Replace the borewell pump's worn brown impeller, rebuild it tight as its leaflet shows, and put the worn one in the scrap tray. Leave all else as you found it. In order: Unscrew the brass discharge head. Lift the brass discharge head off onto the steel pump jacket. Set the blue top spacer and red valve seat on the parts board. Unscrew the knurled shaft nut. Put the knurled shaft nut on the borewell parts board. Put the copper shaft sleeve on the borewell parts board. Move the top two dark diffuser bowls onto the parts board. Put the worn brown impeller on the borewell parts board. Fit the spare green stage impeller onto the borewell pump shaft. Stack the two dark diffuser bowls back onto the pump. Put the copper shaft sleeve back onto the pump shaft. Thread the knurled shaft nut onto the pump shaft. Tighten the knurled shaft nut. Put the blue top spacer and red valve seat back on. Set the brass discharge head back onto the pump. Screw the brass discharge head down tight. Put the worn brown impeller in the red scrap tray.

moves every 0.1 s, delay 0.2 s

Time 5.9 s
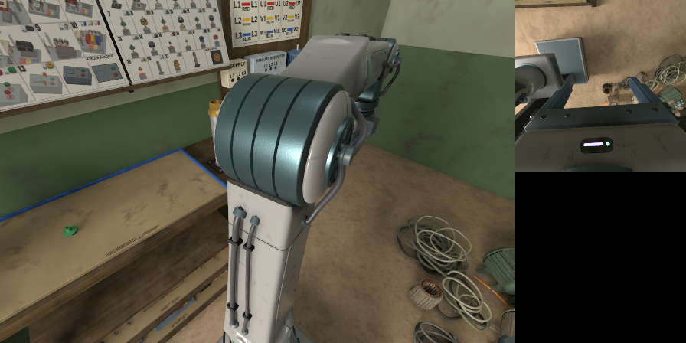C538 R552584369501600500570500572110e503526296

hold
B504500499
B515500497
B530500495
B544500492
B555500490
B562499488
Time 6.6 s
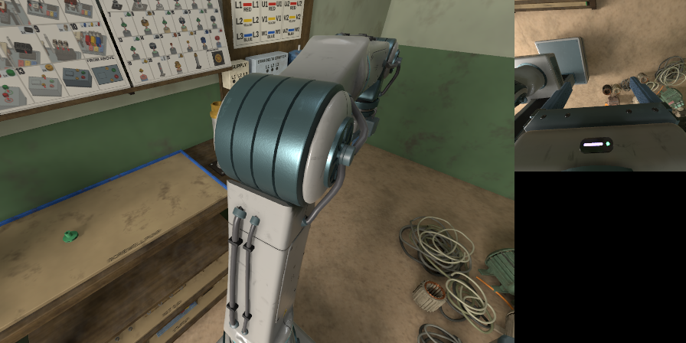C538 R552584369500600500570500572110e504526294

B565499488
B563499489
B557499491
B547500492
B534500495
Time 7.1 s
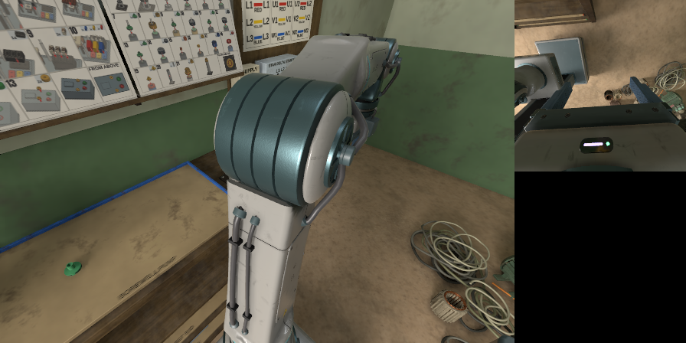C538 R552584369501600500570500572110e505526293

B519500498
hold
hold
hold
hold
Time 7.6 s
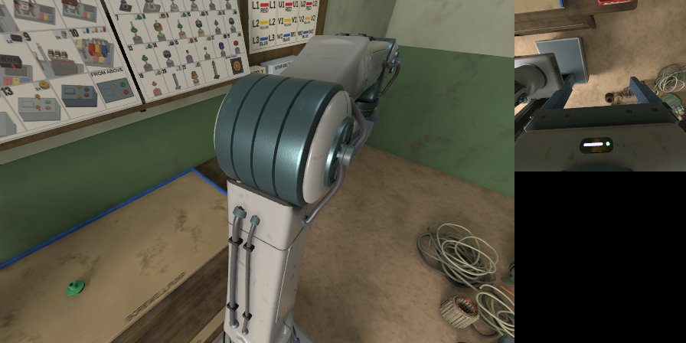C538 R552584369501600500570500572110e503526296

hold
hold
R500493500
R498486501500501500496
R489482509500505500500
R477483518500510501494
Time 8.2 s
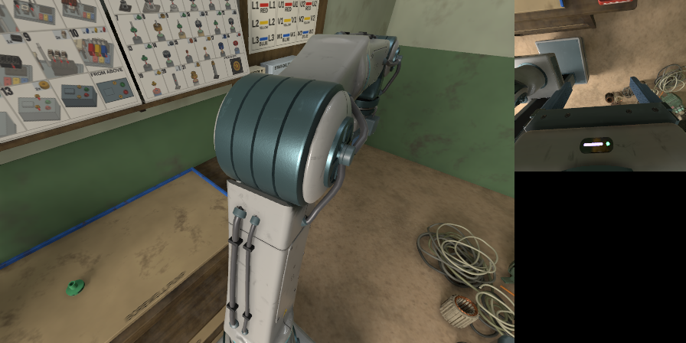C538 R552582369501600500570500572110e503526296

R467489526500514501500
R462495530500517500495
R459499532500518500500
R459500532500518500495
R460500531500517500500
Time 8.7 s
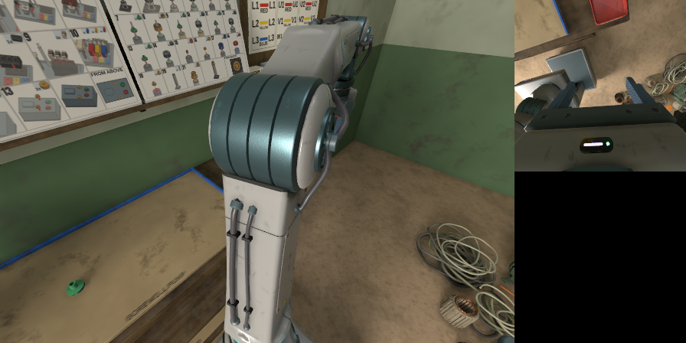C538 R538577380500600500584500555095e501527300

R460500532500517500494
R460500532500518501500
R460500532500518501495
R460499531500518500500
R459499532500518500495
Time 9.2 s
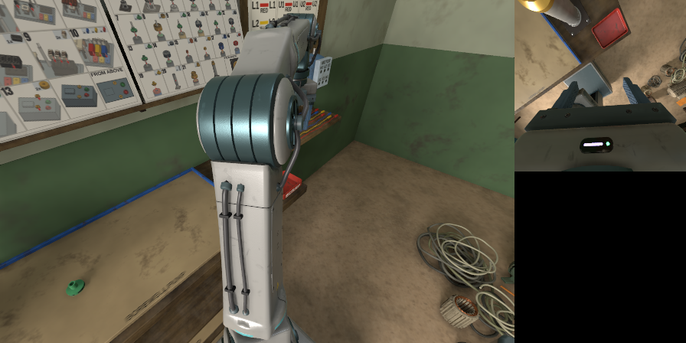C538 R518577396500600500596500526079e495530311

R459500532501518500500
R460500532501518500494
R460499531500517500500
R461500531500517501500
R468500525500514501500
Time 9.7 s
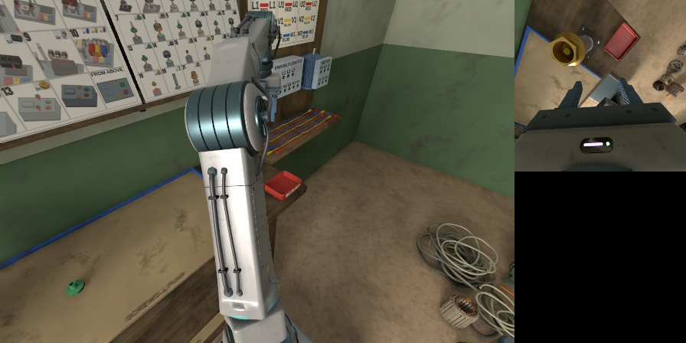C538 R497576413500600500600500495068e487536325

R477500518500510500500
R488499510500506500500
R494500505501503500503
hold
R500500499500500500495
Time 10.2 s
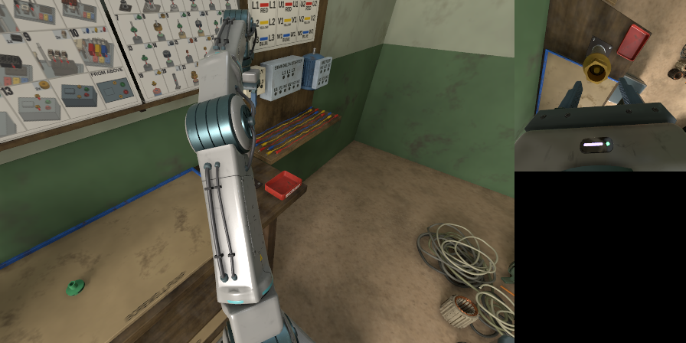C538 R485576423500600500597500476068e482546339

hold
hold
hold
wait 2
R498509506
R497519512
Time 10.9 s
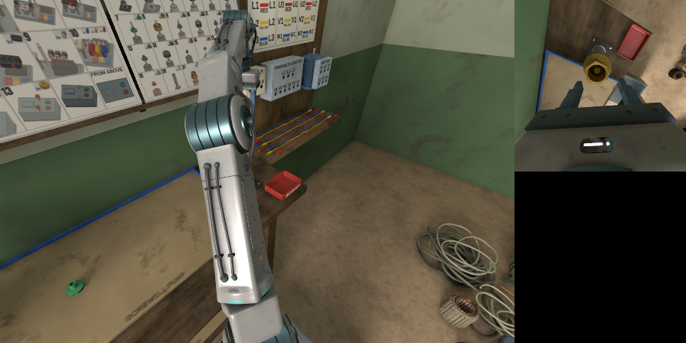C538 R485577423500600500597500475066e482546339

R498526511
R500523504
R500514500501500501500
R500507500
hold
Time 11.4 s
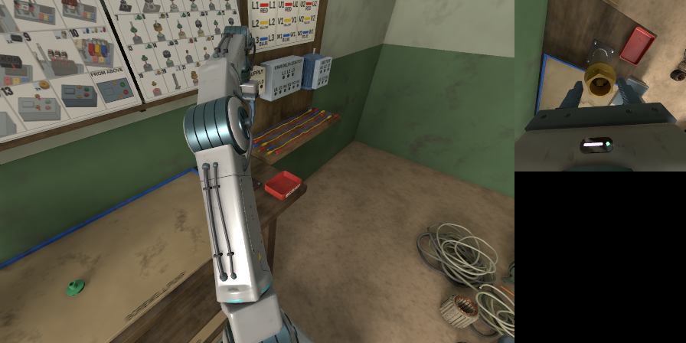C538 R484586426500600500597500475066e481547340

hold
hold
R500500500500500500460
R500500500500500500460
R500500500500500500460
R500500500500500500460
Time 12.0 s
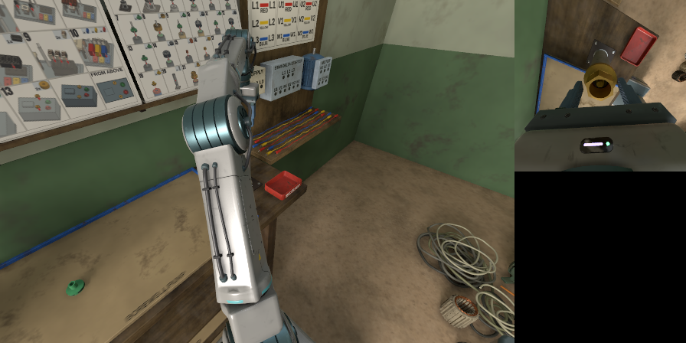C538 R484587426499600500597501475051e480546339

R500500500500500500490
R500500500500500500490
R500500500500497500490
R500500500500493500500
R500500500500485500500
R500499500500476500500
R500499500500465499500
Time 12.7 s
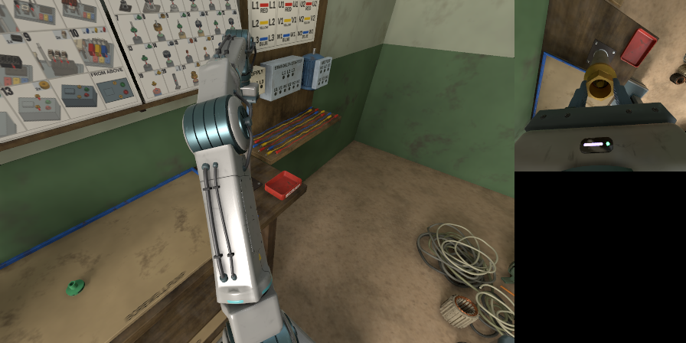C538 R484587426499600500599501484045e481546339

R500499500500453499500
R500499500501445499500e504499500
R500500500501443499500
R500500500501443499500
R500500500501442500500
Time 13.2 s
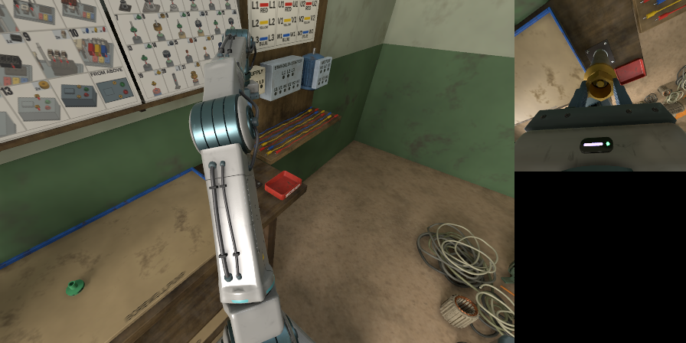C538 R484587426499600500579501561045e483546339

R500500500501442500500
R500500500501442500500
R500500500501443500500
R500500500501443500500
R500500500501442500500
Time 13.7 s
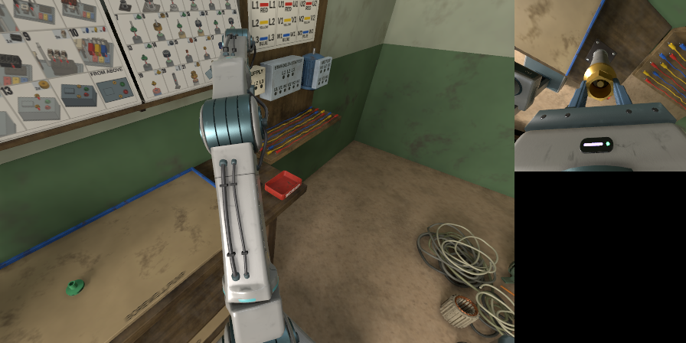C538 R484587426500600499490501600045e487545340

R500500500501442500500
R500500500501443500500
R500500500501443501500
R500500500501454501500
R500500500501476501500
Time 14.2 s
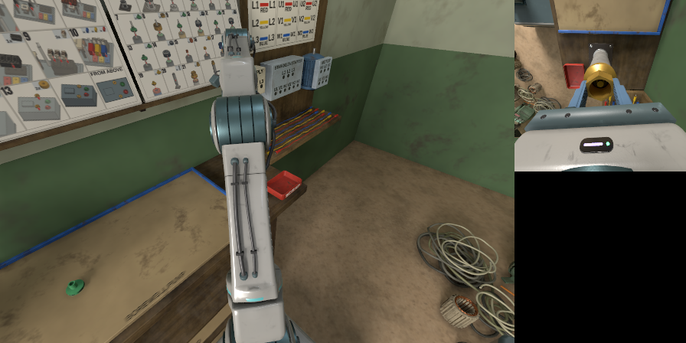C538 R484586426500600499410501545045e491545340

R500500500501493501500
hold
hold
R500500500501500501514
hold
hold
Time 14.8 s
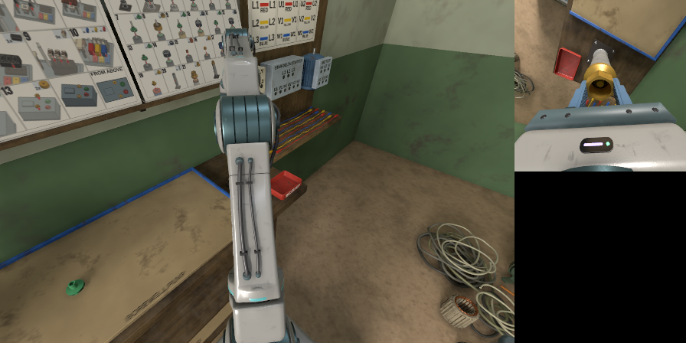C538 R484586426500600500403501524045e492545340

hold
R499500500500504500500
R499500500500524500500
R500500500500545500500
R500500500500557500500
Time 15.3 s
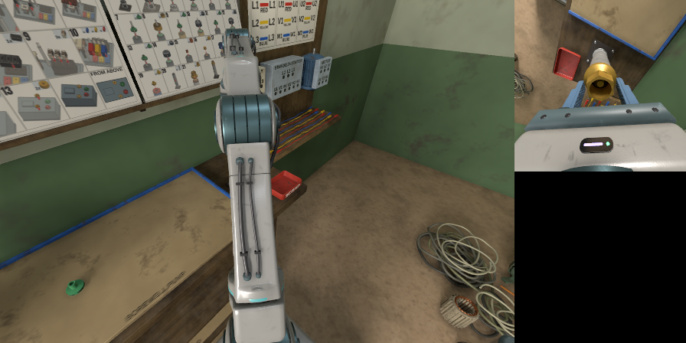C538 R484586426500600500403500526059e492545339

R500500500500559501500e489500500
R499500500500559501500
R500500500500560500500
R500499500499560500500
R500500500499560500500
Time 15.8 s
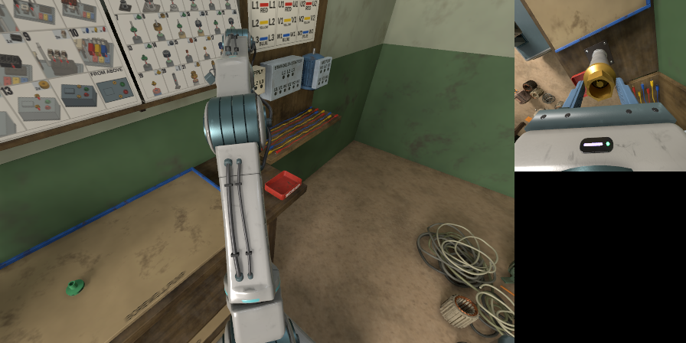C538 R484587426499600501462499592059e488545339

R500500500500559500500
R500500500500559500500
R500500500500559501500
R500500500500560501500
R500500500499560500500
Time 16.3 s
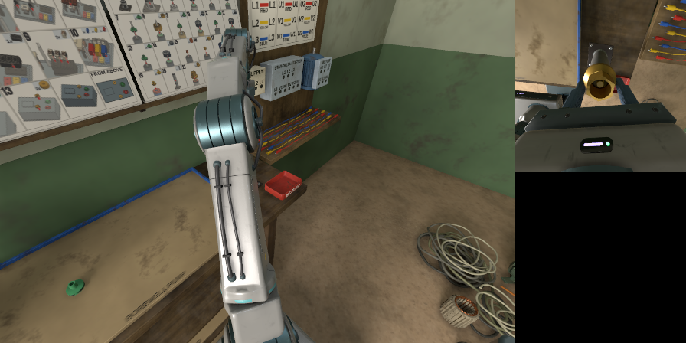C538 R484586426500600500561500579059e484545339

R500500500499560500500
R500500500499559500500
R500499499500559500500
R500500500500559500500
R500501500500560500500e489503501
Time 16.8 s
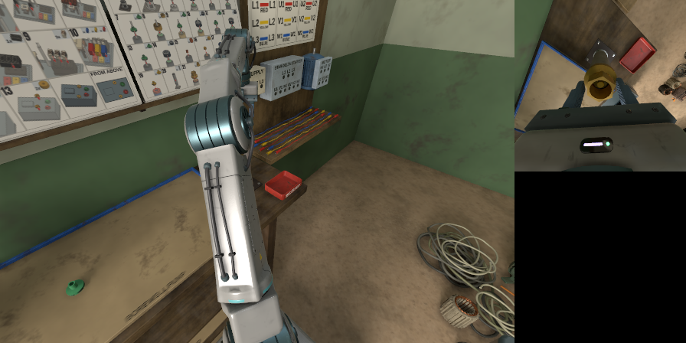C538 R484587426500600500599500487059e481547340

R500500500500560501500
R499500500500556501500
R501500500500536500500
R500500500500515500500
hold
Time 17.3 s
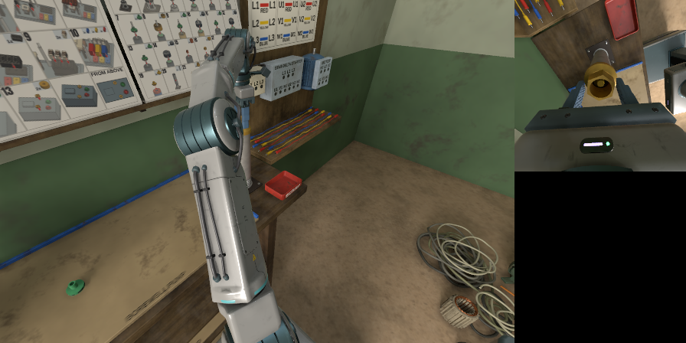C538 R484587426500600500539500408059e476548340

R500500500500500500460
R500500500500499500460
R500500500500499500460
R500500500500500500490
R500500500500496500490
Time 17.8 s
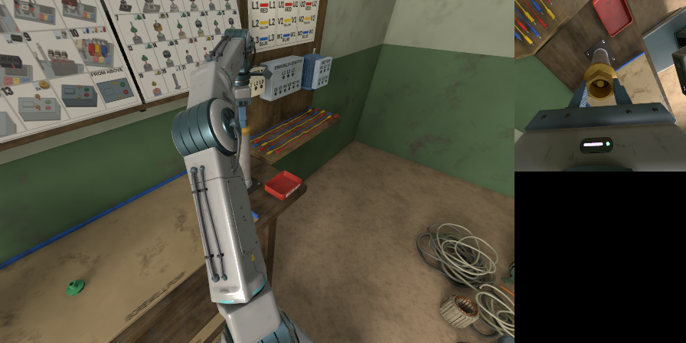C538 R484587426500600500527500404045e476548340

R500500500500477500490
R500500500500455500500
R500500500500443500500
R500500500501441500500
R500500501501441500500
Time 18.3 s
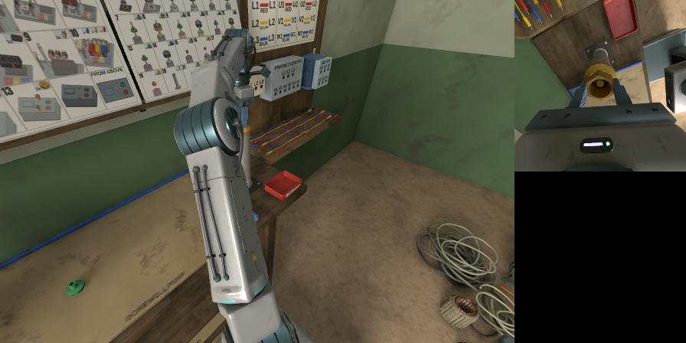C538 R484587426500600500555500417045e477548340

R500500501501440500500
R500500501501440500500
R500500501501441500500e504497498
R500500501501441500500
R499500501501441500500
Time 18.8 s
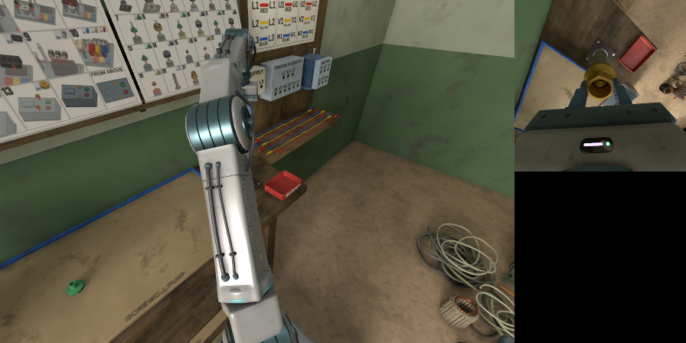C538 R484587426500600499600500506045e482546340

R499500501501440500500
R499500501501440500500
R499500501501440500500
R499500500501441501500
R499500500501441501500
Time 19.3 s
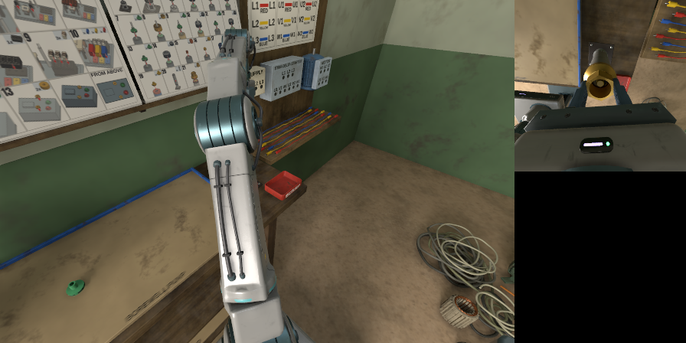C538 R484587426500600499535501594045e486546340

R499500500501441501500
R499500500501440501500
R499500500501440501500
R499500500501441501500
R499500500500445501500
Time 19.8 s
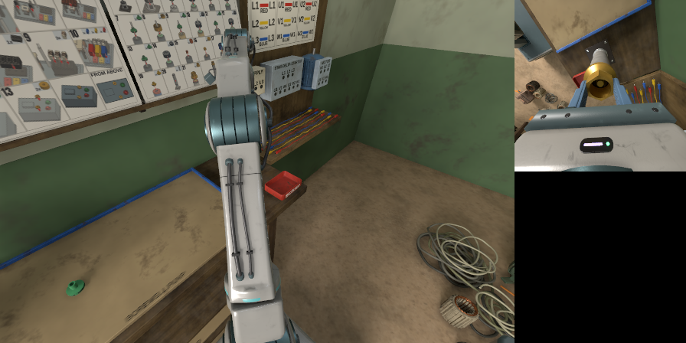C538 R484587426501600500445501584045e489545339

R499500500500464501500
R500500500500485501500
hold
hold
R499500500500500501514
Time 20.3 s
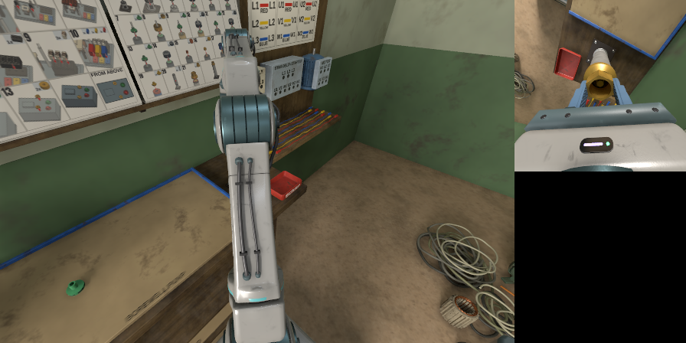C538 R484587426501600500403500524045e492545340

hold
hold
hold
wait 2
R501500499500504500500
R501500499500523500500
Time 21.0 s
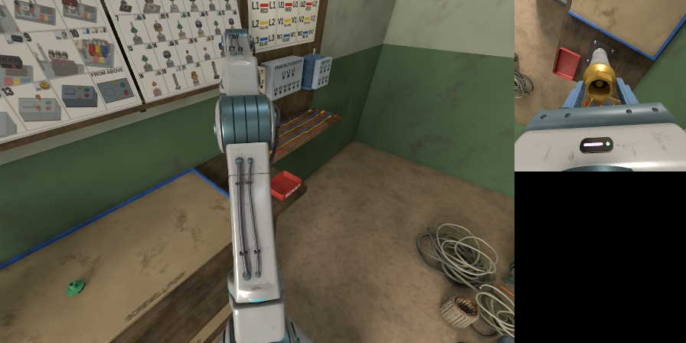C538 R484587426500600500403500524059e492545340

R500500500500545500500
R499500501500557500500
R500500500500559500500
R500500500500559500500e489501499
R500499500500560501500
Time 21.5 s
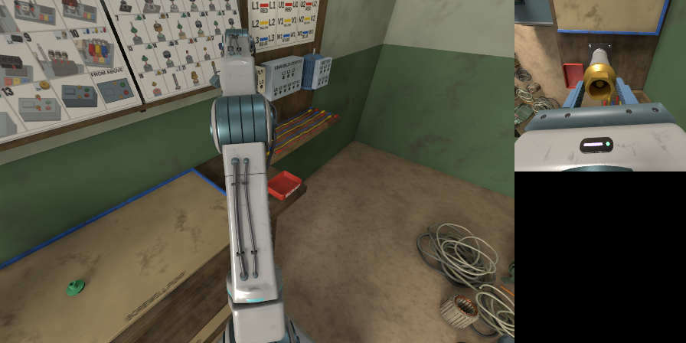C538 R484587426500600500428500569059e490545339

R499500500500560501500
R501500499500560500500
R500500500499559500500
R500500500499559500500
R500500500500560500500
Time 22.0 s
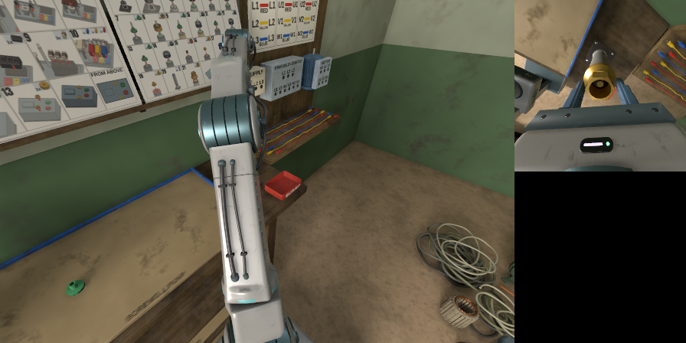C538 R484587426500600501534500594059e485545339

R500500499500560500500
R500500500500559501500
R500500501500559501500
R500500500500560500500
R499500500499560500500e489505502
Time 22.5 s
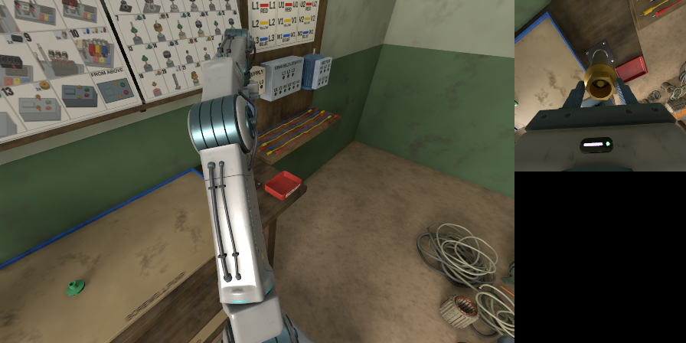C538 R484587426500600500598500518059e482546339

R500500500499560501500
R500500500500559501500
R501500500500559500500
R500499500500556500500
R500500500500537500500
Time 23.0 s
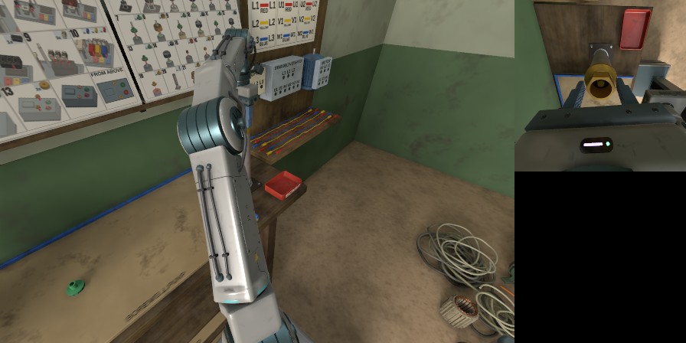C538 R484587426499600500572501431059e478547340

hold
R500500500
R500499501500500500460
R500500500500500500460
R500500500500500500460
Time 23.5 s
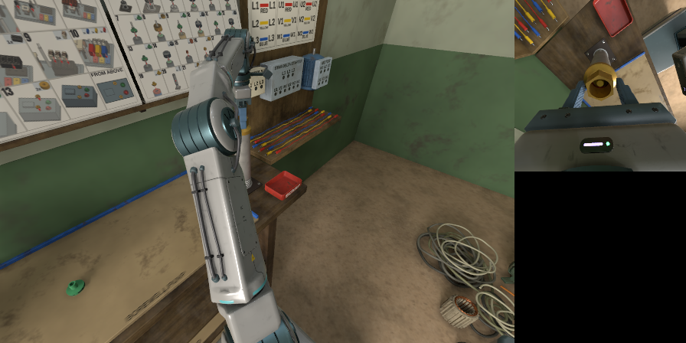C538 R484587426500600501527501404059e476548340

R500500501500500500490
R500500500500496500490
R500500500500476500490
R500500500500455500500
R500500501500443500500
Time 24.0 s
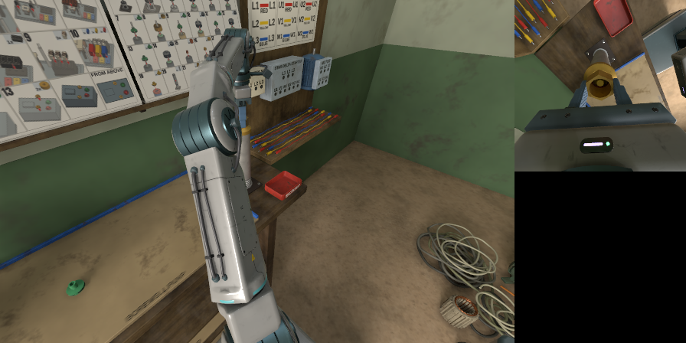C538 R484587426500600500531500405045e476548340

R500500501500441500500
R500500501501441500500
R500500501501441500500e505499499
R500500501501440500500
R500500501501440500500
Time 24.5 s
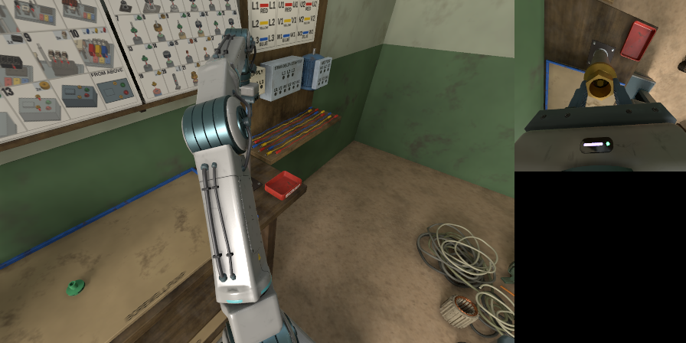C538 R484586426500600500597500474045e480547340

R500500501501440500500
R499500501501441500500
R499500501501441500500
R499500501501441500500
R499500501501440500500
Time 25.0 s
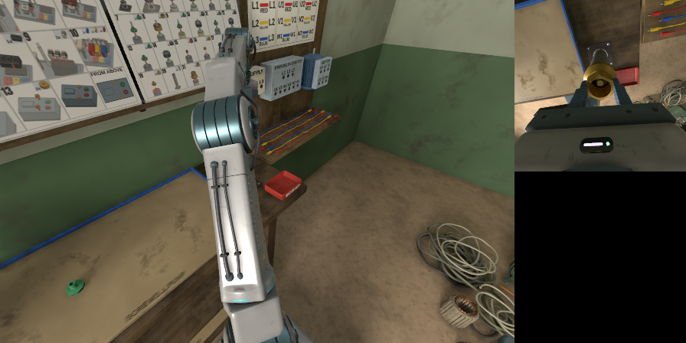C538 R484586426500600499570501571045e483546340

R499500501501440500500
R499500501501440501500
R499500500501441501500
R499500500501441501500
R499501500501441501500
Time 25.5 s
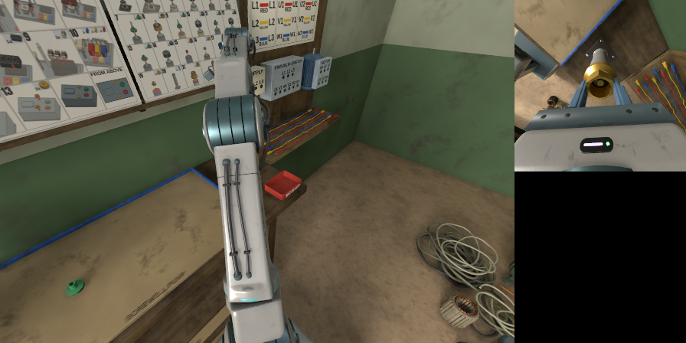C538 R484586426500600499473501596045e488545340

R499501500501440501500
R499501500501444501500
R499501500500464501500
R499501499500486501500
hold
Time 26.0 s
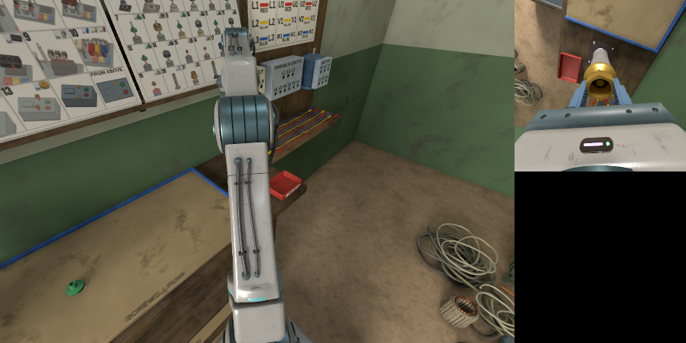C538 R484586426501600500404501529045e491545340

R499501499500500501500
hold
R500500500500500500500
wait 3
R500500500500501500515
R500500500500501500513
hold
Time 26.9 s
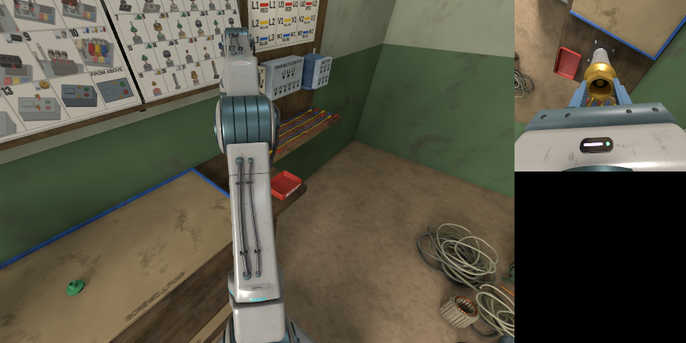C538 R484586426501600500403501524045e492545340

hold
R500500499500508501500
R500500499500530501500
R500500500500549501500
R499500500500558500500
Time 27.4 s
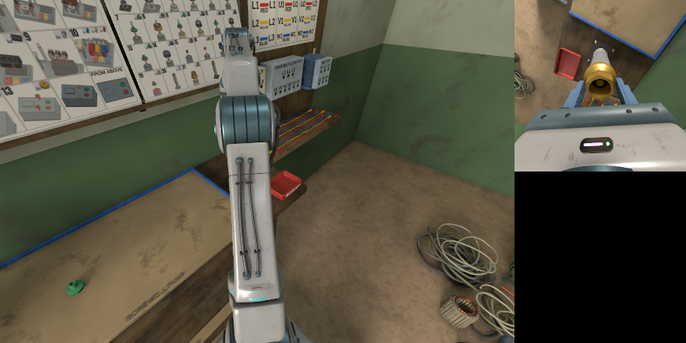C538 R484586426500600500404500528058e492545340

R500500500500560500500
R500500500500560500500
R500500500500560500500
R500501500500559500500
R500500500500559500500
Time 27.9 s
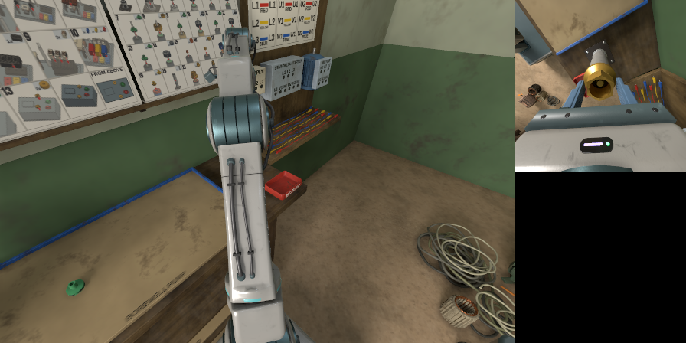C538 R484586426500600500468500595058e489545339

R500500500499560500500
R500500500499560501500
R500500500500560500500
R500500500500559500500
R499500500500559500500
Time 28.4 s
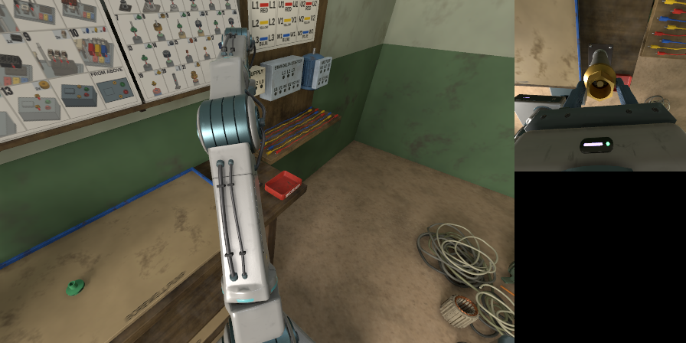C538 R484586426500600500566500575058e485546339

R500500500500559501500
R500500499500560501500e490502501
R500500500499560501500
R500500500499560500500
R501500500500559500500
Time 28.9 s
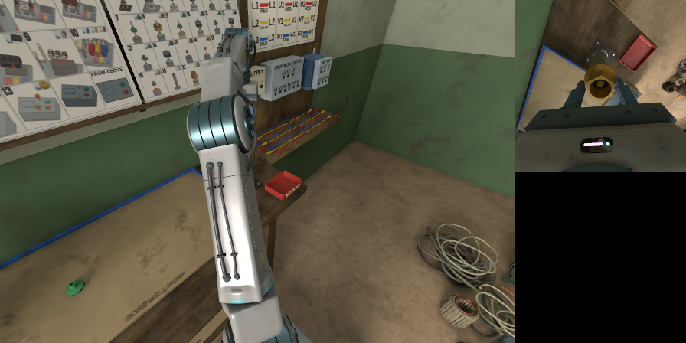C538 R484586426500600501598501481058e481546339

R500500500500559500500
R500500500500551500500
R500500500500530500500
hold
hold
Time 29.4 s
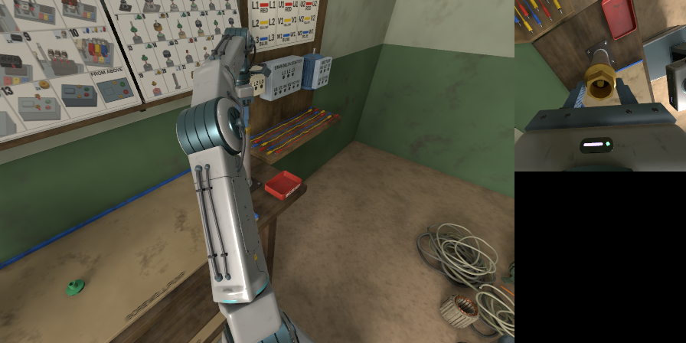C538 R484586426500600500536500407058e477548340

R500500500500499500460
R500500500500500500460
R500500500500500500460
R500500500500500500490
R500500500500491500490
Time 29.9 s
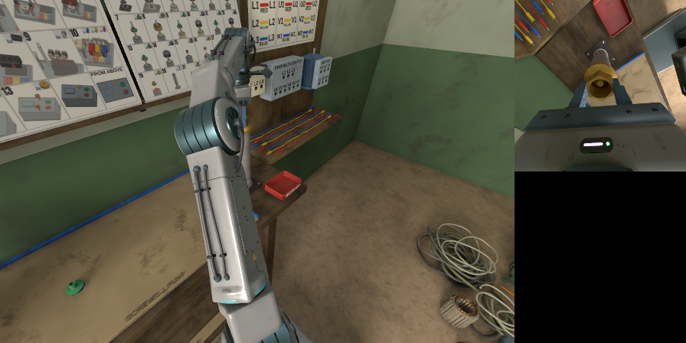C538 R484586426500600500527500404045e477548340

R500500500500470500490
R500500501500450500500
R500500501500442500500
R500500501500441500500
R500500501500441500500
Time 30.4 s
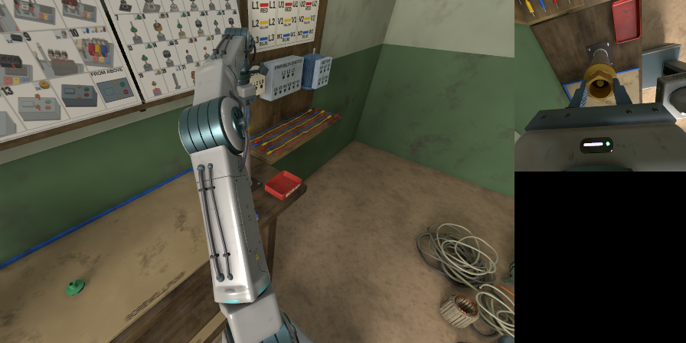C538 R484586426500600500568500427045e479547340

R500500501501440500500
R500500501501440500500e504498499
R500500501501441500500
R500500501501441500500
R500500501501440500500
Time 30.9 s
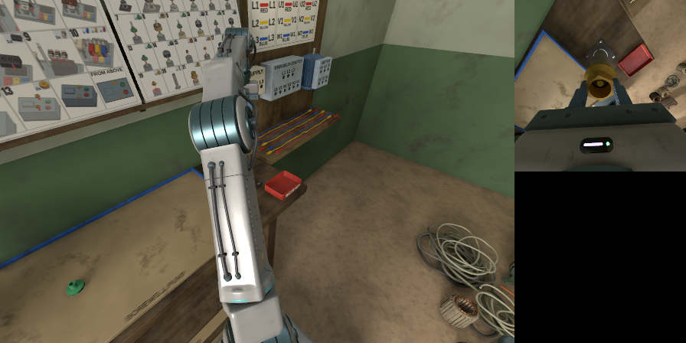C538 R484586426500600500597500523045e483546340

R500500501501440500500
R500500501501441500500
R500500501501441500500
R500500501501441500500
R500500501501440500500
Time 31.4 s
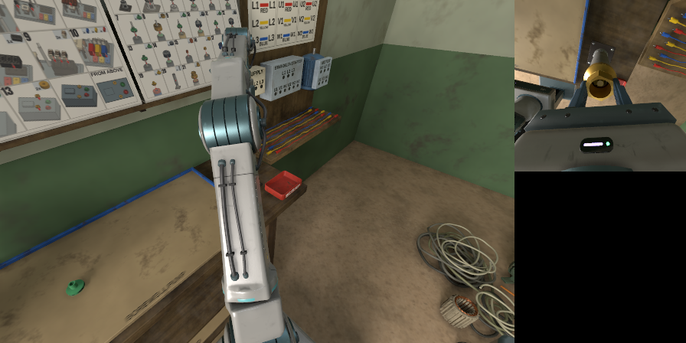C538 R484586426500600499529501596045e486546340

R500500500501440500500
R500500500501441501500
R500500500501441501500
R500500500501441501500
R500500500501449501500
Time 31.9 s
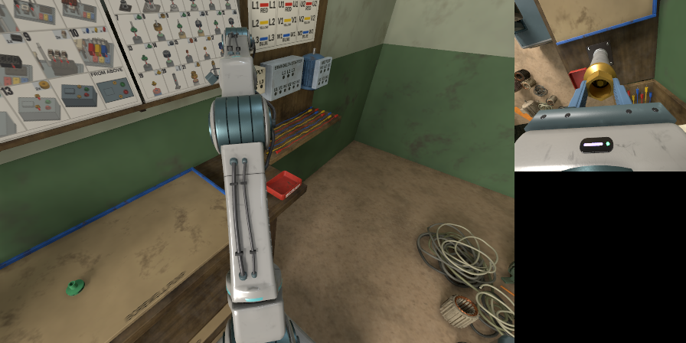C538 R484586426500600500432501573045e490545340

R500500500501471501500
R500500500500490501500
hold
hold
R500500500500500501514
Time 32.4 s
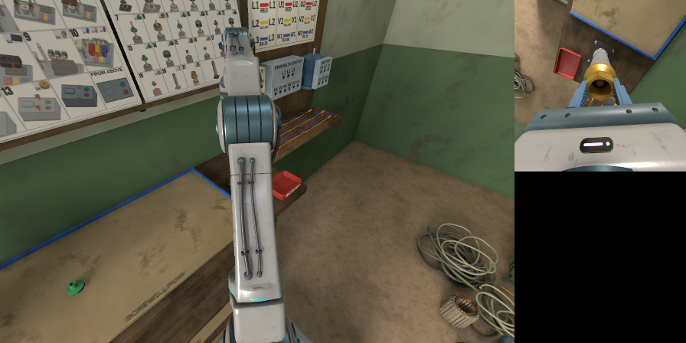C538 R484586426500600500403500524045e493545340

hold
hold
hold
R499500500501502500500
R499500500500519500500
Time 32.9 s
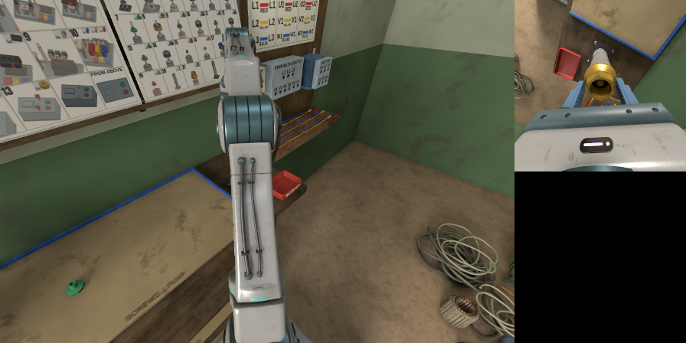C538 R484586426500600500403500524059e493545340

R500500500500541500500
R500500500500555500500
R500499500500559500500
R500499500500560500500
R500501501500560500500
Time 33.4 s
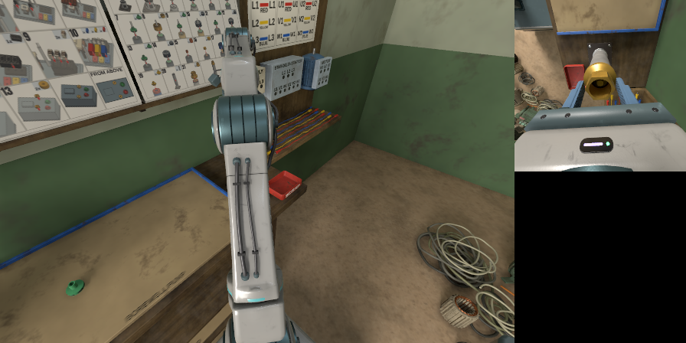C538 R484586426500600500432500573059e491545339

R499500500500559501500
R499500499500559501500
R501500500500560500500e489502500
R500500500499560500500
R499500500499559500500
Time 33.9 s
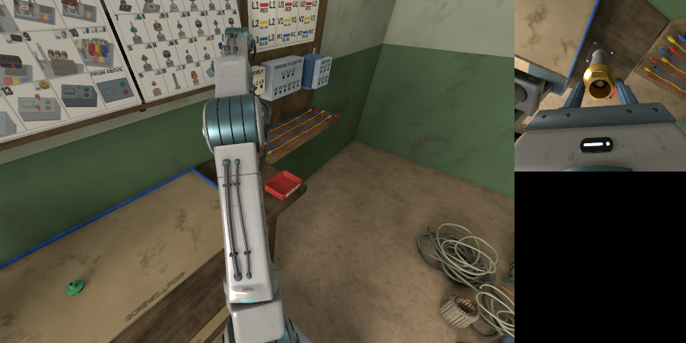C538 R484586426499600500529500596059e488545339

R500500500500559500500
R500500499500560500500
R500500500500560501500
R501500500500560501500
R500500500500559500500
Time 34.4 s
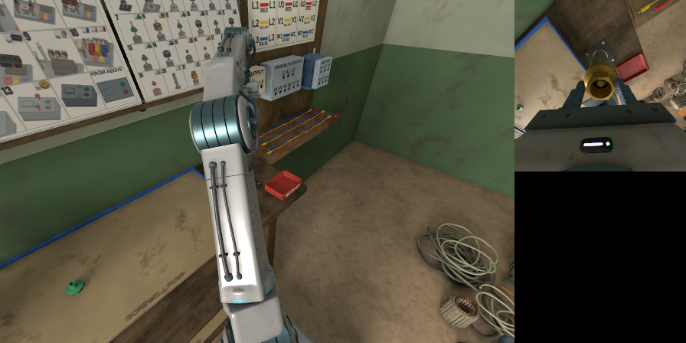C538 R484586426500600500598500522059e483546339

R500500499499559500500
R500500500499559501500
R500500500500560501500
R499500500500558500500
R499500500500541500500
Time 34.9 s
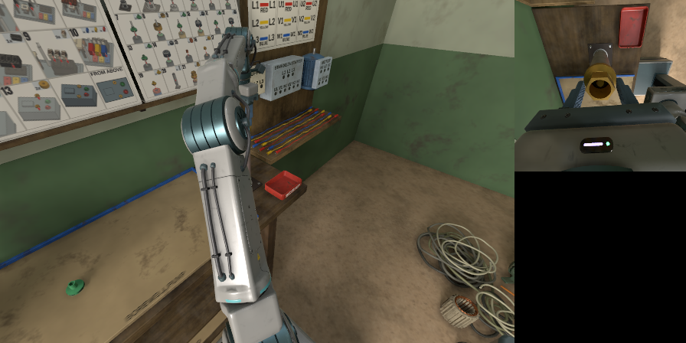C538 R484586426499600500568500427059e480547340

R500500501500518500500
R501499500500504500500
R501499500500500500460
R500500500500500500460
R500500500500500500460
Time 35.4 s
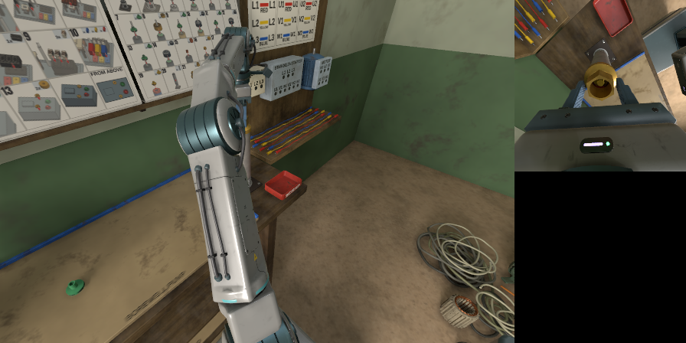C538 R484586426500600500527500404059e478548340

R500500500500500500490
R500500500500498500490
R500500500500482500490
R500500500500462500500e502499499
R500500500500449500500
R500500500501445500500
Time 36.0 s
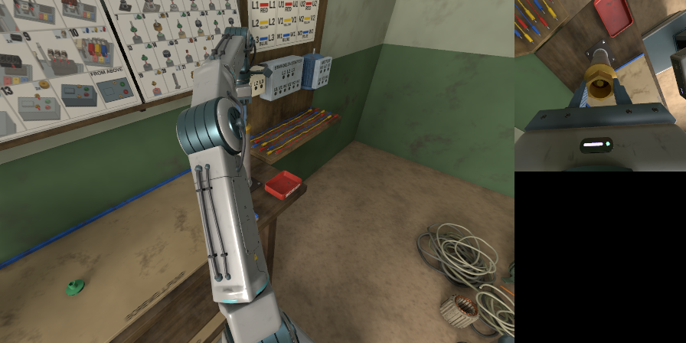C538 R484586426500600500535500406045e478548340

R500500500501445500500
R500500500501445500500
R500500500501445500500
R500500500501445500500
R500500500501445500500
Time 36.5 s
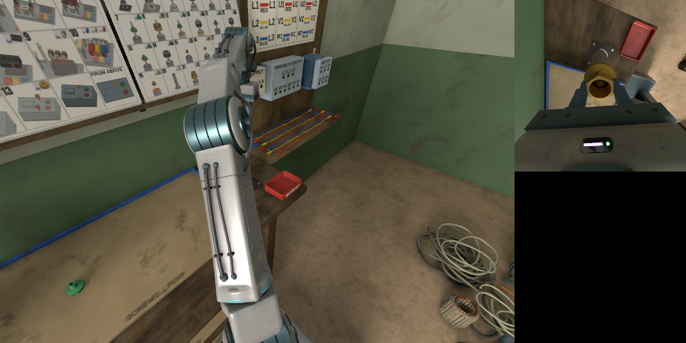C538 R484586426500600500598500482045e482547340

R500500500501445500500
R500500500501445500500
R500500500501445500500
R500500500501445500500
R500500500501445500500
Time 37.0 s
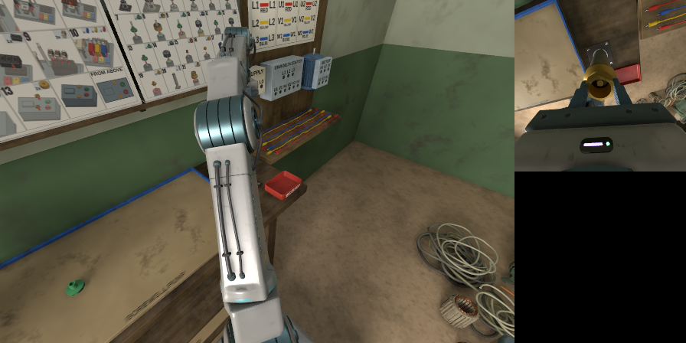C538 R484586426500600499577500564045e485546340

R500500500501445501500
R500500500501445501500
R500500500501445501500
R500500500501447501500
R500497500501463501500
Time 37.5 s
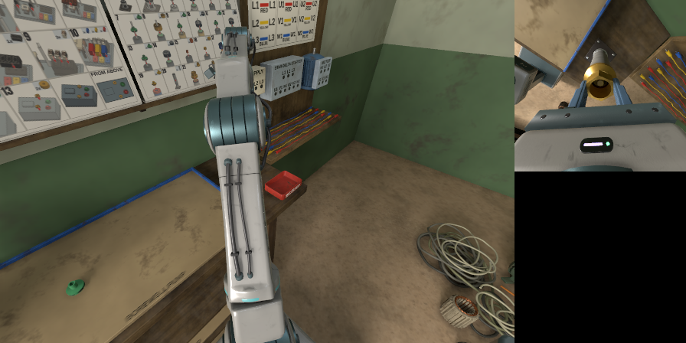C538 R484586426500600500490500600045e489545340

R500493501501483500500
R499492501
R499492499
R500494499
hold
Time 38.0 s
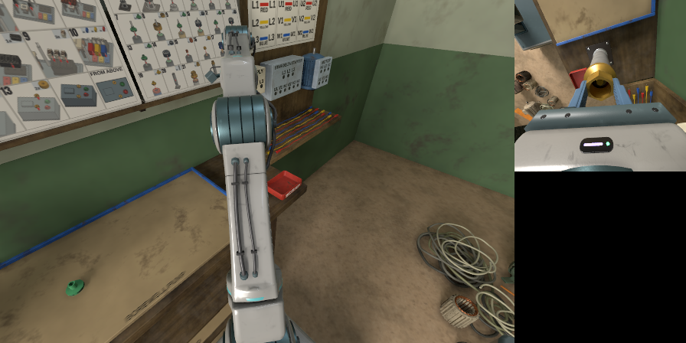C538 R484585426500600500441500581045e491545340

R500496500500500501500
hold
hold
R500495499
R500492499e496495499
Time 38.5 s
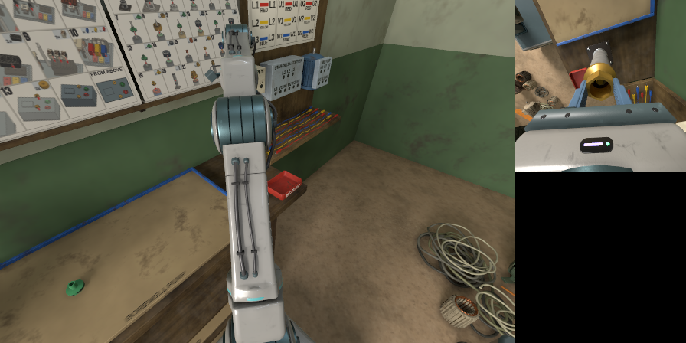C538 R484584426500600500442500581045e491546340

R500487499e497490499
R499481499e498483499
R500473499e501480501
R501467499e501479502
R500467499e501480503
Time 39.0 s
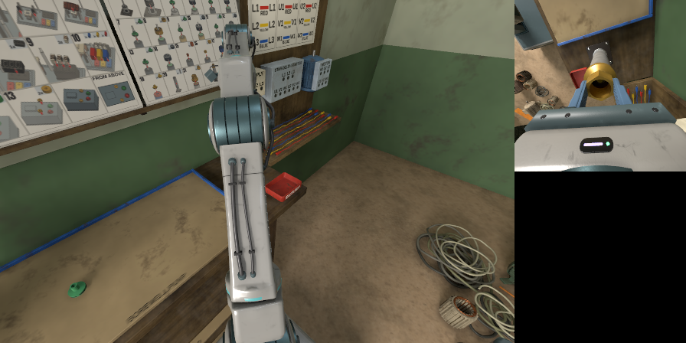C538 R484584426500600500441500581045e490545340

R500472499e500480502
R500475500e500479501
R500475499e500478500
R500474499e500478500
R500474499e500478500
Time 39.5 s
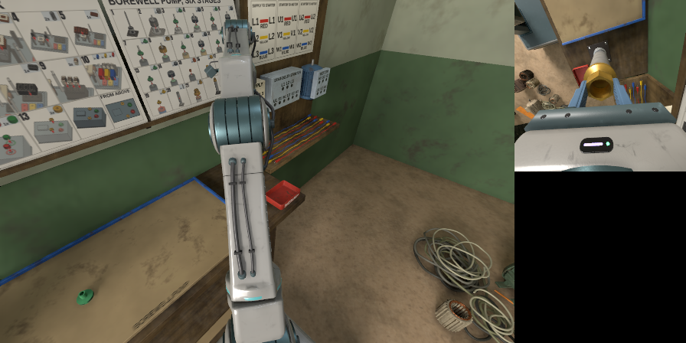C538 R484582426500600500442500581045e490545341

R501475499e501477500
R500475499e501477500
R500474499e500478500
R500473499e500478501
R500474499e500478501
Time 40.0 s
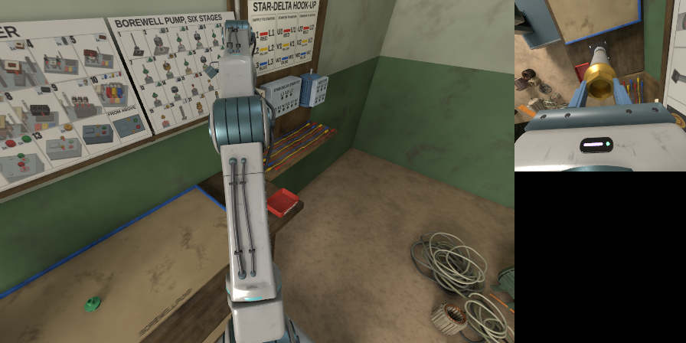C538 R484582426499600500442500581045e490546340

R501475499e500478500
R500475499e500478500
R500475499e500478500
R500474499e500478500
R501474499e500478501
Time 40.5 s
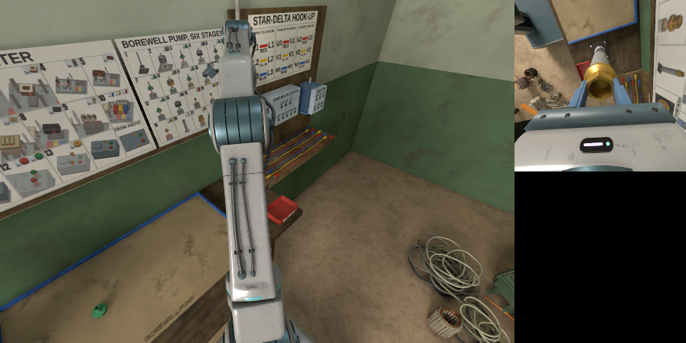C538 R484582426499600500442500581045e490546341

R500475499e500478500
R500480499e500477499
R500486499e500481498
R500491499
hold
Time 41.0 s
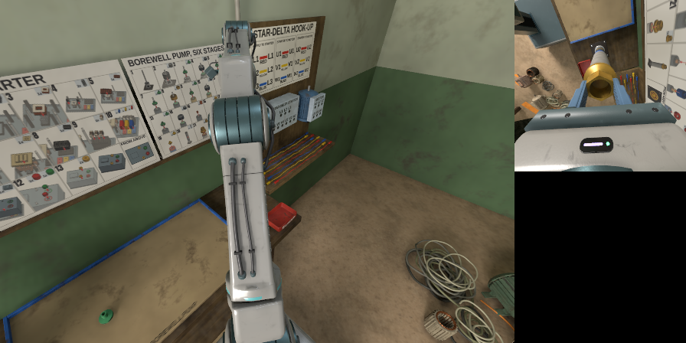C538 R484583426499600500442500581045e490546340

hold
hold
hold
R500490498
R498485497
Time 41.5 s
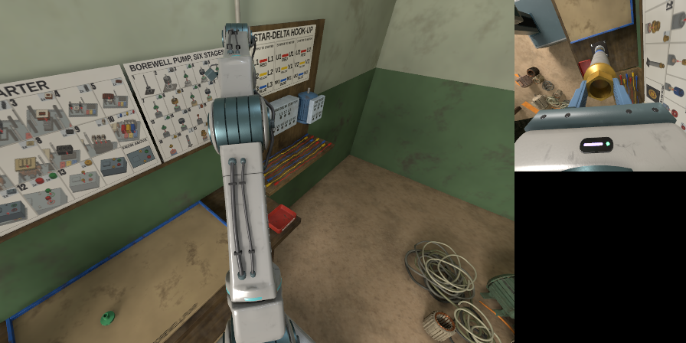C538 R484584426499600500442500581045e490546340

R489481489501505500500
R477483480501510500500
R465489469500515500500
R460500465499518500500
R461513466499519500500
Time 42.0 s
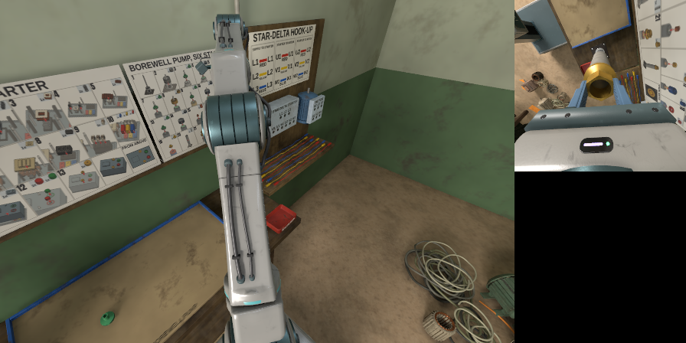C538 R478578421500600501449499586045e488543337

R463521468500519501500
R466527470500519501500
R466529470499519500500
R466531471498519500500
R466531471499519500500
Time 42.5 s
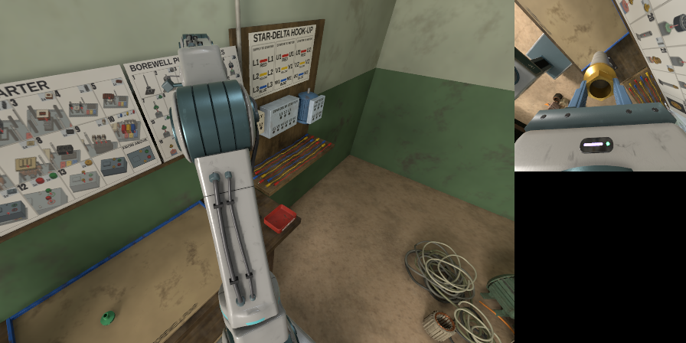C538 R458589405499600501481499598045e483534320

R467531471499519500500
R467530471499519500500
R466531471499519500500
R466531471500519500500
R466530471499518500500
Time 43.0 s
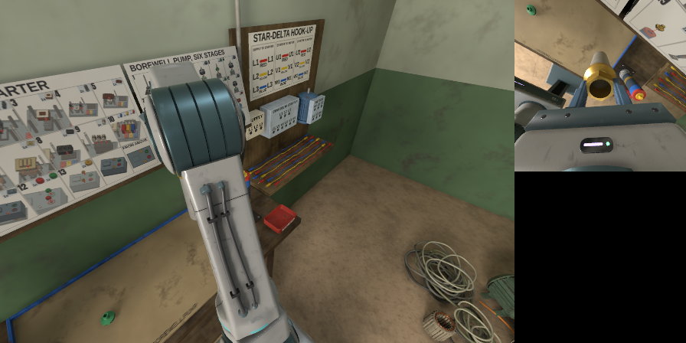C538 R441607391500600501514499599045e479532312

R466530471499518500500
R466531471499519500500
R466531471500519500500
R467531471499519500500
R468531472499519500500
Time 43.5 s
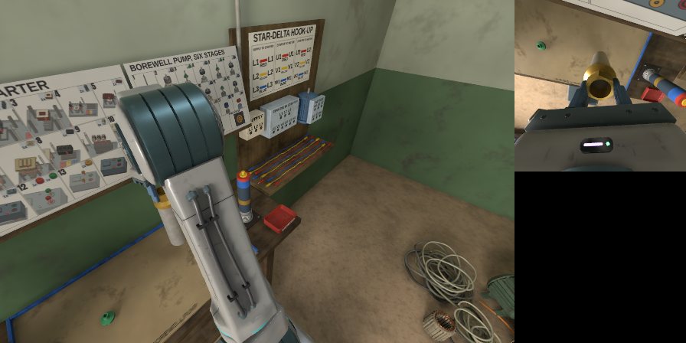C538 R423625376500600501546499589045e473533309

R472531476499516500500
R478530481500513500500
R488527489
R495521495
R500511499
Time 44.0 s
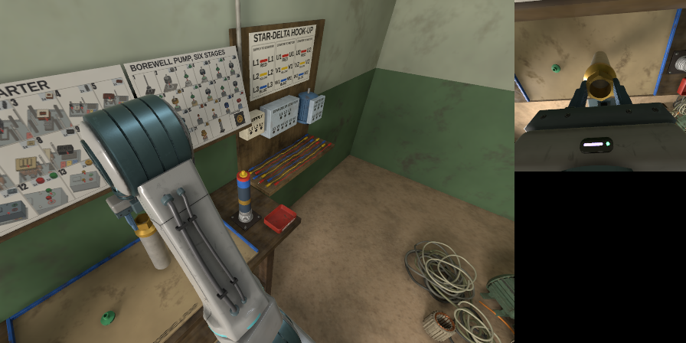C538 R409642364499600501569500572045e463536309

R501503500
hold
hold
R500497500
hold
hold
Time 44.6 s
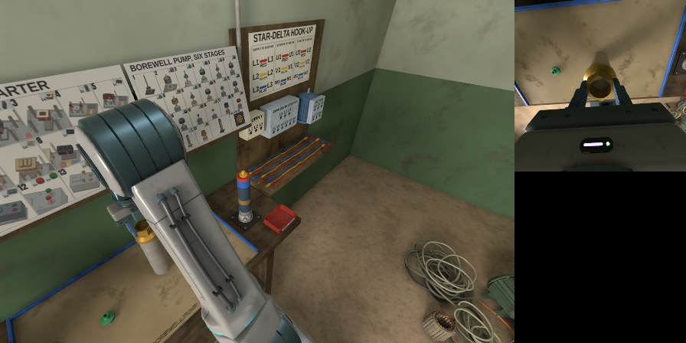C538 R408647364499600500569500572045e460538311

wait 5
R500497500500500500515
R500500500500500500514
hold
hold
hold
R501493499
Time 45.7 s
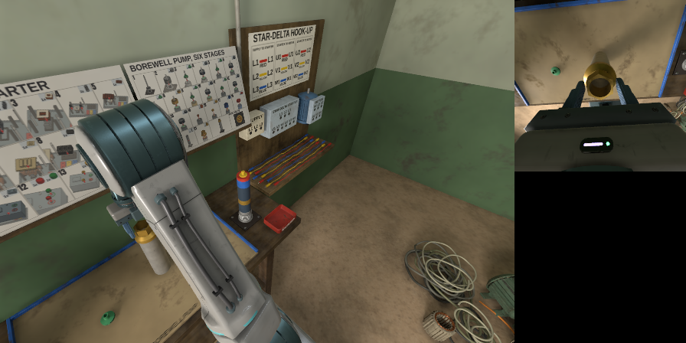C538 R408647364499600501569500572059e459538311

R502483500
R509477507500501500504
R521478517500501500503
R533484527
R540490532
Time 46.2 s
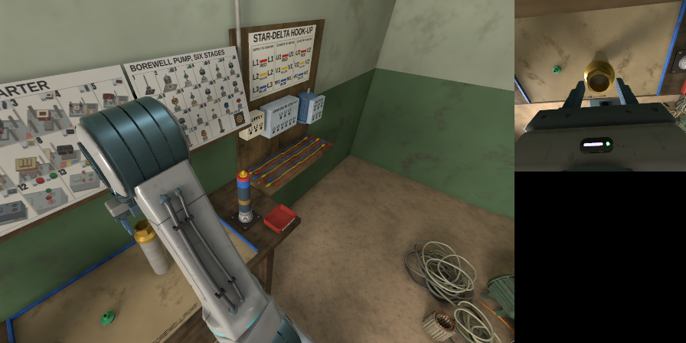C538 R409642365499600501569500572063e462537310

R542495534
R542497535500500500503
R542498535
R542497535
R542497535
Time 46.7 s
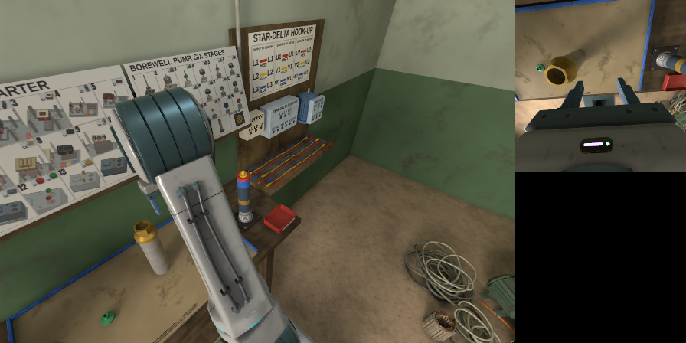C538 R431637382499600500569500572065e471535315

R542497535500500499503
R542497535
R542497535
R543497535
R543497535
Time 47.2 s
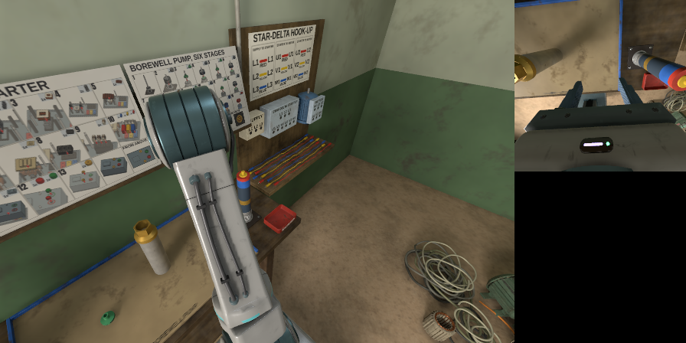C538 R452635400500600500569500572068e476538324

R542497535
R541498535500500500505
R541501534
R540506533500500500497
R530519525
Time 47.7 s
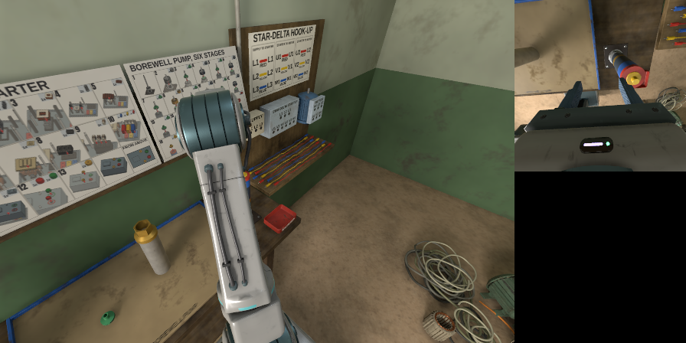C538 R471634416500600500569500572073e480542334

R516534514
R504539504
R500533500
R500521500
R500510500
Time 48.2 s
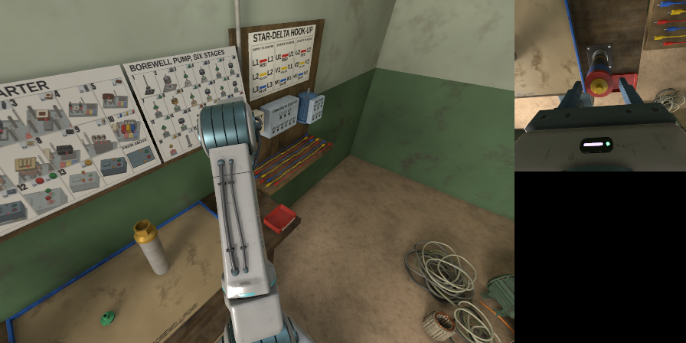C538 R484645426500600499569501572070e484551345

R500503500
hold
R500500500
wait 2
R500500500500500500460
R500500500500500500460
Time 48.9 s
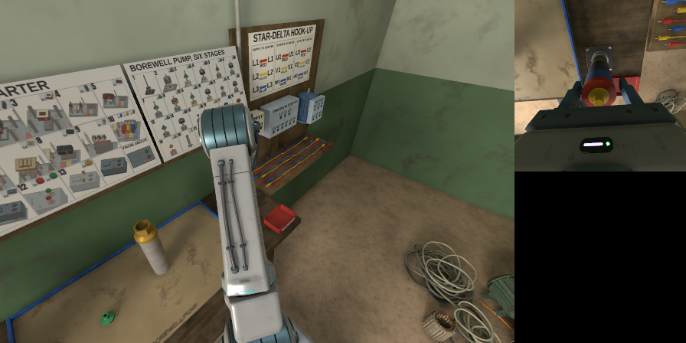C538 R484651426500600500569500572070e484552347

R500500500500500500460
R500500500500500500490
R500500500500500500490
R500493500500500500490
R500482499
R500474499
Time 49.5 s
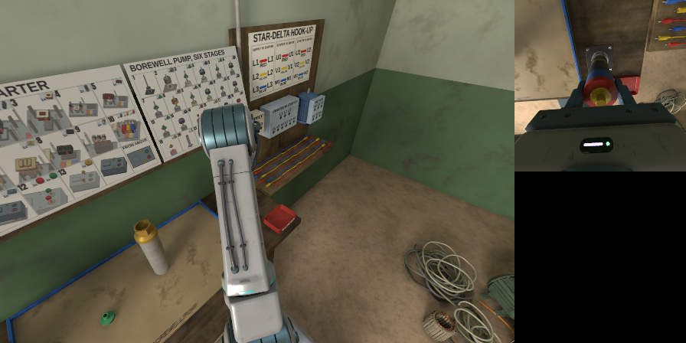C538 R484651426500600500569500572053e484552347

R500472499
R491477494
R478486483
R465497473
R459509468
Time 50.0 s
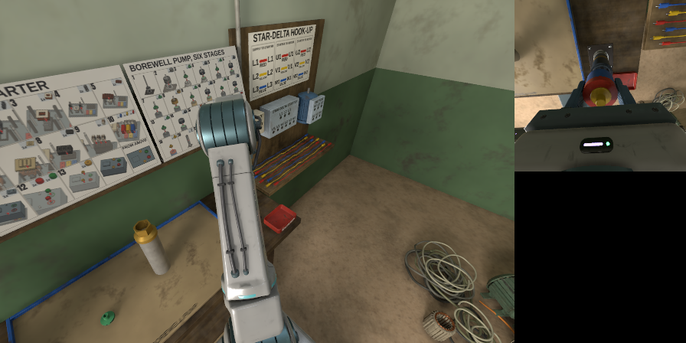C538 R482640424500600500570500572053e484549343

R459522469
R462532472
R467540475
R469543477
R470544478e477510503
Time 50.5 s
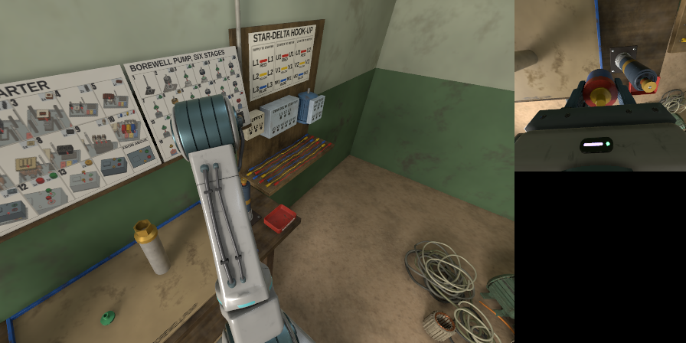C538 R462649410500600500569500572053e477544335

R470544478e476512504
R470545477
R471545477
R470545477
R470544478
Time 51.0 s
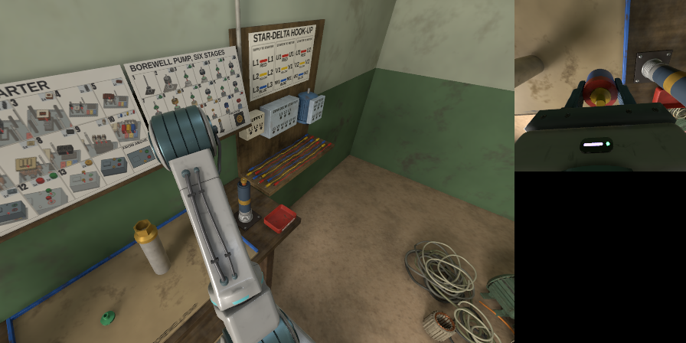C538 R447672398500600500569500572053e466550337

R473543480
R478541484
R485537489
R493530495
R498520499
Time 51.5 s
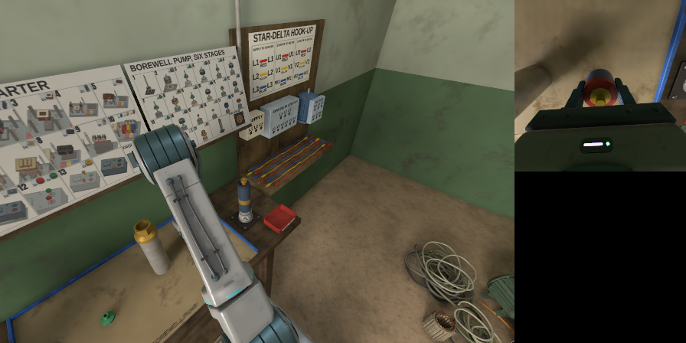C538 R434694388500600500569500572053e454561341

R500509500
R500503500
hold
hold
R500500500
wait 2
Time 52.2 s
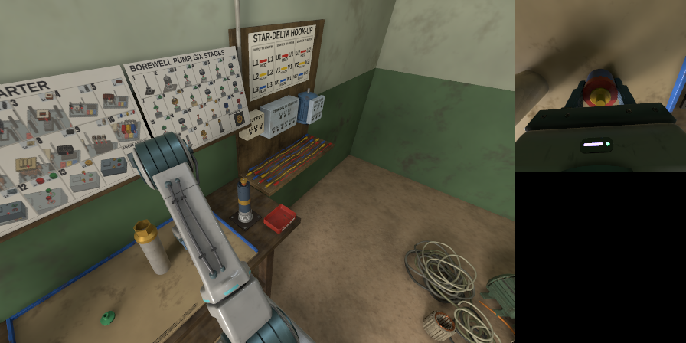C538 R433701388500600500569500572053e451566345

hold
R500500500500500500515
R500500500500500500514
hold
hold
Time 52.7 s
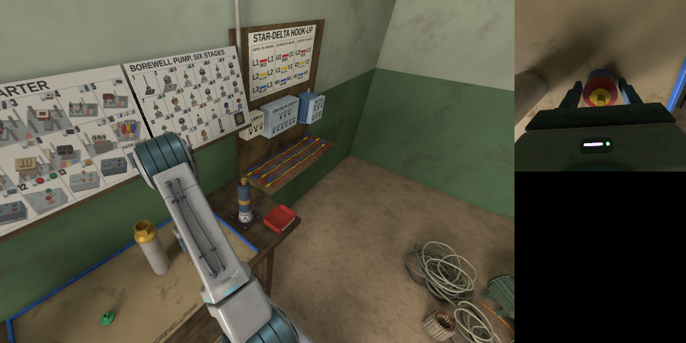C538 R433701387500600500569500572067e451566344

R500498500
R500488500
R501475499
R501466499
R501464500500501500503
R505465504500505500500
R511467508500510500492
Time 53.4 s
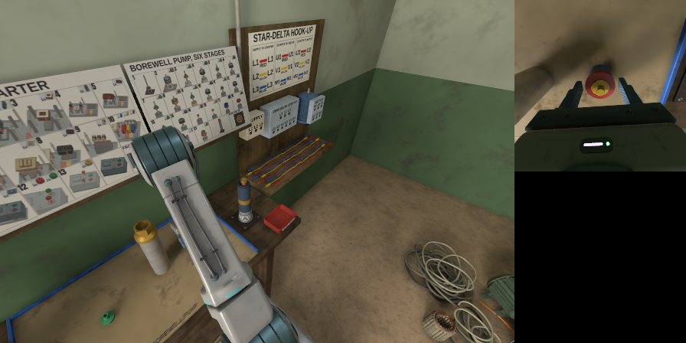C538 R433692387500600500569500572067e453561341

R516472511500514500500
R519477514500517500497
R520479515500519500500
R520479516500520500497
R520480516500519500500
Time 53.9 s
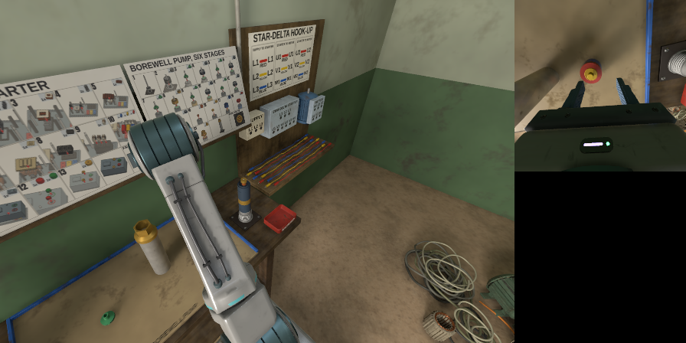C538 R439677392500600501581500558060e458552335

R520480516500519500497
R521480515499519500500
R521480515499519500497
R520480516500519500500
R520479515500519500497
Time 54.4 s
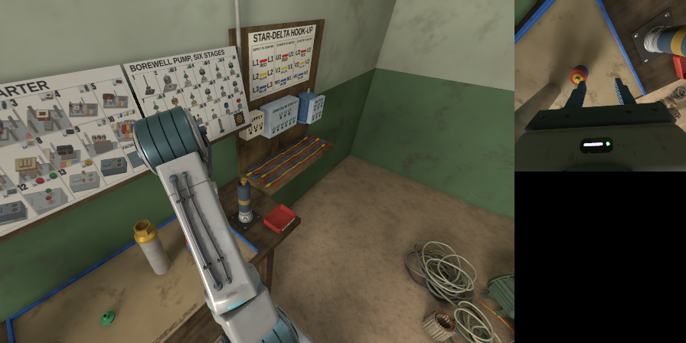C538 R449666399500600500596500527054e462549334

R520479515500519500500
R520480515500519500497
R521480516500519500500
R521480515500519500497
R520480515500519500500
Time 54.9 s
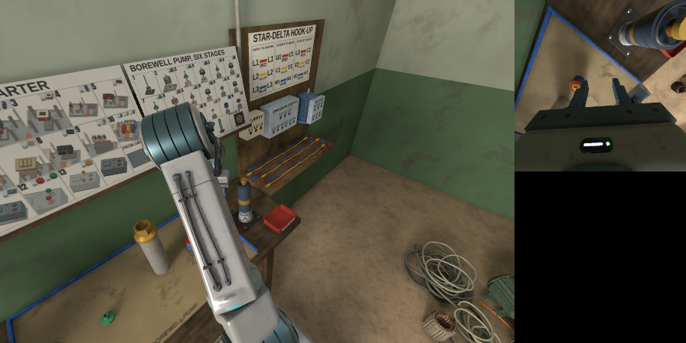C538 R459656407500600500600500494045e465548334

R520480516500519500500
R521483516500519500500
R523487517500519500500
R524492518500519500500
R525496520500519500503
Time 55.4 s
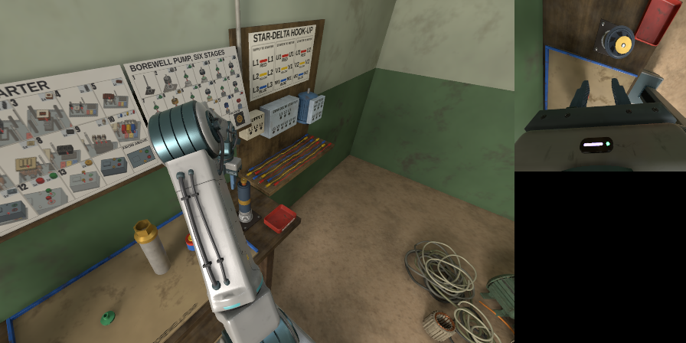C538 R470646415500600500592500461042e468548336

R525500519500518500500
R522503517500517500495e500513516
R515511511500511500500
R506518506500505500500
R502516502500501500505
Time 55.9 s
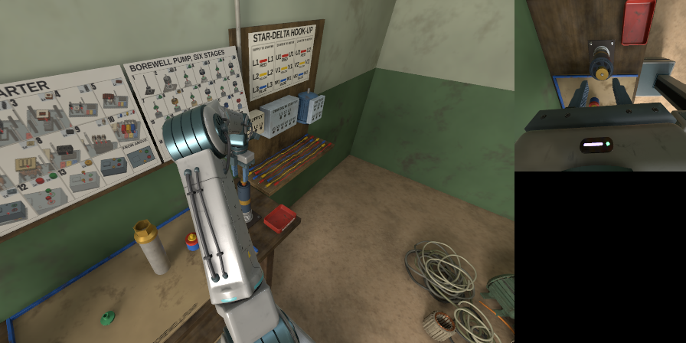C538 R483645425500600500573500431045e469554344

R501508500
hold
hold
R500500500
hold
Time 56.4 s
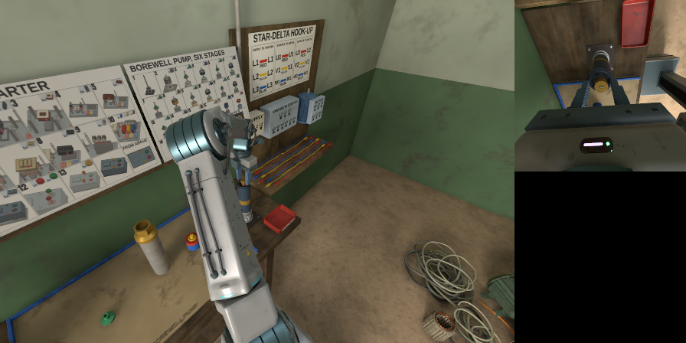C538 R484650426500600500571500430040e469556346

hold
R500500499
R500500499500500500460
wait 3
R500500500500499500500
R500500500501495500500
R500500500501490500500
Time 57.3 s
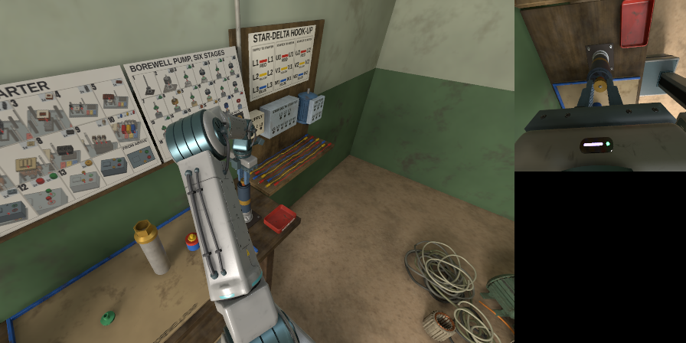C538 R484650425500600500571500430024e469556346

R500500500500481500500
R500500500500472500500
R500500500500461500500
R500500500500452500500
R500500500500447499500
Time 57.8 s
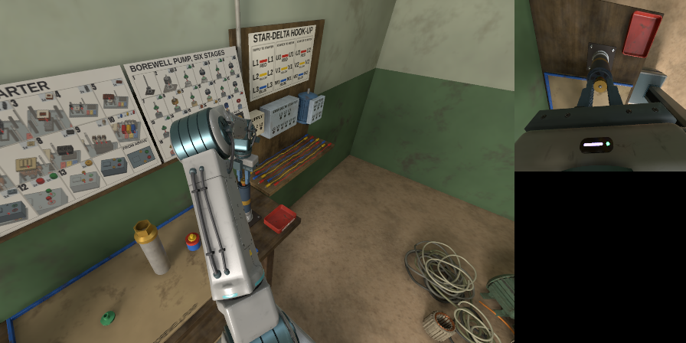C538 R484650425500600500590500455024e471555346

R500500500500446499500
R500500500500446500500
R500500500500446500500
R500500500500447499500
R501500500500447499500
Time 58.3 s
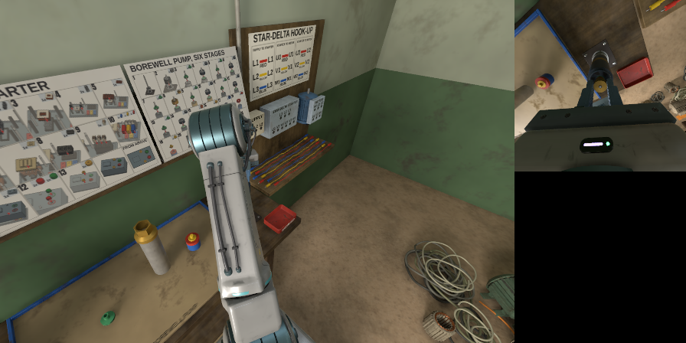C538 R484650426500600500589500545024e479552346

R501500500500446500500
R501500500500446500500
R501500500500446500500
R501500500500447500500
R501500500500447500500
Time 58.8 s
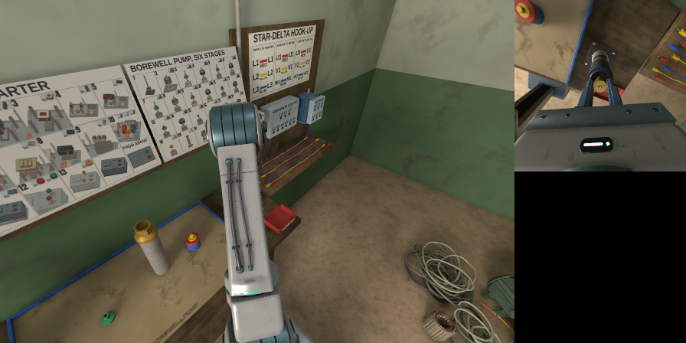C538 R484650426500600500516500599024e487551347

R501500500500446500500
R501501500500446500500e511501501
R501501500500446500500
R501501500500447499500
R501501500500450499500
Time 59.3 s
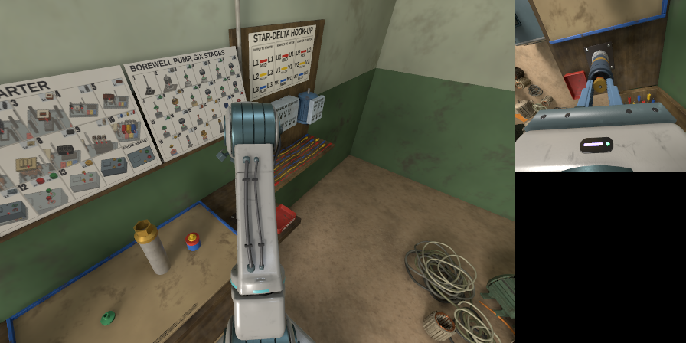C538 R484650425500600500429500571024e494551347

R501501501500467500500
hold
hold
hold
R500500500500500500500
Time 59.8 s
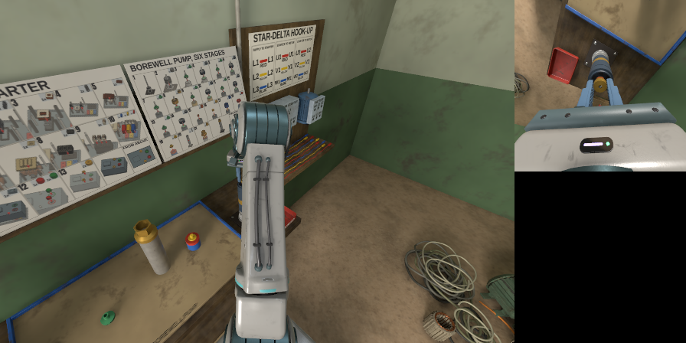C538 R484650425500600500402500520024e499551348

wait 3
R500500500500501500515
R500500500500500500508
R500500500500500500500
R500500500
R500500500500509500500
R500500500500531500500
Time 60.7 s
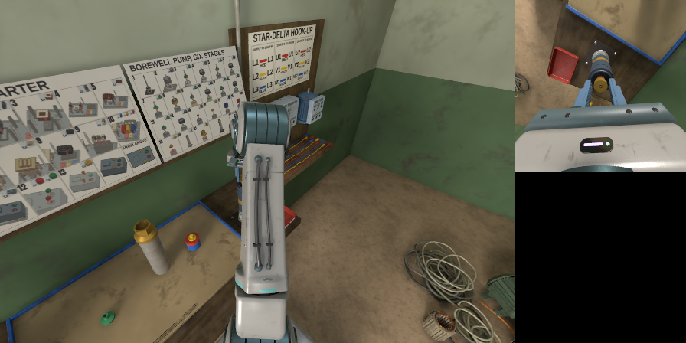C538 R484650425500600500402500521032e499551348

R500500500500550500500
R500500500500558500500
R500500500501559500500
R500500500501560500500
R499500500500560500500
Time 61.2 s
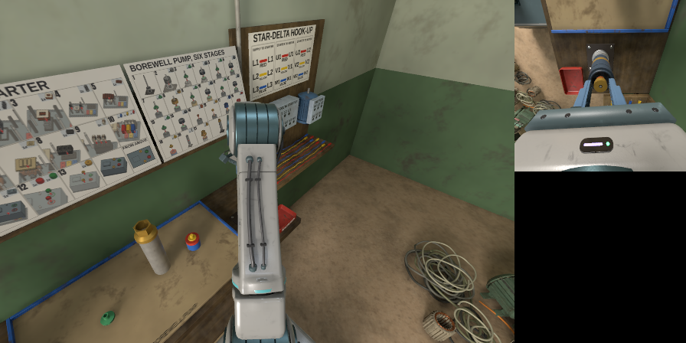C538 R484650425500600500437500578032e493551347

R500500500500560500500
R500500500500559500500
R500499500500559501500
R499499500500559501500
R500500500500560500500
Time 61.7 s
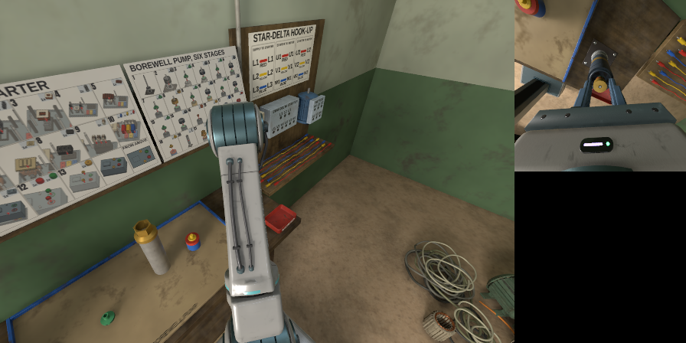C538 R484650425500600501527499596032e487551346

R500500500500560500500e480504499
R500500500500559501500
R499500500500559501500
R500500500500559500500
R500500500499560500500
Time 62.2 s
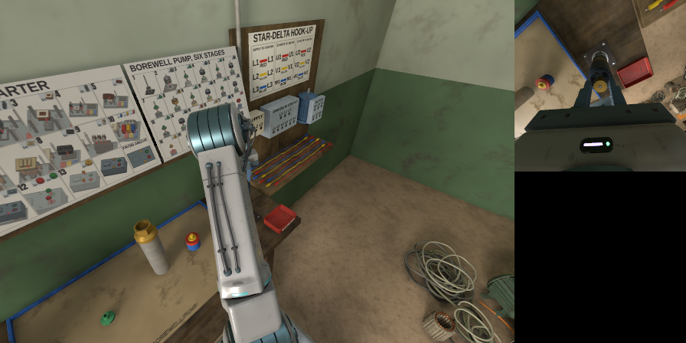C538 R484650425500600501599500515032e476553345

R500500500500560501500
R500500500500559501500
R500500500500559500500
R499500500499559500500e479510500
R499500500500560500500
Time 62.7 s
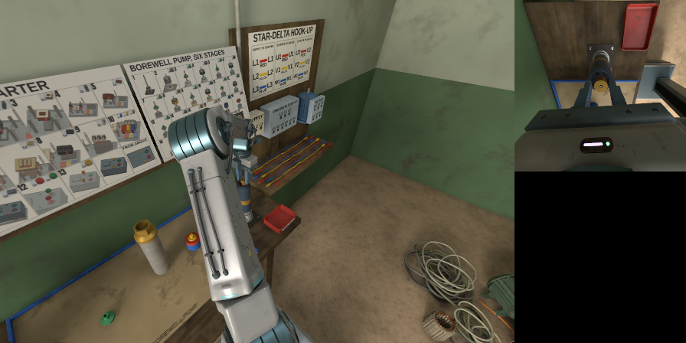C538 R484650425500600501570501429032e470555345

R500500500500551500500
R501500500500529500500
R501500500500510500500
hold
R499500499500500500468
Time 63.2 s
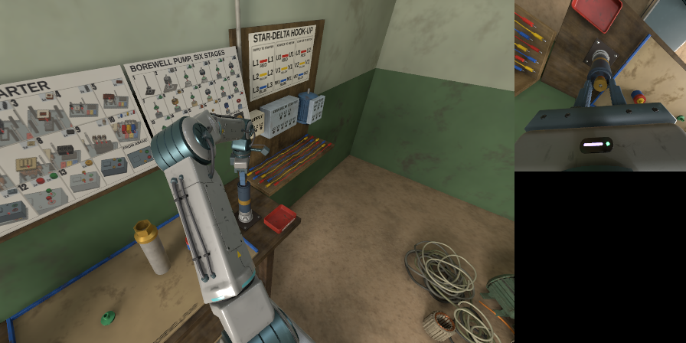C538 R484650426500600500490500400032e462560346

hold
hold
hold
R500500500500491500500
R500500500500470500500
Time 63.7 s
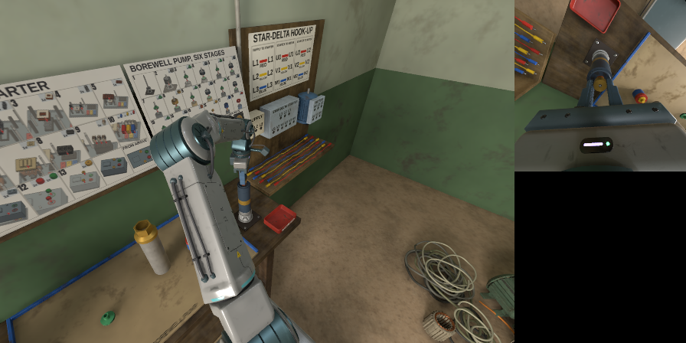C538 R484650425500600500489500401024e461560345

R500500500500450500500
R500500500500441500500
R500501501500441500500
R500501501500441500500
R500501501500440500500
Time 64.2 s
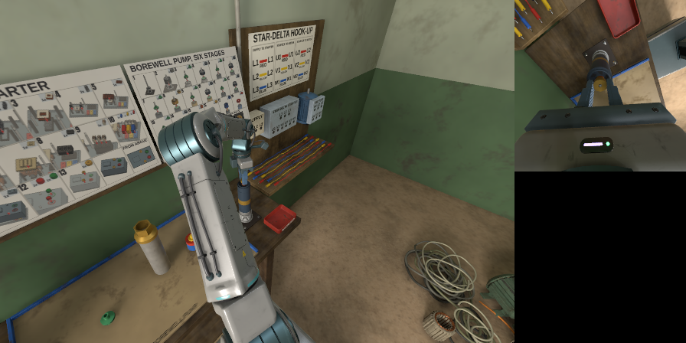C538 R484650425500600500554500416024e469556345

R500501501500440500500
R500501501500441500500e514496500
R500501501500441500500
R500501501500440500500
R500501501500440500500
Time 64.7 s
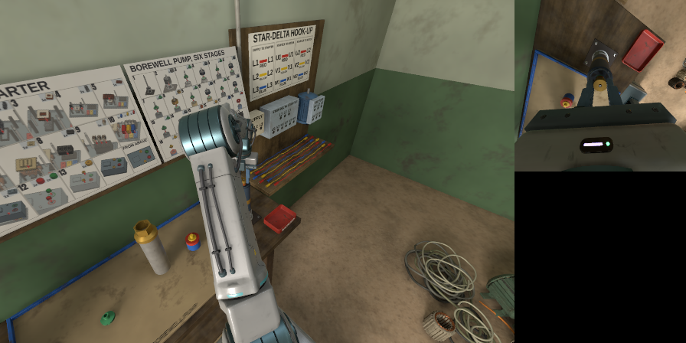C538 R484650425500600500600500494024e475553346

R499501501500440500500
R499501501500441500500
R499501501501441500500
R499501501500440500500
R499501501500440500500
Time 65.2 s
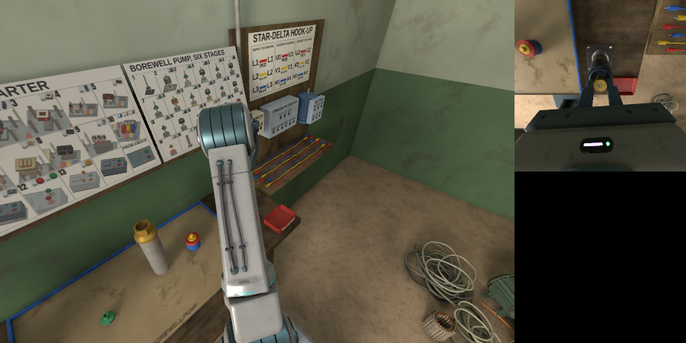C538 R484650425500600500555500584024e484551346

R499501500500440500500
R499501500500441500500
R499501500500441500500
R499501499500440500500
R500501499500440500500
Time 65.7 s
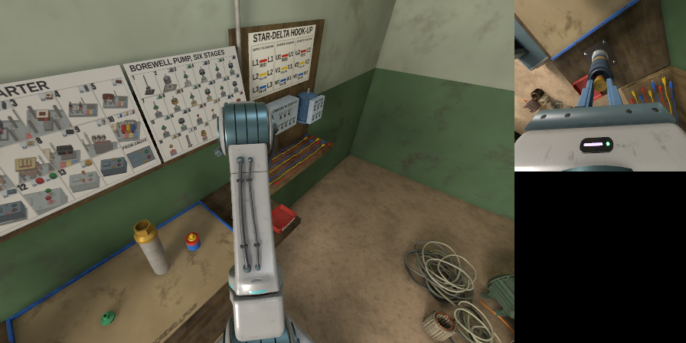C538 R484649426500600500446500584024e494551347

R500501499499449500500
R500501499499471500500
hold
R500502499500499500500
hold
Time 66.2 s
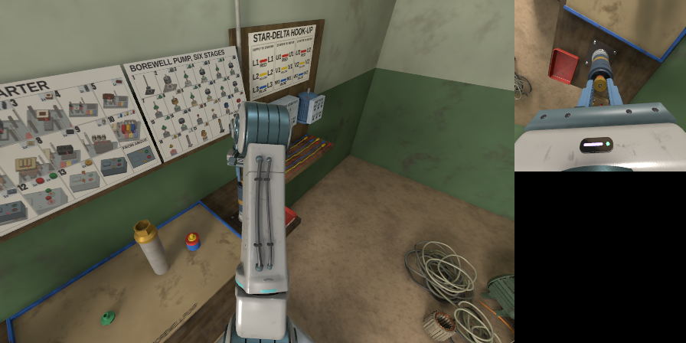C538 R484649426500600501403500522024e500551348

hold
R500500500500500500500
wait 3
R500500500500500500514
R500500500500500500508
hold
hold
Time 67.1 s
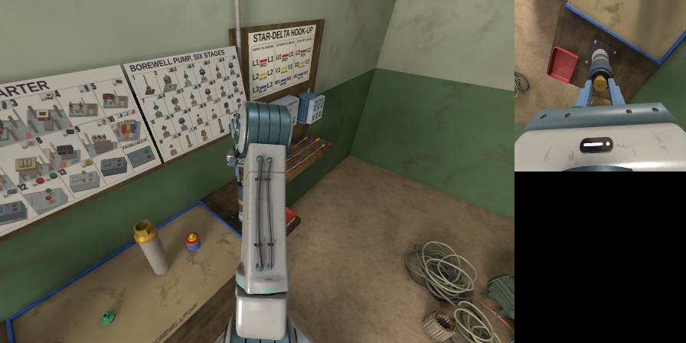C538 R484649426500600501402500521038e500551348

R500500500500501500500
R500500500500515500500
R500501499500537500500
R499501499500554500500
R499500499500559500500
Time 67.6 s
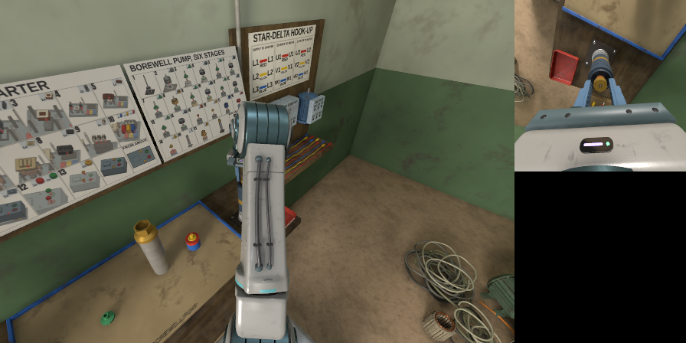C538 R484650426500600501406500534032e499551348

R500499500500560501500
R500500500500560501500
R500500500500559500500
R499500500500559500500
R500500500500559500500
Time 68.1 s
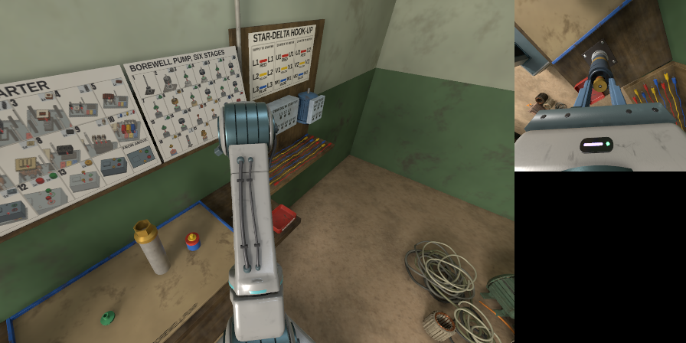C538 R484650426500600500481500598032e492551347

R500500500500560500500
R500500500500560500500
R499500500500559501500
R500500500500559501500
R500500500500560500500e480504499
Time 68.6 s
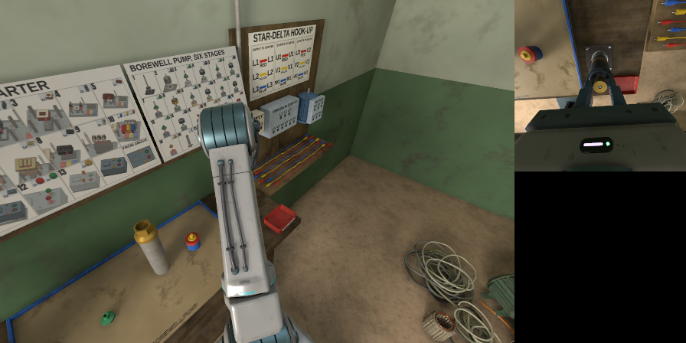C538 R484650426500600500582500557032e482552346

R500500500500560500500
R499500500500559500500
R500500500500559501500
R500500500500559501500
R500500500500560501500
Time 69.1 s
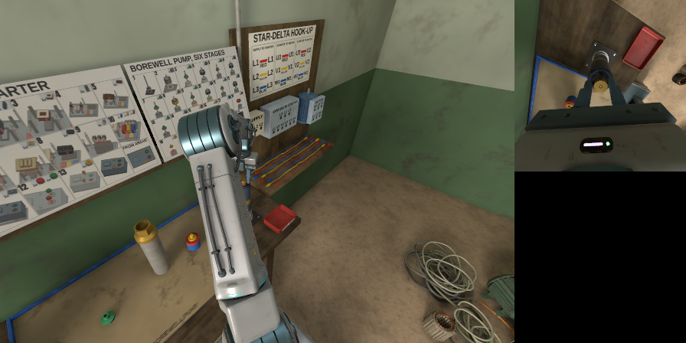C538 R484650426500600500595500468032e475553346

R500499500500560500500
R500500500500559500500e480510500
R499500500500559500500
R499500500500545501500
R500500500500522500500
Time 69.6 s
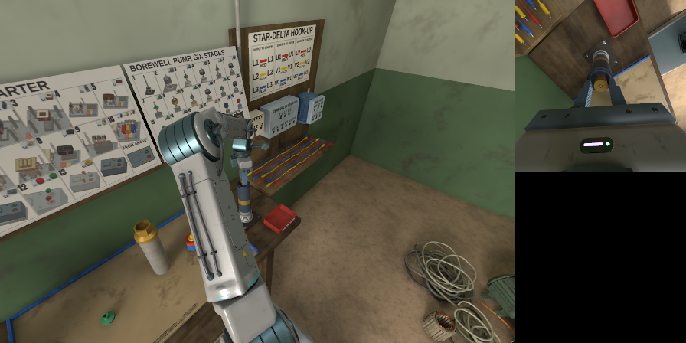C538 R484650426500600501519501402032e466557345

R501500500500506500500
R500500500500500500468
hold
hold
hold
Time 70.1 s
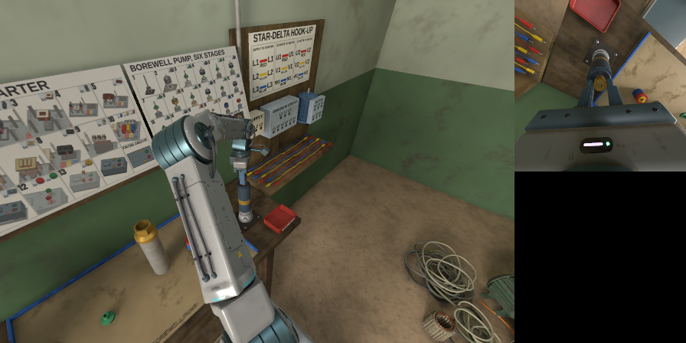C538 R484650426500600500489500401023e463559345

hold
R501500501500485500500
R501500500500463500500
R501500501500447500500
R501500501500441499500
R501500501501440499500
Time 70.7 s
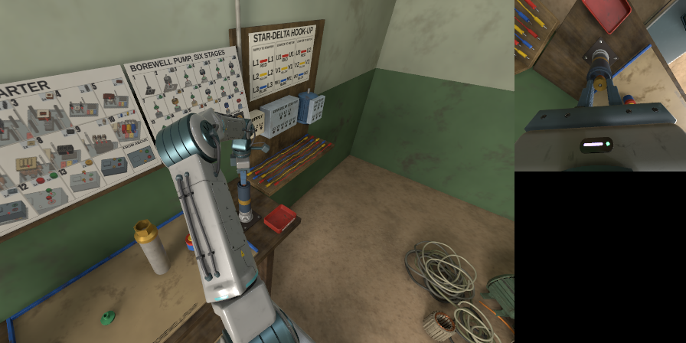C538 R484650425500600500521500402023e465558346

R500500501501439500500
R500500502501439500500
R500500502500440500500
R500500502500440500500
R500500502501440500500
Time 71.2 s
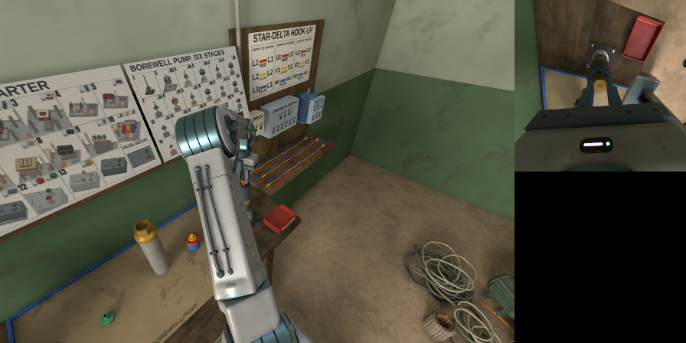C538 R484650425500600500595500469022e474554346

R500500502501440500500e514496501
R499500502501440500500
R499500502500440500500
R499500502500439500500
R499501501500439500500
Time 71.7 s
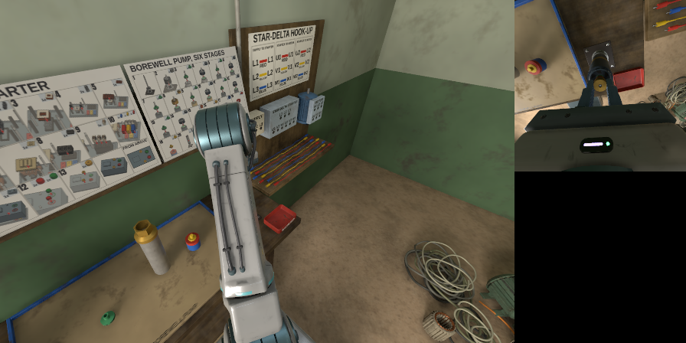C538 R484650425500600500575500567022e482552346

R499501501501440500500
R499501501500440500500
R499501501500440500500
R499501500500440500500
R499501500500440500500
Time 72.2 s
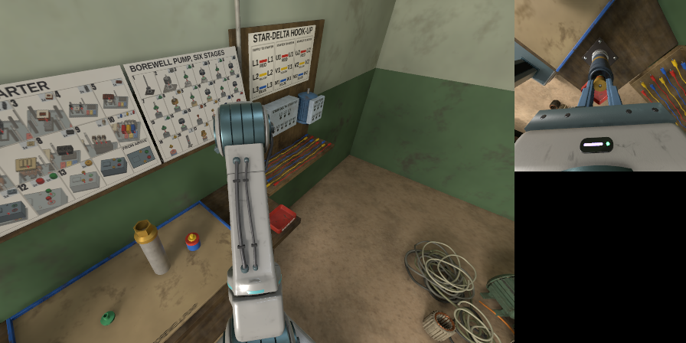C538 R484650426500600500469500595022e492551347

R499501500500439500500
R499501499500440500500
R499501499499454500500
R500501499499477500500
hold
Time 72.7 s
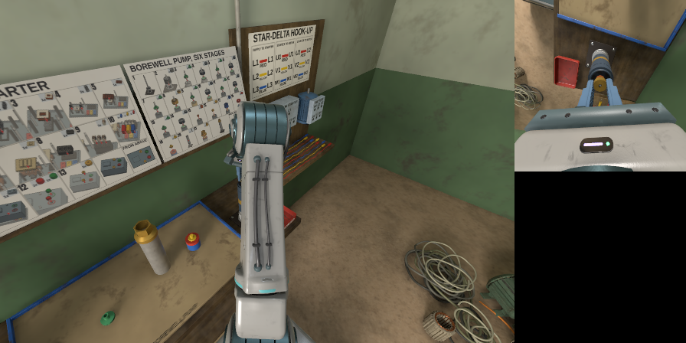C538 R484649426500600501405500532022e499551347

hold
R500501499500500500515
R500501499500500500510
hold
hold
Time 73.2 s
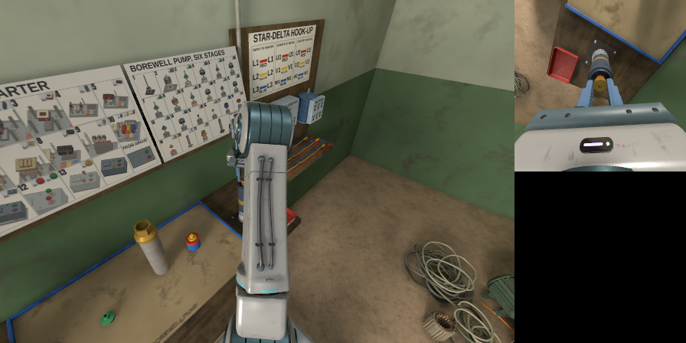C538 R484650426500600501402500521032e500551348

hold
R500500500500515500500
R499500500500537500500
R499500500500554500500
R499499500500559500500
R500499500500560500500
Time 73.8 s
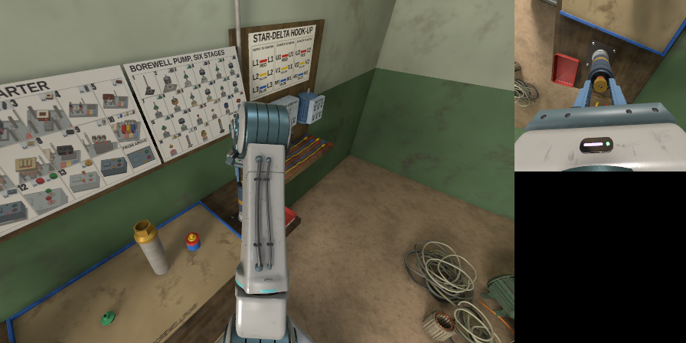C538 R484650426500600500410500543032e499551348

R500499500500559501500e481500498
R500500500500559501500
R500500500500559500500
R500500500500560500500
R500500500500560500500
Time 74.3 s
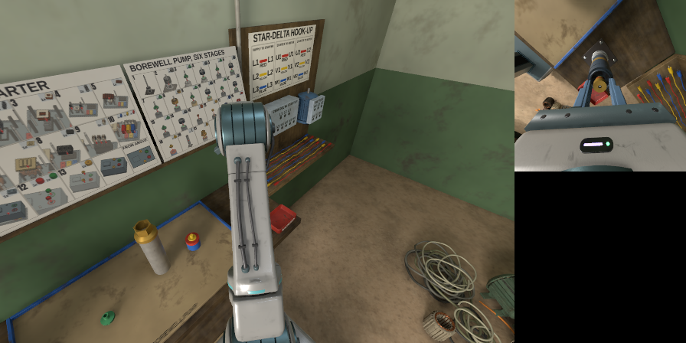C538 R484650426500600500491500600032e490551347

R500500500500560500500
R500500500500559500500
R500500500500559500500
R500500500500559500500
R500500500500560500500
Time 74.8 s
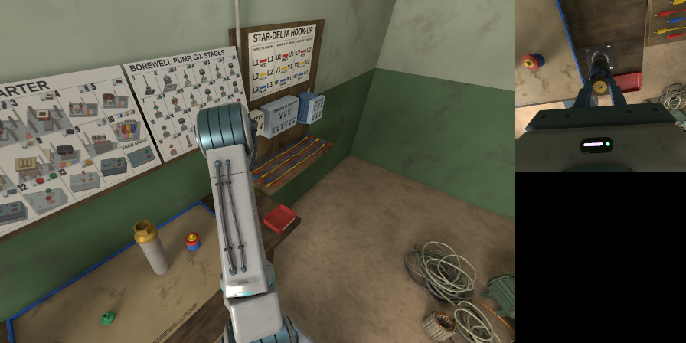C538 R484650426500600500582500557032e482552346

R499500500500560501500
R499500500500559501500
R500500500500559501500
R500500500500559500500e480508500
R500500500500560500500
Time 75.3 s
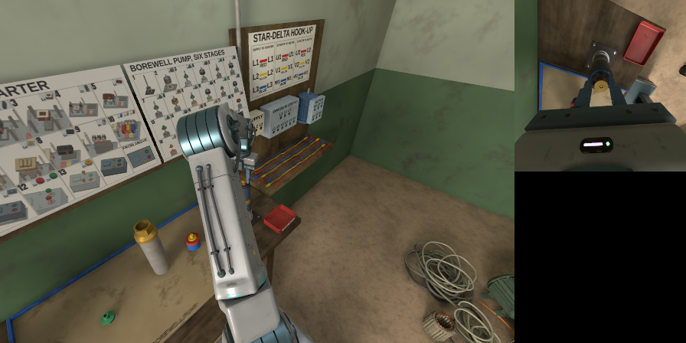C538 R484650426500600500591500458032e474554345

R499500500500560500500
R500500500500559501500
R500500500500544501500
R500500500500522500500
R500500500500506500500
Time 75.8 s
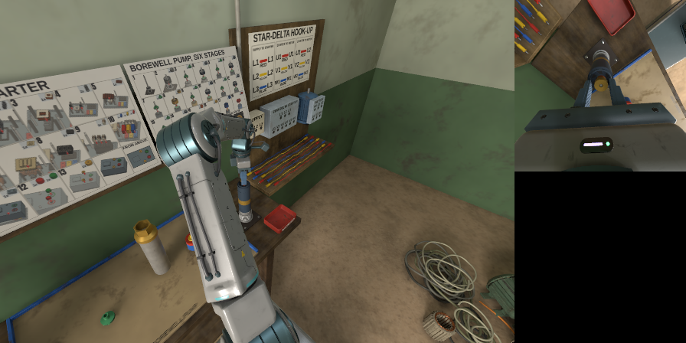C538 R484650426500600500509500400032e464558345

R501500500500501500468
hold
hold
hold
R500500501500499500500
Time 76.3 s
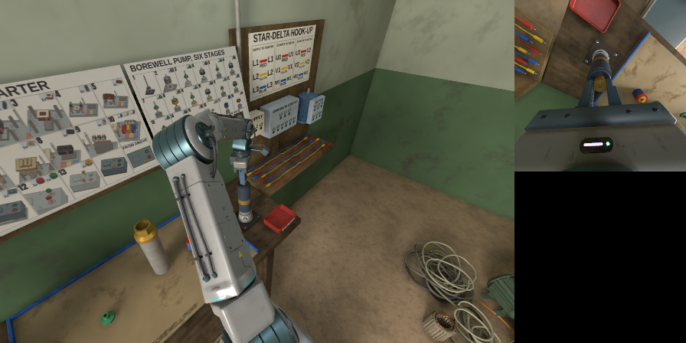C538 R484650426500600500488500401022e463559346

R500500501500485500500
R500500501500462500500
R500500501500446499500
R500500501500440499500
R500500501501440500500
R500500502500439500500e515494500
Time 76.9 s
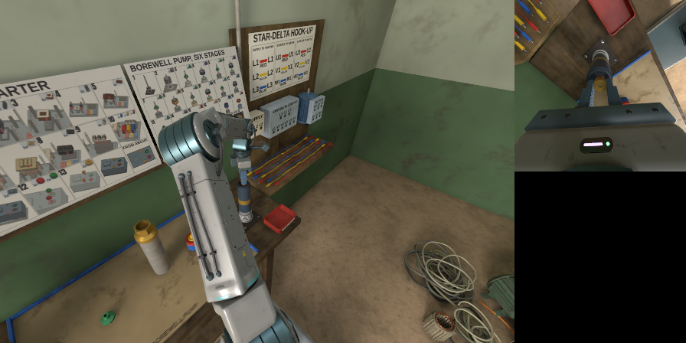C538 R484650425500600500540500408022e468556346

R500500502500439500500
R500500502501439500500
R500500502501440500500
R500500502501439500500
R499500502501439500500
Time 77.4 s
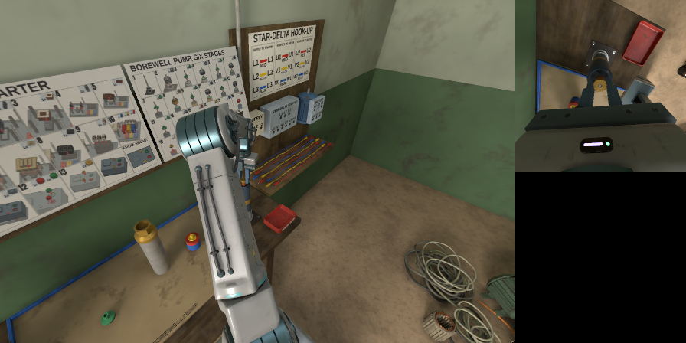C538 R484650425500600500598500479022e475553346

R499500502501439500500
R499500502501439500500
R499500502501439500500
R499500502500439500500
R499500502500439500500
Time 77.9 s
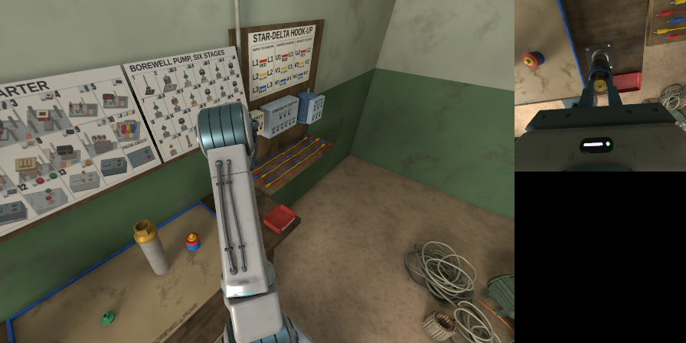C538 R484649425500600500567500574022e484551346

R499500501500440500500
R499500501500440500500
R499500501500439500500
R499501500500439500500
R499501500500440500500
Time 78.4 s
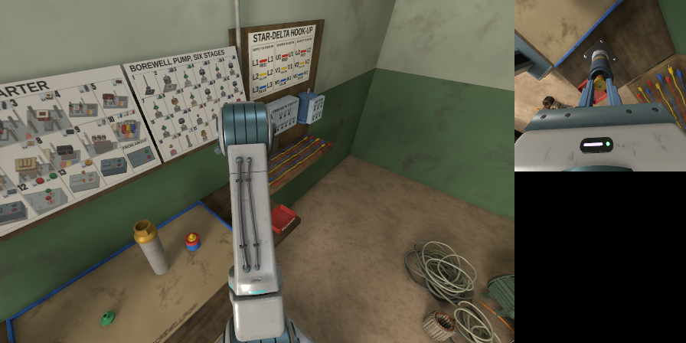C538 R484649426500600500470500595022e492551347

R499501500500441500500
R499501500500455500500
R500501499500477500500
hold
R500501499
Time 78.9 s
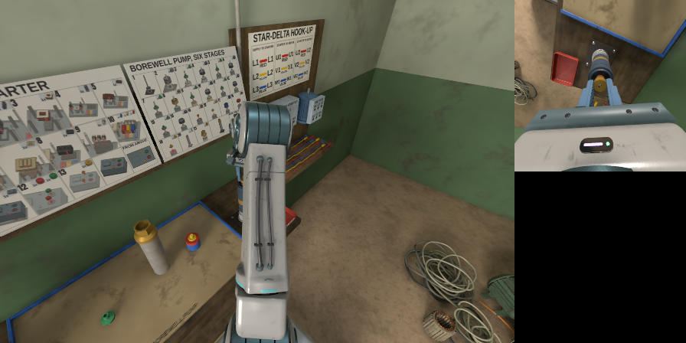C538 R484649426500600501404500527022e500552348

hold
R500501499500501500514
R500501499500501500510
hold
hold
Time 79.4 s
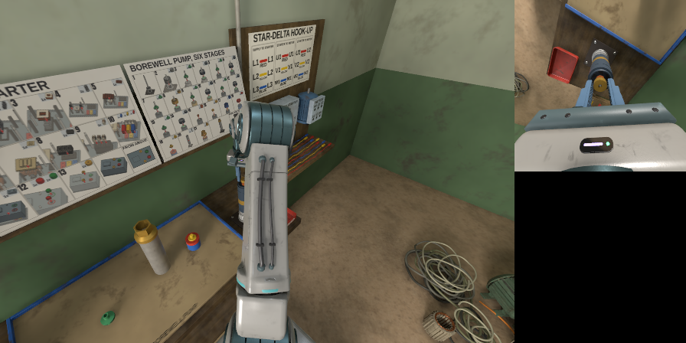C538 R484649426500600500402500521036e501552348

R500499500500505500500
R500500500500525500500e488499499
R499500501500546500500
R499499501500558500500
R500499500500560500500
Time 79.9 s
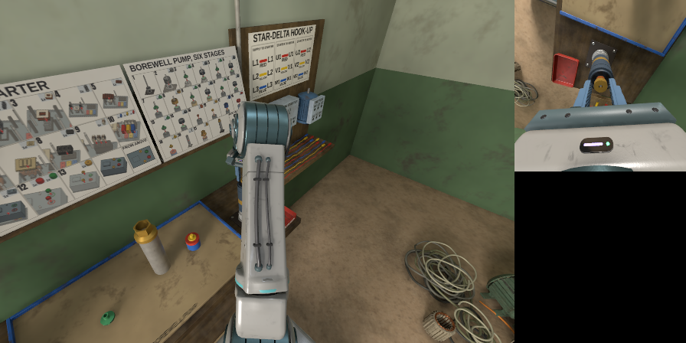C538 R484650426500600500414500551032e497551347

R501499500500560500500
R499500500500559500500
R499500500500559500500
R500500500500559500500
R500500500500560500500
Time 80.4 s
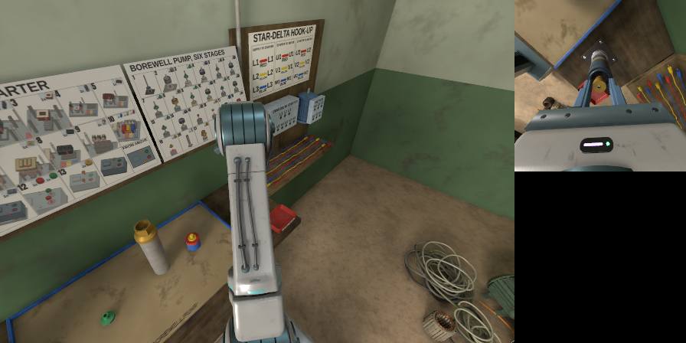C538 R484649426500600500491500600032e491551347

R500500500500560500500
R500500500500559500500
R500500500500559500500
R500500500500559501500
R500500500500560501500
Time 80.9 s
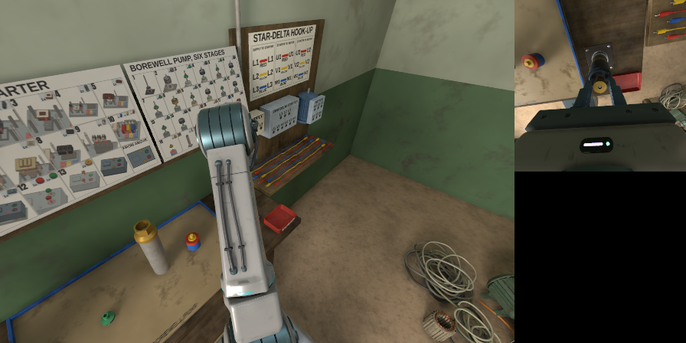C538 R484649426500600500582500558032e483552346

R500500500500560500500
R499500500500560500500e479506499
R499500500500559500500
R500500499500559500500
R500499500500559500500
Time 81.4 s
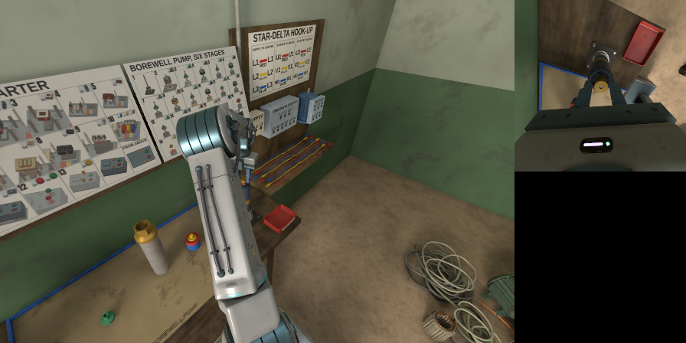C538 R484649426500600500590500457032e474554346

R500500500500560501500
R500500500500560501500
R500500500500554500500
R500500500500533500500
R500500500500513500500
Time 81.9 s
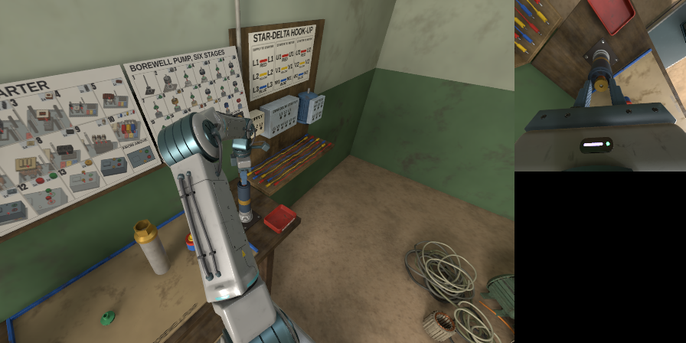C538 R484649426500600500509500400032e465557345

hold
R500500500500500500468
hold
R500500500
hold
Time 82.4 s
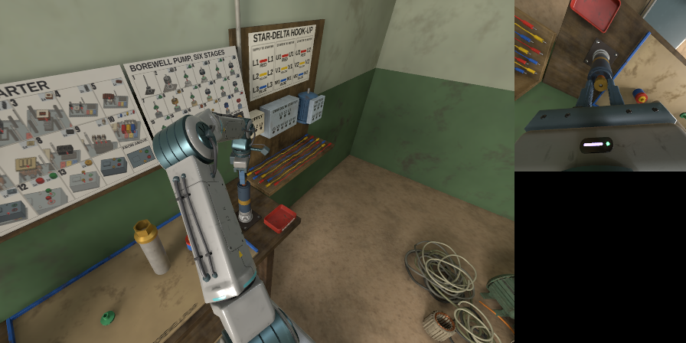C538 R484649426500600500489500401023e463559346

R500500501500494500500
R500500501500474500500
R500500501501453500500
R500500501501442500500
R500500502501440500500e514493500
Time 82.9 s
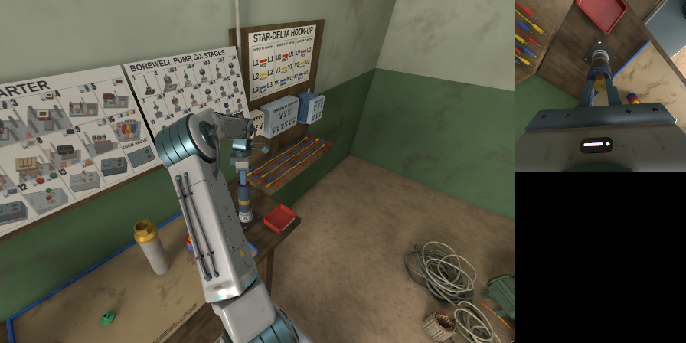C538 R484649425500600500511500401022e464558346

R500500502501440500500
R500500502501439500500
R500500502501439500500
R500500502501440500500
R500500503501440500500
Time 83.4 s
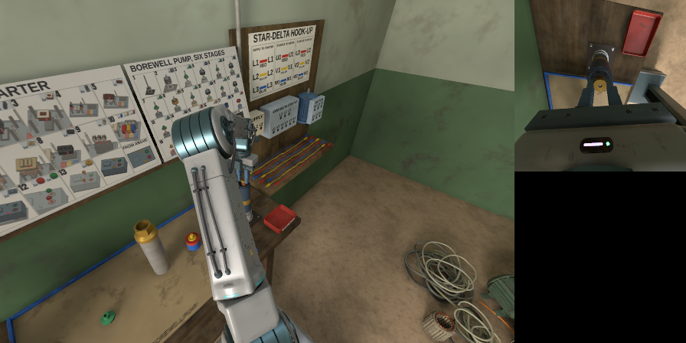C538 R484649425500600500591500459022e472554346

R500500503501439500500
R499500503501439500500
R499500502501440500500
R499500502501440500500
R499500502501439500500
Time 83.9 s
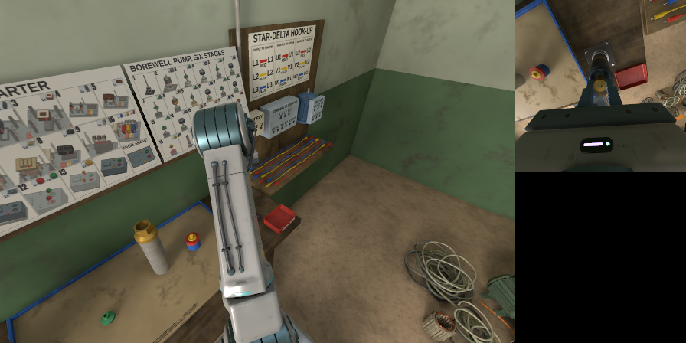C538 R484649425500600499581500559022e481552346

R499501502501439500500
R499501502501439500500
R499501501500440500500
R499501501500440500500
R499501501500439500500
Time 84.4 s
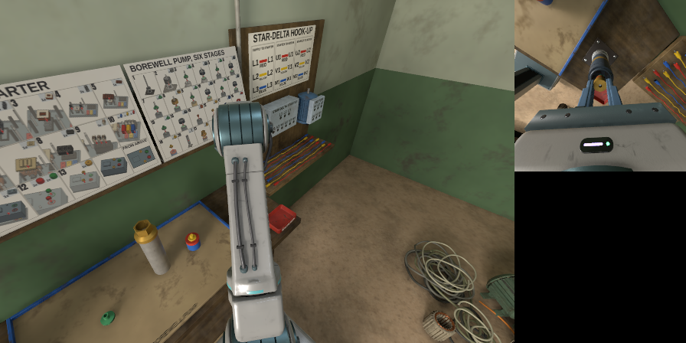C538 R484649426500600500490500599022e490551347

R499501500500439500500
R499501500500440500500
R499501500500445500500
R499501500500465500500
R500501500500486500500
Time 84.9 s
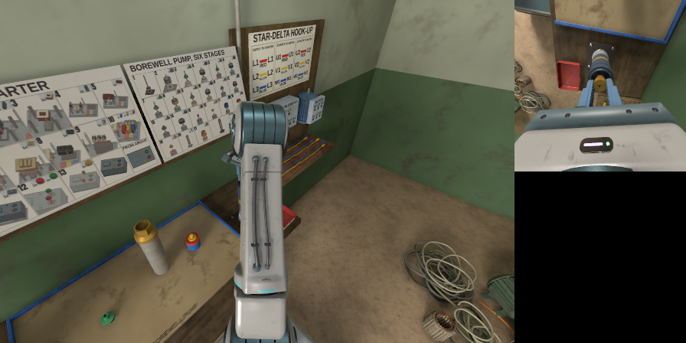C538 R484649426500600500409500542022e498551347

R500501500500497500500
hold
R500501500500500500515
R500501500500500500510
hold
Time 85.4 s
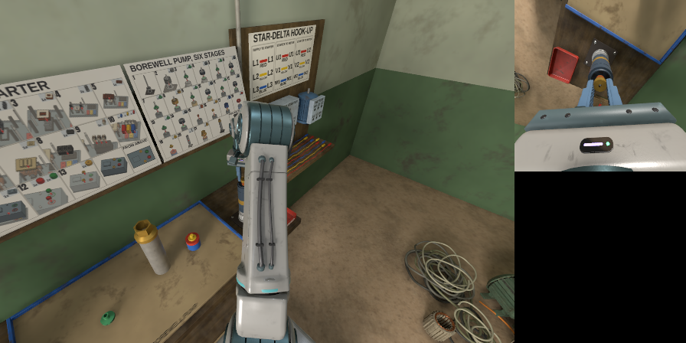C538 R484649426500600500402500521034e501552348

R500500500500514500500
R499500500500537500500
R499499500500554500500e481498497
R499499500500559500500
R500499500501559500500
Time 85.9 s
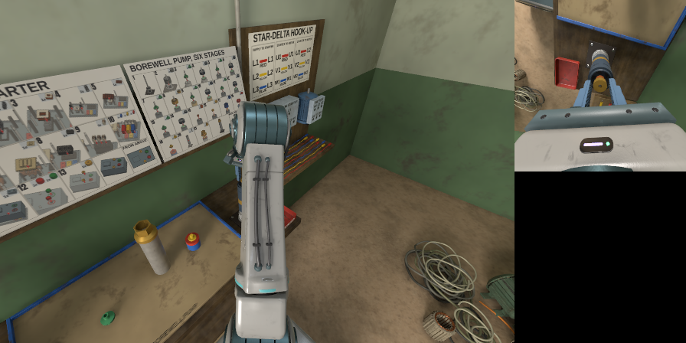C538 R484650426500600500414500551032e499552348

R500500500500559500500
R500500500500560500500
R500500500500560500500
R500499500500560500500
R500500499500559501500
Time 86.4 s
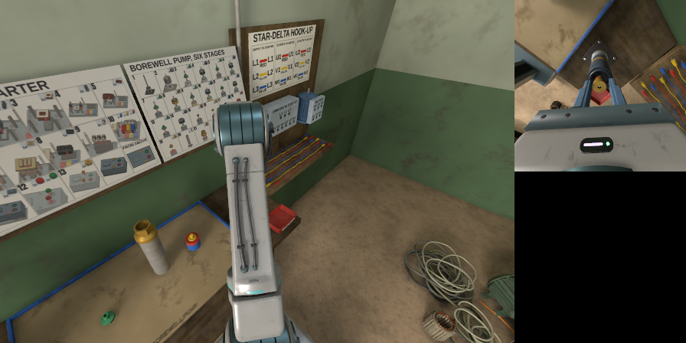C538 R484649426500600500502500600032e490551347

R500500500500559500500
R500500500500559500500
R499500500500560500500
R500500500500560501500
R500500500500559501500e481505499
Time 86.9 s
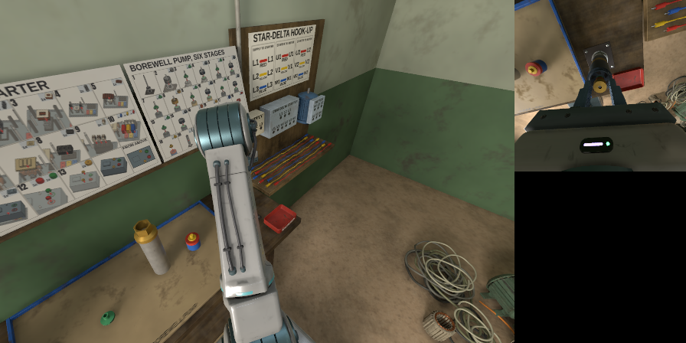C538 R484649426500600500587500549032e482552346

R500500500500559500500
R499500500500559500500
R500500500500560500500
R500500500500560501500
R499500500500559501500
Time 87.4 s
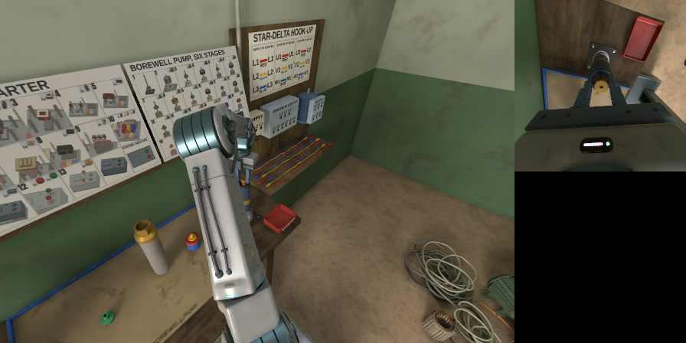C538 R484649426500600501586500449032e473554345

R500500500500559501500
R500500500500559500500
R500500500499545500500
R499500500500523500500
hold
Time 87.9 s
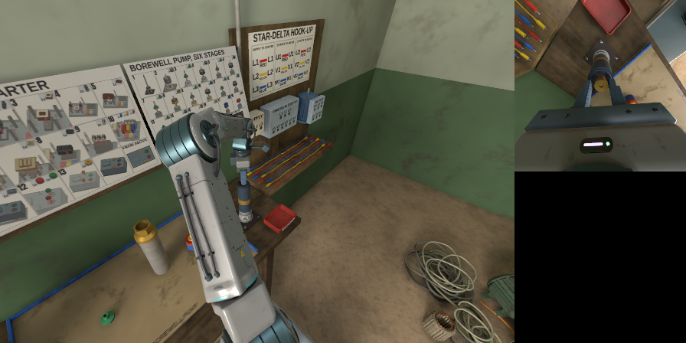C538 R484649426500600500494500400032e464558345

R501500499500500500468
hold
hold
hold
hold
R500500501500485500500
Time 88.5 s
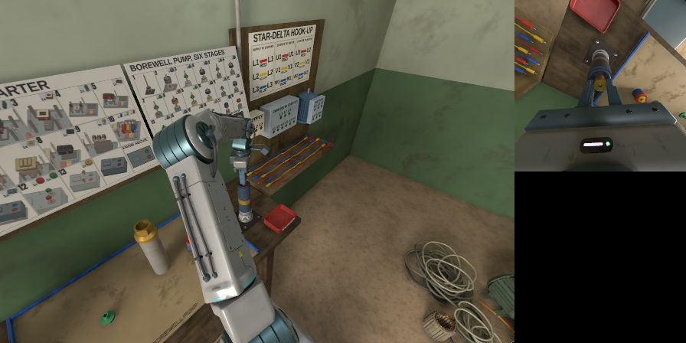C538 R484649426500600500489500401023e463558345

R500500501500463500500
R500500501501447500500
R500500502501442500500e514493500
R500500502501441500500
R500500502501440500500
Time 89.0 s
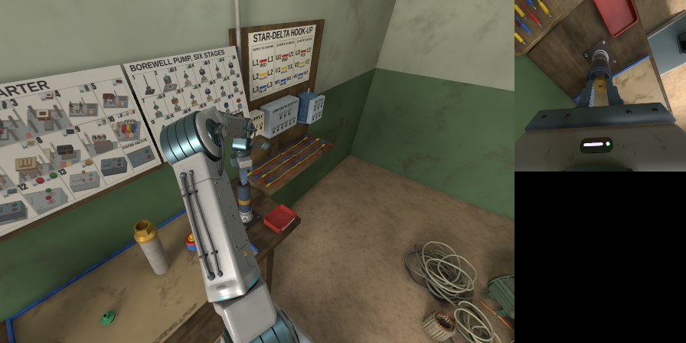C538 R484649425500600500540500408022e467556345

R500500502501440500500
R500500502501441500500
R500500503501441500500
R500500503501440500500
R500501503501440500500
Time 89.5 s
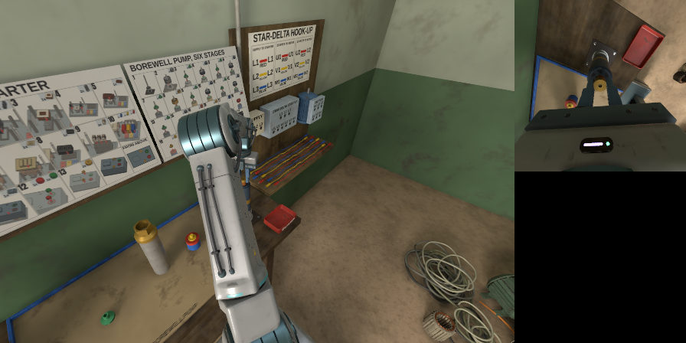C538 R484649425500600500599500486022e475553346

R499501503501440500500
R499501503501440500500
R499501502501440500500
R499501502501441500500
R499501502501441500500
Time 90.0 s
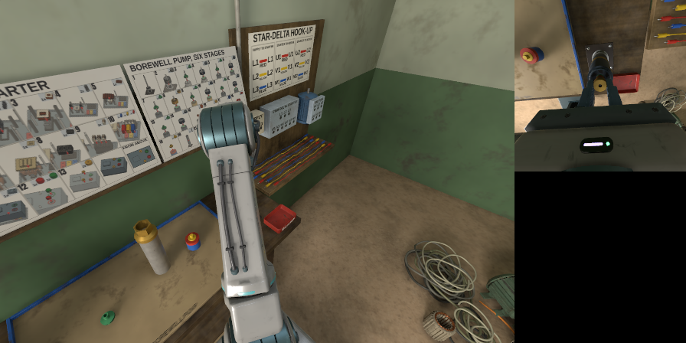C538 R484649426500600500554500584022e485551346

R499501502501440500500
R499501501500440500500
R499500501500455500500
R499497501500477500500
hold
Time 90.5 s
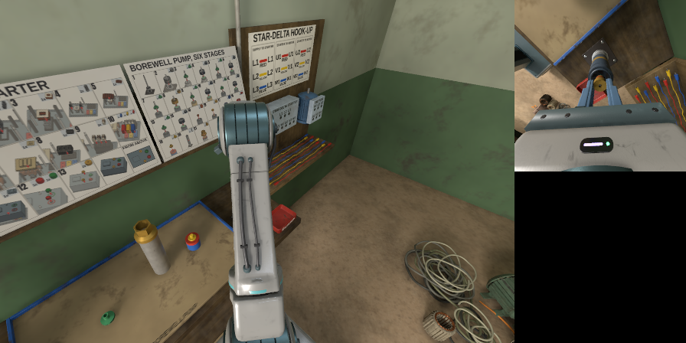C538 R484649426500600500467500594022e492551347

hold
hold
R499488500
R498479499501501500500
R491480495501505500500
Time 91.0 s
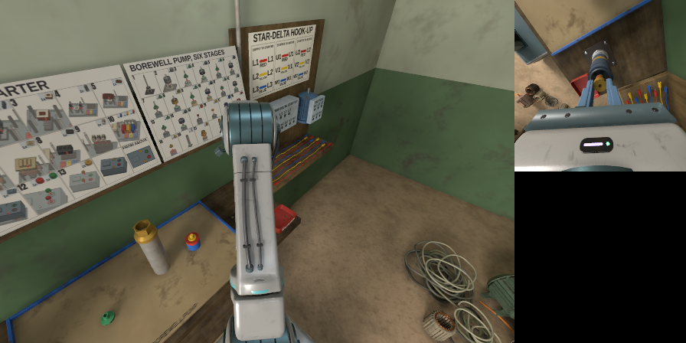C538 R484647426500600500457501590022e493550346

R484491489500510500500
R476503485500515500500
R473513483500517500500
R473520484500518500500e480499496
R477525486500518500500
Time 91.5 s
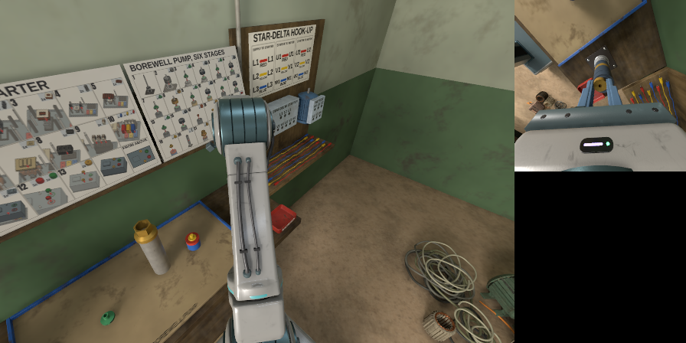C538 R476643421500600501471499596022e490547342

R481529489500519501500
R485532490500519501500
R486533492500519500500
R485533492500518500500
R486533491500518500500
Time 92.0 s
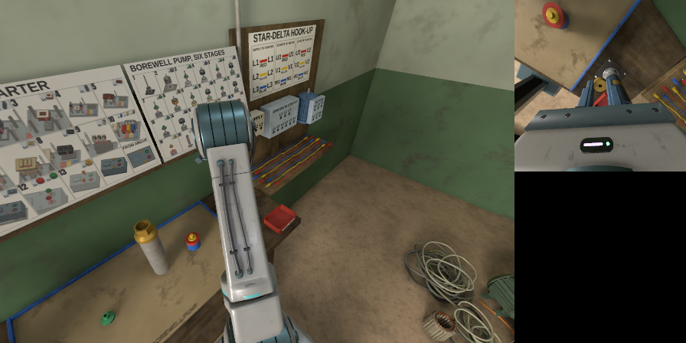C538 R465659415500600500507500600022e480550343

R487533491500518500500
R486533491500518500500
R485533492500518500500
R486534492500518500500
R486534492500519500500
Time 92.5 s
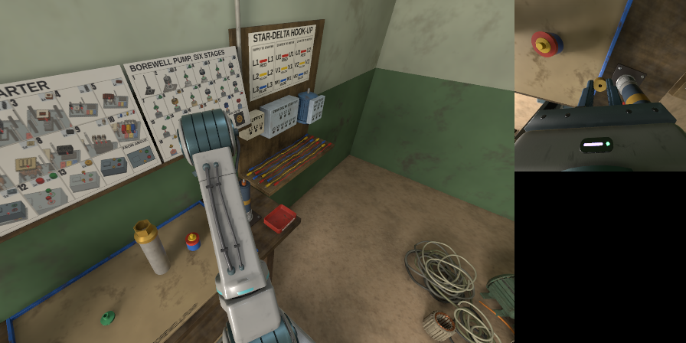C538 R459674411500600500535500594022e474555346

R486533491500519500500
R487533492500518500500
R489532493501515501500
R492531495501511501500
R495528497500506500500
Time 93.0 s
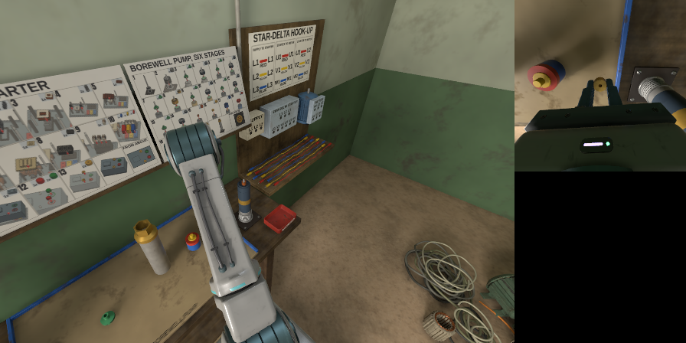C538 R452692406501600500564500577022e464564351

R497524499
R499516500
hold
R501503500
hold
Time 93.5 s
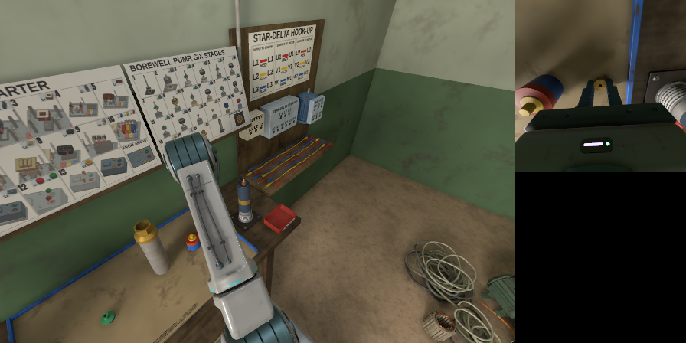C538 R450703405500600500569500572022e460572355

hold
R500500500
hold
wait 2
R500500500500500500515
hold
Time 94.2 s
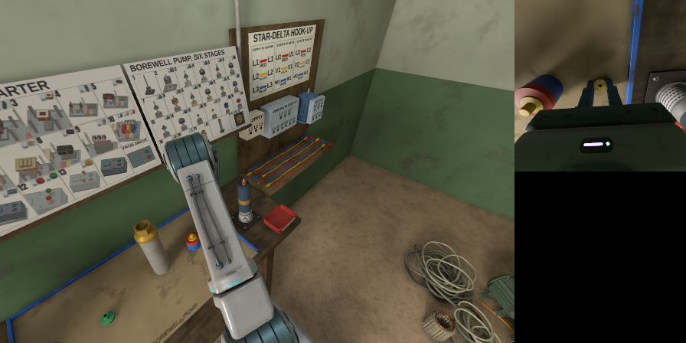C538 R450703405500600500569500572022e460572355

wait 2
R500498500
R501493500
R502482500
R506464502
R509451505500500500503
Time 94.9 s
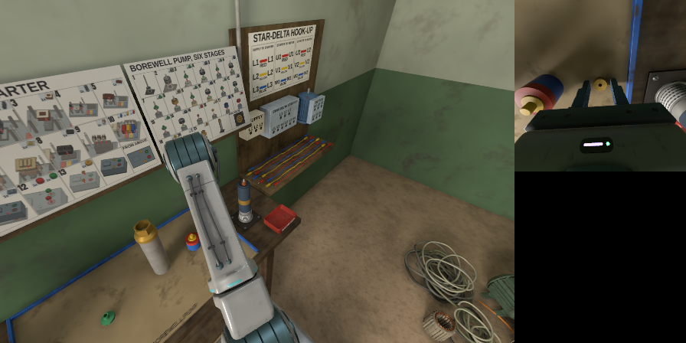C538 R450702405500600500569500572037e460571354

R512445507
R514446508500500500496
R515446509
R516446509
R518447510
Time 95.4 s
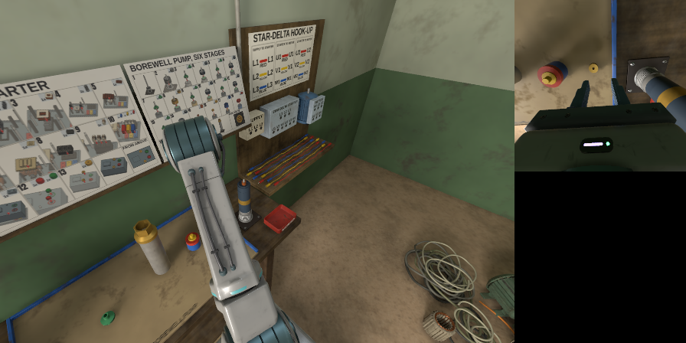C538 R455679408500600501569499572034e466557346

R521449512
R523451514
R527457517499500500503
R536470522
R541487526500500500495
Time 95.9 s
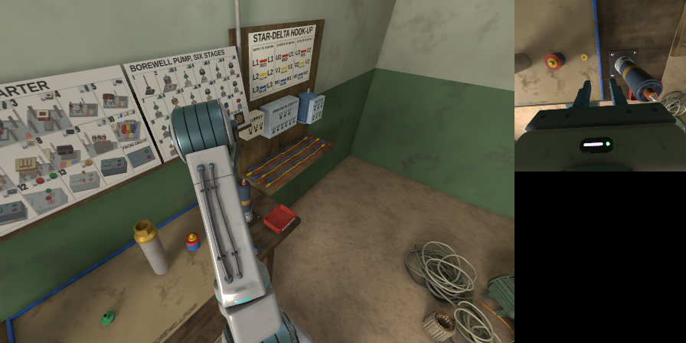C538 R465652414500600501569499572035e475547338

R540504524
R530514519
R517521510
R506521504
R500513500
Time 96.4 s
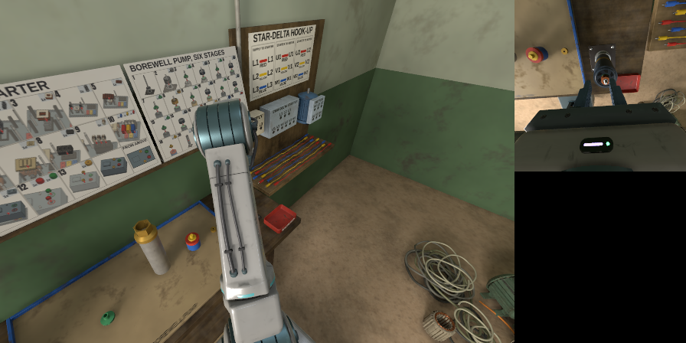C538 R483647425500600500569500572033e483550344

R499505500
hold
hold
hold
hold
hold
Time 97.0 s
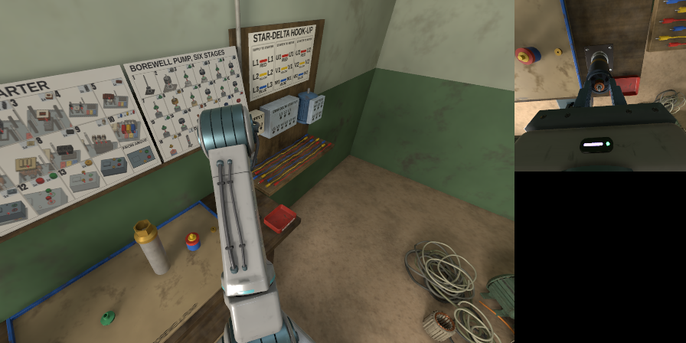C538 R484653426500600500569500572033e483553347

R500500500500500500467
hold
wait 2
R501496500
R501487500
R501477500
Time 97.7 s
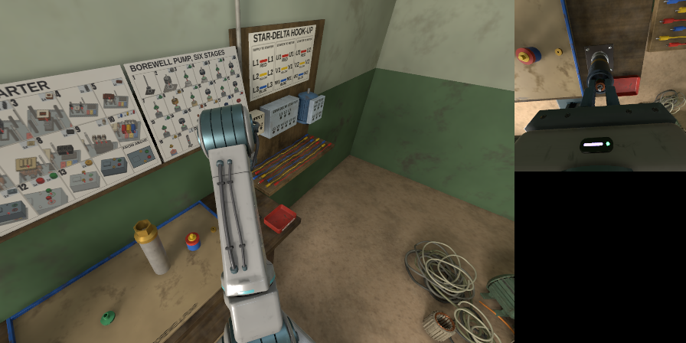C538 R484652426500600500569500572017e483552347

R500472500
R496477495
R489488483
R481502471
R477517465
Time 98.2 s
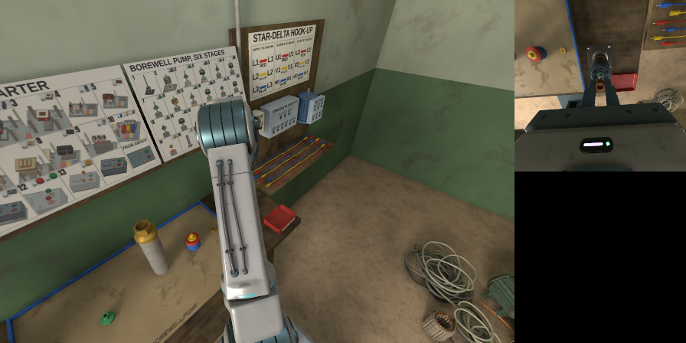C538 R483642424500600501569500572017e484549343

R476529465e486493486
R479539469499501500500
R482543473
R484547476
R485548478
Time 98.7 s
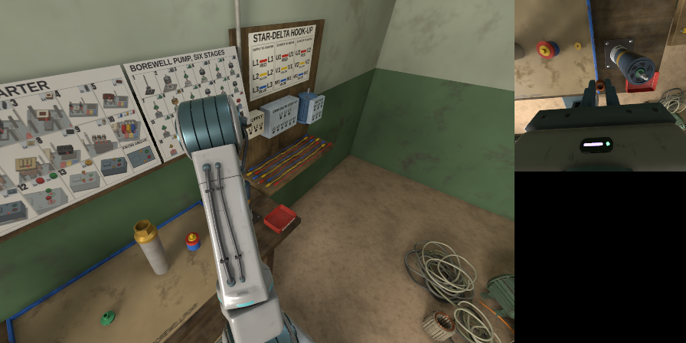C538 R471657407500600500570500572017e477545336

R486549479
R488550482
R490551484
R491550487
R493546489
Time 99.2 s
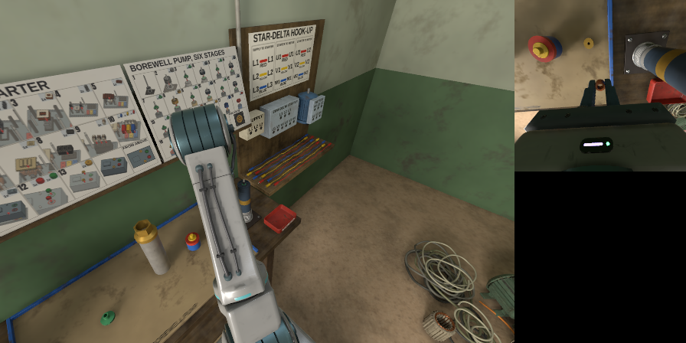C538 R465680398500600500570500572017e472551341

R495540493
R498532496
R499523499
R500513500
R500505500
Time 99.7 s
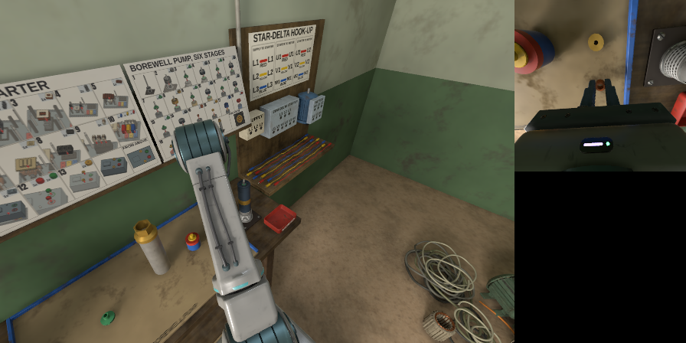C538 R463701393500600500570500572017e468564352

hold
hold
R500500500
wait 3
R500500500500500500515
R500500500500500500514
hold
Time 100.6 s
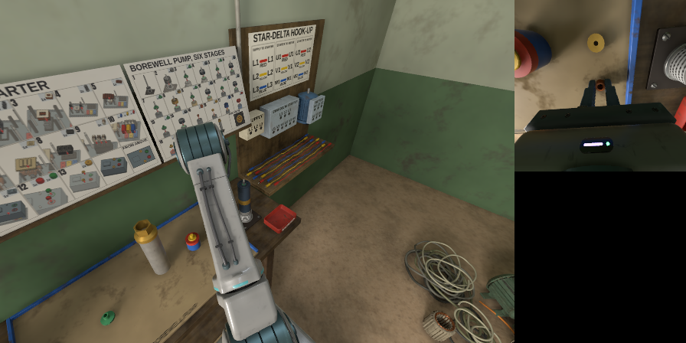C538 R462702393500600500570500572017e468565353

hold
R500499500
R500494500
R501485501500500500505
R503468504
R505454507500500500511
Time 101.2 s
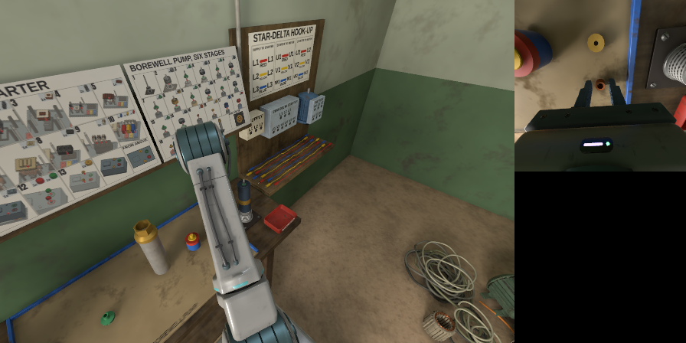C538 R462701393500600500570500572031e468564352

R506446510
R508445512500500500507
R509446513
R510446513500500500508
R509446513
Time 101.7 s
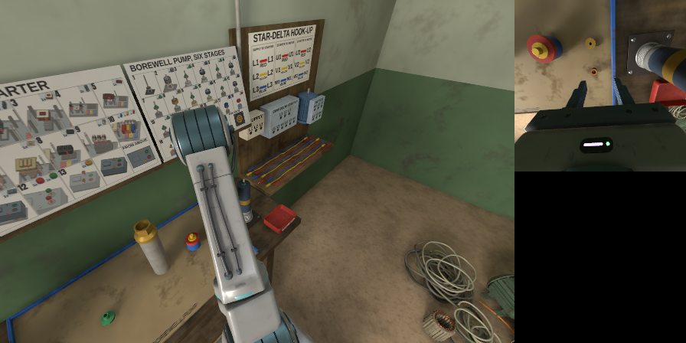C538 R465677398500600500570500572051e472551342

R509447514500500500507
R512450518
R517456524499500500503
R523470534
R526485541
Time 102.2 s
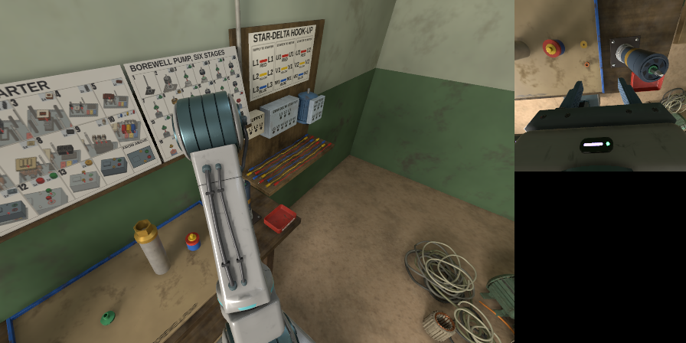C538 R471650406500600501570500572069e478542333

R527500542
R523511536
R515523522
R506530509501500500504
R501530501
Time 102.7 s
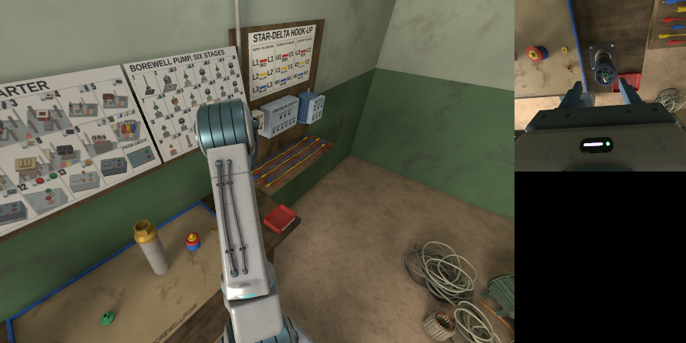C538 R484648425500600499570501572069e483551346

R500525500501500499497
R500515501
R500506500500500500500
R500501499
hold
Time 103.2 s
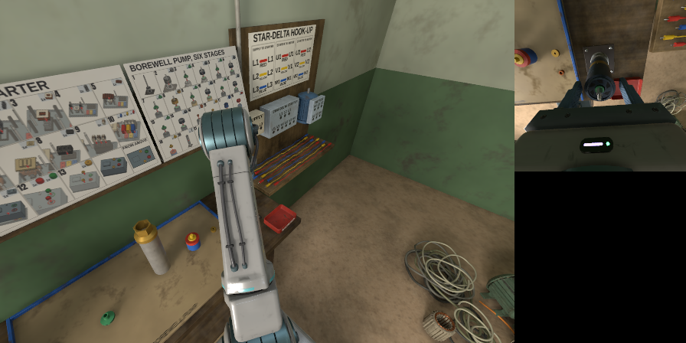C538 R484659426500600500570500572070e483555349

hold
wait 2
R500510500
R500518501
R500517501
R500508500
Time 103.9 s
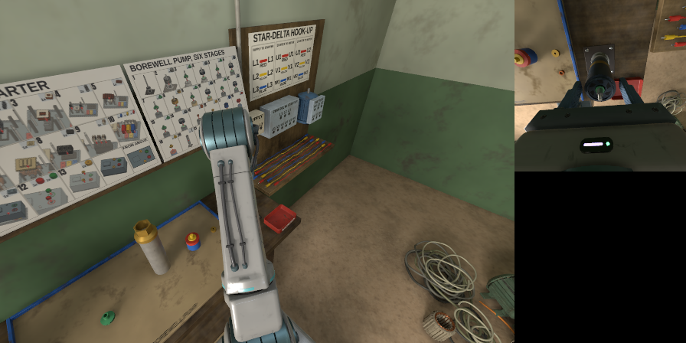C538 R484660426500600500570500572070e483555350

hold
hold
hold
R500500500500500500460
R500500500500500500460
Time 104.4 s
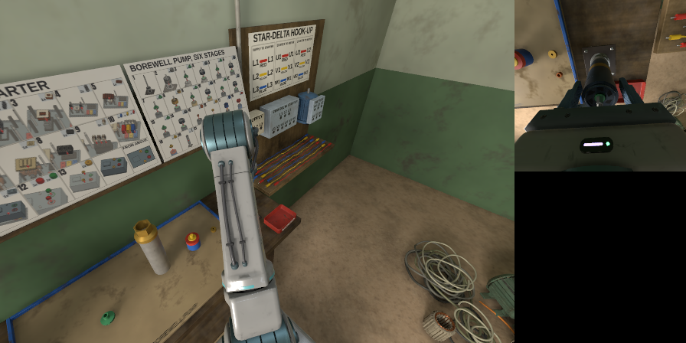C538 R484665426500600500570500572070e483557351

R500500500500500500460
R500500500500500500490
R500492500500500500490
R500477500500500500490
R500465500
R500461500e498486486
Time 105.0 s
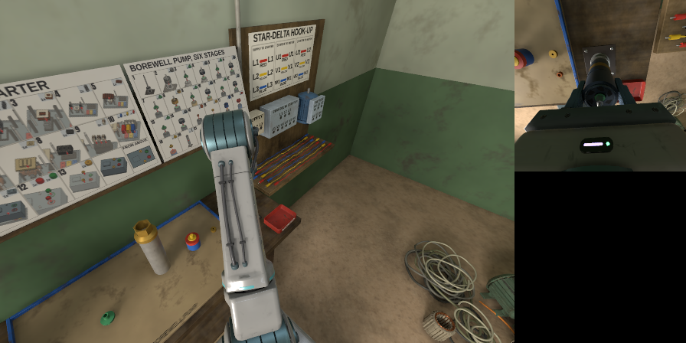C538 R484663425500600500570500572053e483557351

R500462500
R500462500
R495470492
R487483479
R478501466
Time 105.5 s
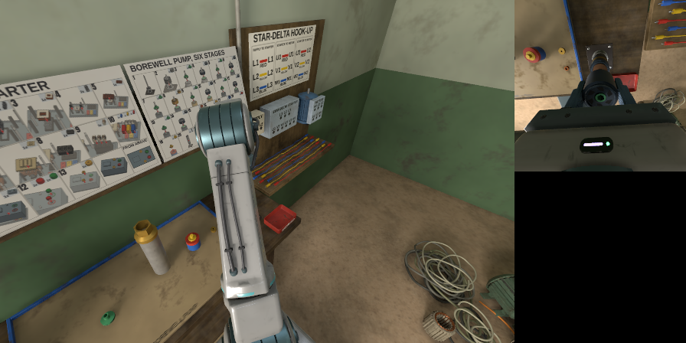C538 R484644426500600500570500572053e483550345

R474516461
R475528461
R476536464
R478539466
R478541467
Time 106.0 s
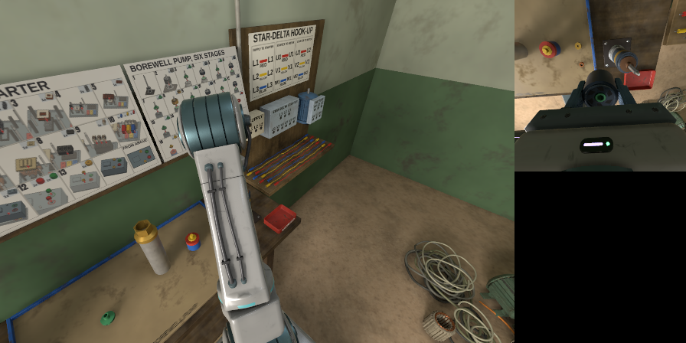C538 R473649409500600500570500572053e480543334

R479541467
R478541467
R478541467
R478541467
R478541467
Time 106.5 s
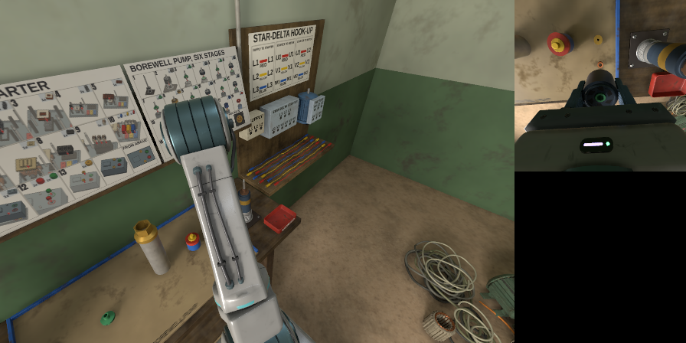C538 R461670392500600500570500572053e473544334

R479541466
R481540469
R484539475
R489535483
R494530492
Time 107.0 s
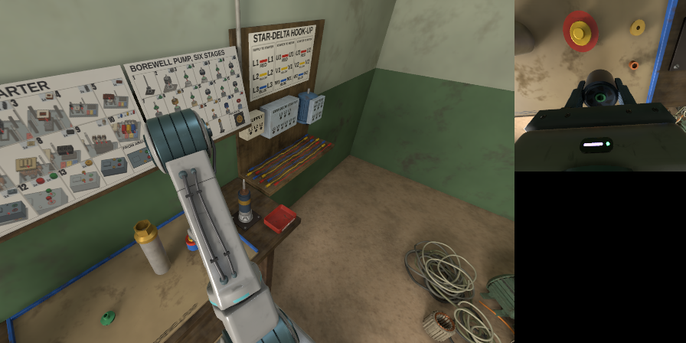C538 R451691375500600500570500572053e463551338

R498520497
R500511500
hold
hold
R500500500
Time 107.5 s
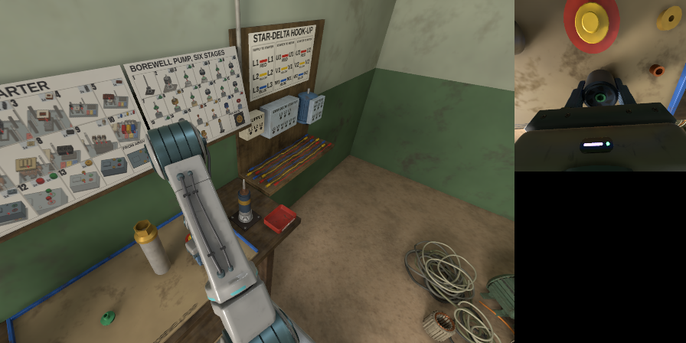C538 R449702372500600500570500572053e458560344

hold
hold
hold
R500500500500500500514
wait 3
R500499500
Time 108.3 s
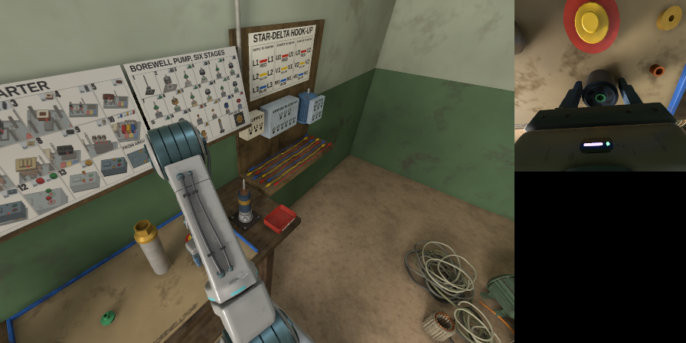C538 R449702372500600500570500572067e458560344

R500491500
R500480500
R500472500
R501469500500500500495
R505464508
R512458518500500500493
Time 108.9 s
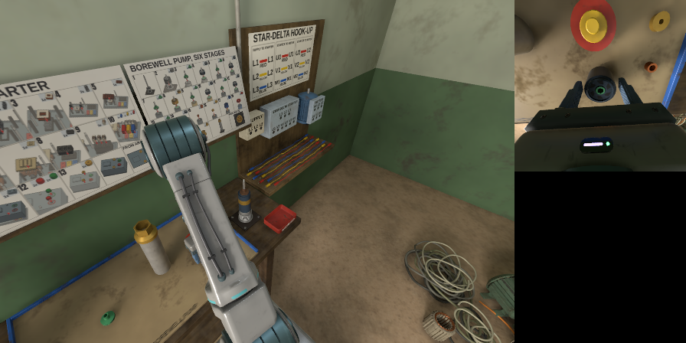C538 R449695372500600500570500572067e460555339

R518457528
R522459533500500500493
R524461536
R524461537500500500493
R524461536
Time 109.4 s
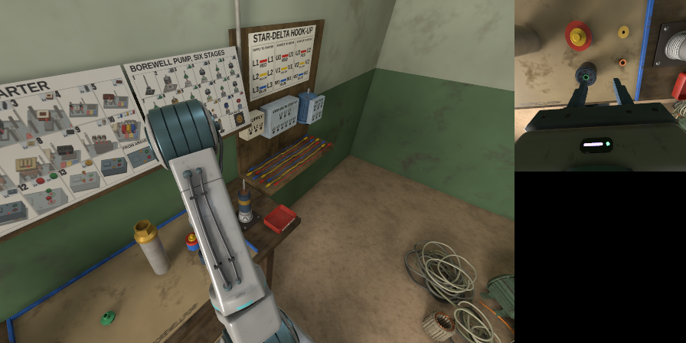C538 R456673384500600500570500572048e471543331

R523461536500500500494
R523461536
R524461536500500499496
R526466539
R528474542
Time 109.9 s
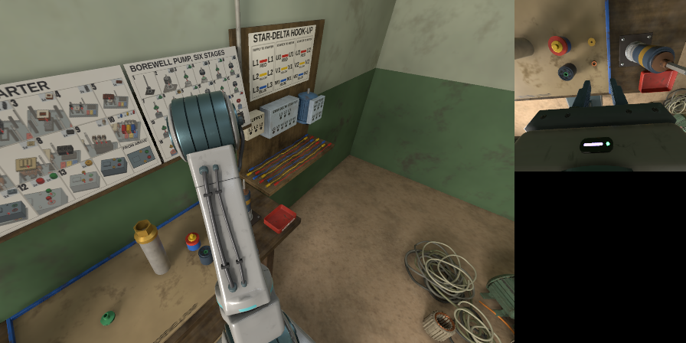C538 R467655400499600500570500572035e478542332

R529488545
R528502544
R520522532
R510539516500500500503
R502541504
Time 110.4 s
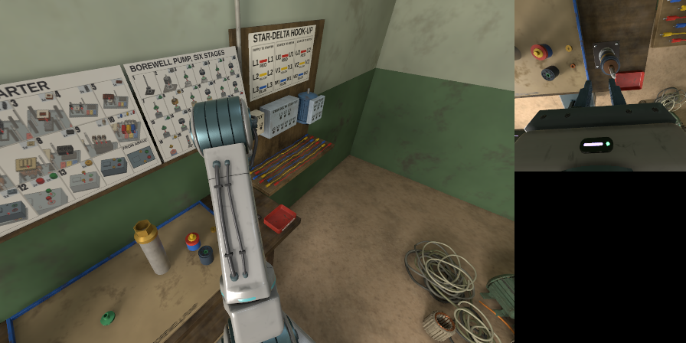C538 R481645422500600500570500572031e483548342

R500533500501500500496
R500519500
R500509500
hold
hold
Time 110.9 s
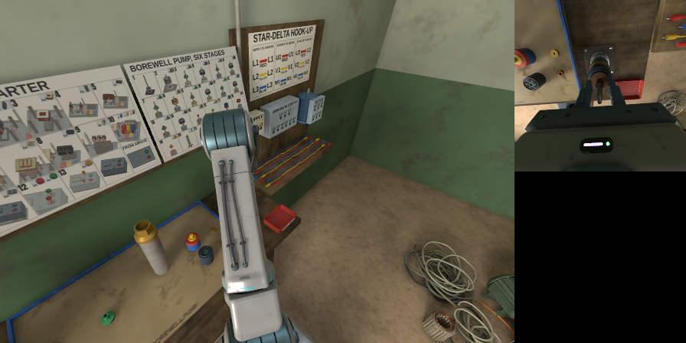C538 R484661426500600500570500572030e483556350

hold
hold
hold
R500500500500500500470
hold
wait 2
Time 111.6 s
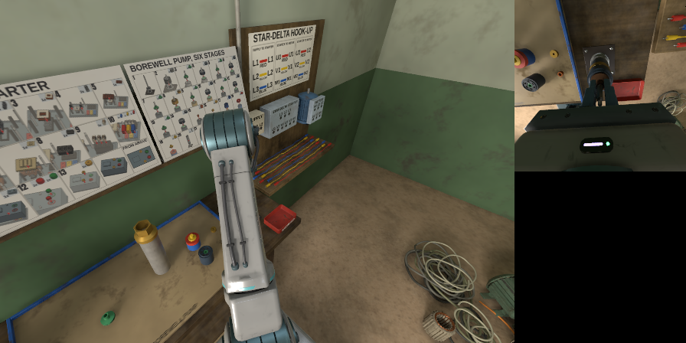C538 R484662426500600500570500572013e483556351

R500494500
R500481500
R500468500e498488489
R500462500e499487487
R500462500e501488487
R500462500e502489488
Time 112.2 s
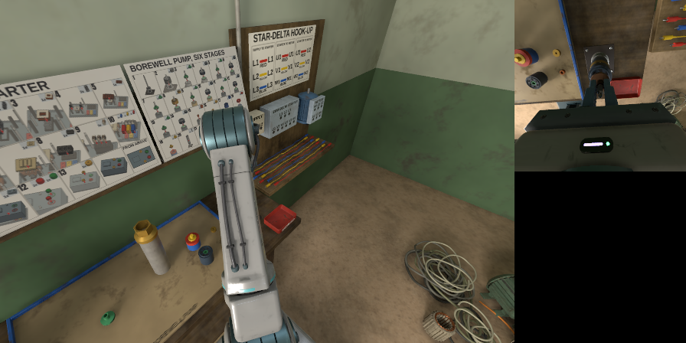C538 R484654426500600500570500572013e483552347

R499468494
R496483480
R494503467
R493523463
R493537464
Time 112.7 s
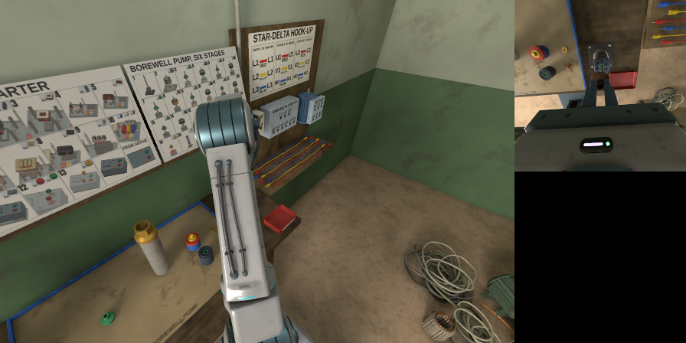C538 R483640423500600500570500572013e483547340

R493545467
R494545468
R494546469
R494546469
R494547469
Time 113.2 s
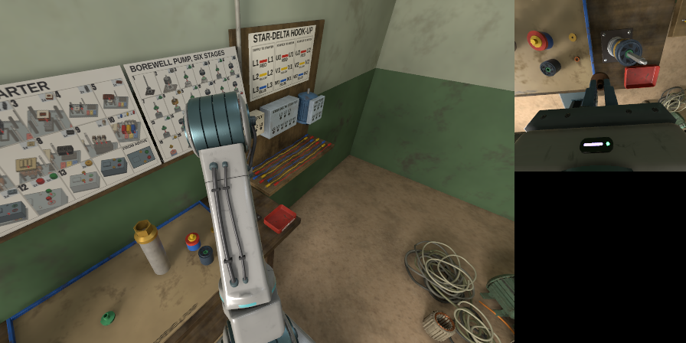C538 R480657405500600500570500572013e482543335

R494546469
R494546469
R494545471
R495543476
R497539483
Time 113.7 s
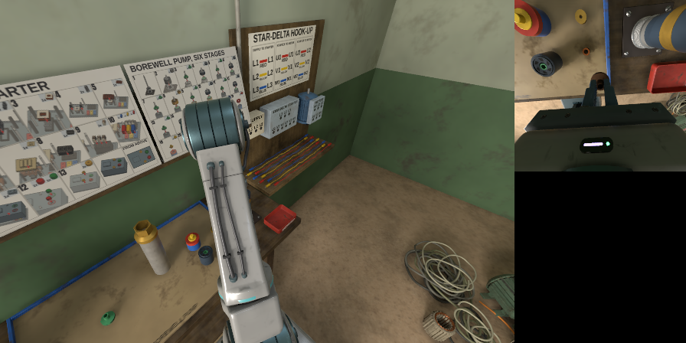C538 R476680389500600500569500572013e478548340

R498532491
R500523497
R500512500
R500505500
hold
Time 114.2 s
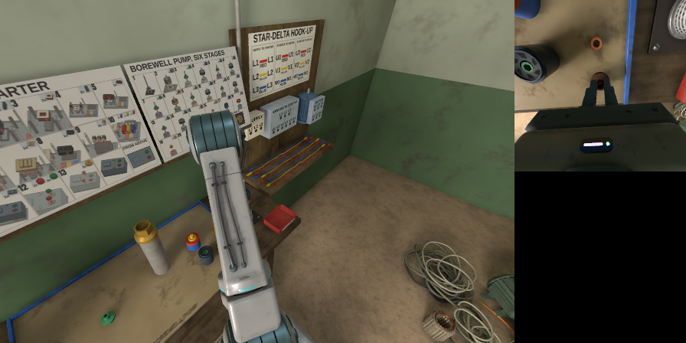C538 R475699381500600500569500572013e477557350

hold
R500500500
hold
hold
hold
R500500500500500500514
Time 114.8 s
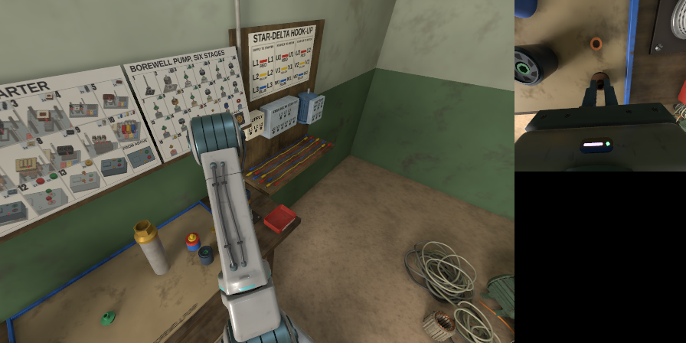C538 R475699381500600500569500572013e476558350

hold
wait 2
R500499500
R500495500
R498489497
R488482486
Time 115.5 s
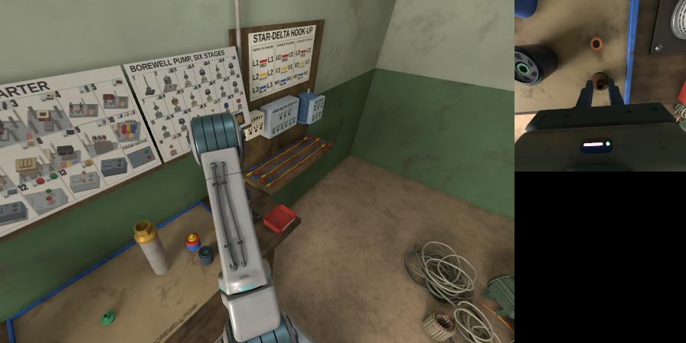C538 R475699381500600500569500572027e477558350

R477479473
R468481463
R464487460
R462490460
R460490461499500500504
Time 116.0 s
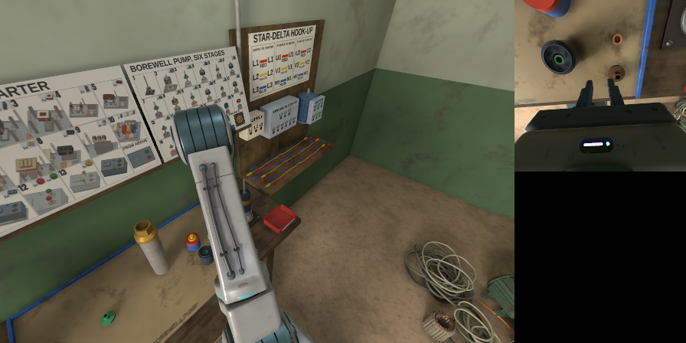C538 R467691372500600501569499572027e472550340

R458493463
R456498465499500501497
R455501466
R454501467500500500500
R452501469
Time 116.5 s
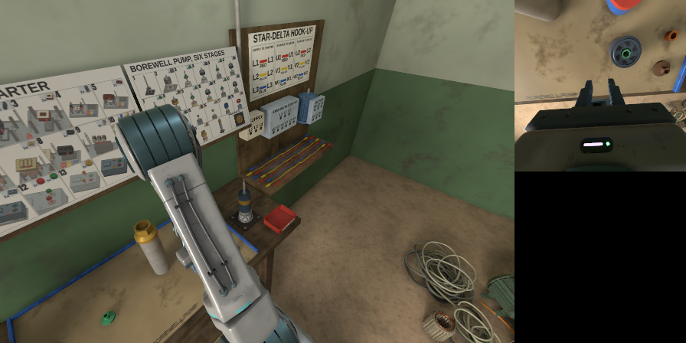C538 R444688351500600500569500572028e456546323

R451502471
R451502473
R450502474500500501505
R449502475e474511471
R449501477500500500497e475512471
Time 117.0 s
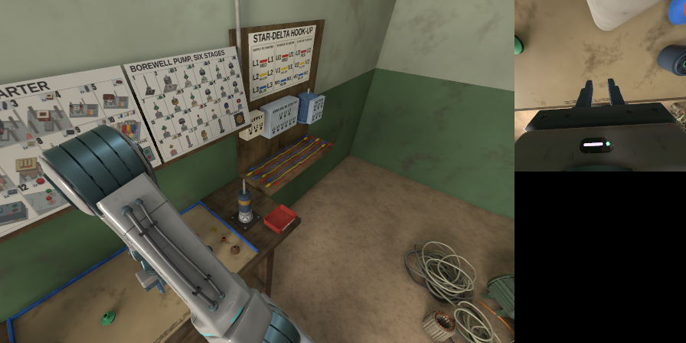C538 R422688338501600500569500572028e443548311

R448500479e476514473
R447500480e478515476
R447500481e479517478
R450501483e481518481
R464506489e484517489
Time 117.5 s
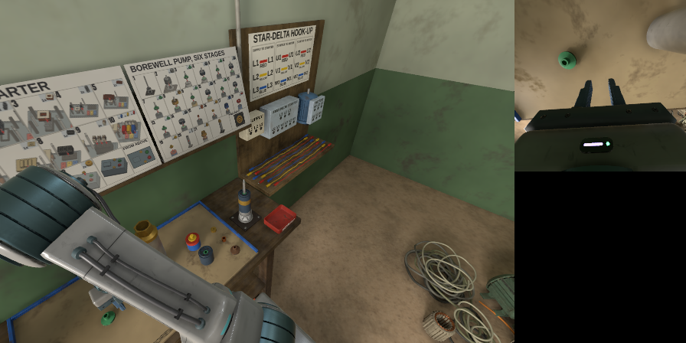C538 R393689325501600500570499572030e429556294

R479511494e487515496
R492510498e492509500
R498506500e497504501
Re500501501
hold
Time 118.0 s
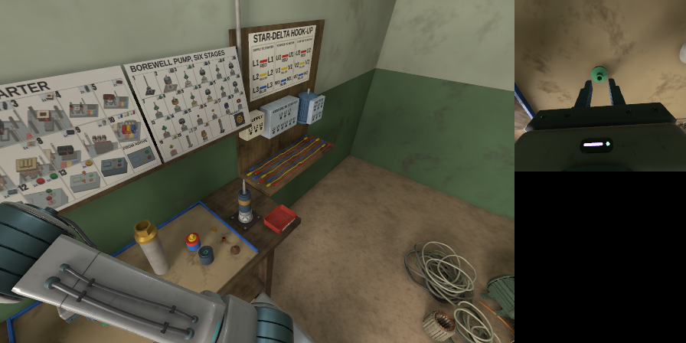C538 R380693321501600500570499572030e423562291

R500499500
hold
hold
R500501500
R500503500
R499507500
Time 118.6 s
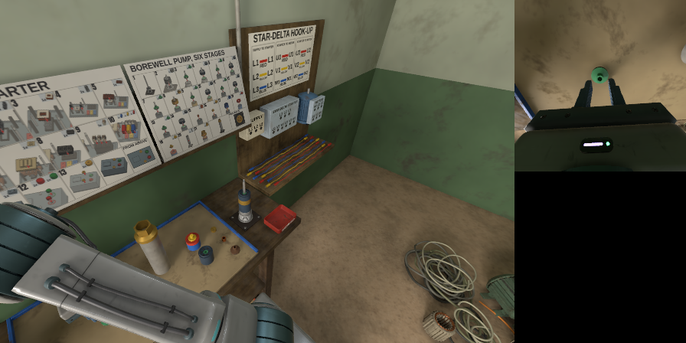C538 R380693321500600500570499572030e423562291

R499514501
R499519501499500500500
R499515500
R499508500
hold
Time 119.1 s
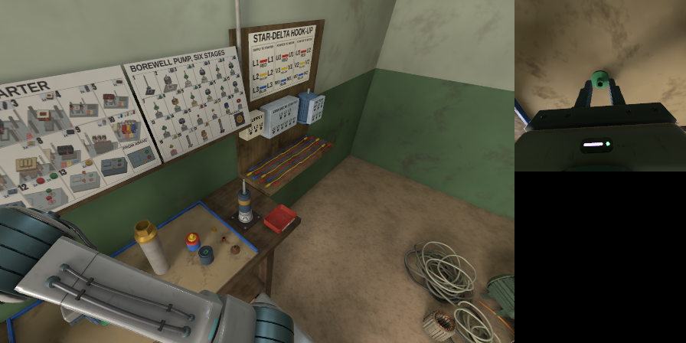C538 R380699321500600500570500572030e421566293

hold
R501499500500500501470
hold
hold
hold
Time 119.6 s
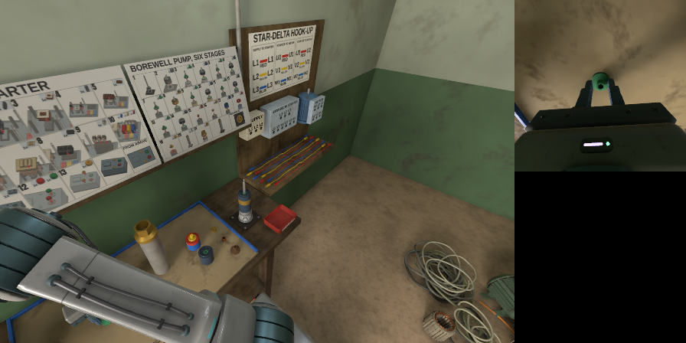C538 R380700321500600500570501572014e420567294

R500499500
R500492500
R501482501
R508467505
R517456510
R524451515
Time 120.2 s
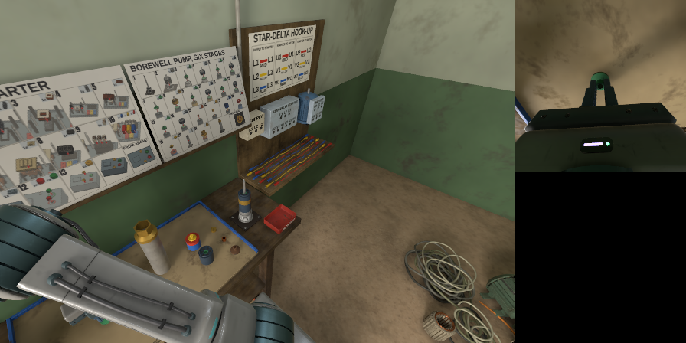C538 R380696321499600500570501572013e422564293

R528452518
R530453519
R531454519e535470498
R533460521
R536468525
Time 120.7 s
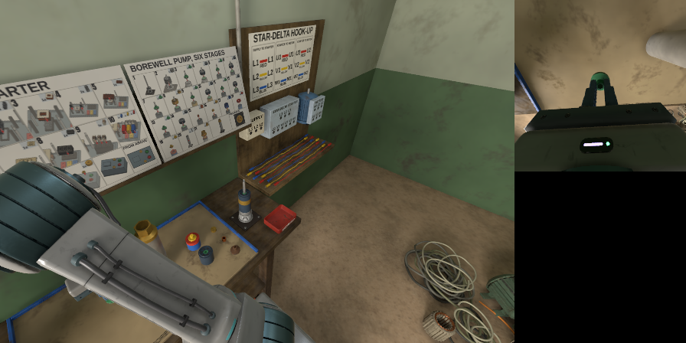C538 R393671330499600500570501572013e442544293

R541479530
R544486534
R546490535
R545490536
R544490538
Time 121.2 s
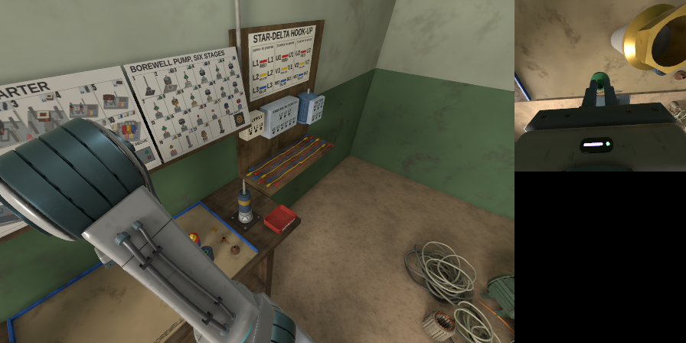C538 R410659342499600500570501572013e454537297

R543490539
R542490540
R542490540
R541490541
R540490542e507503516
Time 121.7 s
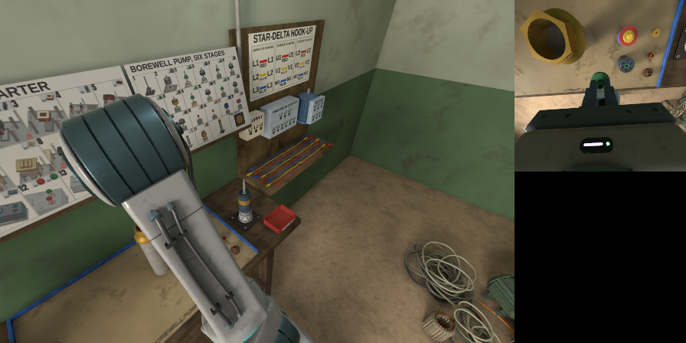C538 R433653361499600500569501572013e464534304

R538490542
R537490543
R537489544
R537490545
R535490546
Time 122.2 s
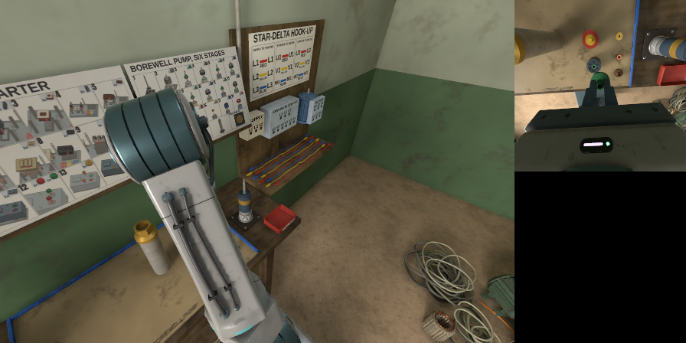C538 R455648385500600499569501572013e469536316

R534490546
R533489547
R532490547
R531491549
R529493547e506522534
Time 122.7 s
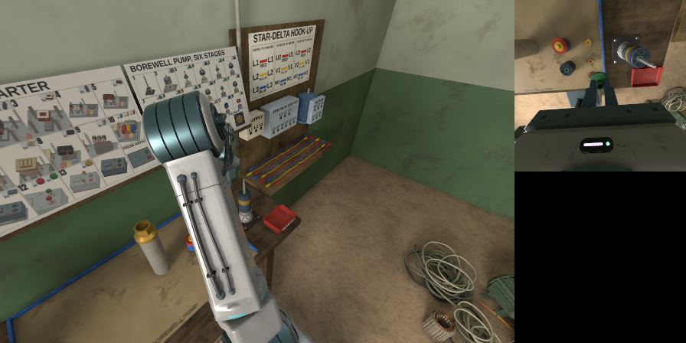C538 R471643405500600499570501572013e471542328

R522500536e504520527
R513507522
R506508509
R502504503
R500501500501500500500
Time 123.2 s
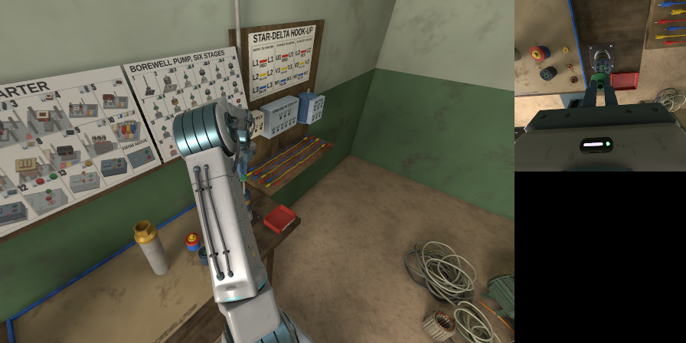C538 R483642425499600499570501572013e474552343

hold
hold
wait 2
R499501499
R499503499
R500505500
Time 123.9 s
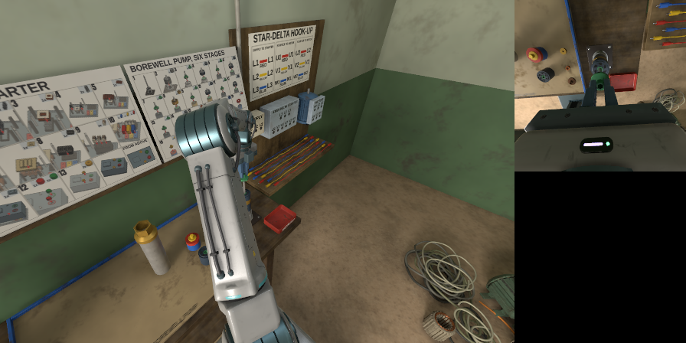C538 R484643426500600500570500572013e474552344

R500506500
R500506500
R500506499
R500506500
R500506500
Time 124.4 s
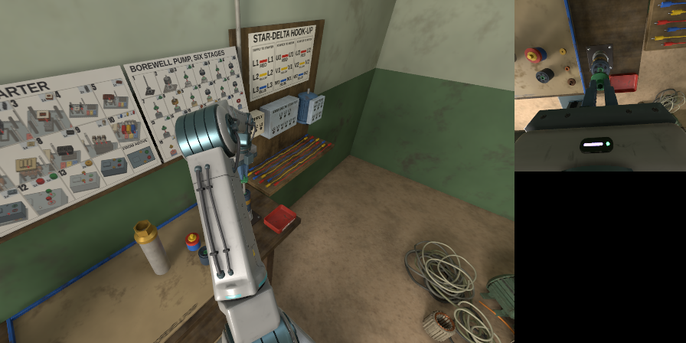C538 R484645426500600500570500572013e474553344

R500506500
R500506500
R500506500
R499505501
hold
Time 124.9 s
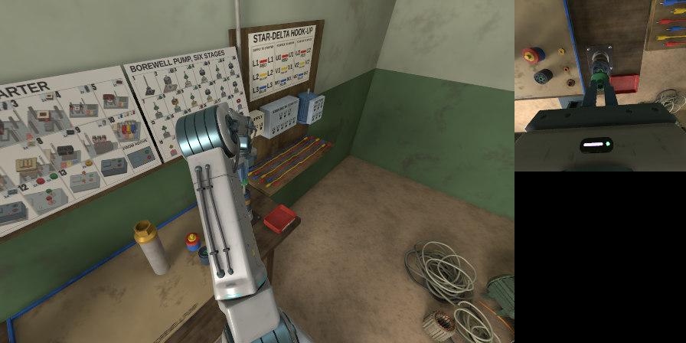C538 R484648426500600500570500572013e474553345

hold
R499502501
R499508501
R499516501
R499520501
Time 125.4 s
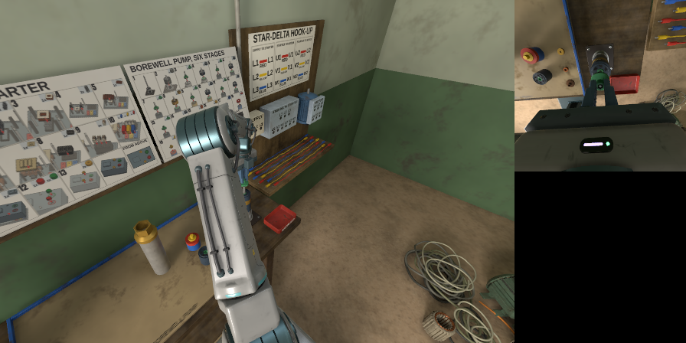C538 R484650426500600500570501572013e474554346

R499520501
R499521501
R499520501
R499514501
R499508501
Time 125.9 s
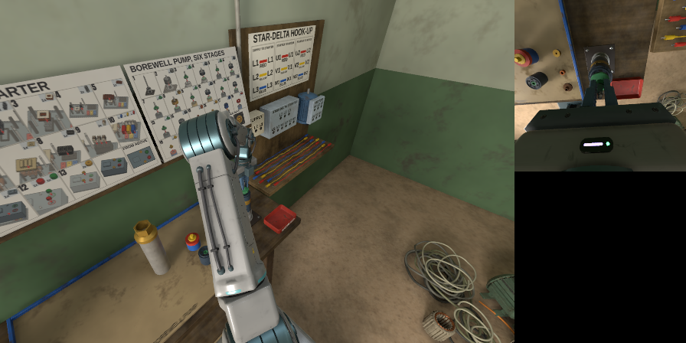C538 R484660426500600500570500572013e473557349

hold
hold
R500500500
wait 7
R500500500500500500515
R500500500500500500514
hold
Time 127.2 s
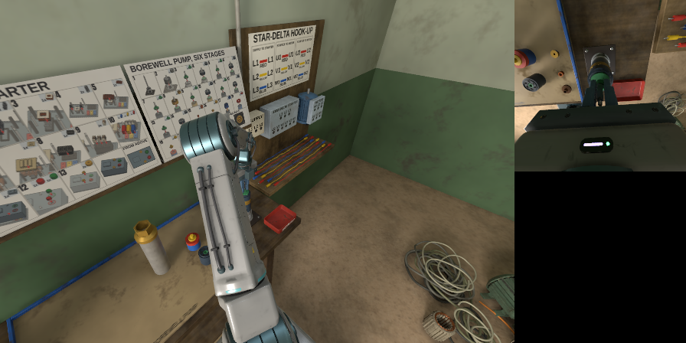C538 R484662425500600500570500572013e473558350

hold
hold
R500491500
R500477501
R499466501
R500463500500500500506
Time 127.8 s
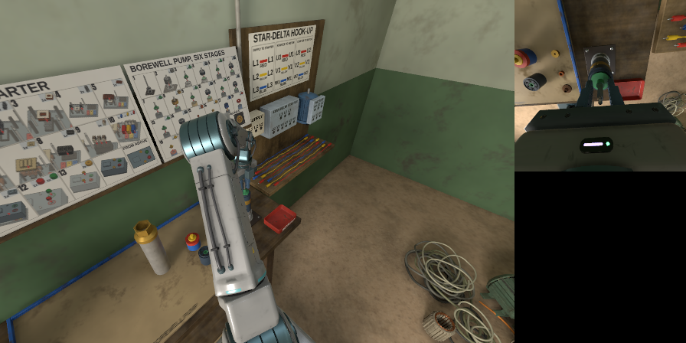C538 R484660425500600500570500572027e473558349

R494468490
R485476476500500500507
R476490463
R472503458500500499506
R473517458
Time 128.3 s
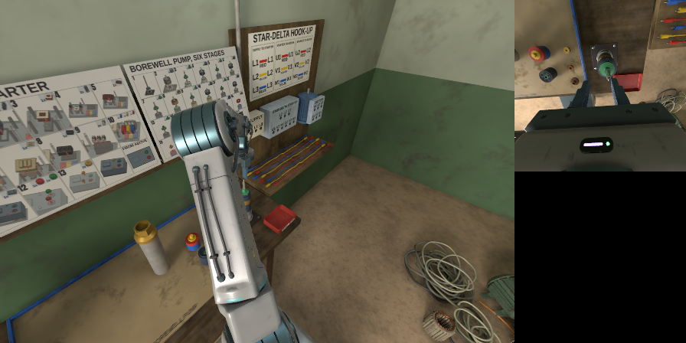C538 R478645418500600501570500572040e473547338

R474526461499500500506
R476533463
R477536465499500500506e485501491
R477537465e483503493
R477536465500500500505
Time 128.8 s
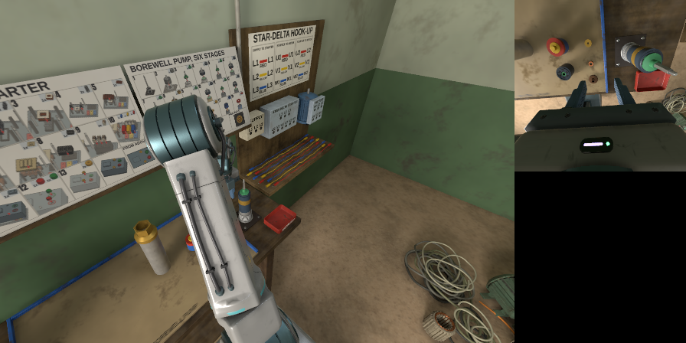C538 R467656400500600500570500572058e469543330

R477536465
R477536465500500500506
R477537465
R478537466
R482533473
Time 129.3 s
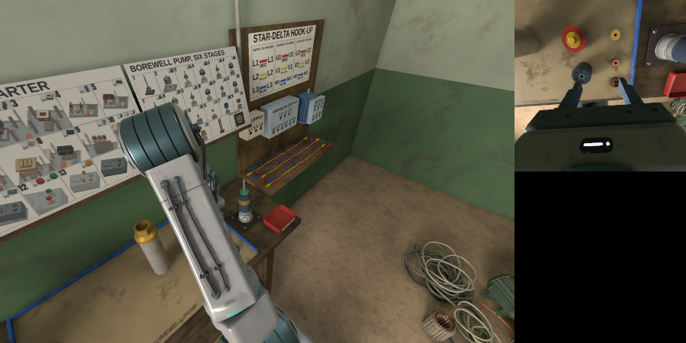C538 R455674382500600500570500572069e461545327

R489528483
R495519493
R499510498500500500504
hold
hold
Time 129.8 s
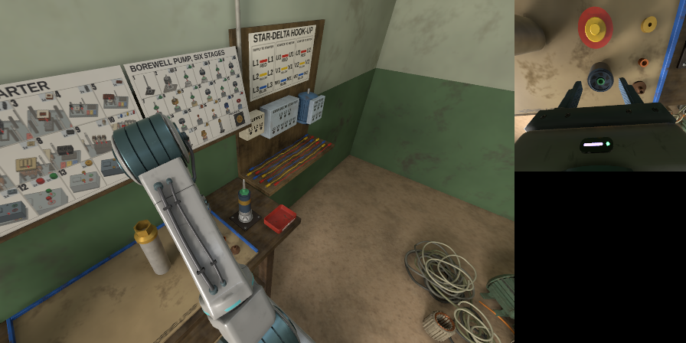C538 R448689372500600500570500572069e454551330

R500500500500500501497
hold
R501500500500500500500
R500500500
hold
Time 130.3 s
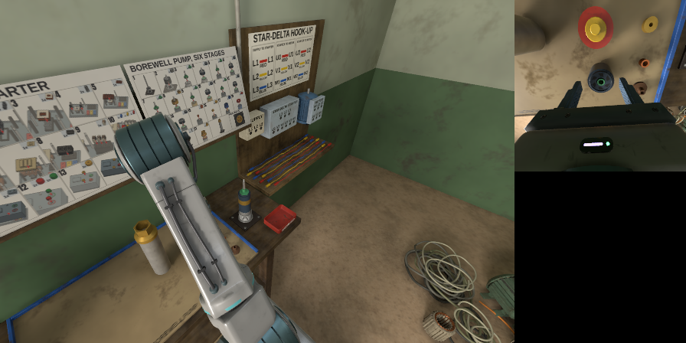C538 R448689372500600500570500572070e455551331

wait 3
R500507500
R501515500
R501519500
R501519501
R501521500
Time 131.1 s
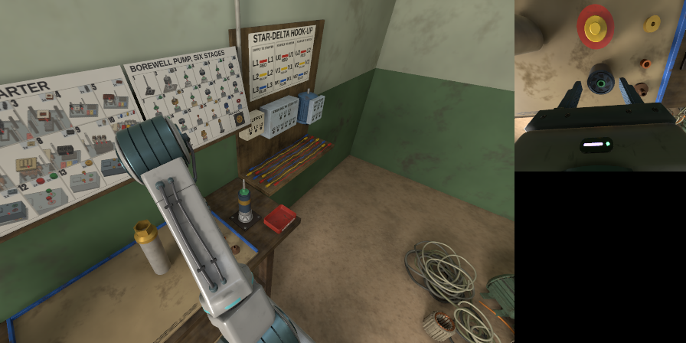C538 R448692372500600500570500572070e454553333

R501522500
R500515500
R500507501
hold
hold
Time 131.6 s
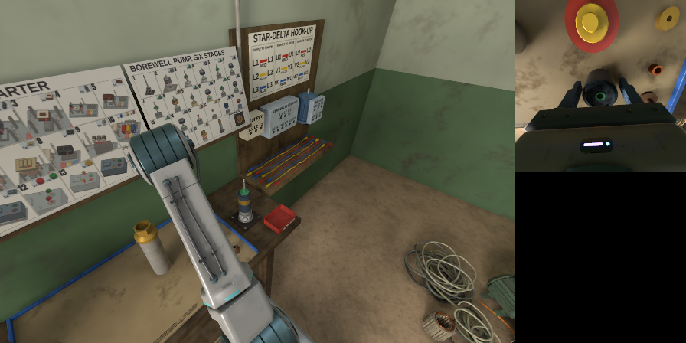C538 R449702372500600500570500572070e453560340

hold
R500500499500500500460
R500500499500500500460
R500500500500500500460
R500500500500500500490
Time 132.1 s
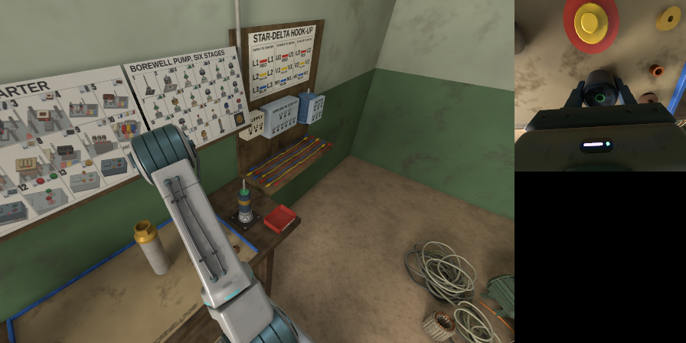C538 R449702372500600500570500572053e453560341

R500495500500500500490
R500487500500500500490
R503475505
R509464513e507479482
R515458522e511478483
R518457528e514482487
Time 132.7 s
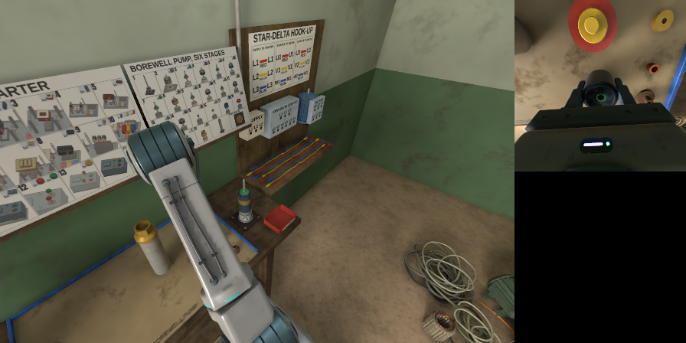C538 R449697373500600500570500572053e454557338

R520459531e516486492
R522460532e516488495
R522461532500501500500e515490497
R521461532
R521461533
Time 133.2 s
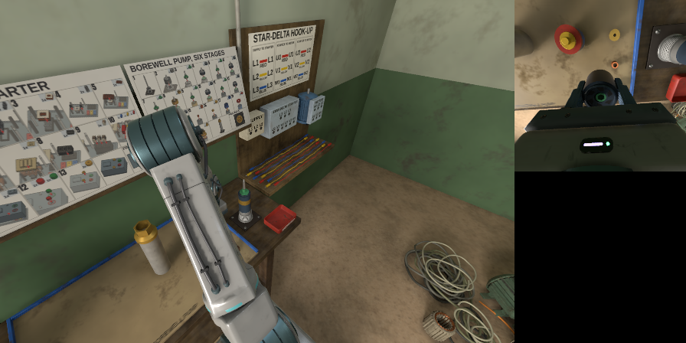C538 R458676386500600500570500572053e461548331

R521460533
R521460532
R521460532
R521463533
R523468536500501500500
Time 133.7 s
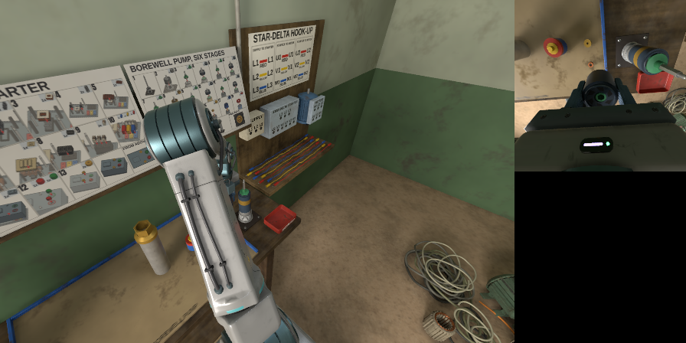C538 R469656403500600500570500571053e469545332

R525480538
R525495539
R520510531
R511519518
R503518506
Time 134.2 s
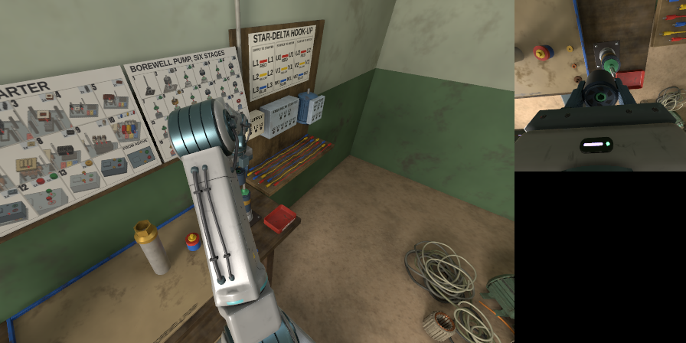C538 R482644423500600499571500571053e475551343

R500510501
R500504500
hold
hold
hold
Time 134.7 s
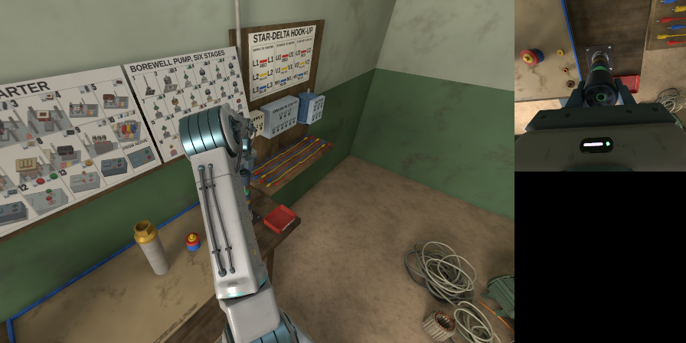C538 R484650426500600500571500571053e475554346

hold
R500501498
R501502497
R501503498e496501500
R500505499
R499506500
R499506500
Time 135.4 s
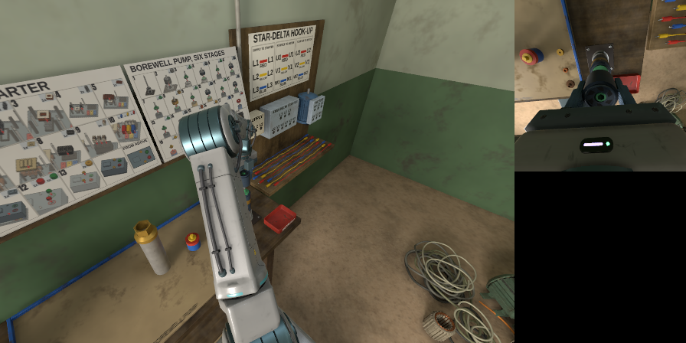C538 R484651425500600500571500571053e474554346

R500505500
R500506500
R500506500
R500506500
R500505500
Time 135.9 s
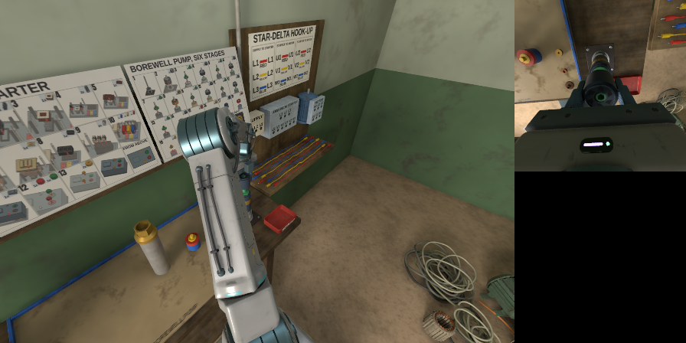C538 R484655425500600500571500571053e474555347

R500506500
R500506500
R500506500
R500505500
R501506499
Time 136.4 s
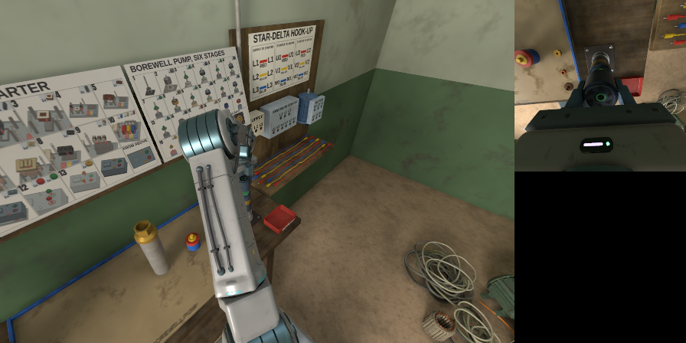C538 R484657425500600500571500571053e474556348

R501506500
R500506500
R500505500
R500506499
R500506500
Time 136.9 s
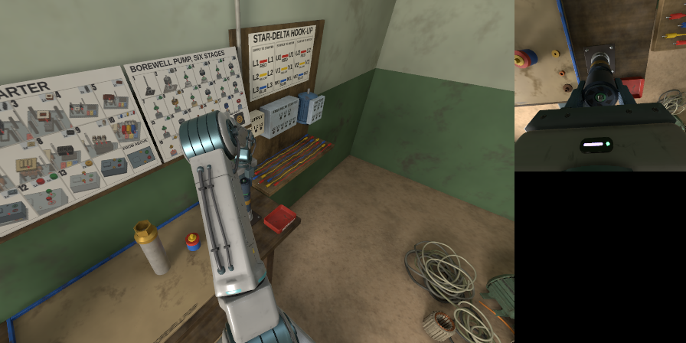C538 R484660425500600500571500571053e473558349

R500506500
R500505500
R500505500
R500506500
R500506500
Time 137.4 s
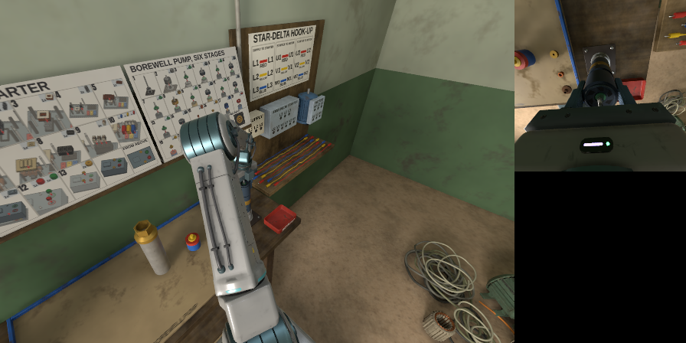C538 R484664425500600500571500571053e473559350

R500505500
R500504500
hold
R500500500
hold
hold
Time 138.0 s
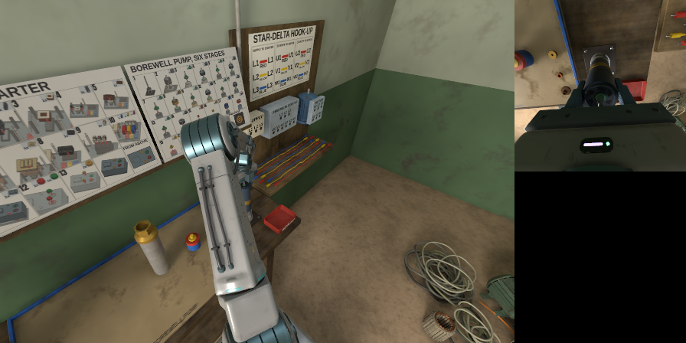C538 R484665425500600500571500571053e473560351

hold
hold
hold
R500500500500500500514
hold
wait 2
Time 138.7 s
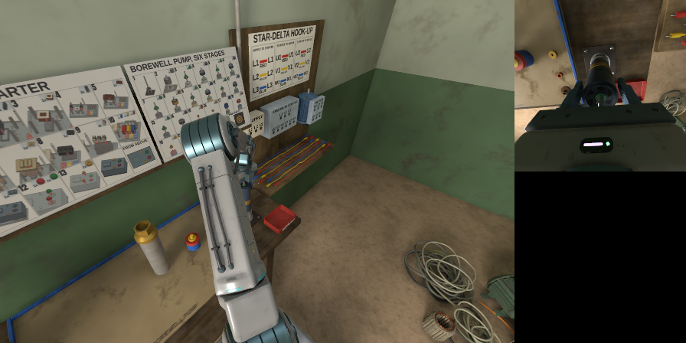C538 R484665425500600500571500571067e473559351

R499492500
R499476500
R500462500
R501456499
R496461492500500500494
R486472479
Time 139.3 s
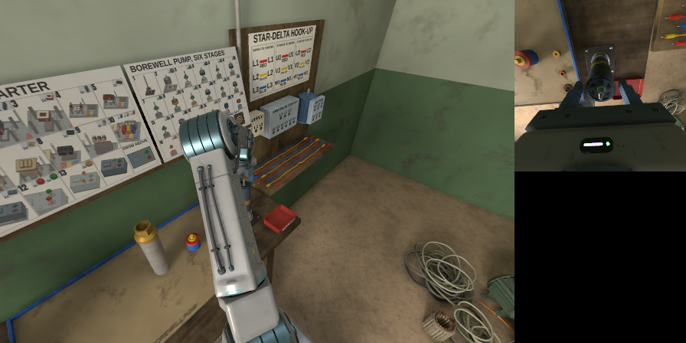C538 R484655425500600500571500571067e474554346

R476486465499499500493
R471500457
R472516458500500500493
R477533465500500500500
R482545474500500500495e485506500
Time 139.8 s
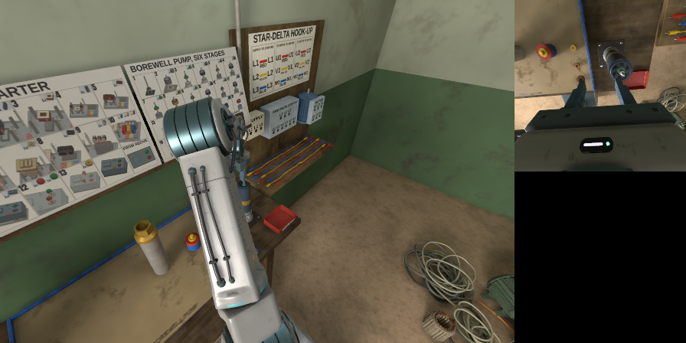C538 R474646411500600500570500571047e472544332

R487552481499499500500
R490554484500499500495
R491555485
R490555485500500500495
R490555486
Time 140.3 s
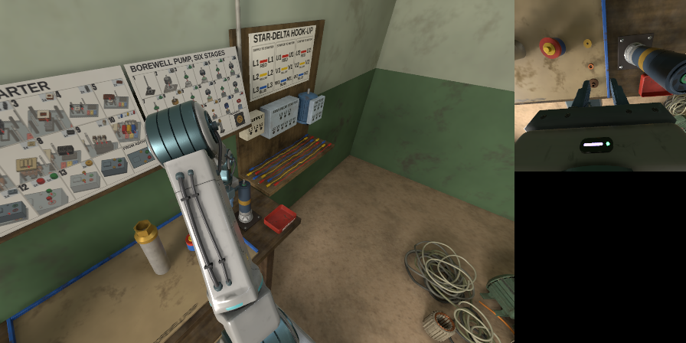C538 R467667400500600500570500572037e466548335

R492549488
R495538493
R498524496
R500512499
hold
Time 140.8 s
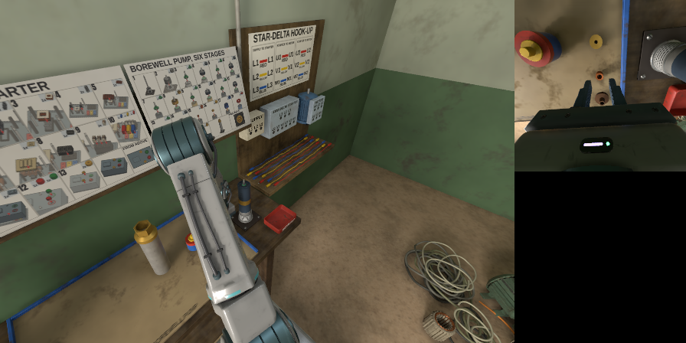C538 R463693393500600500570500572032e462559345

R499500500500499500500
hold
R500500500
hold
hold
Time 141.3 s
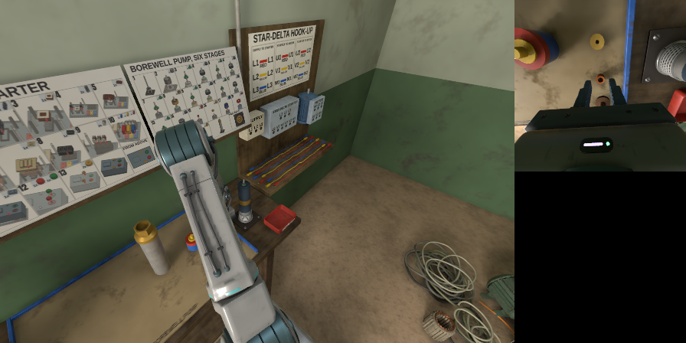C538 R463696393500600500569500572032e461561347

hold
R500503500
R500507500
R501514500
R501519501
R501515500
R500507500
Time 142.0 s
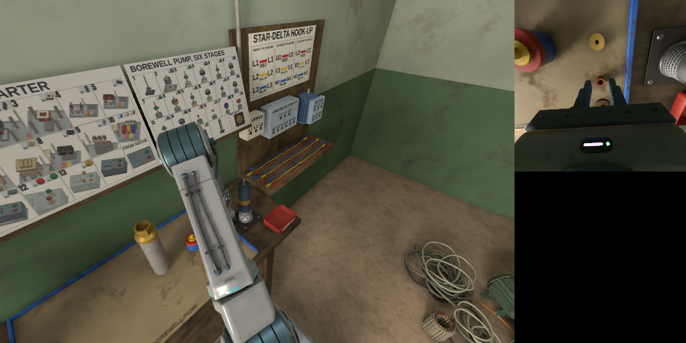C538 R463701393500600500569500572032e462565350

hold
hold
R500500500500501500468
R500500500
hold
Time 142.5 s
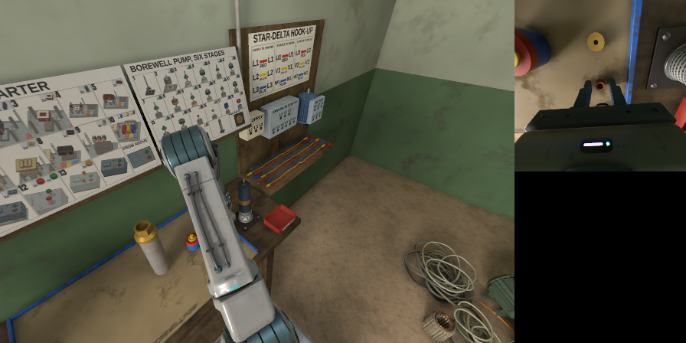C538 R463703393500600500569500572032e462566351

hold
R500499500
R500492500
R501482501
R503465504e499479482
R505452508
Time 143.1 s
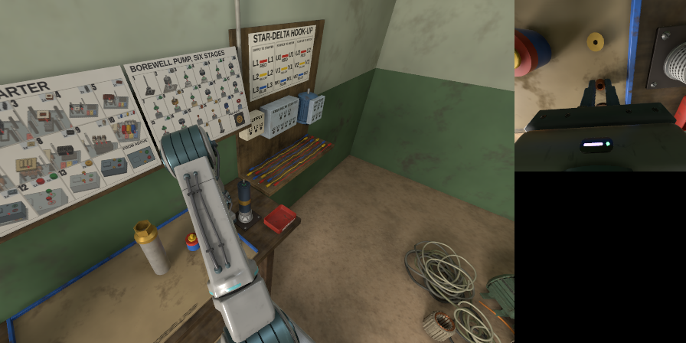C538 R463702393500600500570500572017e462565350

R507445511
R510446514
R511447517
R513448519
R514449521
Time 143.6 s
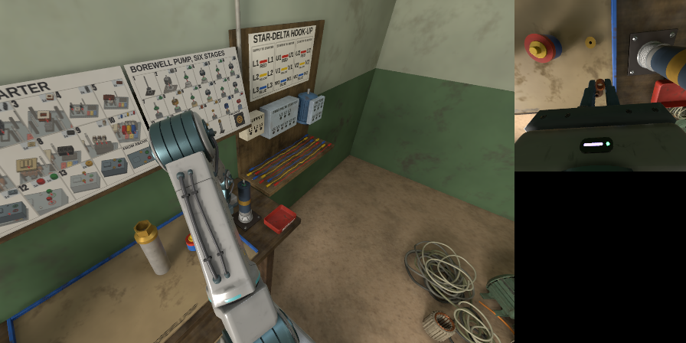C538 R466679398500600500570500572017e464553340

R515451523
R517453527
R519457530
R523466536
R525477539e508514521
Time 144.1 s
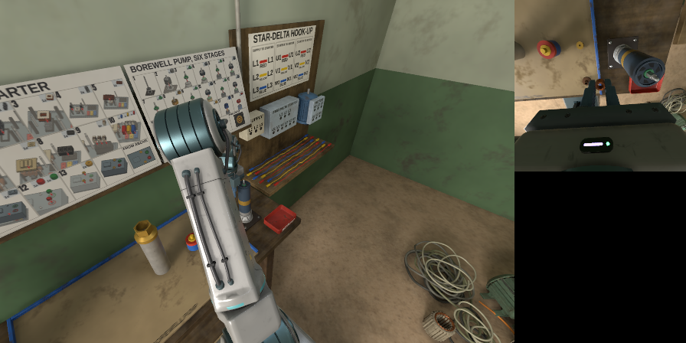C538 R473654409500600500570500572017e471546335

R521493532
R513505521
R506507510
R502504503
hold
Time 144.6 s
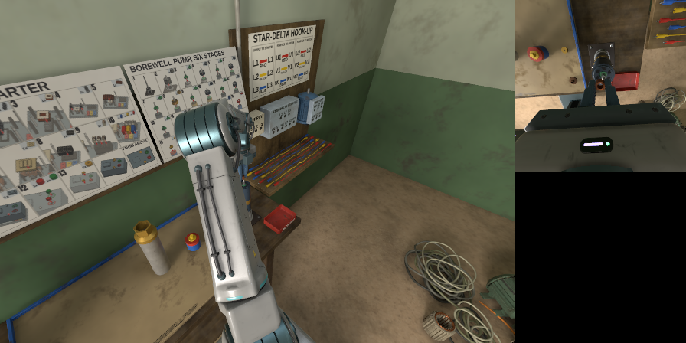C538 R483644425500600499570500572017e475552343

hold
hold
hold
R500501500
R500502500
R500503500
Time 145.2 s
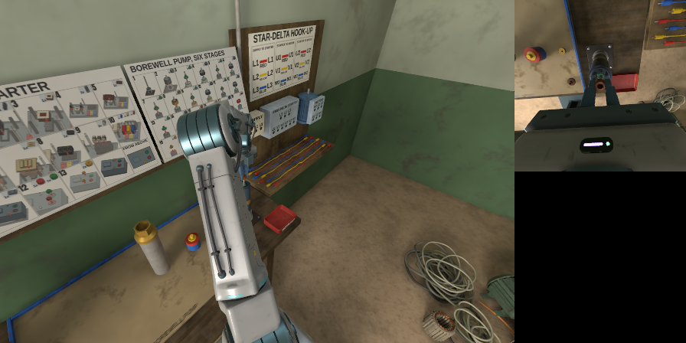C538 R484646425500600500570500572017e475552344

R500504500
R500505500
R500506500
R500506500
R500506500
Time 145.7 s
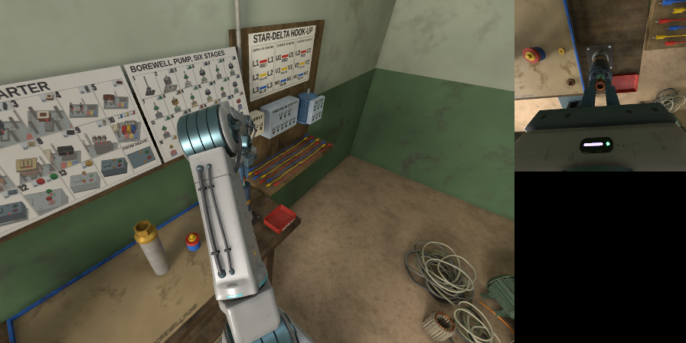C538 R484647426500600500570500572017e475553345

R500506500
R501507500
R501507500
R500506500
R500506500
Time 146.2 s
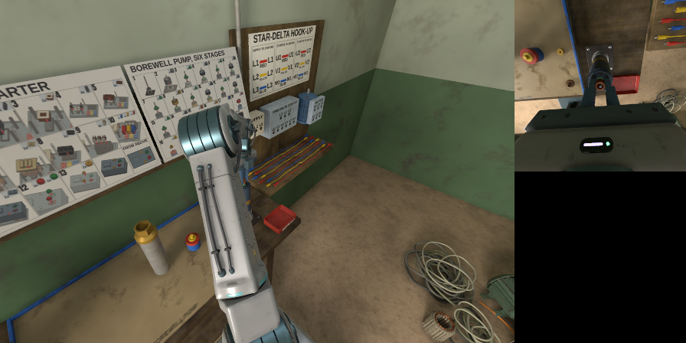C538 R484650426500600500570500572017e475554346

R500506500
R500506500
R500505500
R500505500
hold
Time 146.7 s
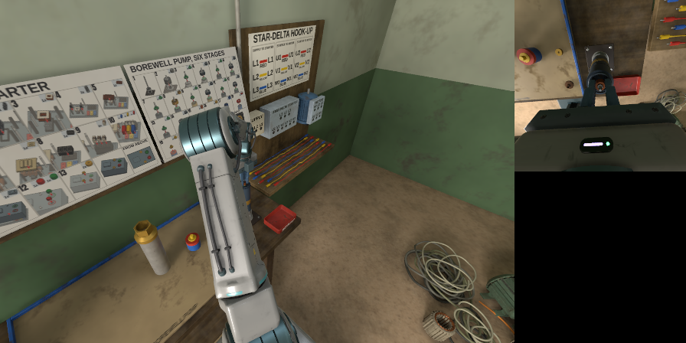C538 R484653426500600500570500572017e474555347

R500500500
hold
hold
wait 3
R500500500500500500515
R500500500500499500514
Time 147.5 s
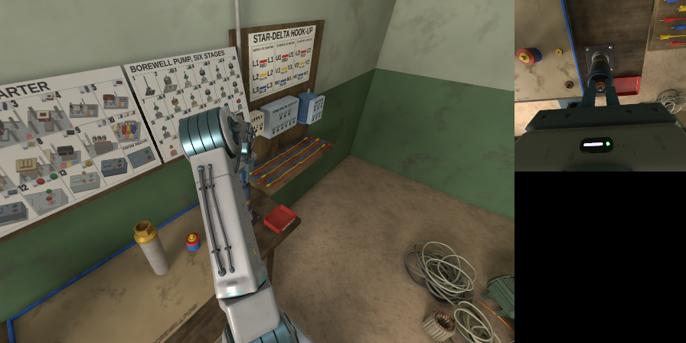C538 R484653425500600500570500572017e474555347

hold
R500500500500500500500
R500495500
R500484500
R493477496
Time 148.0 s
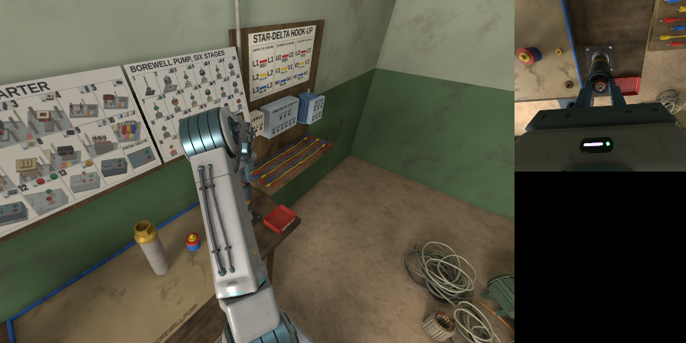C538 R484653425500600500570500572031e475555347

R478478486
R463489478500500500503
R455502473
R458519475
R467536480
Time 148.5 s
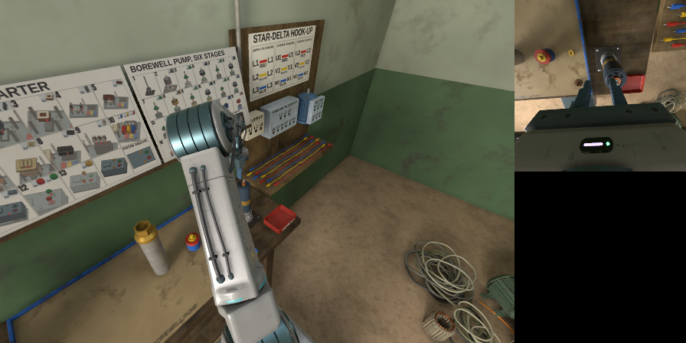C538 R474645420500600500570500572034e472550340

R475547485500500500504
R479552488
R480553489e481520512
R482554489
R482554490
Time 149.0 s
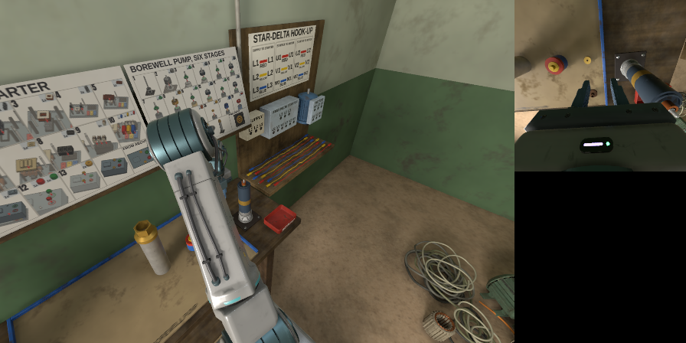C538 R459666411500600500570500572038e464552339

R483554490
R486549492500500500505
R491538495
R496523498500500500497
R499511499
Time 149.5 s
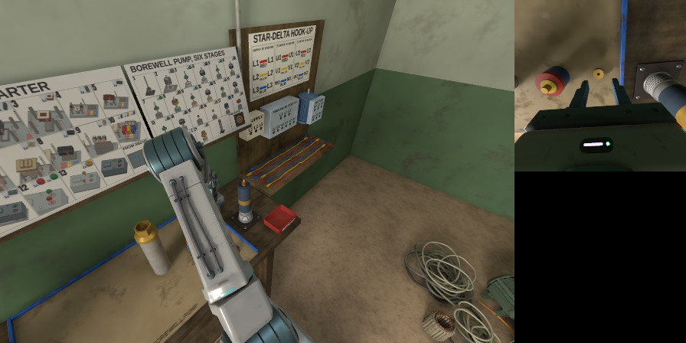C538 R451692406500600500570500572043e455565347

hold
hold
R500500500
hold
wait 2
R500502500
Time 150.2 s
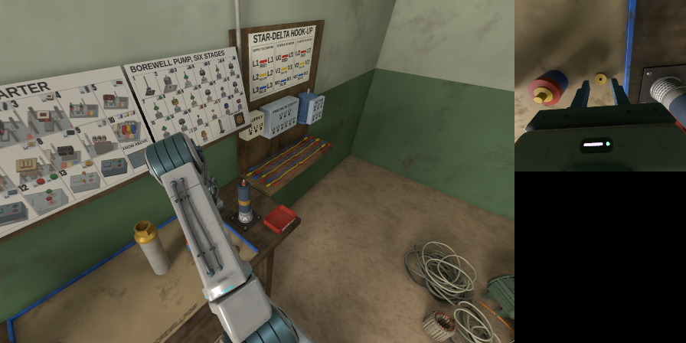C538 R450697405500600500570500572040e454569349

R500506500
R501514500
R501519500
R501516500
hold
R500501500
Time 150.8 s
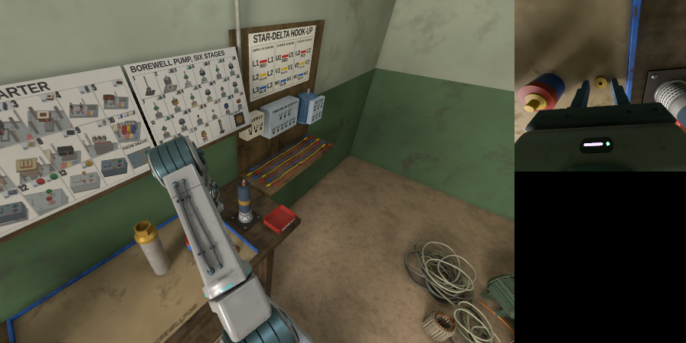C538 R450703405500600500570500572040e454574352

R500500500
R500501500501500501460
hold
R500499500500500500500
hold
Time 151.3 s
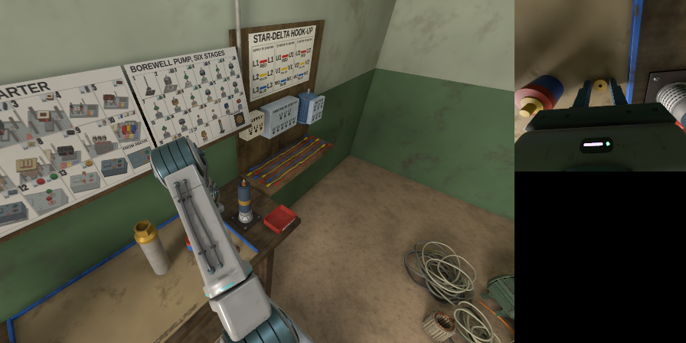C538 R450704405500600501570500572022e454574352

R500495500
R501488500
R503477501500497500500
R506467503500492500500
R510462506500487500500e511477489
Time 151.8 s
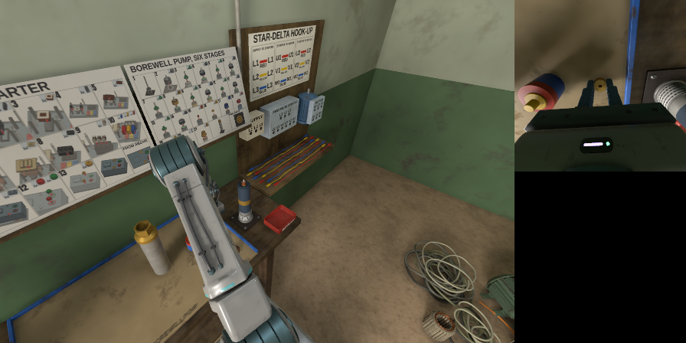C538 R450700405500600500569500572022e454572351

R513463507500484500500
R513465508500482500500
R514466509500481500500
R515466509500481500500
R515467508500481500500
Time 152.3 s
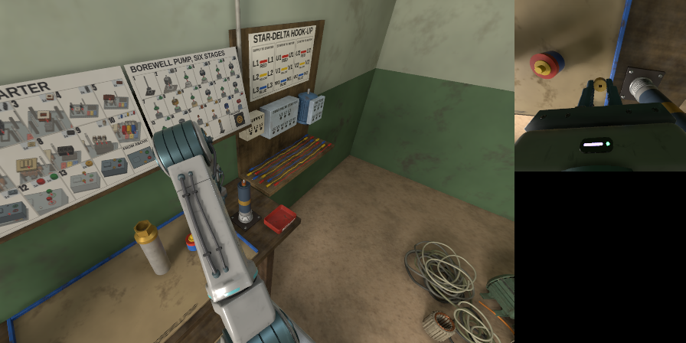C538 R456681409500600500546500589022e463559346

R514467508500481499500
R514466508500481499500
R514466509500482500500
R515466509500482500500
R514467508500481500500
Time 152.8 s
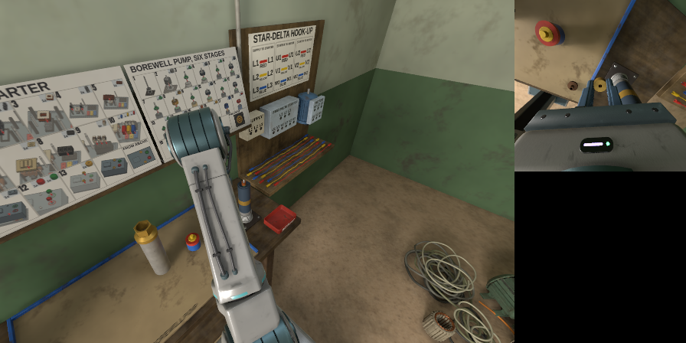C538 R463665413500600501517499599022e470553343

R514466508500481500500
R516469509500481500500
R521473513500481500500
R525481515500481500500
R529487518500482500500
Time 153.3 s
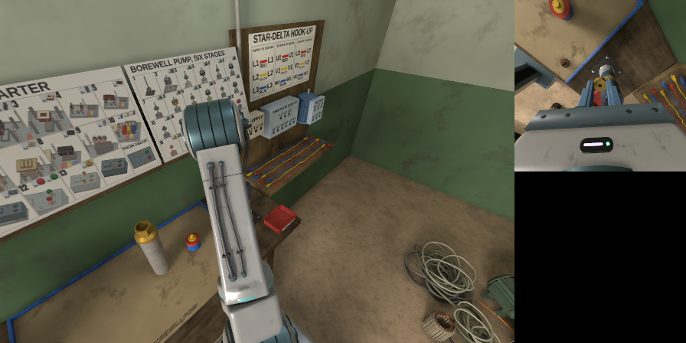C538 R472647419500600501480499598022e480547340

R527495516500484500500
R521504513500488500500
R512508508500492499500
R505506504
hold
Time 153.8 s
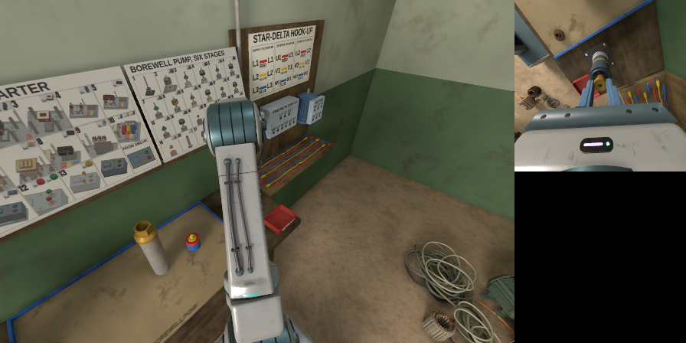C538 R483646425500600500457500590022e487550345

hold
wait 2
R499501499
R499502499
R499503499e496501500
R500504500
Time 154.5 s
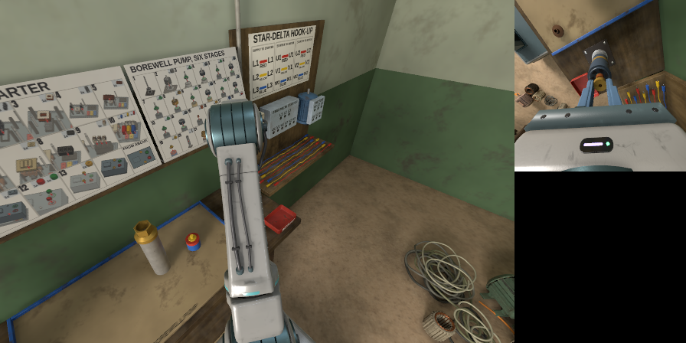C538 R484647426500600500456500590022e487550345

R500505500
R500508500
R500500500
hold
hold
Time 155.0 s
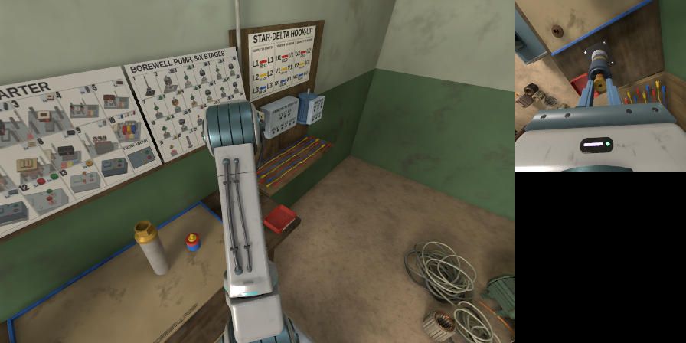C538 R484647426500600501456499590022e486550346

hold
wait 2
R500498500
R500496500
hold
hold
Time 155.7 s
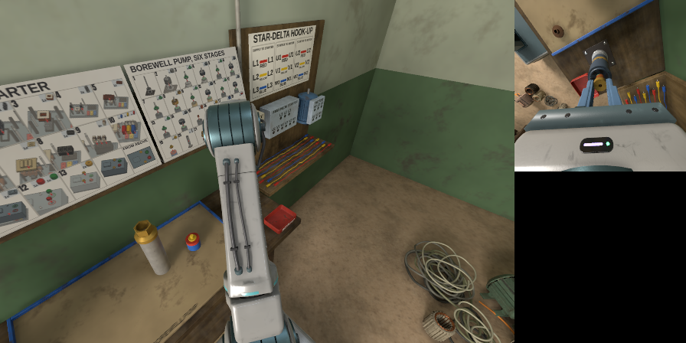C538 R484646426500600500456500590022e486550345

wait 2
R500501500
R500502500
R500504500
R500505500
R500506500
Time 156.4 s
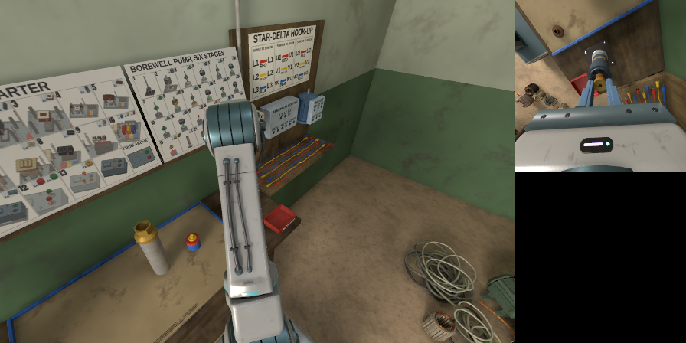C538 R484647426500600500456500590022e486550345

R500508500
R500500500
hold
hold
hold
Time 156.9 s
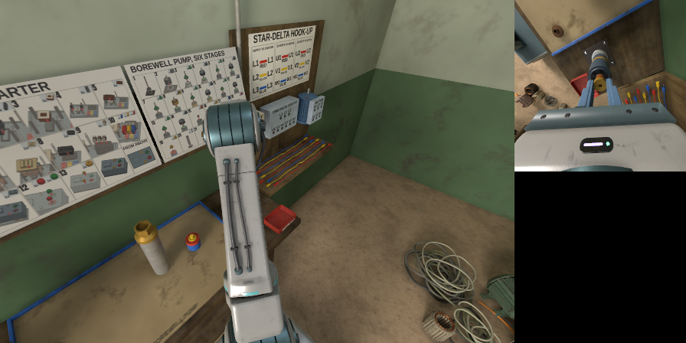C538 R484647426500600500456500590022e486550345

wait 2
R500498500
R500497500
R499497500
R498498499
hold
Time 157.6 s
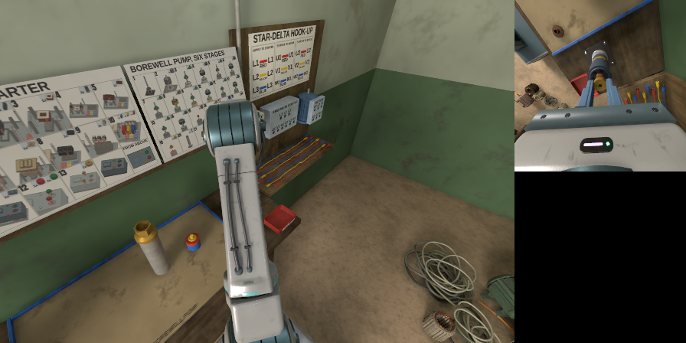C538 R484646426500600500456500590022e486550345

hold
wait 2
R500501500
R500502500
R500504500
R500505500
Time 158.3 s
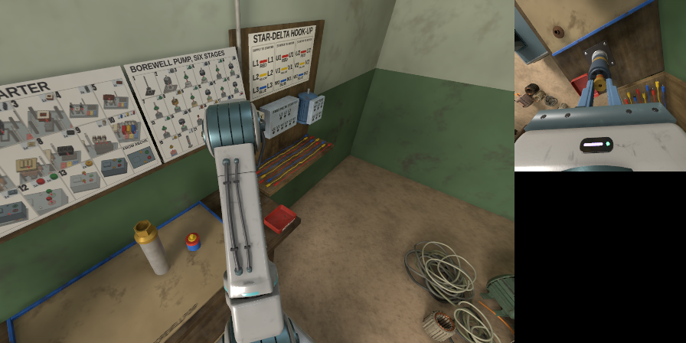C538 R483647425500600500456500590022e486550345

R500506500
R500508500
R500500500
hold
hold
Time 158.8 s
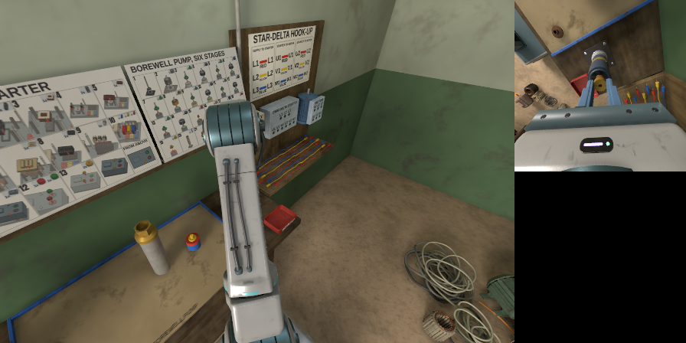C538 R483647426500600501456499590022e486550346

hold
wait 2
R500498500
R501497500
R502497501
R503498501
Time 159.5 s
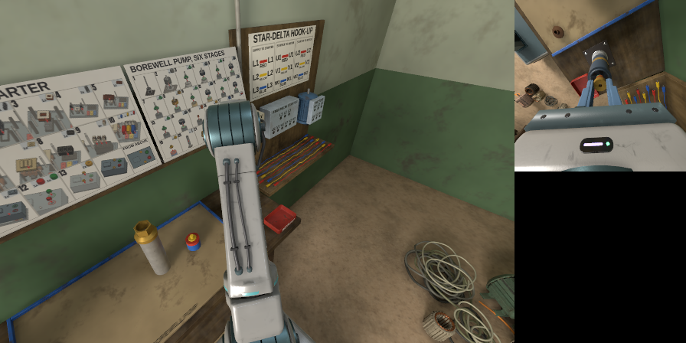C538 R483647425500600500456500590022e486550345

hold
hold
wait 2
R500501500
R500503500
R500505500
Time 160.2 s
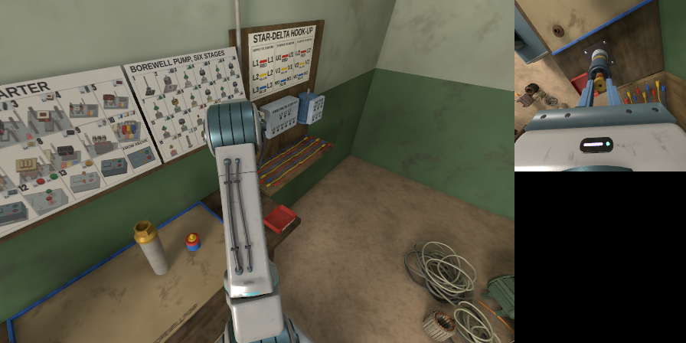C538 R484646426500600500456500590022e486550345

R500506500
R500506500
R500498500
hold
hold
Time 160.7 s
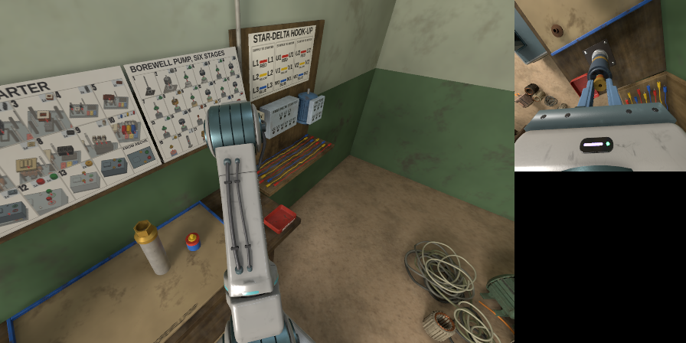C538 R484649425500600500456500590022e486551346

hold
hold
hold
R499500500
R500498499
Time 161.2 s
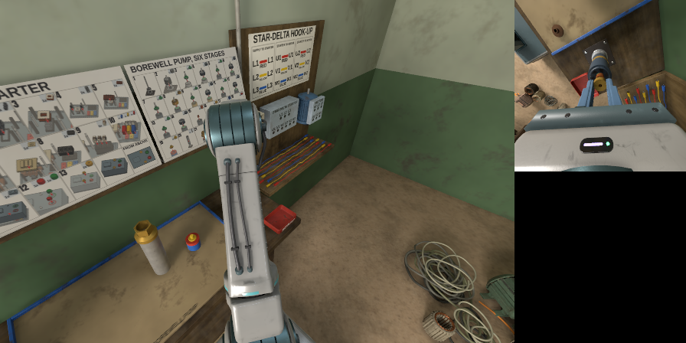C538 R484647426500600501456500590022e487550345

R500497499
R500499498
hold
hold
hold
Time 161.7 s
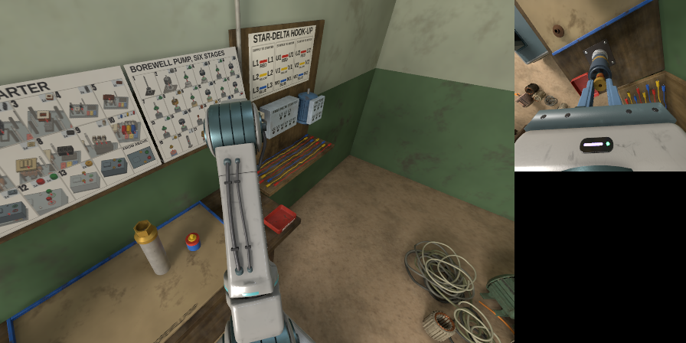C538 R484646425500600500456500590022e486550345

hold
R500501500
R500502500
R500504500
R500505500
R500506500
R499507499
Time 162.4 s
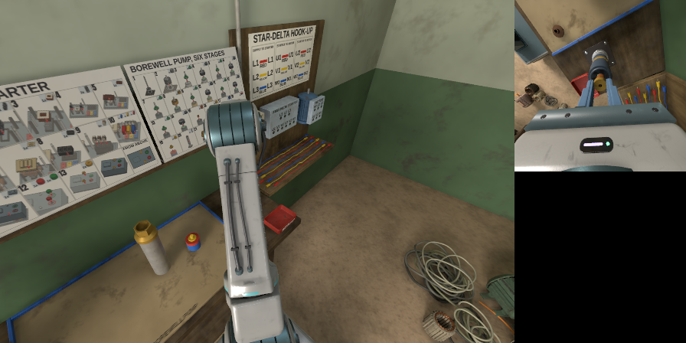C538 R484647425500600500456500590022e486550345

R499506499
R500500500500500500500
R499499499
hold
hold
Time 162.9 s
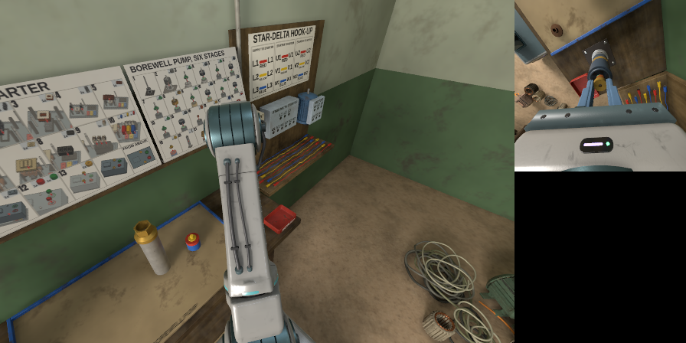C538 R484649425501600501456500590022e486551346

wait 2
R499498499499500501500
R499496499
R498496500
R497495501
hold
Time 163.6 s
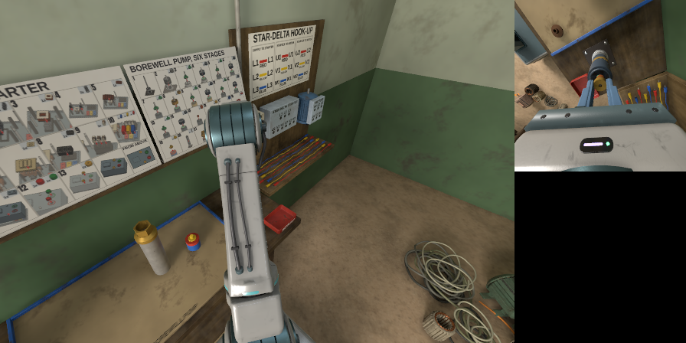C538 R484649425500600500456500590022e486551346

R498497501
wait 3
R498501501
R498503501
R498505501
R498506501
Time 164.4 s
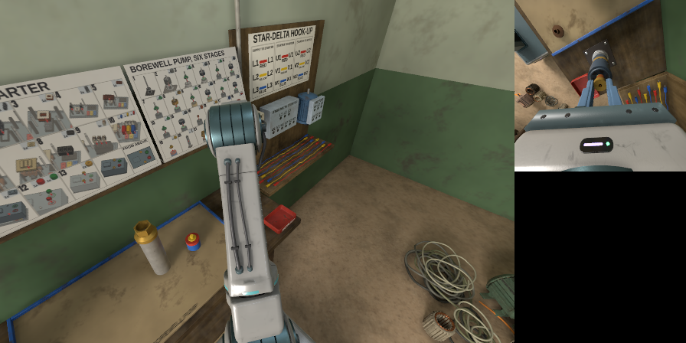C538 R484648426500600500456501590022e486551346

R498506501
R499500501500500500500
hold
hold
hold
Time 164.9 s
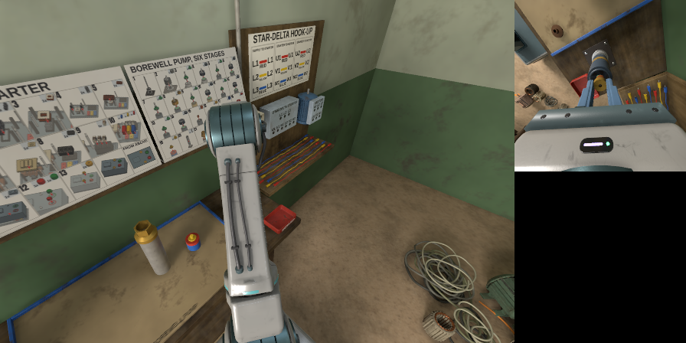C538 R484649426500600500456500590022e486551347

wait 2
R498498501
R497497501
R497496500
R496497499501500501500
hold
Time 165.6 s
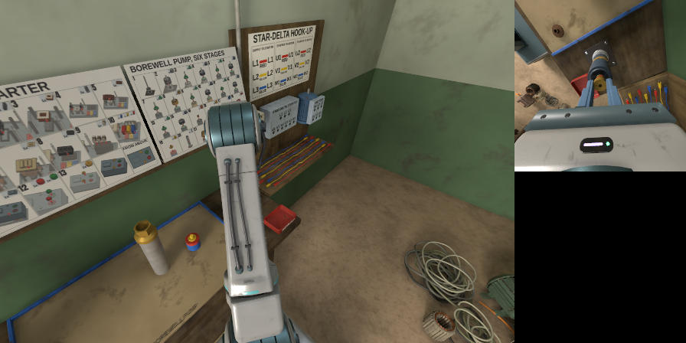C538 R484648426501600499456501590022e486551346

R496499499
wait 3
R497501499
R497502499
R497505499
R496507499
R496507499
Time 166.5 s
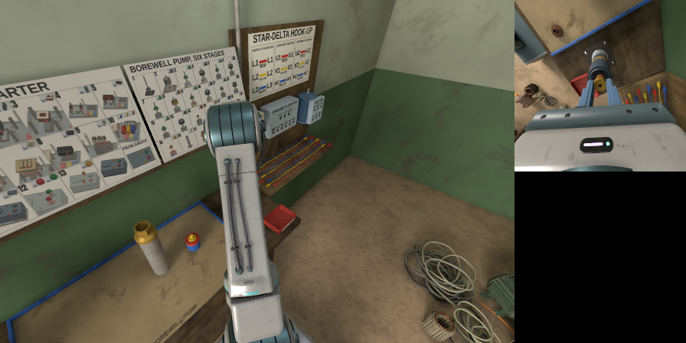C538 R484648425500600501457500590022e486551346

R499500500500500500500
hold
hold
hold
hold
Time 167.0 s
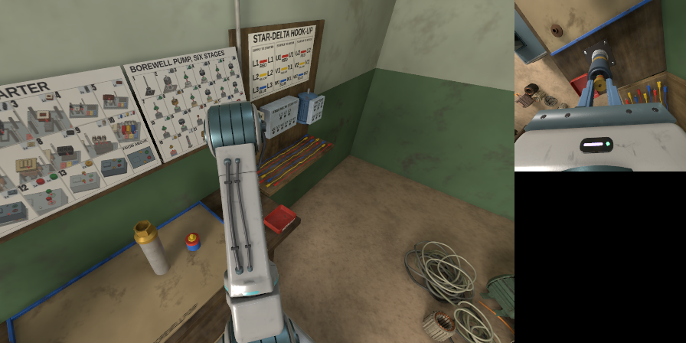C538 R484649425501600501457500590022e486551346

R499500500
R499499500
R499497500
R500496500
R503497501
R505499502
R504500502
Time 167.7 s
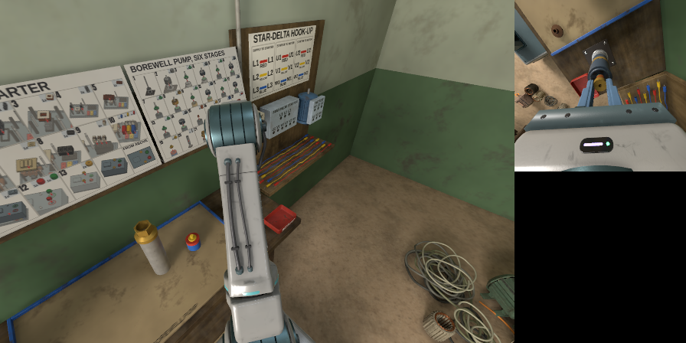C538 R484648426500600501456500590022e487550346

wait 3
R504501502
R504503502
R504505502
R504507502
R504506502
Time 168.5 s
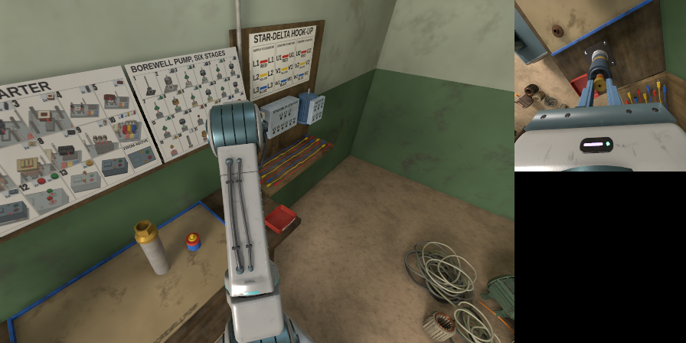C538 R484648426500600500456500590022e487551346

R501500500500500500500
hold
hold
hold
R501500501
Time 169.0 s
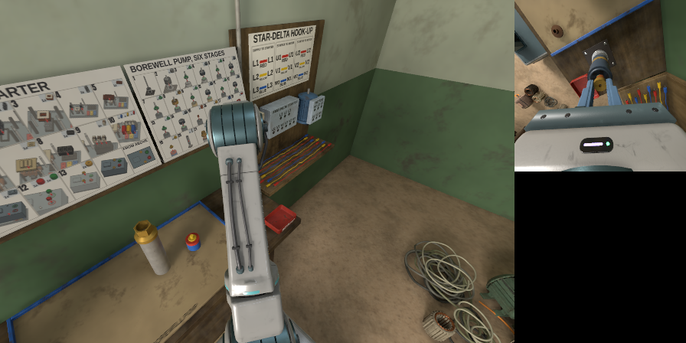C538 R484649425499600500456500590022e487551346

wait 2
R501498500
R500496500
R500497498
R499499497
R499500497
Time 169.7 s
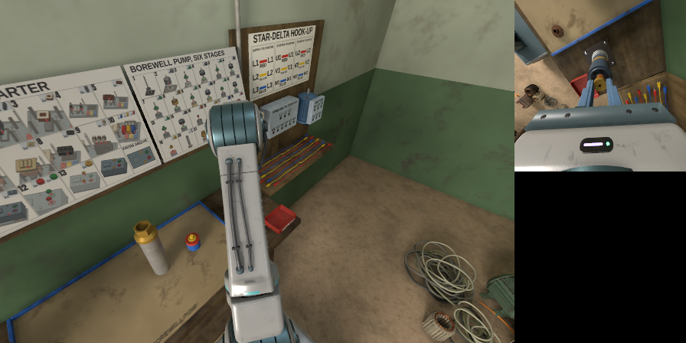C538 R484648426500600500456500590022e487551346

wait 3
R499501497
R499503497
R499505497
R499507497
R499508497
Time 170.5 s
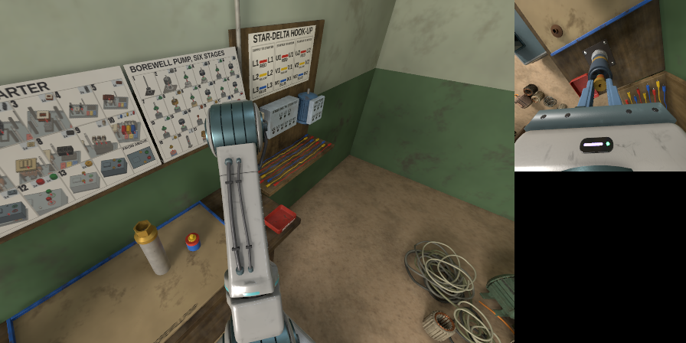C538 R484649425500600501456499590022e487550345

R500499499500500500500
R500499498499500500500
hold
hold
hold
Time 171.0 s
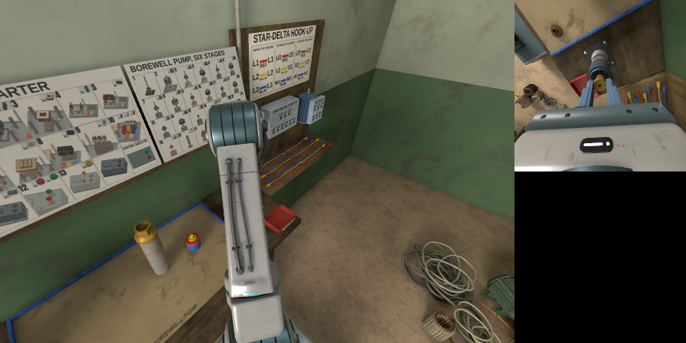C538 R484649425500600501456499590022e487550345

hold
R499499497
R499497497
R498497500
R497498502
R497499502
hold
R498499502500500501500
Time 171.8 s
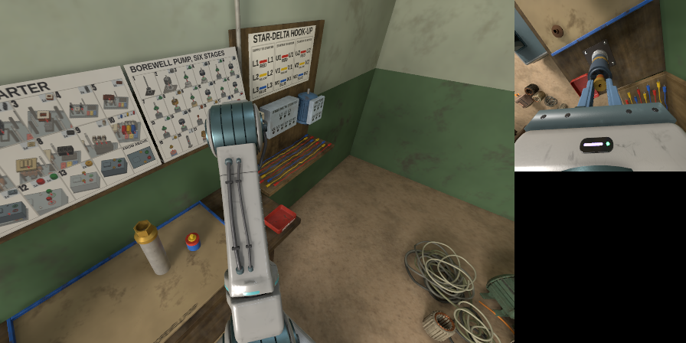C538 R484648426500600500456500590022e487550346

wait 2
R498500501
R498501501
R497503501
R497505501
R497506501
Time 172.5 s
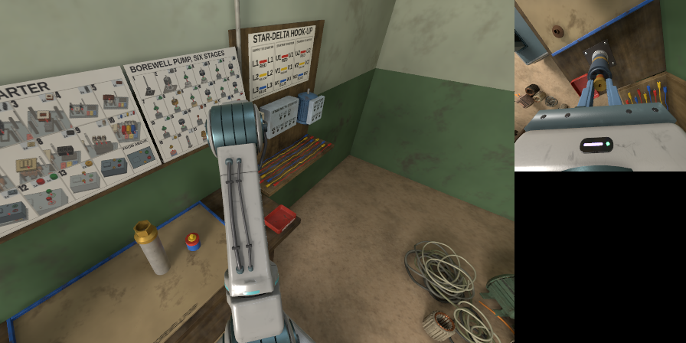C538 R484648426500600500456500590022e487551346

R497506502
R498500501500500500500
hold
hold
hold
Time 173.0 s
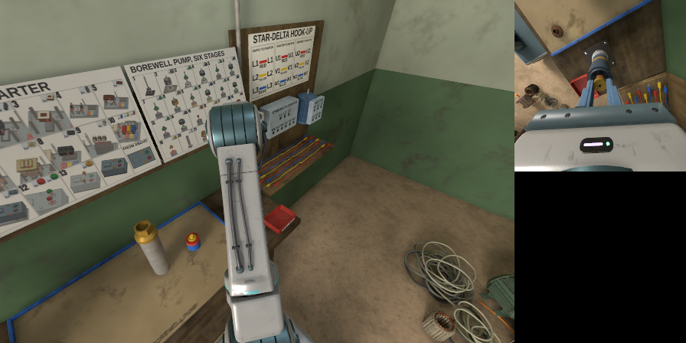C538 R484649426500600499457501590022e487551346

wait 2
R498500500
R499501499501503501500
R499501499501522501500
R499501499500544501500
R499501499499556500500
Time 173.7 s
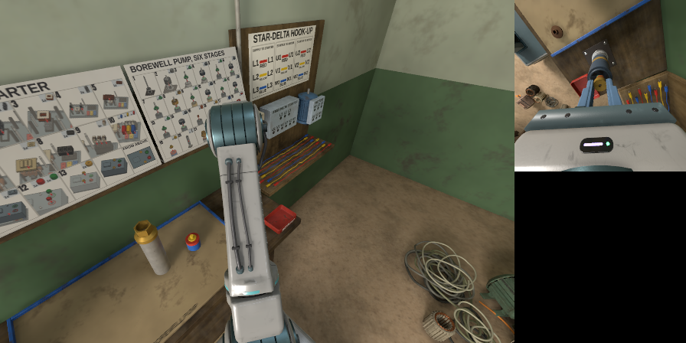C538 R484649425500600500460499592022e487551346

R499501499499558500500
R499501499499558501500
R499501499499559501500
R499501500499559501500e481506500
R499500500499558500500
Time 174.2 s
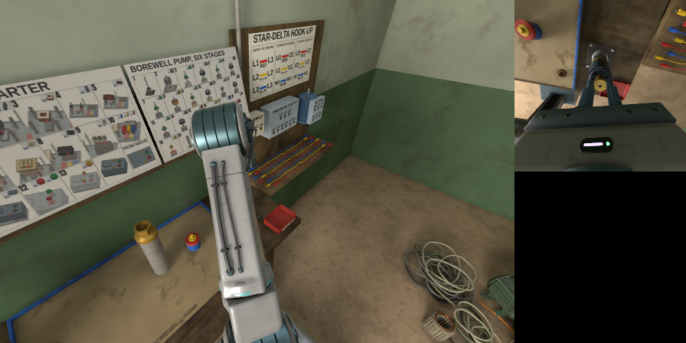C538 R484649425500600501553500585022e481551345

R499500500499558500500
R499500500499559501500
R499500500500559501500
R499500500499558501500
R499500500499558501500
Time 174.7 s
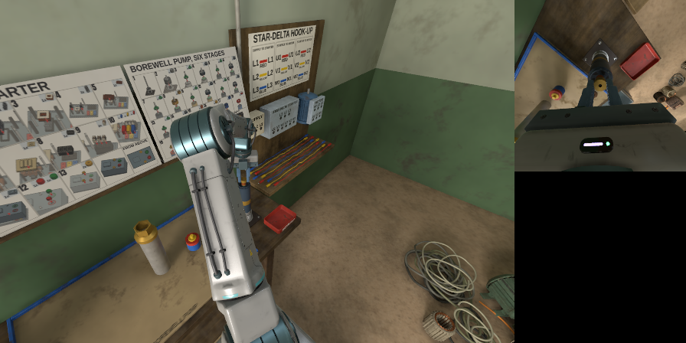C538 R484649425500600500600500497022e472554345

R499500500500558501500e481510500
R499500500500559500500
R499500500500559500500
R499500500500558501500
R499500500500554501500
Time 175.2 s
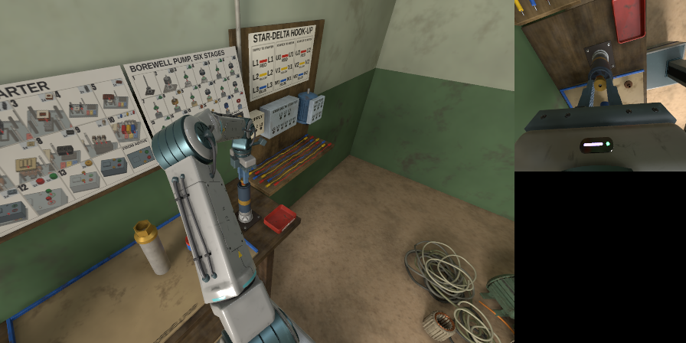C538 R484649425500600500549500413022e463559345

R499500500500535500500
R499500500500515500500
hold
hold
R499500500500499501514
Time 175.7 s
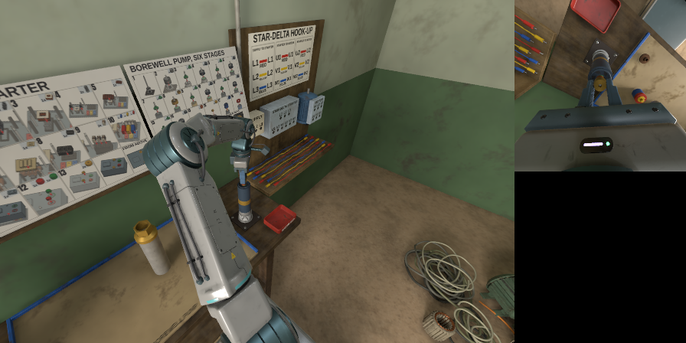C538 R484649425500600500489500401022e457562345

R499500500500499501510
hold
hold
R501500499500496500500
R501500499500477499500
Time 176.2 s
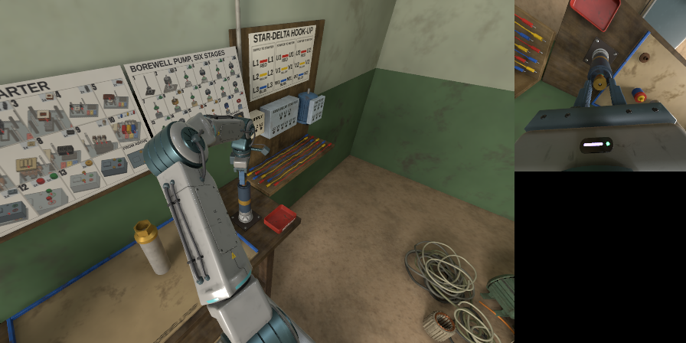C538 R484649425499600500489500401032e458562345

R501500500500455499500
R501500500500443500500e514491500
R501500500500441500500
R501500500501441500500
R500500500501440500500
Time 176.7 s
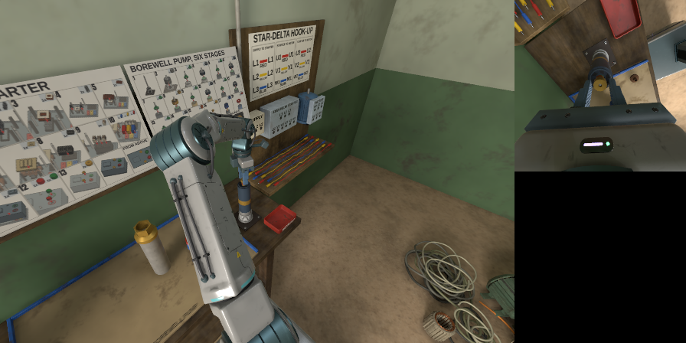C538 R484649425500600500558500418032e463559345

R500500500500440500500
R499500499500440499500
R500499500501441500500
R500500499501441500500
R501500500500441500500e514495501
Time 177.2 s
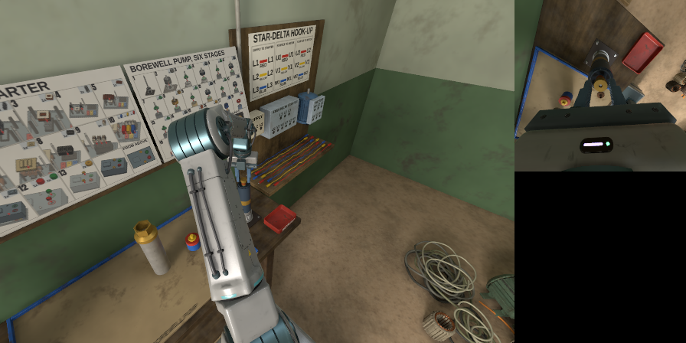C538 R484649425500600500600500499032e471555345

R500500500500440499500
R500500500500440500500
R501500500500441500500
R501500500501441500500
R500500500501440500500
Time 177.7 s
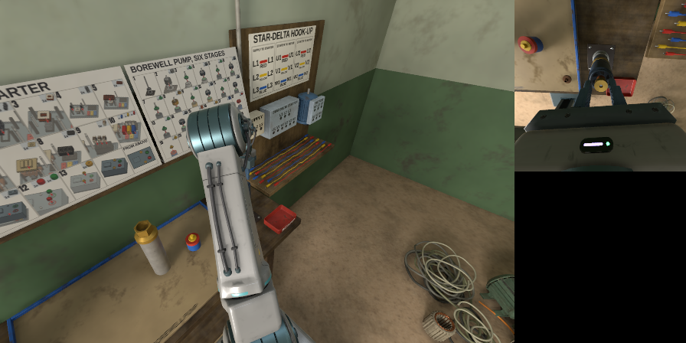C538 R484650425499600500551501586032e479552346

R500500499500440500500
R500499500500441500500
R500500500500441500500
R500500500501443500500
R500500500501456500500e509500500
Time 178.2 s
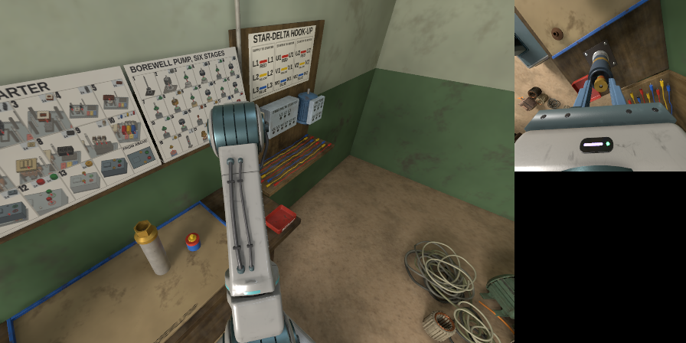C538 R484650425499600500451500587032e488551346

R500500500500470500500
R500500500500479500500
R500500500500481500500
R501500500500481500500
R499500499500482500500
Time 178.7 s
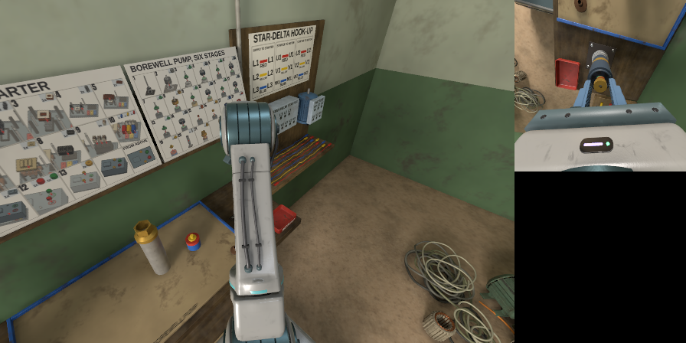C538 R484649425500600500409500541032e493551347

R500500500500488500500
R500500500
hold
R500500500500500500468
hold
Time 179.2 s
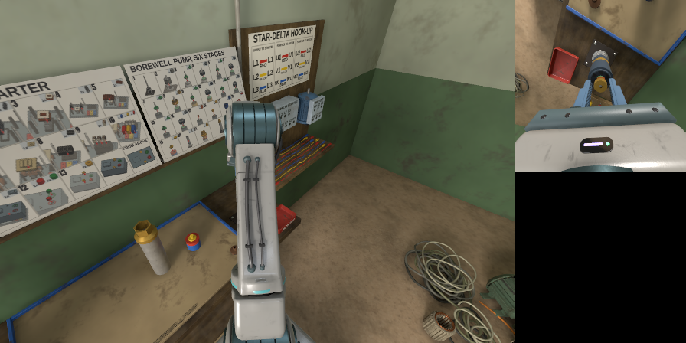C538 R484649425500600500402500521032e495551347

hold
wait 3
R501500500500502500500
R501500500500508500500
R500500500500515500500
R500500500500519500500
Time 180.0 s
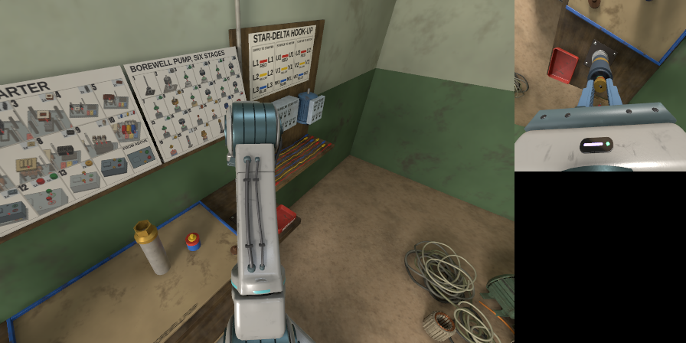C538 R484649425499600500402499521022e495551347

R500500500500520500500
R500500500500520500500
R501500500500522500500
R501500500500535500500
R501500500500550500500
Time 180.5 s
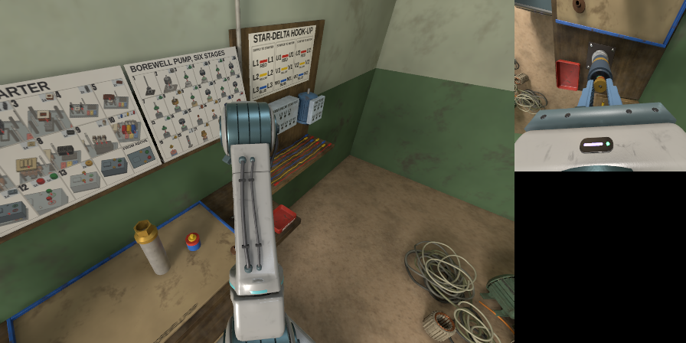C538 R484649425500600500413500550022e492551347

R501500500500558500500
R501500499500560500500e481501498
R501499499499560500500
R500499499499559500500
R500499499499559500500
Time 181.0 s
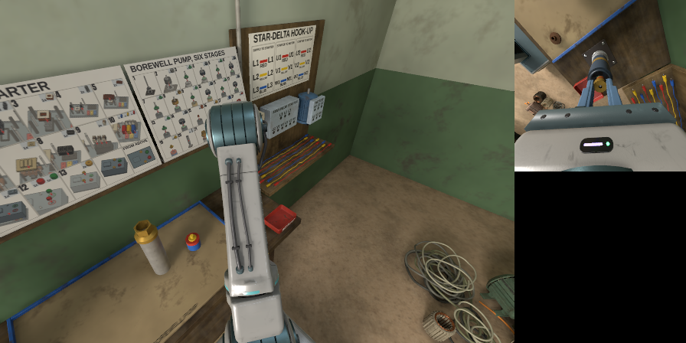C538 R484649425500600500489500599022e484551346

R500499499499560500500
R500499499499560500500
R500499499499559501500e481505499
R500499499499559501500
R500499498499560500500
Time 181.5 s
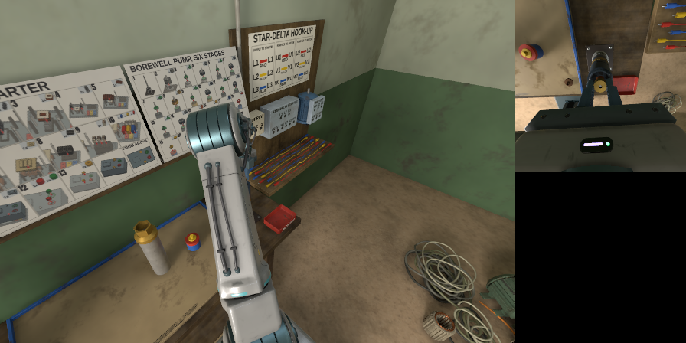C538 R484650425500600500574500567022e478552345

R500499498499560500500
R500499498499559501500
R499499498499559501500
R499499499499560501500
R499499499499560501500e481511500
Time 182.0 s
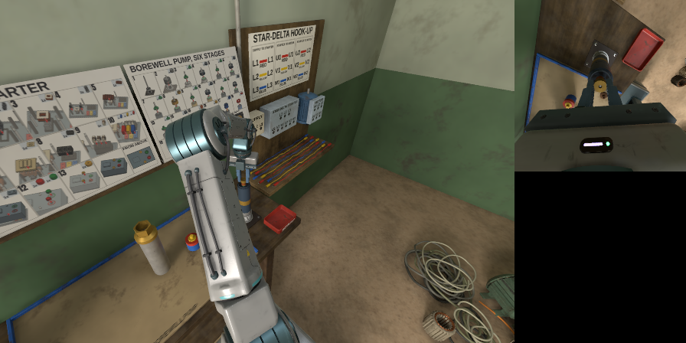C538 R484650425500600500595500470022e469556345

R499499499499559501500
R498499499499559500500
R498499499499556500500
R498499499500536500500
R498499499500515500500
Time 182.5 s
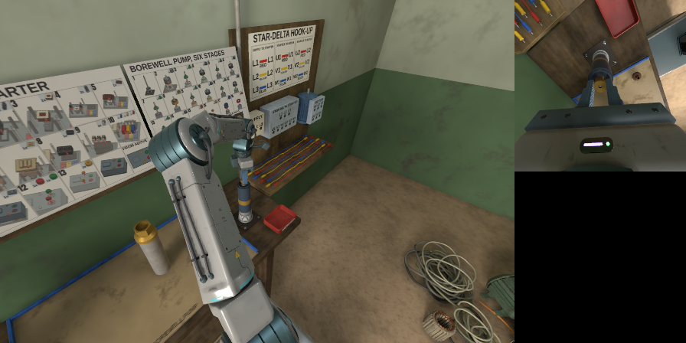C538 R484650425500600500522500402022e460561345

hold
hold
R500500500500500500500
hold
hold
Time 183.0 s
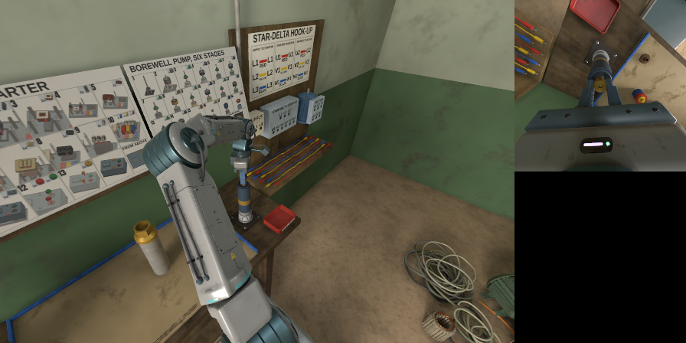C538 R484650425500600500489500401022e457562345

hold
R500500500500500500500
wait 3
R500500500500500500514
R500500500500500500510
hold
hold
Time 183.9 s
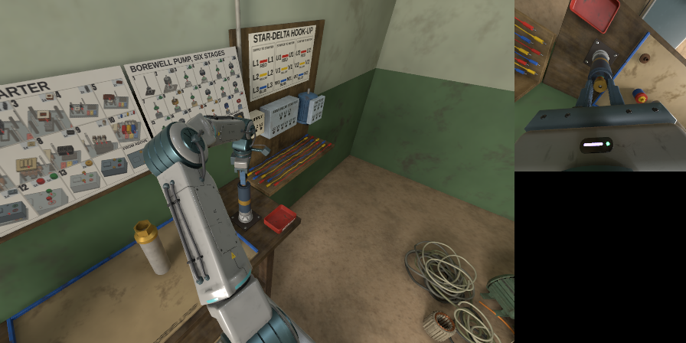C538 R484650425500600500488500401036e457562346

hold
R500500500500484500500
R499499499500461500500
R500499499500445500500
R500499499500441500500
R500500500500441500500
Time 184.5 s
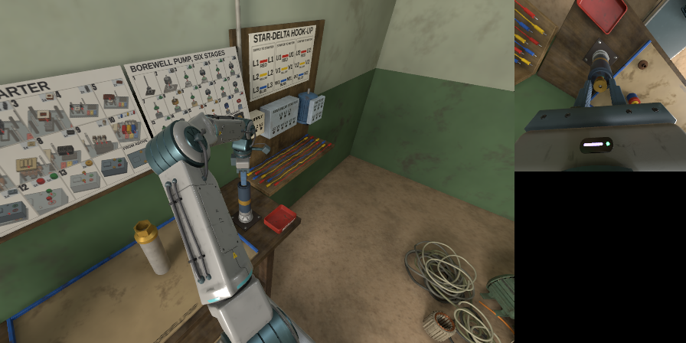C538 R484650425500600500512500401032e460561345

R500499500500441500500e515492500
R500499500501440500500
R500500500501440500500
R501500500500441500500
R501500500500441500500
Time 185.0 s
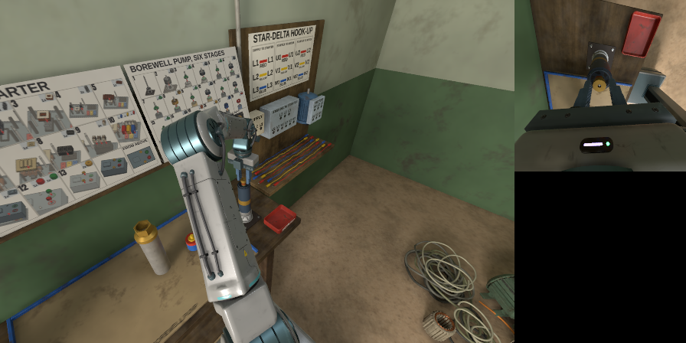C538 R484649425500600500592500460032e468556345

R500500500500441500500
R500500499501440500500
R500500500501440500500
R500500500500441500500
R500500500500441499500e513498501
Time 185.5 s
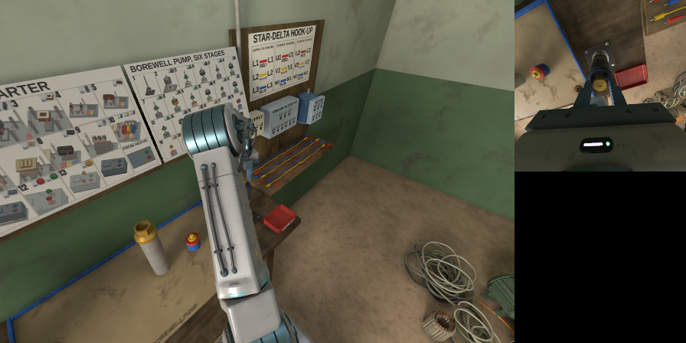C538 R484650425499600500580501560032e477553346

R500500500501441500500
R500500500501450500500
R501499500500465500500
R500500500500476500500
R500500500500480500500
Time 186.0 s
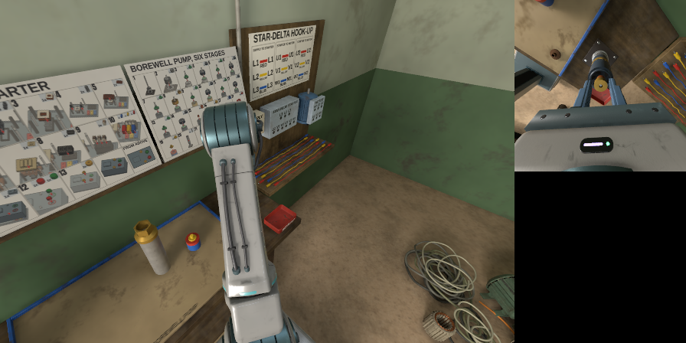C538 R484649425499600500487500599032e486551346

R500500499500481500500
R500500500500481500500
R500500500500481500500
R500500500500480500500
R500500500500480500500
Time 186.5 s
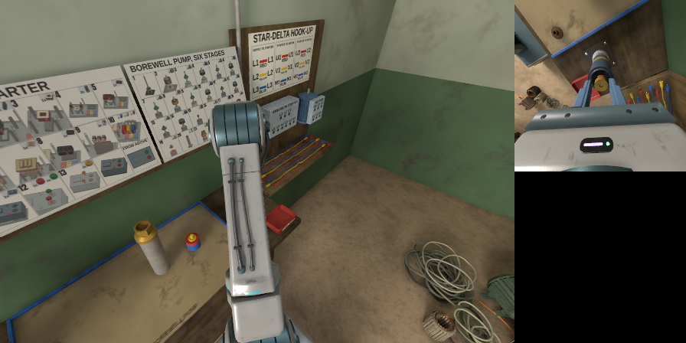C538 R484649425499600500456500590032e488551346

R500500500500480500500
R500500500500481500500
R500500500500481500500
R500500500500481500500
R500500500500480500500
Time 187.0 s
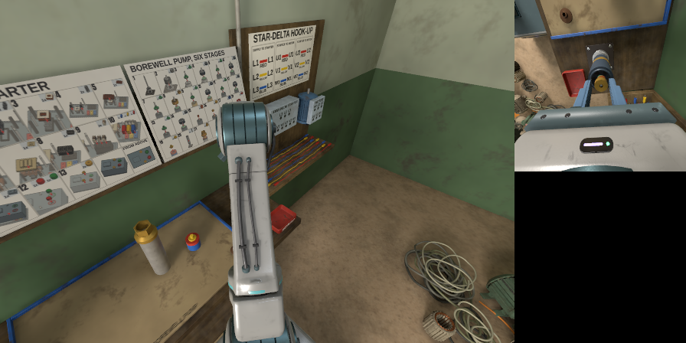C538 R484649425500600500428500569032e491551347

R500500499500480500500
R500500500500480500500
R500500500501481500500e502499499
R501500500500481500500
R500499499500485500500
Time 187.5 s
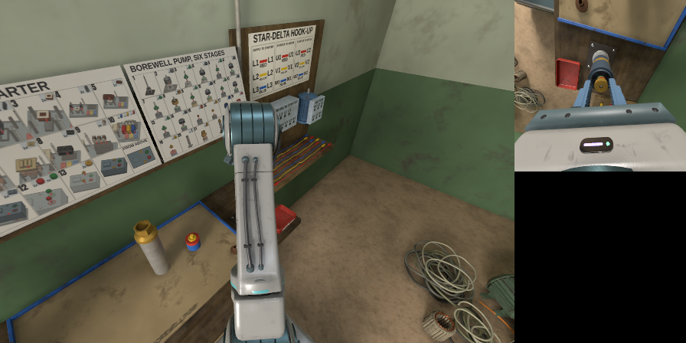C538 R484649425500600500408500540032e494551347

hold
R500500500
R500500500500500500468
hold
hold
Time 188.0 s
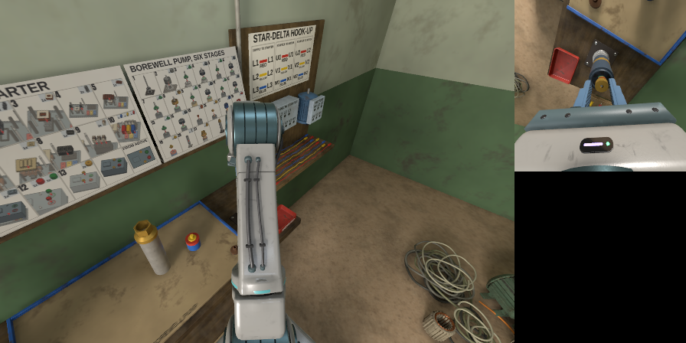C538 R484649425500600500402500521032e495551347

hold
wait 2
R502500500500501500500
R502500500500506500500
R502500500500513500500
R502500500500518500500
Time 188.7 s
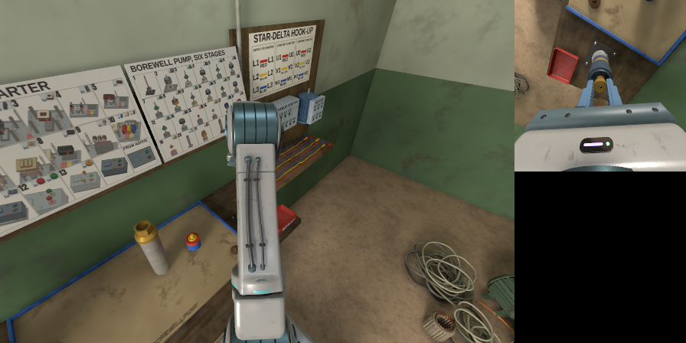C538 R484649425500600500402500521022e495551347

R502500500500520500500
R502500500500521500500
R502500500500521500500
R502500500500530500500
R502500500500545500500
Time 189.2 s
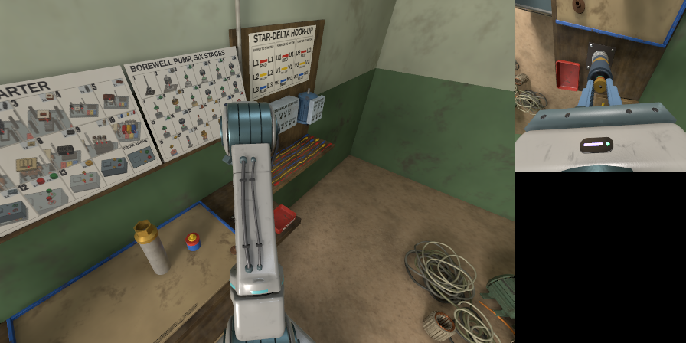C538 R484649425499600500414499550022e493551347

R502500500500556500500
R502500500500560500500
R502500499499561499500
R502500499499561499500e480502499
R502500499499561500500
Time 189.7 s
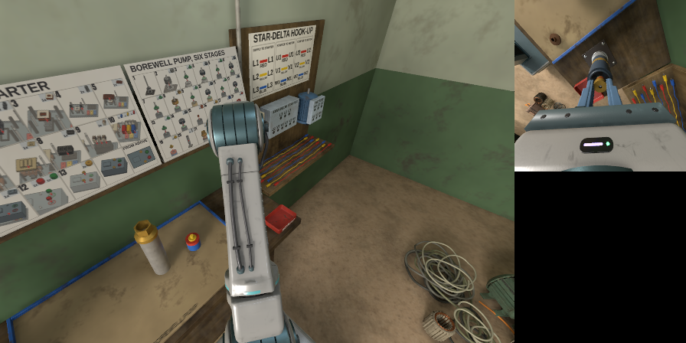C538 R484649425499600500490500599022e486551346

R502499499499561500500
R502499499499561500500
R502499498499560500500
R502499498499560500500e480506499
R501499498499561500500
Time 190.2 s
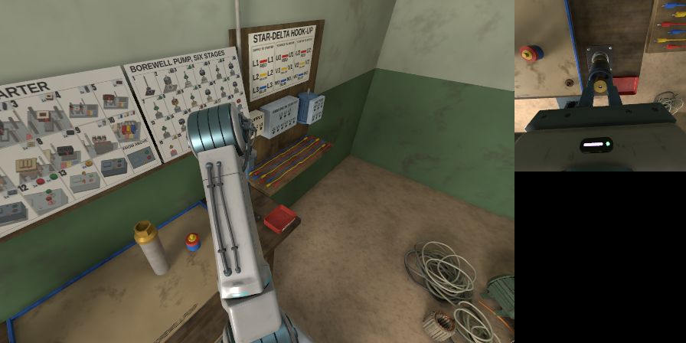C538 R484650425499600501575500567022e479552345

R501499498499561500500
R501499498499561501500
R501499498499561501500
R500499498499561501500
R500499498499560501500
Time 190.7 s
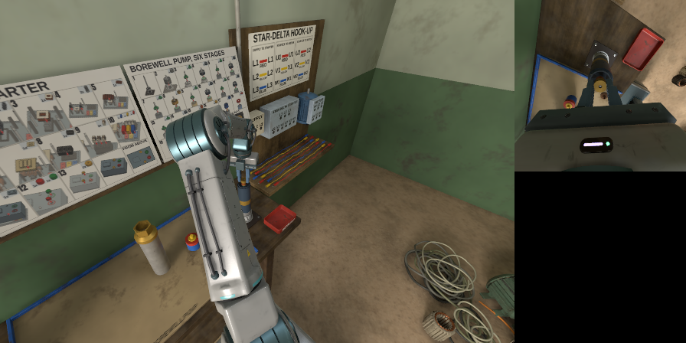C538 R484650425500600501595500469022e470555345

R500499498499560501500e481512501
R500499499499561501500
R500499499499561501500
R499499499499546501500
R499499499499522500500
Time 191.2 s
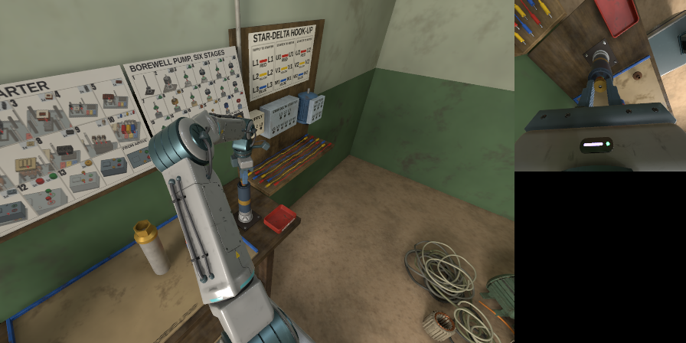C538 R484650425500600500520501402022e461560345

hold
hold
R499499499500500500514
R499499499500500500510
hold
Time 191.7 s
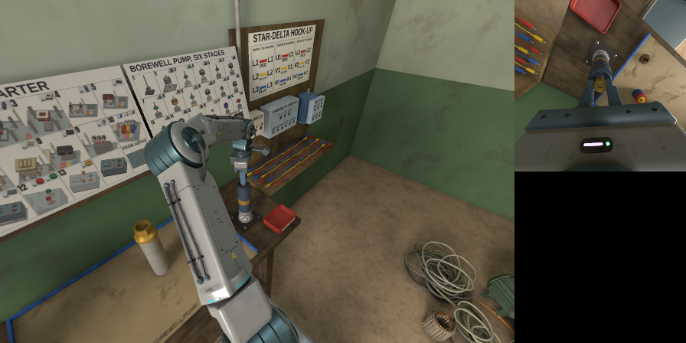C538 R484650425500600500489500401022e458562345

hold
hold
R501500500500485500500
R501500500500463500500
R501500500500446500500
R501500500500441500500e515491500
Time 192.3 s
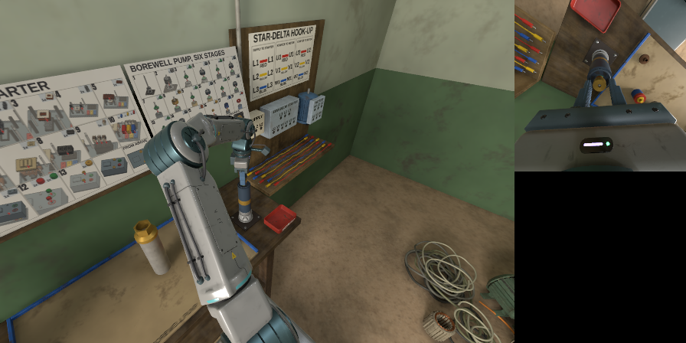C538 R484649425500600500496500400032e458561345

R500500500501441500500
R500500500501441500500
R500499500501440500500
R501500500500440499500
R500500500500440499500
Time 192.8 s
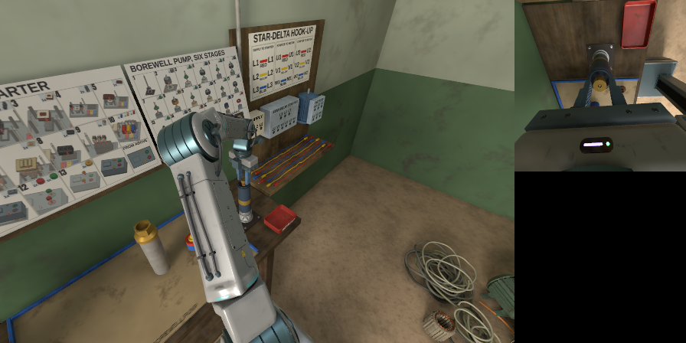C538 R484650425499600500587501451032e468556345

R500500500500441500500
R501499500500441500500
R501500500501441500500e514495500
R500500500501440500500
R500500499500440500500
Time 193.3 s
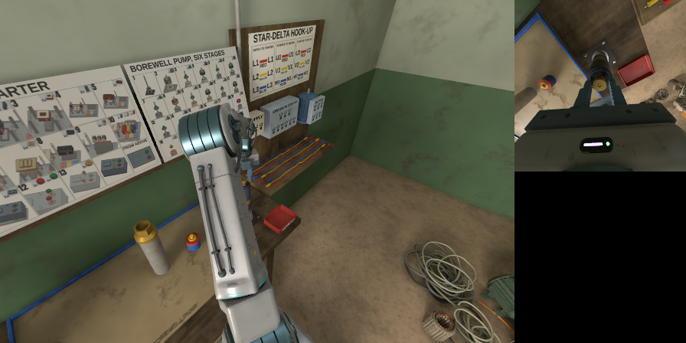C538 R484649425499600500591501542032e476553346

R501500499500441500500
R500500500500441500500
R500500500501441500500
R500500500501440500500
R500500500501440500500
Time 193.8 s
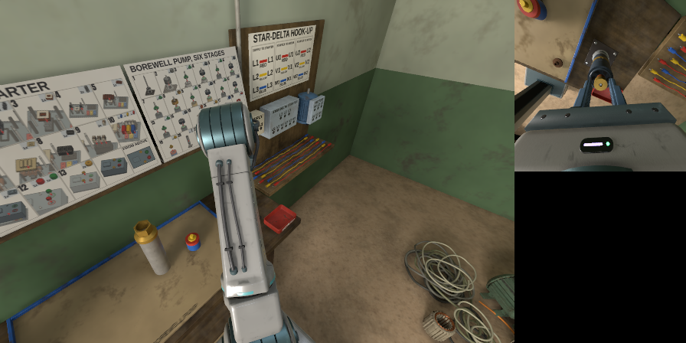C538 R484650425499600499510501600032e484551346

R500500500500441500500
R500500500500451500500
R500500500500465500500
R500500500500476500500
R500500499500480500500
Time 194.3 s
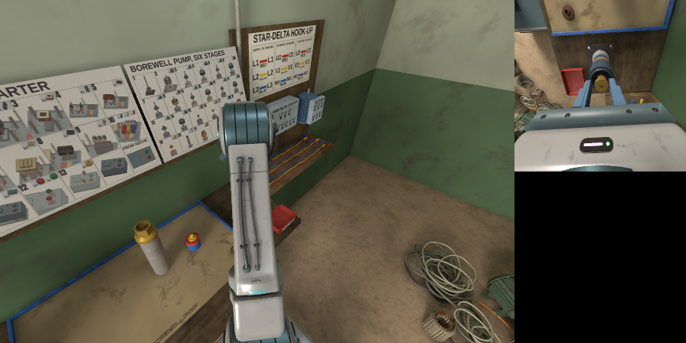C538 R484650425499600500418500557032e493551347

R501500500500481500500
R500500500500481500500e501500500
R500500500500486500500
R499500500500493500500
hold
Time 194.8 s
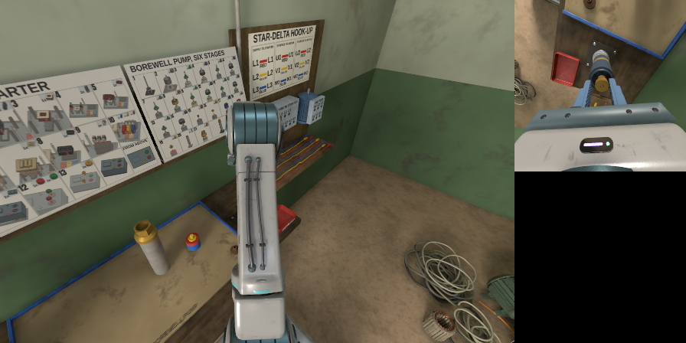C538 R484650425500600500404500527032e495551347

R500500500500500500468
hold
hold
R502500499
hold
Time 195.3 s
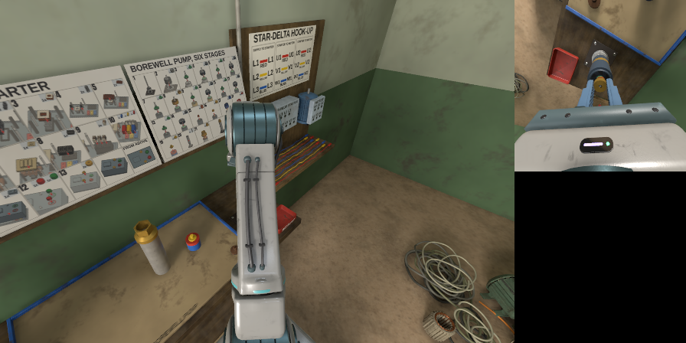C538 R484650425499600500402499521022e495551347

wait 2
R502500499500515500500
R502500499500537500500
R502500499500554500500
R502500499500560500500
R502500499500551500500
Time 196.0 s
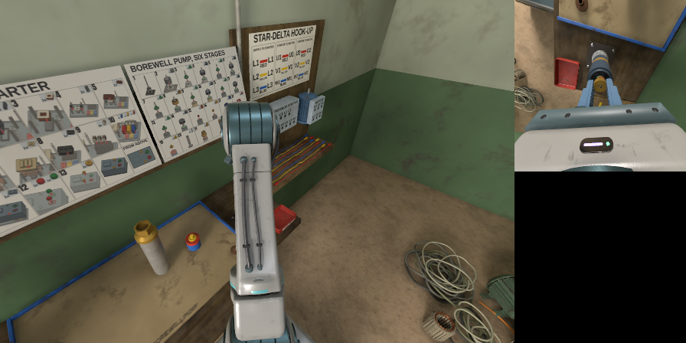C538 R484650425499600500419500559022e492551347

R502500499500536500500
R502500499500525500500
R502500499500521500500
R502500499500520500500
R502500499500521500500
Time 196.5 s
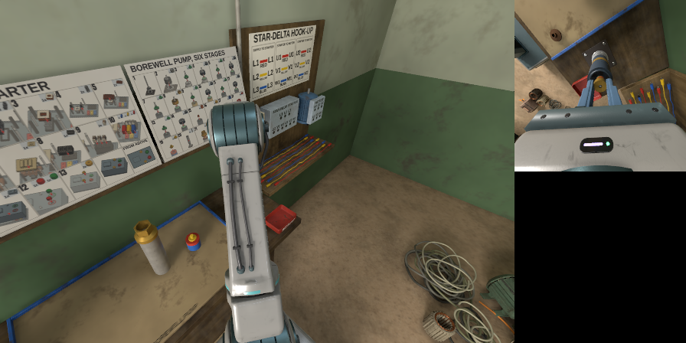C538 R484650425499600500469500595022e487551346

R502500499500530500500
R502500499499545500500
R502500499499556500500e482503499
R502499499499560500500
R502499499499561500500
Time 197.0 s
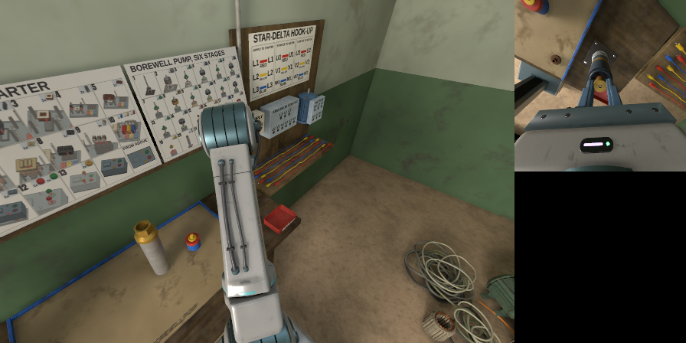C538 R484650425499600500521500598022e484551346

R502499499499561500500
R502499499499561500500
R502499499499561500500
R501499499499561501500
R501499499499560501500e481508500
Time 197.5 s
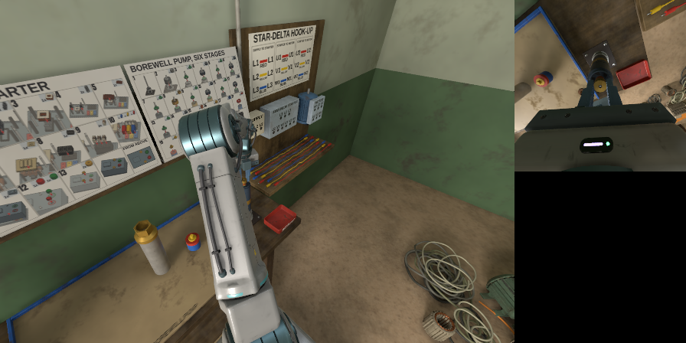C538 R484650425500600501595500531022e475553345

R501499499499560501500
R501499499499561501500
R501499499499561501500
R501499499499560500500
R501499499499560500500
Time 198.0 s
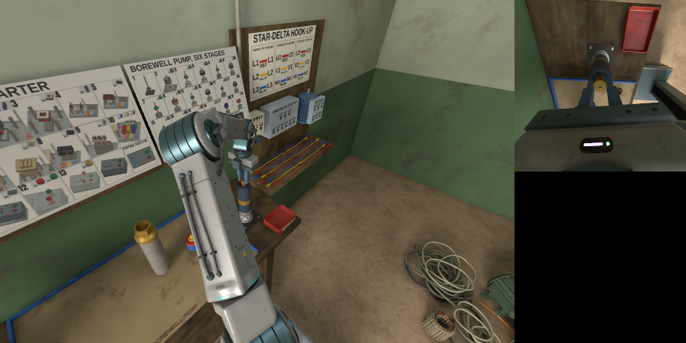C538 R484650425499600500566501425022e465558345

R500499499499560500500e481513501
R500499499499546500500
R500499499500523500500
hold
hold
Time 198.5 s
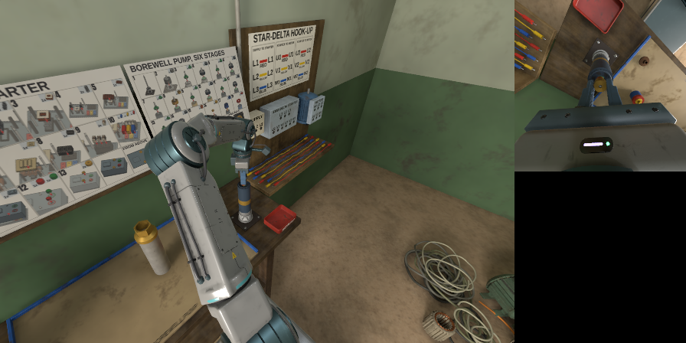C538 R484650425500600500490500401022e458562345

R500499499500500500515
R500499499500500500510
hold
hold
R500500500500494500500
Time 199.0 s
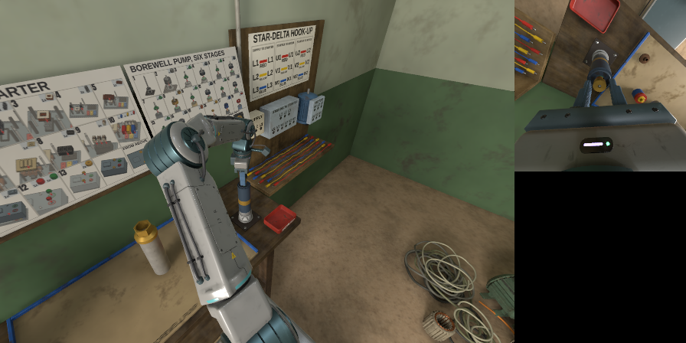C538 R484650425500600500489500401032e458562345

R500500500500474500500
R501500500500453500500
R501500500500443500500
R501500500501441500500
R500500500501440500500e514492499
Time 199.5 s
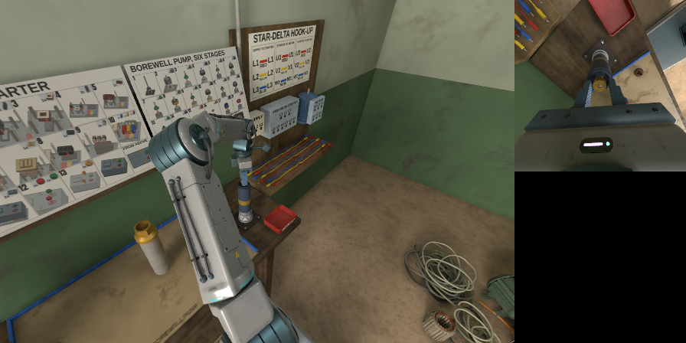C538 R484650425499600500532500405032e461560345

R500499500501440500500
R500500500500441499500
R500500500500441499500
R500500500500440500500
R500500500500440500500
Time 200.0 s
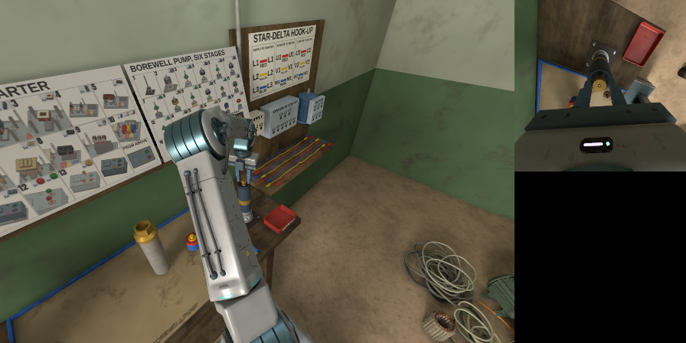C538 R484650425500600500598500480032e469556345

R501499500501441500500
R501500499501441500500
R500500499500441500500
R500500500500440500500
R500500500501440500500
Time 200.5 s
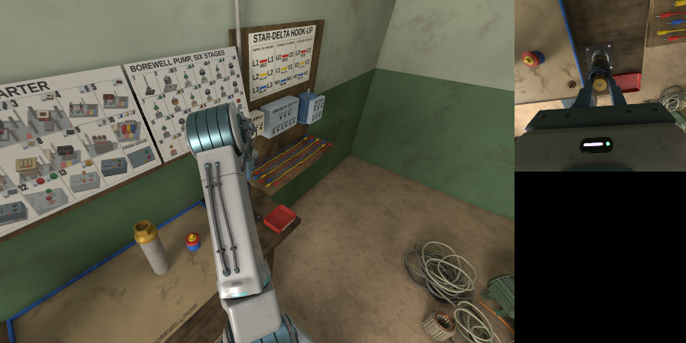C538 R484650425499600500566500575032e478552345

R501500500501441500500e513497501
R500500500500441500500
R499500500500444499500
R500500500500457500500
R501499499501471500500
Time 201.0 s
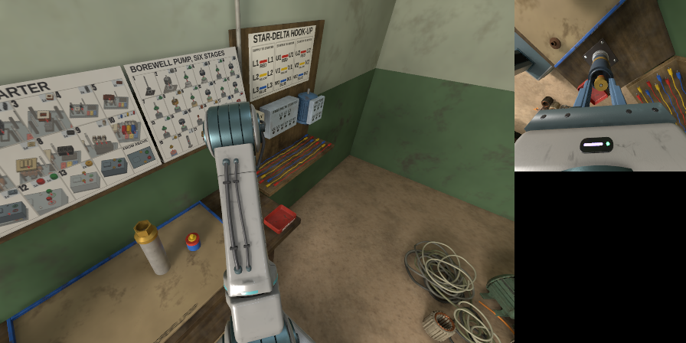C538 R484650425499600500468500595032e486551346

R500500500500479500500
R500500500500481500500
R500500500500481500500
R500500500500481500500
R500500500500481500500
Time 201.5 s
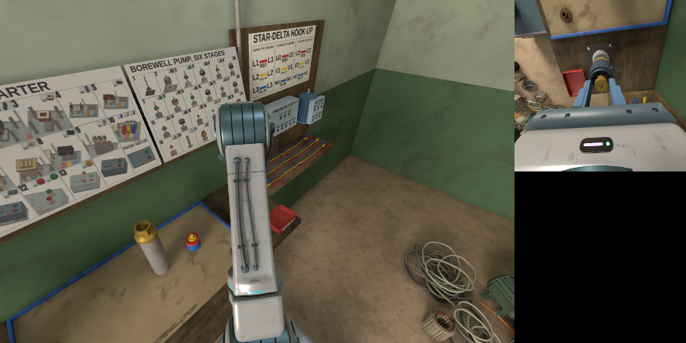C538 R484650425500600500428500569032e490551346

R500500500500480500500
R501500500500480500500
R500500500500480500500
R499500500500481500500
R500500500500483500500
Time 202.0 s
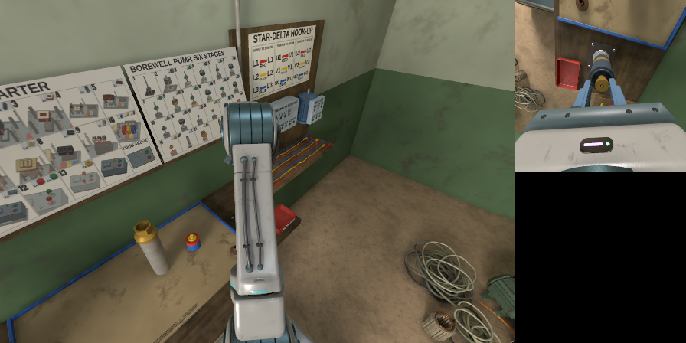C538 R484650425500600500408500540032e493551347

R500500499500489500500
hold
R500500500
R500499500500500500468
hold
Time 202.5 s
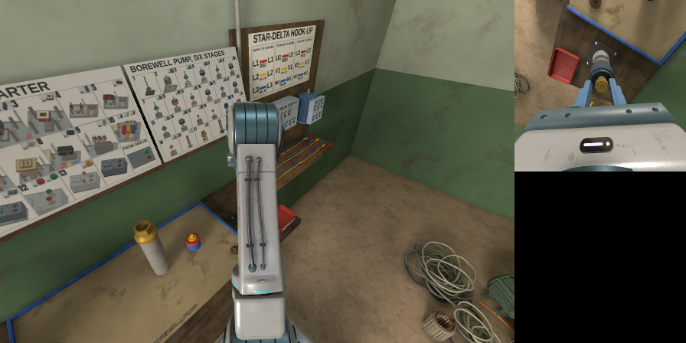C538 R484650425500600500402500521032e495551347

hold
hold
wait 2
R502500500500502500500
R502500500500509500500
R502500500500516500500
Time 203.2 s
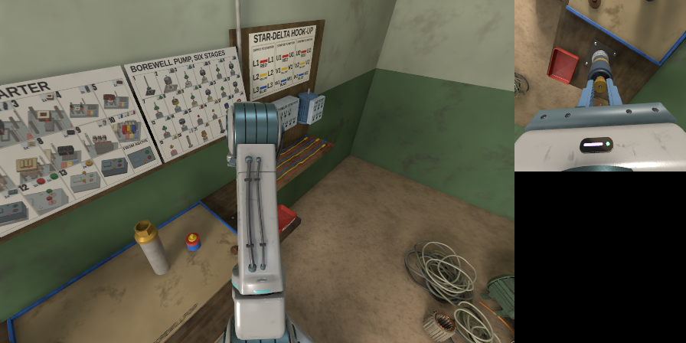C538 R484650425500600500402500521022e495551347

R502500500500520500500
R502500500500521500500
R502500500500520500500
R503500500500524500500
R503500500500538500500
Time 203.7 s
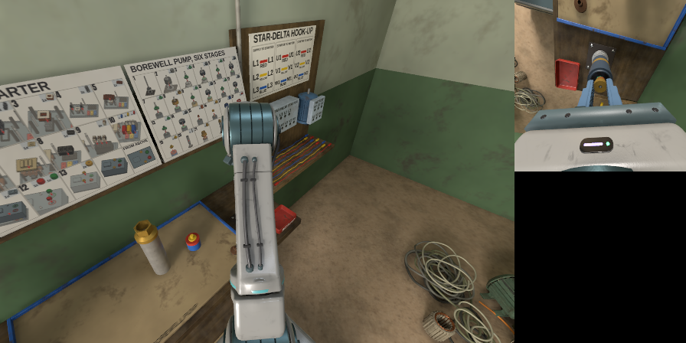C538 R484650425499600500413500550022e493551347

R503500500500552500500e483500497
R503500499500559499500
R503499499500560499500
R503499499499560499500
R503499499499561500500
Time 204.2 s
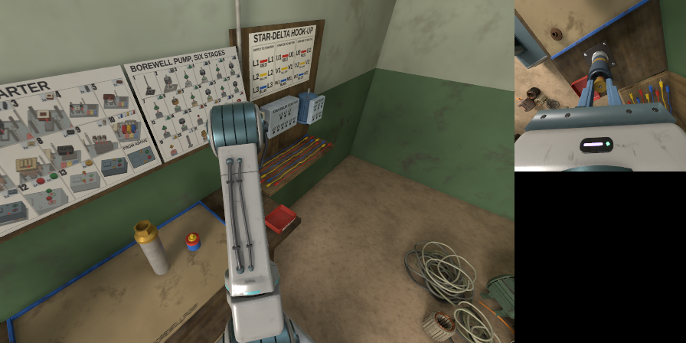C538 R484650425499600500469500595022e488551346

R503499499499561500500
R503499499499561500500
R503499498499561500500
R502499498499561500500
R502499498498560500500e479507500
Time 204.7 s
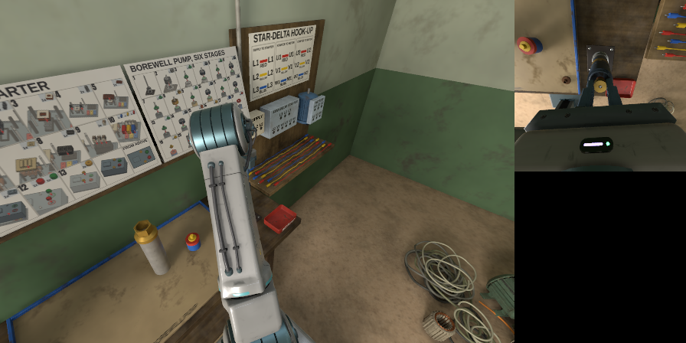C538 R484650425499600501575500567022e478552345

R502499498498560500500
R502499498498561500500
R501499498499561500500
R501499498499561500500
R501499498499560500500
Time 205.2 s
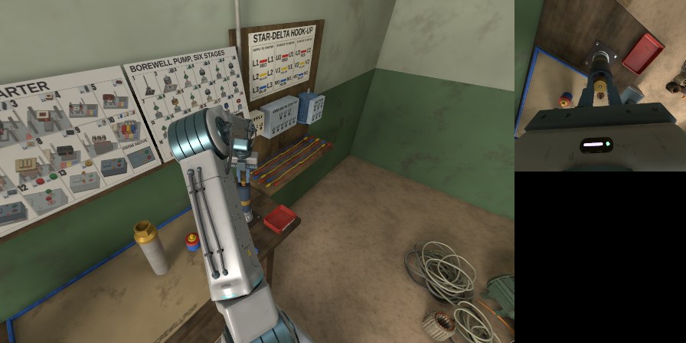C538 R484650425499600500598501479022e470555345

R501499498499560501500
R500499498499561501500e481512501
R500499498499561501500
R500499499499555500500
R500499499499535500500
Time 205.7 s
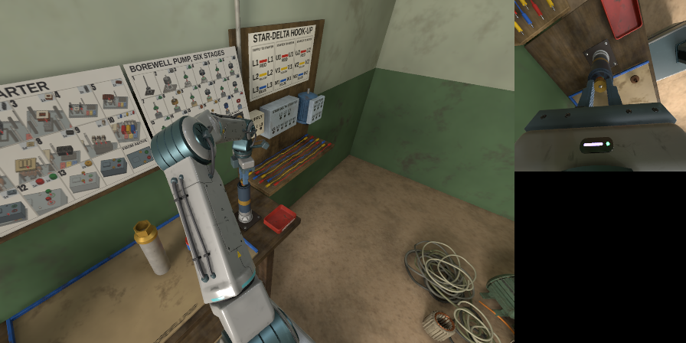C538 R484650425499600500530501405022e462559345

hold
hold
hold
hold
R500499499499500500514
R500499499499500500510
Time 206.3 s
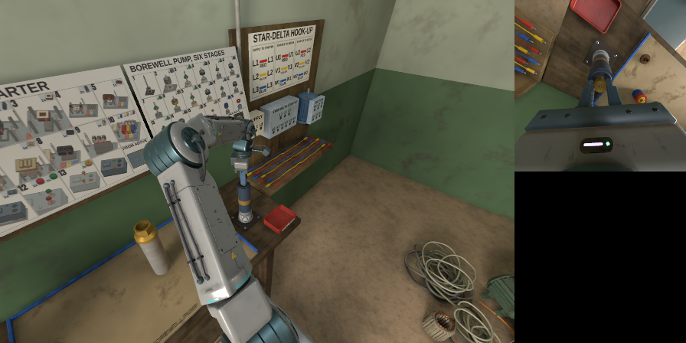C538 R484650425500600500490500401022e458562345

hold
R500500500500500500500
R500500500500495500500
R500500500500475500500
R501500500501454500500
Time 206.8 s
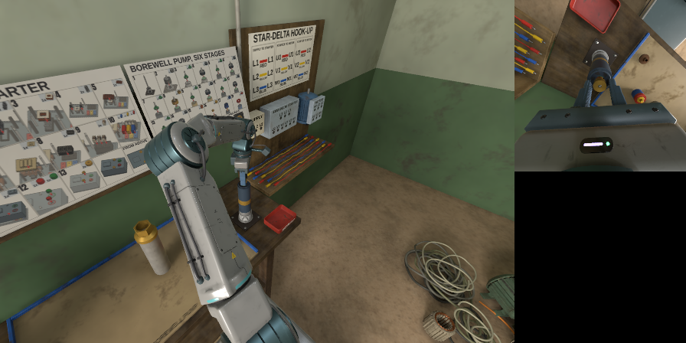C538 R484650425500600500490500401032e458562346

R501500500501443500500
R500500499501440500500e515490499
R499500500500440500500
R500500500500440499500
R501499500501441499500
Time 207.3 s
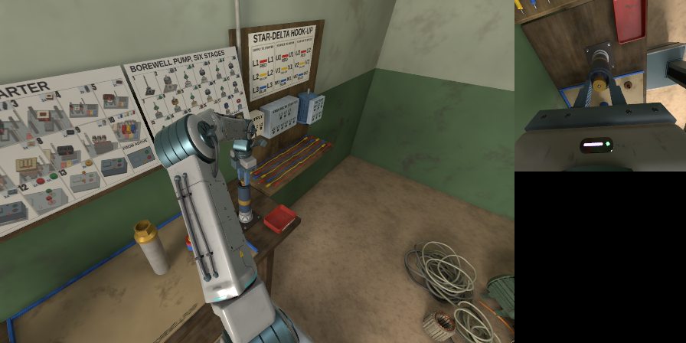C538 R484650425499600500575500434032e465557345

R500499500501441500500
R500499500500441500500
R501500500500440500500
R501500500500440500500
R500500500500441500500
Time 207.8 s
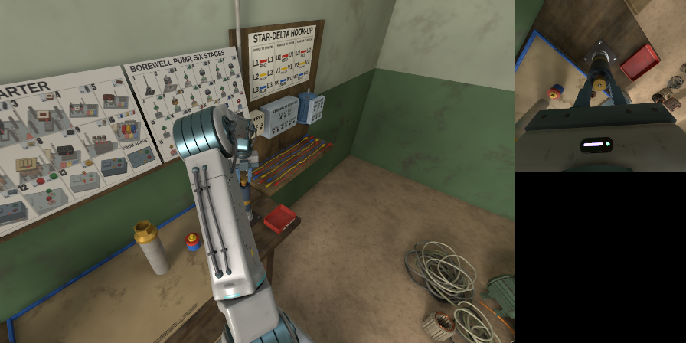C538 R484650425500600500598500522032e473554345

R499500500501441500500e513496500
R500500500501441500500
R501500499500440500500
R501500500500444499500
R500500500500457500500
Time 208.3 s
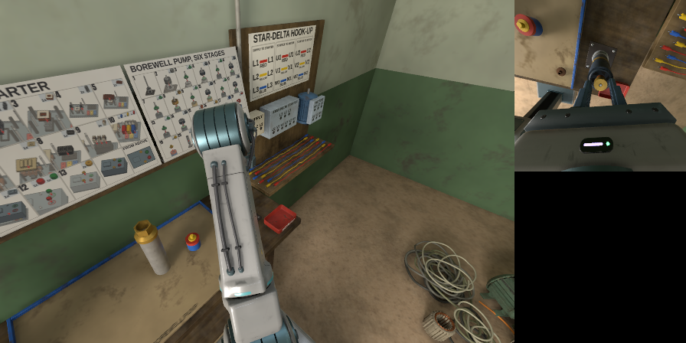C538 R484650425499600500520500598032e483552346

R499500500501471500500
R500500500500479500500
R500500500500481500500
R500500500500481500500
R501500499500481500500
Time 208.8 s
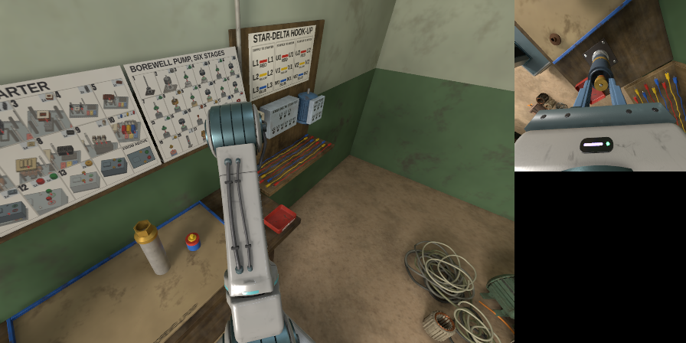C538 R484650425500600500468500595032e487551346

R500500499500481500500
R500500500500480500500
R500500500500480500500
R500500500500481500500
R500500500500481500500
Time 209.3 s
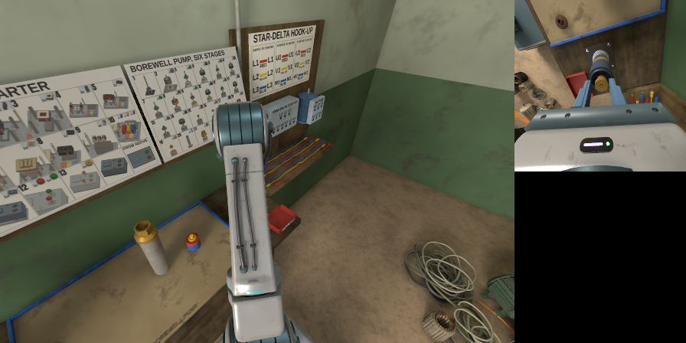C538 R484650425500600500435500576032e490551347

R500500500500477500500
R500500500500463500500
R500500500500455500500
R501500500500468500500
R500500500500487500500
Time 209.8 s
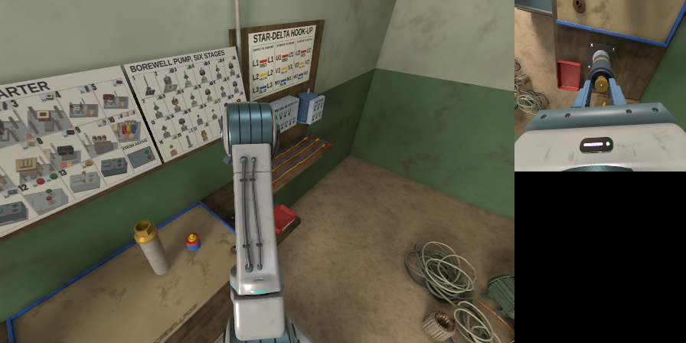C538 R484650425500600500408500540032e493551347

hold
R500500500500500500468
R500500500
hold
hold
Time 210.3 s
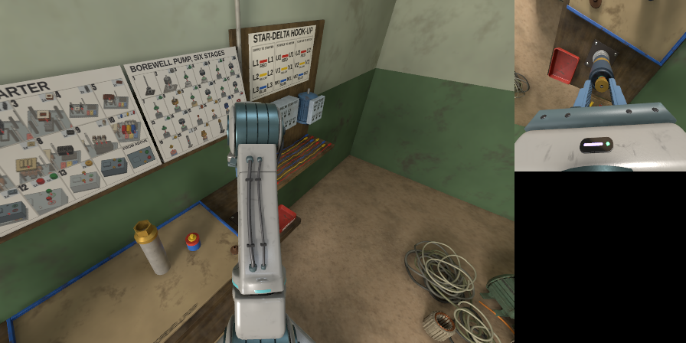C538 R484650425500600500402500520023e496551347

hold
hold
R502499499500502500500
R502499499500509500500
R502499499500516500500
R502499499500520500500e492499498
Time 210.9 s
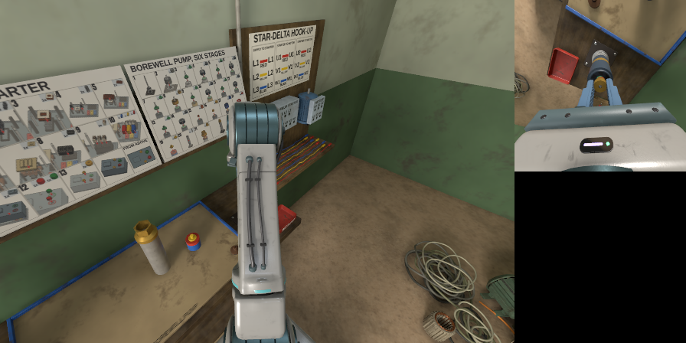C538 R484650425500600500402500522022e496551347

R502499499500521500500
R502499499500520500500
R502499499500524500500
R502499499500538500500
R502499499500548500500
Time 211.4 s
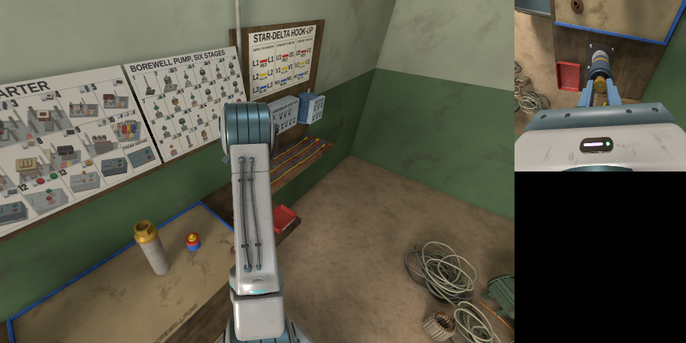C538 R484650425500600500418500557022e492551347

R502499499500542500500
R503499499500530500500
R503499499500522500500
R503499499500520500500
R503499499500521500500
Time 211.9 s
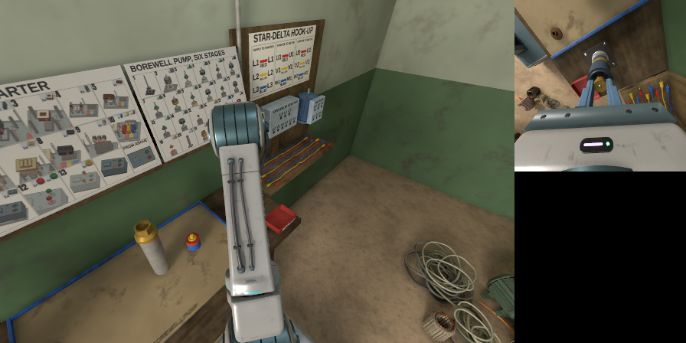C538 R484650425499600500463500593022e488551346

R503499499500525500500
R502499499500538500500
R502499499499551499500e483502498
R502499499499559500500
R502499499499560500500
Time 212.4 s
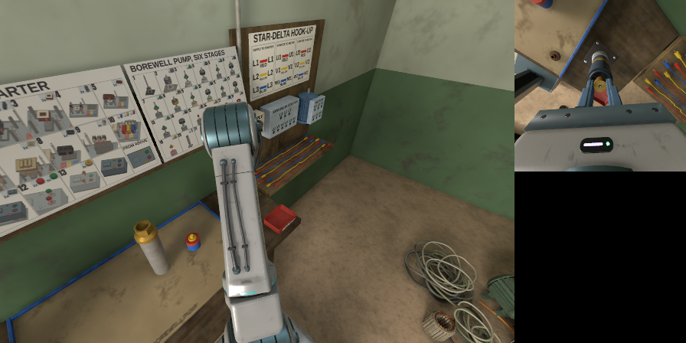C538 R484650425499600500512500599022e485551346

R502499498499560500500
R502499498499561500500
R502499498499561500500e480506500
R502499498499561500500
R502499498499561501500
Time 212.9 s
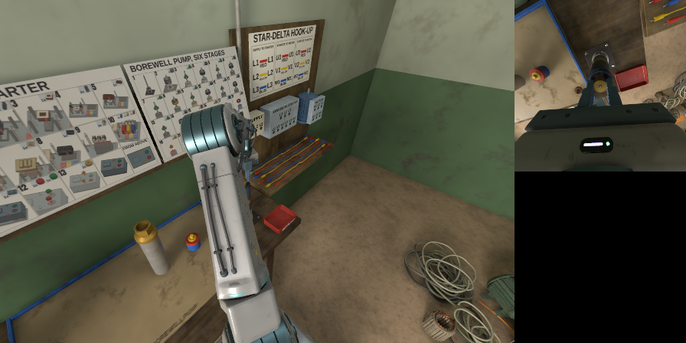C538 R484650425500600501595500531022e474553345

R501499498499561501500
R501499498498560501500
R501499498499560501500
R501499498499561501500e481511501
R500499500500491500500
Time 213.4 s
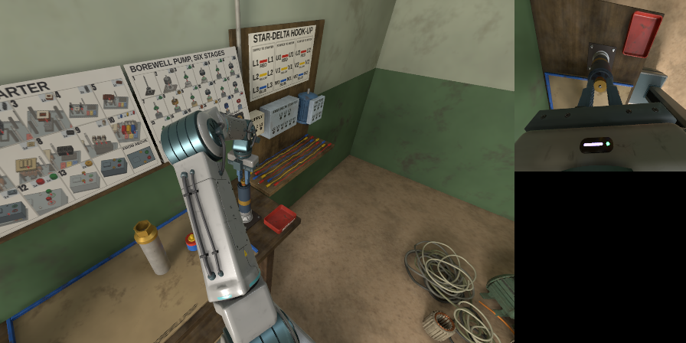C538 R484650425499600500581501442022e467556345

hold
R502500501
hold
hold
R501500500500501500515
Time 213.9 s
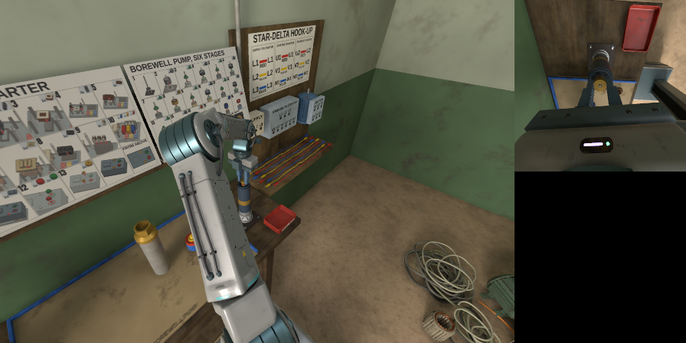C538 R484650425499600500581501441022e466557346

hold
hold
hold
R499499500
R500494500
R498488499500499500503
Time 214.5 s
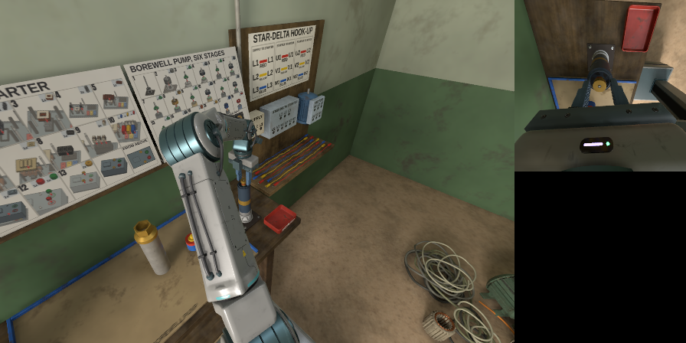C538 R484650425499600500580501440037e466557346

R491485493500494499500
R482486486501488499506
R475492481501483499500
R472498479500481500503
R470505479499480500500
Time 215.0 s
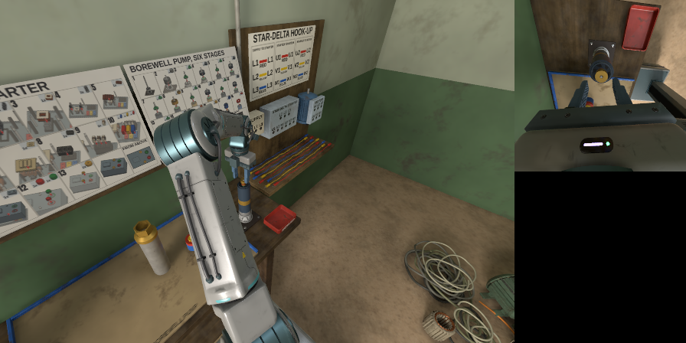C538 R481645423500600500585500447045e465554341

R471510480500480500503
R473516481500480500500
R476520482500480500503
R477523483499480500500
R477523483500480500503
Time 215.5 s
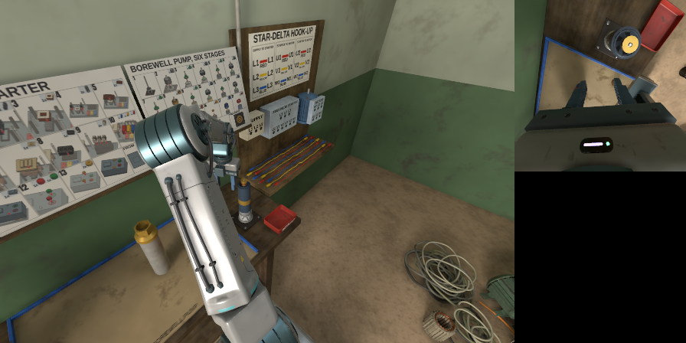C538 R465649412500600500598500483054e462548333

R476524483500480500500
R476524483500480500503
R477524483500480499500
R477523483500480500503
R476523482500480500500
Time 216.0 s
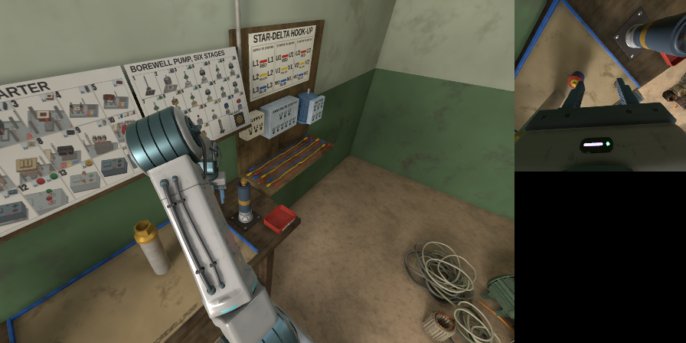C538 R454660404500600500599500515060e459549332

R476523483500480500503
R476523483500480500500
R477523484500480500504
R477524483500480500500
R478524484500481500500
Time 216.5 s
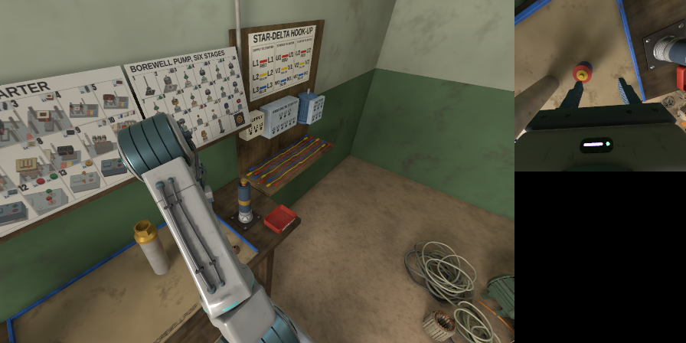C538 R441673394500600500586500551070e454553333

R483523488500486500500
R490521493500491500500
R496514497
R499507499
hold
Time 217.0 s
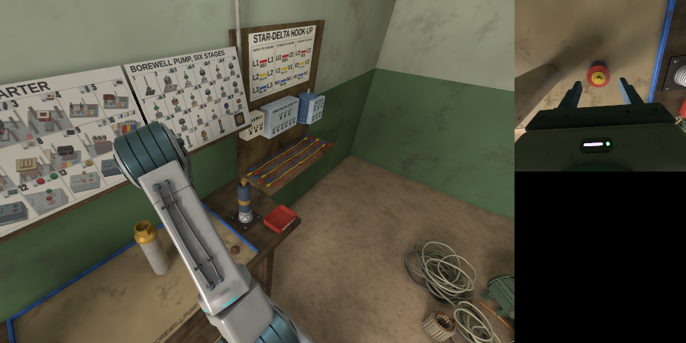C538 R433684388501600500571500571070e451557335

hold
hold
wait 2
R500510500
R501519500
R501525500
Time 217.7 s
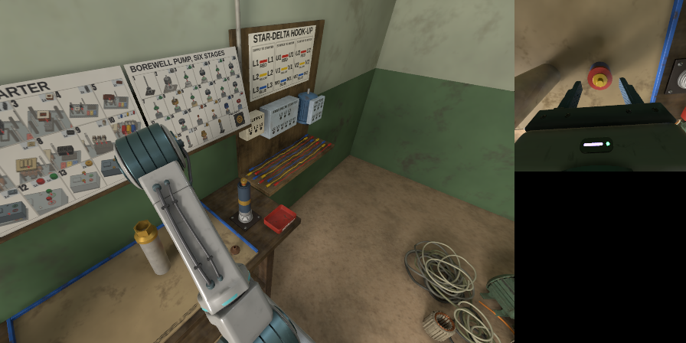C538 R433686388500600500570500571070e450558335

R501524500
R501524500
R500523500
R500516500
hold
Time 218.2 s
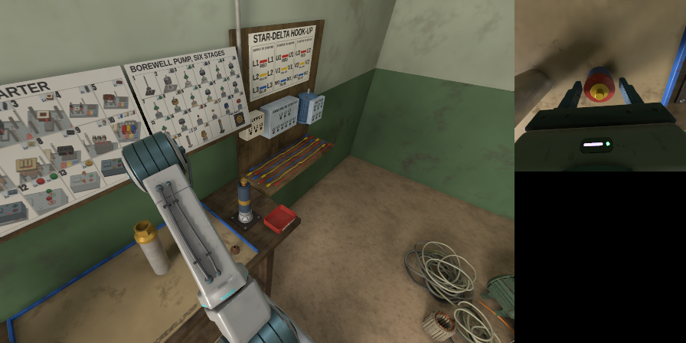C538 R433698388500600500570500571070e448565341

R500501500
hold
R500501500500499500460
R500500500500499500460
R500500500500500500460
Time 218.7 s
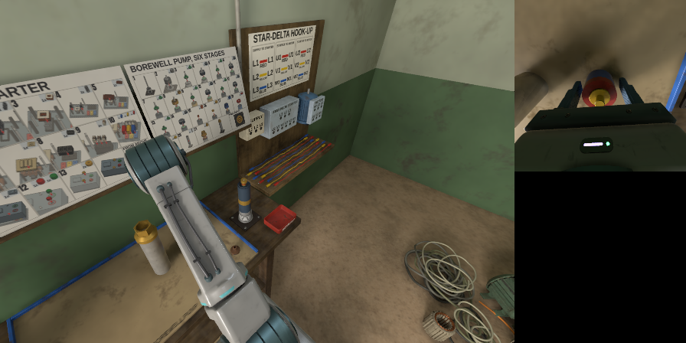C538 R433701388500600500570500571070e447567343

R500499500500500500490
R500495500500500500490
R500487499500500500490
R505475502
R512463508
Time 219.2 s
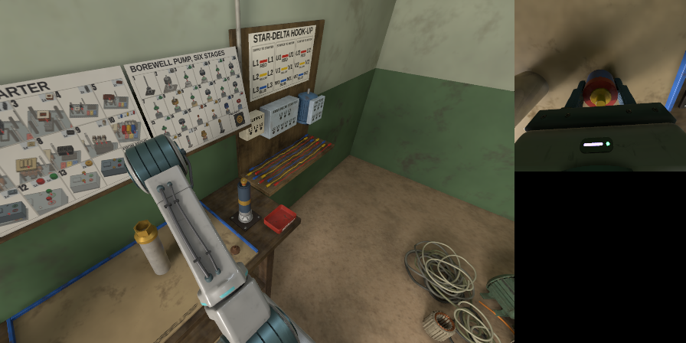C538 R433699388500600500570500572053e448566342

R520456515e518475489
R525455519e520476490
R527456520e522479493
R528457521e522481494
R529458521e522483494
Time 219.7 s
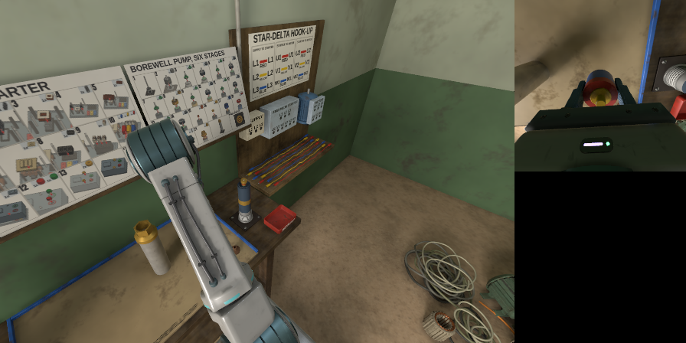C538 R442679395500600500570500572053e457554337

R529458521e521485495
R529458521e520487495
R529458521e518489496
R528458521
R528458521
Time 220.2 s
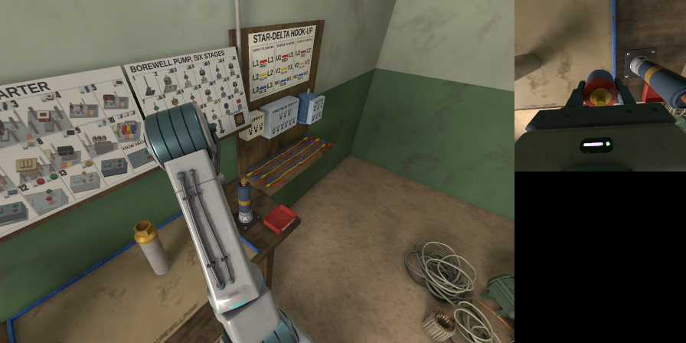C538 R457657406500600500570500572053e467547334

R532465524
R536475527
R540488530
R542497531
R534507526
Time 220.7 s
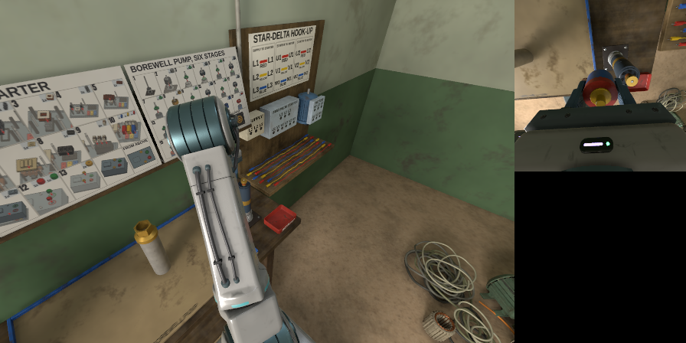C538 R472642417500600500570500572053e474545336

R520515516
R507517506
R501510501
R500504500
hold
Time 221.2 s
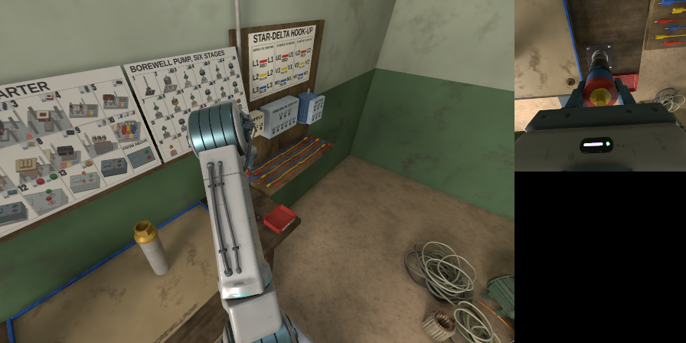C538 R484647426500600500570500572053e480551345

hold
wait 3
R499501500
R499503500
R499505500
R500505500
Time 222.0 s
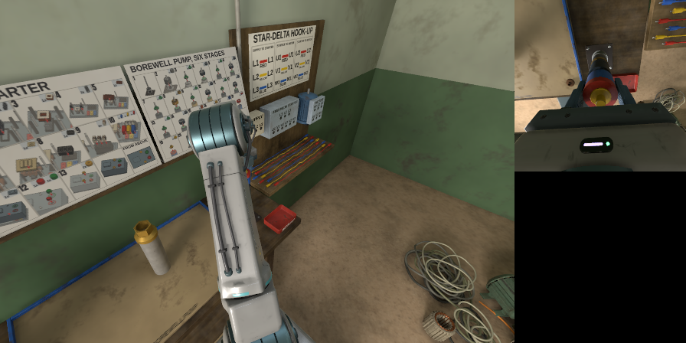C538 R484648426500600500570500572053e479552345

R501505499
R500506499
R500506500
R500506500
R500505500
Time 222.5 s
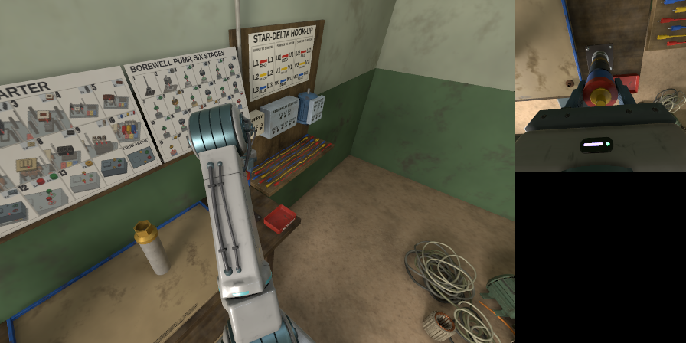C538 R484651426500600500570500572053e479553346

R500504500
hold
hold
R500500500
hold
hold
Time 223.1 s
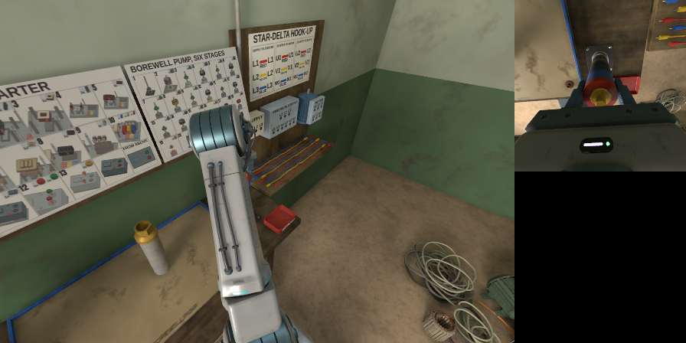C538 R484652426500600500570500572053e479553347

R500500500
R500500500500500500515
R500500500500500500514
R500501500
hold
R500498500
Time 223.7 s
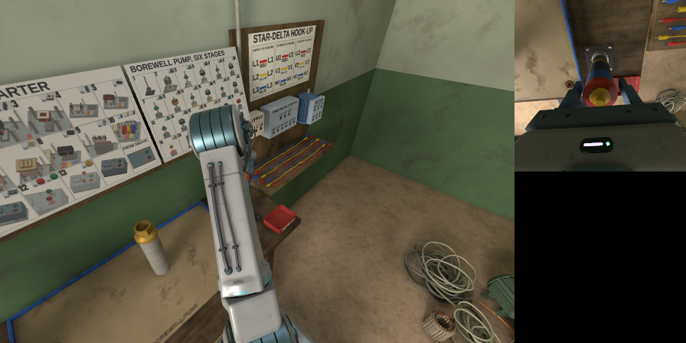C538 R484652426500600500570500572067e479553347

R500488500
R500475499
R501465499
R499463498
R487470489
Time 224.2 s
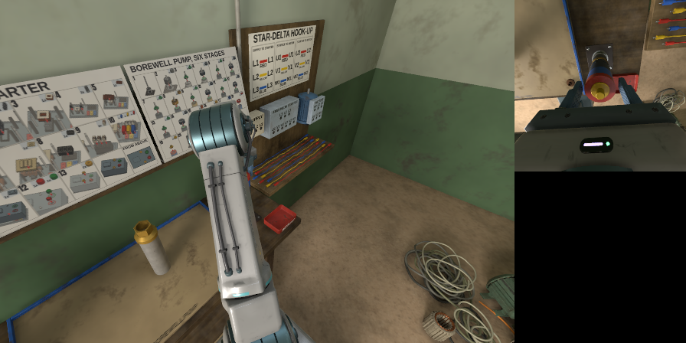C538 R484644426500600500570500572067e480550344

R472479477
R460489467
R456497464
R455502463
R454503462500500501503
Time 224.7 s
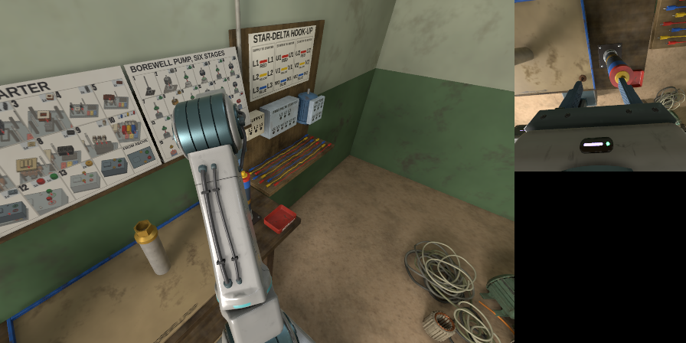C538 R472634416500600500570500572067e477544335

R453502462
R454502462500500500495
R454502462
R454502462
R454502462
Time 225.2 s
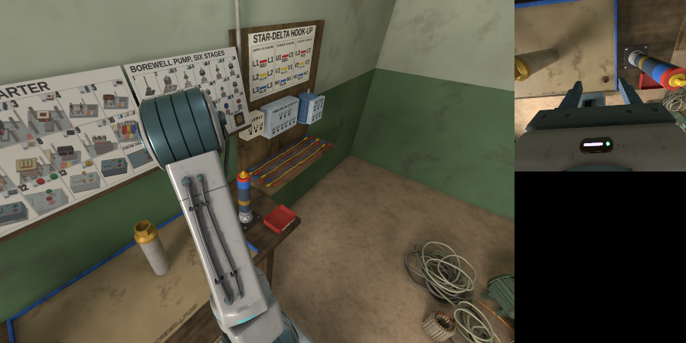C538 R449635397500600501570499572065e472538322

R455501463
R454501463
R454502462
R454502462499500500503e485501485
R456502463e484502486
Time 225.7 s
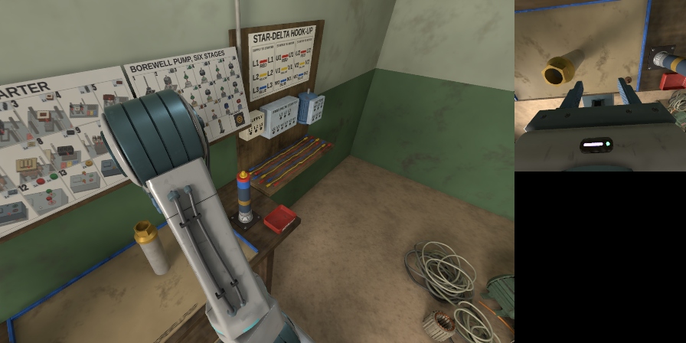C538 R425636378500600501570499572065e467535312

R466507472500500501496e486503491
R480513484500500501500
R493512494
R498507499
hold
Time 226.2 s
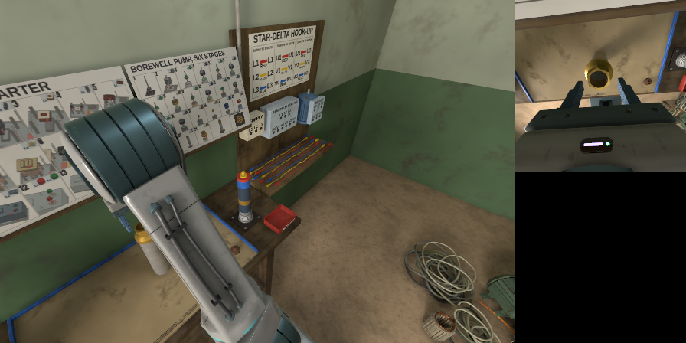C538 R408640364500600501570500572064e460536307

R500500500
hold
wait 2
R500503500
R500507500
R499515501
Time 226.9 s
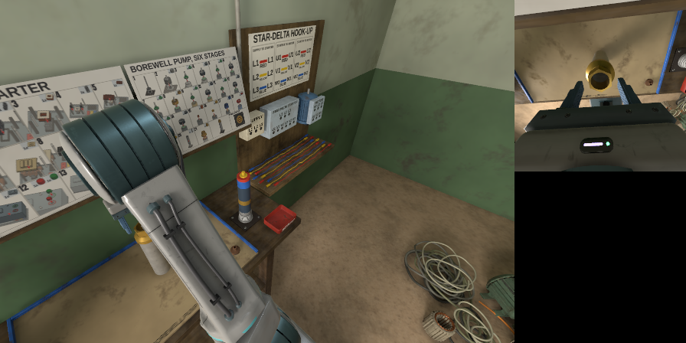C538 R408641364500600500570500572064e459537307

R499519501
R499516501
R500507501
hold
hold
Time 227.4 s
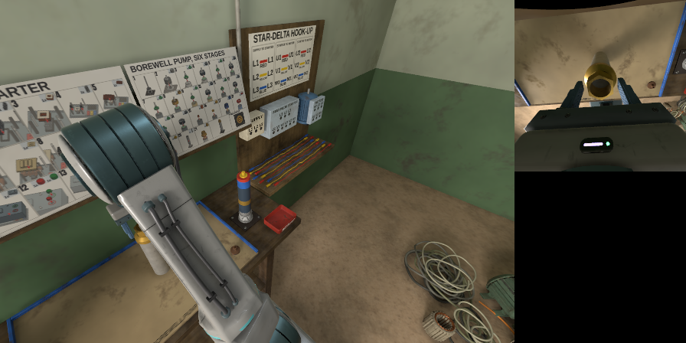C538 R408648364500600500570500572064e456539309

R500500500500500500460
R500500500500500499460
R500500500500500500460
R500500500500501500490
R500499500500501500490
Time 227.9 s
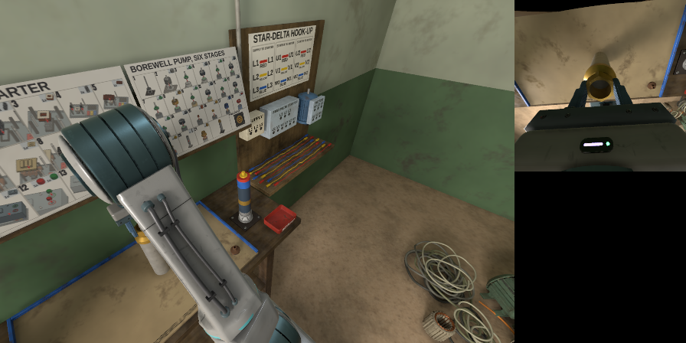C538 R408648364500600500570500572044e456539309

R500492500500500500490
R502482501
R510467508
R521457517500500500500
R530452525
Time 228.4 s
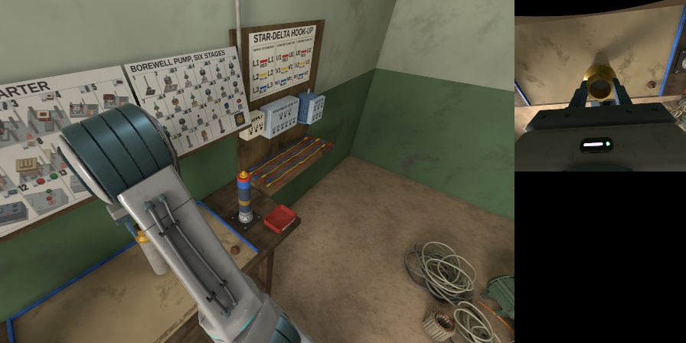C538 R408646364500600500570500571045e458538308

R534455528
R535458529
R536461530
R536461530
R536461530
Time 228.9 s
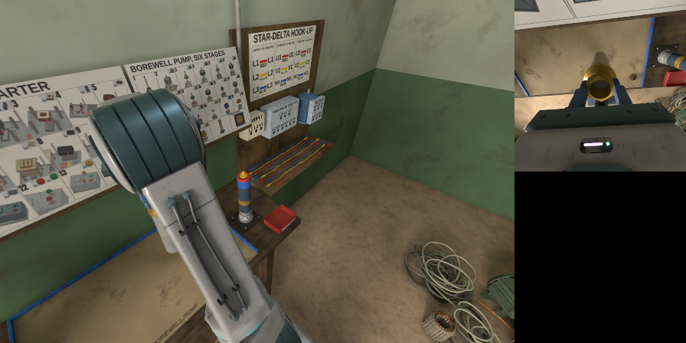C538 R422626376500600499570500571045e468534308

R536460529
R535461529
R535461529
R535461529
R535461529
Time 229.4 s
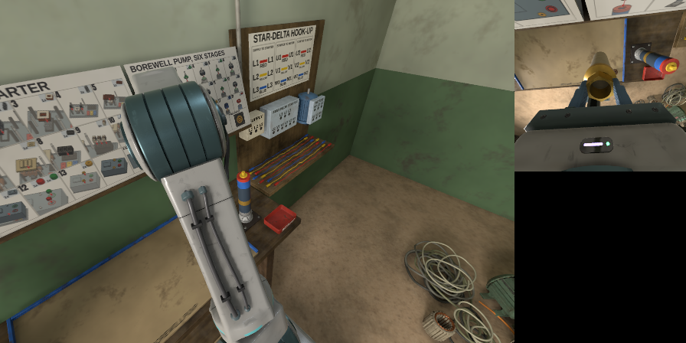C538 R440607391500600499570500571045e474533311

R536462529
R536462530
R536462530
R537467531
R539473533
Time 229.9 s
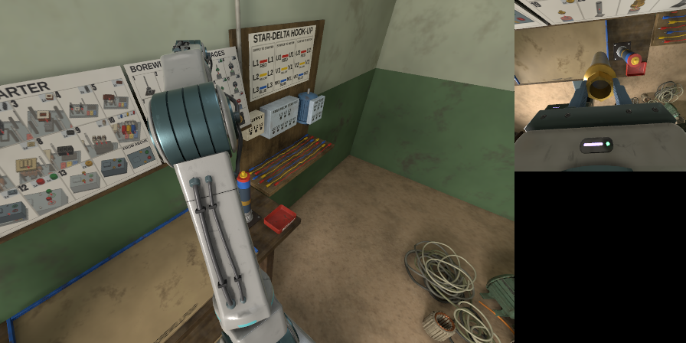C538 R458589406500600499570501571045e477536320

R543483535
R542492535
R531504525
R516512513
R504509503
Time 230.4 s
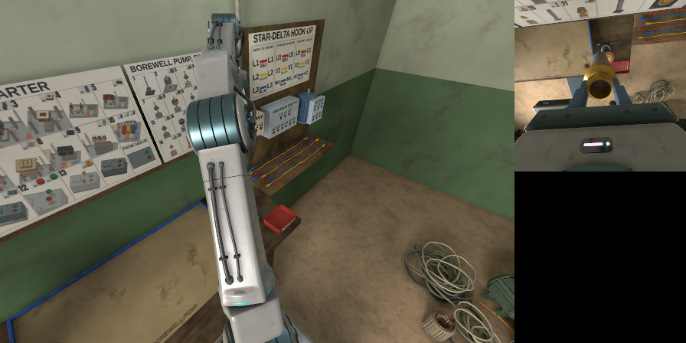C538 R480579424500600499570501571045e484548341

R500502499
R500498499
hold
hold
hold
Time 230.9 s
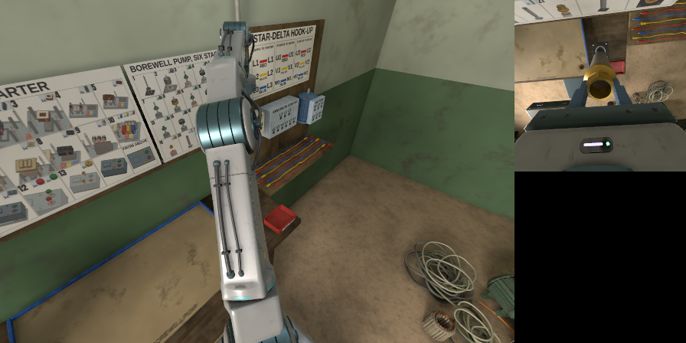C538 R483583427500600500570500571045e484548341

hold
hold
hold
R500496497
hold
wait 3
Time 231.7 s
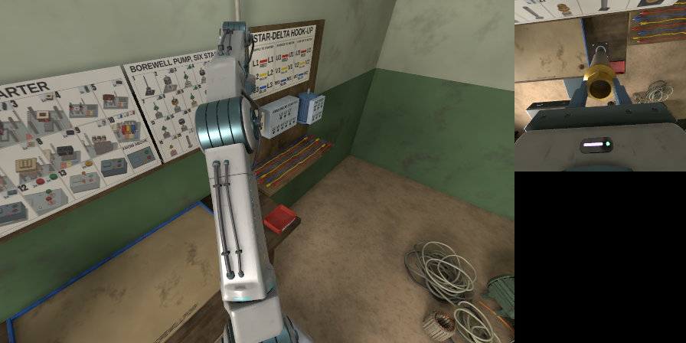C538 R483583426500600500570500571045e484547341

hold
R501497499
R502499499
R503501499
R503502498
R502502498
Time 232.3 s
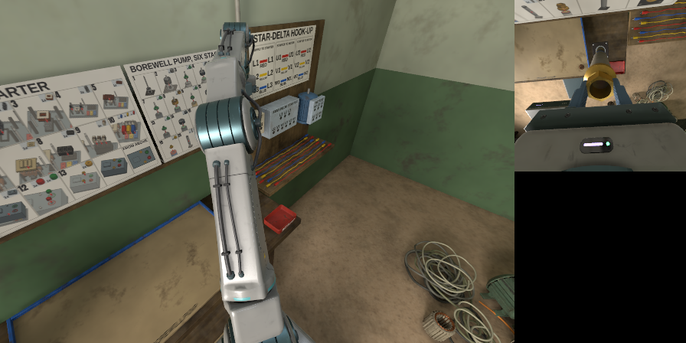C538 R483584426500600500570500571045e484547341

R501502498
R500502499
R500503500
R500503499
R500503499
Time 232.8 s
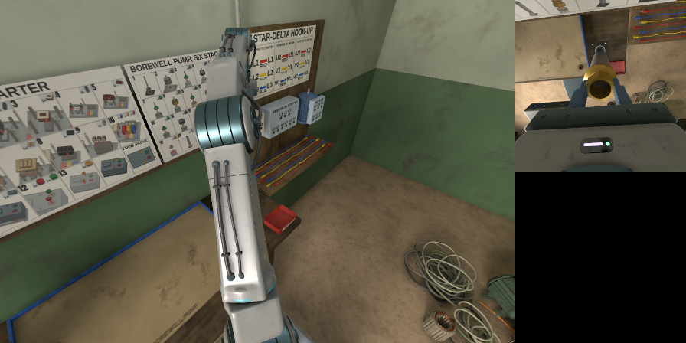C538 R484587426500600500570500571045e484546340

R500497500
hold
R500497500
hold
hold
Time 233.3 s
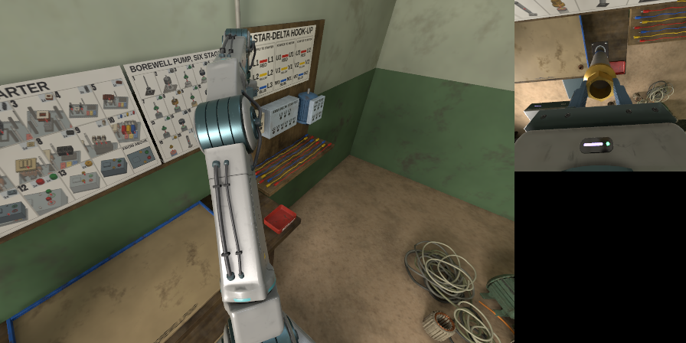C538 R484587426500600499570501571045e484546340

hold
R500496499
R499490500
R497485501
R497486502
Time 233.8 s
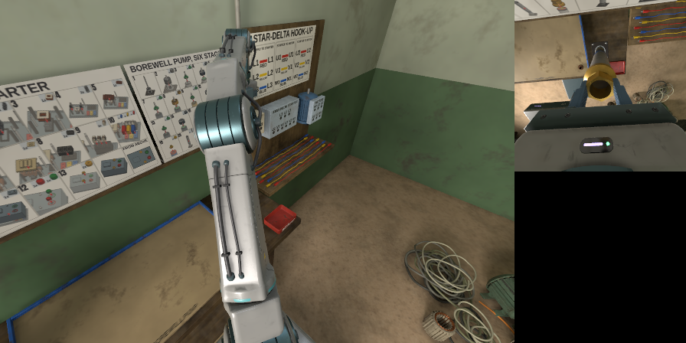C538 R484587426500600500570500571045e484546340

R499491501
hold
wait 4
R500498498
R501500497
R502501496
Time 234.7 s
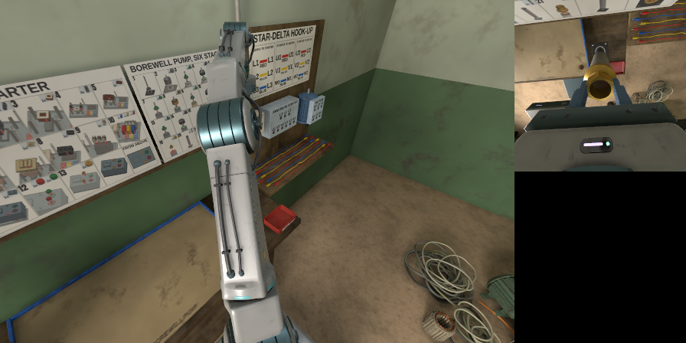C538 R483583427500600500570500571045e484548342

R502502496
R501502497
R500502498
R500502499
R500503499
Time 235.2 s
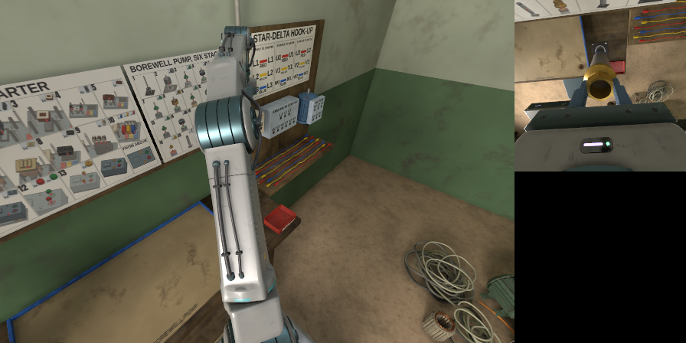C538 R484585426500600500570500571045e484546340

R500502499
R500502499
R500500499
hold
hold
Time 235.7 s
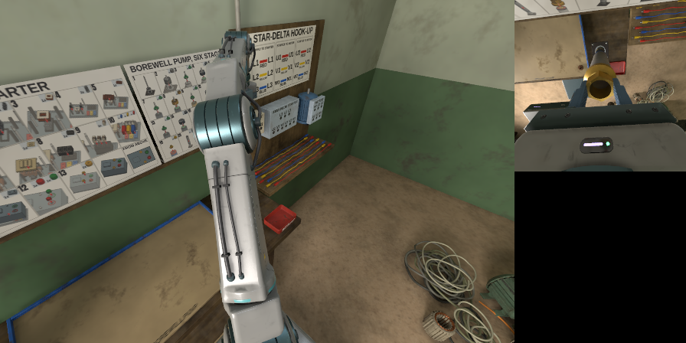C538 R484588426500600500570500571045e484546339

R500507499500492500500
R500518499500484500500
R500525499500480500500
R501523499500480500500
R501523498500480500500
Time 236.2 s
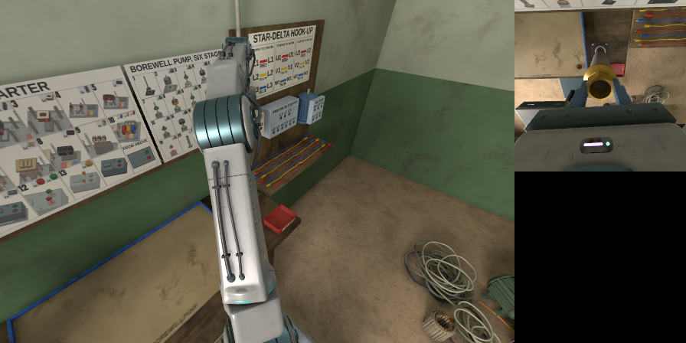C538 R484595426500600500559500581045e484545338

R501523498500480500500
R500524499500480500500
R500523499500480500500
R501524499500480500500
R501523499500481500500
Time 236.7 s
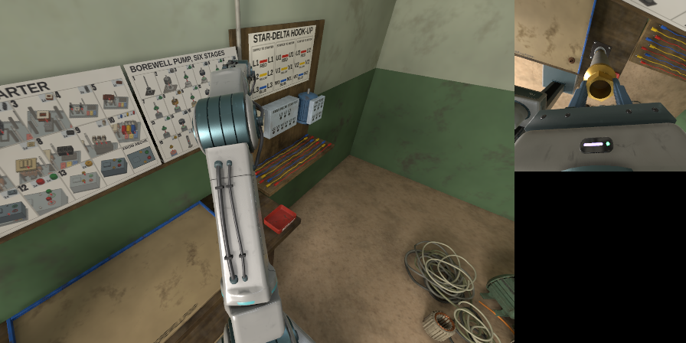C538 R484607426500600500531500595045e485544337

R500523499500481500500
R500524499500480499500
R501524499500480499500
R501523499500481500500
R501522499500485500500
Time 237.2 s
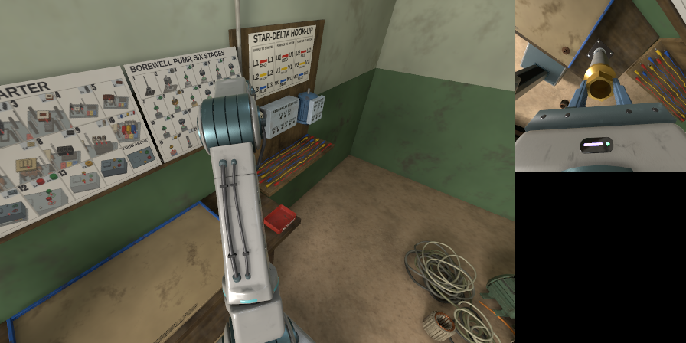C538 R484623426500600500492500600045e486545339

R500522499500490499500
R500521499500495499500
R500519499
R501511499
R501503499
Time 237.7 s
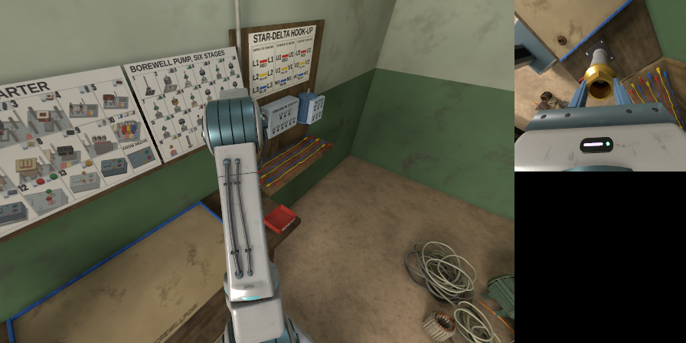C538 R484636425500600500473500596045e487548342

hold
R501501500
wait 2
R501501500500522500500
R501501500500544500500
R500501500500555500500e483503499
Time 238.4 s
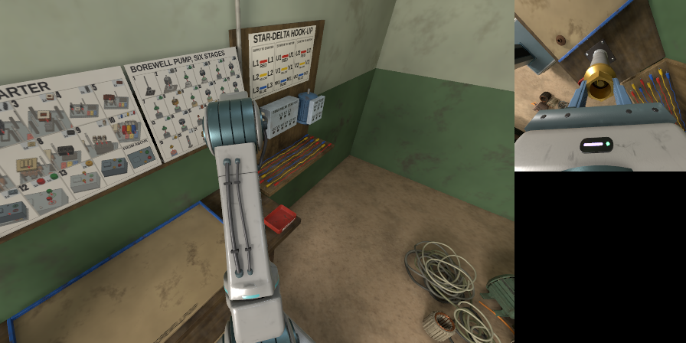C538 R484637426500600500474500597045e487548343

R500501500500556500500
R500501500500556500500
R500501500500556500500
R500501500500556500500
R500501499500556500500
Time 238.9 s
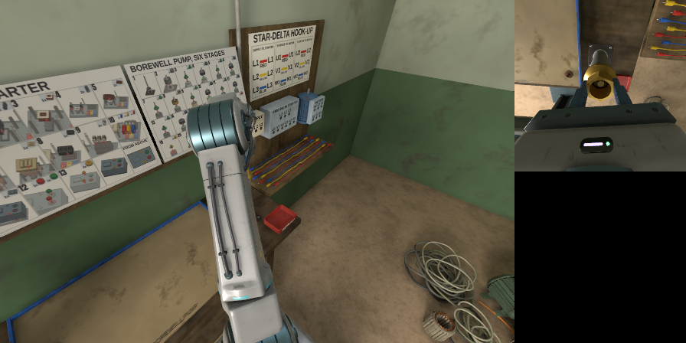C538 R484637426500600500571500570045e479549342

R500501499500555500500
R500501499500555500500
R500501499500556500500
R499501499500556500500e482507501
R499501499500556501500
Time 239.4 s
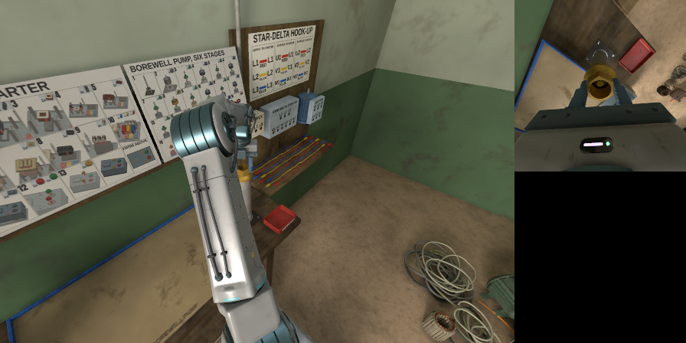C538 R484637426500600500599500489045e473551342

R499501499500555501500
R499501500500555501500
R498501500500552501500
R498501500500534501500
hold
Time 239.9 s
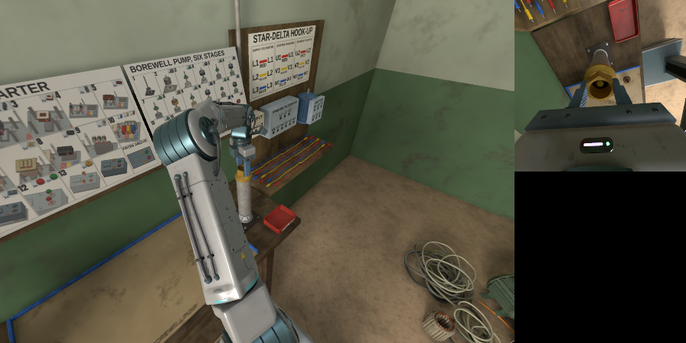C538 R484638426501600500539500408045e464555343

R498501500500502501500
hold
hold
R500497500500500500500
hold
hold
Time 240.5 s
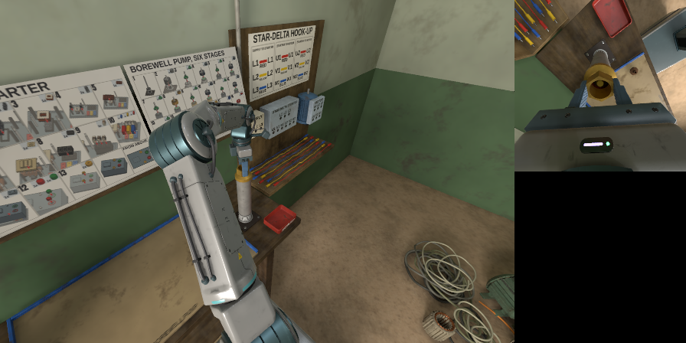C538 R484638426501600500527500404045e463556343

hold
R500497499500500500500
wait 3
R500500500500500500514
hold
hold
R500500499
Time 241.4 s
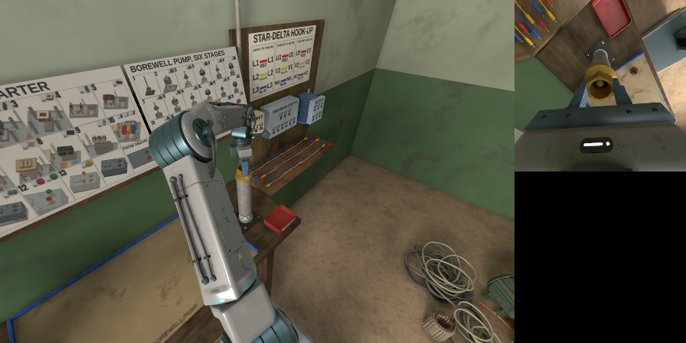C538 R484638425501600500526500403050e463556342

R500501499500494500500
R499502500500473501500
R499504500500453500500
R500502500500443500500
R500501500500441500500
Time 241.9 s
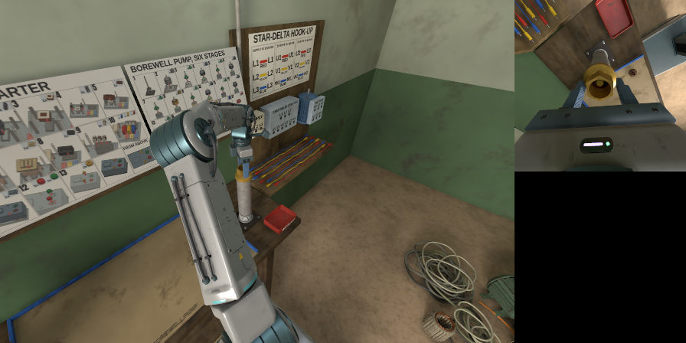C538 R484638425500600500540500408059e465555343

R500500501501440500500
R501500500501440500500
R500499499500440500500
R500500500500441499500e512497501
R500500501500441499500
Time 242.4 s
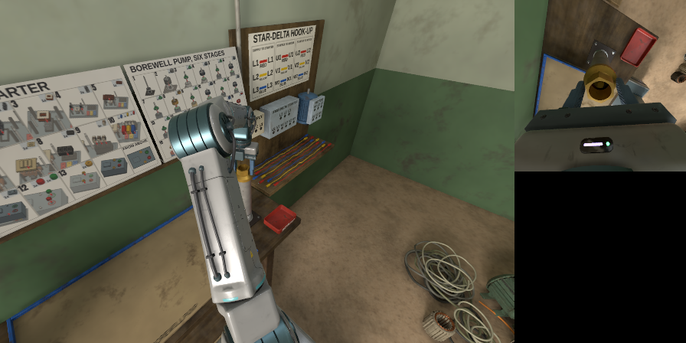C538 R484639425500600500599500487059e473551342

R500500500500441500500
R501499499500440500500
R501500499500440500500
R500500500500440500500
R500500500500441500500
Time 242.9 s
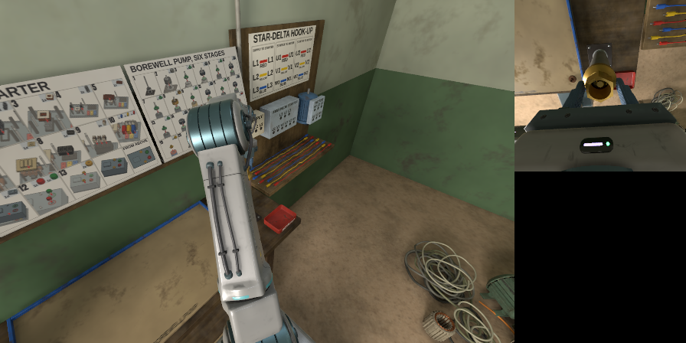C538 R484639425500600500552500585059e482548342

R500500500500441500500
R500500500501441500500
R500500500501441500500
R501500500500440499500
R500500500500440499500e510500502
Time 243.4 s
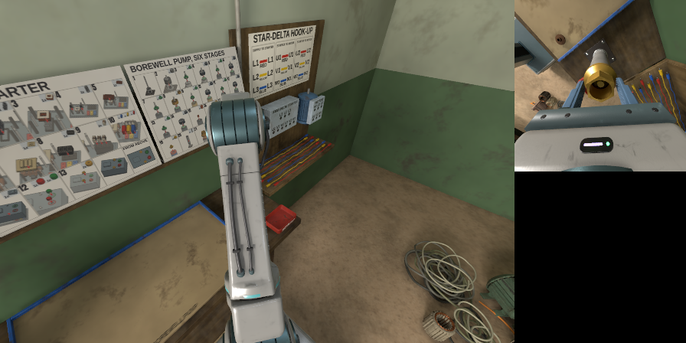C538 R484638426500600500462500592059e489548343

R500500500500446500500
R500500500500466500500
hold
hold
R500500499500500500460
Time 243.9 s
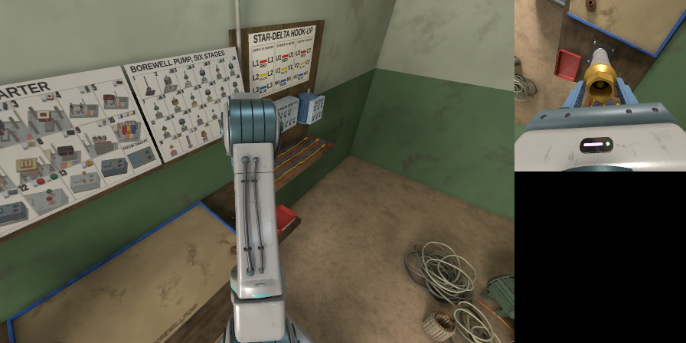C538 R484639426500600500403500526059e494548343

R500500499500500500460
R501500500500500500460
R501500500500501500490
R501500500500506500490
R501500500500526500490
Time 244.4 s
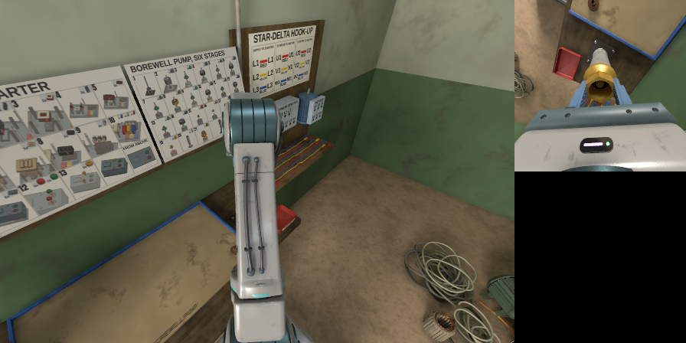C538 R484639426500600500403500524044e494548343

R501500500500546500500
R501500500500557501500
R501500500500559501500
R500500500500560501500
R500500500500560501500
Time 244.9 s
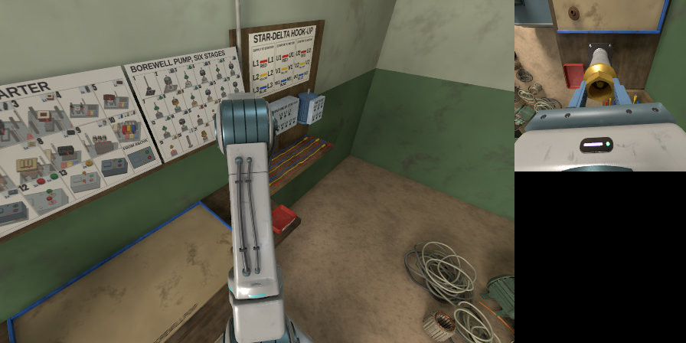C538 R484639426500600500429500570045e491548343

R500500500500559501500
R500500500500559501500e483502498
R500500500501559501500
R500500500501560501500
R500500500501560501500
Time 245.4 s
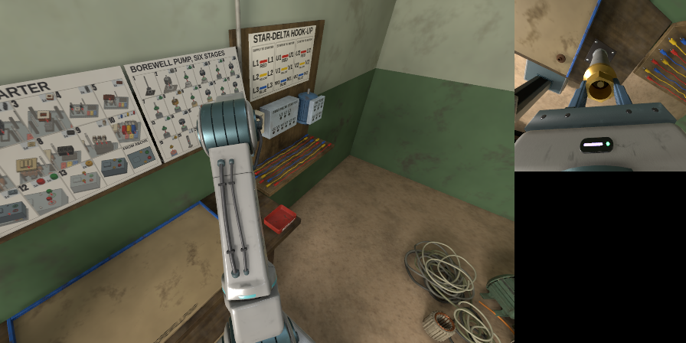C538 R484639425500600500526500597045e483549343

R500500500501559500500
R500500500501559500500
R500500500500559500500
R500500500500559500500
R500500500500559500500
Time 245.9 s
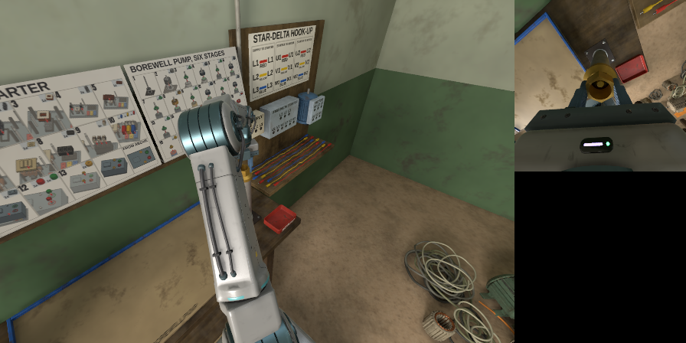C538 R484639425500600500597500526045e476550342

R500500500500559500500e482507500
R500500500500559500500
R500500500500559500500
R500500500500554501500
R500500500500534500500
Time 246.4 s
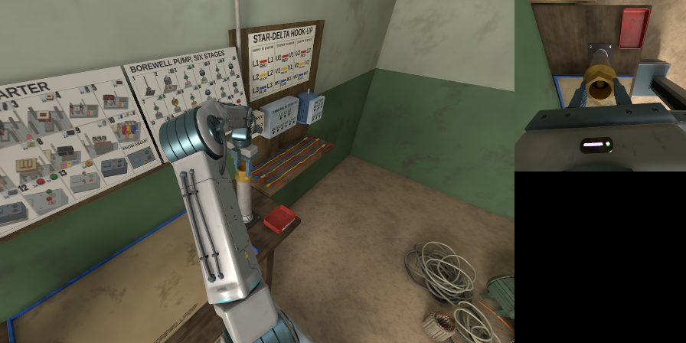C538 R484639425500600500563500423045e466554343

R500499500500513500500
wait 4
R500499501
hold
hold
R500499502501500500515
R500499501501500500513
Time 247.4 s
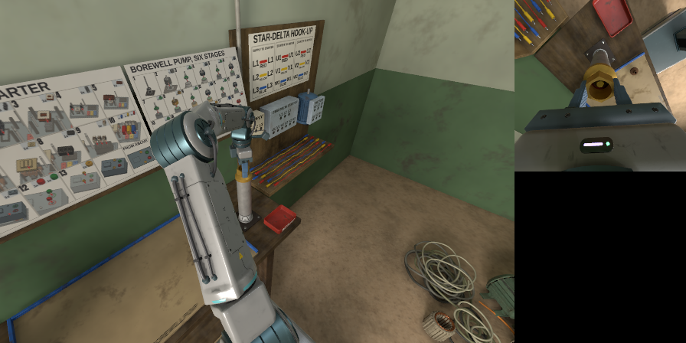C538 R484639426500600500527500404045e464556343

hold
hold
R500500500499495500500
R500500500500475500500
R500500500500454500500
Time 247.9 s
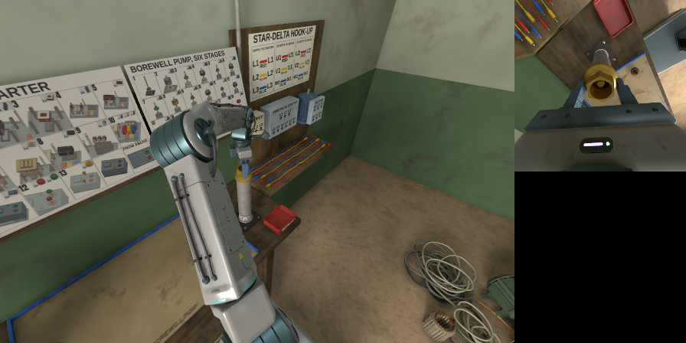C538 R484639426500600501528500404058e464555343

R501499500500443500500e514493499
R500500500500440500500
R500500500500440500500
R501500499500441500500
R501500500500441500500
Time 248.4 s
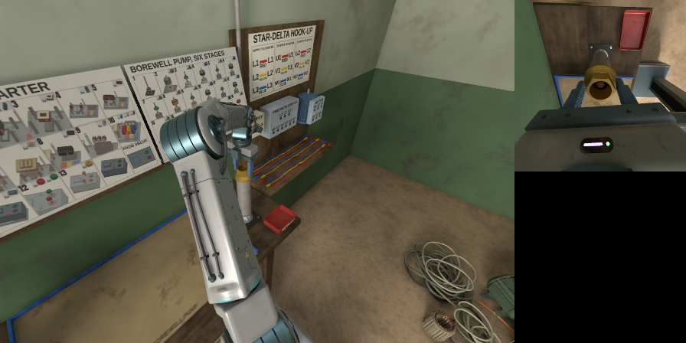C538 R484639426500600500585500448058e469553342

R500500500500440500500
R500500500501440500500
R500499500501441500500
R500500500500441499500
R500500500500440499500e511499501
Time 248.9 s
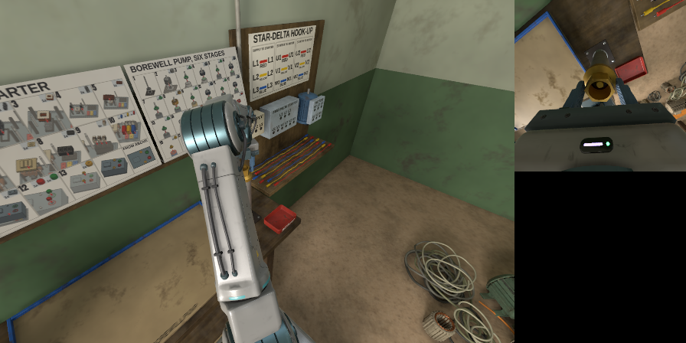C538 R484639426499600500582500557058e480549342

R500500500500440500500
R500500499500441500500
R500500500500441500500
R500500500500441500500
R500500500500440500500
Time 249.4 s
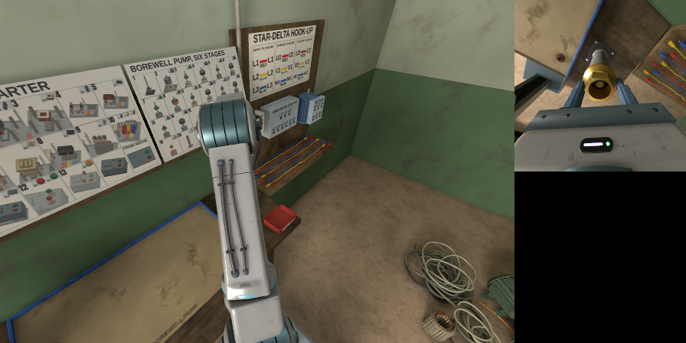C538 R484638426500600500503500600058e485548343

R501500500501440500500
R500501500500441500500
R500500500500446500500
R500500500500466500500
hold
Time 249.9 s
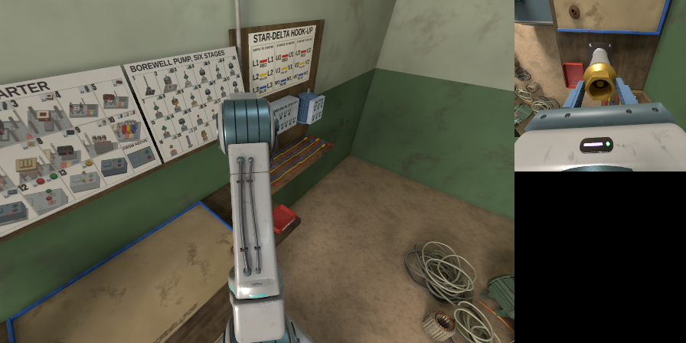C538 R484639426500600500415500552058e493548344

hold
R500500500500500500460
R500500500500500500460
R500500500500500500460
R501500500500500500490
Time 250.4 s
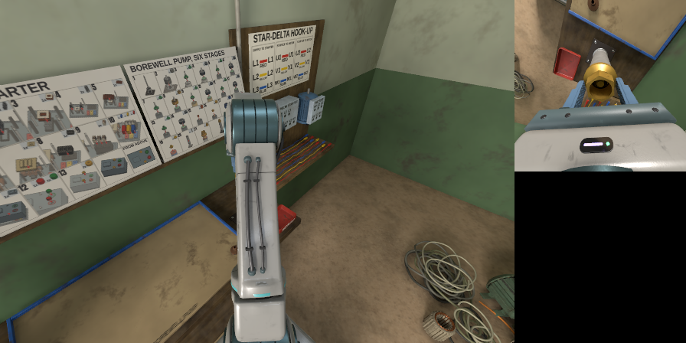C538 R484639426500600500403500524046e495548344

R501500500500502500490
R501500500500509500490
R500500500500516500500
R500500500500519500500
R500500500500520500500
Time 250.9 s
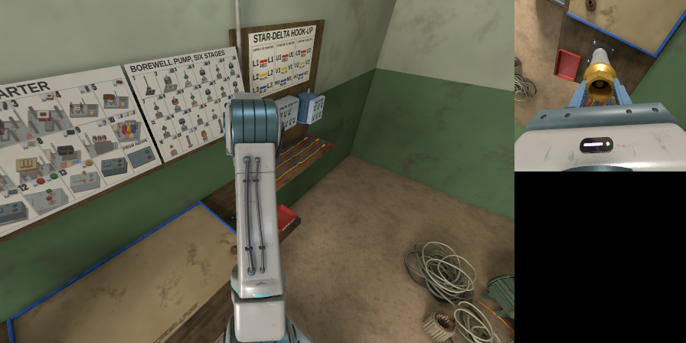C538 R484639426500600500406500535045e494548344

R500500500500520500500
R500500500500523500500
R500500500500536500500e488500499
R500500500500550500500
R500500500500558500500
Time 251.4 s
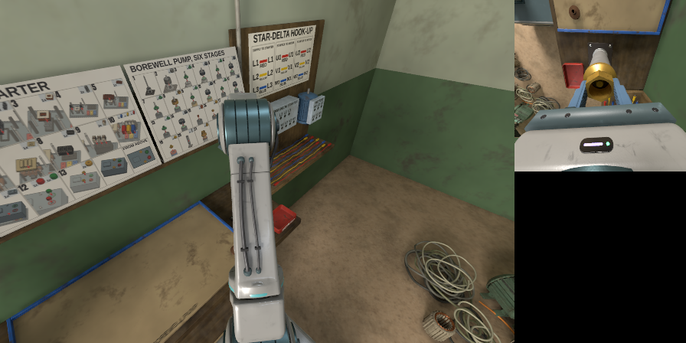C538 R484639426500600500424500565045e492548344

R500500500500559500500
R500500500500559500500
R499500501500559501500
R499500501500560501500
R499500501500560501500
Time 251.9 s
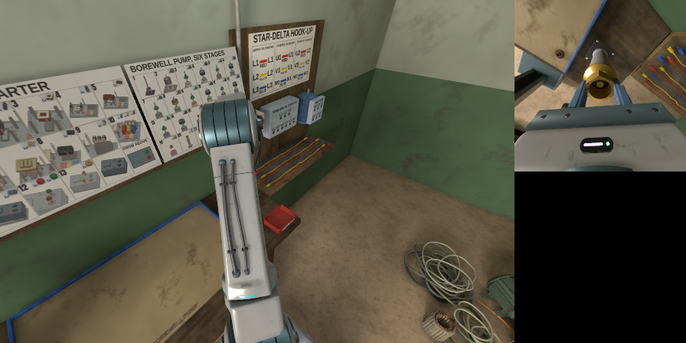C538 R484639426500600500515500599045e485548343

R499500502500559501500e483504499
R499500502500559501500
R499499502501559501500
R500499502501559501500
R500499502501559501500
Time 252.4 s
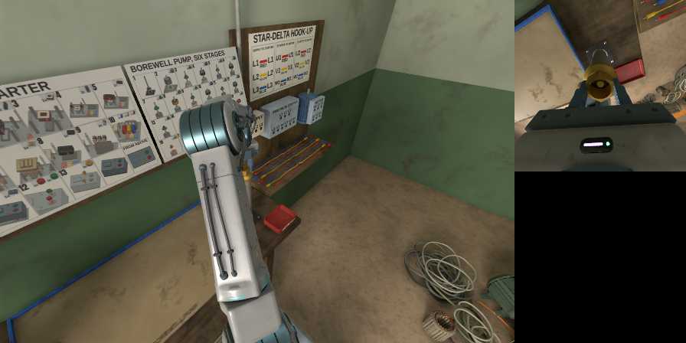C538 R484639425500600500593500536045e477550343

R500499502501560501500
R500499502501560501500
R500499502501559501500e482508501
R500499502501559501500
R500499502501554501500
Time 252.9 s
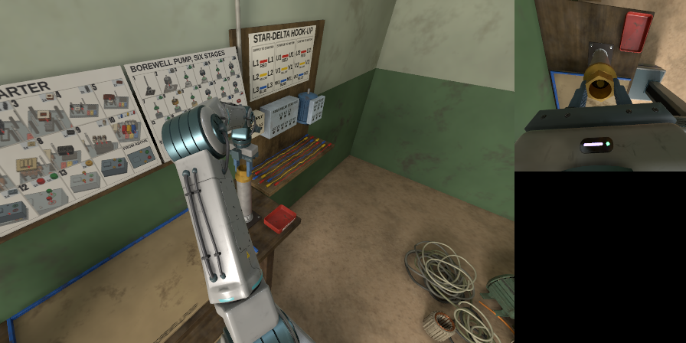C538 R484639425500600500578499437045e470553342

R501499502501534500500
R501499502501513500500
hold
hold
R500500500500500500500
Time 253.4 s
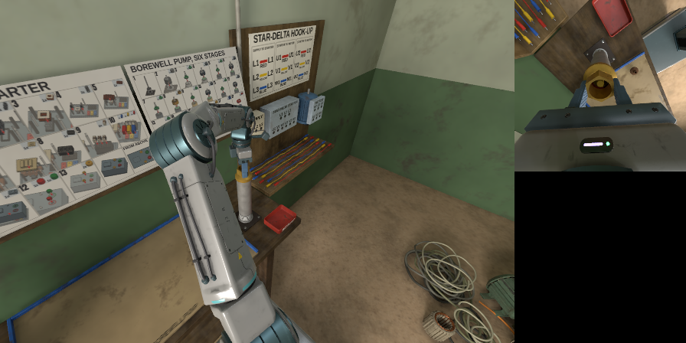C538 R484639425500600500527500404045e463556343

hold
hold
hold
R501500500500500500514
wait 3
R499500500500497500500
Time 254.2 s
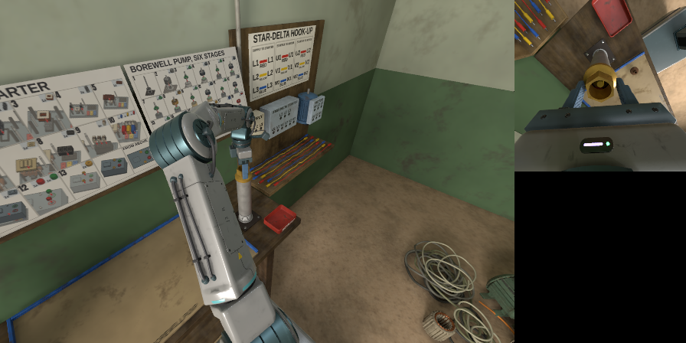C538 R484639425500600500526500404059e463556343

R500500501501478500500
R500499501501456500500
R501499500500444500500
R501499500500441500500
R500500501500440500500
R500500500500440500500
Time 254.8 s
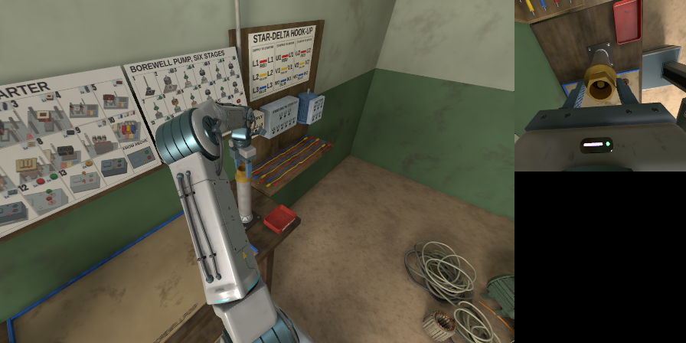C538 R484639426500600500576500435059e469553343

R500500500500441500500
R500500500500441500500e513495499
R500500500501441500500
R500500500501440500500
R501499499500440499500
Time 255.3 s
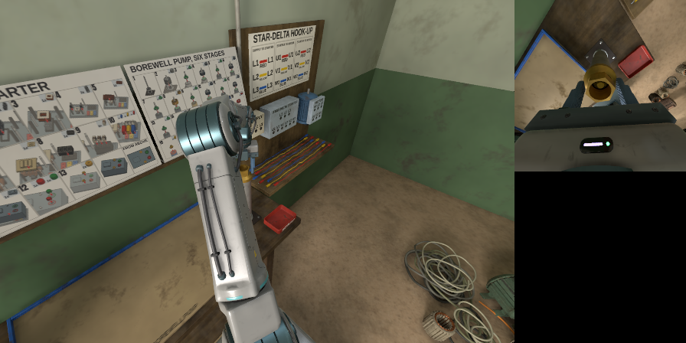C538 R484639426500600500597500524059e476550343

R501500500500441499500
R499500500500441500500
R500500500500441500500
R501499500500440500500
R500500500500440500500
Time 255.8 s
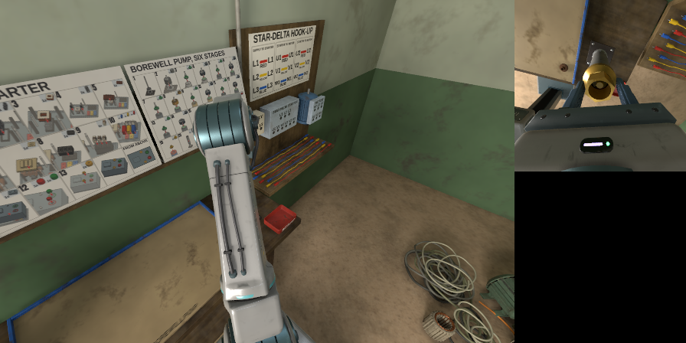C538 R484639426500600500528500596059e484549343

R500500500500441500500
R500500500500441500500e511499500
R500500500500441500500
R500501500500443500500
R501501500500461500500
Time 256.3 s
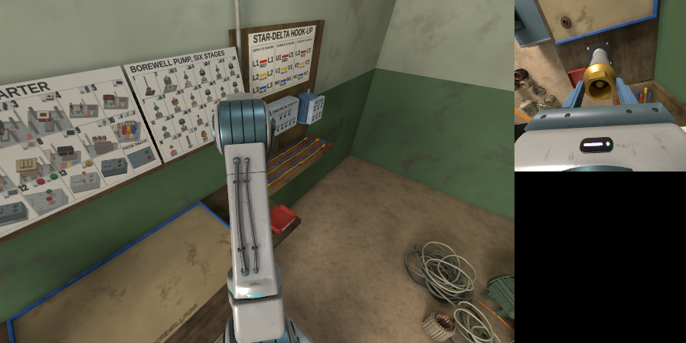C538 R484639426500600500423500564059e492548344

hold
R499500499500497500500
R499500499500500500460
R500499500500500500460
R500499500500500500460
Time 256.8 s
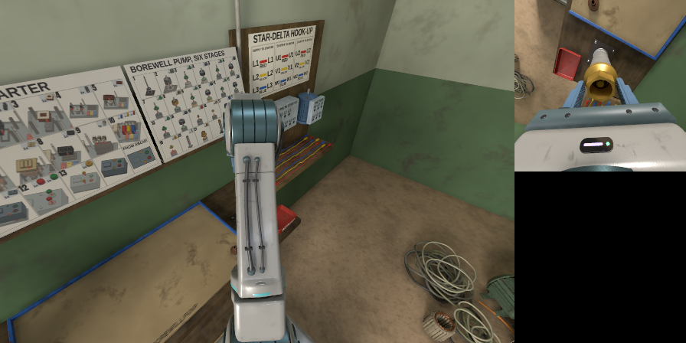C538 R484639426500600500403500524059e494548344

R501499500500500500490
R501499500500503500490
R501499500500521500490
R500499500500543500500
R500499500500557500500
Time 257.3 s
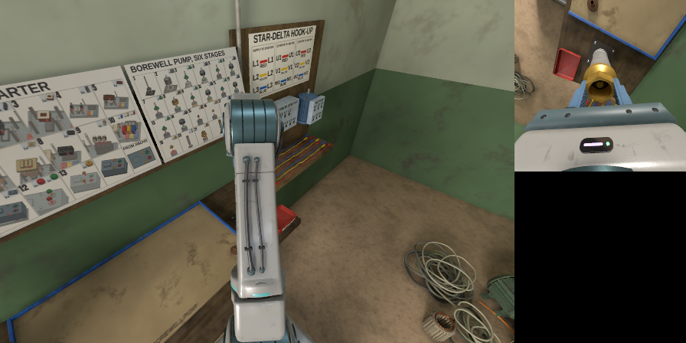C538 R484639426500600500404500528045e494548344

R500499500501559500500
R500499500501559500500
R500499500500559500500
R500499501500560500500
R500499501500560500500e482502498
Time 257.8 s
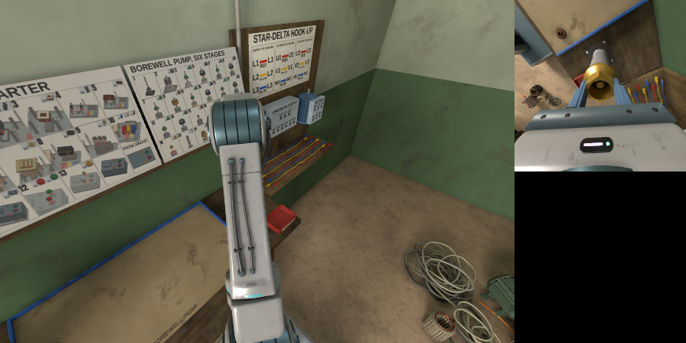C538 R484639425500600500470500595045e489548343

R500499501500559500500
R500499501500559500500
R500499501500559500500
R500499501500559500500
R500499501500559500500
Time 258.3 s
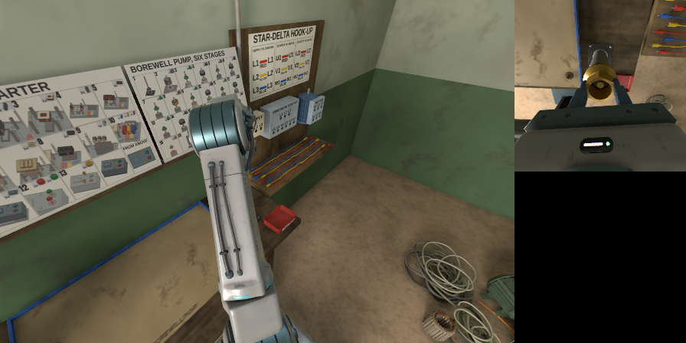C538 R484640426500600500568500574045e481549343

R500499501500560500500
R500499501500560500500
R500499501500559500500e482507500
R500499501500559500500
R500499501500559501500
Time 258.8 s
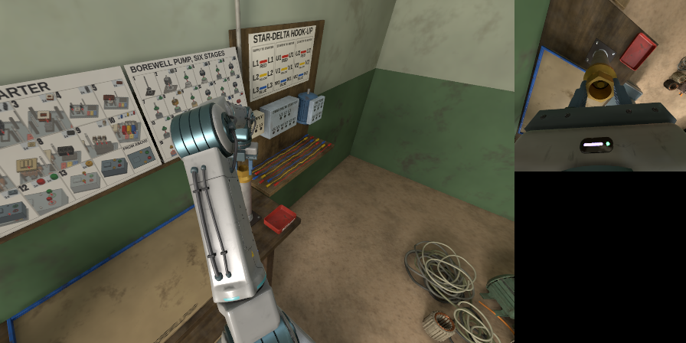C538 R484640425500600500598500478045e473551343

R500499501500560501500
R500499501500557501500
R500499501500538501500
R500499501500516501500
hold
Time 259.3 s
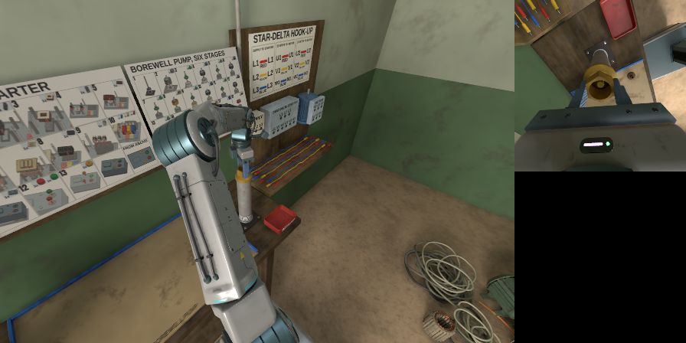C538 R484640425500600500533500406045e465555343

hold
R500499501500500501515
R500499501500500501513
hold
hold
hold
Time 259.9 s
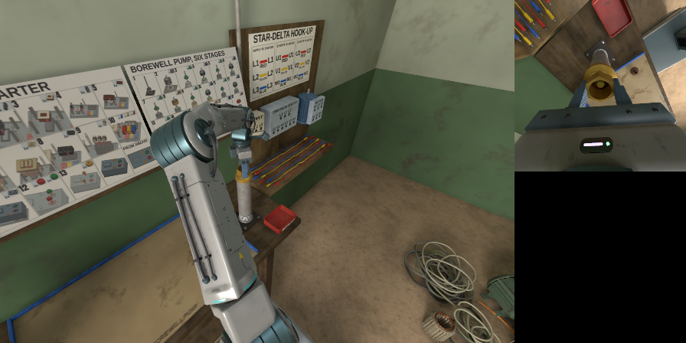C538 R484640426500600500526500404045e464556343

hold
R500500500500497500500
R500500499500478500500
R500500499500456500500e509495499
R501500500500444500500
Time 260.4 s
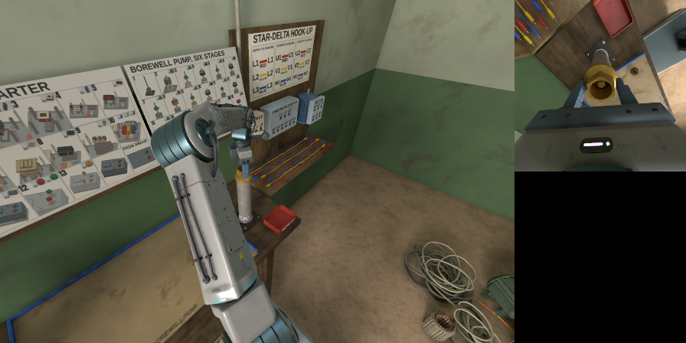C538 R484639426500600500530500405058e464556343

R500500500500441500500
R500500500500440500500
R501499500501440500500
R500500500500441500500
R500500500500441500500
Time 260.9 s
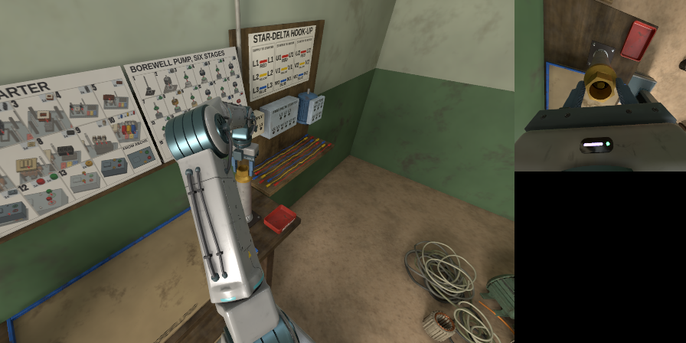C538 R484639426500600500599500483058e472552343

R500500500500441499500
R500500500501440500500
R500500499500440500500
R501500499500441500500
R500500500500441499500e511498500
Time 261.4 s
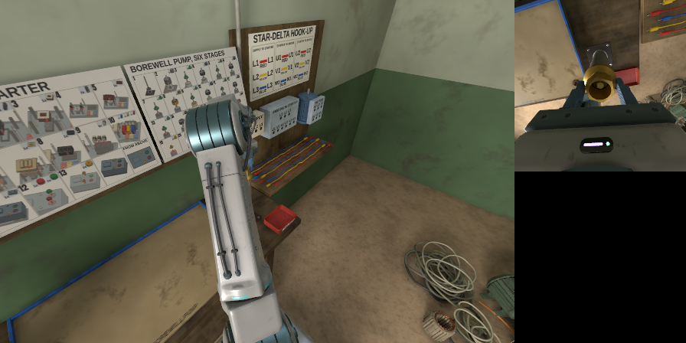C538 R484639426500600500564500577058e481549343

R500499500500440500500
R500500500500440500500
R501500500500441500500
R500500500500441500500
R499500500500441500500
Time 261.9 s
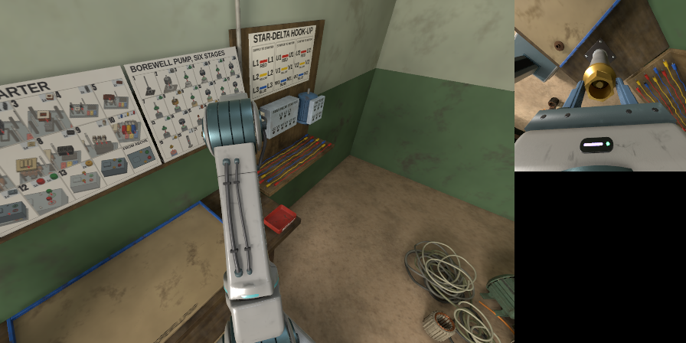C538 R484639426500600500476500597058e486548343

R500500500500440500500
R501500500500443500500
R500500500500462500500
R500500500500484500500
hold
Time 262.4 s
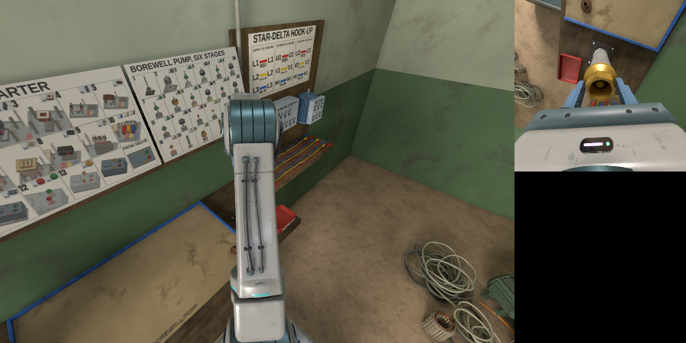C538 R484639426500600500405500531058e494548344

R500500500500500500460
R500500500500500500460
R500500500500500500460
R501500500500500500490
R501500500500503500490
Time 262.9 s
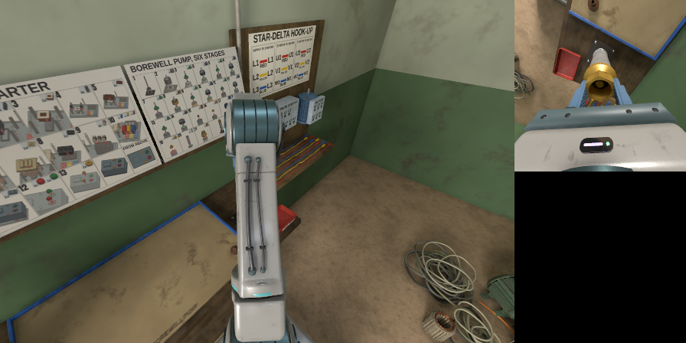C538 R484639426500600500403500524045e495548344

R501500500500519500490
R500500500500538500500
R500500500500549500500e485499498
R500500500501552500500
R500500500501553500500
R500500500500553500500
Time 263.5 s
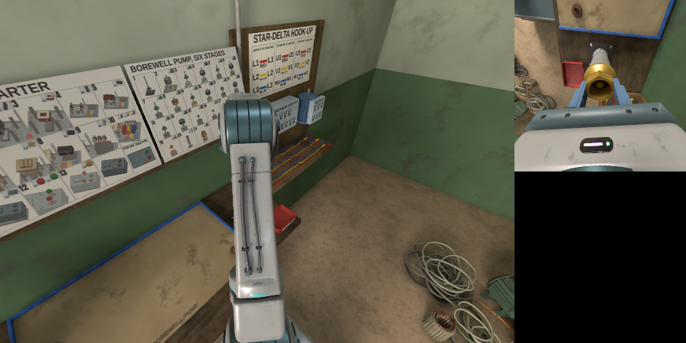C538 R484639426500600500422500563045e492548344

R500500500500552500500
R500500500501552500500
R500500500501552500500
R500500501500552500500
R500500501501552500500
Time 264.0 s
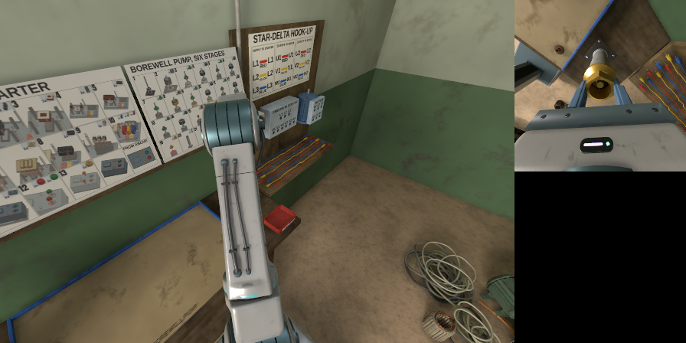C538 R484639425500600500513500599045e484549343

R500500501501552500500e484503499
R500500501501552500500
R500500501501553500500
R500500501500553500500
R500500501500551500500
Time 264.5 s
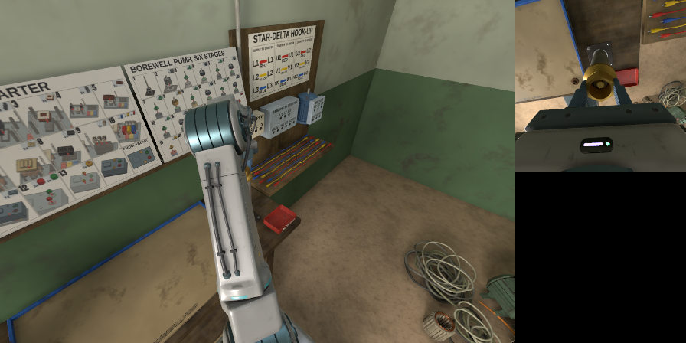C538 R484639425500600500582500558045e478550343

R500500501500542500500
R500500501500533500500
R500500501500524500500
R500500501500519500500
R500500501500515500500
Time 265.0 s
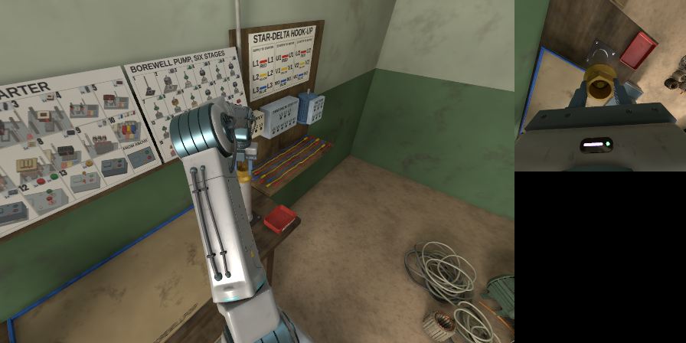C538 R484640425500600500598500482045e472552343

R500500500500499500500
R500500499500496500490
R500500499500498500490
R500500500500502500490
hold
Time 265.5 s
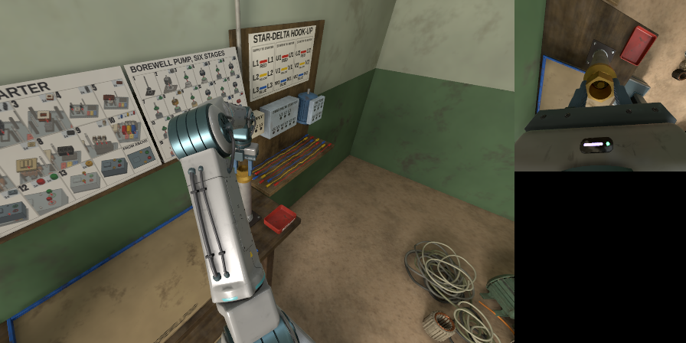C538 R484640425500600500597500474045e472552343

R500500500500501500514
hold
hold
hold
R500499500
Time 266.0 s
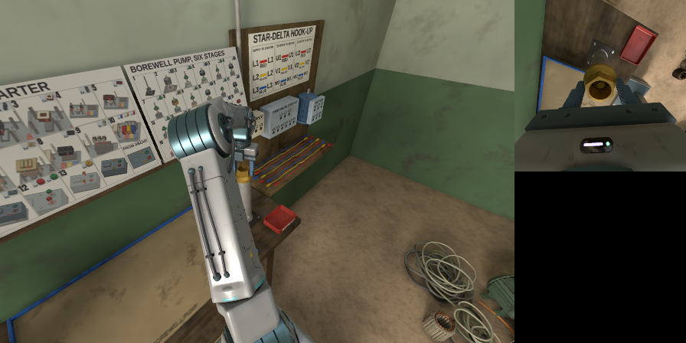C538 R484640426500600500596500473059e472552343

R500490500
R500479499500500500496
R497475488500496500500
R495481474500490500496
R492494463500485500500
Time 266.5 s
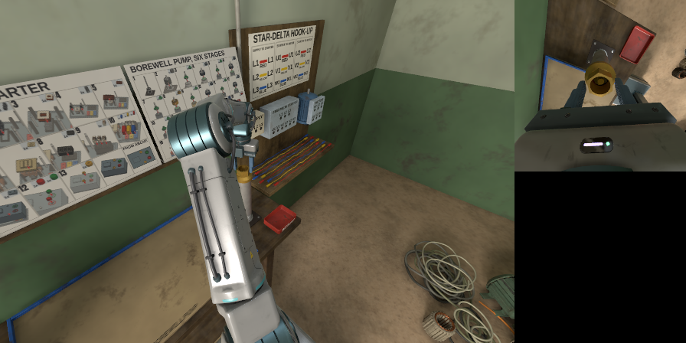C538 R484634425500600500596500473055e472551341

R492509461500482500497
R493525466499481500500
R494536472499481500497
R495542476500481500500
R496544477500481500496
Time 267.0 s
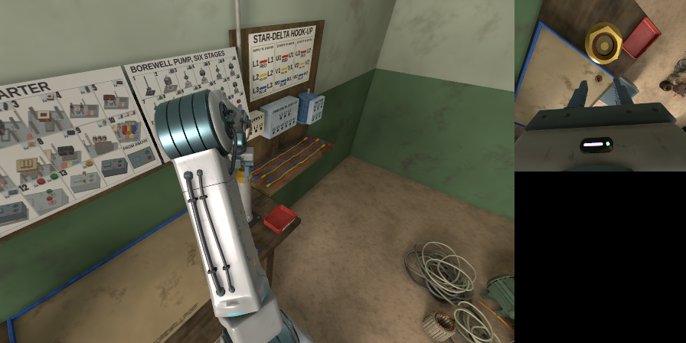C538 R480637408500600500600500501044e474541329

R496543477500481500500
R495544478500481500497
R494544478500481500500
R495544478500481500496
R496543477500481500500
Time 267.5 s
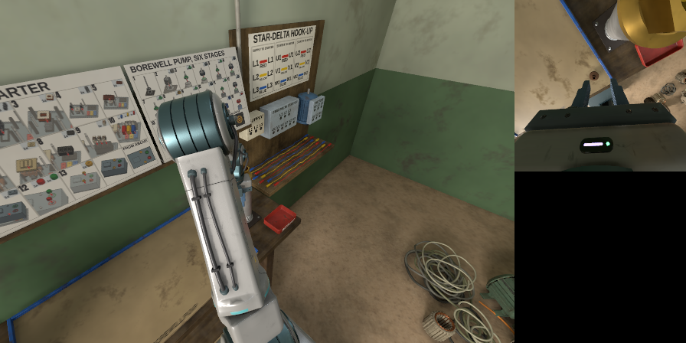C538 R477662395500600500593500537037e474542331

R496543477500481500497
R495544477500481500500
R495544479500482500500
R497537484500486500500
R499529491500492500500
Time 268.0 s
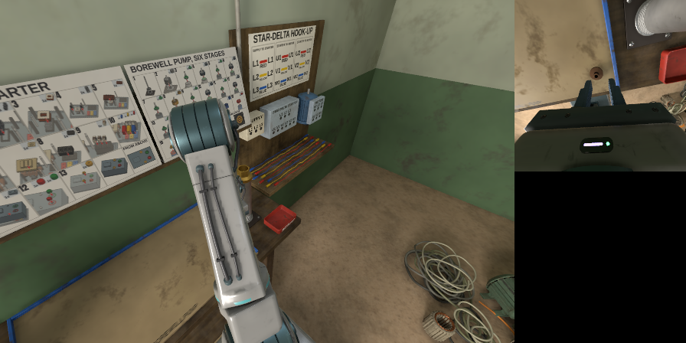C538 R475682385500600500577500563030e474547338

R499517496
R499508499
R500502500
hold
hold
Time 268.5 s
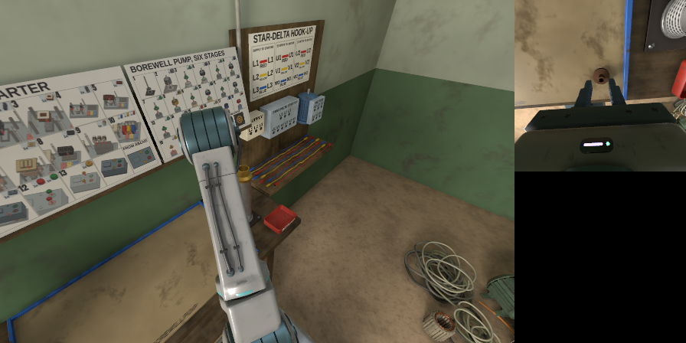C538 R474693381500600500570500571030e474553345

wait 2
R500503500
R500507500
R501514500
R502519500500499500500
R502515499
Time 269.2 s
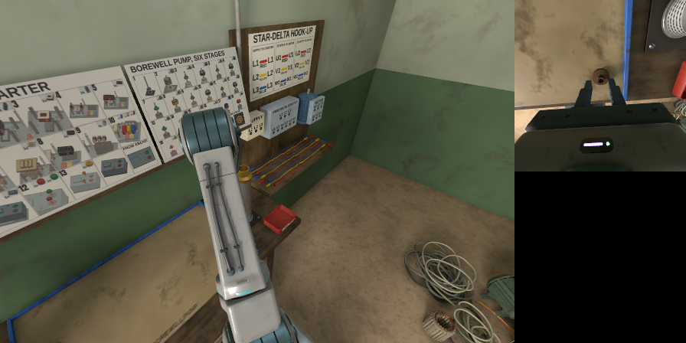C538 R475694381500600500571500571030e475554346

R500507499
R500501500
hold
R501500500500500500469
hold
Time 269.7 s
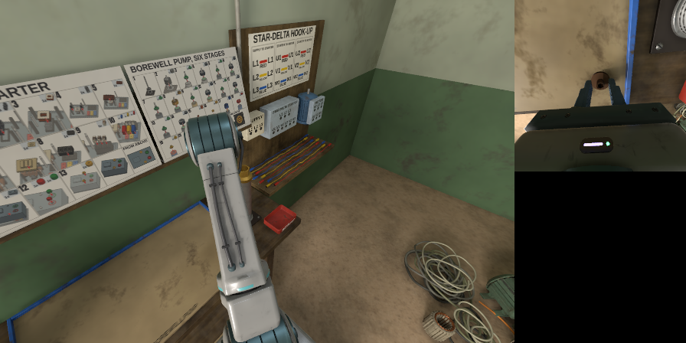C538 R475700381500600500570500572030e475558350

R500500500
hold
R500499500
R500492500
R502485501
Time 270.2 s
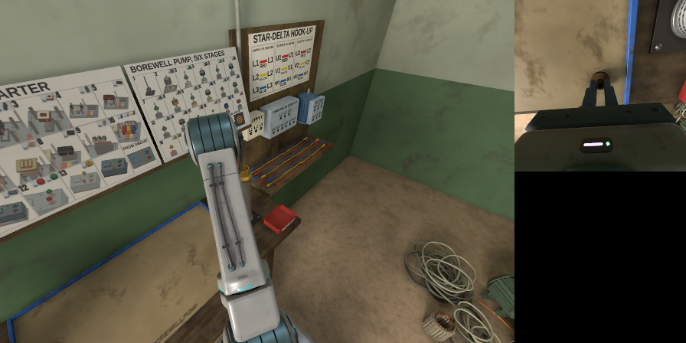C538 R475700381500600500570500572013e475558350

R514481507
R528484513e516491496
R539490521e522498504
R542497524
R543500527
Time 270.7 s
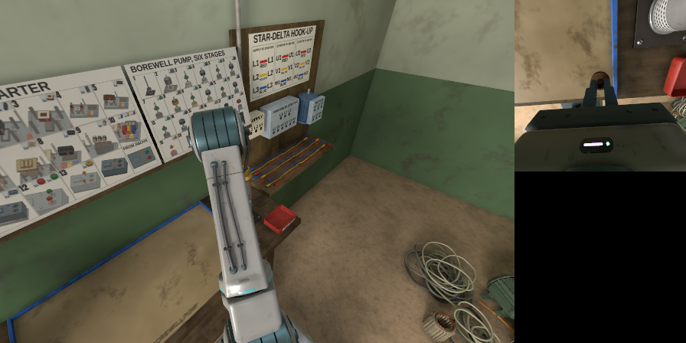C538 R482693385500600500570500571013e478554347

R542500529
R540498532501500500500
R538498533
R537499535
R535499537
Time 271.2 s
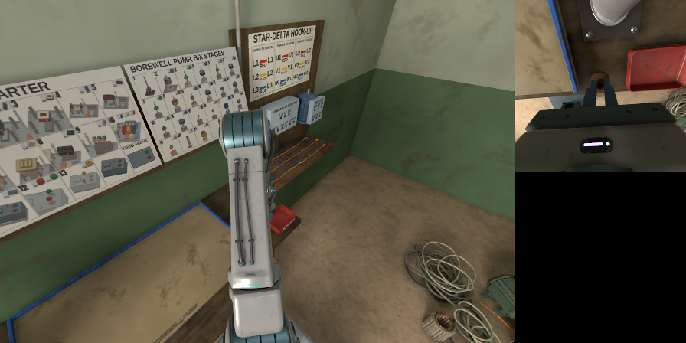C538 R505692401500600500570500572013e494559354

R533497539
R530497538
R523501531
R515505521
R507505510
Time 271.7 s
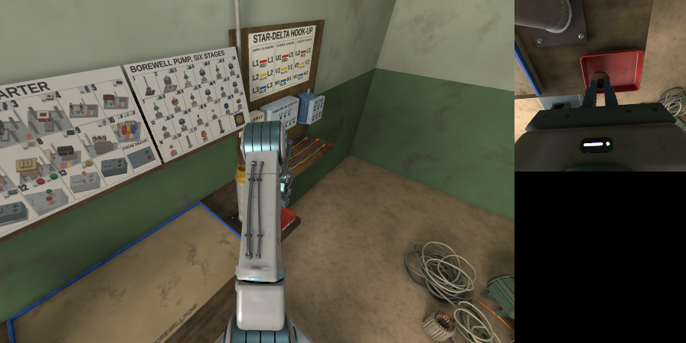C538 R520691418500600500570500571013e501566360

R502503504
hold
hold
hold
hold
hold
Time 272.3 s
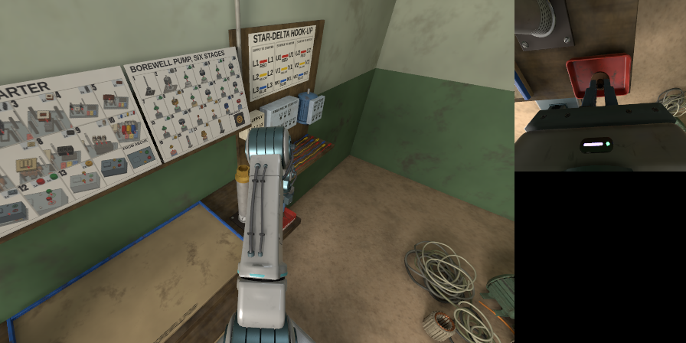C538 R523693422500600500570500571013e504571363

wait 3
R500507500
R500514500
R500521500
R500521500e498514508
R500516499
R499507500
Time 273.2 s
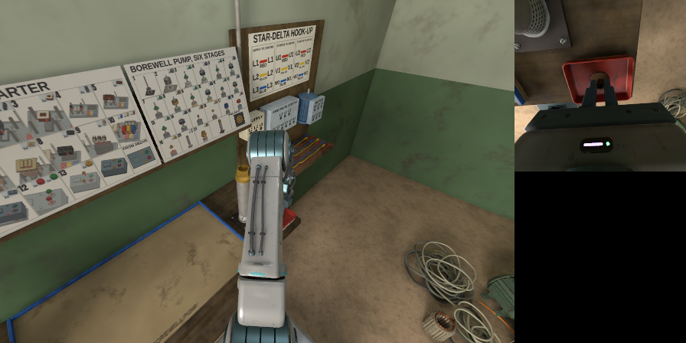C538 R523700422500600500570500571013e504576366

R500502500
hold
hold
R500500500
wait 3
R500500500500500500515
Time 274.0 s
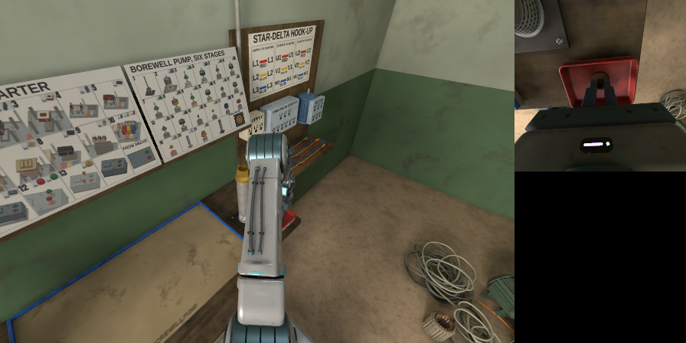C538 R523702422500600500570500571013e504577366

R500500500500500500514
hold
hold
R500493500
R500475499
R502459497500500500509
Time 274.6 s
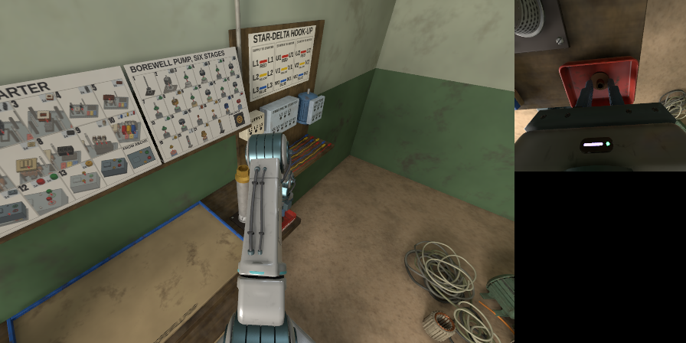C538 R523702422500600500570500571027e504577366

R507452493
R512454489500500500516
R516456484
R517461483499500500507
R515469485
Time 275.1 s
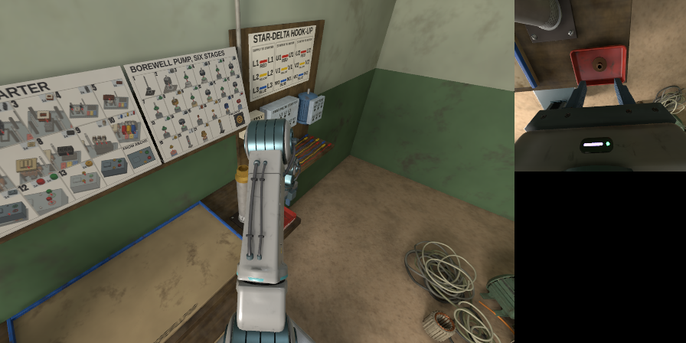C538 R526682419500600501570499571052e504564359

R511480489
R505489495500500500500
R502496498
hold
R500500500500500500504
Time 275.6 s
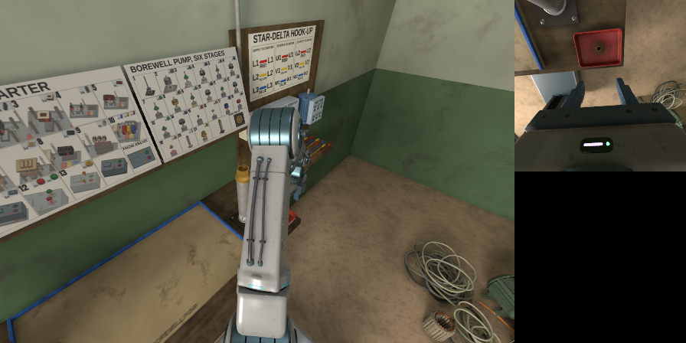C538 R532670413500600500570500571059e506554350

hold
R499500500500500500497
hold
hold
hold
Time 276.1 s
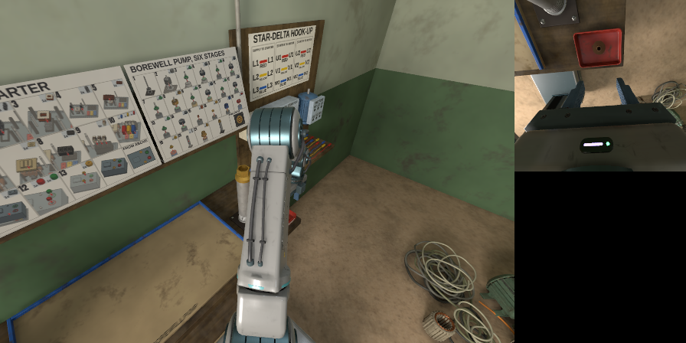C538 R532670413500600500570500571060e506554350

hold
hold
hold
hold
hold
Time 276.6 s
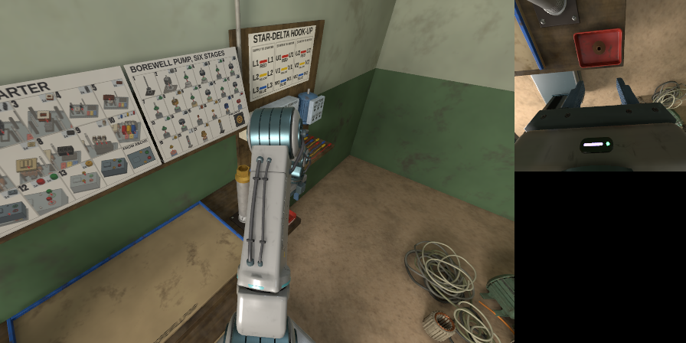C538 R532670413500600500570500571060e506554350

hold
hold
hold
hold
hold
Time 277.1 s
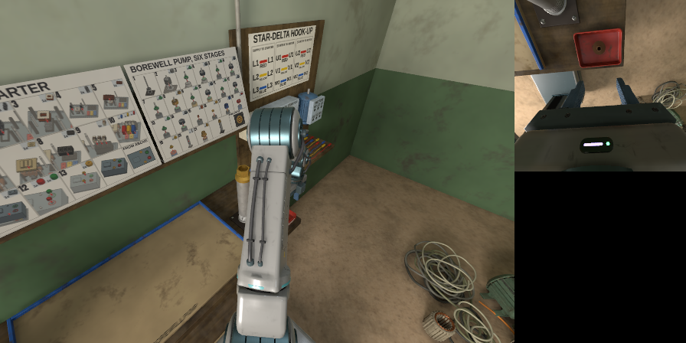C538 R532670413500600500570500571060e506554350

done
